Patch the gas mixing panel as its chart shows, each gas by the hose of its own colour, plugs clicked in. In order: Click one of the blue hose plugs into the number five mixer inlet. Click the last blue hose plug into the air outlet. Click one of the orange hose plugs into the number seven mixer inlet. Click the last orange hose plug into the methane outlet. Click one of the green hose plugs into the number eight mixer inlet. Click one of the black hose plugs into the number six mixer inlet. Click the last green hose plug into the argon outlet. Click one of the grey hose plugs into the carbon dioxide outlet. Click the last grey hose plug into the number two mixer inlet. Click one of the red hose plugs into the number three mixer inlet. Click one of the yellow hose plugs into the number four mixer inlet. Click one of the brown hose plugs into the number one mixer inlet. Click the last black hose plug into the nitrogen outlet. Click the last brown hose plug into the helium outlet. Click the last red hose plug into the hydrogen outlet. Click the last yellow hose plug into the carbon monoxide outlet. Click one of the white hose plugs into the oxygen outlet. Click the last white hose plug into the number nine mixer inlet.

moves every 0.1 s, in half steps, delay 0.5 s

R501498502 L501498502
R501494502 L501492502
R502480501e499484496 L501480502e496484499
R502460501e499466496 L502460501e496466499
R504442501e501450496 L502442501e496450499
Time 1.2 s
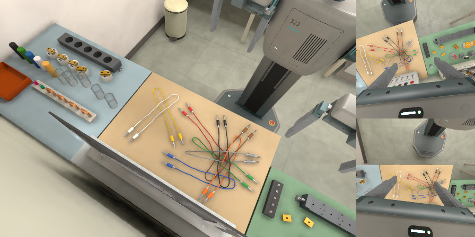C564 R546612376500600500578500437128e499561445 L588616286500600500578500437128e672564286

R503436503e501446496 L504436501e496446501
R503438503e501446496 L503438503e496448501
R501444502e499450496 L501444502e494450498
R502454501e497452497 L501454502e497452497
R502468501e495462496 L502468501e497462495
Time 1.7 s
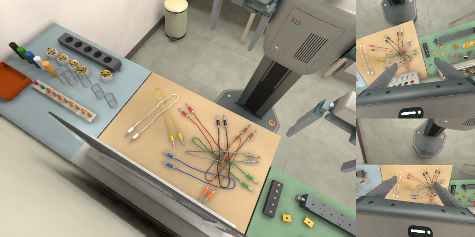C564 R546608376500600500578500437128e499556445 L588612286500600500578500437128e672559286

hold
hold
hold
hold
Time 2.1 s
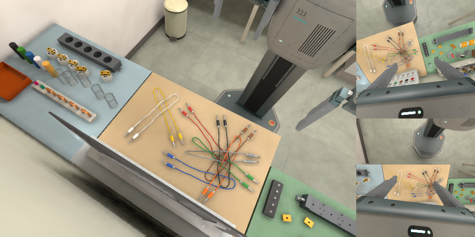C564 R546598376500600500578500437128e499547445 L588602286500600500578500437128e671550286

B500499500
B502492503
B505480508
B509466513
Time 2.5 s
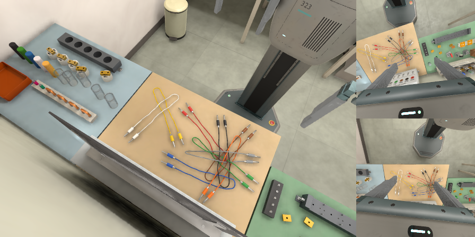C564 R546596376500600500578500437128e499544445 L588599285500600500578500437128e672547286

B511455516
L487498509 B514446519
R494500507 B515441521
B516439522
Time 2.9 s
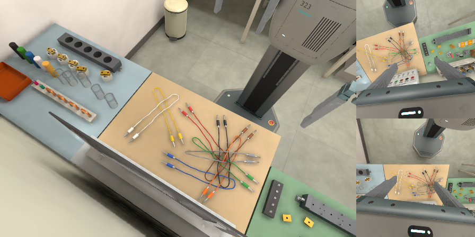C564 R545595376500600500578500438128e495544445 L588599286500600500579500438128e670547288

B515441522
B514446521
B512454517
B509464513
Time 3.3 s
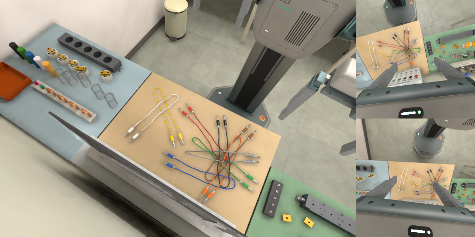C564 R525595380500600500582500442128e473544446 L573599293500600500582500442128e656547298

B506477509
B503490504
hold
hold
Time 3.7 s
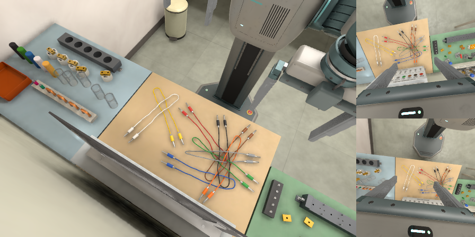C564 R507596383501600500585500447128e455544445 L560599298500600500585500447128e645547307

hold
hold
hold
hold
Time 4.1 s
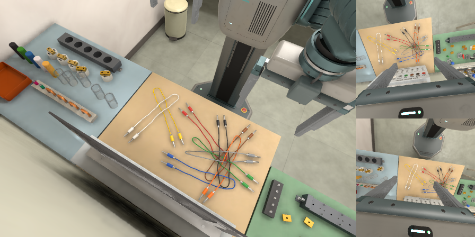C564 R501595383501600500586500449128e445544444 L555599300500600500586500449128e639547312

hold
hold
R506514487496506505460 L479488502500500500460
R506534473491514510460 L449476502500500500460
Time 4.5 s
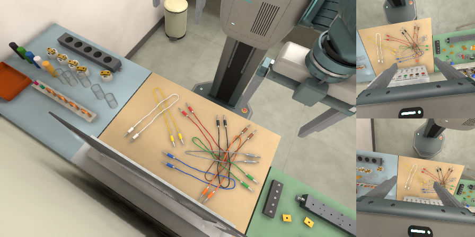C564 R501595383500600500586500449128e445544445 L555599300500600500586500449128e638547312

R507560452486522519460 L412462504500500500460
R507576440481528524460e527484447 L386454505500500500460
R509584432478532525460e537478434 L372448505500500500460
R509586430478534527469 L367444506498500501469
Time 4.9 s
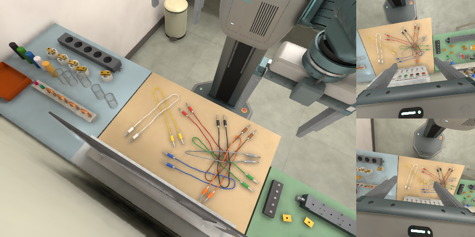C564 R501596383500600500586500448113e445544444 L555599300500600500586500449120e638547312

R512586429478534527500 L369442507
R512586429477534529500 L374444506
R510584426475534528500 L391452504
R510584428475534528500e577496389 L416464503
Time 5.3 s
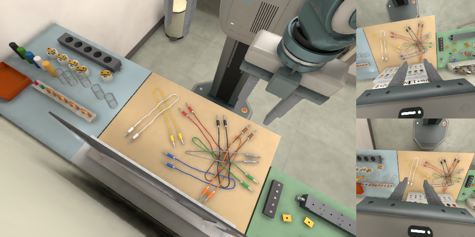C564 R502606375489599493578504438046e447543439 L541593300500600501586500449046e625545313

R510584428476534526500e585504385 L451478503
R510582428476534526500
R510580426476534526500 L498494501499500502500
R510582426478534527500
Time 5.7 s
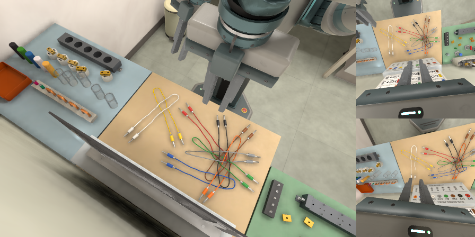C564 R503622361468594485561508421024e458539420 L516582301500600500586500449024e593543324

R509586424481536524500
R507590423486536519500
R510596420490540512500
R511600418496542505500e569600403
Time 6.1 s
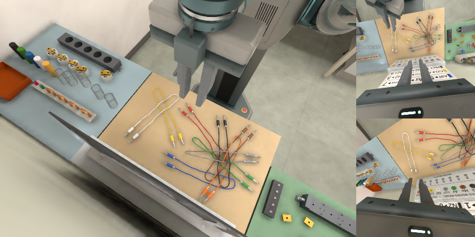C564 R504636349451585481543505410024e473540401 L510580301500600500586500449024e584544329

R511604416498542501500
R511604416498542499500
R512604414498542499500e548642426
R511604416498544499500e546658434
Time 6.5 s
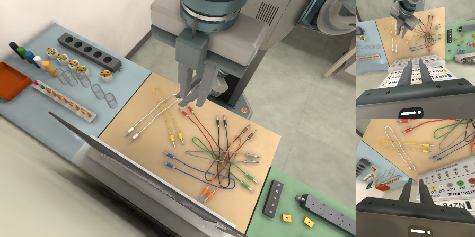C564 R505651336438577487522501402024e488551381 L510580301500600500586500449024e584544329

R508600419498542499500e551658444
R508596421498540499500e565652454
R506584427498536499500e566650467
R506576435498532499500e578644474 Le491504502
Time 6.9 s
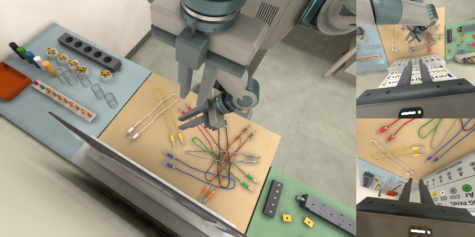C564 R507669321435576502497500400024e498570367 L510580301500600500586500449024e584544329

R503560451500524500500
R502540469500516500500
R500520485
hold
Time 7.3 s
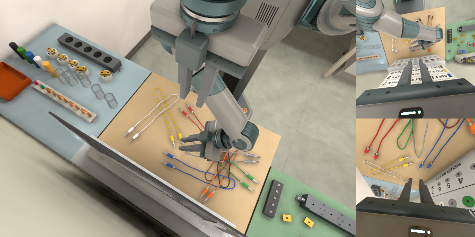C564 R509685307438576518473500404024e508595358 L510580300500600500586500449024e584544329

R498502501498500499500
hold
hold
hold
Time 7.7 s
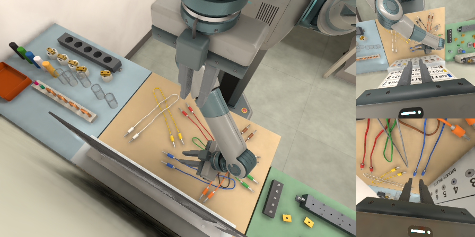C564 R510694300440576525461501408024e519611356 L510580300500600500586500449024e584543329

hold
R499496504
R498494506 L500498508
R498494508 L502498509
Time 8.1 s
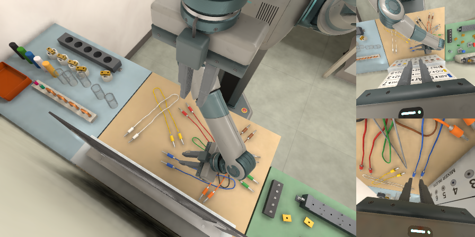C564 R510694300441576525461500408024e519611356 L510580301500600500586500449024e584543329

hold
hold
hold
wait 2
Re498522501
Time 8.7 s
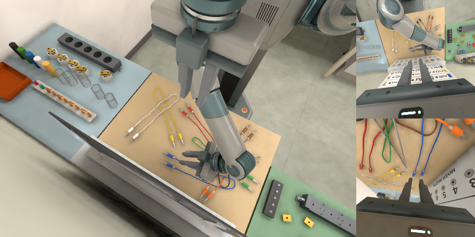C564 R509694300441576525461500408024e518610356 L510580301500600500586500449024e585543329

Re491534504
Re486546504
Re488550505
Re487550509
Re494550507
Re498550508
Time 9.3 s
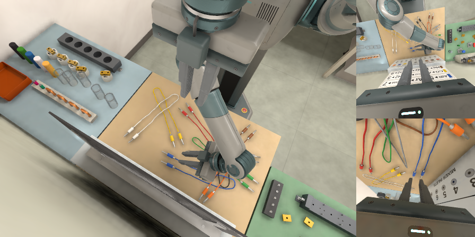C564 R509694300441576525461500408024e517612356 L510580301500600500586500449024e585543329

Re502548507
Re507548506
R494510500
R481528493
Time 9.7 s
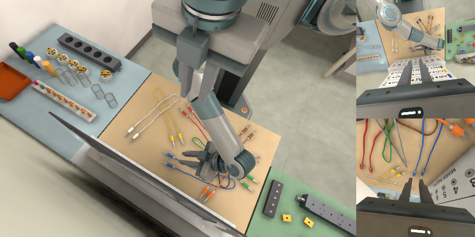C564 R509694300441577525461500408024e513620358 L510580301500600500586500449024e585543329

R468546483499502502500
R460560474
R457562477498504499500e594542499
R460556489498502499500
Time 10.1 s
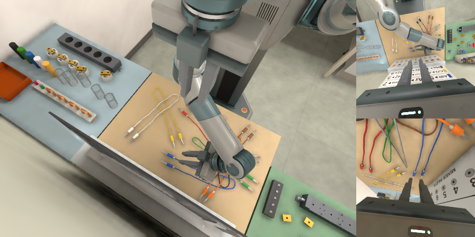C564 R509694300441577525461500408024e513627359 L510580301500600500586500449024e585543329

R463550504
R468542512
R473532513
R484520512
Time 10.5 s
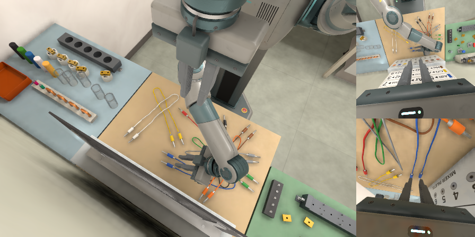C564 R504702297441576526460500408024e522632359 L510580301500600500586500449024e585543329

hold
hold
hold
R496502507500500500476
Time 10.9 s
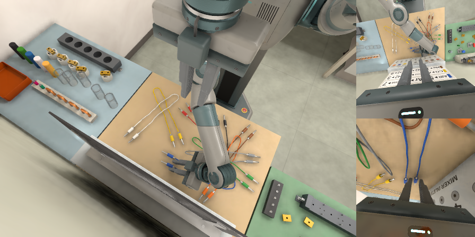C564 R498711296442577527459500409024e527637360 L510580301500600500586500449024e585543329

hold
hold
hold
R502496507
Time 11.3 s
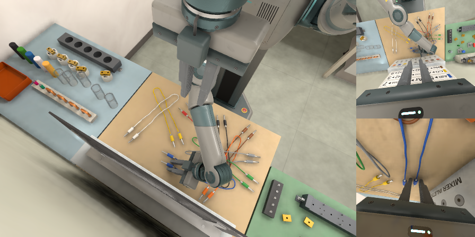C564 R497712296441577526459500409024e525637360 L510580301500600500586500449024e585543329

R513476504
R527458506
R535442516
R537440531
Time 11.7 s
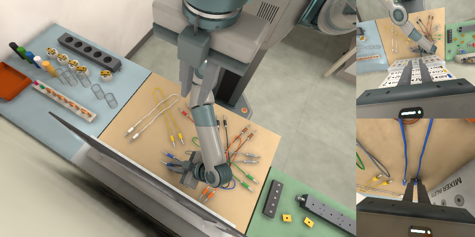C564 R497712296441576526459500409012e527637360 L510580301500600500586500449024e585543329

R534444541
R525454536500492500500e437478503
R518468526500478500500e436472505
R509480519502464501500e434462506
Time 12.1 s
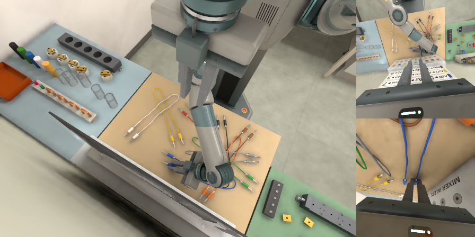C564 R500709296441576526459500409012e522635360 L510580301500600500586500449024e585543329

R506490514502456499500e436456507
R503492511502452499500e441442504
R501494511502450499500e448432502
R501494511502450499500e451438505
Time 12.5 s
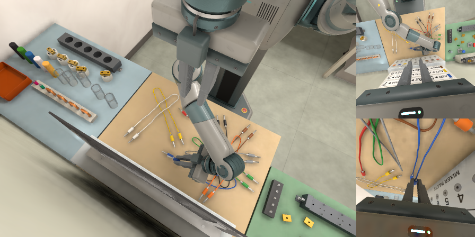C564 R505700301440577523462499407012e508633361 L510580301500600500586500449024e585543329

R502496509502450499500
R500496506501452498500
R499496504500452500500
R498496501500450500500
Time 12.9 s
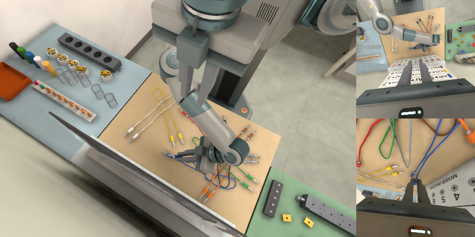C564 R506698302436576510483499401012e500627362 L510580301500600500586500449024e585543329

R497494497500450500500
R495494496500450500500
R493494494501450498500
R490494491500450500500
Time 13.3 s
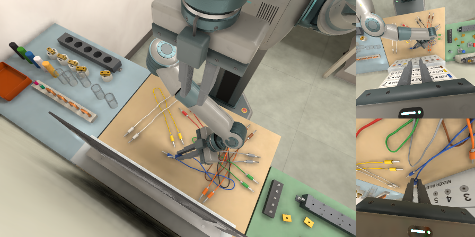C564 R506698303436576492513500401012e491617364 L510580301500600500586500449024e585543329

R489496488500450500500
R489496488500450500500
R491494487500450500500
R491494487500450500500e444490538
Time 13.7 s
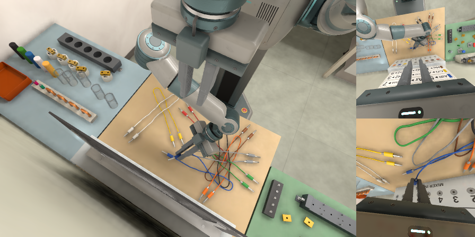C564 R505697303442576472544500410012e480612368 L510580301500600500586500449024e585543329

R491496487500452500500e442500542 Le490502506
R484496477500462500500e452506536
R472494459500476500500e471502523
R473496455e489502509
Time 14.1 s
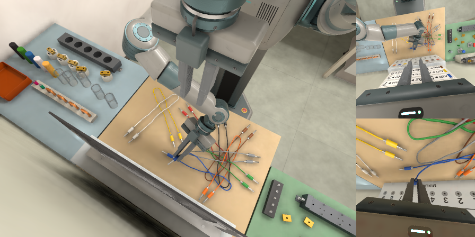C564 R503697300453576456568500427012e471608374 L510580301500600500586500449024e585543329

R479498465e500502500
R491498481
hold
hold
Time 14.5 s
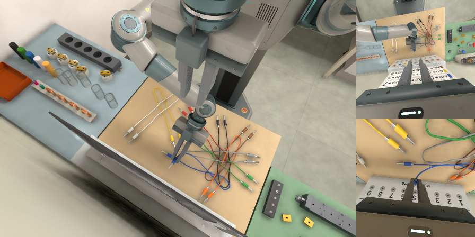C564 R501696297465577446584500446012e463607379 L510580301500600500586500449024e585543330

R499496502
hold
hold
hold
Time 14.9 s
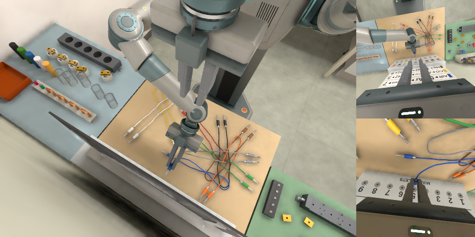C564 R498697291467577445586500449012e463607379 L510580301500600500586500449024e585543330

hold
hold
R502498501
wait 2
R504498501
hold
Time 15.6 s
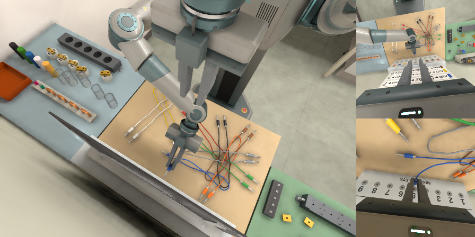C564 R498696291467577445586500449012e463607380 L510580301500600500586500449024e585543330

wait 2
R496498493500496500500
R490498483500492500500
R486498477
R486498475
R488498478
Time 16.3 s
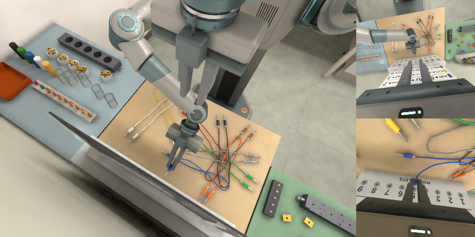C564 R498696291467577445586500449012e463607379 L510580301500600500586500449024e585543330

R489498480
R490496483
R492496485
R494496490
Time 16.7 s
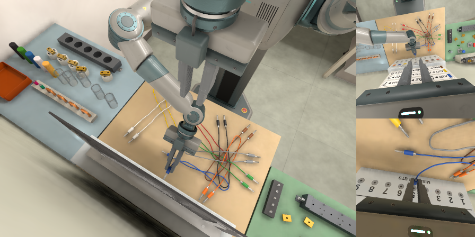C564 R496696288469577444587500451012e463607380 L510580301500600500586500449024e585543330

R497498495
hold
hold
hold
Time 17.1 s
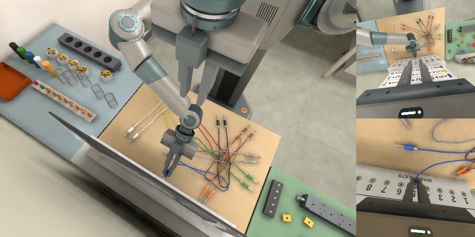C564 R494696284469577444588500452012e464607379 L510580301500600500586500449024e585543330

R492496492
R485496481498500501500
R477494471
R472492461495500503500
R468492458
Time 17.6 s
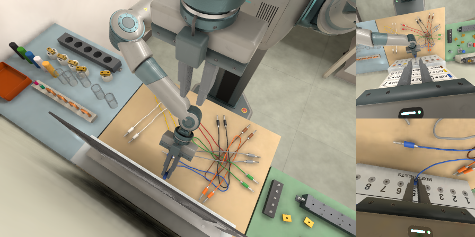C564 R493696283469577444588500452012e464607379 L510580301500600500586500449024e585543330

R466492453493500504500
R466492453
hold
hold
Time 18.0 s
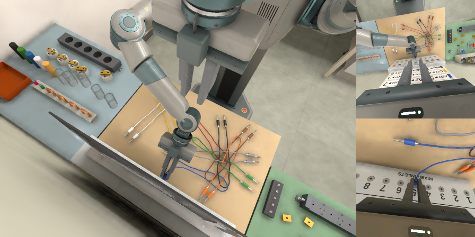C564 R492696281469577444588500452012e464608379 L510579302500600500586500449024e585543330

hold
hold
R484494483492500506500
R490496491
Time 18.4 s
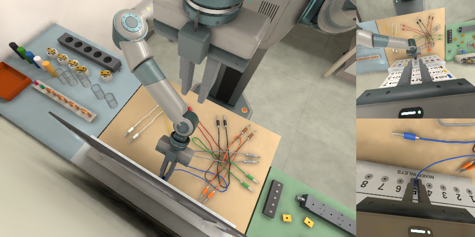C564 R490696279470578445588499452013e465608378 L510579302500600500586500449024e584543330

R497496497495500505500
R501498502
R503498503498500501500
hold
R501498502
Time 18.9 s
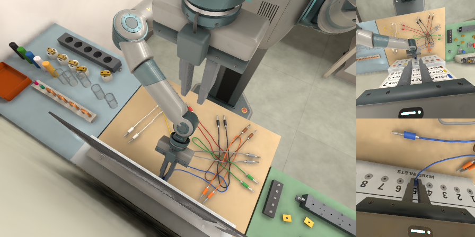C564 R490696278470578445588500452012e465608378 L510580302500600500586500449024e584543330

hold
hold
hold
R501498504500498500512
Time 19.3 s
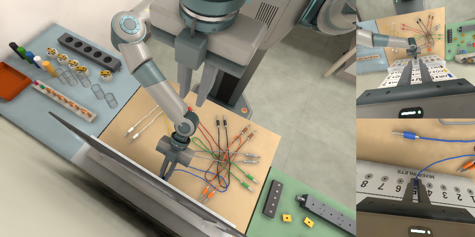C564 R490696278469577444587500451012e465608378 L509580301500600500586500449024e584543329

hold
hold
R502496501
R507490510499502502500
R519478528499504502500
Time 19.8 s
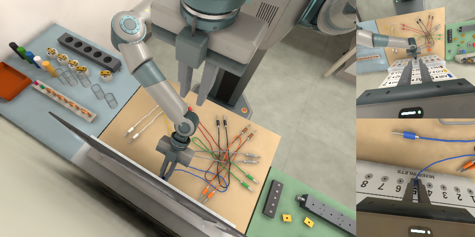C564 R490696278469577444587500451012e465608378 L510580301500600500586500449024e585542330

R529470546498512499500
R531472552498524499500
R530482554500536500500
R530494550500542500500
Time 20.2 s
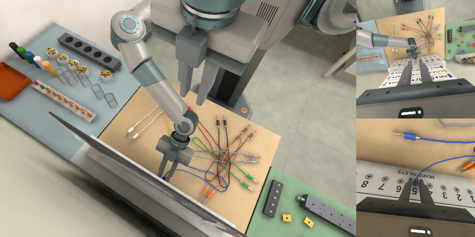C564 R490696279469577444588500452024e465608378 L510580301500600500586500449024e585542330

R529500546502546501500
R525504544500548500500
R525504544500550500500
R524504546500550500500
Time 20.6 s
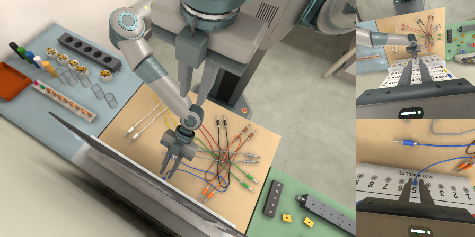C564 R494692286465576446583500445024e465606378 L510580301500600500586500449024e585542330

R526506547502548501500
R526506547501548502500
R524506540499548502500
R517506534500548500500
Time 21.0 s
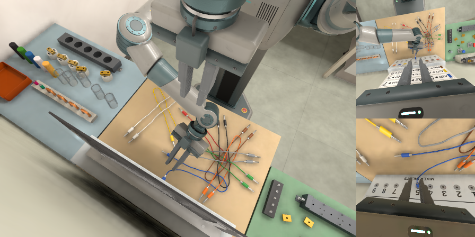C564 R498692292453577456569500427024e471607374 L510580301500600500586500449024e585543330

R512506524500548500500
R504504516500548500500
R501504511500548500500e549514481
R498504508500548500500e554500478
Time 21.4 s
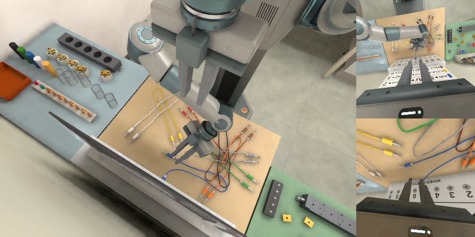C564 R502694300443577471545500411024e479611369 L510580301500600500586500449024e585543330

R497504503500548500500e556502478
R496502501499548502500
R496504501500548500500
R494506500500548500500
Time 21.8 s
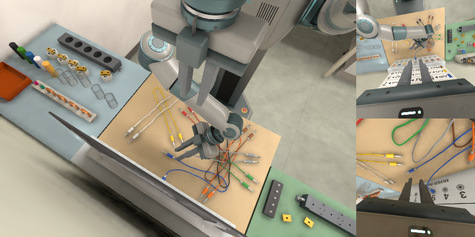C564 R505695304437577488519500402024e487615365 L510580301500600500586500449024e585543330

R494506500500548500500
R498508501498548499500
R495512503498542501500
R491524502498532501500
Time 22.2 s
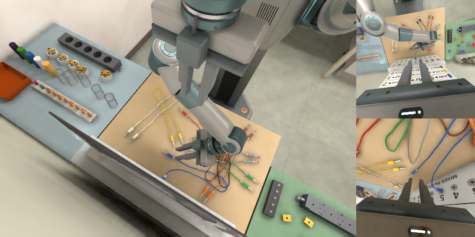C564 R504696305436577509487500401024e498617361 L510580301500600500586500449024e585543330

R491528504500520500500
R491524504
hold
R497506503
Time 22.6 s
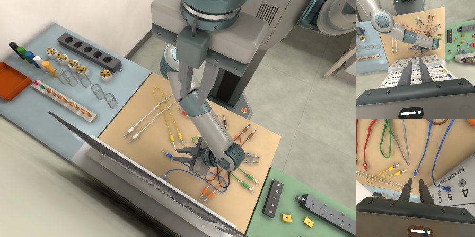C564 R503698304441577526460500409024e507621359 L510580301500600500586500449024e585543330

hold
R499500504
hold
hold
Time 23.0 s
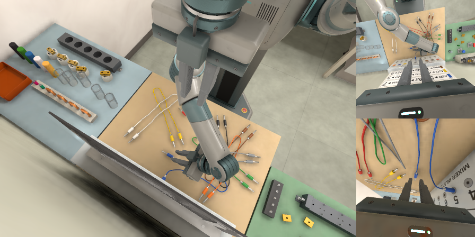C564 R502702304445577533449501414024e511625359 L510580301500600500586500449024e585543330

hold
hold
R498498506
hold
hold
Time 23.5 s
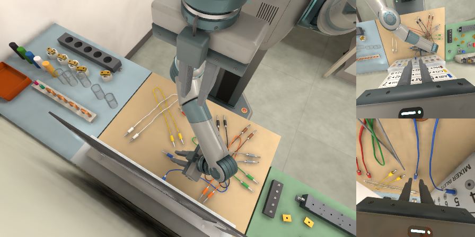C564 R502703304445577533449500414024e511626359 L510580301500600500586500449024e585543330

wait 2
R498512508
R493528510499498502500
R487538515
R481538517
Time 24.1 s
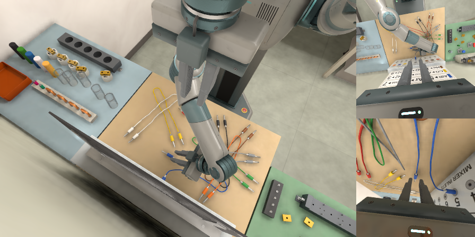C564 R501703304445577533449500414024e511626359 L510580301500600500586500449024e585543330

R479534517
R481528515
R487518511
hold
R496502505
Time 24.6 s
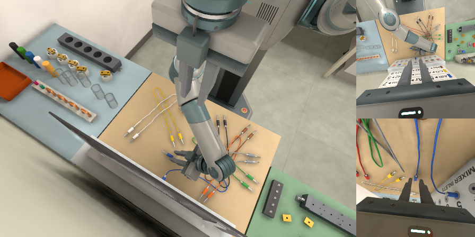C564 R500707305444576533450500414024e510628360 L510580301500600500586500449024e585543330

R498500506498500499476
hold
hold
hold
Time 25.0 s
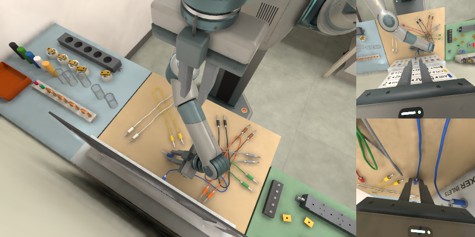C564 R497712307444576532450500413024e508631361 L510580301500600500586500449024e585543330

R499498502
R501476502
R502448501
R501410502
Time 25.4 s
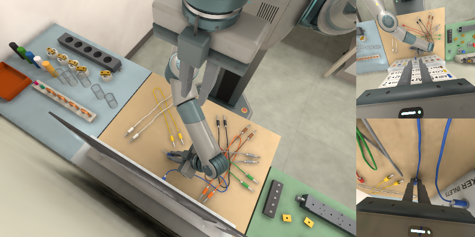C564 R497712308444576532450499413012e506631361 L510580301500600500586500449024e585543330

R498386506500498500500
R494396513502488501500
R489418516502478501500
R484446518502466501500e442448515
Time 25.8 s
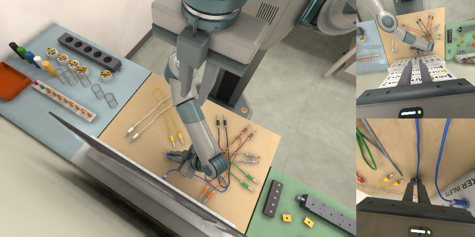C564 R497712308444577532450499413012e506630361 L510580301500600500586500449024e585543330

R485462517502458501500e440452521
R484470518502454499500e440454522
R484474518501454498500
R482476518501454498500
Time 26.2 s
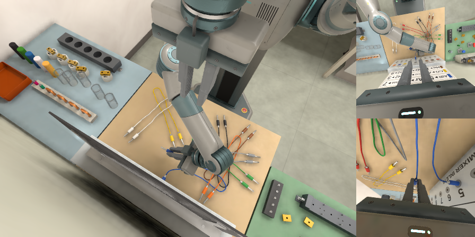C564 R497694308443577529453499411012e496617362 L510580301500600500586500449024e585543330

R482476518500454500500
R481476517502454501500
R481476515500454500500
R479478515500454500500
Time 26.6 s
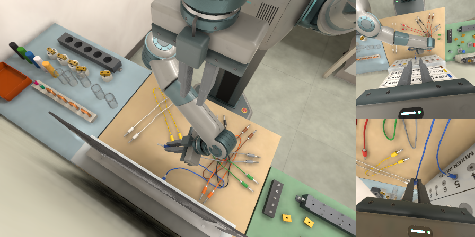C564 R494688310437576515476500403012e486608365 L510580301500600500586500449024e585542329

R480478513500452500500
R478478511502452501500
R475476507502452501500
R473476507500454500500
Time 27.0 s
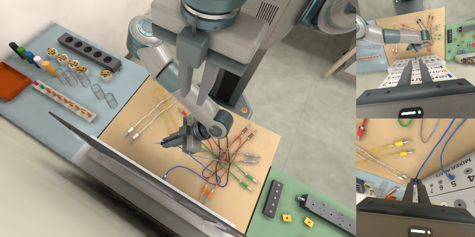C564 R491685313436577500500499400012e478603369 L510580301500600500586500449024e585542329

R470474504500454500500
R470476504500454500500
R469476500500452500500
R471476500500452500500
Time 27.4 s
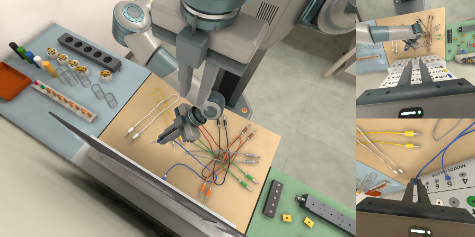C564 R488681315438576482527499404012e468597376 L510580301500600500586500449024e585542329

R471476500500452500500
R471476500500452500500
R469478500500454500500
R458480494500462500500
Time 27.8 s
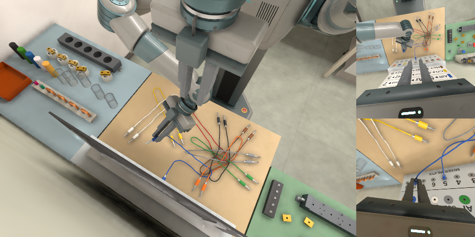C564 R482677315446576464555500417012e455590388 L510580301500600500586500449024e585542329

R446484493500470500500
R434488490500482500500
R435492488
R450496492
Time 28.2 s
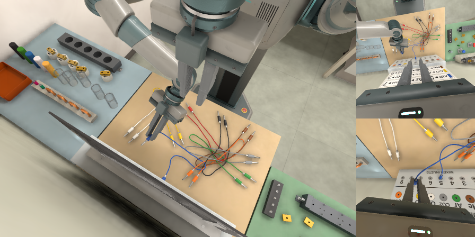C564 R477674315457577453574500433012e448588397 L510580301500600500586500449024e585542329

R472498496
R488498499
R498496499499500502500
hold
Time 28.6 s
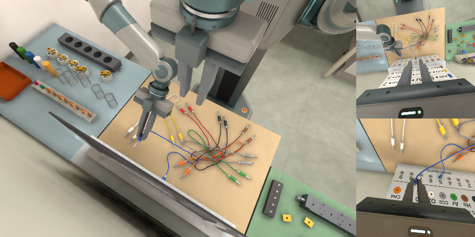C564 R467671313467577445586500449012e439586411 L509580301500600500586500449024e585542329

hold
hold
hold
hold
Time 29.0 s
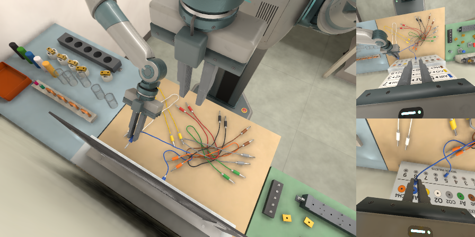C564 R462671312467577445586500449012e438586413 L509580301500600500586500449024e585542329

R504498501
R504498499
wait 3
R497494489500498500500
R491490479500496500500
R487490471
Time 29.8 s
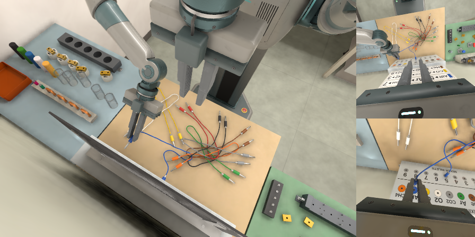C564 R462671312467576445586500449012e438586413 L509580301500600500586500449024e585542329

R485492471
R487496473
R488496478
R489496480e508500488
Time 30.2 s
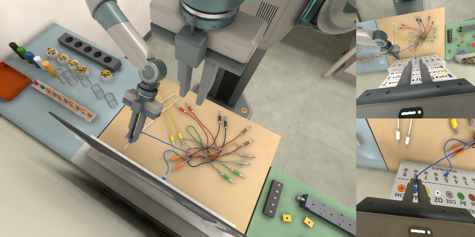C564 R461671311468577444586500450012e438586412 L509580301500600500586500449024e585542329

R490496483e507498490
R496498486
hold
hold
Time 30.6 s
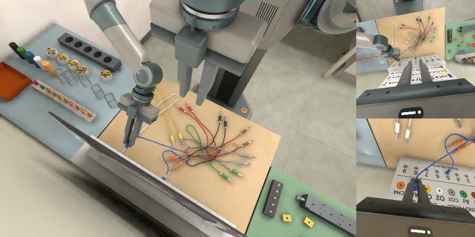C564 R459670306468577444587500450012e439586411 L509580301500600500586500449024e585542329

R499498496498498501500
hold
hold
hold
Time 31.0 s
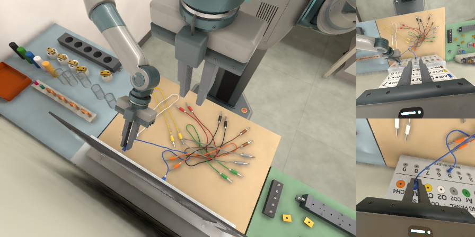C564 R458670304468577444587500450012e440586410 L510580302500600500586500449024e585543330

R493496488
R486494477497500503500
R480494469495500503500
R476494466
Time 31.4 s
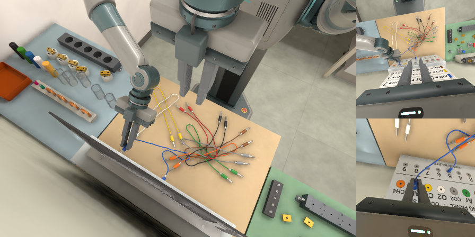C564 R457670304469577444587500451012e440586410 L509580302500600500586500449024e585543330

R472492459493500504500
R467492453
R473494463
R477494471
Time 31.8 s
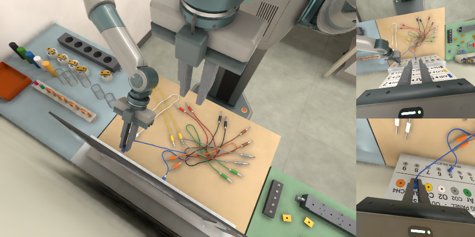C564 R456670302469577444587500451012e440586409 L510580302500600500586500449024e585543330

R477494471 L499502496
hold
hold
hold
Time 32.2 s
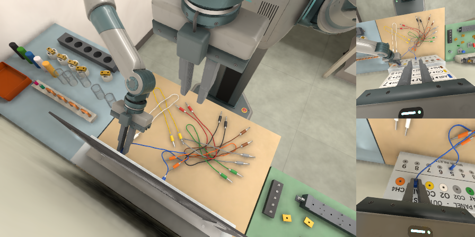C564 R455670300469577445587500451012e441586407 L510579302500600500586500449024e584543330

R485494481492500506500
R493496490495500505500
R499496498
R503496503495500503500
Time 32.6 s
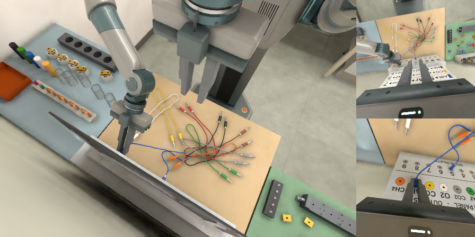C564 R455670299469578445587500451012e441587407 L510579302500600500586500449024e584543330

R505496504
hold
hold
hold
hold
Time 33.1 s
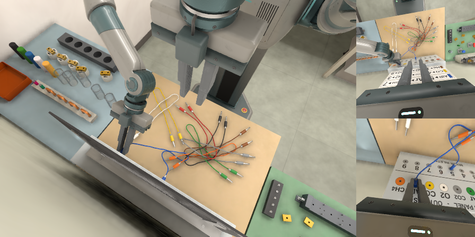C564 R455670299469577445587500451012e441586407 L509580301500600500586500449024e584543330

hold
R505496504500500500512
hold
hold
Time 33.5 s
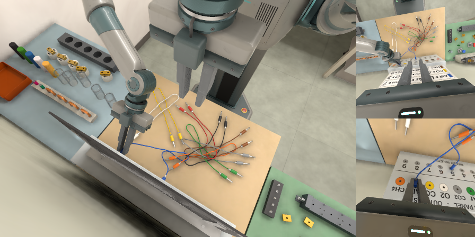C564 R455670299468577444587500451012e440586408 L509580301500600500586500449024e585543330

hold
R508494508
R518482524
R534474535500506500500
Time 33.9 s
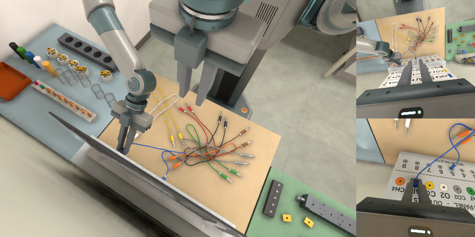C564 R455670300468576444587500450024e440586408 L509580301500600500586500449024e585543330

R551478533500514500500e516482482
R571496520502526501500e539490442
R589514502502534501500e563502408
R603528489502542501500
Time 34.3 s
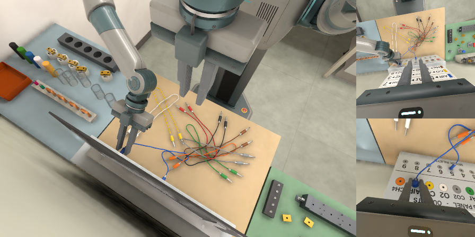C564 R455670300468576444587500450024e440586408 L509580301500600500586500449024e585543330

R611536483500544500500
R613538484499546502500
R612536486499546502500
R613536488500546500500
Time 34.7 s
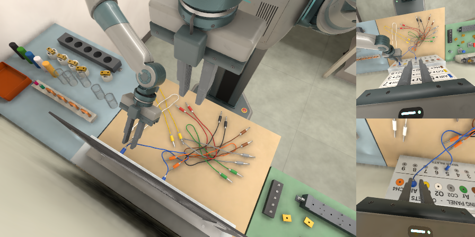C564 R464667305463577447582499443024e445583403 L509580302500600500586500449024e585543330

R614536486500546500500
R608540487500546500500
R597548488500546500500
R578562489500540500500
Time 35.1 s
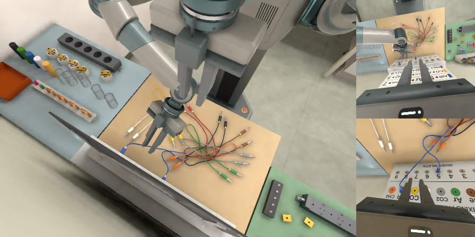C564 R479672302453577457567500426024e457587388 L509580301500600500586500449024e585543330

R555582489500528500500
R530596490499516502500
R505598491
R491580495498502499500
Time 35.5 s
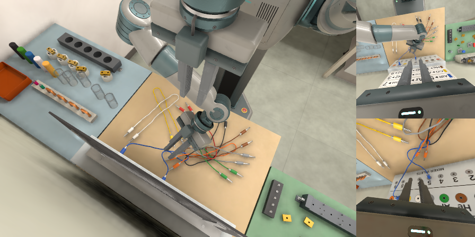C564 R498679300443577471545500411024e477595371 L510580301500600500586500449024e585543330

R488550499
R494524500
R498508501
hold
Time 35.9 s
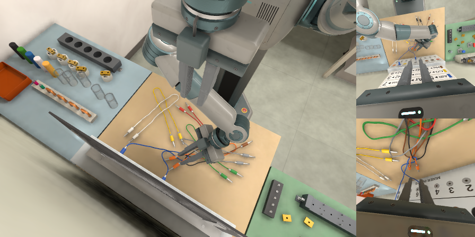C564 R509694297438577484526501404024e495610362 L510580301500600500586500449024e585543330

hold
hold
hold
hold
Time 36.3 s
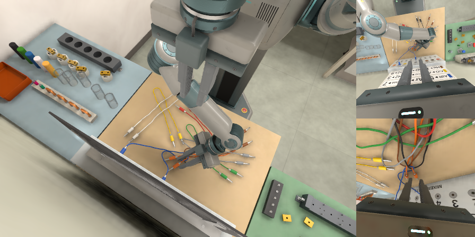C564 R507703296438577484526500403024e495614362 L510580301500600500586500449024e585543330

R499498502
hold
R497498503
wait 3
R494500507502502494497
R487502511504502485500
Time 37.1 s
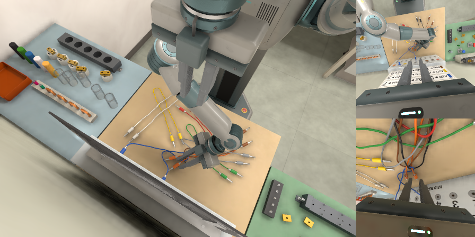C564 R507703296438577483526500403024e495614362 L510580301500600500586500449024e585543330

R475504516506504473500
R465504519508506465500
R465502521508506463500
R468504524508506465500
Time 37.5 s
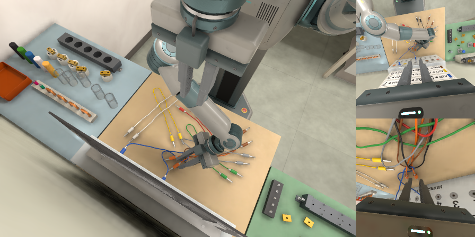C564 R507703297438577483526500403024e494614362 L510580301500600500586500449024e585543330

R479508529506504473500
R489514532
R501524527
R506528516
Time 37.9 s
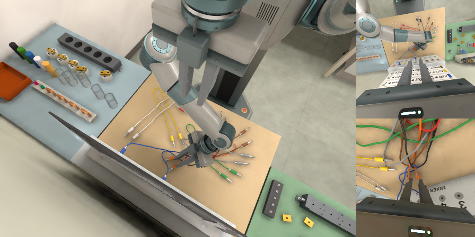C564 R502704299450586488523500403021e483614367 L510580301500600500586500449024e585543330

R506524508
hold
R502504501
hold
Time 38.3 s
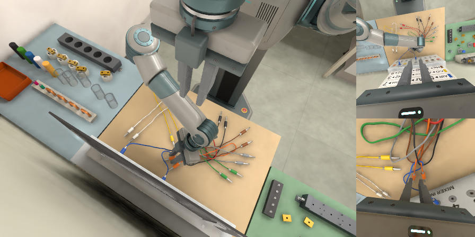C564 R499706303463593492521500402021e474615372 L509580301500600500586500449024e585543330

R501500502500500500479
R501498502
hold
hold
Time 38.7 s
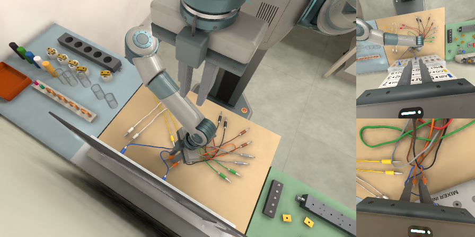C564 R500710305463593492521500402021e474617372 L510580301500600500586500449024e585543330

R505488504
R515468506
R528448510499494504500
R544434514497484512500
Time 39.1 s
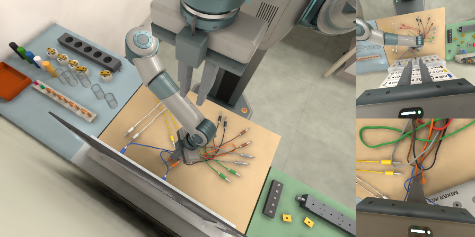C564 R500710304463593492521500402000e475617372 L510580301500600500586500449024e585543330

R553430519495474517500
R554430523494468521500
R537440529492464521500
R512458539493460517500
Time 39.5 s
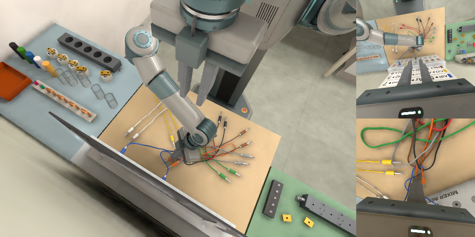C564 R500708305463593492521500402000e474616372 L510580301500600500586500449024e585543330

R484474550494456513500
R463488556495454509500
R454494560494454507500
R450496559494454507500
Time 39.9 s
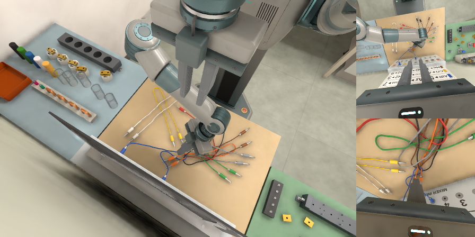C564 R509696308456588483536499407000e477606370 L510580301500600500586500449024e585543330

R444498551496454507500
R433504539498456506500
R418514518499460502500
R404520494502464501500
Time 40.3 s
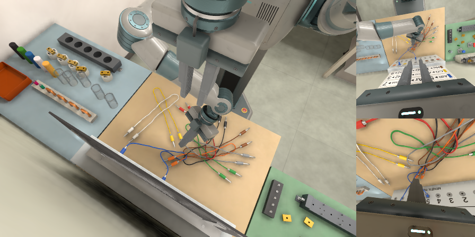C564 R508692314455584470555499417000e471601374 L510580301500600500586500449024e585543330

R402522464502472499500
R411516431e477496529
R429508411496494501500
R446504412488498507500
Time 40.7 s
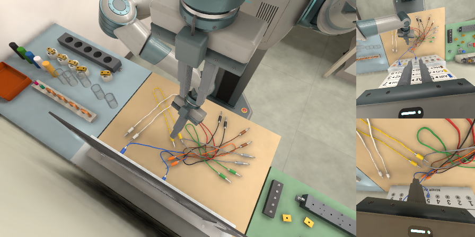C564 R498692323462582456576500434000e457598386 L510580301500600500586500449024e585543330

R463500431485500510500
R478500459487500509500
hold
R498496493
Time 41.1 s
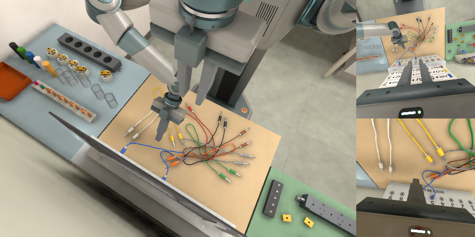C564 R482696318471582451586500449000e446597398 L509580302500600500586500449024e585543330

hold
hold
hold
hold
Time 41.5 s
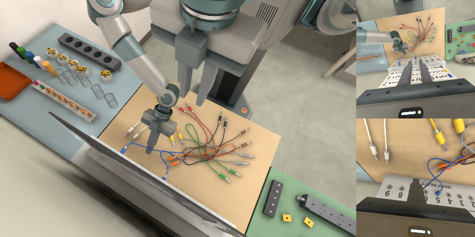C564 R474697305468577446586500449000e447600396 L509580301500600500586500449024e585543330

hold
hold
R504498501
hold
hold
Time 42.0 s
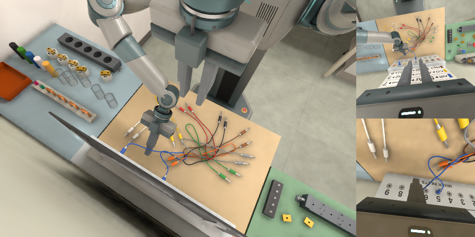C564 R474696305467577445586500449000e447600396 L509580301500600500586500449024e585543330

R516498523501502498521
R531496546503506497500
R553492571505512495500
R571488580507518496500e513490483
R580482568507528498500e537494456
R585476545504538499500e563498431
R585474522499544502500
R585474507499548502500
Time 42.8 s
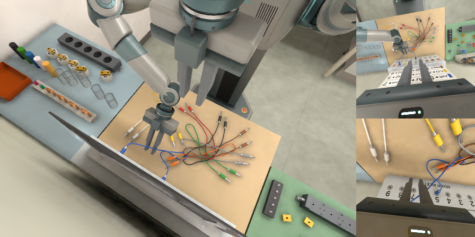C564 R477696309467578446585500448021e447600396 L509580301500600500586500449024e585543330

R584480490499548502500
R580488475500548500500
R578500453501548496500
R570512435502548494500
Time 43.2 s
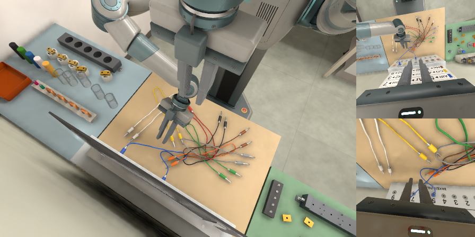C564 R489693319461580454575500434021e451599391 L509580302500600500586500449024e585543330

R553522430504542493500
R531528434502534492500
R494536448503522490500
R464542459503510488500
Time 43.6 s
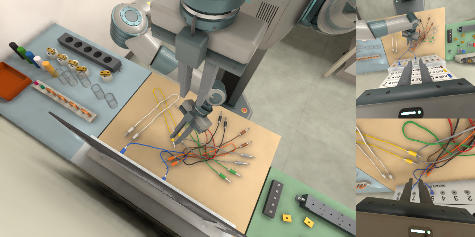C564 R504691316448580469551500414021e471602373 L510580301500600500586500449024e585542330

R440546471504502487500
R435546480502500486500
R444542499
R460532516500500494500
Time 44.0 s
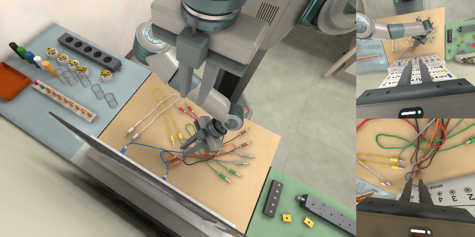C564 R511695304446582483531500405021e485609366 L510580301500600500586500449024e585542330

R477522523
R488512520
hold
R500502508
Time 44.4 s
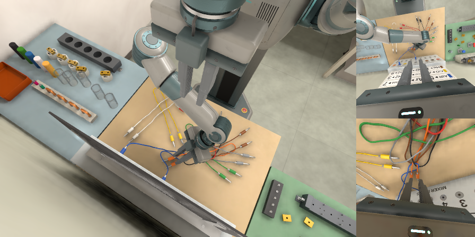C564 R501703300452587485530500404021e480614369 L509580301500600500586500449024e585542330

hold
hold
R499498502
hold
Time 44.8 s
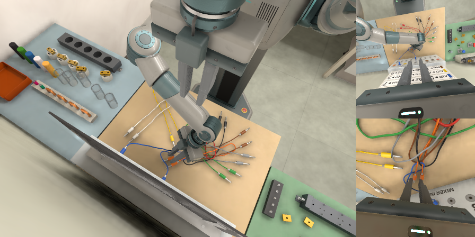C564 R498706303453587485530500405021e476615371 L510580301500600500586500449024e585542330

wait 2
R501508502499500504500
R503518503498500508500
R505526505497498512500
R505524505497498512500
R505518505
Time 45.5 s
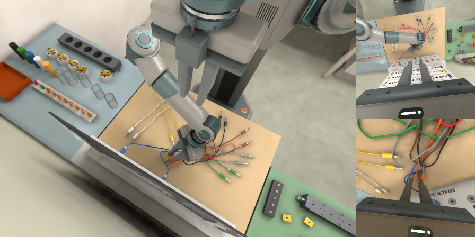C564 R498707304453587485530500405021e476616371 L510580301500600500586500449024e585542330

R505518505499500504479
hold
hold
hold
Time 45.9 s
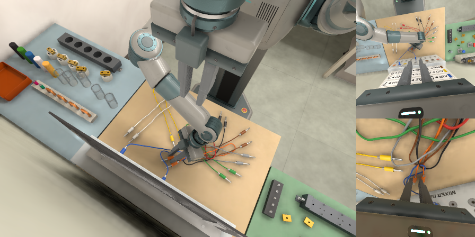C564 R498709304449584483530500405021e478617370 L510580301500600500586500449024e585542330

hold
hold
hold
hold
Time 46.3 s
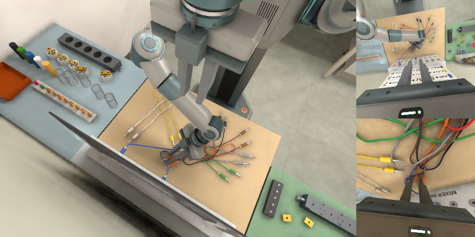C564 R498710305447583483530499405013e479618370 L509580302500600500586500449024e584543330

hold
R513490504
R527470508
R544442514498490501500
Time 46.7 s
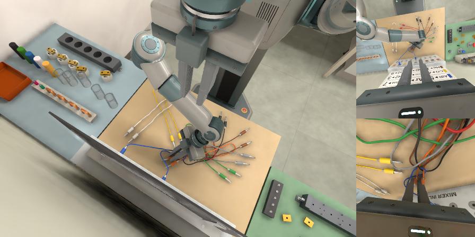C564 R498711305446583483530500405012e479619369 L510580301500600500586500449024e585543330

R554420522498482506500
R555412526497476510500
R548420528497476510500
R524442532498472508500
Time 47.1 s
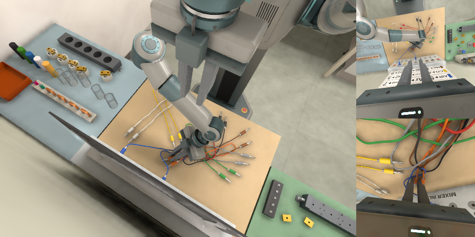C564 R500710305447583483530500405011e479618369 L509580301500600500586500449024e585543330

R498464537498468506500
R472482546499464504500
R458488553498460501500
R453492555498456501500
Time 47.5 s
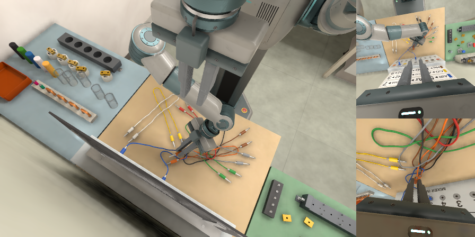C564 R508697308446581475541500409011e480609368 L510580301500600500586500449024e585542330

R447496554499454502500
R439502545499456502500
R427508531501458502500
R412518510502462501500
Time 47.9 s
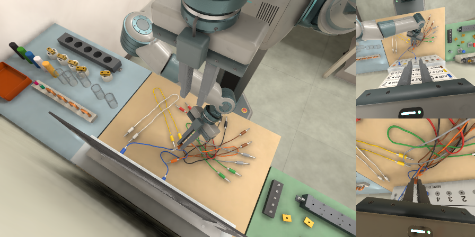C564 R506692315450579464559500419011e471603374 L510580301500600500586500449024e585542330

R406522486502468499500
R411518454501480498500
R424512429500490500500
R439504414498496501500e506500493
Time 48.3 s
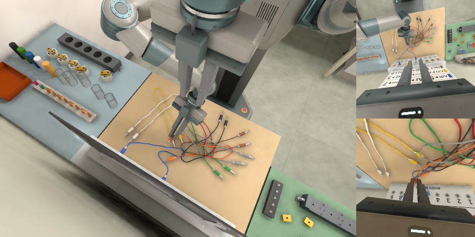C564 R496692322461578451578500437011e455599387 L510580301500600500586500449024e585542330

R452502418495498505500
R469498441
R482498468495500503500
R493496488
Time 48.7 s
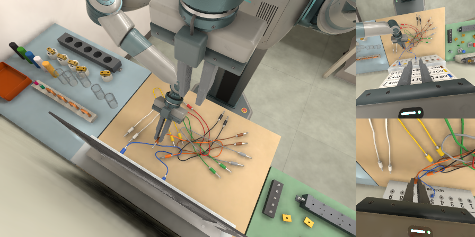C564 R481696317469579447586500449011e446598397 L509580302500600500586500449024e585542330

R499498496
hold
hold
hold
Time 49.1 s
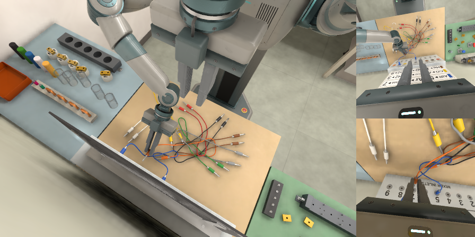C564 R474696306468577445586500450011e448598395 L510580301500600500586500449024e584543330

hold
hold
hold
R495496495505498497500
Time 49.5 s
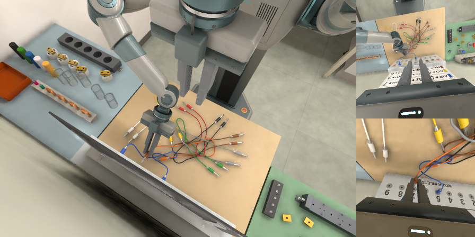C564 R474696305468577445586500449011e448599395 L509580301500600500586500449024e584543330

R492494485512498495500
R488492478514496494500
R489494474512498493500
R489494474
R488494476
R492496485
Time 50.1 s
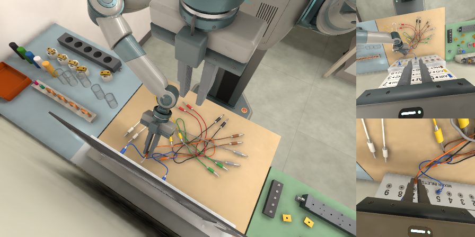C564 R473696304468578445586500450011e448598395 L509580301500600500586500449024e584543330

hold
hold
R500498500
hold
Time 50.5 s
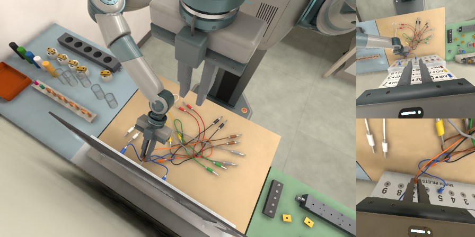C564 R471696300472582450587500451011e449595394 L509580301500600500586500449024e584543330

hold
R496498493
R492498485
R484496477
R480496469498498501500
R473494461495500503500
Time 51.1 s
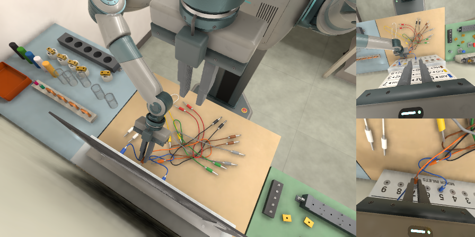C564 R470696298472582450587500451011e450595393 L510580301500600500586500449024e584543330

R466492451
R459492441490500507500e516508482
R461498445e513512485
R462494450e510514486
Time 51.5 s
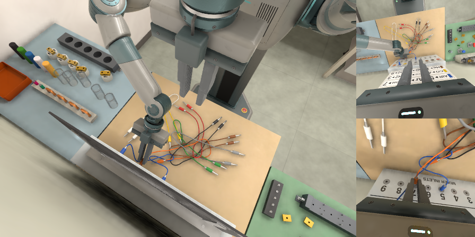C564 R469696297473583451587500451011e450596392 L510580302500600500586500449024e584543330

Re507512491
hold
hold
hold
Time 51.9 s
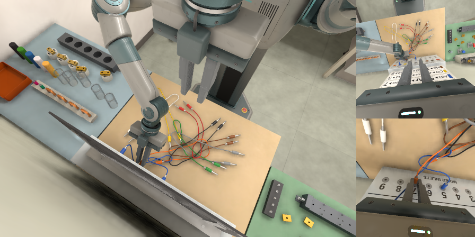C564 R467695293474584452588500452014e453596390 L510579302500600500586500449024e584543330

R480494476490498506500
R488496484492498506500
R494496492493498504500
R499496498495498505500
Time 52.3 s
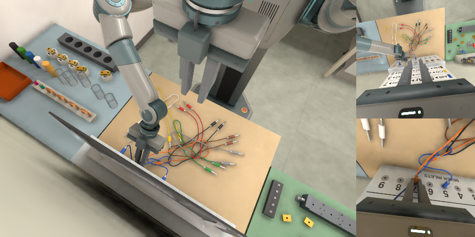C564 R466695292473584452587500451012e453596389 L510579302499600500586500449024e584543330

R501496498
R501496498497498503510
R501496498498498501506
R498496499
R507502512495500505500
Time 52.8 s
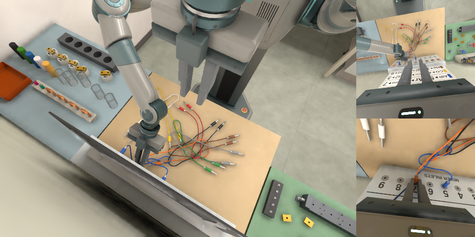C564 R466695292473583452587500450012e453596390 L510580301500600500586500449024e584543330

R515508527490502507500
R524514540487502509500
R525512542485502508500
R520508531
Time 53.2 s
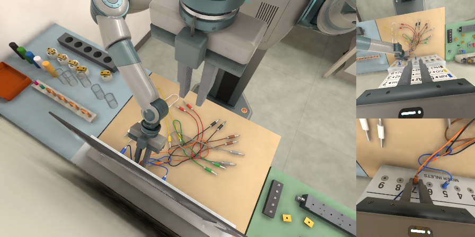C564 R467695292472583451587500450018e452595390 L510580301500600500586500449024e584543330

hold
hold
hold
hold
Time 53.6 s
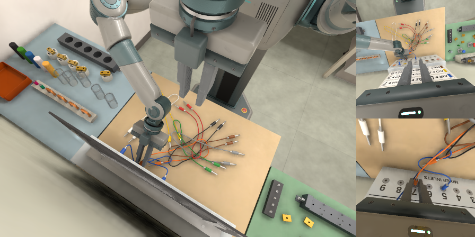C564 R469697296469579447586500450018e450598393 L509580301500600500586500449024e585543330

R503498503500500500482
hold
hold
hold
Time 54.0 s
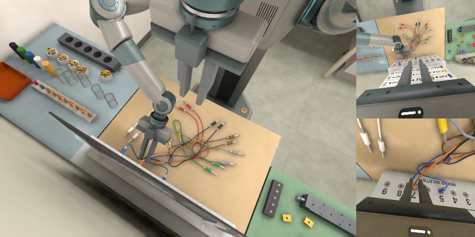C564 R470698299467577445586500449018e449600393 L509580301500600500586500449024e585543330

R497496497498500501500
R489494487
R480492476495500503500
R472492465
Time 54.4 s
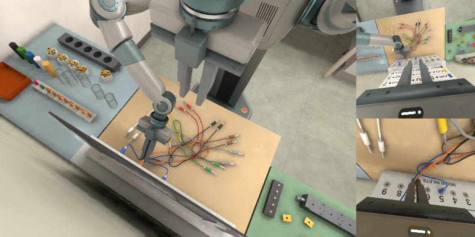C564 R470698299467577445586500449006e449600393 L509580301500600500586500449024e585543330

R469490462
R469492462
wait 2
R475492472492502506500
hold
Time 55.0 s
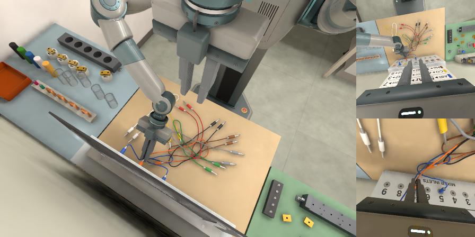C564 R470698299468577445587500450006e450600393 L510579303499600500586500449024e584543330

R475492472
R476494475
R483494481494502507500
R491494489495502505500
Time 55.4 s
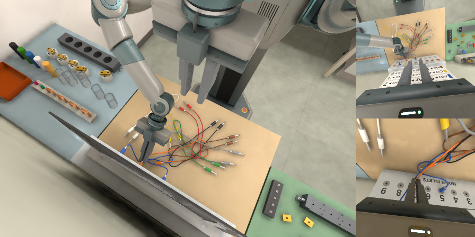C564 R470698298469577445587499450006e450600393 L510579302500600500586500449024e584543330

R497496497497502503500
R501496502498502501500
R503496505
hold
hold
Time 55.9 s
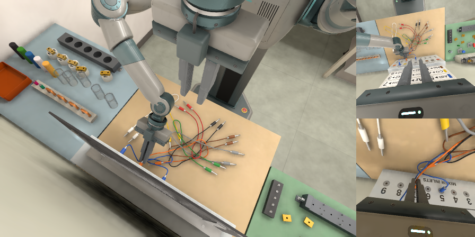C564 R470698298468577445587500450006e450600393 L510580302500600500586500449024e584543330

hold
hold
hold
R503498503502500501519
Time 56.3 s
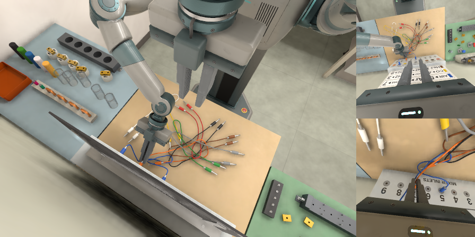C564 R470698298467576444586500449006e449600393 L509580301500600500586500449024e584543330

hold
hold
hold
R507490510500500500495
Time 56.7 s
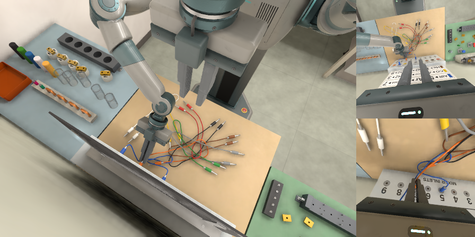C564 R470697298467576444586500449005e449600393 L509580301500600500586500449024e585543330

R521476529e496480507
R536464543500508500500e502476501
R550462545500520500500e518480482
R562466538500534500500e542490456
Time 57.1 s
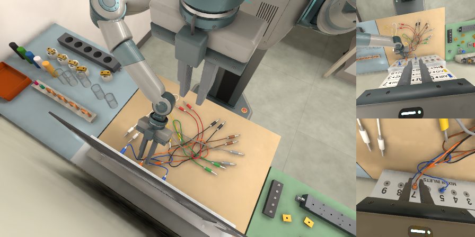C564 R470697298467577445586500449024e449600393 L509580301500600500586500449024e585543330

R569472530500542500500
R571478520500548500500
R570484516500550500500
R568488511499550502500
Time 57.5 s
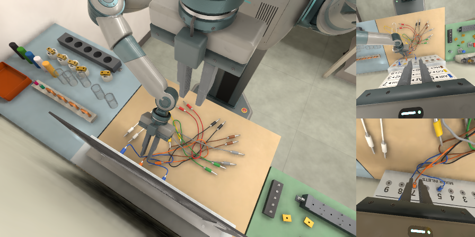C564 R473694303466576445585500447019e449597394 L509580301500600500586500449024e585543330

R563494505499550502500
R555502497500550500500
R551508487500550500500
R548512484500550500500
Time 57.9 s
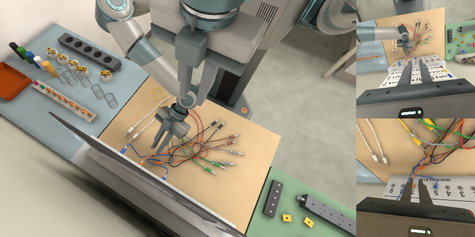C564 R485689307453577456567499426019e459596383 L510580301500600500586500449024e584543330

R547514482500550500500
R538518482500546500500
R528524483500538500500
R507536483500526500500
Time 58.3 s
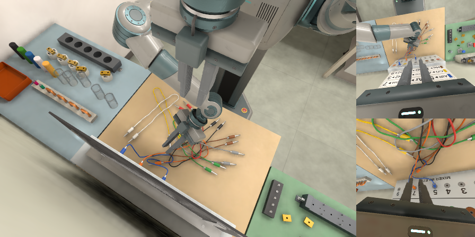C564 R495689307442576472543500410019e473600372 L510580301500600500586500449024e584543330

R481552480
R469554483
R472540488
R485520496
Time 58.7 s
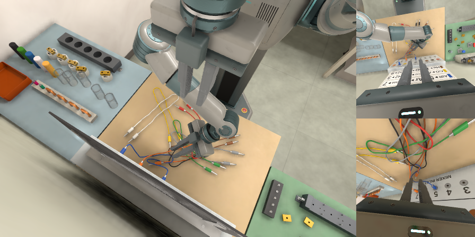C564 R502693304437577489517500401019e487607365 L510580301500600500586500449024e585543330

hold
R498500501
hold
hold
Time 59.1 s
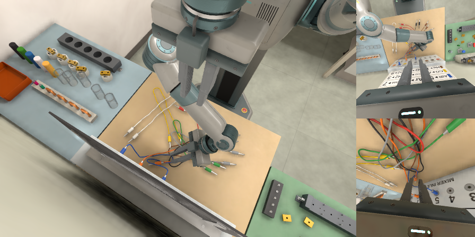C564 R498701300436577493511500401019e491614364 L510580301500600500586500449024e585543330

hold
hold
hold
R499498504
hold
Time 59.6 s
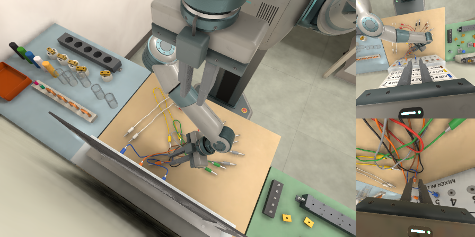C564 R497702300436577493512500401019e490615364 L510580301500600500586500449024e585543330

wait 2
R485506500500498500497
R469514500500494500497
R452524501500490500500
R446528499500490500500
R446528499500492500500
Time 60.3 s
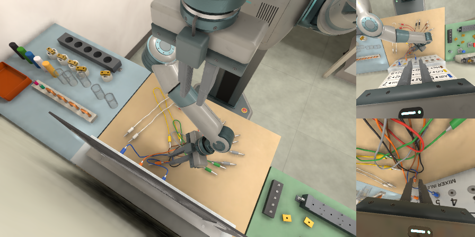C564 R497702300436577493512500401019e490615364 L510580301500600500586500449024e585543330

R453528497
R468528497
R480528498
R492520500
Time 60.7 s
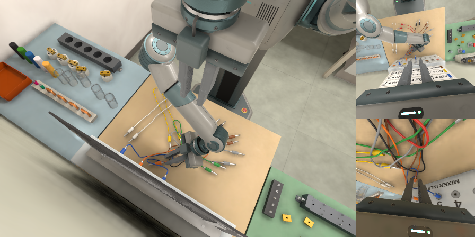C564 R491706300436576490516500401016e486616366 L510580301500600500586500449024e585543330

R498512501
R498508501498500499483
hold
hold
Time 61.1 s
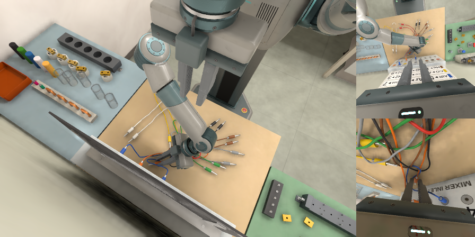C564 R484710299437577489517500402016e483618367 L510580301500600500586500449024e585543330

hold
hold
hold
R518496503
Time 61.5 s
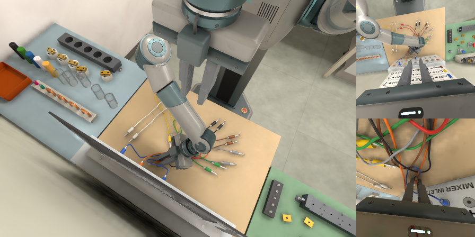C564 R484711299436576489517500402012e483619368 L510580302500600500586500449024e584543330

R539482509500498500500
R567460515500492500500
R579438522500484500500
R564426532500474500500
R539424540500466500500
R512422547500460500500
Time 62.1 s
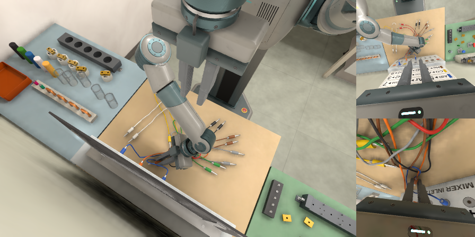C564 R485711299436576489517500402012e484619367 L510580301500600500586500449024e584543330

R496422551500454500500
R481424553502454501500
R468428553502454501500
R441434556502456501500
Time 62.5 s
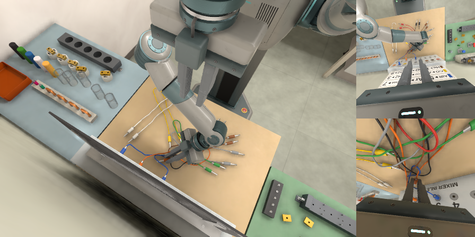C564 R496702303438576482528500404012e481610367 L510580301500600500586500449024e585543330

R417440560502458501500
R397444562500458500500
R391446563500460500500
R386450551500462500500
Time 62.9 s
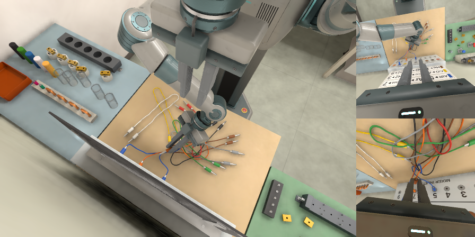C564 R496691310444576468549499413012e472600373 L510580301500600500586500449024e585543330

R384456534502466501500e413464648
R385466511502472501500
R391472490500478500500e448506604
R411482471500486500500e465522565
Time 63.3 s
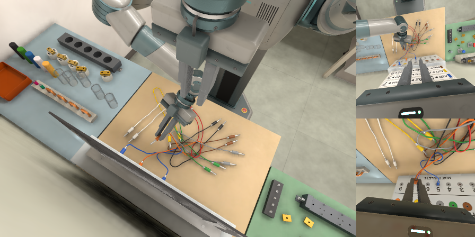C564 R481680320455576454571500430012e448586397 L510580301500600500586500449024e585543330

R432490460e485522525
R460494466e499510498
R481496478
R495496488
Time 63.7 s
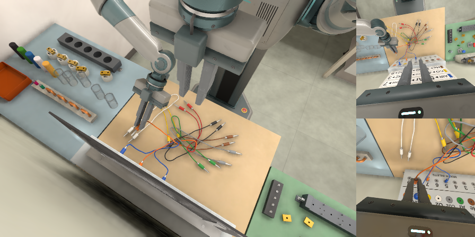C564 R462673325465577446584500445012e435582420 L509580302500600500586500449024e585543330

R499496496
hold
hold
hold
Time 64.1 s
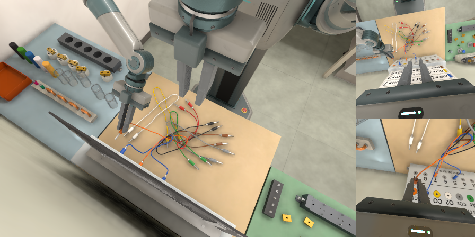C564 R450672320468577445586500449012e433584423 L509580301500600500586500449024e585543330

hold
hold
hold
R504496501
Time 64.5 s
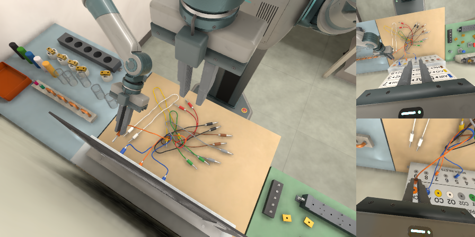C564 R450671319467577445586500449012e433584423 L509580301500600500586500449024e585543330

R506496500
hold
hold
hold
hold
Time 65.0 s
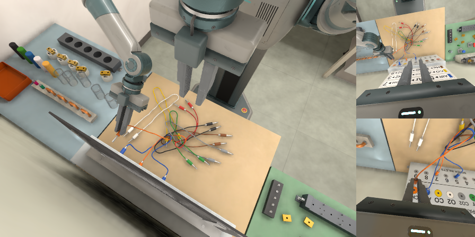C564 R450671319467577445586500449012e433584423 L509580301500600500586500449024e585543330

R497490495499496502500
R491484487498494501500
R487484480498494501500
R488490478
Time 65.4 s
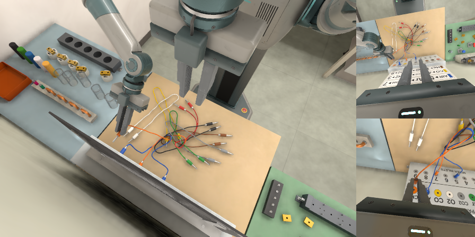C564 R450671318467577445586500449012e434584423 L509580301500600500586500449024e585543330

R488494478
R491496479
R493496481
R494496484
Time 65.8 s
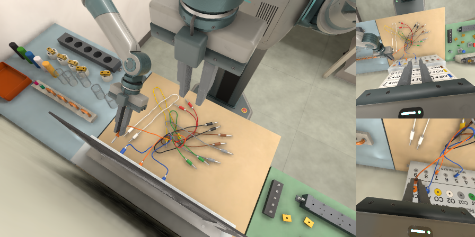C564 R449670317468576444587500451012e433584423 L509580301500600500586500449024e585543330

R494498490
R497498495
hold
hold
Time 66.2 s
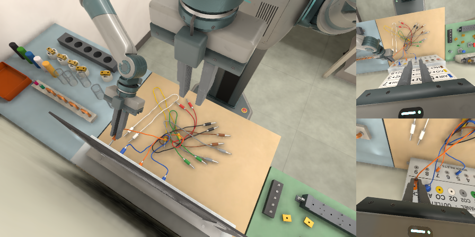C564 R447669313469576443588500452012e434584422 L509580301500600500586500449024e585543330

R494496490499500502500
R487496480498500501500
R480494469497500503500
R475494464
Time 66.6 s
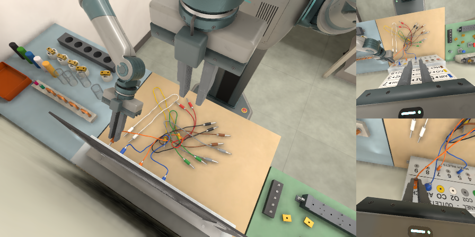C564 R446669311469576443588500452012e434584421 L509580301500600500586500449024e585543330

R473492461
R469492456495500505500e511504476
R469492456
R472492465
hold
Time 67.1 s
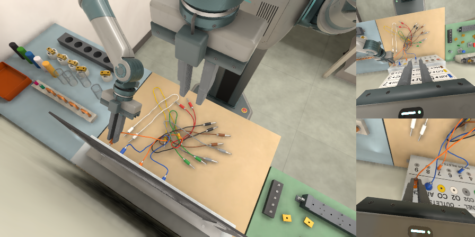C564 R445669309469576443588500452012e435584420 L510580302500600500586500449024e585543330

hold
hold
hold
R486494484492500506500
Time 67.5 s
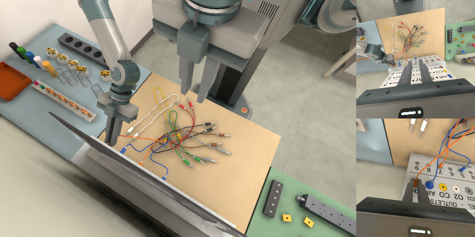C564 R443669306470577444588500452013e436584417 L510580302500600500586500449024e584543330

R492494492495500505500
R499496498
R503496503497500503500
R505498504
hold
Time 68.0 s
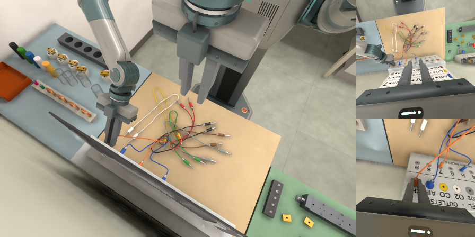C564 R443669306470577444588500452012e436584417 L510579302500600500586500449024e584543330

hold
hold
hold
hold
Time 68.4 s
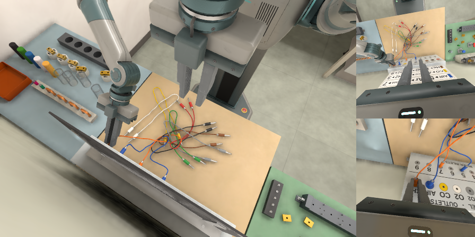C564 R443670306469576443588500452012e436584417 L509580301500600500586500449024e584543330

R503498503500500500512 L505522505493496502500
R506496508 L508546508484490504500
R514486518500502500500 L511574513475484507500
R522472531500504500500 L512592516470480510500
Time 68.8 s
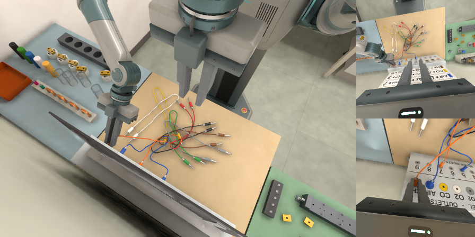C564 R443670306468576443588500452012e436584418 L509580301500600500586500449024e585543330

R538464556 L511606520467478514500
R551458583502504501500e491468541 L513614520465478515500
R556456603e487466554 L512618522463478514500
R553452613e486466563 L512620522461476514500
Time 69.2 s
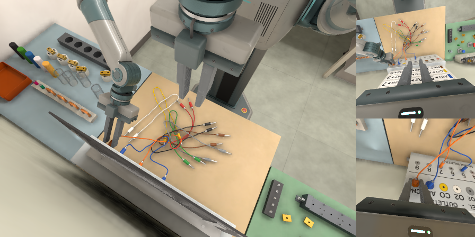C564 R443670307468576443587500452024e436584418 L509584302499600495588498452024e591542327

R529442610507502496500e487460575 L511620520461476514500
R498430601517500490500e490450588 L508622517461476514500
R465416586525500486500e495444592 L505620512461476514500
R446408572528500483500e500446587 L503620511463474512500
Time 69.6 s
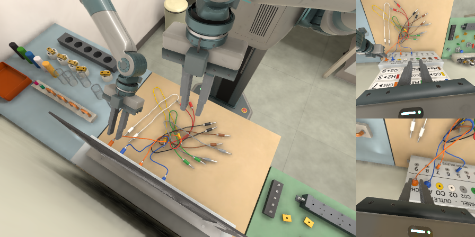C564 R448665315467576444587500450024e434581423 L511600304495597477593496462024e600541323

R437404568530500481500 L502614509470470510500
R435402567530500481500 L502608507479464507500
R443402575530500481500 L501600504489458503500e399560519
R451402584530500483500 L499598504495454503500
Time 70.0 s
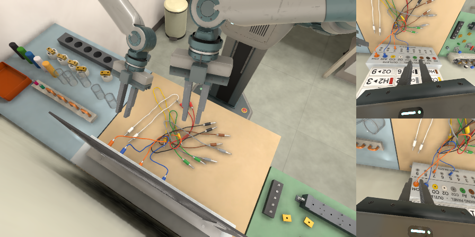C564 R453654334469579448586501449024e432571440 L512623307492587451598497478024e596539326

R463406595530500483500 L499596504498452501500
R473410603528500483500 L497596503499452502500e421608492
R484424595525500486500 L494594500500452500500e436632476
R492440581522500489500 L494596498500450500500e443644474
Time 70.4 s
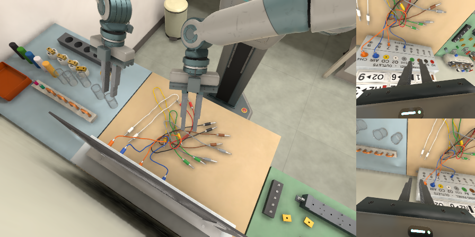C564 R442639346478590462586500449024e432565453 L512642309498577437600499496024e580546330

R497462553 L492598498500450500500e444640486
L490598497500452500500e448642494
R501492511504502499500 L488596499500452500500e451638505
L488596499499452502500
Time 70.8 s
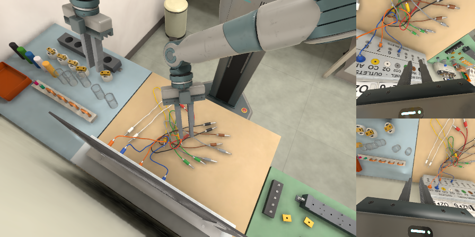C564 R435624362487596477586499449024e433562463 L511659309515577437597500524024e567561330

L488596499498452501500
R504498501 L488596497498454501500
L498592493499462502500e466618532
L510584488499472502500e487608517
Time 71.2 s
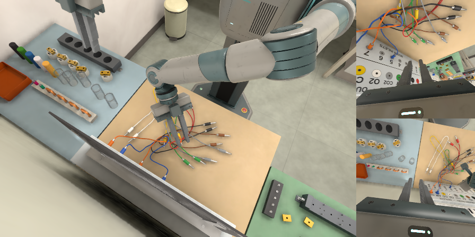C564 R434618370491598484586500450024e433561465 L509675308533577445586499551024e559585328

L517564484499484502500
L518540488
hold
L506504500
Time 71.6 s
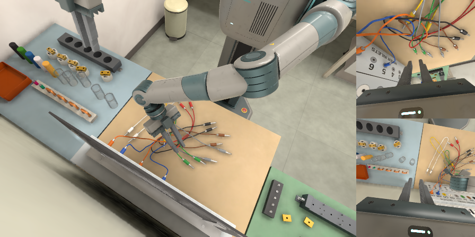C564 R434618370491598485586500449024e433560465 L506692308547576456568500573024e551605333

L504500501500500500500
hold
hold
hold
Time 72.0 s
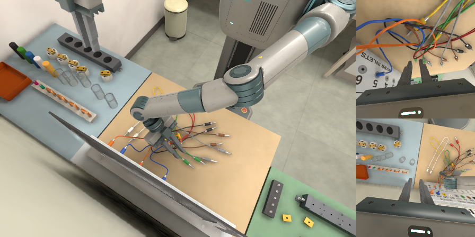C564 R434618370491598485586500449024e433560465 L508702305551577461561500580024e552614333

hold
hold
L504496499
L505496497
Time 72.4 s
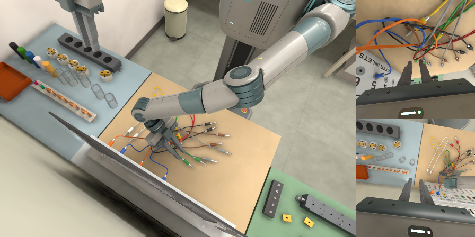C564 R434618370491598485586500449024e433560465 L508703305551577461561500580024e552614333

hold
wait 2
L509504496503500505500
L515510492507502510500
L520516487512502518500
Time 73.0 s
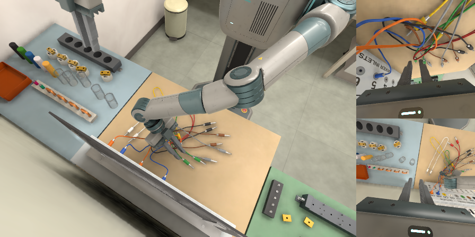C564 R434618370491598485586500449024e433560465 L509703305551577461561500580024e552614333

L523520486515504521500
L523524486514502518500
L520526487509502511500
L517528490
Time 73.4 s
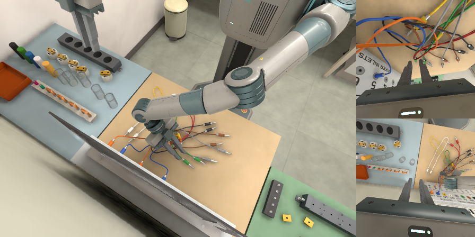C564 R434618370491598485586500449024e433560465 L509703304549578462561500579024e554614330

L515526492
L510520494501500502500
hold
hold
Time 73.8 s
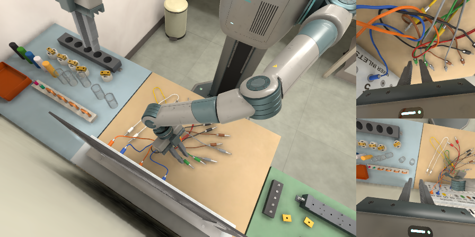C564 R434618370491598485586500449024e433560465 L513707302541585467562500578024e562612322

L504498501500500500500
L504498501
L504498501500500500476
hold
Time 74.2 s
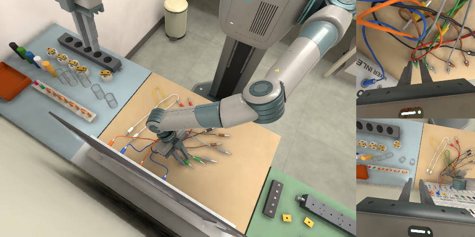C564 R434618370491598485586500449024e433560465 L514711301540586468562500578024e563614321

hold
hold
L501486502500502500500
L498464506
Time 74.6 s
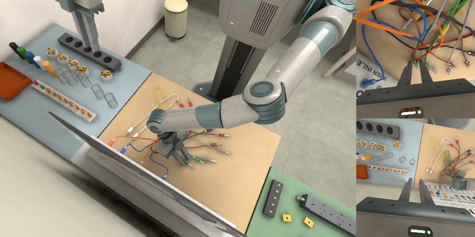C564 R434618370491598485586500449024e433560465 L514711300540586468562500578024e564614321

L497444512498512499500
L492434521497526497500
L489432530495538495500
L488430536493544494500
L485436537493546494500
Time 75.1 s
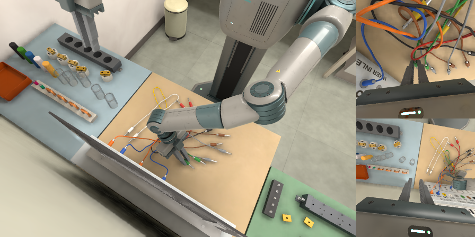C564 R434618370491598485586500449024e433560465 L514711301539586468563500578013e564613320

L481448538493546494500
L476462541493546496500
L471476544492546498500
L469482545494548498500
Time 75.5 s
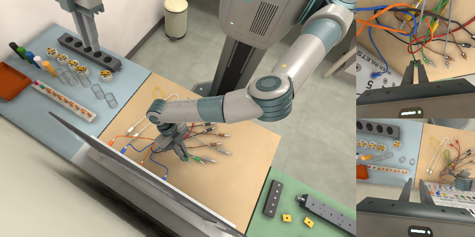C564 R434618370491598485586500449024e433560465 L513702303536585462572501570013e564606319

L467488549494548498500
L468488547494548498500
L466488548494548498500
L466488548494548498500
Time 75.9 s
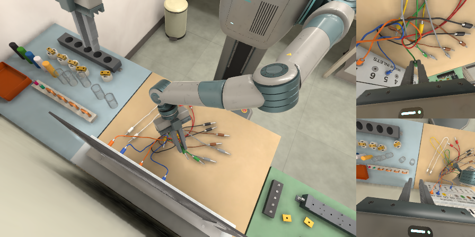C564 R434618370491598485586500449024e433560465 L509692310525582449589501545013e563595322

L464490548494548500500
L462492545494548500500e491498510
L458496544494546500500e495516503
L450502544496546499500e493520504
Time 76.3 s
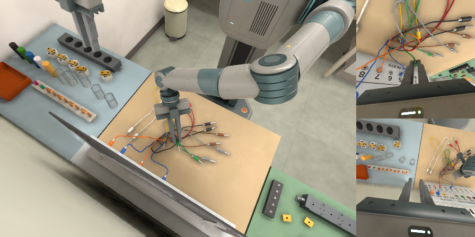C564 R434618370491598485586500449024e433560465 L504690317513580441597501522013e561592324

L437510547498548499500e484522512
L427518544500548500500e488532507
L421524538499548502500e494550498
L421526513499540502500e500554494
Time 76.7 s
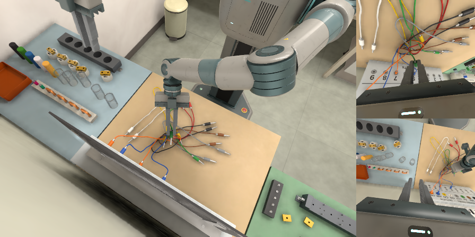C564 R434618370491598485586500449024e433560465 L497689325496578437600501494013e558589327

L425526479499530502500e499546496
L429522443
L432514410
L439508400
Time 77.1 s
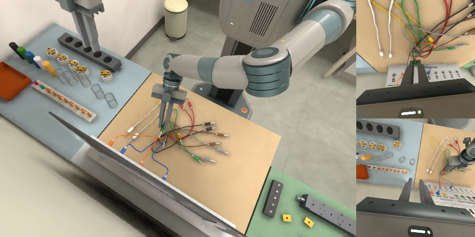C564 R434618370491598485586500449024e433560465 L487690332479577439595500468013e556592328

L447500400
L462498423
L477496450
L490496476
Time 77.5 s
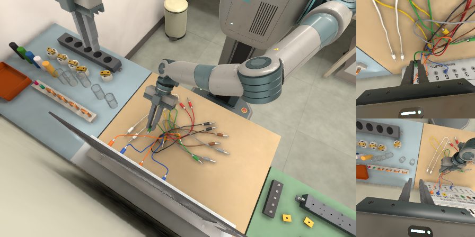C564 R434618370491598485586500449024e433560465 L474695331468576444587499450013e556600328

L497496489
hold
hold
hold
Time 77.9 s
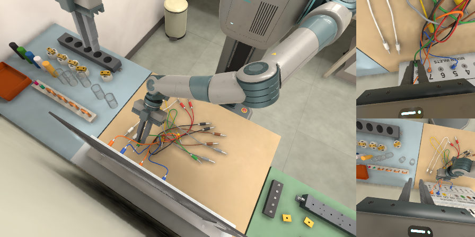C564 R434618370491598485586500449024e433560465 L463696314468577445586500450013e556604327

hold
L496498491500502500500
L491498481
L487498473
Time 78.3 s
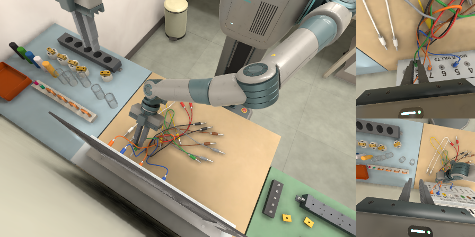C564 R434618370491598485586500449024e433560465 L462696312467576444586500449013e556604327

L487498473
L488498476
L489498480
L490498483
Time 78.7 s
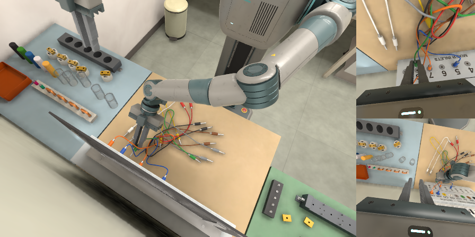C564 R434618370491598485586500449024e433560465 L462696311467576444586500449013e556604327

L492496483
hold
L500496494
hold
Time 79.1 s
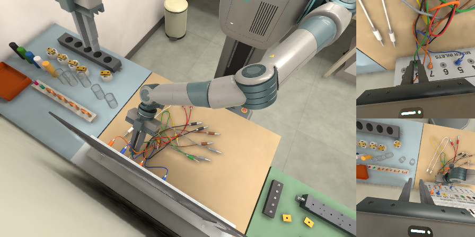C564 R434618370491598485586500449024e433560465 L459696306467577445586500449013e556606328

hold
L496496484
L491494473497500503500
L488494463
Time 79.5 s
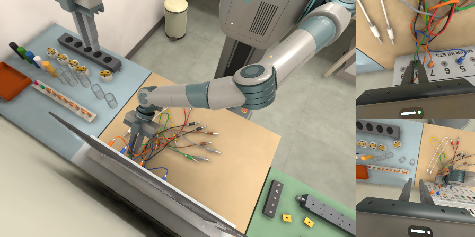C564 R434618370491598485586500449024e433560465 L458696304467577445586500449013e556607328

L487492459495500503500
L484492454
L483492450
L487492459493498504500
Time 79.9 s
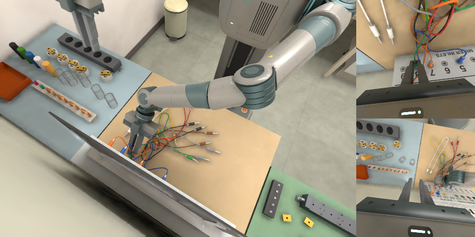C564 R434618370491598485586500449024e433560465 L457696303467577445586500448013e555607328

hold
hold
hold
L495494474493500504500
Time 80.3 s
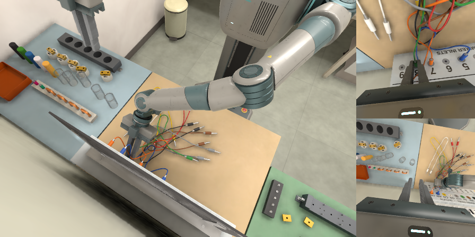C564 R434618371491598485586500449024e433560465 L455696300467578446586500448013e555609329

L498494485495500505500
L502496494495500503500
L505498504497500503500
L505498504
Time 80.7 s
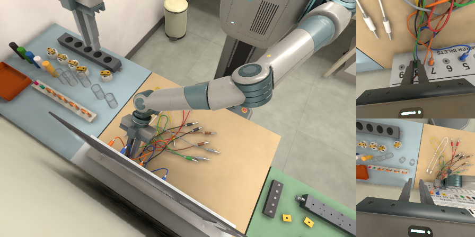C564 R435617371491598485586500449024e433560464 L455696300468578446586500449013e554610329

hold
hold
hold
hold
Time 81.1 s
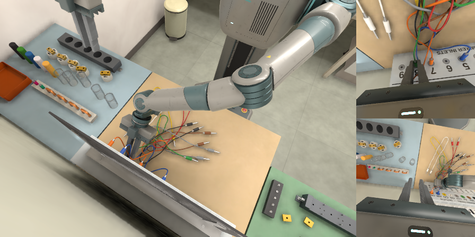C564 R434618370491598485586500449024e433560464 L455696300468578446586500449013e555609329

hold
R505502495497508503500 L505496504500500500512
R507510490495518509500 L506494508
R509518484494528513500 L515482521
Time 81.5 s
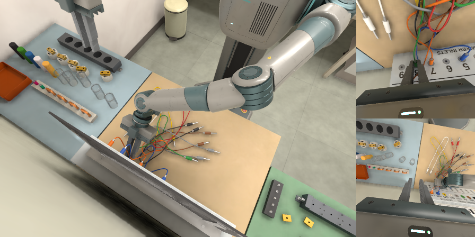C564 R434618370491598485586500449024e433560465 L455697300467577445586500448013e555608328

R508522477493536517500e510482474 L525466538500498500500
R510526474491542518500e512478466 L538438558
R511526474490544520500e512478458 L546414573
R511526476490546520500e506494450 L552396579
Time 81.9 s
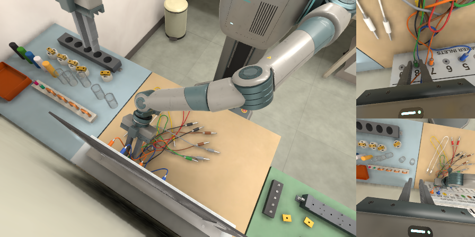C564 R434618370489598484584501446024e434560465 L456696301467577445586500448025e555608328

R511526476490546520500e504502443 L555388578
R511528476488546520500 L563384565502500499500
R511526476488544520500 L572384547505500497500
R512526479490544520500 L586388520510500493500
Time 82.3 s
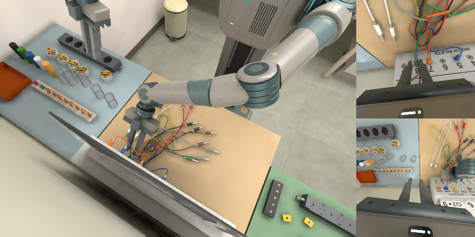C564 R435623365475596484569506428024e435557460 L460688309467577445586500449025e557600326

R514524481490544520500 L596392498518500488500
R515524483490546520500 L603400475523500486500
R517524484490546520500 L604406463525500486500
R518526488490546520500 L604406457525500486500
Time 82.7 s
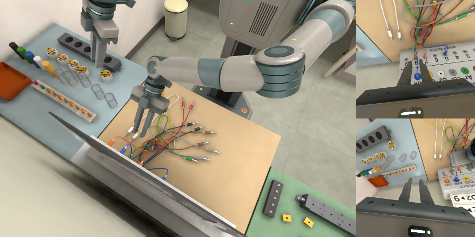C564 R436628361461591487547508412024e437556450 L470670320467577446586501449025e563583324

R518524488490544520500e535492414 L600404454525500484500
R519524493488544520500 L594396456523500484500
R520524495490546520500 L587390458525500484500
R525524499492546514500 L575382463525498484500
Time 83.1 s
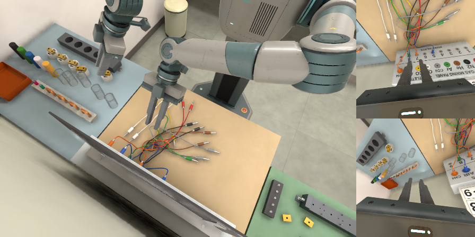C564 R438632359450586493525507403024e439554441 L484655318471583453586500449025e574573318

R529526500495548509500 L564376466525498484500e548460501
R531528502499548504500 L547370472525500484500e523458513
R532530505499550502500 L534364476525500486500
R533528507500550500500 L519360483525500486500
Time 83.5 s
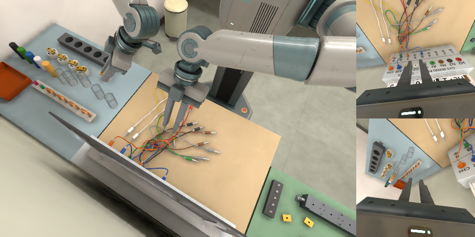C564 R441637356439579505495502400024e446552424 L501637310480592466586500449025e596563311

R537528508500550500500 L510358488523500486500
R538528511500550500500 L501360490521500485500
R538528511500548500500 L496364493520500487500
R540526513498548499500e518528457 L495384495518500488500
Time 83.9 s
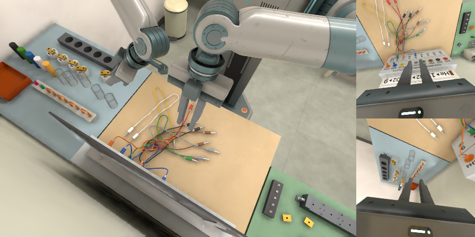C564 R446642356439576521467500406024e451555411 L510616304488597480586500449025e603555312

R542526514498548499500e517526463 L497408497513500491500
R546526515500550500500 L500442500
R546526515500550500500
R546526513500550500500
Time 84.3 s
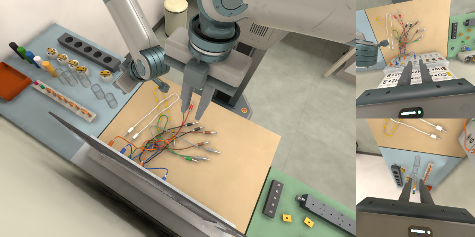C564 R452647358448576538441500419024e455559403 L510592302496600494586500449025e594549319

R548528514500550500500 L504498499500500500500
R546528513500550500500
R544528512500550500500
R543530510500550500500
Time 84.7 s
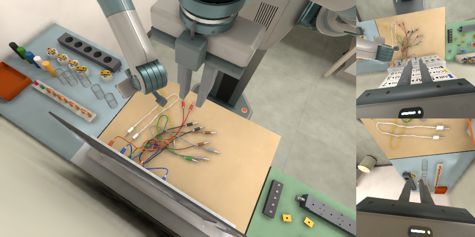C564 R458652360460577551421499439024e457563397 L509580301500600500586500449025e584547327

R543530508498550499500
R542530506498550499500e492532492
R541528503498550499500e493526494
R537526502500550500500
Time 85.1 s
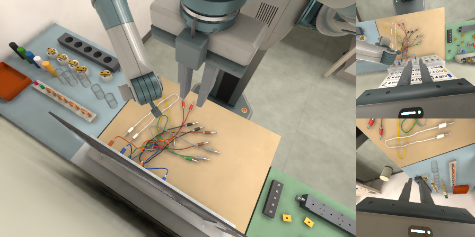C564 R465656361474576559408499461024e457567395 L510580301500600500586500449025e584547327

R535526502500550500500
R532524499500550500500
R532524499500550500500
R530524496498550499500e470542517
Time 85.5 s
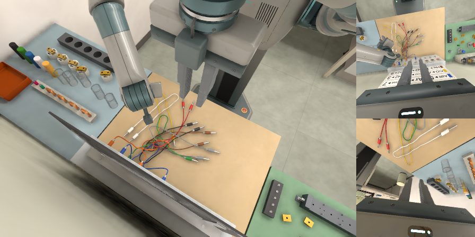C564 R472662363495577564400499493024e455573394 L509580301500600500586500449025e584546327

R530526496498550499500e464548523
R529526494498552499500e466542524
R529526494501552498500e468544526
R527526491501550498500e466546532
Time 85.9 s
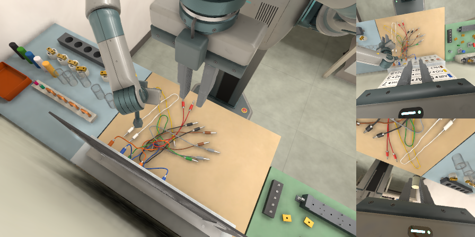C564 R477666362511577563402499518024e454576395 L510580301500600500586500449025e584547327

R527526491500550500500e466548532
R526526491500550500500e469534535
R527526491500550500500
R527526491498550499500
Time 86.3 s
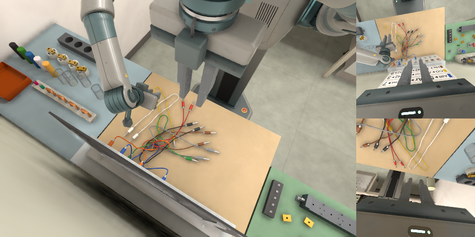C564 R482671361529577557411500546024e448582399 L509580301500600500586500449025e584546327

R526526491500550500500
R526526491500550500500
R526526491500550500500
R527530491498548499500
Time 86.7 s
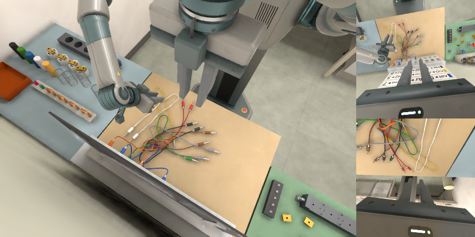C564 R486676359546577545431500572024e441588406 L509580301500600500586500449025e584546327

R533536493498544499500
R549560501500532500500
R568582509e498556491
R577594515500506500500e504572478
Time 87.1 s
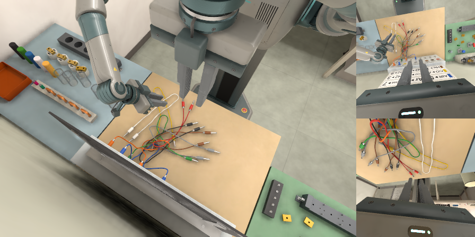C564 R490681358557577530454500589024e437591413 L509580301500600500586500449025e584546327

R574588517e510566472
R555562511e508548479
R533536509e509526484
R515514504e505510491
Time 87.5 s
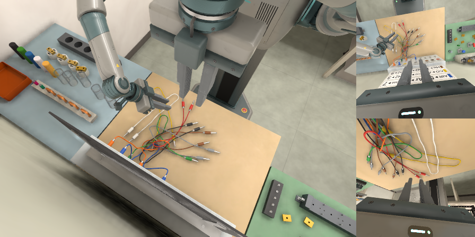C564 R496688357562577518473500596024e435593417 L509580301500600500586500449025e584546327

Re501506496
hold
hold
hold
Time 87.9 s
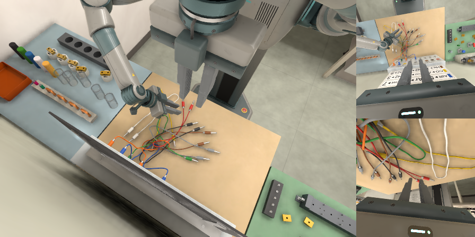C564 R507702359562577517474500596024e436603413 L509580301500600500586500449025e584546327

hold
hold
R513502485500500500496
R521506469
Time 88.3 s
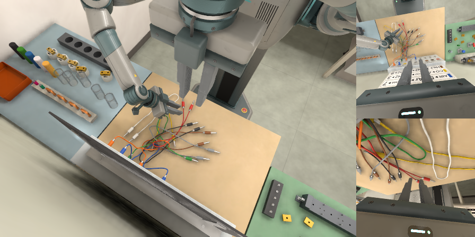C564 R508703360562577517474500596024e436604413 L509580301500600500586500449025e584546327

R532510453
R538512446
R541514443
R540518447
R536522460
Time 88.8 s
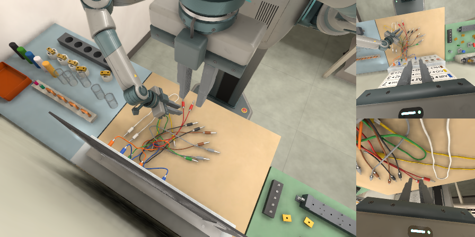C564 R508703358562577517474500597020e437605411 L509580301500600500586500449025e584546327

R531528478
R525530493 L503498503
R521528498
R515520500
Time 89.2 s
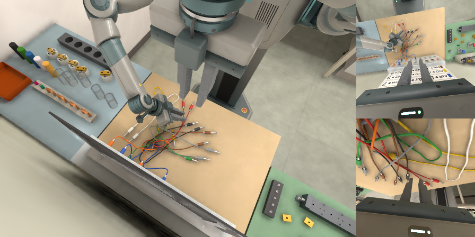C564 R513705351562576517474500596020e441607404 L510580301500600500586500449025e584546327

hold
hold
R504502501499500502480
hold
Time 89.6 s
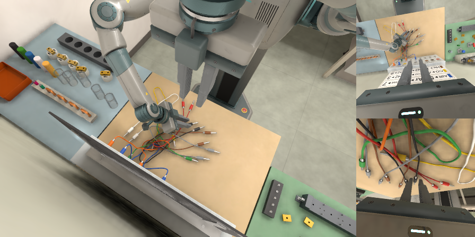C564 R519710345562576517474500596020e446612398 L510580301500600500586500449025e584546327

hold
hold
R503498503
R498480501500498500500
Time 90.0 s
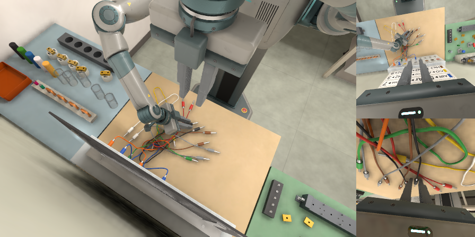C564 R520712345562577517474500597018e446613397 L509580301500600500586500449025e584546327

R492458500500494500500
R485440496500480500500
R482438497500466500500
R482440497500456500500
R484444498500452500500
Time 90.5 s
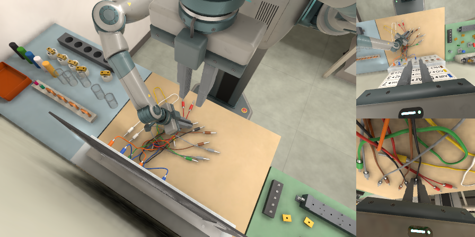C564 R520712345562577517474500596012e446612397 L509580301500600500586500449025e584546327

R486450498500450500500
R488458499500450500500
R491466502502450501500
R491474504502450501500
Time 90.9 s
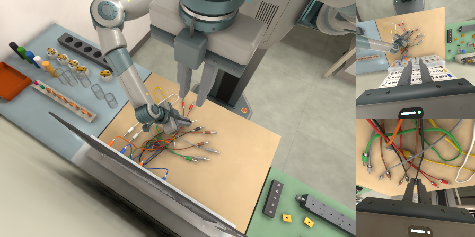C564 R517703345559577524462500593012e448608395 L509580301500600500586500449025e584546327

R493476502499450502500
R493476502500452500500
R492476500500452500500
R491476502500450500500
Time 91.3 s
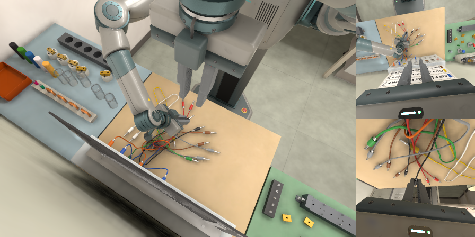C564 R514696344550577540438501578012e454605388 L509580301500600500586500449025e584546327

R492478500499450502500e553490459
R492478498499450502500e555484461
R493480496499450502500
R495484496500450500500
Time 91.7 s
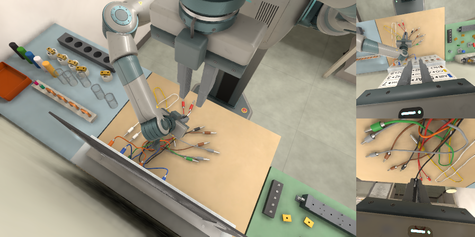C564 R513692344537577553418500557012e462604381 L510580301500600500586500449025e584546327

R495488496500450500500
R495492496500452500500
R495492496500452500500
R495494495499452502500
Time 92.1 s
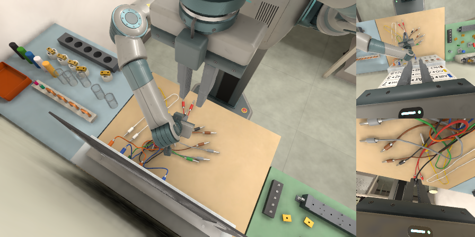C564 R511689344522577560406500535012e468602376 L510580301500600500586500449025e584546327

R495494495499450502500
R495496495499450502500
R496494493500450500500
R496496493500450500500
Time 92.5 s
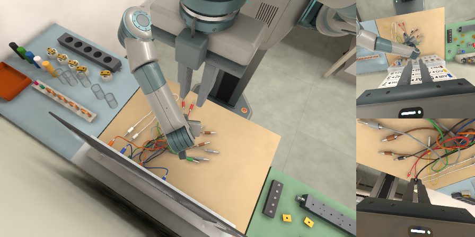C564 R510687343502577564400500503012e477600370 L510580301500600500586500449025e583547327

R496496491500450500500
R496496491500450500500
R497496489500452500500
R497496489500452500500
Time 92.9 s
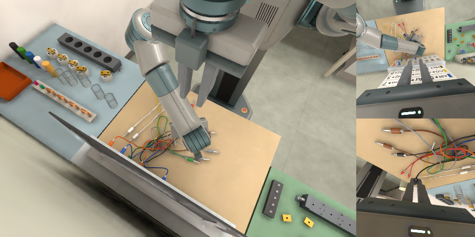C564 R509686342486577562402500478012e481599368 L510580301500600500586500449025e583547327

R497498489500452500500
R497498489500450500500e523480492
R497498487500450500500e521480493
R496498486500450500500
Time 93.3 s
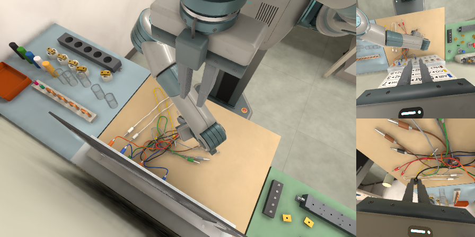C564 R508686340467577555415500448012e487596365 L510580301500600500586500449025e583547327

R496498486500452500500
R496498484500452500500
R496498484500450500500
R496500484500450500500
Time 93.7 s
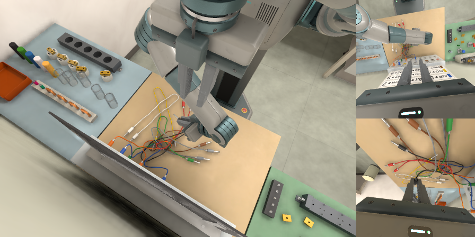C564 R507686337452577543433500426012e490592364 L510580301500600500586500449025e584546327

R496502484500450500500
R496502484500452500500
R494502484500452500500
R495502482498452499500
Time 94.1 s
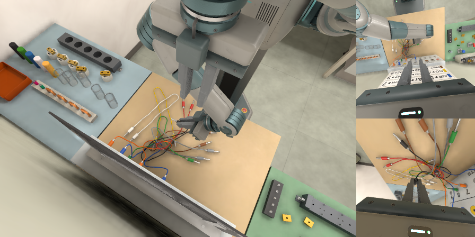C564 R507686335443576530453500412012e491590364 L510580301500600500586500449025e584546327

R496502484500450500500
R496502484500450500500
R496502484500450500500
R499502483500452500500
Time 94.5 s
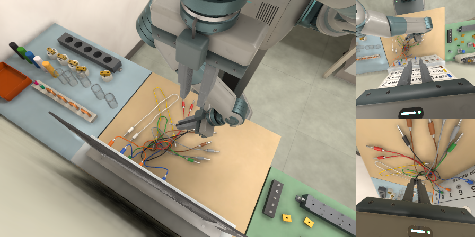C564 R506686332436576511484500401012e491587365 L510580301500600500586500449025e584546327

R499502483500452500500
R498502485500452500500
R498502485500450500500
R500502485500450500500
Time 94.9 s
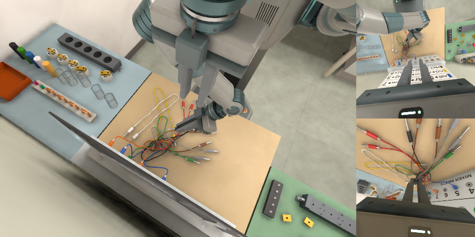C564 R505687329436576492513500401012e488584367 L510580301500600500586500449025e584546327

R500502485501450498500
R502502486501452498500e446508528
R502502486500452500500e437514532
R499504483500452500500e436520534
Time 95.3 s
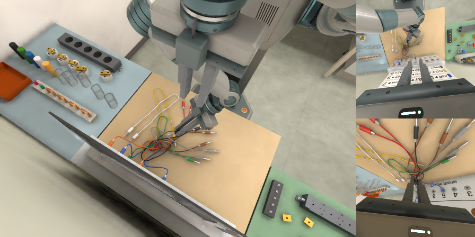C564 R504687326440576477537500407012e486582368 L510580301500600500586500449025e584546327

R478514459498456499500e427538540
R456524429498462499500e423546543
R432532408498470499500e420566546
R422534401498476499500e435562540
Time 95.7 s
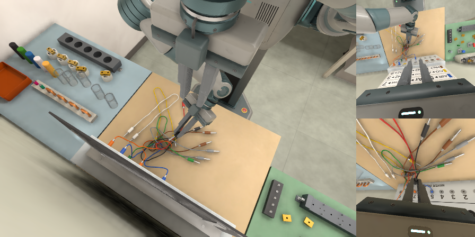C564 R504688323451577459564500423012e477581373 L510580301500600500586500449025e584546327

R424528410498484499500
R436518426
R457508453499496502500
R478502473
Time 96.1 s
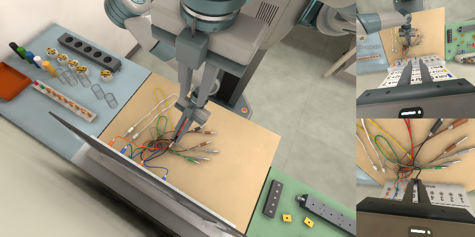C564 R500691315462577448581500441012e465587380 L510580301500600500586500449025e584547327

R491498487
hold
hold
hold
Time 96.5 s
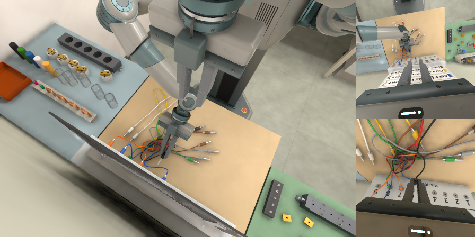C564 R488696300468577445586500449012e460593383 L509580301500600500586500449025e584546327

hold
hold
R494498490498498499500e493518504
R487500480498496499500e488532507
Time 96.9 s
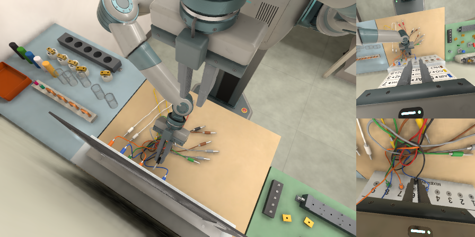C564 R486696298467577445586500449012e460593383 L510580301500600500586500449025e584546327

R483500472e488534507
R483498472
R484496475
R486496477
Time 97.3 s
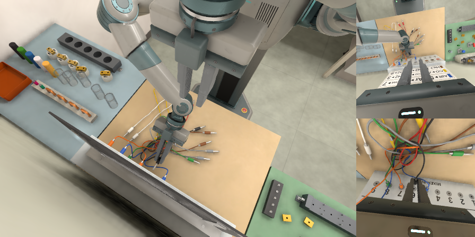C564 R486696297467577445586500449012e460593383 L510580301500600500586500449025e584546327

R484496475498500501500
R480496469
R476494466497500503500
R472492461
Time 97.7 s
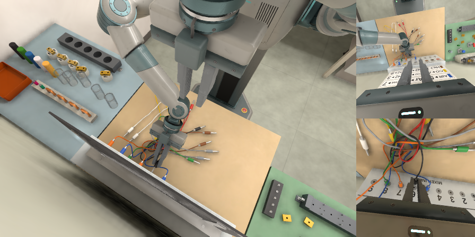C564 R483696293469576444587500451012e458597384 L509580301500600500586500449025e584546327

R467492455495500505500
R466492453
R466492453
hold
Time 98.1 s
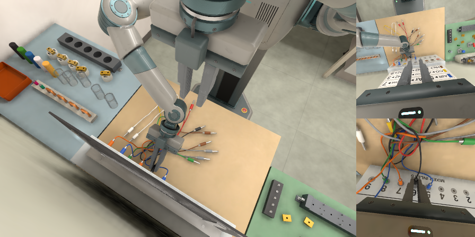C564 R481696289469576444587500451012e459598384 L510580301500600500586500449025e584546327

hold
hold
hold
hold
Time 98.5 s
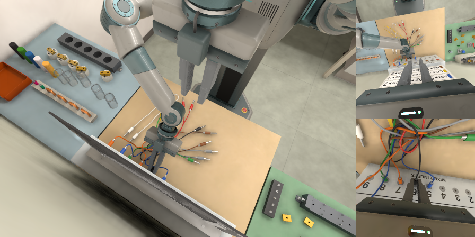C564 R479696287470578445587500452013e460598383 L510579302500600500586500449025e583547328

hold
R483494481
R491494489493500504500
R497496497
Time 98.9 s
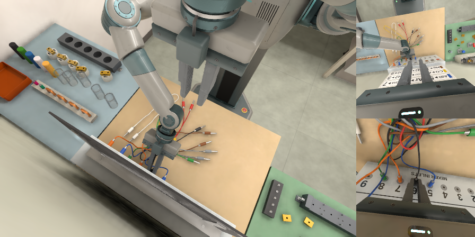C564 R478696285469578445587500451012e460598382 L510580301500600500586500449025e583547328

R503498503495500503500
R503498503
R503498503498500501500
hold
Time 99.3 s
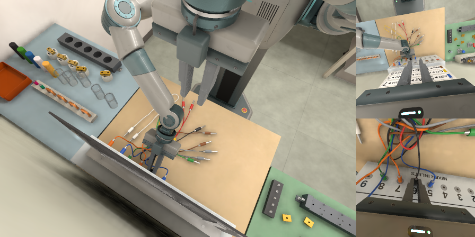C564 R478696285469577445587500451012e460599382 L510580301500600500586500449025e583547327

hold
hold
hold
R503498503500500500512 L515520500491494502495e530490488
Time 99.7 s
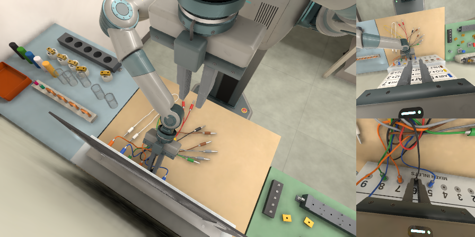C564 R478696285468577444587500451012e459598383 L509580300500600500586500449025e583547327

R504496507 L526542497484488504500e566484473
R513486520 L541568493477482506500e597486459
R521474535500502500500 L552584492475480507500
R536450558500504500500 L558594493470476510500
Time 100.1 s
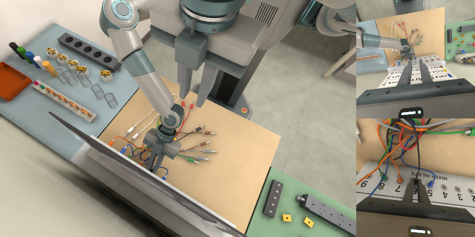C564 R478696285468576444587500451012e460599383 L509580301500600500586500449025e584546327

R543424570 L564602495466474511500
R546412580e490428522 L565610491464472511500e582518461
R546402580 L566614487464472511500
R537396581 L564614487464472511500
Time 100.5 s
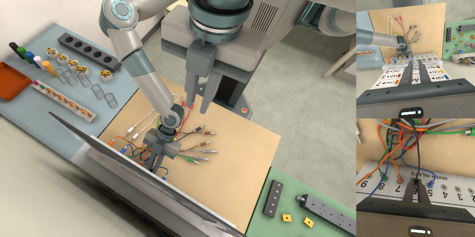C564 R480696287468577444587500451024e459598383 L514590299498599489590497457020e598543322

R525390582 L565612489464472511500
R504388580507502498500 L562610493464472511500
R482388578512502493500 L558608493464472511500
R459392572519500491500 L543606495466470509500e463524492
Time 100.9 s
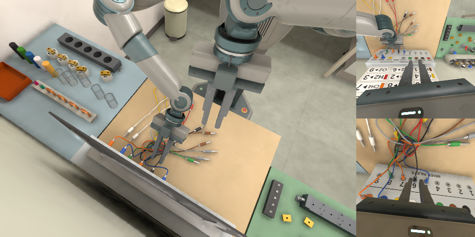C564 R487682299467576444586500449024e457586388 L525608297495594468596495472020e613545316

R442396567522500488500 L527602499471466506500
R431396561522500488500 L511594505478462504500
R428396557521500485500e469442603 L499586510489456501500
R436390549523500486500 L490582514496454501500
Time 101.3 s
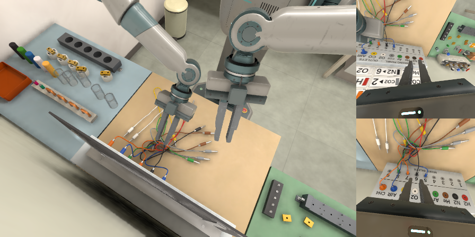C564 R489664312468578446586500449024e453572397 L535626295497585447599497489020e618547313

R452380538525500486500 L481578517500452500500
R477372523525500486500 L472578519500452500500
R503368505527500485500 L467578520500452500500
R529372485525500484500 L465580519500452500500
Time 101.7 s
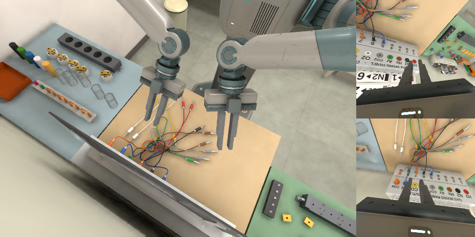C564 R480649321473585454586500449024e448562410 L538641295505577437600500507020e610551312

R550378469525500486500e565456437 L464580519500452500500
R566386456522500488500e579458420 L464578517499452502500
R576392451522500489500e588462410 L462576516499452502500
R581396450520500489500e593472406 L462576516499452502500
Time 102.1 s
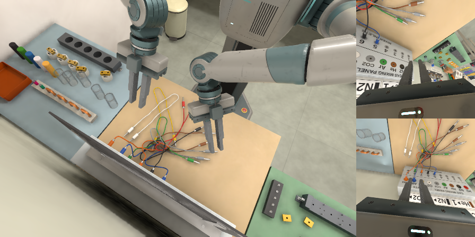C564 R472627327481593468586500449024e446552424 L534657297525577441593500538020e588564314

R581396448520500489500e602478402 L462578516500452500500
R579398448520500489500e614486399 L461578514500452500500
R579398448520500489500 L461578514498452501500
R571410454517500490500 L461578512498452501500
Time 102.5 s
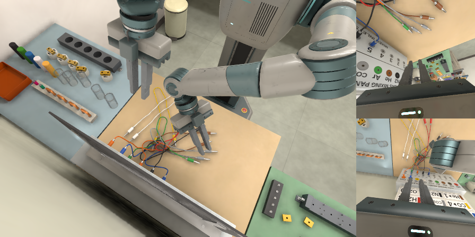C564 R480607321489598482586500449024e458545413 L527670300540577450578500562020e573578317

R560428463512500493500 L461578512498452501500
R540452476507500496500 L468576512499458502500
L479576509499468502500
L490562506499480502500
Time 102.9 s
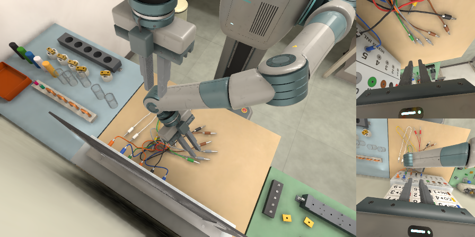C564 R492592313495600492586500449024e471541401 L521682302552576462560499580020e564590321

L499540502
L502518501
L504506499
hold
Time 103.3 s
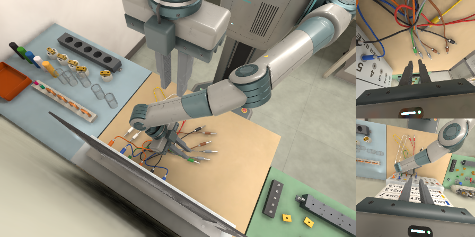C564 R501580306500600500586500449024e491541387 L514697304561576478534499594020e551613333

hold
hold
hold
hold
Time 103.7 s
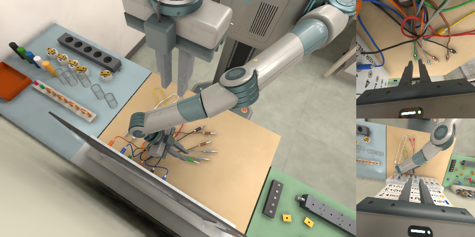C564 R501580306500600500586500449024e491541387 L514702304561577481530500595020e550618336

hold
R503500503
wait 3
L515512500500502500497
L526526497500504500500
L531538492500506500500
L529540492
L524536494500504500500
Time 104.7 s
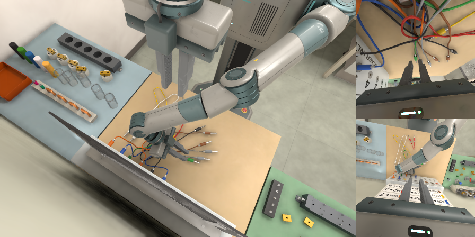C564 R501580306500600500586500449024e491541387 L514702304561577481530500595020e550618336

L520532495e510534494
L513520499e507528498
L508510500
L506506502500500500484
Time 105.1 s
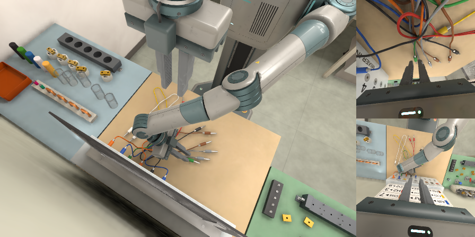C564 R501580306500600500586500449024e491541387 L517707303561577479533500595017e553620332

hold
L506506500
hold
hold
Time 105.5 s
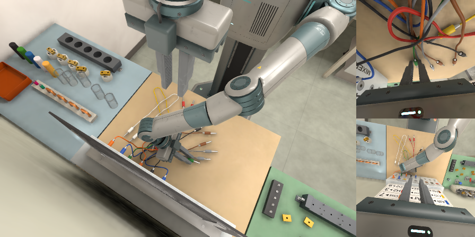C564 R501580306500600500586500449024e491541387 L519711302561577478534500594017e554623331

hold
L498484501
L489460503498504501500
L477430502498516501500
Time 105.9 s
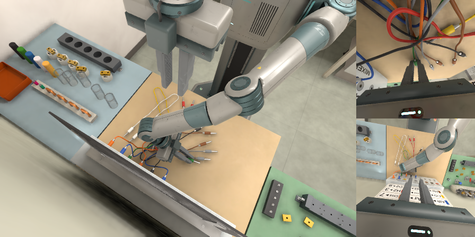C564 R501580307500600500586500449024e491542386 L519711302561576479534499594013e554623331

L471412500500528500500
L475420499500540500500
L486442498500544500500
L497460497500546500500
L501468496500546500500
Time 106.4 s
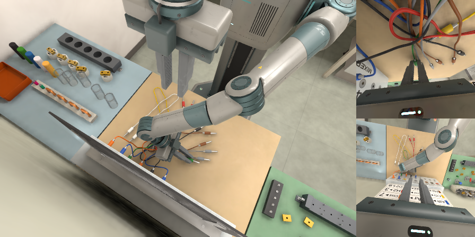C564 R501580306500600500586500449024e491542386 L518707302560577476536500593013e554619331

L502468499502546501500
L504468499502546499500
L502468501502546499500
L502468501500546500500
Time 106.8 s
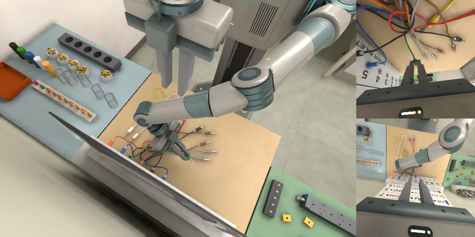C564 R501580307500600499586500449024e491542387 L514696302552576462558501582013e556607327

L502470501500546500500
L502470499500548500500
L502470494500548500500
L501472490500546500500
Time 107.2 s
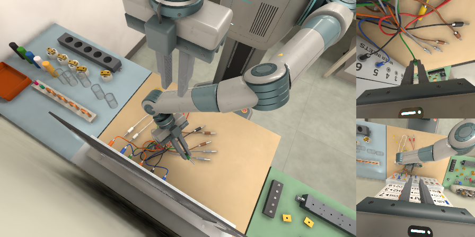C564 R501580306500600500586500449024e491542387 L514691301541577450578500563013e561598323

L499472487500546500500
L500472485500546500500
L500474484500548500500
L500474484500548500500
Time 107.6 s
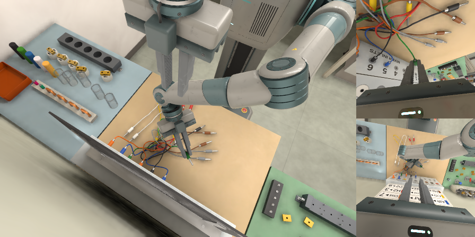C564 R501580306500600500586500449024e491542387 L514687301527577442590500543013e565591320

L500474484500548500500
L500474484500548500500
L500474484500546500500
L500474484500546500500
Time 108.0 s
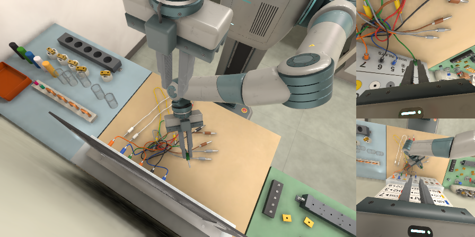C564 R501580306500600500586500449024e491542387 L514682298508576436599500513013e574582316

L500474485500546500500
L500474485500546500500
L499474483500544500500e572490473
L496476478500540500500e573508469
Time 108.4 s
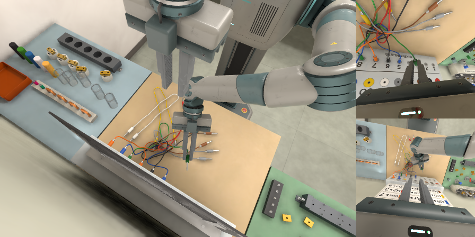C564 R501580306500600500586500449024e491542387 L514679295493576436599500489013e581578312

L487480465500526500500e553514475
L480484453
L481490457500504500500
L487492473
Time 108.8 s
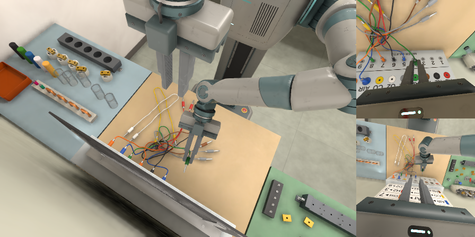C564 R501580306500600500586500449024e491542387 L513674292474576441592500460013e595573307

L493494488
L497496497
hold
hold
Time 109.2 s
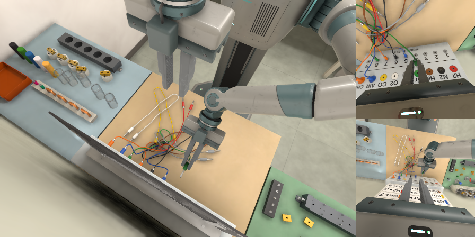C564 R501580306500600500586500449024e491541387 L511672286468577445586500450013e602574304

hold
hold
hold
hold
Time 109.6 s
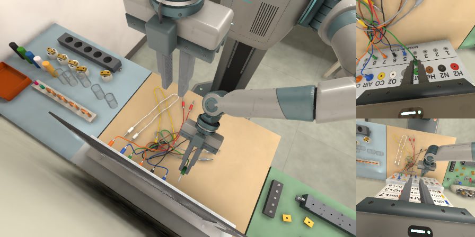C564 R501580306500600500586500449024e491541387 L510671283468577445586500449013e602574304

L499498504
hold
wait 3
L496492493500504500500
L490486485500506500500
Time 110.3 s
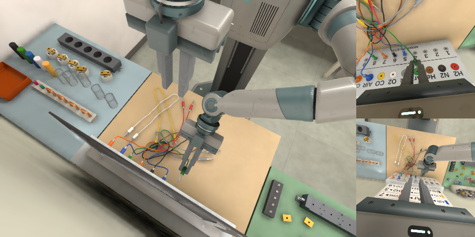C564 R501580306500600500586500449024e491541387 L510671284468577445586500449013e602574304

L486486475
L484490475
L486494477
L487496480
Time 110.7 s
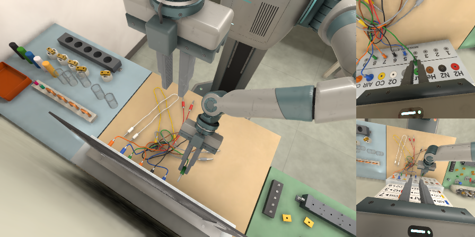C564 R501580306500600500586500449024e491541387 L509671284468577445586500449013e602574304

L488496482
L490498485
L493498490
hold
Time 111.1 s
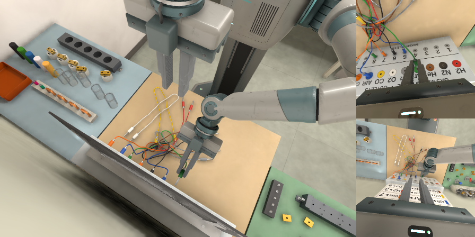C564 R501580306500600500586500449024e491541387 L507670280466577446585500447013e602574304

hold
hold
L495496488498500501500
L488496476
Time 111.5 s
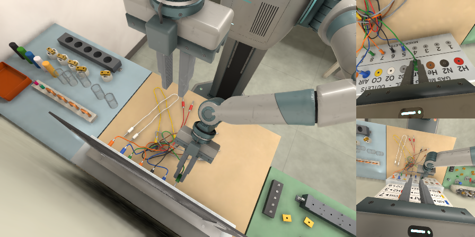C564 R501580306500600500586500449024e491541387 L505670276466577446585500447013e601575304

L483494464495500503500
L480494455
L478492452
L475492447
L479496450
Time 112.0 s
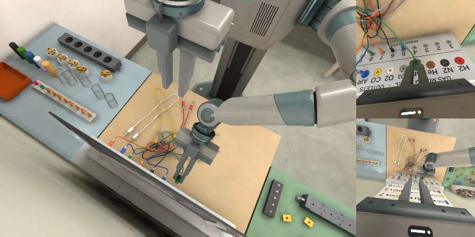C564 R501580306500600500586500449024e491541387 L505670276466577446585500447013e601575304

hold
L487494465
hold
hold
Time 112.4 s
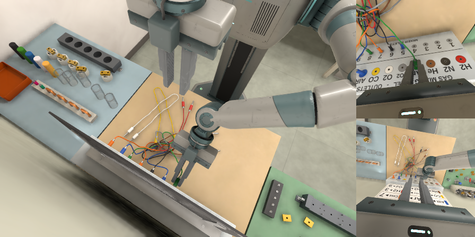C564 R502580307500600499586500449024e491542386 L503669272467578447585500447013e600577304

hold
L492494477
L497496489491500504500
L501496498493500504500e499494502
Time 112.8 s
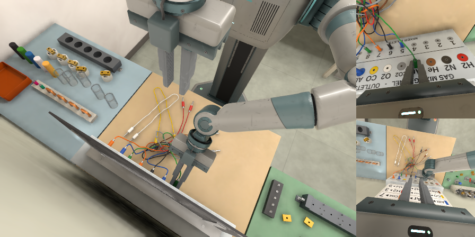C564 R502580307500600499586500449024e491542386 L502669271467578447585500447013e599577304

L503496505495500503500
L503496505
hold
L503496505
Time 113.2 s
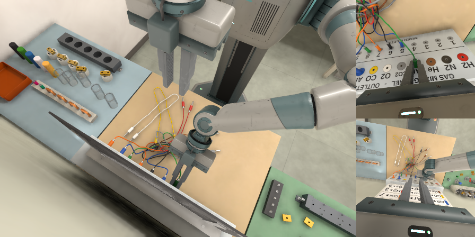C564 R501580307500600499586500449024e491542386 L502669271467578447585500447013e599577304

hold
hold
hold
L503498505500500500512
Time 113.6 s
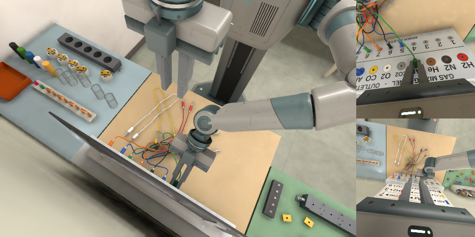C564 R501580306500600500586500449024e491541386 L502669271466577446585500447013e599576304

hold
hold
hold
L507492512500500500504
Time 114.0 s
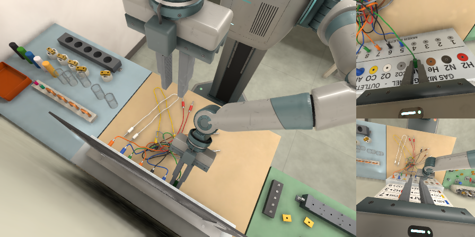C564 R501580306500600500586500449024e491541387 L502669271466576445585500447013e599576304

L516478532500498500500
L533470559498496499500
L548474588
L551488591500490500500
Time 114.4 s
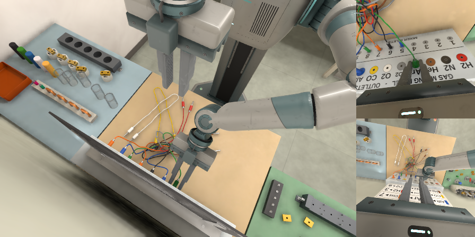C564 R501580306500600500586500449024e491541387 L502669271466577445585500447025e600576304

L542502572500476500500
L528516547501462498500
L518526532501452498500
L515530529501450498500
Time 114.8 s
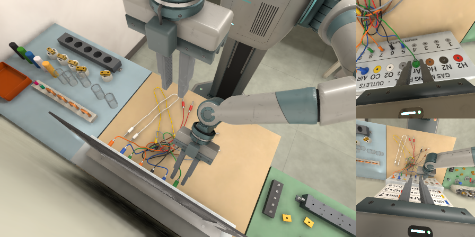C564 R501580306500600500586500449024e491541387 L507666279467576445586500449029e602572305

L515530529500450500500
L517530530500450500500e428526526
L517530530500450500500e430530526
L515530527500450500500e435534525
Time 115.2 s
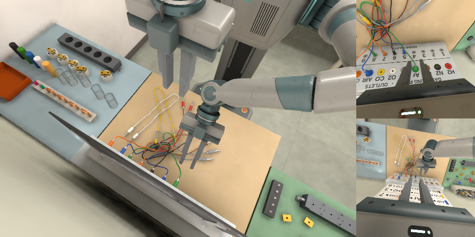C564 R501580306500600500586500449024e491541386 L512668289477576440593500464029e597572307

L515530527500450500500e440542522
L514532525500450500500e445548520
L512532522500450500500
L512532518500450500500
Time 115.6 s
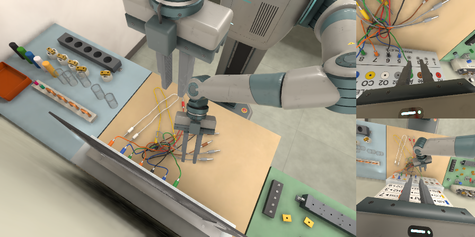C564 R501580306500600500586500449024e491541387 L514673292493577436599500489029e588575309

L511530513498450499500
L509530511498452499500
L508530508500452500500
L507528506500452500500
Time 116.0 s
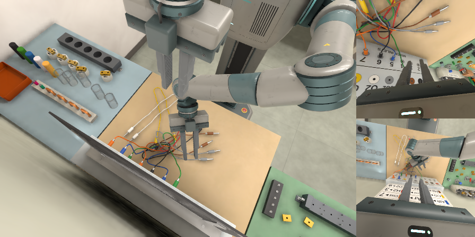C564 R501580306500600500586500449024e491541387 L517679297514577437598500522029e576582314

L507528504500450500500
L505530504500450500500
L504530501499450502500
L504530501499452502500
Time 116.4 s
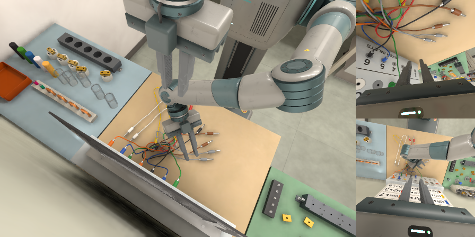C564 R501580306500600500586500449024e491541387 L518684299532576444587500549029e569590317

L504530501498452501500
L506530502498452499500
L508530502500452500500
L513534497500458500500
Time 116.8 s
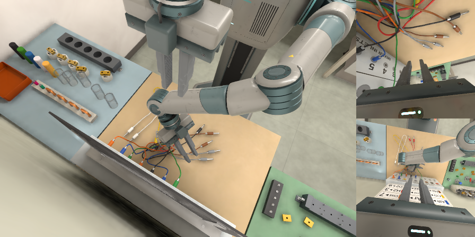C564 R501580306500600500586500449024e491541387 L519689299547577456569499572029e563599321

L521546493499468502500
L526546491
L523534494498492499500
L514516496
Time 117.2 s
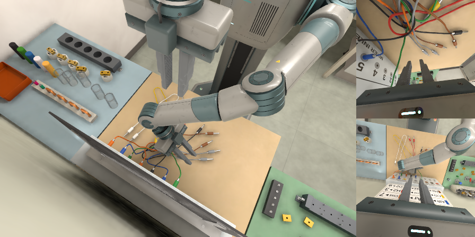C564 R501580306500600500586500449024e491541387 L519694299556576468549500587029e560606323

L508506500
hold
hold
hold
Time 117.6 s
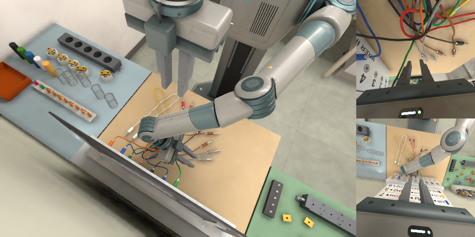C564 R501580306500600500586500449024e491541387 L522701298561577479533500594029e558615325

hold
hold
hold
L504498501
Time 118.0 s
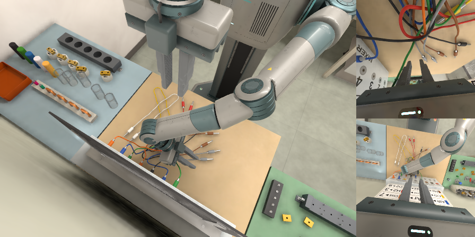C564 R501580306500600500586500449024e491541387 L523703297561576479533500595029e559617325

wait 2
L515504513501498502497
L529510523
L543516533
L546522536500498500500
L544526529
L534530518
L527530508
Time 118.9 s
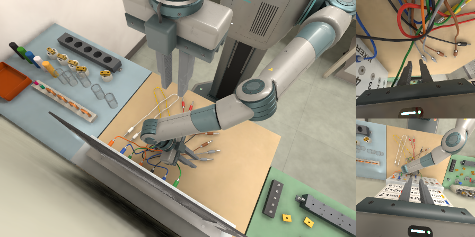C564 R501580306500600500586500449024e491541387 L525704298561577479532500595026e561616323

L520528502
L515518498
L509510498
L506506500
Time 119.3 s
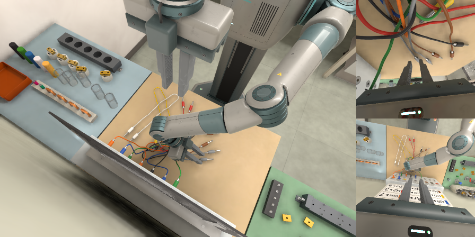C564 R501580306500600500586500449024e491541387 L531707303561577479532501595026e565616319

hold
L506506500500500500475
hold
hold
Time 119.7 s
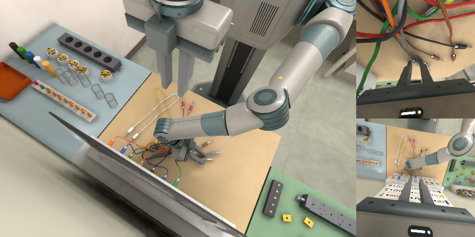C564 R501580306500600500586500449024e491541387 L534711303561577480531500595026e567618318

hold
L501492498
L491470502
L477438506498506501500
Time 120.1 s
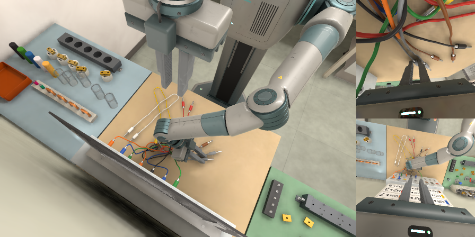C564 R501580307500600500586500449024e491541387 L534712303561577481531499595013e567618318

L461406514499514502500
L456400517500524500500
L465420513500534500500
L474446509501542498500
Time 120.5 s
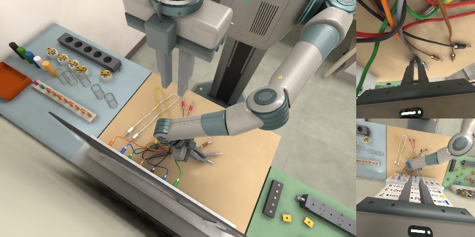C564 R501580306500600500586500449024e491541386 L534711303561577480531500595013e567618318

L481460507500546500500
L483466508500548500500
L485464510500548500500
L484466512500548500500e504454501
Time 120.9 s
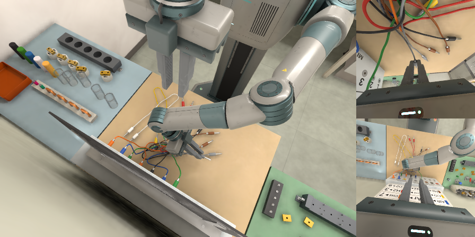C564 R501580306500600500586500449024e491541387 L527696305558577473542500591013e565607319

R503498505 L484464512500548500500
L483466510500546500500
L483466510500546500500
L481468507500546500500
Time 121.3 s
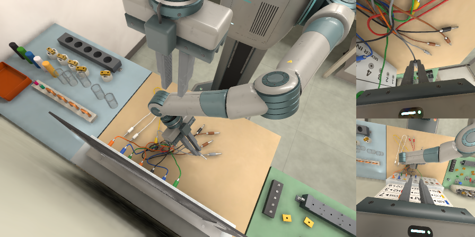C564 R501580306500600500586500449024e491541387 L524690306548577458565500576013e566599319

L480468505500548500500
L481470503500548500500
L481472501500548500500
L481476501500548500500
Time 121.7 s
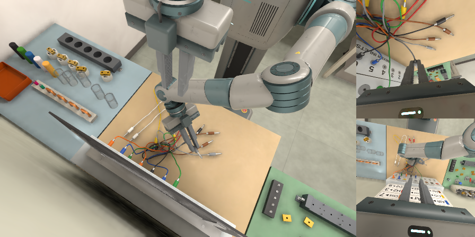C564 R501580307500600500586500449024e491541387 L521685308535577446583500555013e567591319

L482478497500548500500
L480480496500548500500
L481480495500548500500
L481480495500546500500
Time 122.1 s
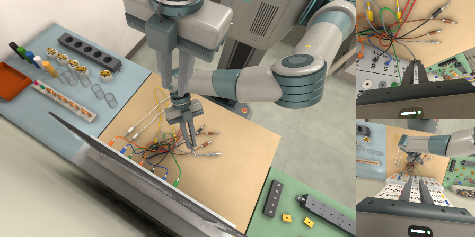C564 R501580306500600500586500449024e491541387 L518680308521577439594500533013e569586318

L481480495500548500500
L481480495500548500500
L479480494500548500500
L479482494500548500500
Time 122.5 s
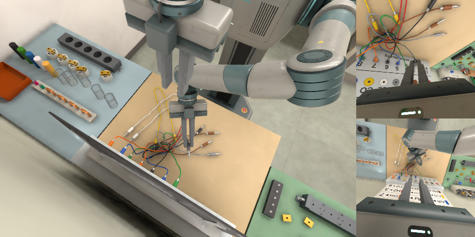C564 R501580306500600500586500449024e491541387 L514677307501577436600500502013e575580315

L481484495500548500500e549482481
L476486483499542502500
L468486460499530502500
L457490440
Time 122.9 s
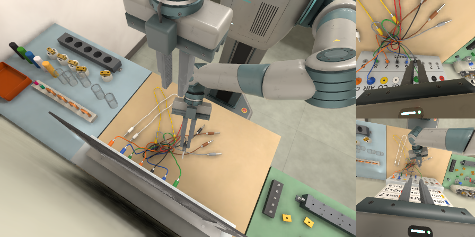C564 R501580306500600500586500449024e491541387 L510674306484577438597500475013e582575312

L451494424500508500500
L457498432
L471498454
L488496478
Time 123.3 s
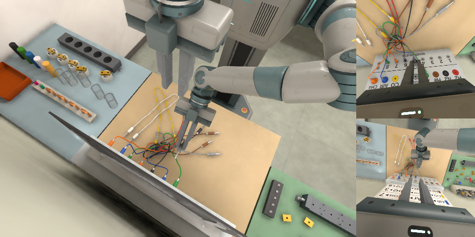C564 R501580306500600500586500449024e491541387 L507672304470576443589500454013e588573310

L496496493
hold
hold
hold
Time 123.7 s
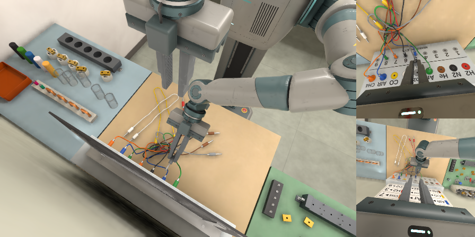C564 R501580306500600500586500449024e491541387 L499671292467577445586500449013e591575308

hold
hold
L501498504
hold
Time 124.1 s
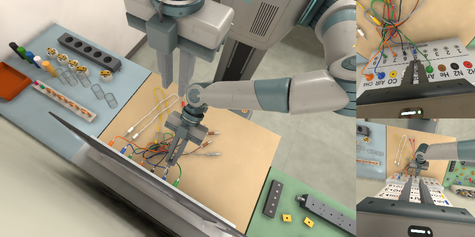C564 R501580306500600500586500449024e491541387 L498671290467576445586500449013e591575308

hold
hold
L492496492
L485492481
L480492476
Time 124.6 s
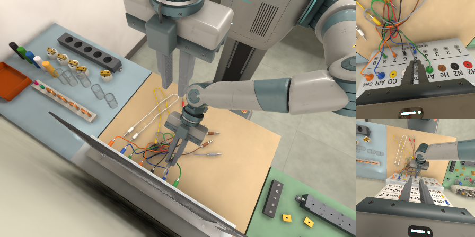C564 R501580306500600500586500449024e491541387 L498671290467576445586500449013e590575308

L482494474
L484496475
L486496475
L486494469498500501500
L481494457e489512501
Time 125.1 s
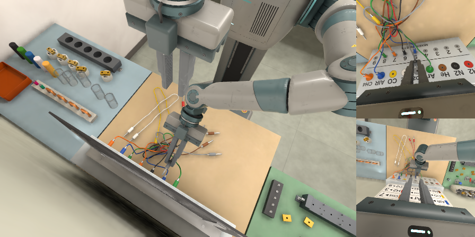C564 R501580306500600500586500449024e491541387 L496671289467577445586500449013e590576308

L475494443492500506500e489512501
L470492429e487516501
L466492422488498507500
L467494424
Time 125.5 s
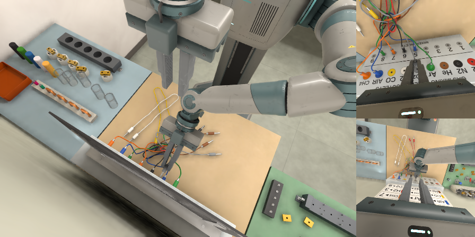C564 R501580307500600499586500449024e491541387 L494671286468578446586500449013e589577308

L484502460
hold
hold
L490498470
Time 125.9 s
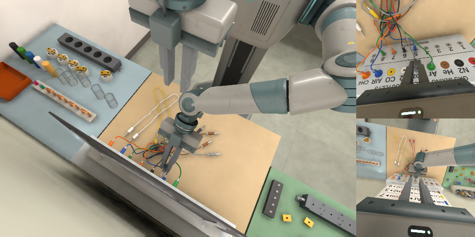C564 R502580308500600499586500449024e491542386 L492669281467577446586500449014e588578309

hold
hold
L496498486495498503500
L498500499498498501510
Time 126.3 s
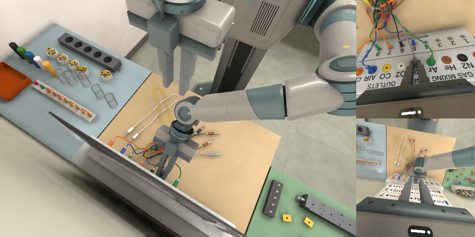C564 R502580307500600499586500449024e491542386 L490670277467577446586500449013e587579309

L499500502498498501506
hold
hold
L506500502
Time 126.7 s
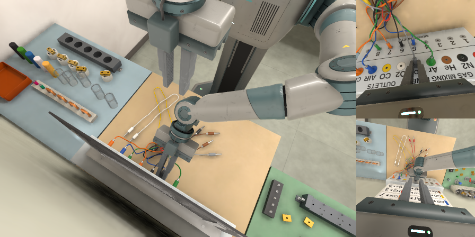C564 R502580307500600499586500449024e491542386 L490670277467577446586500449013e587579309

L513504514
L522508531
L527508545
L526506547
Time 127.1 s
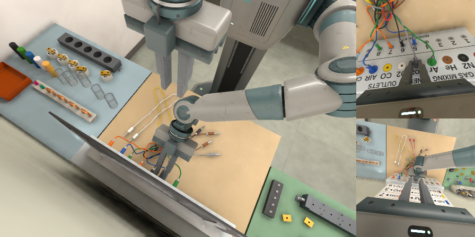C564 R501580306500600500586500449024e491542386 L489670278467577445586501449019e587578309

L519504535
L511502520
hold
hold
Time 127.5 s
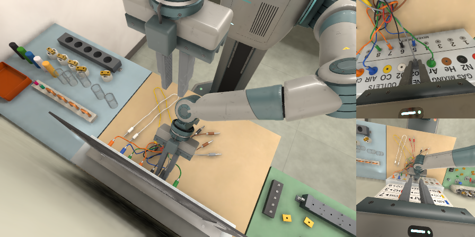C564 R501580306500600500586500449024e491541387 L491671280467577445586500449019e588578308

hold
L503498503500500500481
hold
hold
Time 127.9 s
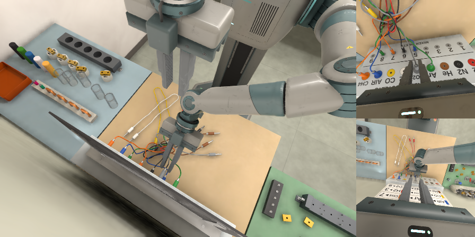C564 R501580307500600500586500449024e491541387 L494672286467576444586500449019e589577308

L501498502
L499496496
L495496482498500501500
L488494470
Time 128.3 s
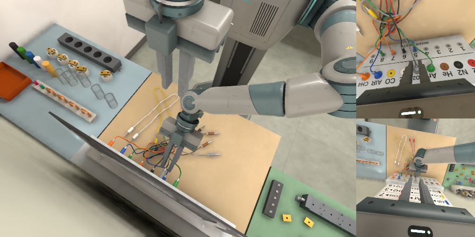C564 R501580306500600500586500449024e491541387 L494672286467577445586500450007e589577308

L483494456495500503500
L481494451493500504500
hold
hold
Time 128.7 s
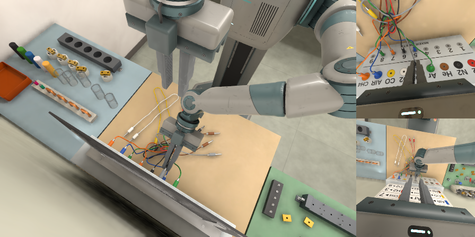C564 R501580306500600500586500449024e491541387 L494672286467577445586500449006e589577308

hold
hold
L490496476495498503500
L496498486
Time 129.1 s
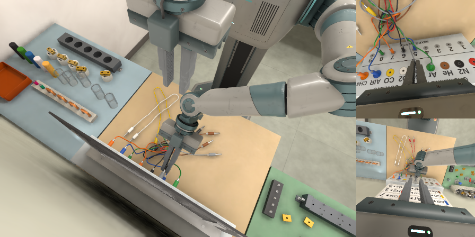C564 R502580307500600499586500449024e491542386 L494672284467577445586500449006e589578308

L499498496498498501500
L503500505
L503500505
L503500505500500500500
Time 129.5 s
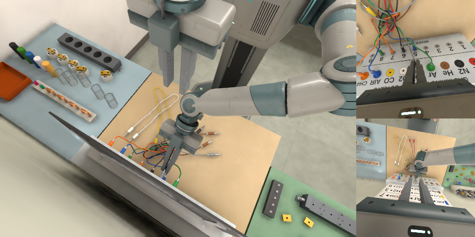C564 R502580307500600499586500449024e491542386 L494672284467577445586500449006e589579308

hold
hold
hold
hold
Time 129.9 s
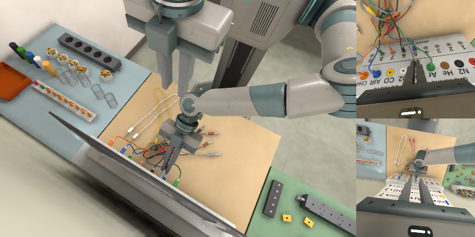C564 R501581306500600500586500449024e491542386 L494672284467577445586500449006e589578308

L503498505500500500518
hold
hold
hold
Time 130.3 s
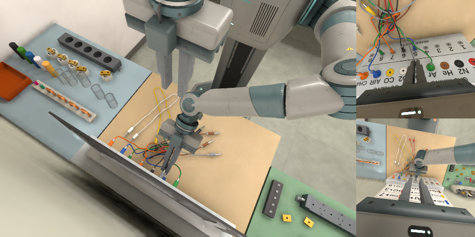C564 R501580306500600500586500449024e491541387 L494672284467576445586500449006e589578308

hold
hold
hold
L499498502
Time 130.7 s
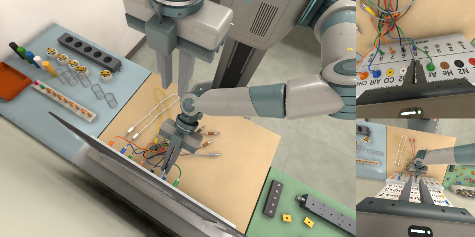C564 R501580306500600500586500449024e491541387 L494672284467576444586500449006e589578308

L505492512e495492505
L518478532
L535470560
L553476584
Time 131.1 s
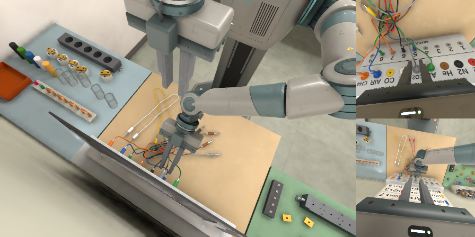C564 R501580307500600500586500449024e491541387 L494672284467576445586500449024e589578308

L555488584500492500500
L545500561501476498500
L534510535501462498500
L526516518501454498500
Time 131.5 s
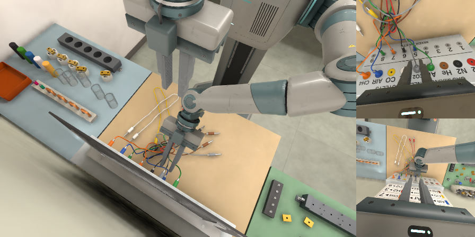C564 R501580306500600500586500449024e491541387 L496669288467576445586500449024e590574309

L526520511500450500500
L526520510500450500500
L526522510500450500500e448526523
L526520510500450500500
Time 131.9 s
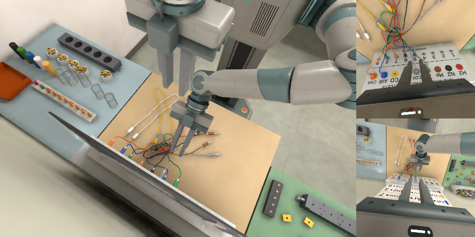C564 R501580307500600500586500449024e491541387 L504668299471576442589501455024e590571309

L526522511500450500500
L526522511500450500500
L526522511500450500500
L526522511500450500500
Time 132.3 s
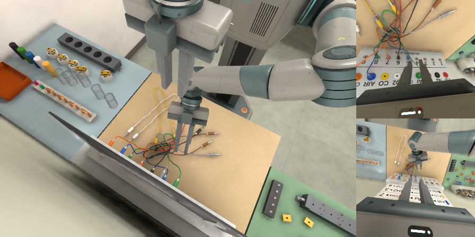C564 R501580306500600500586500449024e491541387 L508672300488577437598500482024e582574313

L528522510500450500500
L528522510501450498500
L530522511501450498500
L528520510500450500500
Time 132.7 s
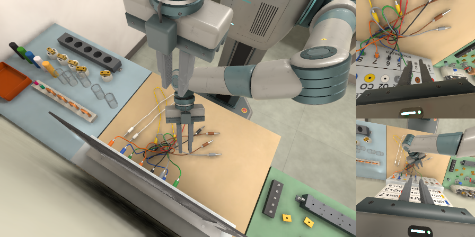C564 R501580306500600500586500449024e491542387 L512676302509577437599501515024e573580317

L528522510498450499500
L528522510498450499500
L530524511500450500500
L531522509500452500500
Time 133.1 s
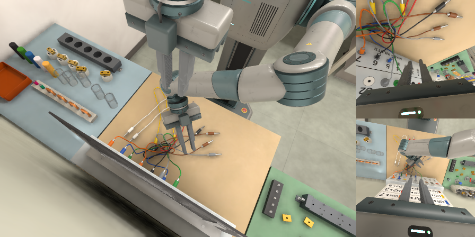C564 R501580306500600500586500449024e491542387 L517680304528577442590500543024e568586319

L531522509500452500500
L531522507500450500500
L531522507500450500500
L531524507500450500500
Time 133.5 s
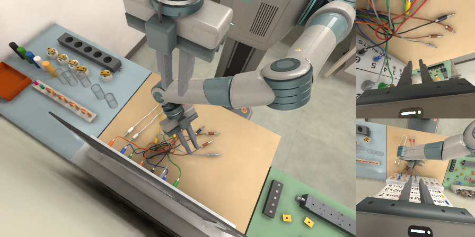C564 R501580306500600500586500449024e491542387 L521684305542577451576500565024e566591320

L529522506500450500500
L529522508500450500500
L529522508500450500500
L529522508500452500500
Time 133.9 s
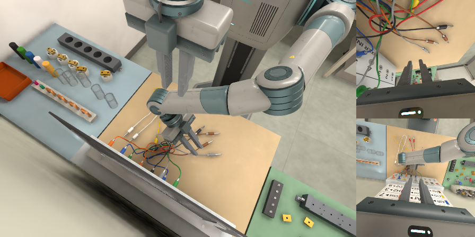C564 R501580306500600500586500449024e491541387 L526688306555577467552500586024e565599319

L527522506500452500500
L525524507500450500500
L525528507500456500500
L525538507500464500500
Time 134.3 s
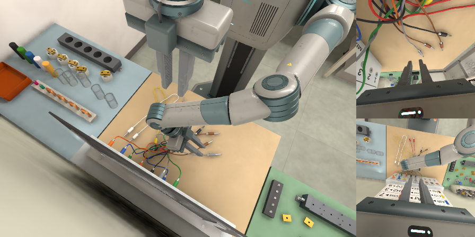C564 R501580306500600500586500449024e491541387 L530692307562577482528500596024e566603318

L524538505498476499500
L515530504
L510516503
hold
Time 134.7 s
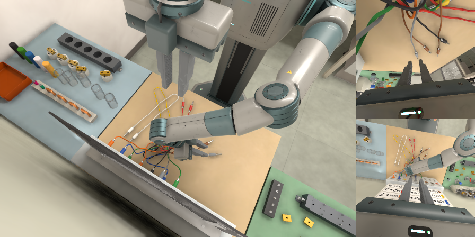C564 R501580306500600500586500449024e491541387 L534696308564577501500499600024e569609316

L503502503
hold
hold
hold
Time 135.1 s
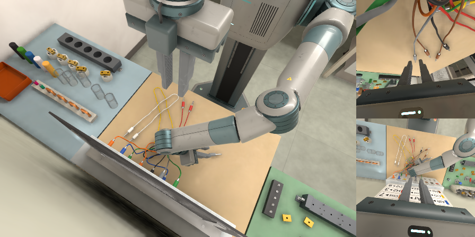C564 R501580306500600500586500449024e491541387 L538702308564576509486500599024e571615314

L510510503500508500500
L518522503500514500500
L526534505500516500500
L526538503499514502500
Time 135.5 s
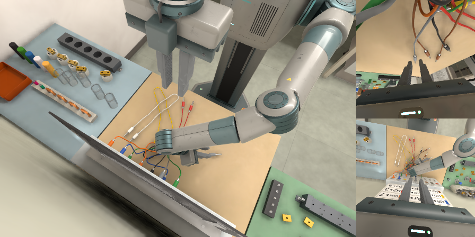C564 R501580306500600500586500449024e491541387 L538703308564576509486500599024e572615314

L526536503
L522532504
L516522502
L510512503
hold
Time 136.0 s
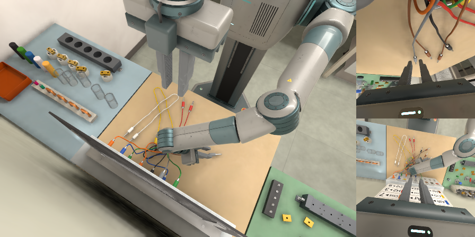C564 R501580306500600500586500449024e491541387 L540707309564576504493500600024e573617313

hold
L503502503500500500476
hold
hold
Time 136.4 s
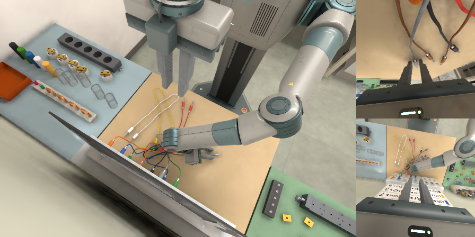C564 R501580306500600500586500449024e491541387 L543712309564577502496500600024e575618312

hold
L502490499
L501468498500502500500e494476500
L499452496500512500500e496460499
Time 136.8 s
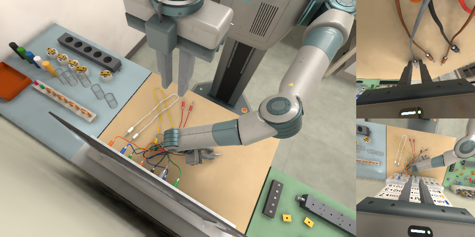C564 R501580306500600500586500449024e491541387 L544712309564577503496500600013e575619312

L497448495500528500500
L500458492500540500500
L501464490501546498500
L502468486501548498500
L502468484500548500500
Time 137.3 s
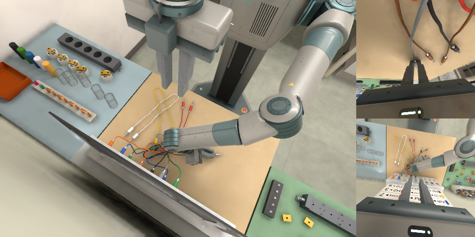C564 R501580306500600500586500449024e491542387 L544711309564577502496500600013e575618312

L505474483500548500500
L505478483500548500500
L504486485500550500500
L502486486500550500500
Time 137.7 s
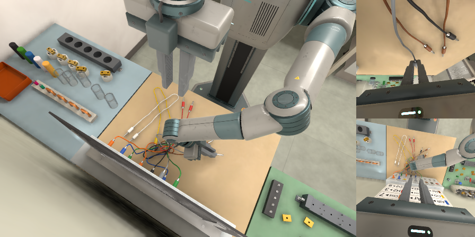C564 R501580307500600500586500449024e490541387 L543703307563577488519500598013e575608311

L502490486500550500500
L502490484500548500500
L504492485500548500500
L502490484500548500500
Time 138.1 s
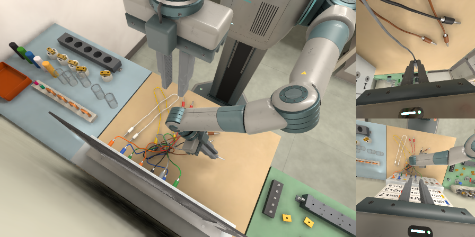C564 R501580306500600500586500449024e490541387 L544699304557577471545500589013e577602310

L502490484500548500500
L502492484500548500500
L500494485500550500500
L498494485500550500500e541494480
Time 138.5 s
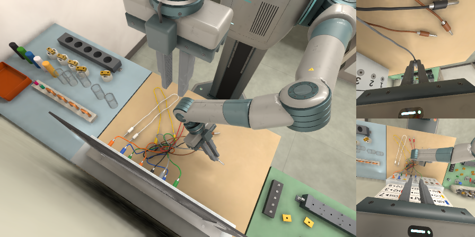C564 R501580306500600500586500449024e490541387 L544698301546577456569500572013e580597309

L500494485500550500500e550502477
L498494485500548500500e553504475
L497494481500548500500e559502475
L497494474500548500500e570510472
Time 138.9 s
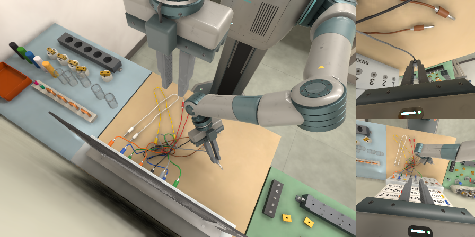C564 R501580306500600500586500449024e490541387 L544697298534577446585500553013e583593307

L494496469500550500500e577510472
L491496464500550500500e583518471
L488498461500550500500e584518474
L488500461499548502500
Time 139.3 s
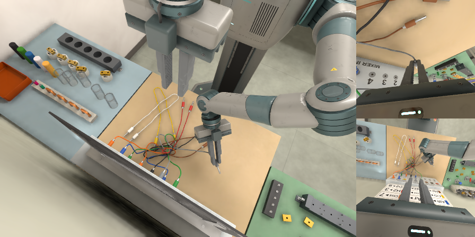C564 R501580306500600500586500449024e491541387 L544696295515577438597500523013e593592303

L488500463499550502500e580514483
L488498463498550501500e588520483
L486498461498548499500e587524485
L483500456500544500500e584532488
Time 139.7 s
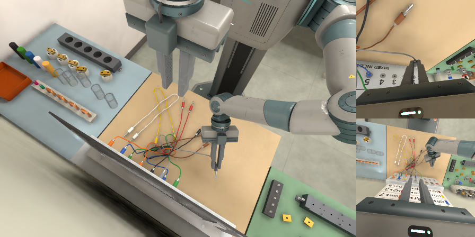C564 R501580306500600500586500449024e491541387 L542695290497577436600500495013e606594298

L475500447499536502500e562522493
L467502439e526518497
L466500443
L473498461
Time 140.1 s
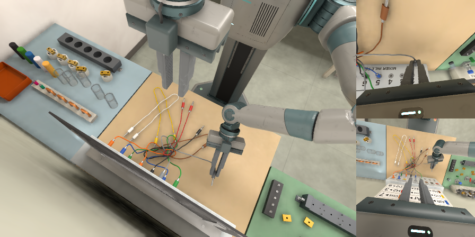C564 R501580306500600500586500449024e491542387 L540696283479577440594500467013e621596295

L485496481
hold
hold
hold
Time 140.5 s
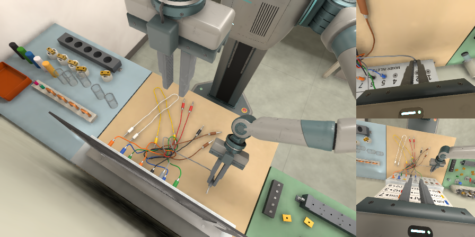C564 R502580306500600500586500449024e491541387 L536696274467577445586501450013e628599294

hold
hold
L499498502
L495498496
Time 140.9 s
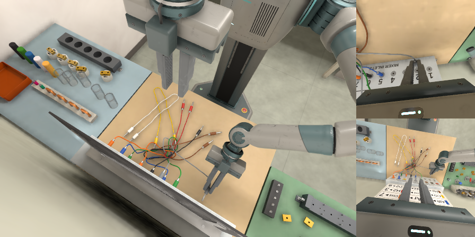C564 R501580306500600500586500449024e491541387 L533696270467577445586501449013e627599295

L489498487501502498500
L483498479
L482498474
L482496474
L486496477
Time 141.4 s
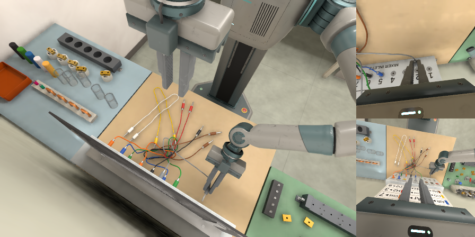C564 R501580306500600500586500449024e491541387 L533696270467577445586501449013e627599295

L486496475
L483496470498500501500
L483494466
L479494463495500503500
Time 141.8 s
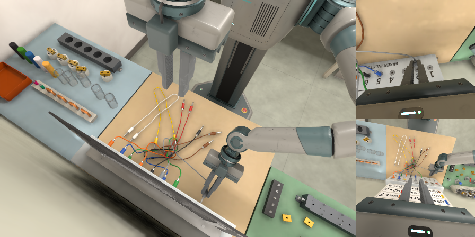C564 R501580306500600500586500449024e491541387 L531697266467577446586500449013e625599295

L478492454
L476492452
L475490447
L477490450
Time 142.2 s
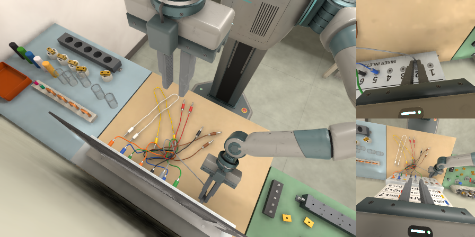C564 R501580306500600500586500449024e491541387 L528697262467577446586500449013e623599295

hold
hold
hold
L491494479
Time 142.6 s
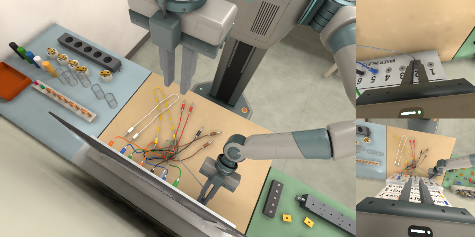C564 R502580308500600499586500449024e491542386 L527696259467579447586501448013e621599295

L495496488493500504500
L497496495493500502500
L501498502495500503500
L501498504
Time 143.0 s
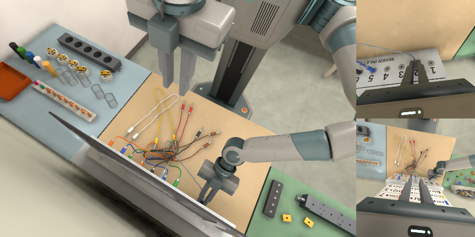C564 R502580307500600500586500449024e491542386 L526696257468578447586501448013e620599295

L501498504498500501500
hold
hold
hold
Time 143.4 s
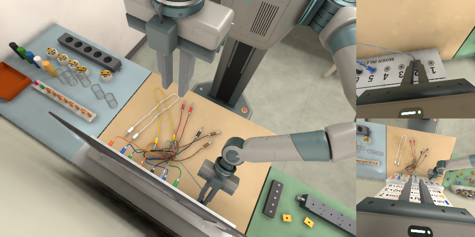C564 R501580306500600500586500449024e491542386 L526696257468578446586500449013e620599295

hold
L501498504500500500512
hold
hold
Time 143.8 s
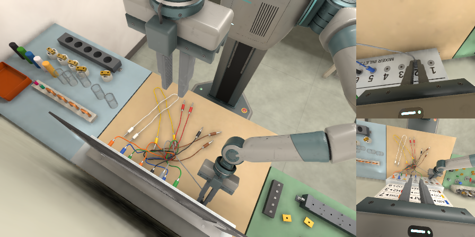C564 R501580306500600500586500449024e491541387 L526696257467577446586500449013e621600295

hold
L505490512498500501500e496492501
L517476530e508482500
L530454556e523468500
L542434578
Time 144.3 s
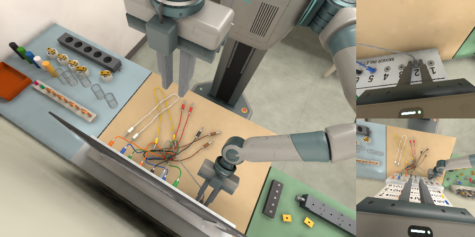C564 R501580306500600500586500449024e491541387 L526697258467578446586500449025e621600295

L542434587498492499500
L531448575498480499500
L514470560501468498500
L502484546501458498500
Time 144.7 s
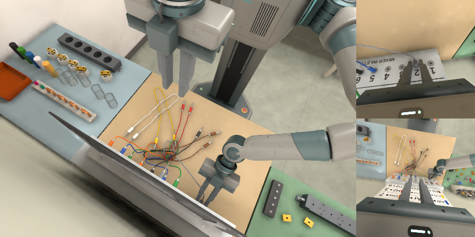C564 R501580306500600500586500449024e491541387 L527696259467577445586500449025e622598295

L496492543501452498500
L495496540500450500500
L494496542500450500500
L494496542500450500500
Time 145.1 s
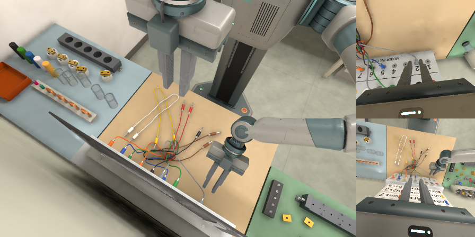C564 R502580306500600500586500449024e490541387 L534686272469576443588500452025e627592295

L494498542500450500500
L494498544498450499500
L492498543498450499500
L492498543501450498500
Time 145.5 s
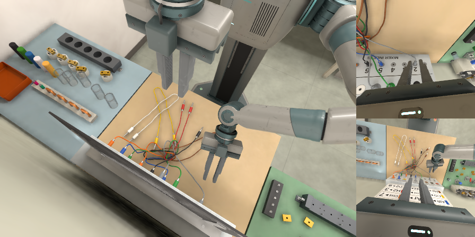C564 R501580306500600500586500449024e491541387 L533684279487577437598500479025e612593297

L494498544500450500500
L494498544500450500500
L493498546500450500500e431510532
L493498548500450500500e425494539
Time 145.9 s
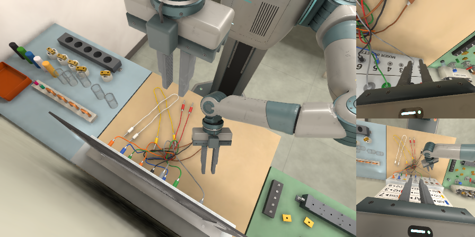C564 R501580306500600500586500449024e491541387 L533684285503577436600500505025e601595300

L491496547500450500500e426484541
L493498548498450499500e430484543
L493498548500450500500e439492539
L493498548500450500500e441496539
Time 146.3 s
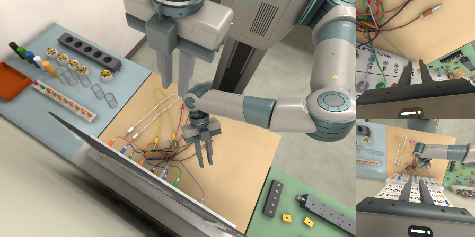C564 R501580306500600500586500449024e491541387 L531684293523577440593500537025e587599305

L492498550500450500500e448500537
L492498550500450500500e453506534
L492498550500450500500
L492498550500450500500e463512529
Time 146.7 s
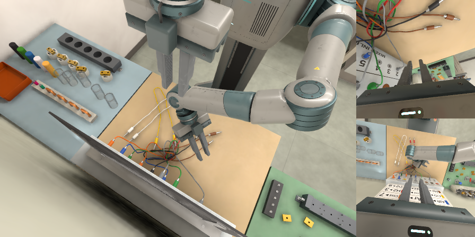C564 R501580306500600500586500449024e490541387 L530684301540577450578500562025e575596312

L493498548500452500500e465504530
L495498540500452500500
L496498536499450502500
L499498533499450502500
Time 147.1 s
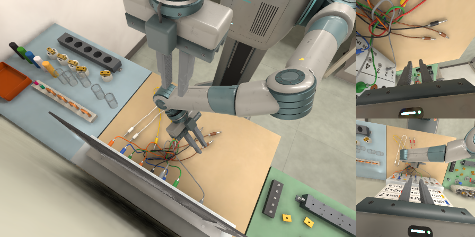C564 R501580306500600500586500449024e491541387 L528684309553576463557500582025e567596318

L499498533500450500500
L497498532500450500500
L497500532500450500500
L495498532500450500500
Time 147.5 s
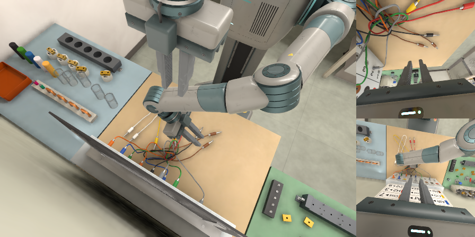C564 R501580307500600500586500449024e491541387 L527684316561576480531500595025e563597321

L497498532500450500500
L495498532500450500500
L495498532500450500500
L495498532500450500500
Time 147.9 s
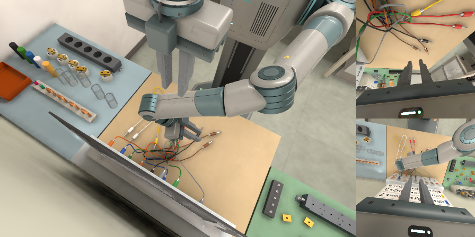C564 R501580306500600500586500449024e491541387 L526684321564577498502500600025e562601321

L495498532500450500500
L494498529500450500500
L494498529500450500500
L492500529500450500500
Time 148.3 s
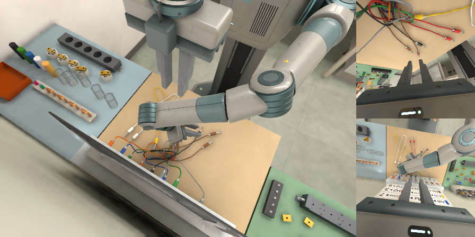C564 R501580306500600500586500449024e491541387 L525684327562576517474500596025e564604320

L494500529502450501500
L492502529502450501500
L492502527499450502500
L492502527500450500500e546498471
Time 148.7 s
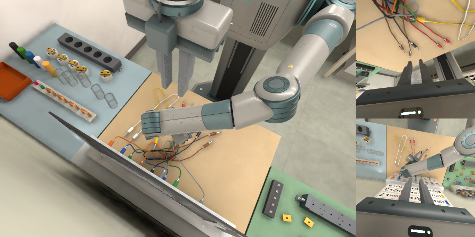C564 R501580306500600500586500449024e491541387 L524684331556576532450501587025e567605317

L492502527500450500500e552502471
L491502524500450500500e552510471
L490506526500452500500
L491508531500454500500
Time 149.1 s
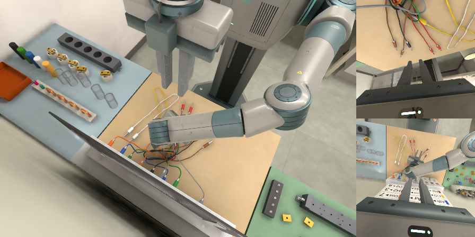C564 R501580306500600500586500449024e491541387 L522684336543576548425500566025e575606311

L495526546502462501500
L503554569
L510576584
L514584583
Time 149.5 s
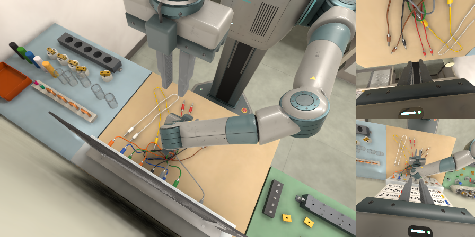C564 R501580306500600500586500449024e490541387 L521685340527577558409501542025e584606306

L513570566
L511546543
L507522521
L504508509
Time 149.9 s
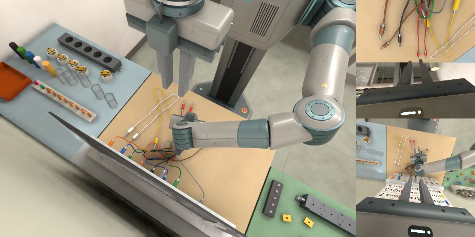C564 R501580306500600500586500449024e490541387 L520691348515576563403500523025e589610304

hold
hold
hold
L484504512
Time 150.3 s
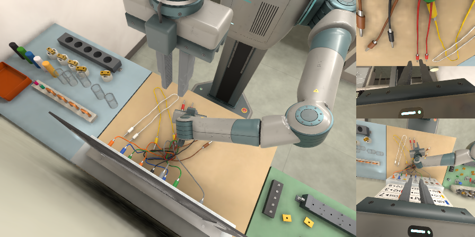C564 R501580306500600500586500449024e490541387 L522702358515576563403500523025e589616305

L469510522498498499500
L451518534
L446522537
L456526538
L474530534499500502500
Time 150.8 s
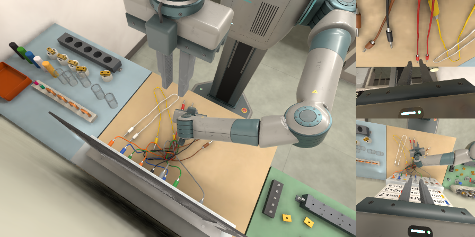C564 R501580306500600500586500449024e490541387 L522703359515576563403500523025e589616305

L488532528
L497530524
L500522515
L502512509
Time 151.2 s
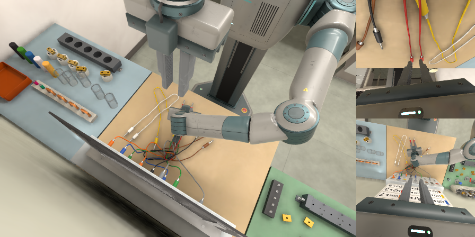C564 R501580306500600500586500449024e490541387 L514706364515577563402501522025e580619310

hold
L501502502500498500476
hold
hold
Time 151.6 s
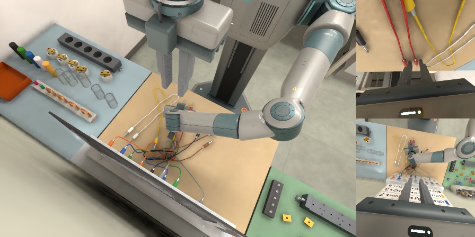C564 R501580306500600500586500449024e490541387 L512711368514577563403500522025e578623312

hold
L502498501
L502478492500502500500
L501452482498506499500
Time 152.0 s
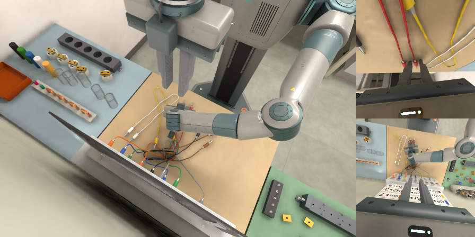C564 R501580306500600500586500449024e490541387 L512712369514577563402500522013e578623312

L502422465500520500500
L507406454500534500500
L511408447500544500500
L516418444500548500500
L516440452500550500500
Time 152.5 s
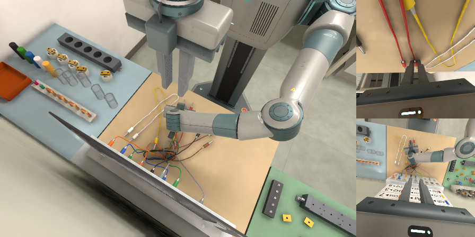C564 R501580306500600500586500449024e490541387 L512711368514576563402500522013e578622311

L517458461500550500500
L515472469498550499500
L517476469498550499500
L517480469499550498500
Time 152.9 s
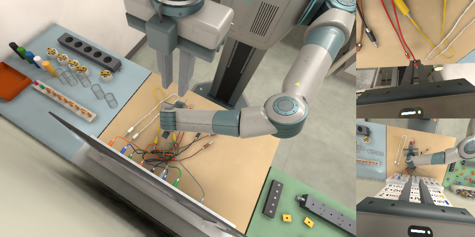C564 R501580306500600500586500449024e490541387 L512698362523577560407500536013e576615312

L517480468501550498500
L516482467500550500500
L516482467500550500500
L516484465498550499500
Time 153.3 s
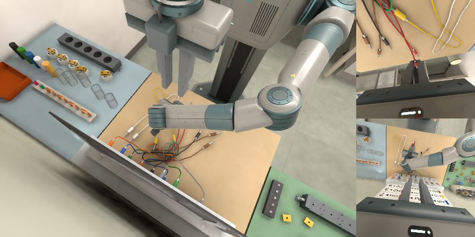C564 R501580306500600500586500449024e490541387 L515689353541577549423500564013e567610317

L516486465498550499500
L516486465500550500500e478484519
L517488463500550500500e485478517
L517488463500550500500
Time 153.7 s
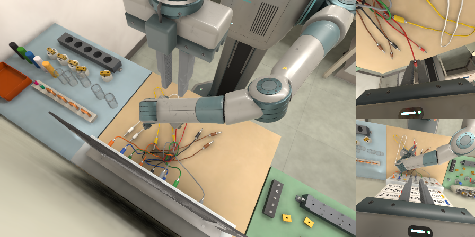C564 R501580306500600500586500449024e490541387 L517687348554577536445500583013e562608322

L517490463498550499500
L517492463500550500500
L517494463500550500500
L517496463500550500500
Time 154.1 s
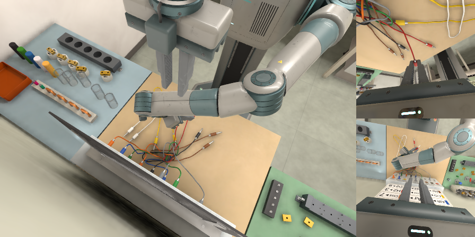C564 R501580307500600500586500449024e490541387 L519685342561577521468500595013e559606324

L517498461500548500500
L517498461500548500500
L517498461500548500500
L517498463500550500500
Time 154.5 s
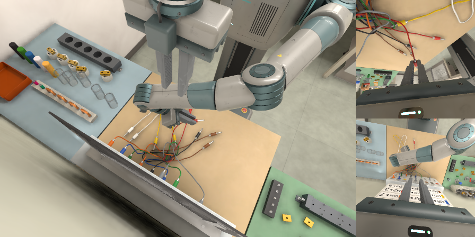C564 R501580307500600500586500449024e491541387 L522683335564577500500500600013e558601325

L514498465500550500500
L514500465500550500500
L512500464500550500500
L510500463500550500500
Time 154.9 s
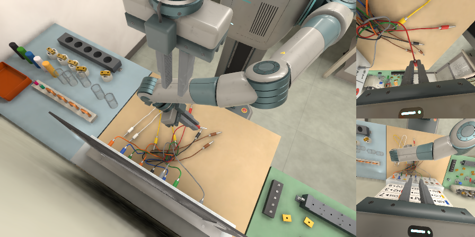C564 R501580306500600500586500449024e491541387 L524683329562577484525500597013e559598324

L510500463500548500500
L508502463500548500500
L508502465500548500500
L506500464500550500500
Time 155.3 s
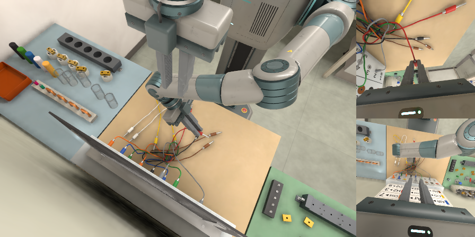C564 R501580307500600500586500449024e491541387 L527683322554577465555500584013e563594321

L504502464500550500500
L503502461500550500500
L504504457500548500500
L502504455500548500500
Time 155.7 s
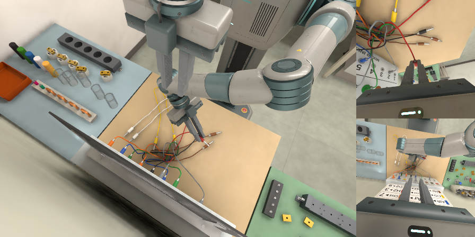C564 R501580306500600500586500449024e491541387 L528684316542576451576500565013e568590318

L500506454500550500500e549478474
L498506454500550500500
L496506455500550500500
L494506455500550500500
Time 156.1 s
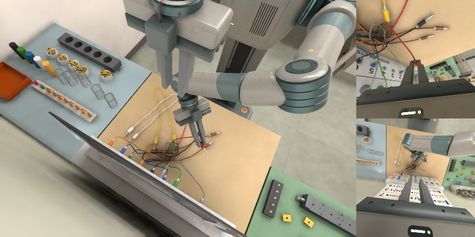C564 R501580306500600500586500449024e491541387 L528684309526576441592500540013e574586314

L494506457500550500500e571510462
L492506456499550502500e583522457
L494508457499550502500e587526458
L494508457500550500500e595534458
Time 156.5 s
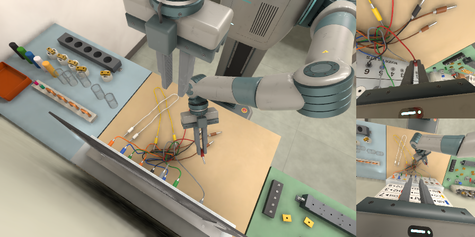C564 R501580306500600500586500449024e491542387 L528686301508576436599500512013e583583310

L494508457500548500500e596532463
L492512456500546500500e585530470
L488518453499540502500e571538476
L483532450499528502500e551554481
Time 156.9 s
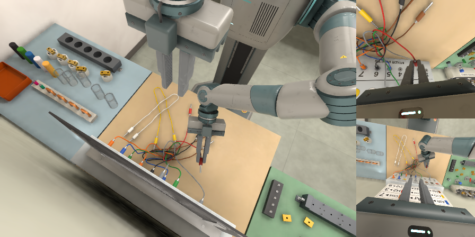C564 R501580306500600500586500449024e491541387 L527687293490577436599500484013e595584304

L477540448e520558489
L480534461e499546496
L486520475e494526498
Le494514500
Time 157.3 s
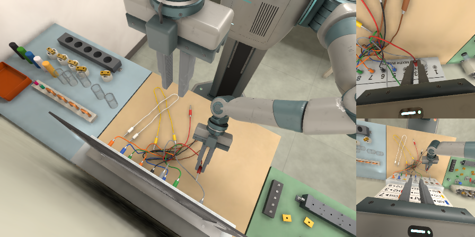C564 R501580306500600500586500449024e491541387 L525689286473577442590500457013e609589298

hold
hold
hold
hold
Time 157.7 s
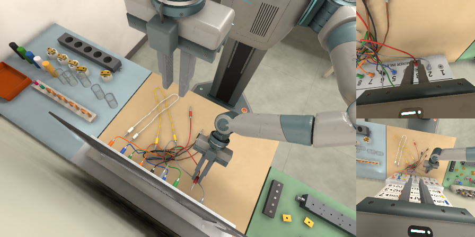C564 R501580306500600500586500449024e491542387 L522695278467577445586500449013e612596297

hold
L499498502
L497500495500502500500
L490500485500504500500
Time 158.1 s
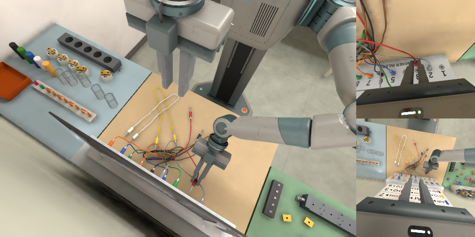C564 R501580306500600500586500449024e491542387 L522696277467576445586500449013e612597297

L486502475
L483500472
L482498474
L484498477
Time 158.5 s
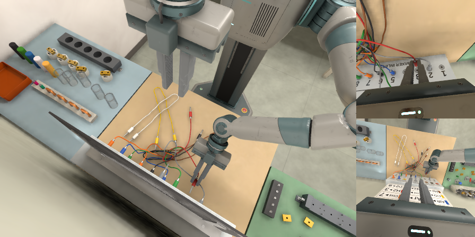C564 R501580306500600500586500449024e491542387 L521696277467577445586500449013e612597297

L486496475
L485496471498500501500
L483494464496500501500
L482494460
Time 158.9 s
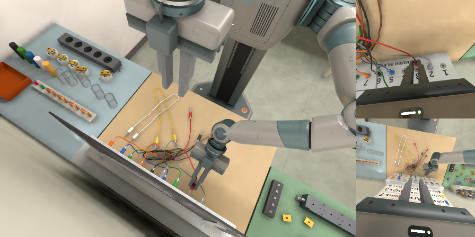C564 R501580306500600500586500449024e491542387 L519697273466577445585500448013e612597297

L478492452
L477492448493500502500
L477492448
L481494455
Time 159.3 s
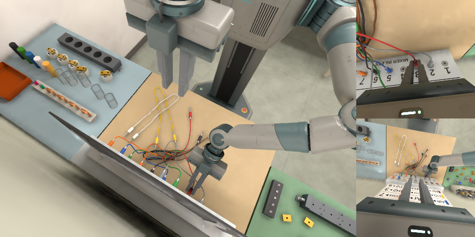C564 R501580306500600500586500449024e491542387 L516697268466577446585501447013e610598297

hold
hold
hold
hold
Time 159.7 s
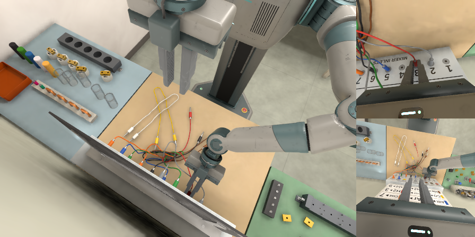C564 R502580307500600499586500449024e491542386 L514696265466578447585500447013e608598298

L491494474
L496496486493498504500
L499496496
L501498502495500503500
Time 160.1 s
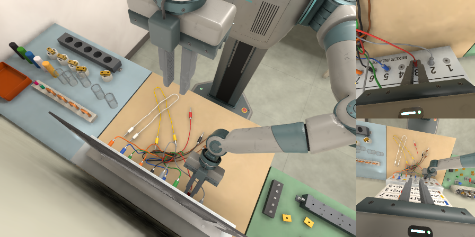C564 R502580307500600499586500449024e491542386 L514696264467578447585500447013e607598298

L501498504
hold
hold
hold
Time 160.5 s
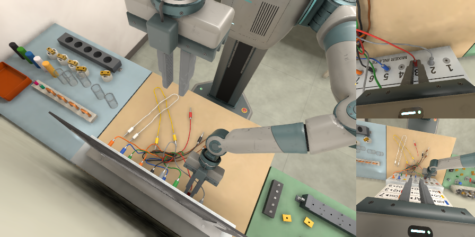C564 R501580306500600500586500449024e491542386 L514696264467578446585500448013e608598297

hold
hold
L501498504500500500512
hold
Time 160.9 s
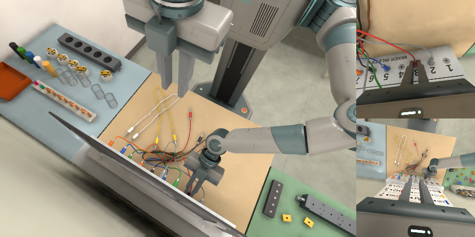C564 R501580306500600500586500449024e491542386 L514696264467577446585500448013e608598297

hold
hold
L506490510
L515478527498498499500
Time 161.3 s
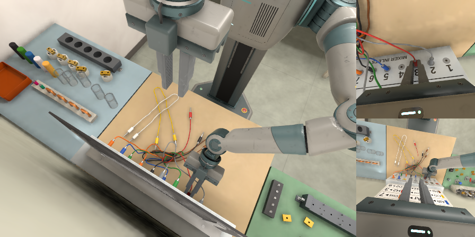C564 R501580306500600500586500449024e491542387 L514697265467577445585500448025e608598297

L525468553498496499500e504474501
L531460581498490499500
L533462605500486500500
L531464619500482500500
L525472625500480500500
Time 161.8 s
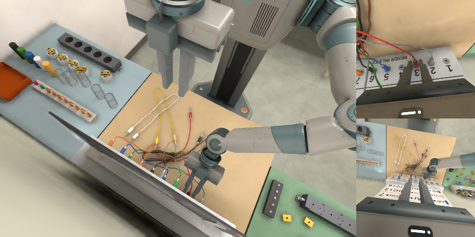C564 R501580306500600500586500449024e491542387 L515696265467577445585500448025e609597297

L520478628500478500500
L507486629500474500500e413500527
L494494623501466498500e390514537
L477504618501460498500e369528550
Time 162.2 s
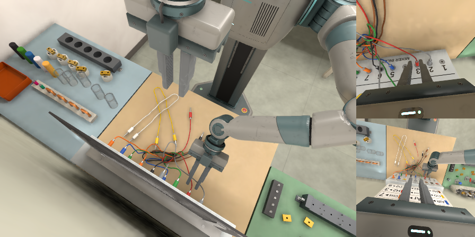C564 R501580306500600500586500449024e491541387 L520690279470576443588500453025e609592298

L462512614501456498500
L454520612500456500500
L449522608500454500500
L445530601500456500500
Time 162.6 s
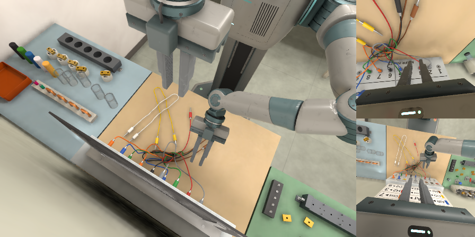C564 R501580306500600500586500449024e491542387 L523687299477576440594500465025e597592302

L440542589500456500500
L436554573500462500500
L437560555500466500500
L448552535499476502500
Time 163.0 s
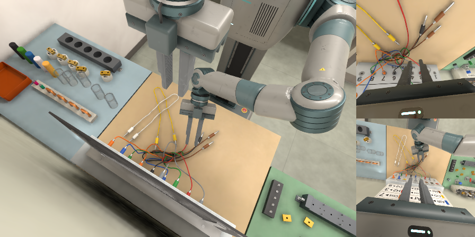C564 R501580306500600500586500449024e491542386 L516689318493577436599500489025e574600312

L468534518499486502500
L485516508499494502500
hold
hold
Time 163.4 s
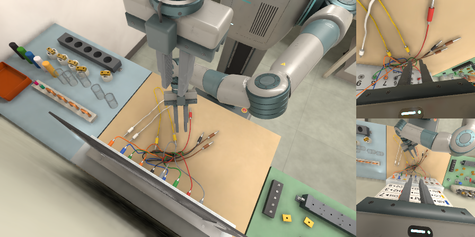C564 R501580307500600500586500449024e491542386 L507695331508577436599499511025e560608323

hold
hold
hold
L502498501
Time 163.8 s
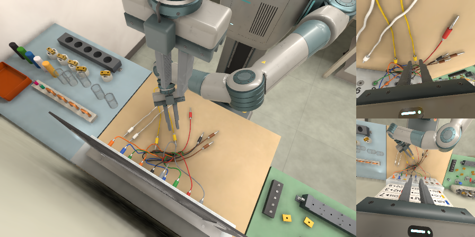C564 R501580307500600500586500449024e491542387 L500702335515576437597499523025e552616332

L502498499
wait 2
L505514489500502500500
L508528479500506500500
L510538472
L510538472499506502500
L509534476
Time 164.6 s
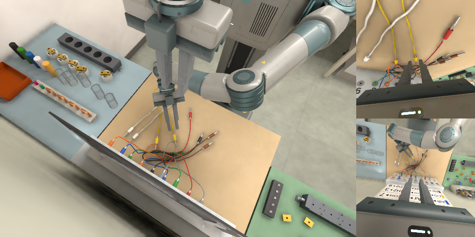C564 R501580307500600500586500449024e491542387 L500703335515577437597500523025e553616332

L508530479
L506520487500500500500
L502510492
hold
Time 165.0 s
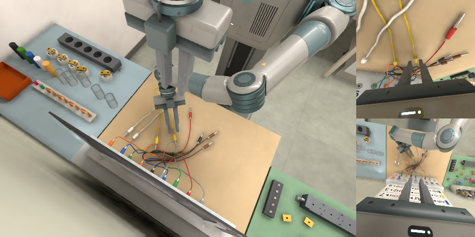C564 R501580307500600500586500449024e491542387 L501707332513577437598500520025e554619330

L501502498
hold
L501502498500500500476
hold
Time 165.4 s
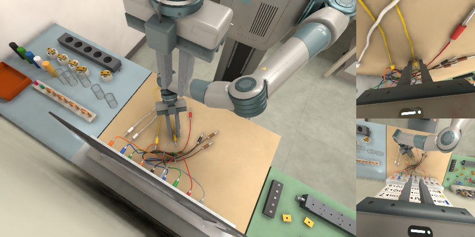C564 R501580306500600500586500449024e491542387 L502712328512576437598500519025e556621329

hold
hold
L502498501
L501482511
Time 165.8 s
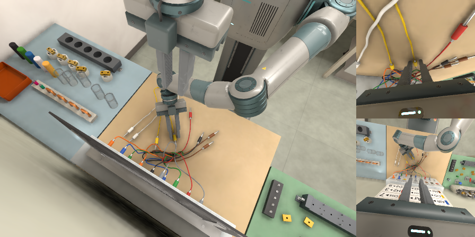C564 R501580307500600500586500449024e491542386 L502712328513577437598500519025e556621329

L502460523500502500500
L507426533500508500500
L520402533500516500500
L536398512500526500500
L547406488500532500500
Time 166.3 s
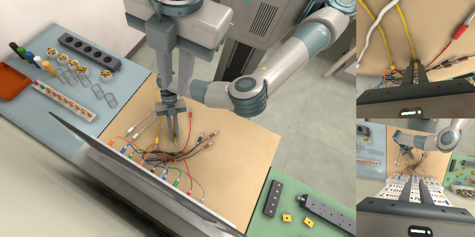C564 R501580307500600500586500449024e491542386 L502712328513576437598500519012e556621329

L556422458499538498500
L559434438501542498500
L555450422501544498500
L547464414500544500500
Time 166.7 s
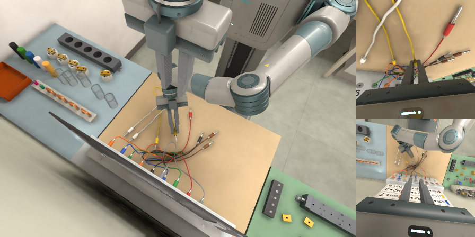C564 R501580307500600500586500449024e491542387 L503700333508577436599500513012e557610326

L536482402500544500500
L524498393500544500500
L514510385500544500500
L503522385500544500500
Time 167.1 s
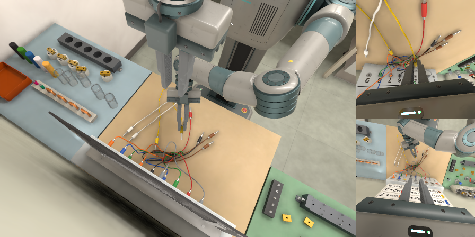C564 R501580306500600500586500449024e491542386 L511688326494577436600500491012e572597314

L487534390498532499500
L473546403498520501500
L463546419
L462540437
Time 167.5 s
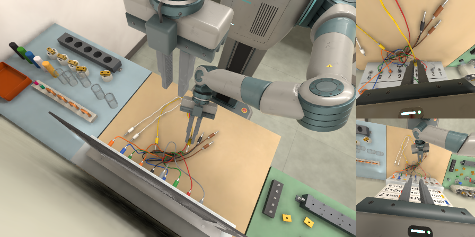C564 R501580306500600500586500449024e491542387 L517685309478577440594500466012e592591304

L472526459500500500500
L483514479
hold
L497500497
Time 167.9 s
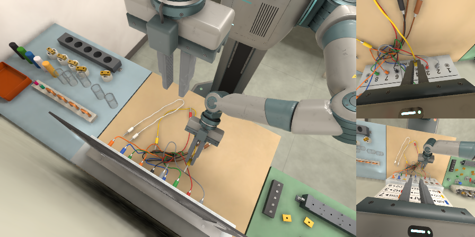C564 R501580306500600500586500449024e491542387 L515691291468577444586500450012e602595300

hold
hold
hold
hold
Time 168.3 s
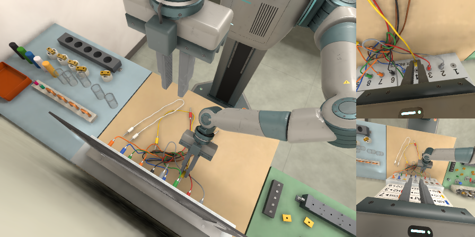C564 R501580306500600500586500449024e491542387 L510696284468577444586500449012e600598300

hold
hold
L501496504
hold
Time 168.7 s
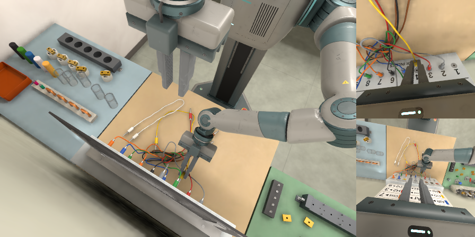C564 R501580306500600500586500449024e491542387 L510696283468577444586500449012e600599300

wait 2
L492500492
L485500481500502500500
L480500474
L481498472
L484498475
L486496477
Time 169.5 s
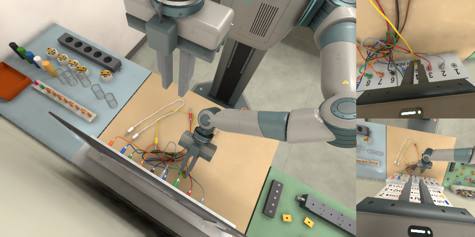C564 R501580306500600500586500449024e491542387 L510696284468577444586500449012e600599300

L487496473498500501500
L484494468
L481496464497500503500
L481494457
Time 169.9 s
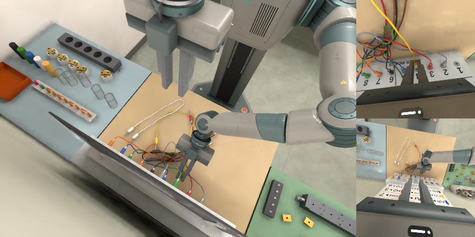C564 R501580306500600500586500449024e491542387 L507697280467577445586500449012e599599300

L480492455495500503500e482506505
L477492450
L480492455
L485494465
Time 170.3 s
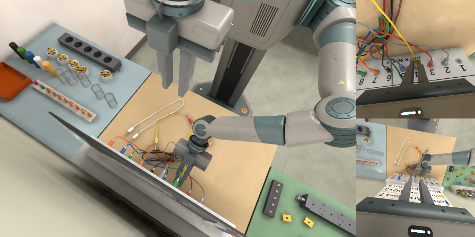C564 R501580306500600500586500449024e491542387 L504696275467577445586500449012e598600301

hold
hold
hold
L490494476
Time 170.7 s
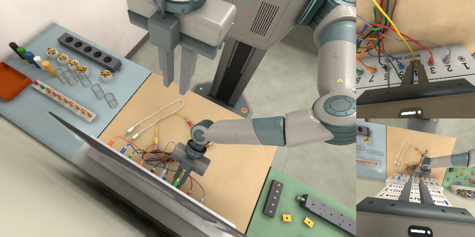C564 R502580307500600499586500449024e491542386 L502696271467578446586500448012e596600301

L496496486493500504500
L499496496495500503500
L503498505
hold
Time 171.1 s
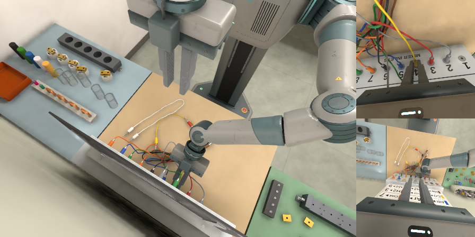C564 R502580307500600499586500449024e491542386 L502696271468578446586500449012e596600301

hold
L501498504
hold
hold
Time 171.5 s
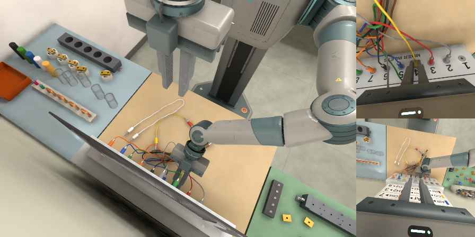C564 R501580306500600500586500449024e491542386 L502696271468578446586500449012e596599301

hold
L503498505500500500512
hold
hold
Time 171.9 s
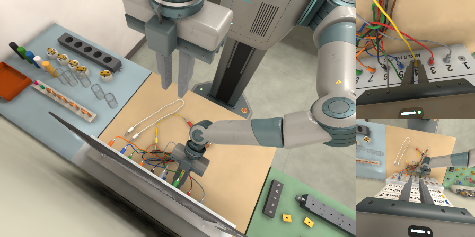C564 R501580306500600500586500449024e490541387 L502696271467577445586500449012e596600301

hold
L507490512500500500503
L516476532
L530466550500492500500
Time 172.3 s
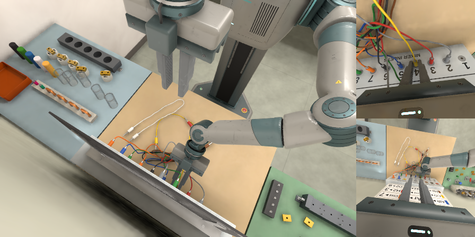C564 R501580306500600500586500449024e490541387 L502696272467576445586500449024e597600301

L539464561500478500500
L542470564500466500500
L543478562500456500500
L543484560500452500500
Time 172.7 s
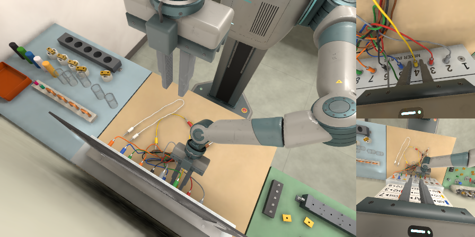C564 R501580306500600500586500449024e490541387 L503696272467577445586500449027e597599301

L543486560500450500500
L543486560500450500500e448500523
L543486562500450500500e450500523
L543486562501450498500e450506523
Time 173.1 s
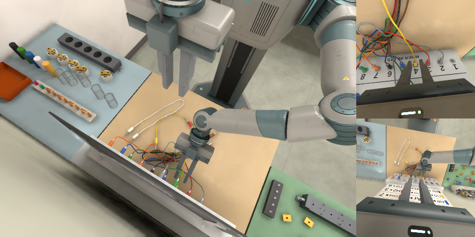C564 R501580306500600500586500449024e490541387 L509691282474576441592500460027e596595301

L541490561501448498500
L537494552501448498500
L528498539500448500500
L523500527498450499500
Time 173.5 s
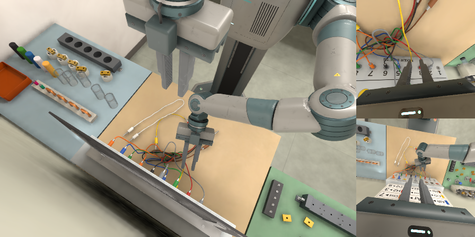C564 R501580306500600500586500449024e491541387 L516689292491577436599501487027e589595305

L518500524500450500500
L516502523501450498500e462514523
L516502523500450500500e459498526
L514502523500450500500e459502526
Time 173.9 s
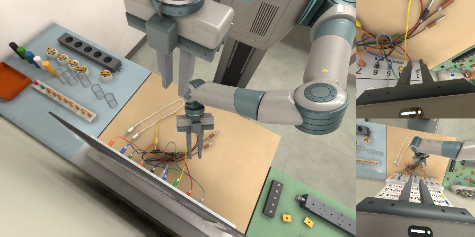C564 R501580306500600500586500449024e491541387 L523687301511577437599500517027e581597308

L514500523500450500500e461492527
L514504523500450500500e464498525
L514504523500450500500
L514506523500450500500
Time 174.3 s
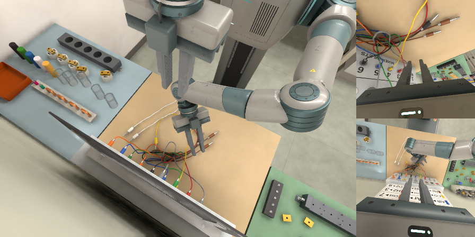C564 R501580306500600500586500449024e491541387 L525688304526577442591500542027e577600310

L512506522500450500500e477514516
L511506520500450500500e479506517
L511506520500450500500e479510515
L509508521499450502500
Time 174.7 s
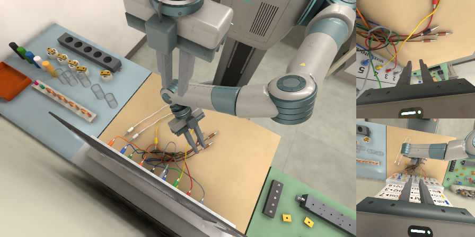C564 R501580306500600500586500449024e491541387 L528688308544577453573500569027e570599316

L511512522500450500500
L511518520500450500500
L512526518500450500500
L510534515500450500500
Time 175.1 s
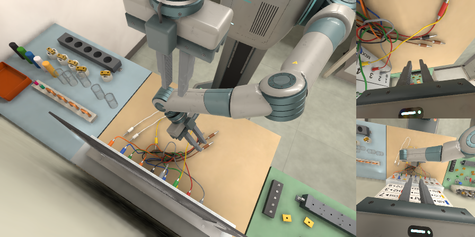C564 R501580306500600500586500449024e491541387 L530690312556577468550500587027e567600318

L511538512500450500500
L510540509500452500500
L509538507500458500500
L505530505499468502500
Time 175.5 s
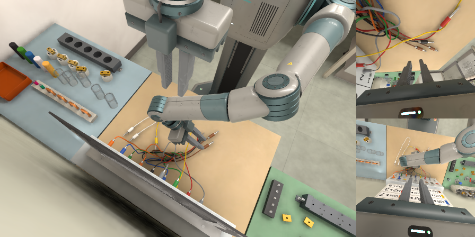C564 R501580306500600500586500449024e491541387 L531692315563577486522500597027e566605318

L503518505499480502500
L501506502498490501500
L501502502
L501500502500498500500
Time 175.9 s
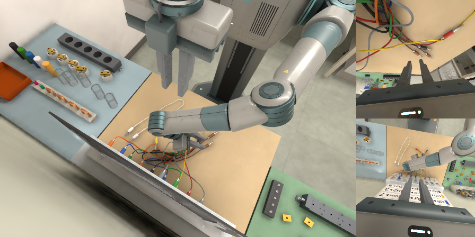C564 R501580306500600500586500449024e491541387 L532698317564576502497500600027e567611318

hold
hold
hold
L512512503500498500500
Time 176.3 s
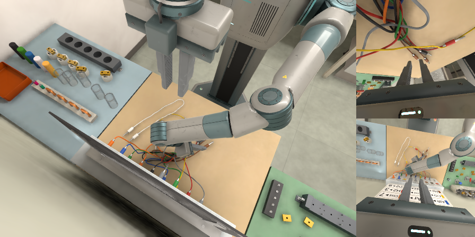C564 R501580306500600500586500449024e490541387 L533702317563577512482500598027e568615317

L520528504
L524538503500496500500
L522540502
L518536503
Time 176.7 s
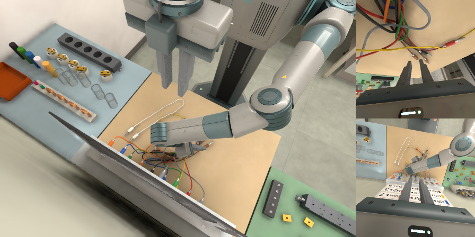C564 R501580306500600500586500449024e491541387 L533702317563577512481500598027e568616317

L515532504
L512522503
hold
hold
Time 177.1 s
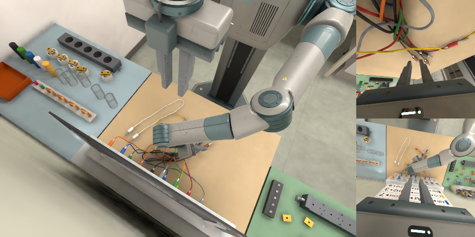C564 R501580306500600500586500449024e491541387 L535706317563577513480500598027e570618316

L506506502498500499473
hold
hold
hold
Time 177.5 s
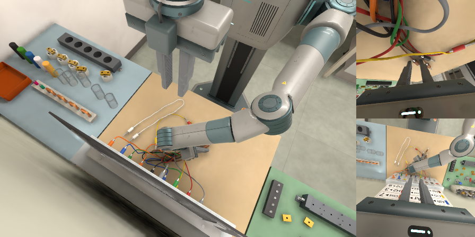C564 R501580306500600500586500449024e491541387 L537711317563577514479500598027e571621316

L504498501
L500480500500502500500
L499460496500506500500
L501446490500520500500
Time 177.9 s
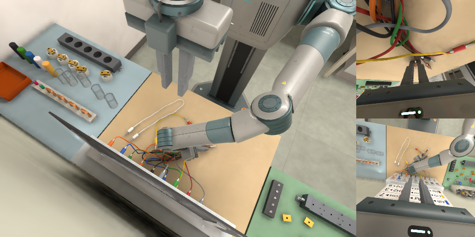C564 R501580307500600500586500449024e490541387 L537712318563577514479500598013e571621316

L504448485500534500500
L510454480500544500500
L511460474500548500500
L514466473500550500500
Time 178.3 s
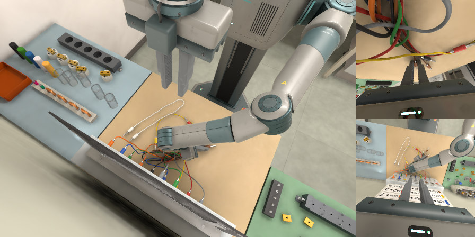C564 R501580306500600500586500449024e491541387 L538711317563576513480500598013e571620315

L514474473501550498500
L514480473501550498500
L514484473500548500500
L513488470500548500500e515466492
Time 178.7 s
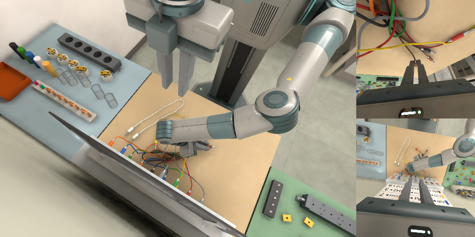C564 R501580306500600500586500449024e491541387 L538704315564577503495500600013e571614314

L514490471500548500500
L514492471500550500500
L514490471500550500500
L513492470500550500500
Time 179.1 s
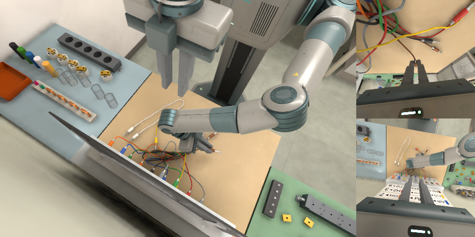C564 R501580306500600500586500449024e491541387 L540699310563576485524500597013e573607313

L512492472500550500500
L512492472500550500500
L510492472500550500500
L510492472500548500500
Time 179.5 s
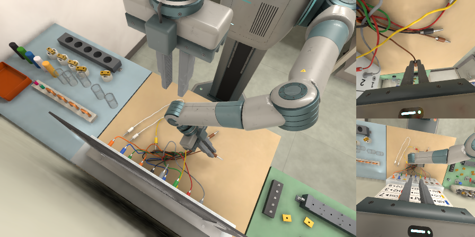C564 R501580306500600500586500449024e491542387 L542697304554577465554500584013e577600311

L508494471500548500500
L509494469500548500500
L509494469501550498500e562498472
L510494465500550500500e569502470
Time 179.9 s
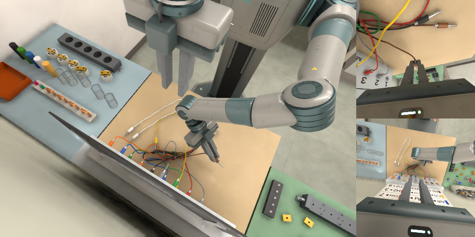C564 R501580306500600500586500449024e491542387 L544696300544577453573500568013e581596309

L511496462500550500500e583512465
L512496458500550500500e593514466
L511496460500550500500e596514469
L509496459500550500500e599520472
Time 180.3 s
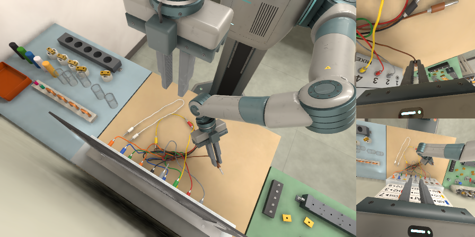C564 R501580306500600500586500449024e491542387 L545696294526577441591500541013e590591305

L508496458498550499500e603516475
L507498460500550500500e601518481
L507498460499550502500e611522483
L507498460499550502500e613526488
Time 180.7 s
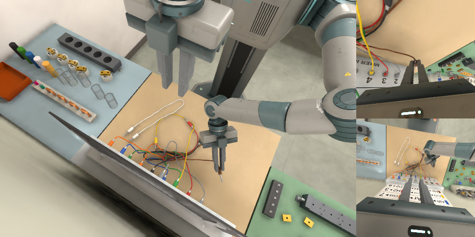C564 R501580306500600500586500449024e490541387 L546695288511577437599500517013e600592300

L509498461499548502500e614530493
L505498460498546499500e601526497
L502498457498542499500e585526501
L488502447500530500500e556526501
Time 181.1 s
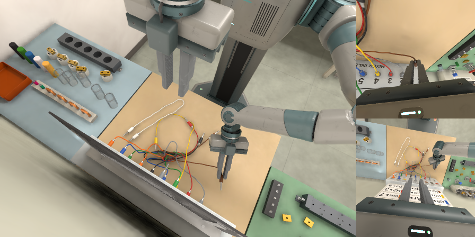C564 R501580306500600500586500449024e491541387 L548695281493577436599500488013e617595296

L478504440
L477504450
L483502470
L491498487
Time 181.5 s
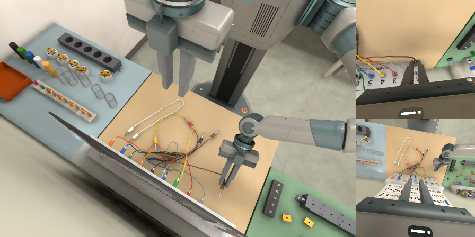C564 R501580306500600500586500449024e491541387 L549695273473577442591500458013e639600294

hold
hold
hold
hold
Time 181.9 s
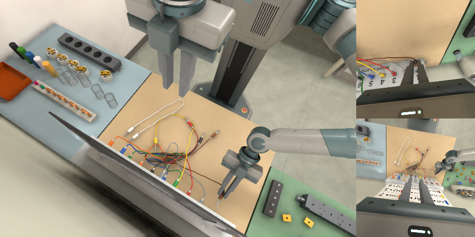C564 R501580306500600500586500449024e490541387 L546696265467577445586500449013e642602294

L499498502
hold
hold
L494498492498498499500
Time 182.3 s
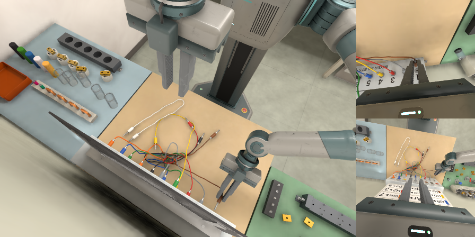C564 R501580306500600500586500449024e490541387 L545696263467577445586500449013e641602294

L486498482
L482498476498498501500
L482498474
L486496477
L486496477
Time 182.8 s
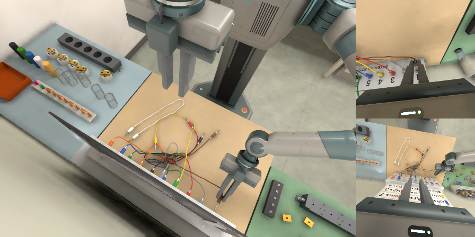C564 R501580306500600500586500449024e491541387 L545696263467577445586500449013e641602294

L484494475
L482494468498500501500
L481494464496500501500
L479492457
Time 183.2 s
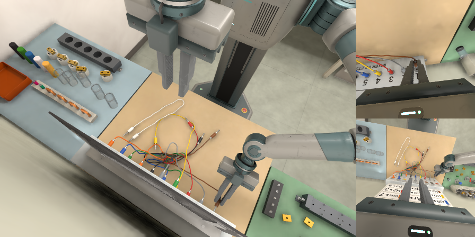C564 R501580306500600500586500449024e491541387 L543696259468576444587500450013e639603294

L478492454
L473492447493498504500
L477492448
hold
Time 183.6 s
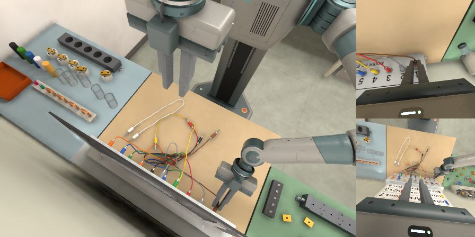C564 R501580306500600500586500449024e491541387 L541696255468577444587500450013e637603294

L487492465
hold
hold
L492494477491498504500
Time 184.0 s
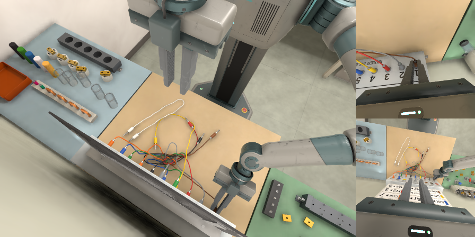C564 R502580307500600499586500449024e491542386 L538696251468578446586501450013e633603294

L497494489e500504500
L501496498493498502500
L503496505496498501500
L502496507
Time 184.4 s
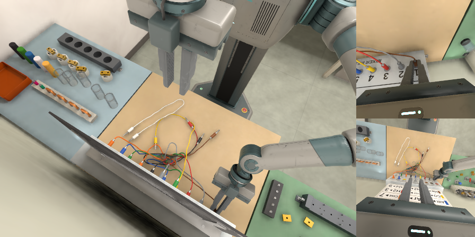C564 R502580307500600499586500449024e491542386 L538696251468578446586501450013e633603294

hold
hold
hold
hold
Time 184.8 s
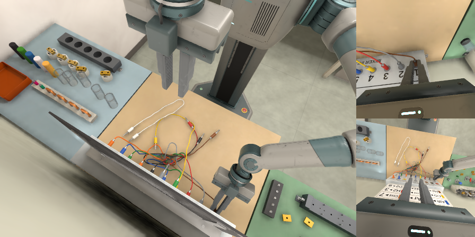C564 R501580306500600500586500449024e491542386 L538696251468577445587500450013e633602294

hold
L502498507500500500512
hold
hold
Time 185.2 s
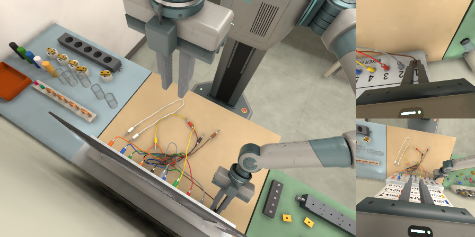C564 R501580306500600500586500449024e490541387 L538696251468576444587500450013e634602294

hold
L505490512
L515478529500502500500
L528464556500496500500
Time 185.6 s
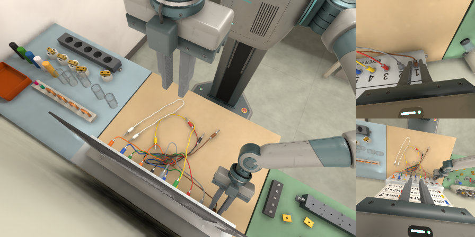C564 R501580306500600500586500449024e490541387 L538696251468577444587500450025e634602294

L538460579500484500500
L543464599500470500500
L543470606498460499500e471490500
L538474608498454499500e448494500
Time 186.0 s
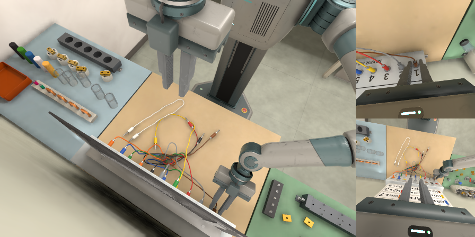C564 R501580306500600500586500449024e491541387 L539696252468577444587500450025e634602294

L532476607500450500500
L525480594501450498500
L519484572501450498500
L515488550501450498500
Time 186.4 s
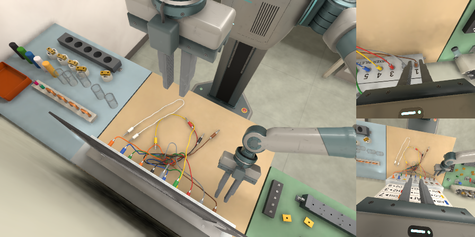C564 R502580306500600500586500449024e490541387 L545690265473576441591501459025e638599294

L512490537500450500500
L511492534500450500500
L509492534500450500500
L507492535501450498500e432508512
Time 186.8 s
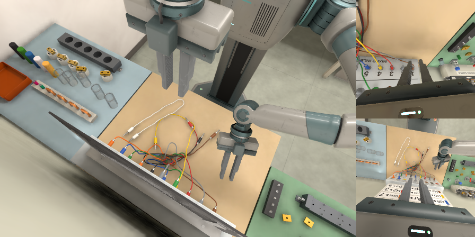C564 R501580306500600500586500449024e491542387 L551686282492576436599501489025e626599295

L506492537501452498500e429482515
L506492537500452500500e426460521
L506490537498452499500e429458522
L504490537500450500500e431462524
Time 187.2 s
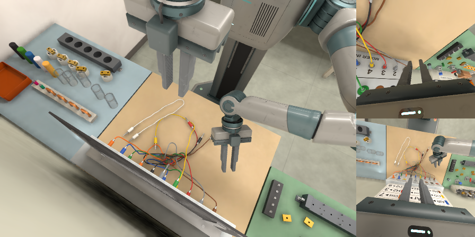C564 R501580306500600500586500449024e491542387 L553685288511577437598501518025e616602296

L504490537500450500500e437470524
L504492538500452500500e441466525
L504492538500452500500e450480521
L502490538500452500500e460490518
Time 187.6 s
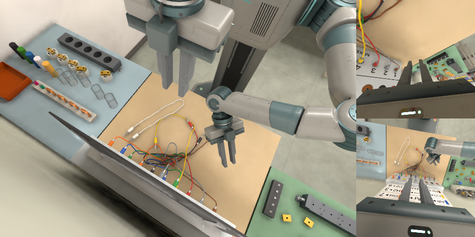C564 R501580306500600500586500449024e491541387 L554684293526577441591500541025e607599298

L501490540500452500500e467502514
L501492540500452500500e464492517
L501492540500452500500e468488516
L501492540500450500500
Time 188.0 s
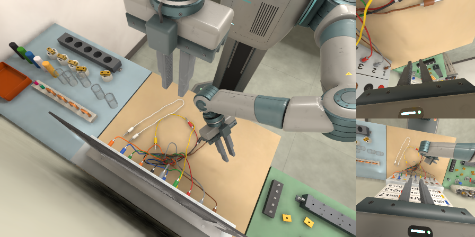C564 R501580306500600500586500449024e491541387 L554683300543576452574501568025e594591303

L499494541500450500500
L499496541500452500500
L497498539500452500500
L498498535500452500500
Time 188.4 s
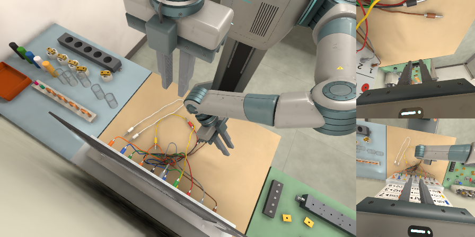C564 R501580306500600500586500449024e491541387 L554682306555576466552500586025e589590305

L500498531500452500500
L498500529500452500500
L498500529499452502500
L496500528499452502500
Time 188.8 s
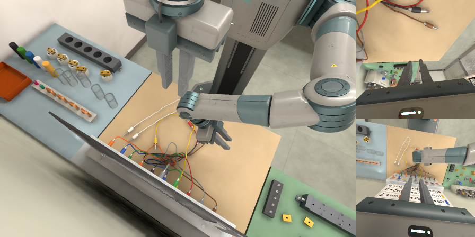C564 R501580306500600500586500449024e491541387 L554681312562576481529500596025e586591306

L496502528500452500500
L494502527500450500500
L494504527500450500500
L493502525500450500500
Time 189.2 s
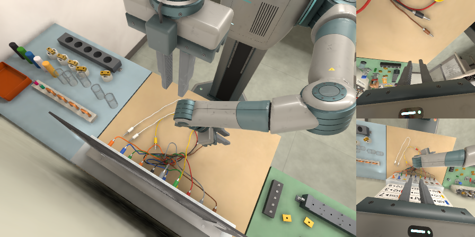C564 R501580306500600500586500449024e491541387 L554681317564576501498501600025e587594305

L493504525502452501500
L491504524502452501500e524510490
L491504524500452500500
L490504522500452500500
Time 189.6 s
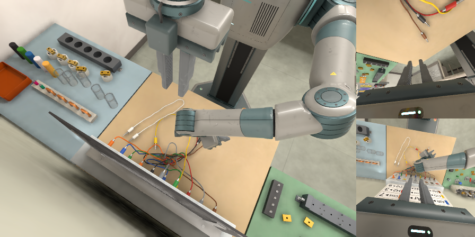C564 R501580306500600500586500449024e491541387 L553682321561577519469501595025e590597304

L490504522500452500500
L488506520499452502500
L487506517499452502500e542524485
L479510515500450500500
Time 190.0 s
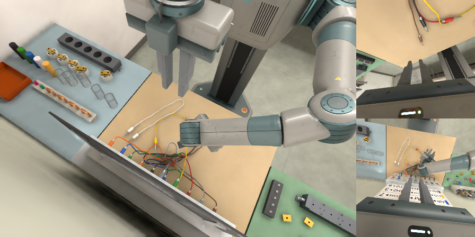C564 R501580306500600500586500449024e490541387 L551683325553577536444500583025e594598302

L467520514500450500500
L452530509500450500500
L441542502500452500500
L435546494500452500500
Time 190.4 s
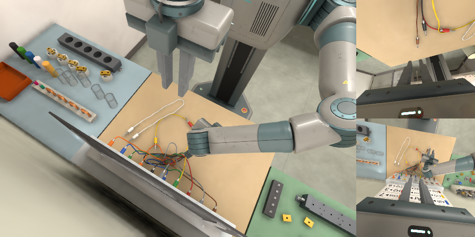C564 R501580306500600500586500449024e490541387 L549684328541577549423500564025e600600300

L432548489499452502500
L439550487499456502500
L452558484499466502500
L468552487499478502500
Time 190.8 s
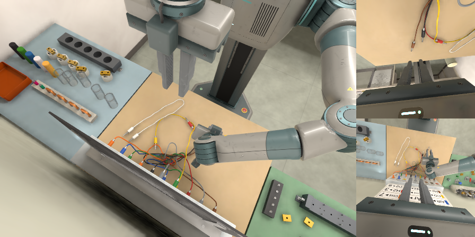C564 R501580306500600500586500449024e491542387 L542689330526577559408500540025e604605298

L484538491
L493520496
hold
L502502501498500499500
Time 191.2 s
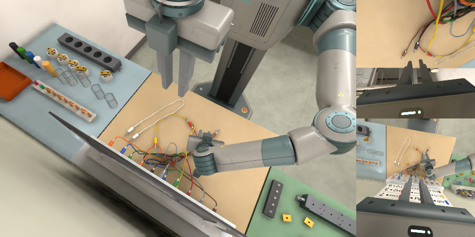C564 R501580306500600500586500449024e491542387 L532697327510577564401500516025e603612299

hold
hold
L499498502
hold
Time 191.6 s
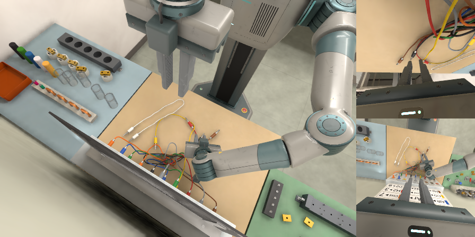C564 R501580306500600500586500449024e491542387 L530703326507576564401500511025e602616299

hold
L505518505500502500500
L507536506500504500500
L507546506
L503542505
L503530505500502500500
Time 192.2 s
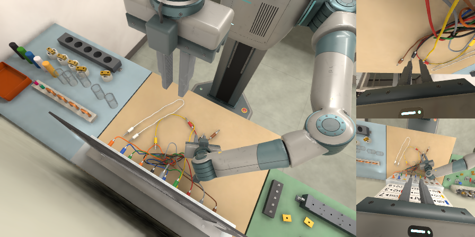C564 R501580306500600500586500449024e491542387 L530703326507577564401500511025e601616300

L501516504
L501506502
hold
hold
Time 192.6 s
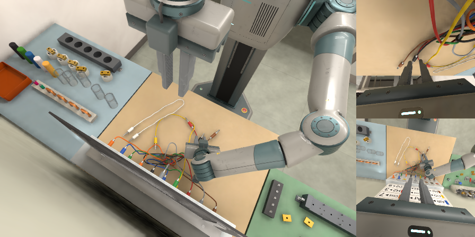C564 R501580306500600500586500449024e491542387 L530708326508577564401500513025e601619300

L501500502500500500476
hold
hold
hold
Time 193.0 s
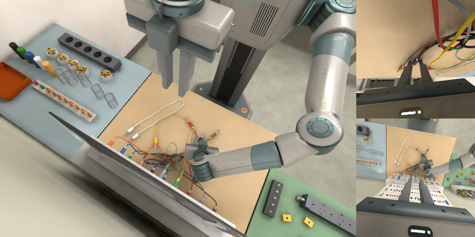C564 R501580306500600500586500449024e491542387 L531711326509577564401500514025e600622301

hold
hold
L505478505
L507456506498504499500
L514440508498518499500
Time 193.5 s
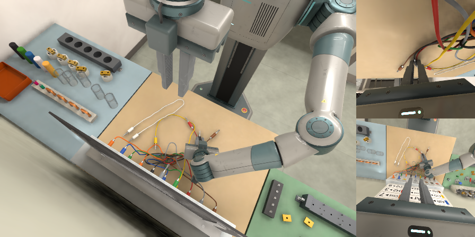C564 R501580306500600500586500449024e491542387 L530711326509576564401500514013e600622301

L522438510500534500500
L530442513501544498500
L530444511501548498500
L527450506501548498500
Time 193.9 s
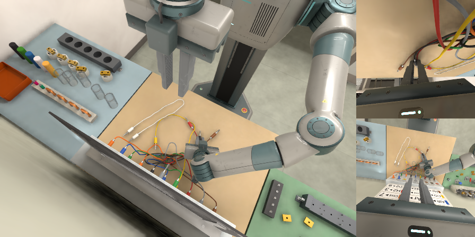C564 R501580306500600500586500449024e491542387 L531709327509577564401500514013e601620300

L522456502500548500500
L519464499500548500500
L515470498500548500500e451480519
L514474496501550498500
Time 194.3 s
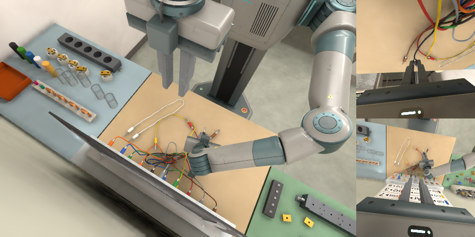C564 R501580306500600500586500449024e491542387 L535699328522577560406500535013e598614301

L512474495501550498500
L510476494500550500500
L508474492500548500500
L509474490500548500500
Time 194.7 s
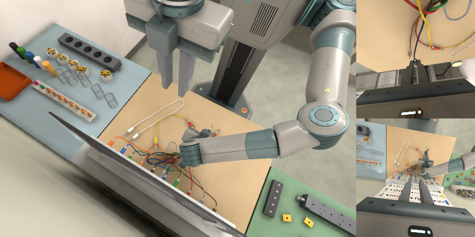C564 R501580306500600500586500449024e491541387 L538693328538577552419500559013e592609303

L510474488500548500500
L508476488498548499500
L506478485498548499500
L506478485498548499500
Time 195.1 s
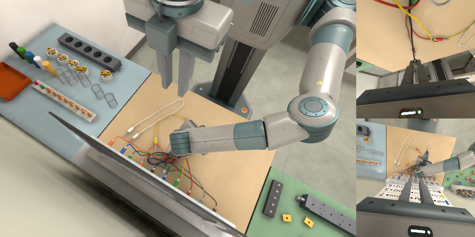C564 R501580306500600500586500449024e491541387 L540689326551577539440500580013e585606306

L504480485500548500500e469466520
L505480483501548498500e471456523
L504480480501550498500e475454522
L504482478500550500500
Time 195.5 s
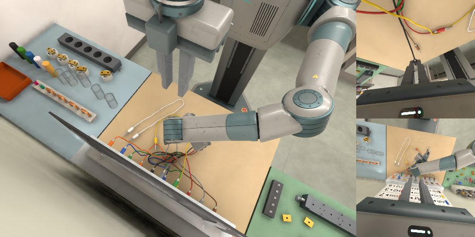C564 R501580306500600500586500449024e491541387 L541685324560577523464500593013e580602308

L502484478500548500500
L502484478500548500500
L503484476500548500500
L501484475500548500500
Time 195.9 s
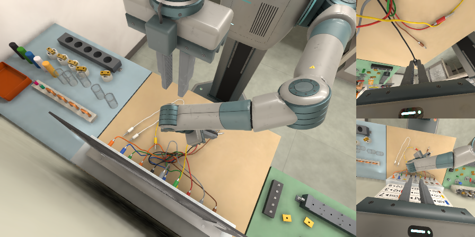C564 R501580306500600500586500449024e491541387 L542682321564576505492500600013e576595312

L501484475500548500500
L499486475500548500500
L499486475500548500500
L499488475500548500500
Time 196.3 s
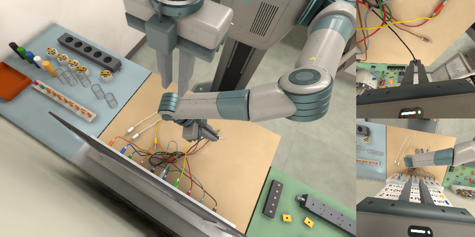C564 R501580306500600500586500449024e491541387 L542680317563577487520500598013e575591313

L499486475500548500500
L496488476500548500500
L496488476500548500500
L496488476500548500500
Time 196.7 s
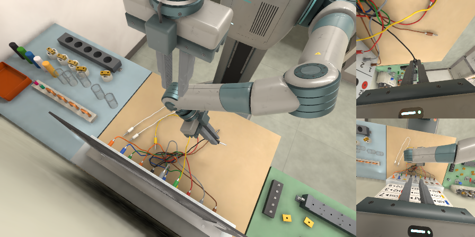C564 R501580306500600500586500449024e491541387 L541678312557577470546500589013e576587313

L496490476500548500500
L496490472500548500500
L497488468500548500500e540488482
L496488463500548500500
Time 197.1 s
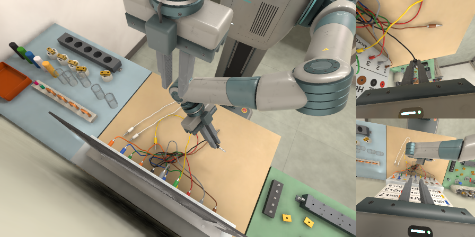C564 R501580306500600500586500449024e491541387 L541676308546577455569500572013e579582312

L496488462500548500500
L497488460500548500500
L497490460500548500500
L497494460500550500500
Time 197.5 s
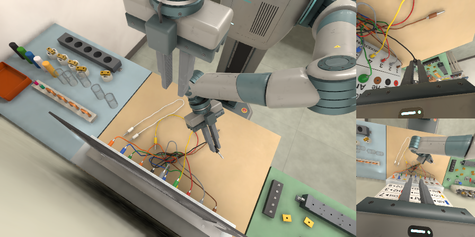C564 R501580306500600500586500449024e491541387 L540674303532576444587500550013e584578310

L497494460500550500500
L496494462500548500500
L496492462500548500500
L498494462500548500500
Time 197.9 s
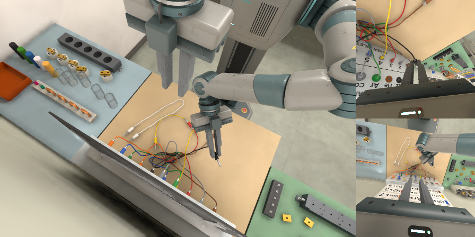C564 R501580306500600500586500449024e491542387 L539673296516577438597500524013e593576307

L498494464499548502500
L498494464499548502500e589506479
L495494465500548500500e594524477
L494492463500548500500e598536478
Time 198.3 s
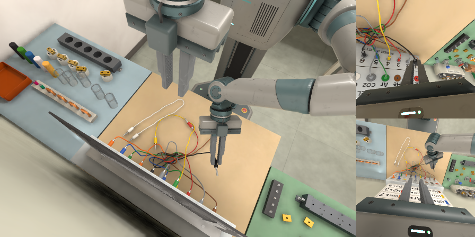C564 R501580306500600500586500449024e491542387 L538672289498577436600500496013e605574303

L492494460500544500500e588532483
L485494450498532501500
L476496443
L478496454
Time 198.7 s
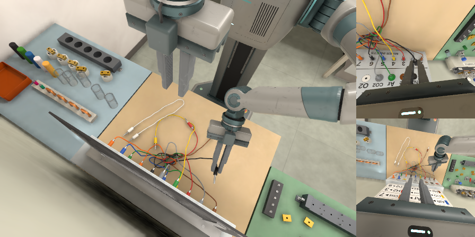C564 R501580306500600500586500449024e491541387 L538672283482577438596500472013e615573301

L483496472
L491496489500500500500
L497496497
hold
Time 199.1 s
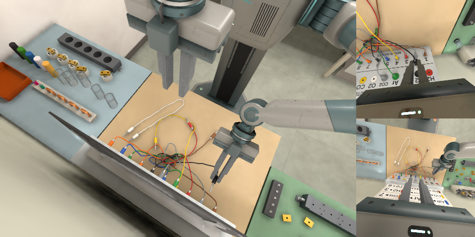C564 R502580306500600500586500449024e491542387 L535671274467576444586500450013e630578298

hold
hold
hold
L494492492500504500500
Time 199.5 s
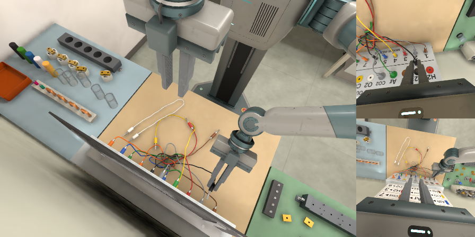C564 R501580306500600500586500449024e491542387 L533671270467576444586500449013e629579298

L488488484500506500500
L484486475500506500500
L482490474
L484494477
L485496479
L488496482
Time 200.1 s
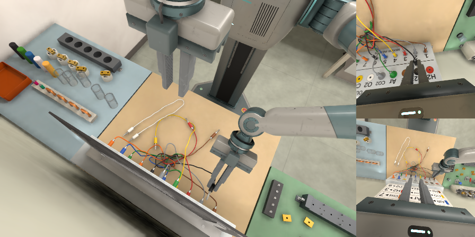C564 R501580306500600500586500449024e491542387 L533671270467577445586500449013e630579298

L490496485
L493498490
hold
hold
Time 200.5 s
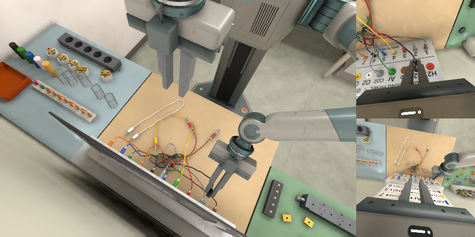C564 R501580306500600500586500449024e491542387 L530670265466577446584500446013e628578298

hold
hold
hold
L493496488498500501500
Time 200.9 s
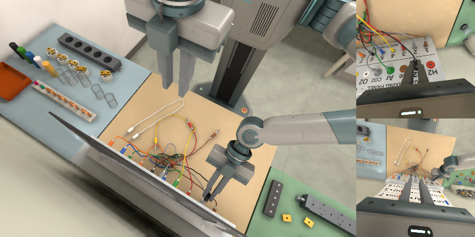C564 R501580306500600500586500449024e491542387 L528670262466577446584500446013e627579298

L486496475496500501500e484504500
L481494464495500503500e479504500
L476492454
L476494454
L472494444491500504500
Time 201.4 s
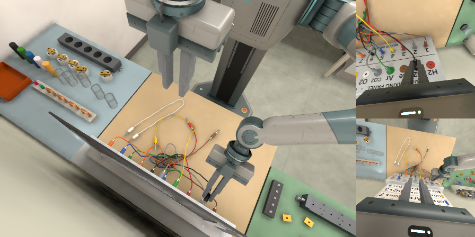C564 R501580306500600500586500449024e491542387 L528670262466577446584500446013e627579298

L473494447
hold
hold
hold
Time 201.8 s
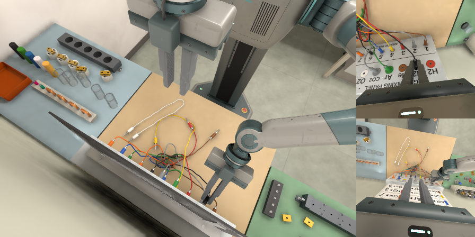C564 R502580307500600499586500449024e491542386 L527670260466578447584500446013e626578298

L491496479
L495496488493500504500
L499496498495500503500
L501498504
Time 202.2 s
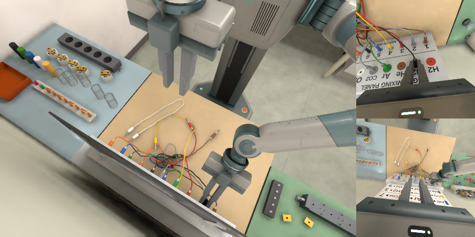C564 R502580307500600500586500449024e491542386 L525669257466578447584500446013e623579298

L500498506
hold
hold
hold
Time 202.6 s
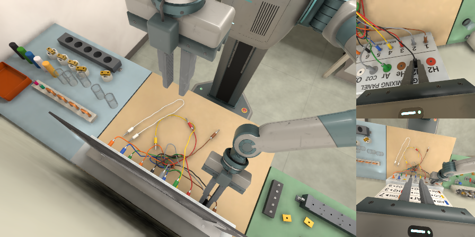C564 R501580306500600500586500449024e491542386 L525669257466577447584500446013e624579298

hold
hold
L501498504500500500512
hold
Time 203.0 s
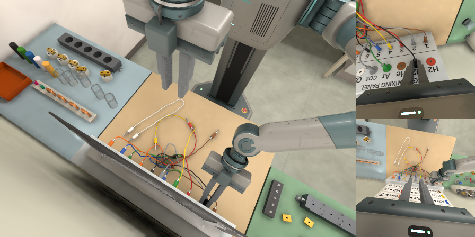C564 R501580306500600500586500449024e491542386 L525669257466577445585500447013e624579298

hold
hold
L506490514
L516476532500496500500
L528468556500488500500
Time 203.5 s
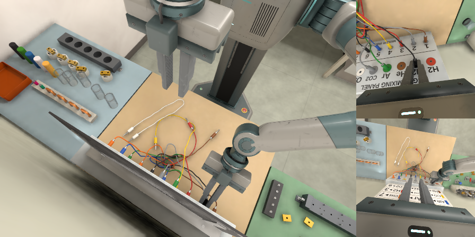C564 R501580306500600500586500449024e491541387 L525669257466576445585500447024e624579298

L536472579500476500503
L540484594500464500500e471478508
L541494599500456500500e449480511
L538502600501452498500e430488511
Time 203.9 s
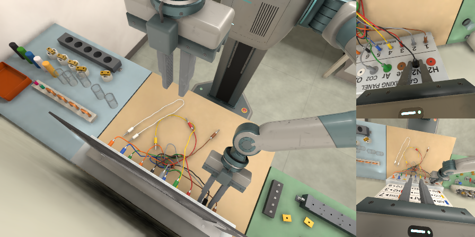C564 R501580306500600500586500449024e491541387 L526669258466576445585500447025e626578298

L538510600501450498500e420502513
L534516595501448498500e413508513
L528518585500448500500
L522516569498448499500
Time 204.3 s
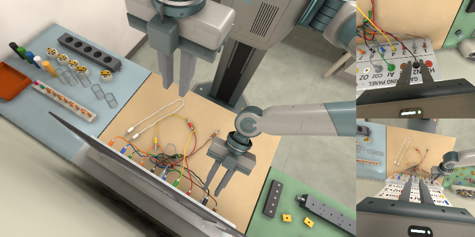C564 R502580306500600500586500449024e491541387 L532665270473576441591501459028e623573299

L516514554499450498500
L513514543501450498500
L511512536500450500500
L511512534500450500500
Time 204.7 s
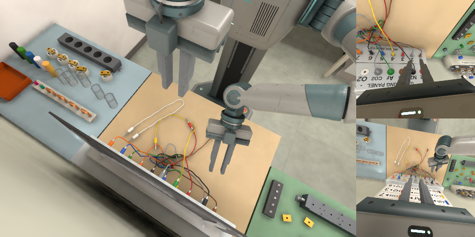C564 R501580306500600500586500449024e491541387 L538667286491577436599500487028e611573302

L509512534500450500500
L509512534500450500500
L509516536500450500500
L507516535500450500500
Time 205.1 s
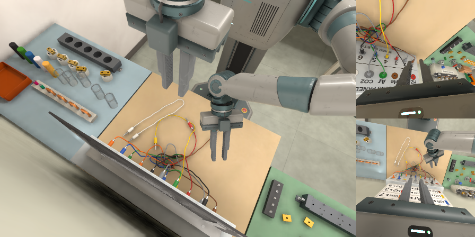C564 R501580306500600500586500449024e491541387 L541670295510576436599500516028e599577304

L506516537500450500500
L506516537500450500500e455518519
L504516537500450500500e454502524
L504516537500450500500e456506523
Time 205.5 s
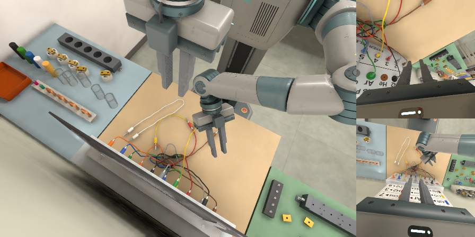C564 R501580306500600500586500449024e491541387 L542672300528577442590500544028e590581306

L502516536500450500500e467518515
L504518537500450500500
L503520534500452500500
L503520534500452500500
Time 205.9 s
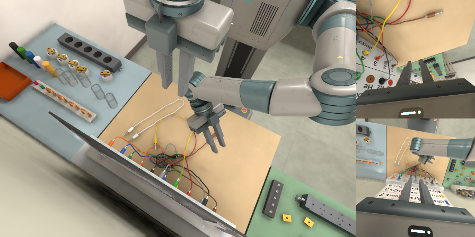C564 R501580306500600500586500449024e491541387 L543675306544577453573500568028e583585309

L503520534499452502500
L503522534499450502500
L501522532500450500500
L501524532500450500500
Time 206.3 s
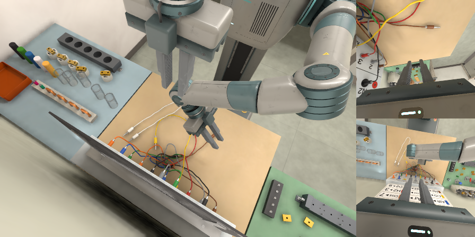C564 R501580306500600500586500449024e491541387 L544678311556576468550500586028e578588311

L500526531500450500500
L500530531500450500500
L500536531500450500500
L500540529500450500500
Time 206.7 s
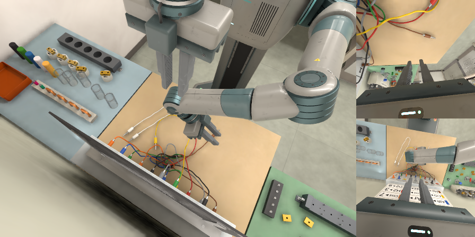C564 R501580306500600500586500449024e491541387 L544682317562577485524500597028e577594311

L501544527500450500500
L499546525500450500500
L498548522499450502500
L498546520499454502500
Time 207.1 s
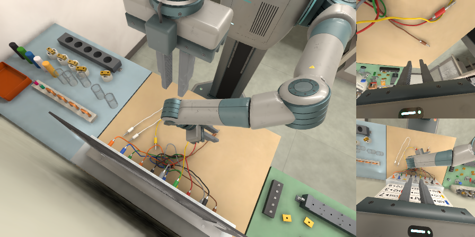C564 R501580306500600500586500449024e491541387 L544687322564576503495500600028e577600310

L499542518499458502500
L500532515500466500500
L500520508
L501508504500490500500
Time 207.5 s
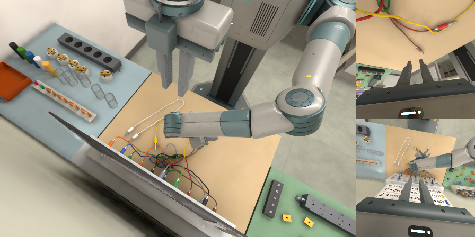C564 R501580306500600500586500449024e491541387 L543694326561576522466500594028e580607308

L499502504500496500500
hold
hold
hold
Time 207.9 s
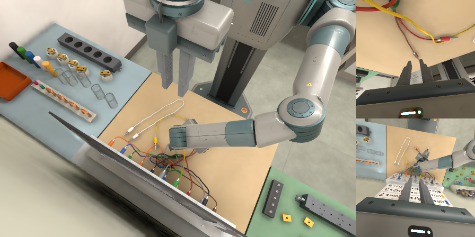C564 R501580306500600500586500449024e490541387 L543701328555577534447500585028e583612307

L510514507500504500500
L518528511499506502500e498510501
L521540514500508500500e499516504
L519540514e499520504
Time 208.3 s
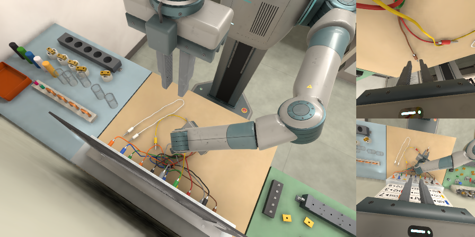C564 R501580306500600500586500449024e491541387 L543702329553576537443500582028e584613307

L515538513e499528504
L514532510
L509522507
L505512504
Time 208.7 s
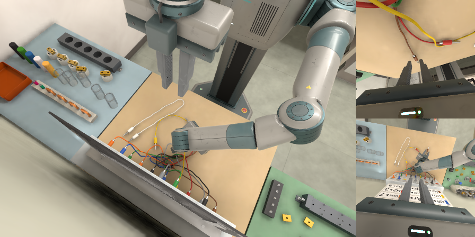C564 R501580306500600500586500449024e491541387 L545706330554577536445500583028e584614307

hold
L501502502498500501473
hold
hold
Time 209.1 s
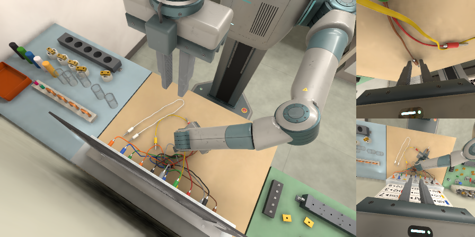C564 R501580306500600500586500449024e491542387 L547712331554576535446500584028e584618307

L504502501
L504498501
L501480498500502500500
L495456495500506500500
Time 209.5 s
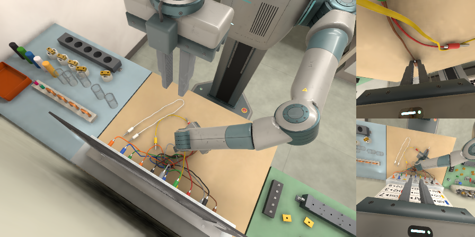C564 R501580307500600500586500449024e491542387 L547712332554577535446500584013e585618307

L489436488500518500500
L488430484500532500500
L485432479501544498500
L486434475501548498500
L485438473501548498500
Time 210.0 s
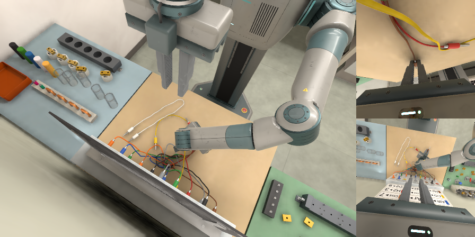C564 R501580306500600500586500449024e491542387 L547711331554577534446500584012e585616306

L489446474500548500500
L490454476498550499500
L491464479498550499500
L491468479498548499500
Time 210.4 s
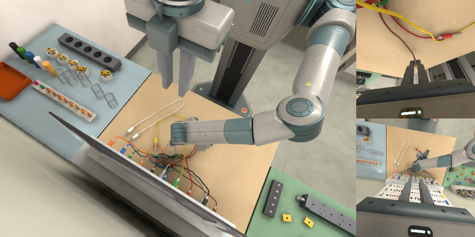C564 R501580306500600500586500449024e491542387 L545700328559577524463500593012e580608309

L491472479500548500500
L491472479500548500500
L491472479500548500500
L491472479500548500500
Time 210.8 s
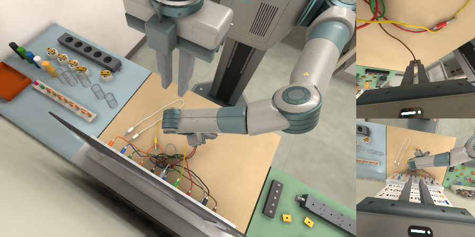C564 R501580306500600500586500449024e491542387 L543691324564577506490500600012e575602311

L490472476500548500500e491464510
L489474478500548500500e493466509
L488474478500548500500
L488476478500548500500
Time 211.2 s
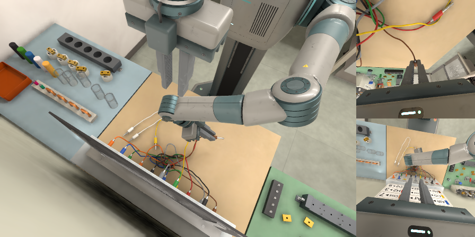C564 R501580306500600500586500449024e491542387 L541687320563577488518500598012e573597313

L488476476500548500500
L489478474500548500500
L488478476500548500500
L489478474500548500500
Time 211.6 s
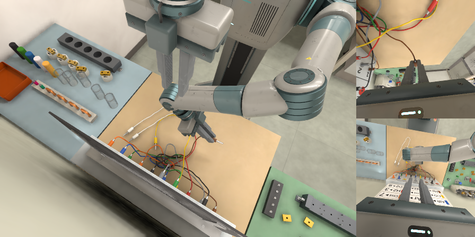C564 R501580306500600500586500449024e491541387 L539683316558577473542500591012e573592314

L489480474500548500500
L489482472500548500500
L487482471500548500500
L488484470500548500500
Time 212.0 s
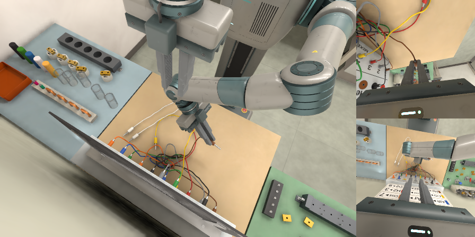C564 R501580306500600500586500449024e491541387 L537679312549577458565500576012e574587314

L488484470500548500500
L488488468500548500500
L488490468500550500500
L488490468500550500500
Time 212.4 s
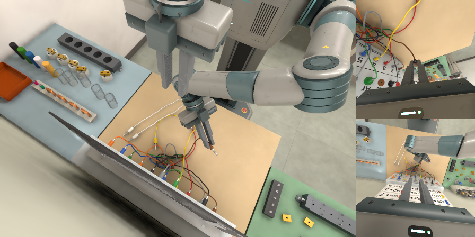C564 R501580306500600500586500449024e491541387 L534676307533577445586500551013e579580313

L490490468500550500500e553480482
L490490468500548500500
L490490468499548502500
L490490468499548502500
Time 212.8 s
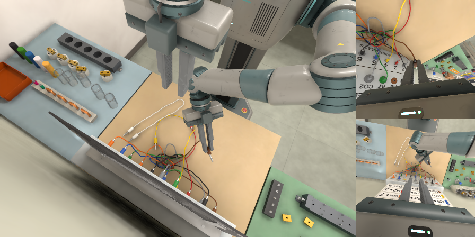C564 R501580306500600500586500449024e491541387 L532674302519577439596500529013e584577311

L490492470500548500500
L490492470500548500500
L488492470500548500500
L485492465500546500500e575512478
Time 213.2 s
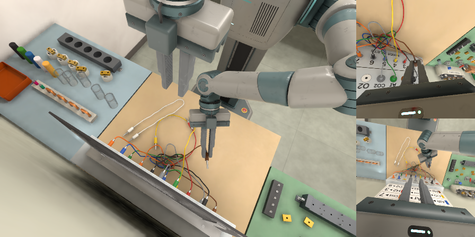C564 R501580306500600500586500449024e491541387 L530673295498577436600500497013e595573307

L480492459500540500500e569530476
L473496449499528502500e545532481
L467498441e515524490
L472500453e499514496
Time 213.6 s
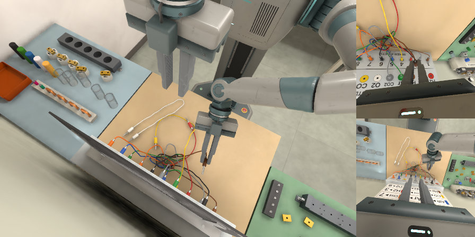C564 R501580306500600500586500449024e491541387 L528672290481577439595500470013e607572303

L481498472e492512498
hold
L497496497
hold
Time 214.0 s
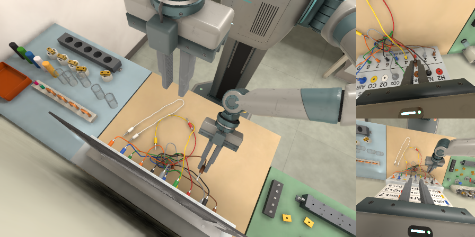C564 R501580306500600500586500449024e491541387 L525671284469577444587500451013e616574300

hold
hold
L494494492501498498500
L488490482
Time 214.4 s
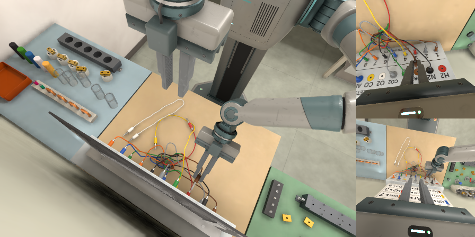C564 R501580306500600500586500449024e491541387 L521671277467576445586500449013e616576300

L484488477
L484492475
L484494475
L486496475
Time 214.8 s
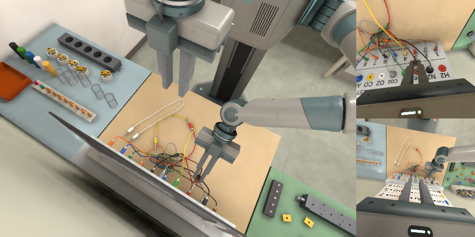C564 R501580306500600500586500449024e491541387 L521671276467576445586500449013e615576300

L485496473498500501500
L484496468
L483494464
L480494459495500503500
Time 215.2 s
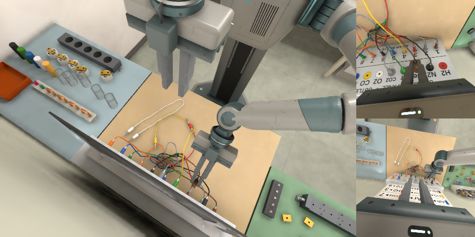C564 R501580306500600500586500449024e491541387 L519670272468577445586500450013e614576300

L479494457
L478494452
L483492458493498502500
L487492465
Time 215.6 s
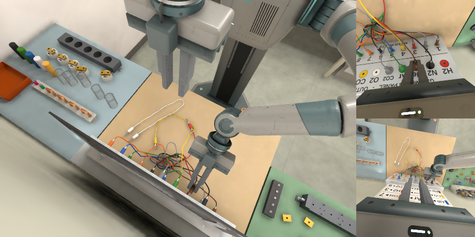C564 R501580306500600500586500449024e491541387 L516670268468577445586500449013e613577300

hold
L487492465
hold
hold
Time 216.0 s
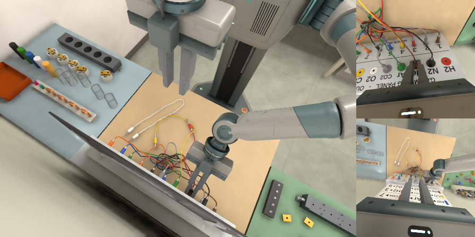C564 R502580307500600499586500449024e491542387 L514670265468578446586500449013e611578300

L492494477
L497496489493498504500
L499496498
L503498505495498503500
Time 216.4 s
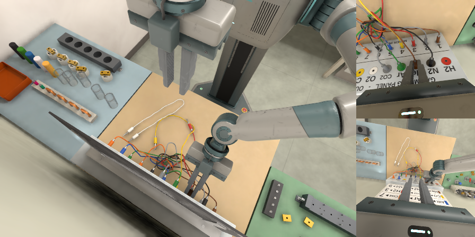C564 R502580307500600499586500449024e491542386 L514670265468578447586500449013e610578300

L503498505e498498501
hold
hold
hold
hold
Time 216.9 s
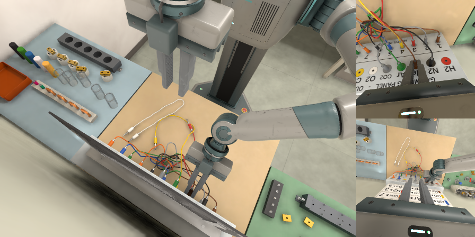C564 R501580306500600500586500449024e491542386 L514670265468578446586500449013e611578300

hold
L503498505500500500512
hold
hold
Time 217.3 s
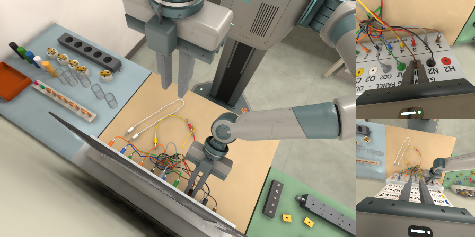C564 R501580306500600500586500449024e491541387 L514670265468577445586500450013e611577300

hold
L504490514498500499494
L516476532
L527468558498494499500
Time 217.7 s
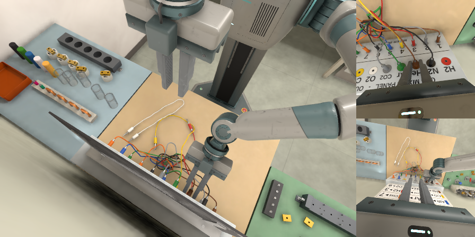C564 R501580306500600500586500449024e491541387 L514670265468577445586500450025e611577300

L536468579500482500500
L537478596500468500500
L534488601500456500500
L531496602498452499500e420484527
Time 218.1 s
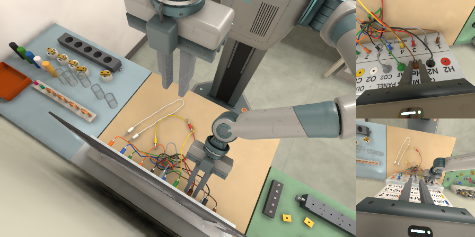C564 R501580306500600500586500449024e491541387 L515670266468577445586500450019e611577300

L531502604500450500500
L528504601501448498500
L525508594501448498500
L519510578501448498500
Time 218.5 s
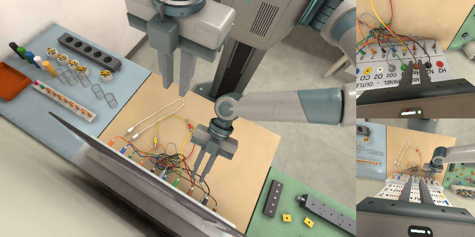C564 R501580306500600500586500449024e491541387 L521665280476577440593500463019e610572303

L515508558500450500500
L511506541500450500500
L512506532500450500500
L510506530500450500500
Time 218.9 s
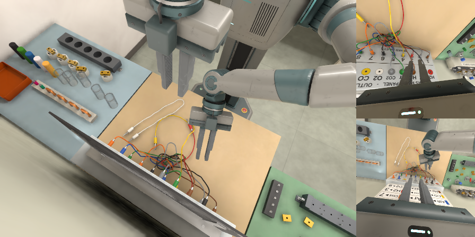C564 R501580306500600500586500449024e491541387 L526666297494577436600500491019e595570308

L510506530500450500500
L508506531500450500500
L507506533500450500500
L508506531498450499500
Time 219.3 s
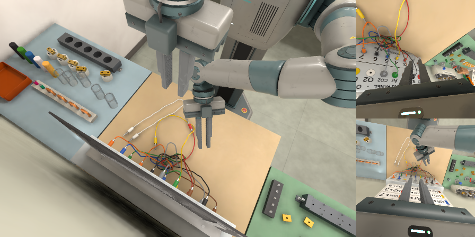C564 R501580306500600500586500449024e491541387 L528667304511577437599500517019e586573311

L508506531498450499500
L507508533500450500500e462514523
L505508535500450500500e458504530
L503508534500450500500e463504527
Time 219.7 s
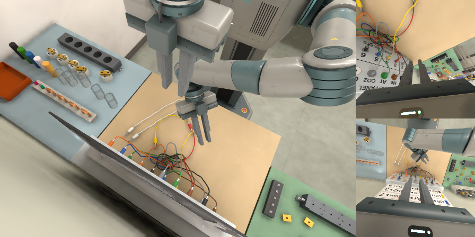C564 R501580306500600500586500449024e491541387 L529669310531577444588500548019e577578315

L503508534500450500500e470518519
L503508534500450500500e478526511
L503510532500450500500
L503510534500450500500
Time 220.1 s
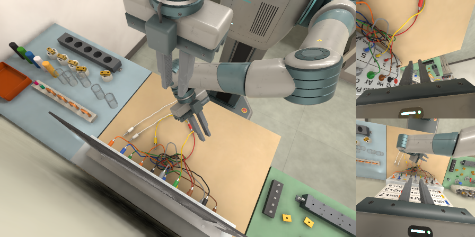C564 R501580306500600500586500449024e491541387 L530670315546576455570500571019e570580319

L500510535500450500500
L500508535499450502500
L500510535499450502500
L501510534500450500500
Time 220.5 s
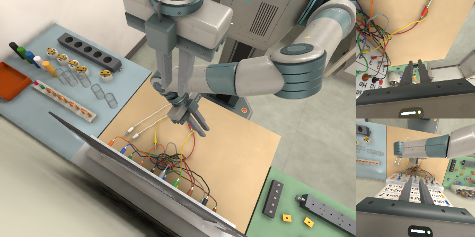C564 R501580306500600500586500449024e491541387 L531672320557576470546500589019e566583321

L500512531500450500500
L498514529500450500500
L498514529500450500500
L497514526500450500500
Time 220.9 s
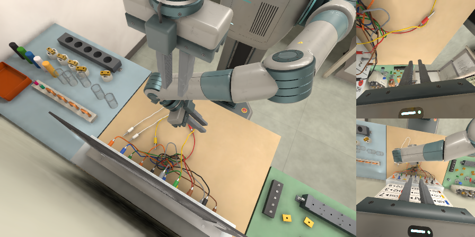C564 R501580306500600500586500449024e491541387 L530674325563576485523500597019e565587321

L497516524500450500500
L498516522500450500500
L496516520499450502500
L497516518499450502500
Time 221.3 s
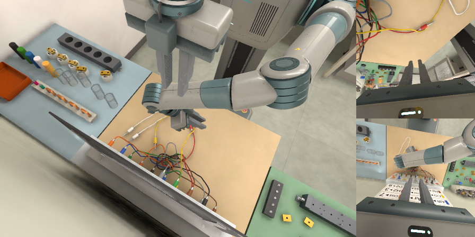C564 R501580306500600500586500449024e491541387 L530676330564576504493500600019e565591320

L497518518500450500500
L496518515500450500500e524518480
L494520513500450500500e531520478
L495520511500450500500e539526473
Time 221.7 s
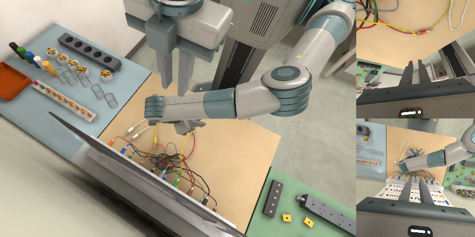C564 R501580306500600500586500449024e491541387 L529679334560576525461500592019e568596317

L495520511500450500500e544532471
L493520509500450500500e543526473
L493520509499450502500
L492522508499450502500
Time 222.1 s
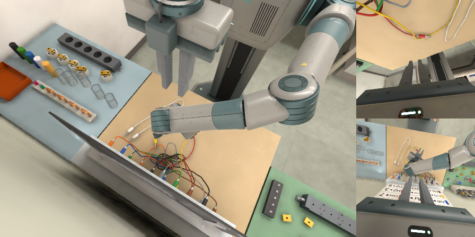C564 R501580306500600500586500449024e491541387 L528682337550576541437501577019e574598313

L493522509499450502500
L492522506500450500500
L492520506500450500500
L492522506500450500500
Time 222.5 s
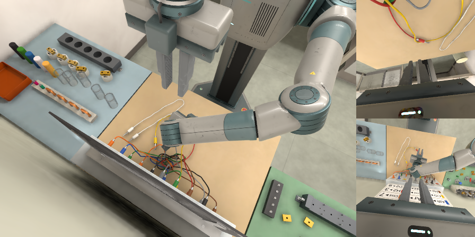C564 R501580306500600500586500449024e491541387 L527686338536577553417501556019e581602308

L491526504500448500500
L491530504500448500500
L491532504500450500500
L491532504499450502500
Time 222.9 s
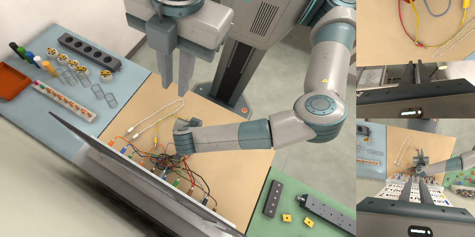C564 R501580306500600500586500449024e490541387 L525690339520577561405501530019e590604303

L491530504499450502500
L493528502499452502500
L493526502500456500500
L496520501500466500500
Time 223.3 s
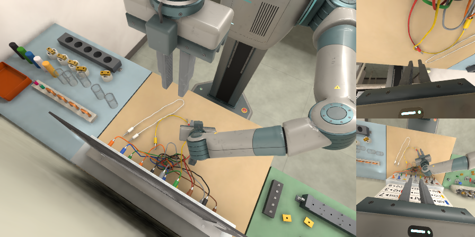C564 R501580306500600500586500449024e490541387 L524694339503577564400501504019e597605300

L496512501500478500500
hold
hold
L499500502
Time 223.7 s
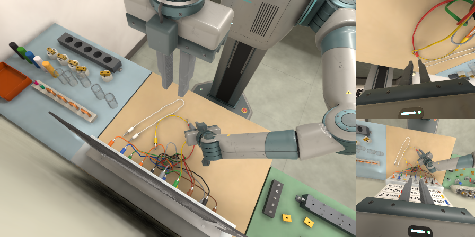C564 R501580306500600500586500449024e490541387 L523700340485577562403500476019e607606298

hold
hold
hold
L496510513
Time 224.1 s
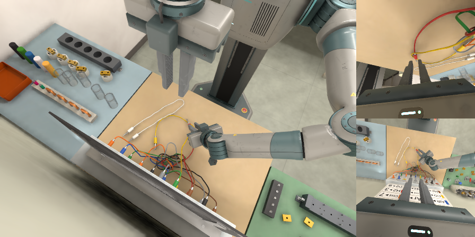C564 R501580306500600500586500449024e490541387 L522702339477577560407500464019e611607297

L492524523
L490536528
L489540524
L494540515
L498534508
L501524502
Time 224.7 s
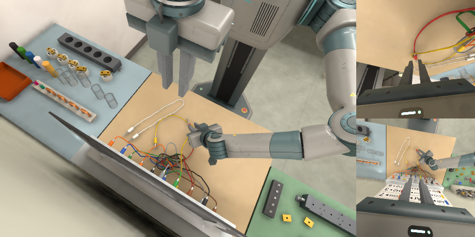C564 R501580306500600500586500449024e490541387 L521704341477577560407500464019e610608297

hold
hold
L501506502500500500482
hold
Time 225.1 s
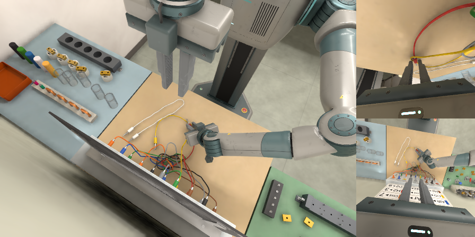C564 R501580306500600500586500449024e490541387 L520711343477577560407500464019e607613298

hold
hold
hold
hold
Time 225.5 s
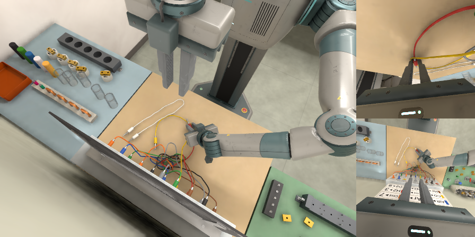C564 R501580307500600500586500449024e490541387 L520711344477576560407500464019e607613298

L499480502498502501500
L502452501498506501500
L507414498498518501500
L514390494498532499500
L518398495500544500500
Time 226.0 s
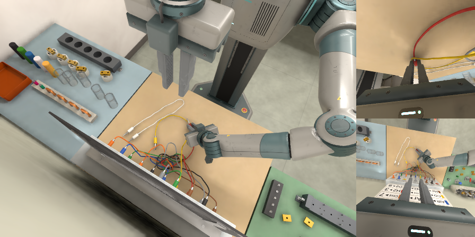C564 R501580306500600500586500449024e491541387 L520711344477576561407501464013e607614298

L520422495501548498500e464468511
L519446497502550499500e454480514
L518456495500550500500e452484516
L520460495500550500500
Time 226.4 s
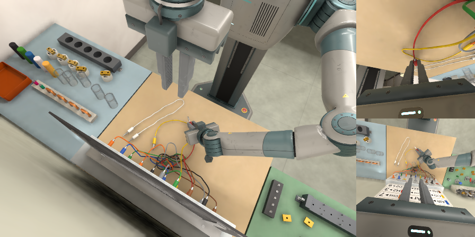C564 R501580306500600500586500449024e491541387 L521701343482577561404500472013e607606297

L520460495500550500500
L520462495500550500500
L521462493500550500500
L521464491500550500500
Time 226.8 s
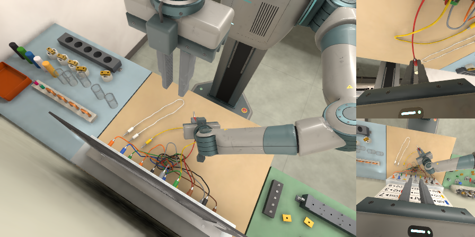C564 R501580306500600500586500449024e491541387 L524690342497577564400500496013e603602299

L520466487499548498500
L521470485499550498500
L519472483501550498500
L519476483500550500500
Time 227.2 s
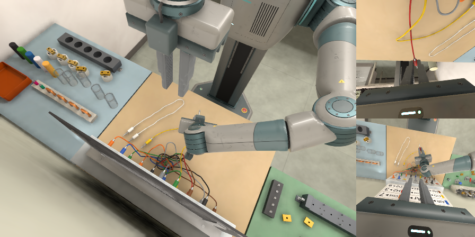C564 R501580306500600500586500449024e491541387 L527683340518577562404499528013e594599302

L518480482500548500500
L518484482498548499500
L516484482500550500500
L516486480500550500500
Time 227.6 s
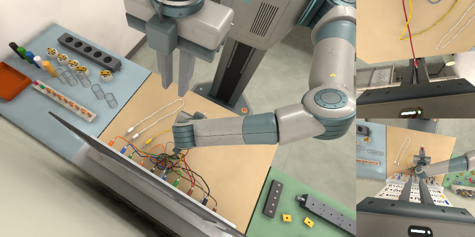C564 R501580306500600500586500449024e491541387 L531678338535577554416500554013e587597305

L514486479500550500500
L515488477500550500500
L513488477498550499500
L513488475498548499500
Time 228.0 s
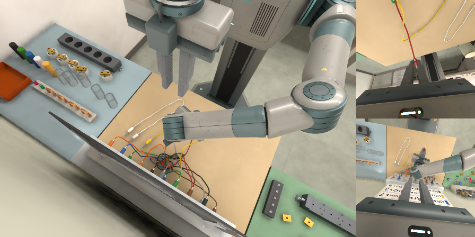C564 R501580306500600500586500449024e491541387 L533675334549577542435500576013e581595308

L513488475500548500500e479480517
L513490475500550500500e475464522
L511490474500550500500e475460524
L512492472498550499500e484466518
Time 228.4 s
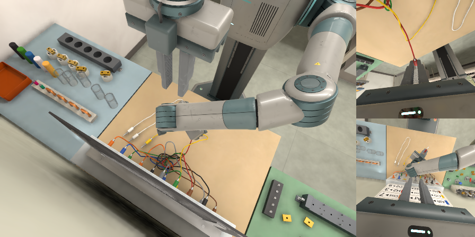C564 R501580306500600500586500449024e491541387 L536674330559577526459500591013e577594311

L511492474500548500500e490476512
L512492472500548500500
L510492472500548500500
L511492470500550500500
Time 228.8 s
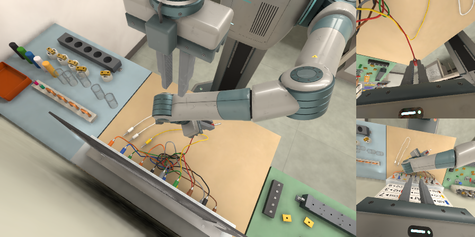C564 R501580306500600500586500449024e491541387 L537672326563576511483500599013e574590313

L511490468500550500500
L514492465500550500500
L515492463500548500500
L515494463500548500500
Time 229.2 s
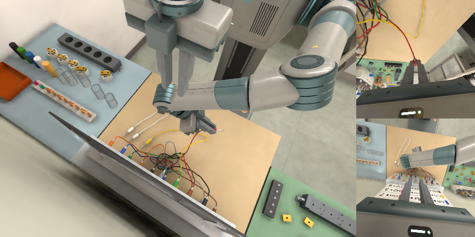C564 R501580306500600500586500449024e491541387 L539671321564576490515500599013e573584316

L513494462500548500500
L515496463500548500500
L512496464500550500500
L512496464500550500500
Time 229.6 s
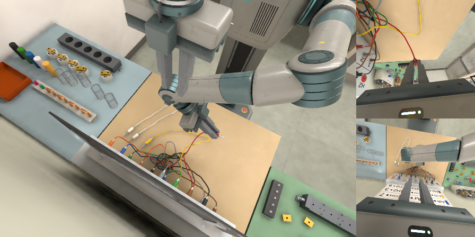C564 R501580306500600500586500449024e490541387 L541670316559576475540500592013e574581315

L512496464500550500500
L512496464500548500500e550492477
L512496466500548500500e553496475
L512496466500548500500e557492476
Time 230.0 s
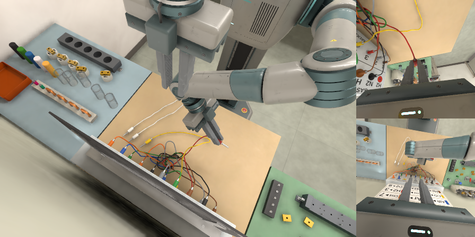C564 R501580306500600500586500449024e490541387 L543670308548576457566500575013e581576313

L509496467500548500500
L509496467500550500500
L509496467500550500500
L509496467500550500500
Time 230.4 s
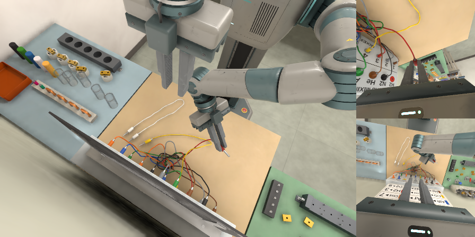C564 R501580306500600500586500449024e491541387 L545669302534576445585500553013e588574309

L509496467500548500500
L508498463500548500500
L508498457500548500500
L506500448500550500500e606522472
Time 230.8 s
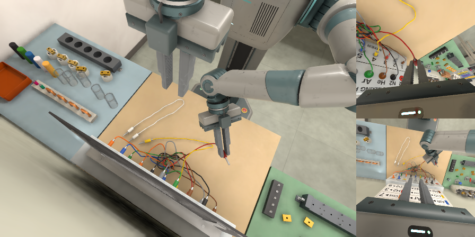C564 R501580306500600500586500449024e491541387 L546669296517576438596500526013e598571306

L504502441500550500500e621546468
L504504435499550502500e624550473
L503504432499550502500e622552480
L504504435499548502500e616550487
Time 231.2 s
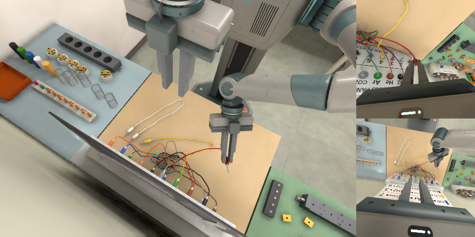C564 R501580306500600500586500449024e491541387 L547669290502577436600500502013e608570304

L499502437498546499500e600540493
L491502435498534499500e557526497
L481502434498520499500e521514498
L479502450e497508497
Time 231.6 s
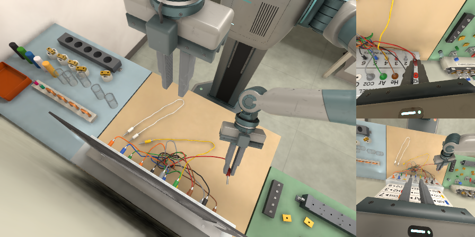C564 R501580306500600500586500449024e491541387 L548670278481577439595500470013e632576298

L485500471e490506497
L493498488e494502498
L497496497
hold
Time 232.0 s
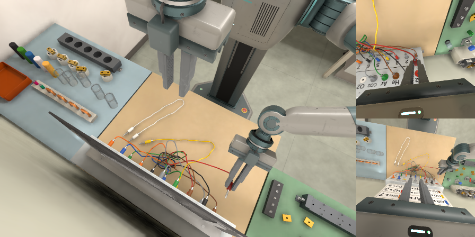C564 R502580306500600500586500449024e491541387 L547671267468577444587500450013e644581297

hold
hold
hold
hold
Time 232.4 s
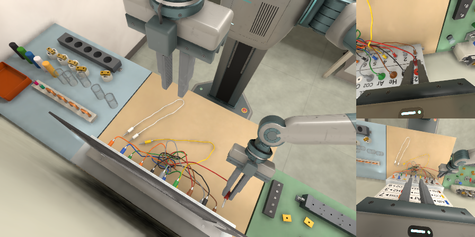C564 R501580306500600500586500449024e491541387 L545671263468577444586500449013e643582297

L495494495507502496500
L491490487512502493500e487494501
L485488479515504492500e486504498
L484490477e487512496
L484494475505502497500
L484496477
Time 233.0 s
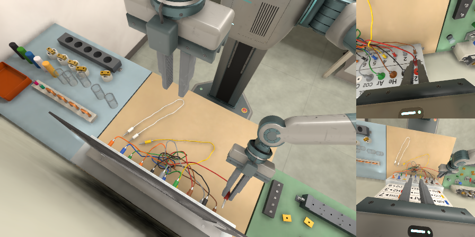C564 R501580306500600500586500449024e491541387 L545671263468577444586500450013e643582297

L486496477
L486496482
L491496487
hold
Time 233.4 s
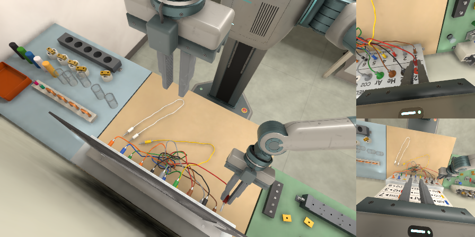C564 R501580306500600500586500449024e491541387 L543670259470582451586500448013e641581297

hold
hold
hold
L494496490
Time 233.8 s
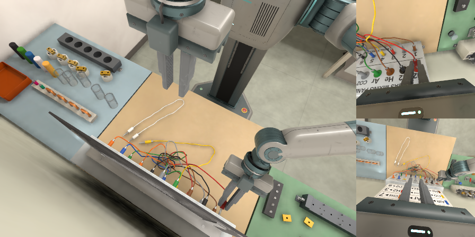C564 R501580306500600500586500449024e491541387 L540670255470582451585500448013e639582297

L489494478498500499500
L484494468498500501500
L478494459495498503500
L477494456
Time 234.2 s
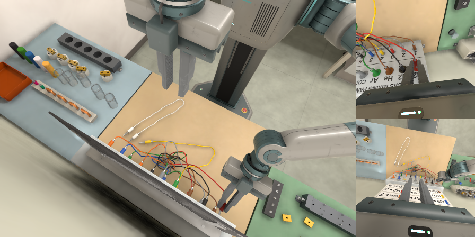C564 R501580306500600500586500449024e491541387 L540670254470582451585500448013e639582297

L476494452493498504500
L477494450
L480494455488500505500
hold
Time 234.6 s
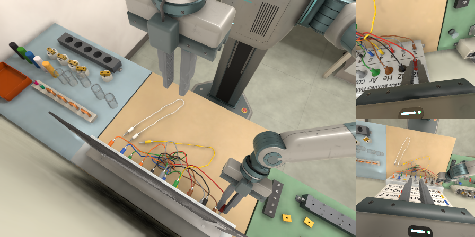C564 R502580307500600499586500449024e491542387 L539670252470583452585500448013e637583297

hold
hold
hold
L491494479493500502500
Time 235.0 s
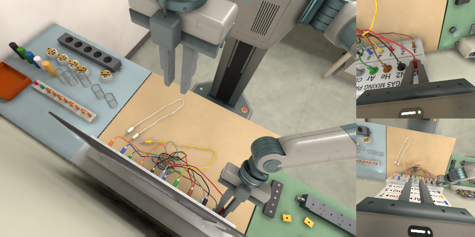C564 R502580307500600499586500449024e491542386 L537670250471583453586501448013e634584297

L494496486
L498496493
L498496499496500501500
L499496502
L499498502498500501510
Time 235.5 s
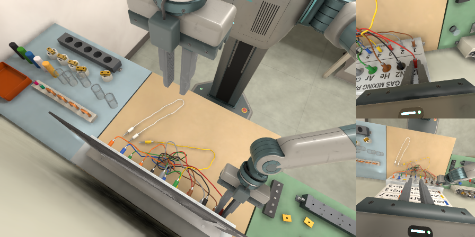C564 R502580307500600499586500449024e491542386 L537670250471583453586500448013e634584296

L498498501498500501506
L500498500498500499500
hold
L501498502
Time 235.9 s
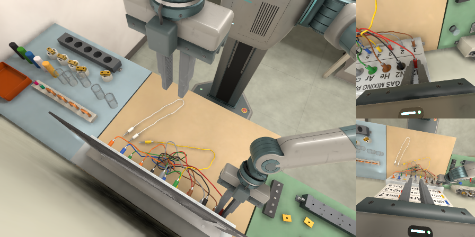C564 R501580306500600500586500449024e491542386 L537670250471583452586500448013e635583296

L508502515495500503500
L515506527490500506500
L519508536487498509500
L519506536487498509500
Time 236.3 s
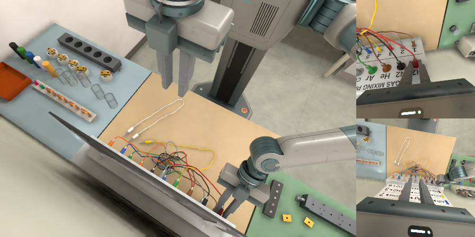C564 R501580306500600500586500449024e491541387 L537670250471582452586500448019e635583296

L513504529e511510499
L508502517495500503500
hold
hold
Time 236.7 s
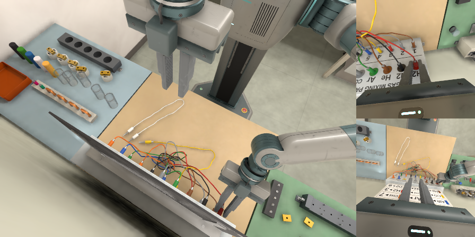C564 R501580306500600500586500449024e491541387 L539671252469580449586500448019e637584296

hold
L499496504500500500482
hold
hold
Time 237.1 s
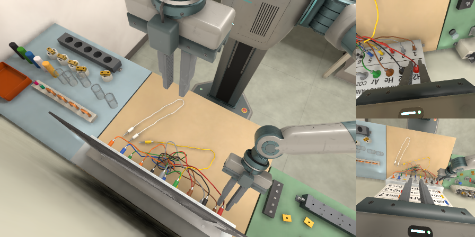C564 R501580306500600500586500449024e491541387 L541672256467577445586500449019e641585296

hold
L498498501
L496496493498500501500
L492494483
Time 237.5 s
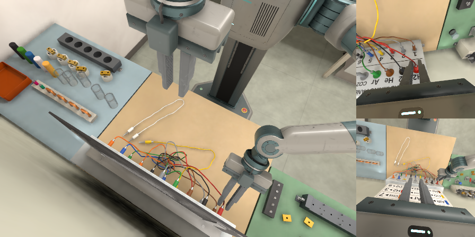C564 R501580306500600500586500449024e491541387 L541672256467577445586500449007e641585296

L487494473495500503500
L485492465
L485492465493500504500
hold
hold
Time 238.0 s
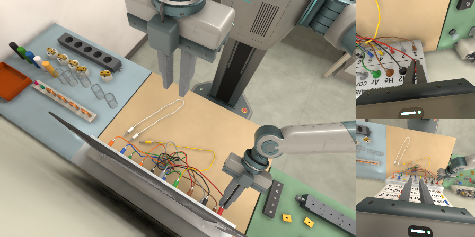C564 R502580307500600500586500449024e491541387 L541672256467577445586500449006e641586296

hold
hold
hold
L490494476493500502500
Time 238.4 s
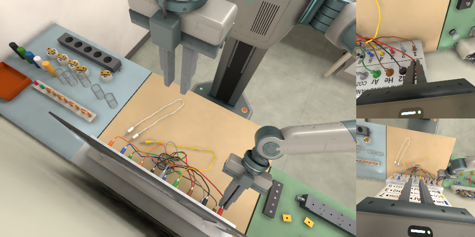C564 R502580307500600499586500449024e491542386 L541672256467577446586501449006e640586296

L495496488
L499496498496498501500
L503498505
L502498507
L502498507500500500500
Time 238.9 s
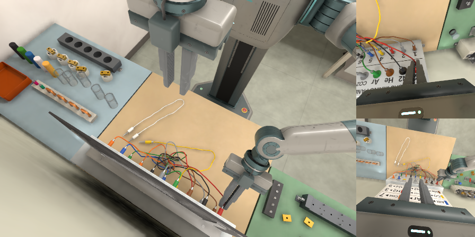C564 R502580307500600499586500449024e491542386 L541672256467577446586501449006e640586296

hold
hold
hold
hold
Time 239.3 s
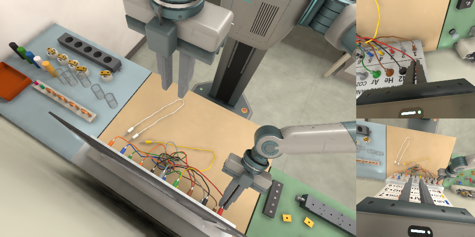C564 R501581306500600500586500449024e491542386 L541672256467577445586500449006e641586296

R492522514495504505503 L502496507500500500518
R483546524487506511500 L504494509
R471572536481510515500 L511486520
R467586543477510516500e410488576 L514476531
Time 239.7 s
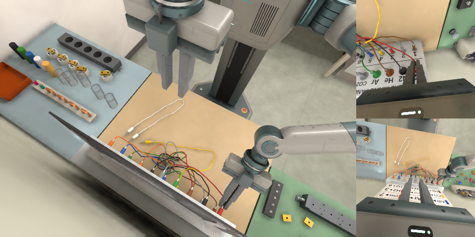C564 R501580306500600500586500449024e491541387 L541672256467577445586500449006e641586296

R462598545474512520500 L527466551
R461608549471512521500 L543458577e538470511
R460616553469512522500 L554446590502500499500e548460516
R460620555466512524500 L553430592505500497500e544448521
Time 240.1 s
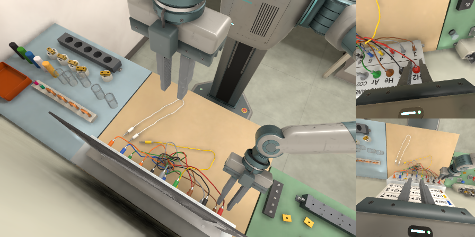C564 R499587308494600494585502447027e482540393 L542671257467576445586500449024e642586296

R462624554466512524500 L541412576510500493500e535434524
R463624550466514524500 L525392553515500490500e519418530
R465628544468514524500 L507378533520500487500
R468628539468514524500 L495370524523500486500
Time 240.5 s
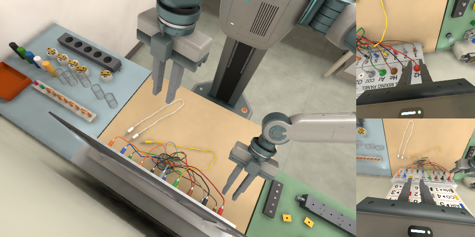C564 R493602315483597481581503441027e472538404 L547666265467576445586500449024e647583297

R471630536473518522500 L481368524525500484500
R476632535481526515500e489576428 L469370529525500484500
R480636534490534507500e485602415 L453376534525500486500
R481638530495540503500 L437386540525500486500
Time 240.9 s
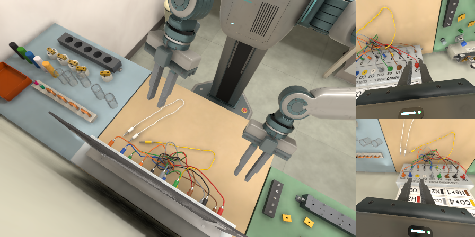C564 R486625324465586463575502433027e463539414 L553649277470582450586500449024e654569303

R484640527498542499500 L425394543525500486500
R488640521500542500500e503626416 L419398546525500486500
R491642518500542500500e501642423 L416400547523500486500
R494642515500542500500e505642431 L416402547522500488500
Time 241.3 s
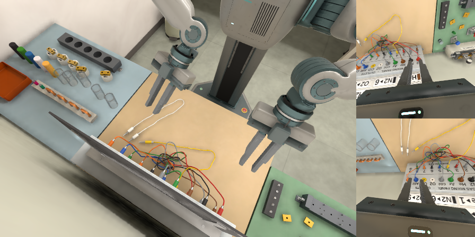C564 R481648329451577459565501424027e461549404 L549627281478590462586500449024e648556307

R496636513500540500500 L414402548522500488500
R497624512500536500500 L414402546522500488500
R499596510499526502500 L416404547522500488500
R500560508498516501500 L419406544520500487500
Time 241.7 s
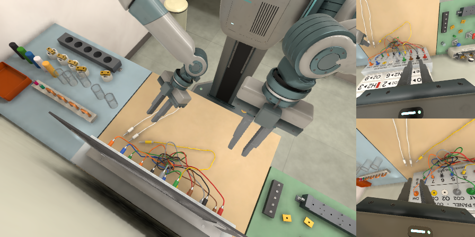C564 R479672332443577472545500410027e461569390 L536610288486596476586500449024e631547311

R501528504498508499500 L426414541518500488500
L440430535515500490500
L458450525510500493500
R502498501500500500500 L480472513
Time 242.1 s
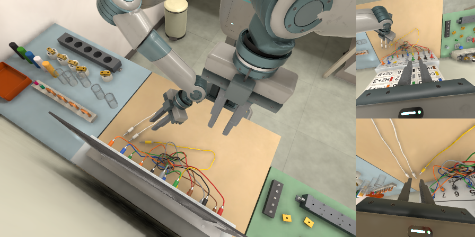C564 R478693334438577485524501403027e464589380 L522594295493599489586500449024e609543318

hold
hold
hold
hold
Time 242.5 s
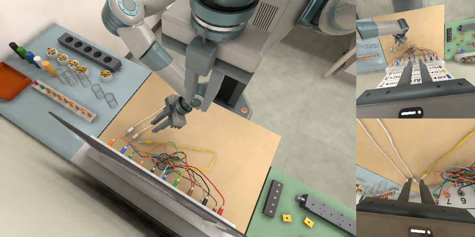C564 R478697335437577487521500402027e464592379 L510581301500600499586500449024e587543328

L501500502
hold
hold
R499496502 L503502503
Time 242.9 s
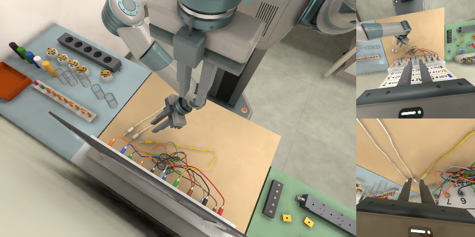C564 R478697334437577487521500402027e465592379 L509580301500600500586500449024e584543330

hold
hold
hold
R498514485e496528499
R492530469500502500500e494556498
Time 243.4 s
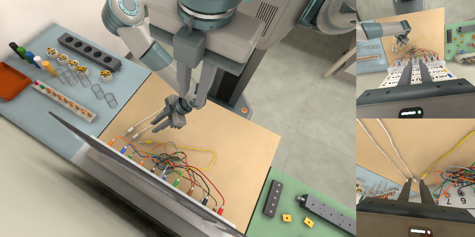C564 R478697334437577487521500402027e465592379 L509580301500600500586499449024e584543330

R488546453500504500500e503570490 Le493502504
R484552448500506500500
R484550454
R483546466
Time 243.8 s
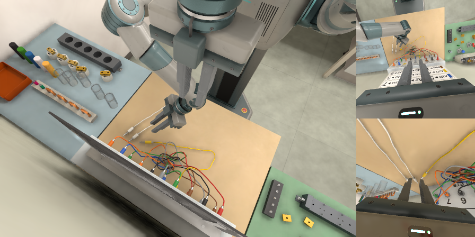C564 R478697334437577487521500402027e464592380 L509580301500600500586499449024e584543330

R483540479
R483534487
R487524494
R492514498
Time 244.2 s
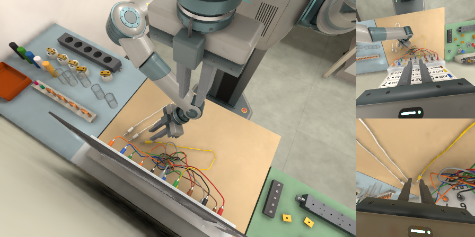C564 R475706326437577489518500402027e465603378 L509580301500600500586499449024e584542330

hold
R498502499500500500473
L502500501
hold
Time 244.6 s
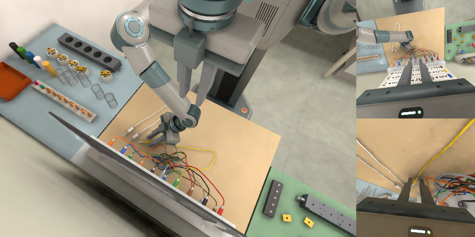C564 R472712323437577489518500402027e466608377 L509580301500600500586499449024e584542330

hold
R503492505
R512472508
R523444513500492500500
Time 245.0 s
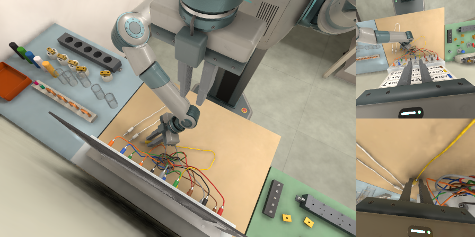C564 R472712322437577489518500402012e466608377 L510580301500600500586500449024e584542330

R532416517500478500500
R535404524499466502500
R534400526499458502500
R528408518500456500500
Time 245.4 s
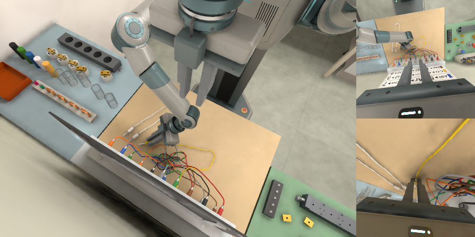C564 R472712323437577489518500402012e466608377 L509580301500600500586499449024e584542330

R520422504500454500500
R515434492502454501500
R513440483502454501500
R512440480500454500500
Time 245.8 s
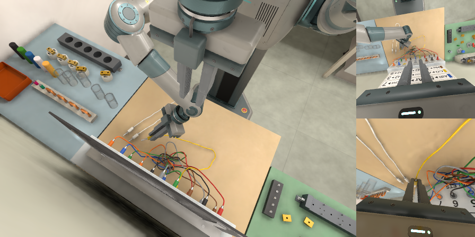C564 R477699325439576480531500405012e464599379 L509580301500600500586499449024e584542330

R510440480500454500500e472448546
R508444479500456500500e472450548
R506450479500460500500e470466548
R496460463500464500500e465496544
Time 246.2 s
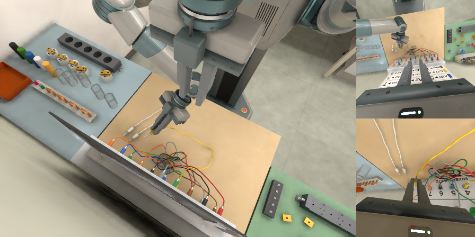C564 R480685325447577463558500418012e458584387 L509580301500600500586499449024e584542330

R479470440500472500500e468516533
R465480424498478499500e478516521
R460486420498484499500
R468490437
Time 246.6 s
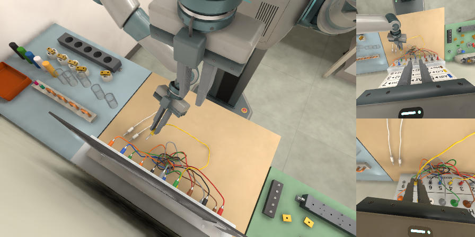C564 R482676321458577451576500436012e453576395 L509580301500600500586499449024e584542330

R480492459
R491494481
R498496491
R501498498
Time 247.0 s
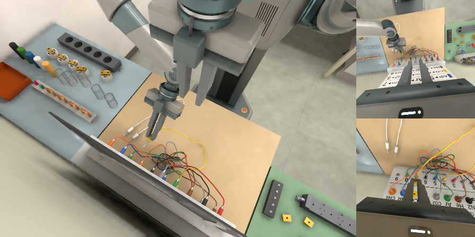C564 R477672310466577446585500447012e449577400 L509580301500600500586499449024e584542330

hold
hold
R496492491
R491488481502500501500
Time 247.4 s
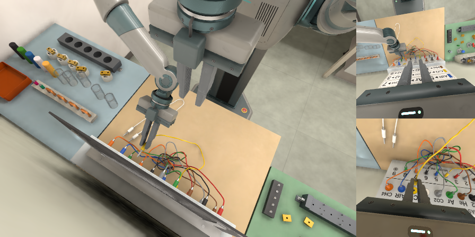C564 R474671305467577445586500449012e449577399 L509580301500600500586499449024e584542330

R487488473
R485492473
R486496475
R486498475
R485496473498500501500
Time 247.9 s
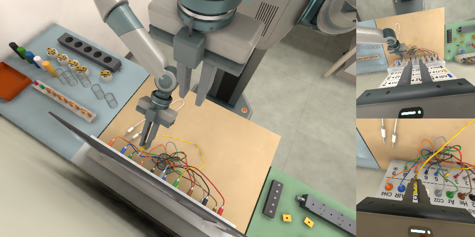C564 R474671305467577445586500449012e449577399 L509580301500600500586499449024e584542330

R480496469
R478494467496500501500
R472492461495500503500
R468492458
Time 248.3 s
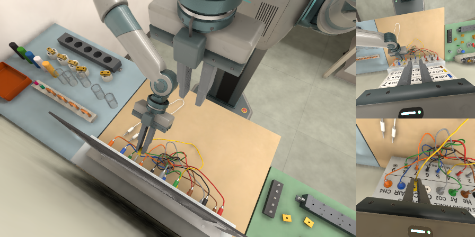C564 R471670299467577445586500449012e450577398 L509580301500600500586499449024e584542330

R464492452
R466494453490502506500
hold
hold
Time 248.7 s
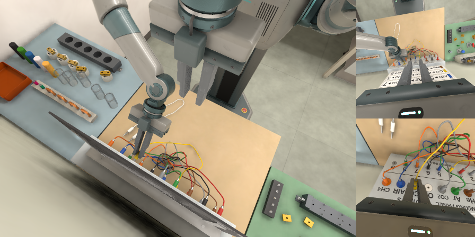C564 R468670295468577445586500449012e451578397 L510580302500600500586499449024e584542330

hold
R483494481492502506500
R491496489495502505500
R497496497e502496499
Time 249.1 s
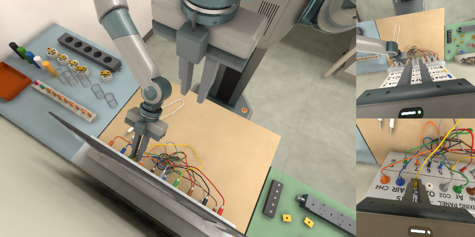C564 R467670293469578446586500449012e452579395 L510580302500600499586499449024e584543330

R503498503497500503500
R503498503
R503498503
hold
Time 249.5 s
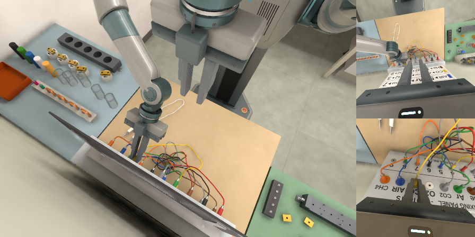C564 R467670293469578446586500449012e452579395 L510580302500600500586499449024e583543330

hold
hold
hold
hold
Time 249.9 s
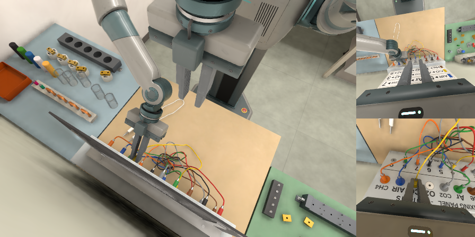C564 R467670293468577445586500449012e452578395 L509581301501600500586499449024e584542330

R503498503500500500512
hold
hold
hold
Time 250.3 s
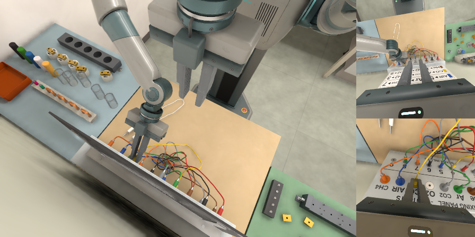C564 R467670293467577445586500449012e452578395 L509580301500600500586499449024e584542330

R503496505
R512486518
R520476539
R526474570499504502500
R522480598499510502500
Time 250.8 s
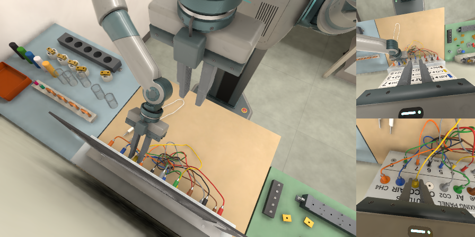C564 R467670293468577445586500449024e452578396 L509580301500600500586499449024e584542330

R517498617499514502500
R508514625500518500500e473500538
R498536624500524500500e473516530
R490556616500528500500e474534520
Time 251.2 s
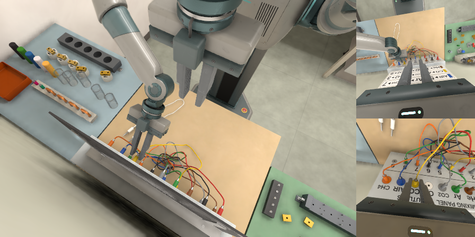C564 R469668296467577445586500449024e451577397 L509580301500600500586499449024e584542330

R480578600500530500500e477560506
R470596583500530500500e471596506
R464608562502528501500e475612501
R463614544502526501500e480612498
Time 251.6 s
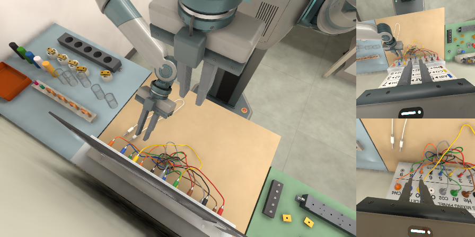C564 R471668315463576447582500442024e447574404 L509580301500600500586499449024e584542330

R463606521e491590493
R470592504e498572491
R480562496e499548496
R491534495e502524494
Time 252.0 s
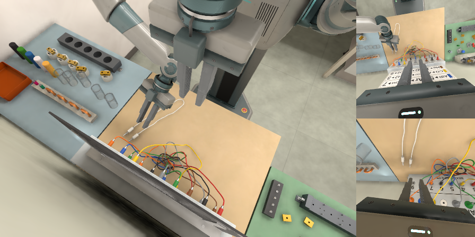C564 R467684333454576455569500428024e441588407 L509580301500600500586499449024e584543330

R497514497e501514498
Re501504498
hold
R502498501
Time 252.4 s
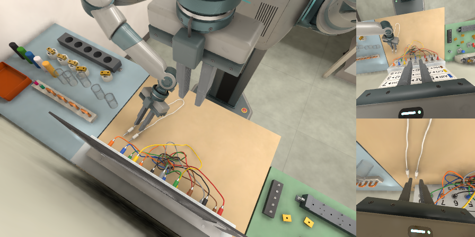C564 R461700335450577459564501423024e440601406 L509580301500600500586499449024e584542330

hold
hold
hold
hold
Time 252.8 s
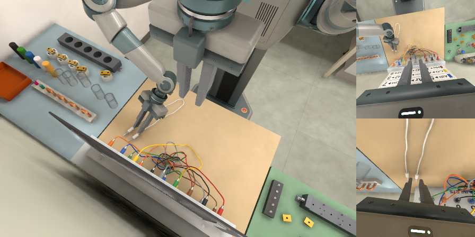C564 R460702334450577459564500423024e440602406 L509580301500600500586499449024e584542330

hold
R504498501
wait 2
R500512494498498499500
R493528488498494499500
R488540484
R486540484500496500500
R489536487
R491530489
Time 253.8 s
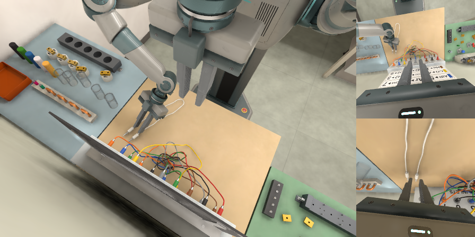C564 R460703334451577459564500423024e440602406 L509580301500600500586499449024e584542330

R493520494
R497510497e499518502
Re496516507
hold
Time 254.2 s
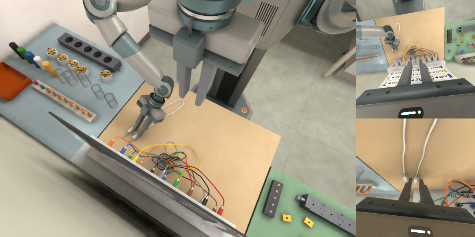C564 R458710331452577457566500425024e440607406 L509580301500600500586499449024e584542330

hold
R501502498500500500476
hold
hold
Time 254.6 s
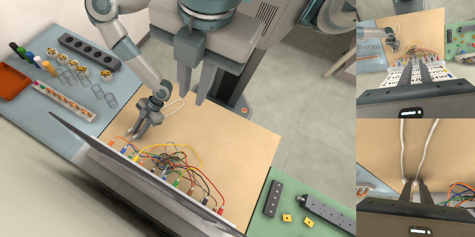C564 R457712331452577457566500425024e440610406 L509580302500600500586499449024e584542330

hold
R502498501
R507480506
R516454511500498500500
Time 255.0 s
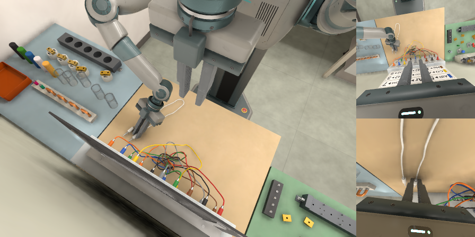C564 R457712330452577458566500425012e440610406 L509580302500600500586499449024e584542330

R530418519500494500500
R543394523500488500500
R551382525500486500500e496418515
R557378518500482500500
R565382500500480500500
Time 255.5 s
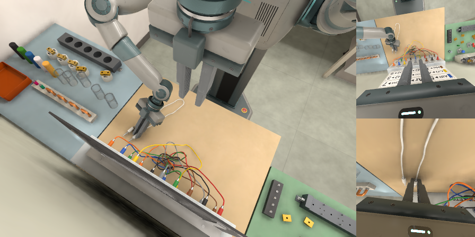C564 R457710331452577457566500425012e439609407 L509581301501600500586499449024e584542330

R572388481502476501500
R579392464501472502500
R581398456499472502500
R577414449500476500500
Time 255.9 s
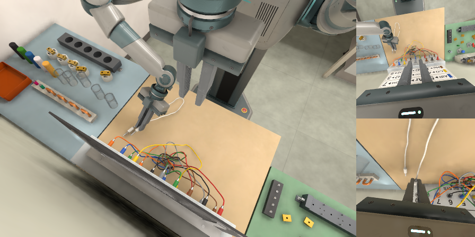C564 R465692334456577453572499431012e438596410 L509580302500600500586499449024e584542330

R568438442500482500500e535454464
R560468421e548476441
R554494403e557500423
R538512394498498499500e555518424
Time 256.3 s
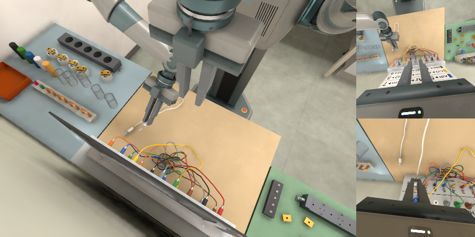C564 R475676331462577449580500440012e440586409 L509580301501600500586499449024e584542330

R521522398
R498524412
R481520428
R476512452
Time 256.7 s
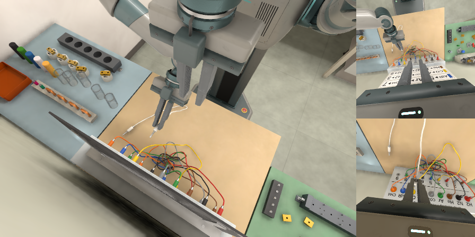C564 R487666318467577445586500448012e449577400 L509580302500600500586499449024e584542330

R485506473
R493500488
hold
R500498500
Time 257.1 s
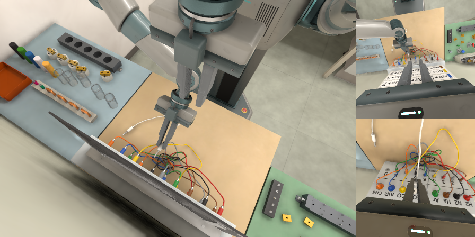C564 R488670302467577445586500449011e455581391 L509580301500600500586499449024e584542330

hold
hold
hold
hold
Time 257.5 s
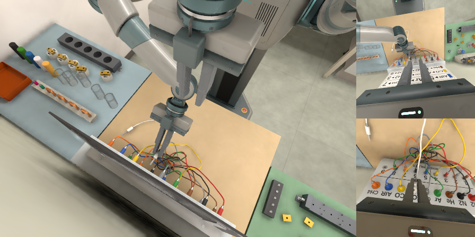C564 R486671298467576444586500449011e455583390 L509580301500600500586499449024e584542330

hold
R501498502
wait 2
R494494492
R488490482502500501500
R484490475
R485492473
R486496475
R486496477498500499500
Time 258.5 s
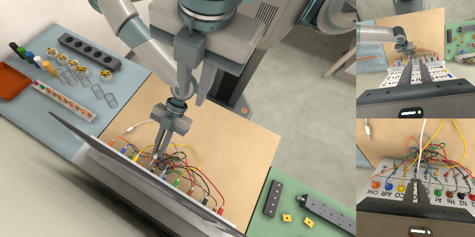C564 R486671298467576444586500449011e455583391 L509580301500600500586499449024e584542330

R482496474
R477496471498500501500
R474496468497502503500
R469494462495502505500
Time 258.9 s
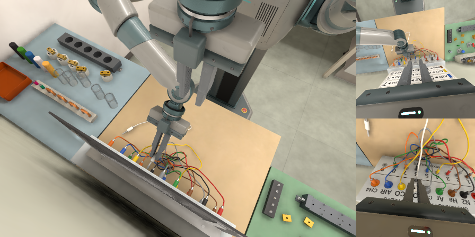C564 R483670294467577445586500449011e456583390 L509580301500600500586499449024e584542330

R466494457
R464494452
R463494454
hold
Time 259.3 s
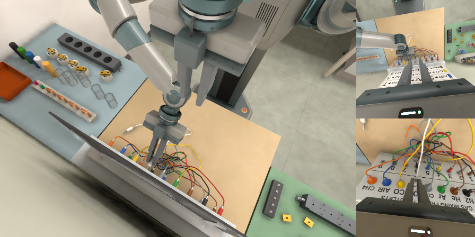C564 R481670290468577445586499450012e456584389 L510580301500600500586499449024e584542330

hold
hold
hold
R480496482
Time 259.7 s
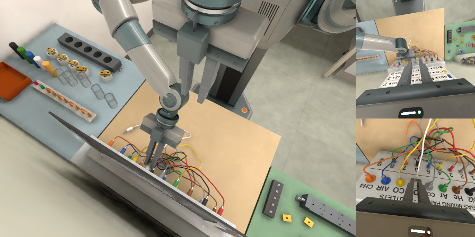C564 R479670287469578446587500450012e457585388 L510580303500600499586500449024e584543330

R488496490493502504500
R495498496495502505500
R501498504497502503500
R503498505
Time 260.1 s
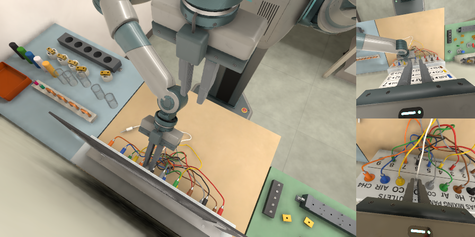C564 R479670286469578446586500450012e457585388 L510580302500600499586499449024e583543330

hold
hold
hold
hold
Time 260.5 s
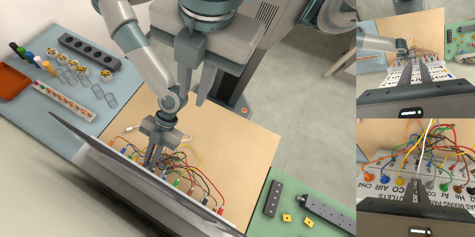C564 R479670286468578445586500449012e457585388 L509581301500600500586499449024e583543330

hold
R501498504500500500512
hold
hold
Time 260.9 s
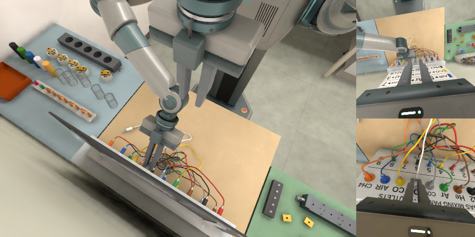C564 R479670286467577445586500449012e456585388 L509580301500600500586499449024e584542330

hold
R509492511e505492497
R519480528
R521470558500504500500
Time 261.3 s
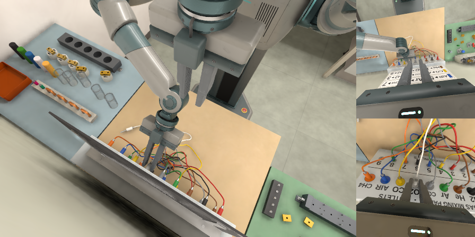C564 R479670286467577445586500449024e456585388 L509580301500600500586499449024e584542330

R514468591500512500500
R502474617500520500500
R490484632500526500500
R477502635502530501500
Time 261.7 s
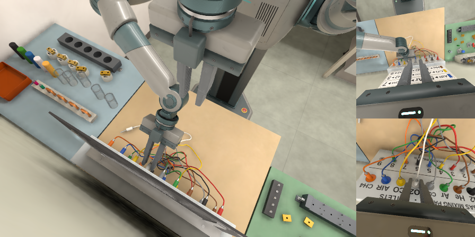C564 R479670287468577445586500449024e456584388 L509580301500600500586499449024e584542330

R465520631502534501500e471502536
R453544622502538501500
R444564609502544501500
R437580597502546501500
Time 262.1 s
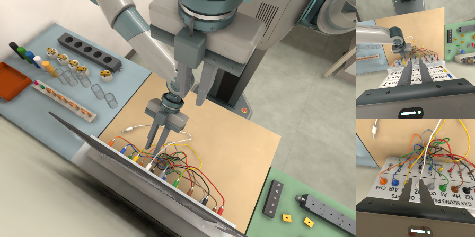C564 R481665305463576447581499442024e452578396 L509580301500600500586500449024e584542330

R434588587502546501500
R432596579501542502500
R433602566499536502500
R439604547499528502500e483574508
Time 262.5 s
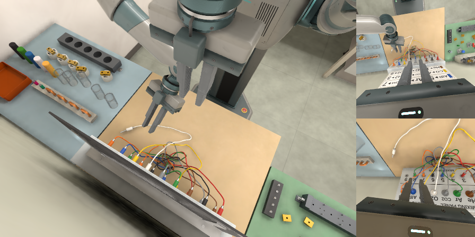C564 R474671325453577456568499426024e446580401 L509580301500600500586499449024e584542330

R449598527e488566507
R461578514
R477550506
R491522502
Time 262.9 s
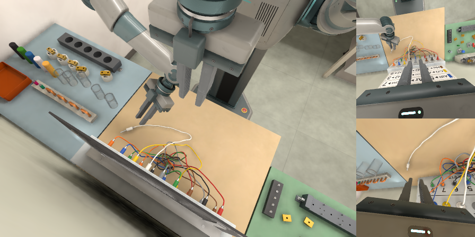C564 R464684337444577468549500413024e443589403 L509580301500600500586499449024e584542330

R498508499
hold
hold
hold
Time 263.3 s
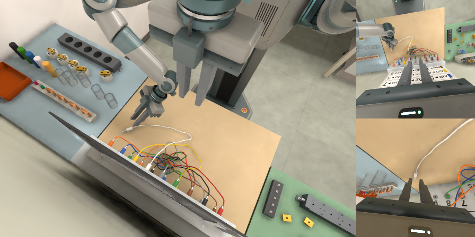C564 R455701342441576474541500409024e441601405 L509580301500600500586499449024e584542330

hold
hold
hold
R504496501
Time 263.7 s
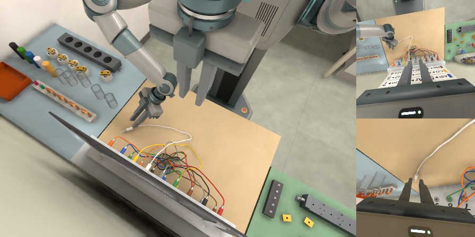C564 R454702342441576474541500409024e441602405 L509580301500600500586499449024e584542330

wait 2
R495512496
R486528492
R480540490
R478540490
R482538491
R483530493
R491520495
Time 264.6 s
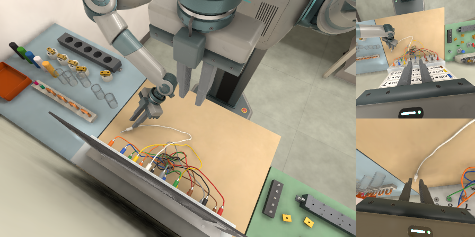C564 R453704341441576474541500409024e441603405 L509580301500600500586499449024e584542330

R496510499
hold
R500502500500500500476
hold
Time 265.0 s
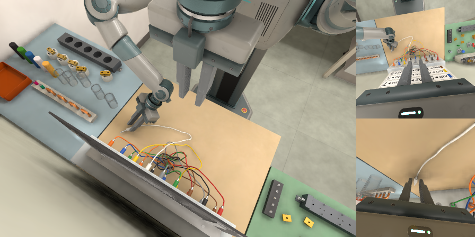C564 R450710340441576474541500409024e441607404 L509580301500600500586499449024e584542330

hold
hold
R502498501
R506480502
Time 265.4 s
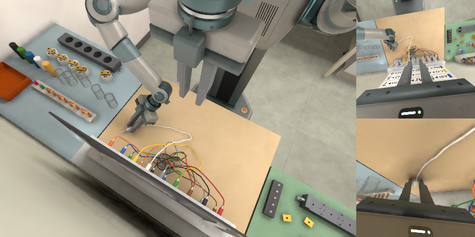C564 R449712339441576474541500409024e441609404 L509580302500600500586499449024e584542330

R510460501500496500500
R514446494500482500500
R518448488500468500500e477480537
R519456483500456500500e472486548
R519462478500452500500
R516464467500452500500e478482542
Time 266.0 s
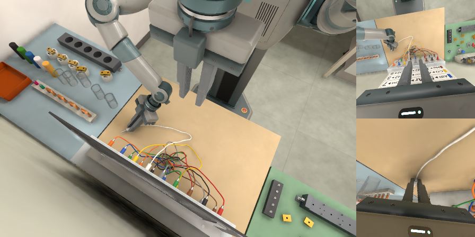C564 R449712339441577474541500409012e441608404 L509580301500600500586499449024e584542330

R512466456500452500500e477494545
R506470443500452500500
R500476435498454499500
R492480433498462499500
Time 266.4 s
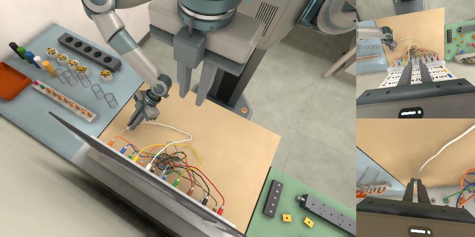C564 R452703337447577464557500418012e436603412 L509580301500600500586499449024e584542330

R488486439498474499500e500502500
R490490456e501510496
R493496475e498520501
R497498489e500518500 Le492506498
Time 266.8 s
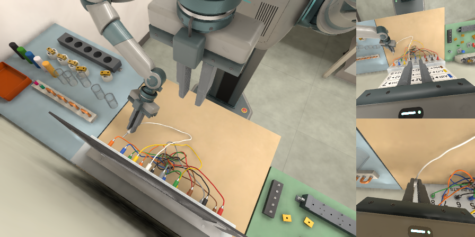C564 R453698329459577451577501437012e433601418 L509580301500600500586499449024e584543330

hold
hold
hold
hold
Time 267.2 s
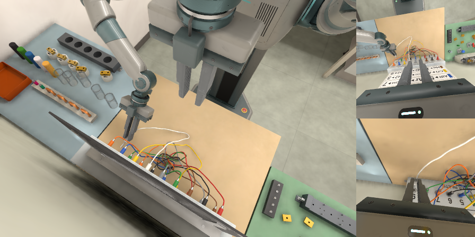C564 R451696320467577445586500449012e433601418 L509580301500600500586499449024e584542330

R502496501
hold
hold
R496496491
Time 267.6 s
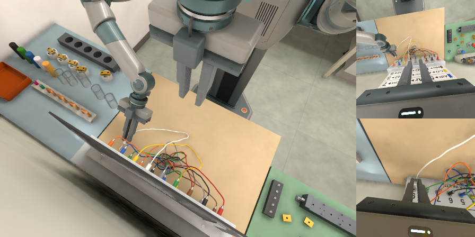C564 R450697319467577445586500449012e433603419 L509580301500600500586499449024e584542330

R489496478500498500500
R485496471
R485496471
R487496473499500502500
R488496476
R485496473
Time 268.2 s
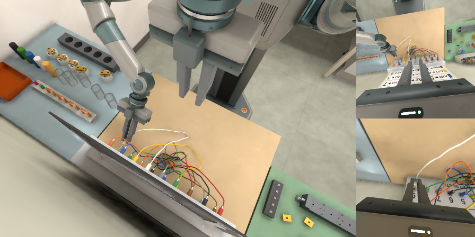C564 R450696317468577445586500449012e433603418 L509580301500600500586499449024e584542330

R481494470498500501500
R478494467
R473492461495500503500
R470492458
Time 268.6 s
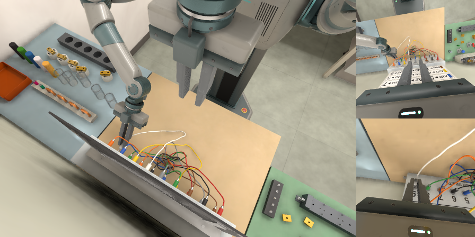C564 R447696313468577445586500449012e434602417 L509580301501600500586499449024e584542330

R466492453
R469492456492502506500
hold
R477490471
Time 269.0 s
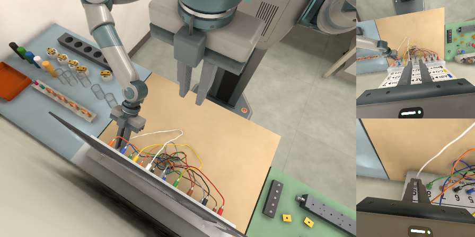C564 R445696309469577445587500450012e435602414 L509580302500600499586499449024e584542330

hold
hold
hold
R485492481492502506500
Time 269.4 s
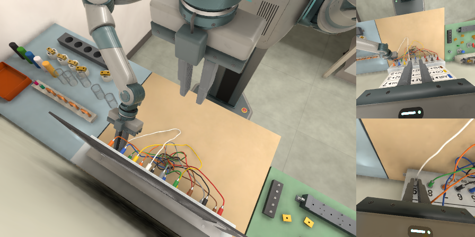C564 R443696307469578446586499450012e437602412 L510580302500600499586499449024e584543330

R493494490494502507500
R499494498495500505500
R503496503
R505496504497500503500
hold
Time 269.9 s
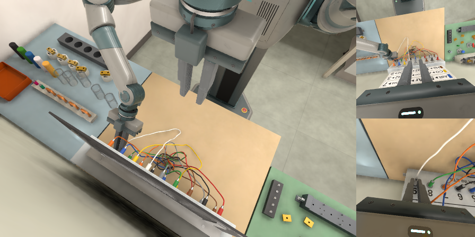C564 R443696306469578446586499450012e437602412 L510580302500600499586499449024e583543330

hold
hold
hold
hold
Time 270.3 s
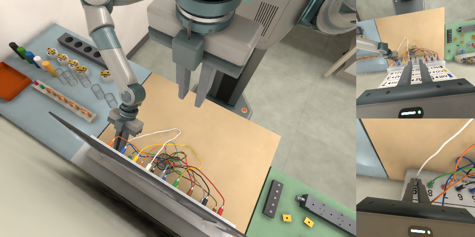C564 R443696306468577445586500449012e436603412 L509581301501600500586499449024e584543330

R505496504498500499512
hold
hold
R501498502
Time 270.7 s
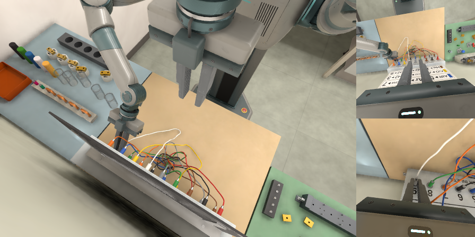C564 R443696306467577445586500449012e436603412 L509580301501600500586499449024e584542330

R506492510e500494500
R516480525e495484511
R527460545e489472524
R539436561
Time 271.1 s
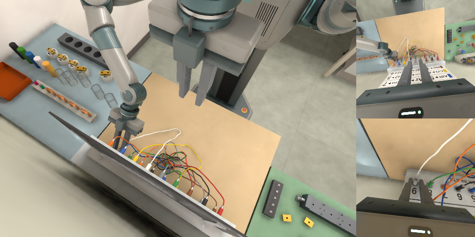C564 R443696307468577445586500449024e436603413 L509580302500600500586499449024e585542330

R544418571
R547406576
R549404576502500501500
R554404573
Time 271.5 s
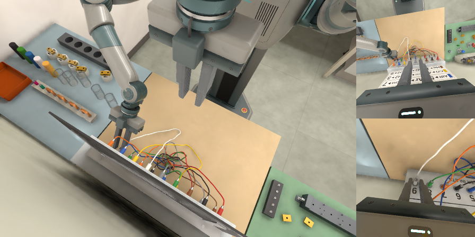C564 R444695309467577445586500449024e435602414 L509580301501600500586499449024e584542330

R559406571e499438533
R566408568e503436528
R575412567
R584418563
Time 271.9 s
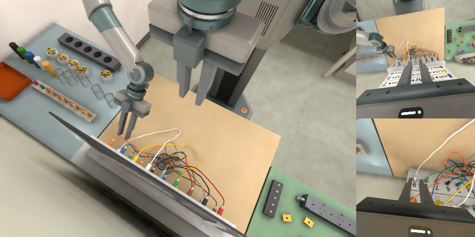C564 R451682321467576444586500449024e432594422 L509580302500600500586499449024e585542330

R586426557
R580436549
R564450537
R541468524
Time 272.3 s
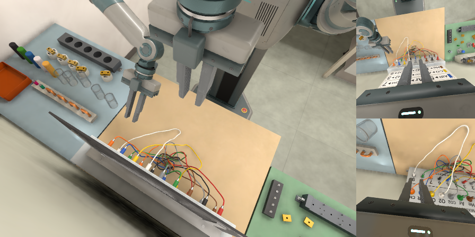C564 R462664334467576444586500449024e431582430 L509580301500600500586499449024e584543330

R523484513
R511492505
hold
R504496501
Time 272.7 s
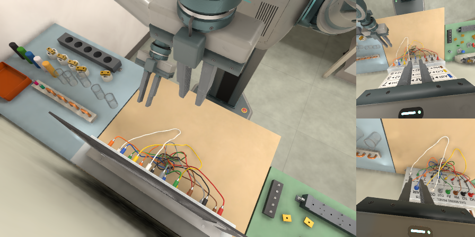C564 R475653342467576445586500449024e434574429 L509580301500600500586499449024e584543330

hold
hold
R504498501
hold
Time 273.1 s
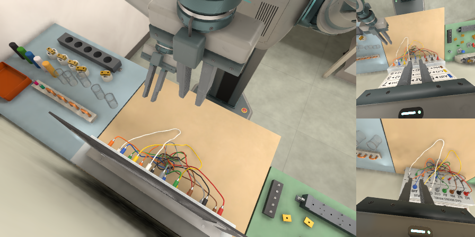C564 R478652344467577445586500449024e435573428 L509580301501600500586499449024e584543330

R504500501
hold
hold
R504498501
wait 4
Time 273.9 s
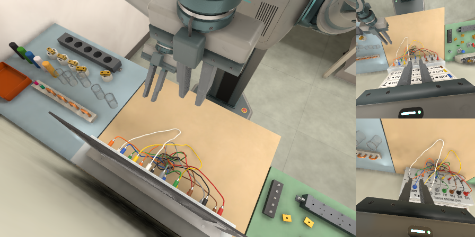C564 R478652344467577445586500449024e435573428 L509580301500600500586499449024e584543330

hold
hold
hold
hold
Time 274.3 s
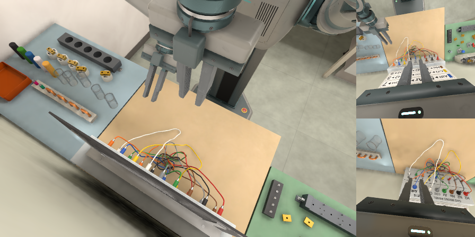C564 R478652344467577445586500449024e435572427 L509580301500600500586499449024e584543330

hold
hold
hold
hold
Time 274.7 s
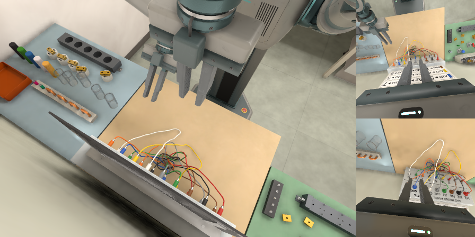C564 R478652344467577445586500449024e435572427 L509580301500600500586499449024e584543330

done
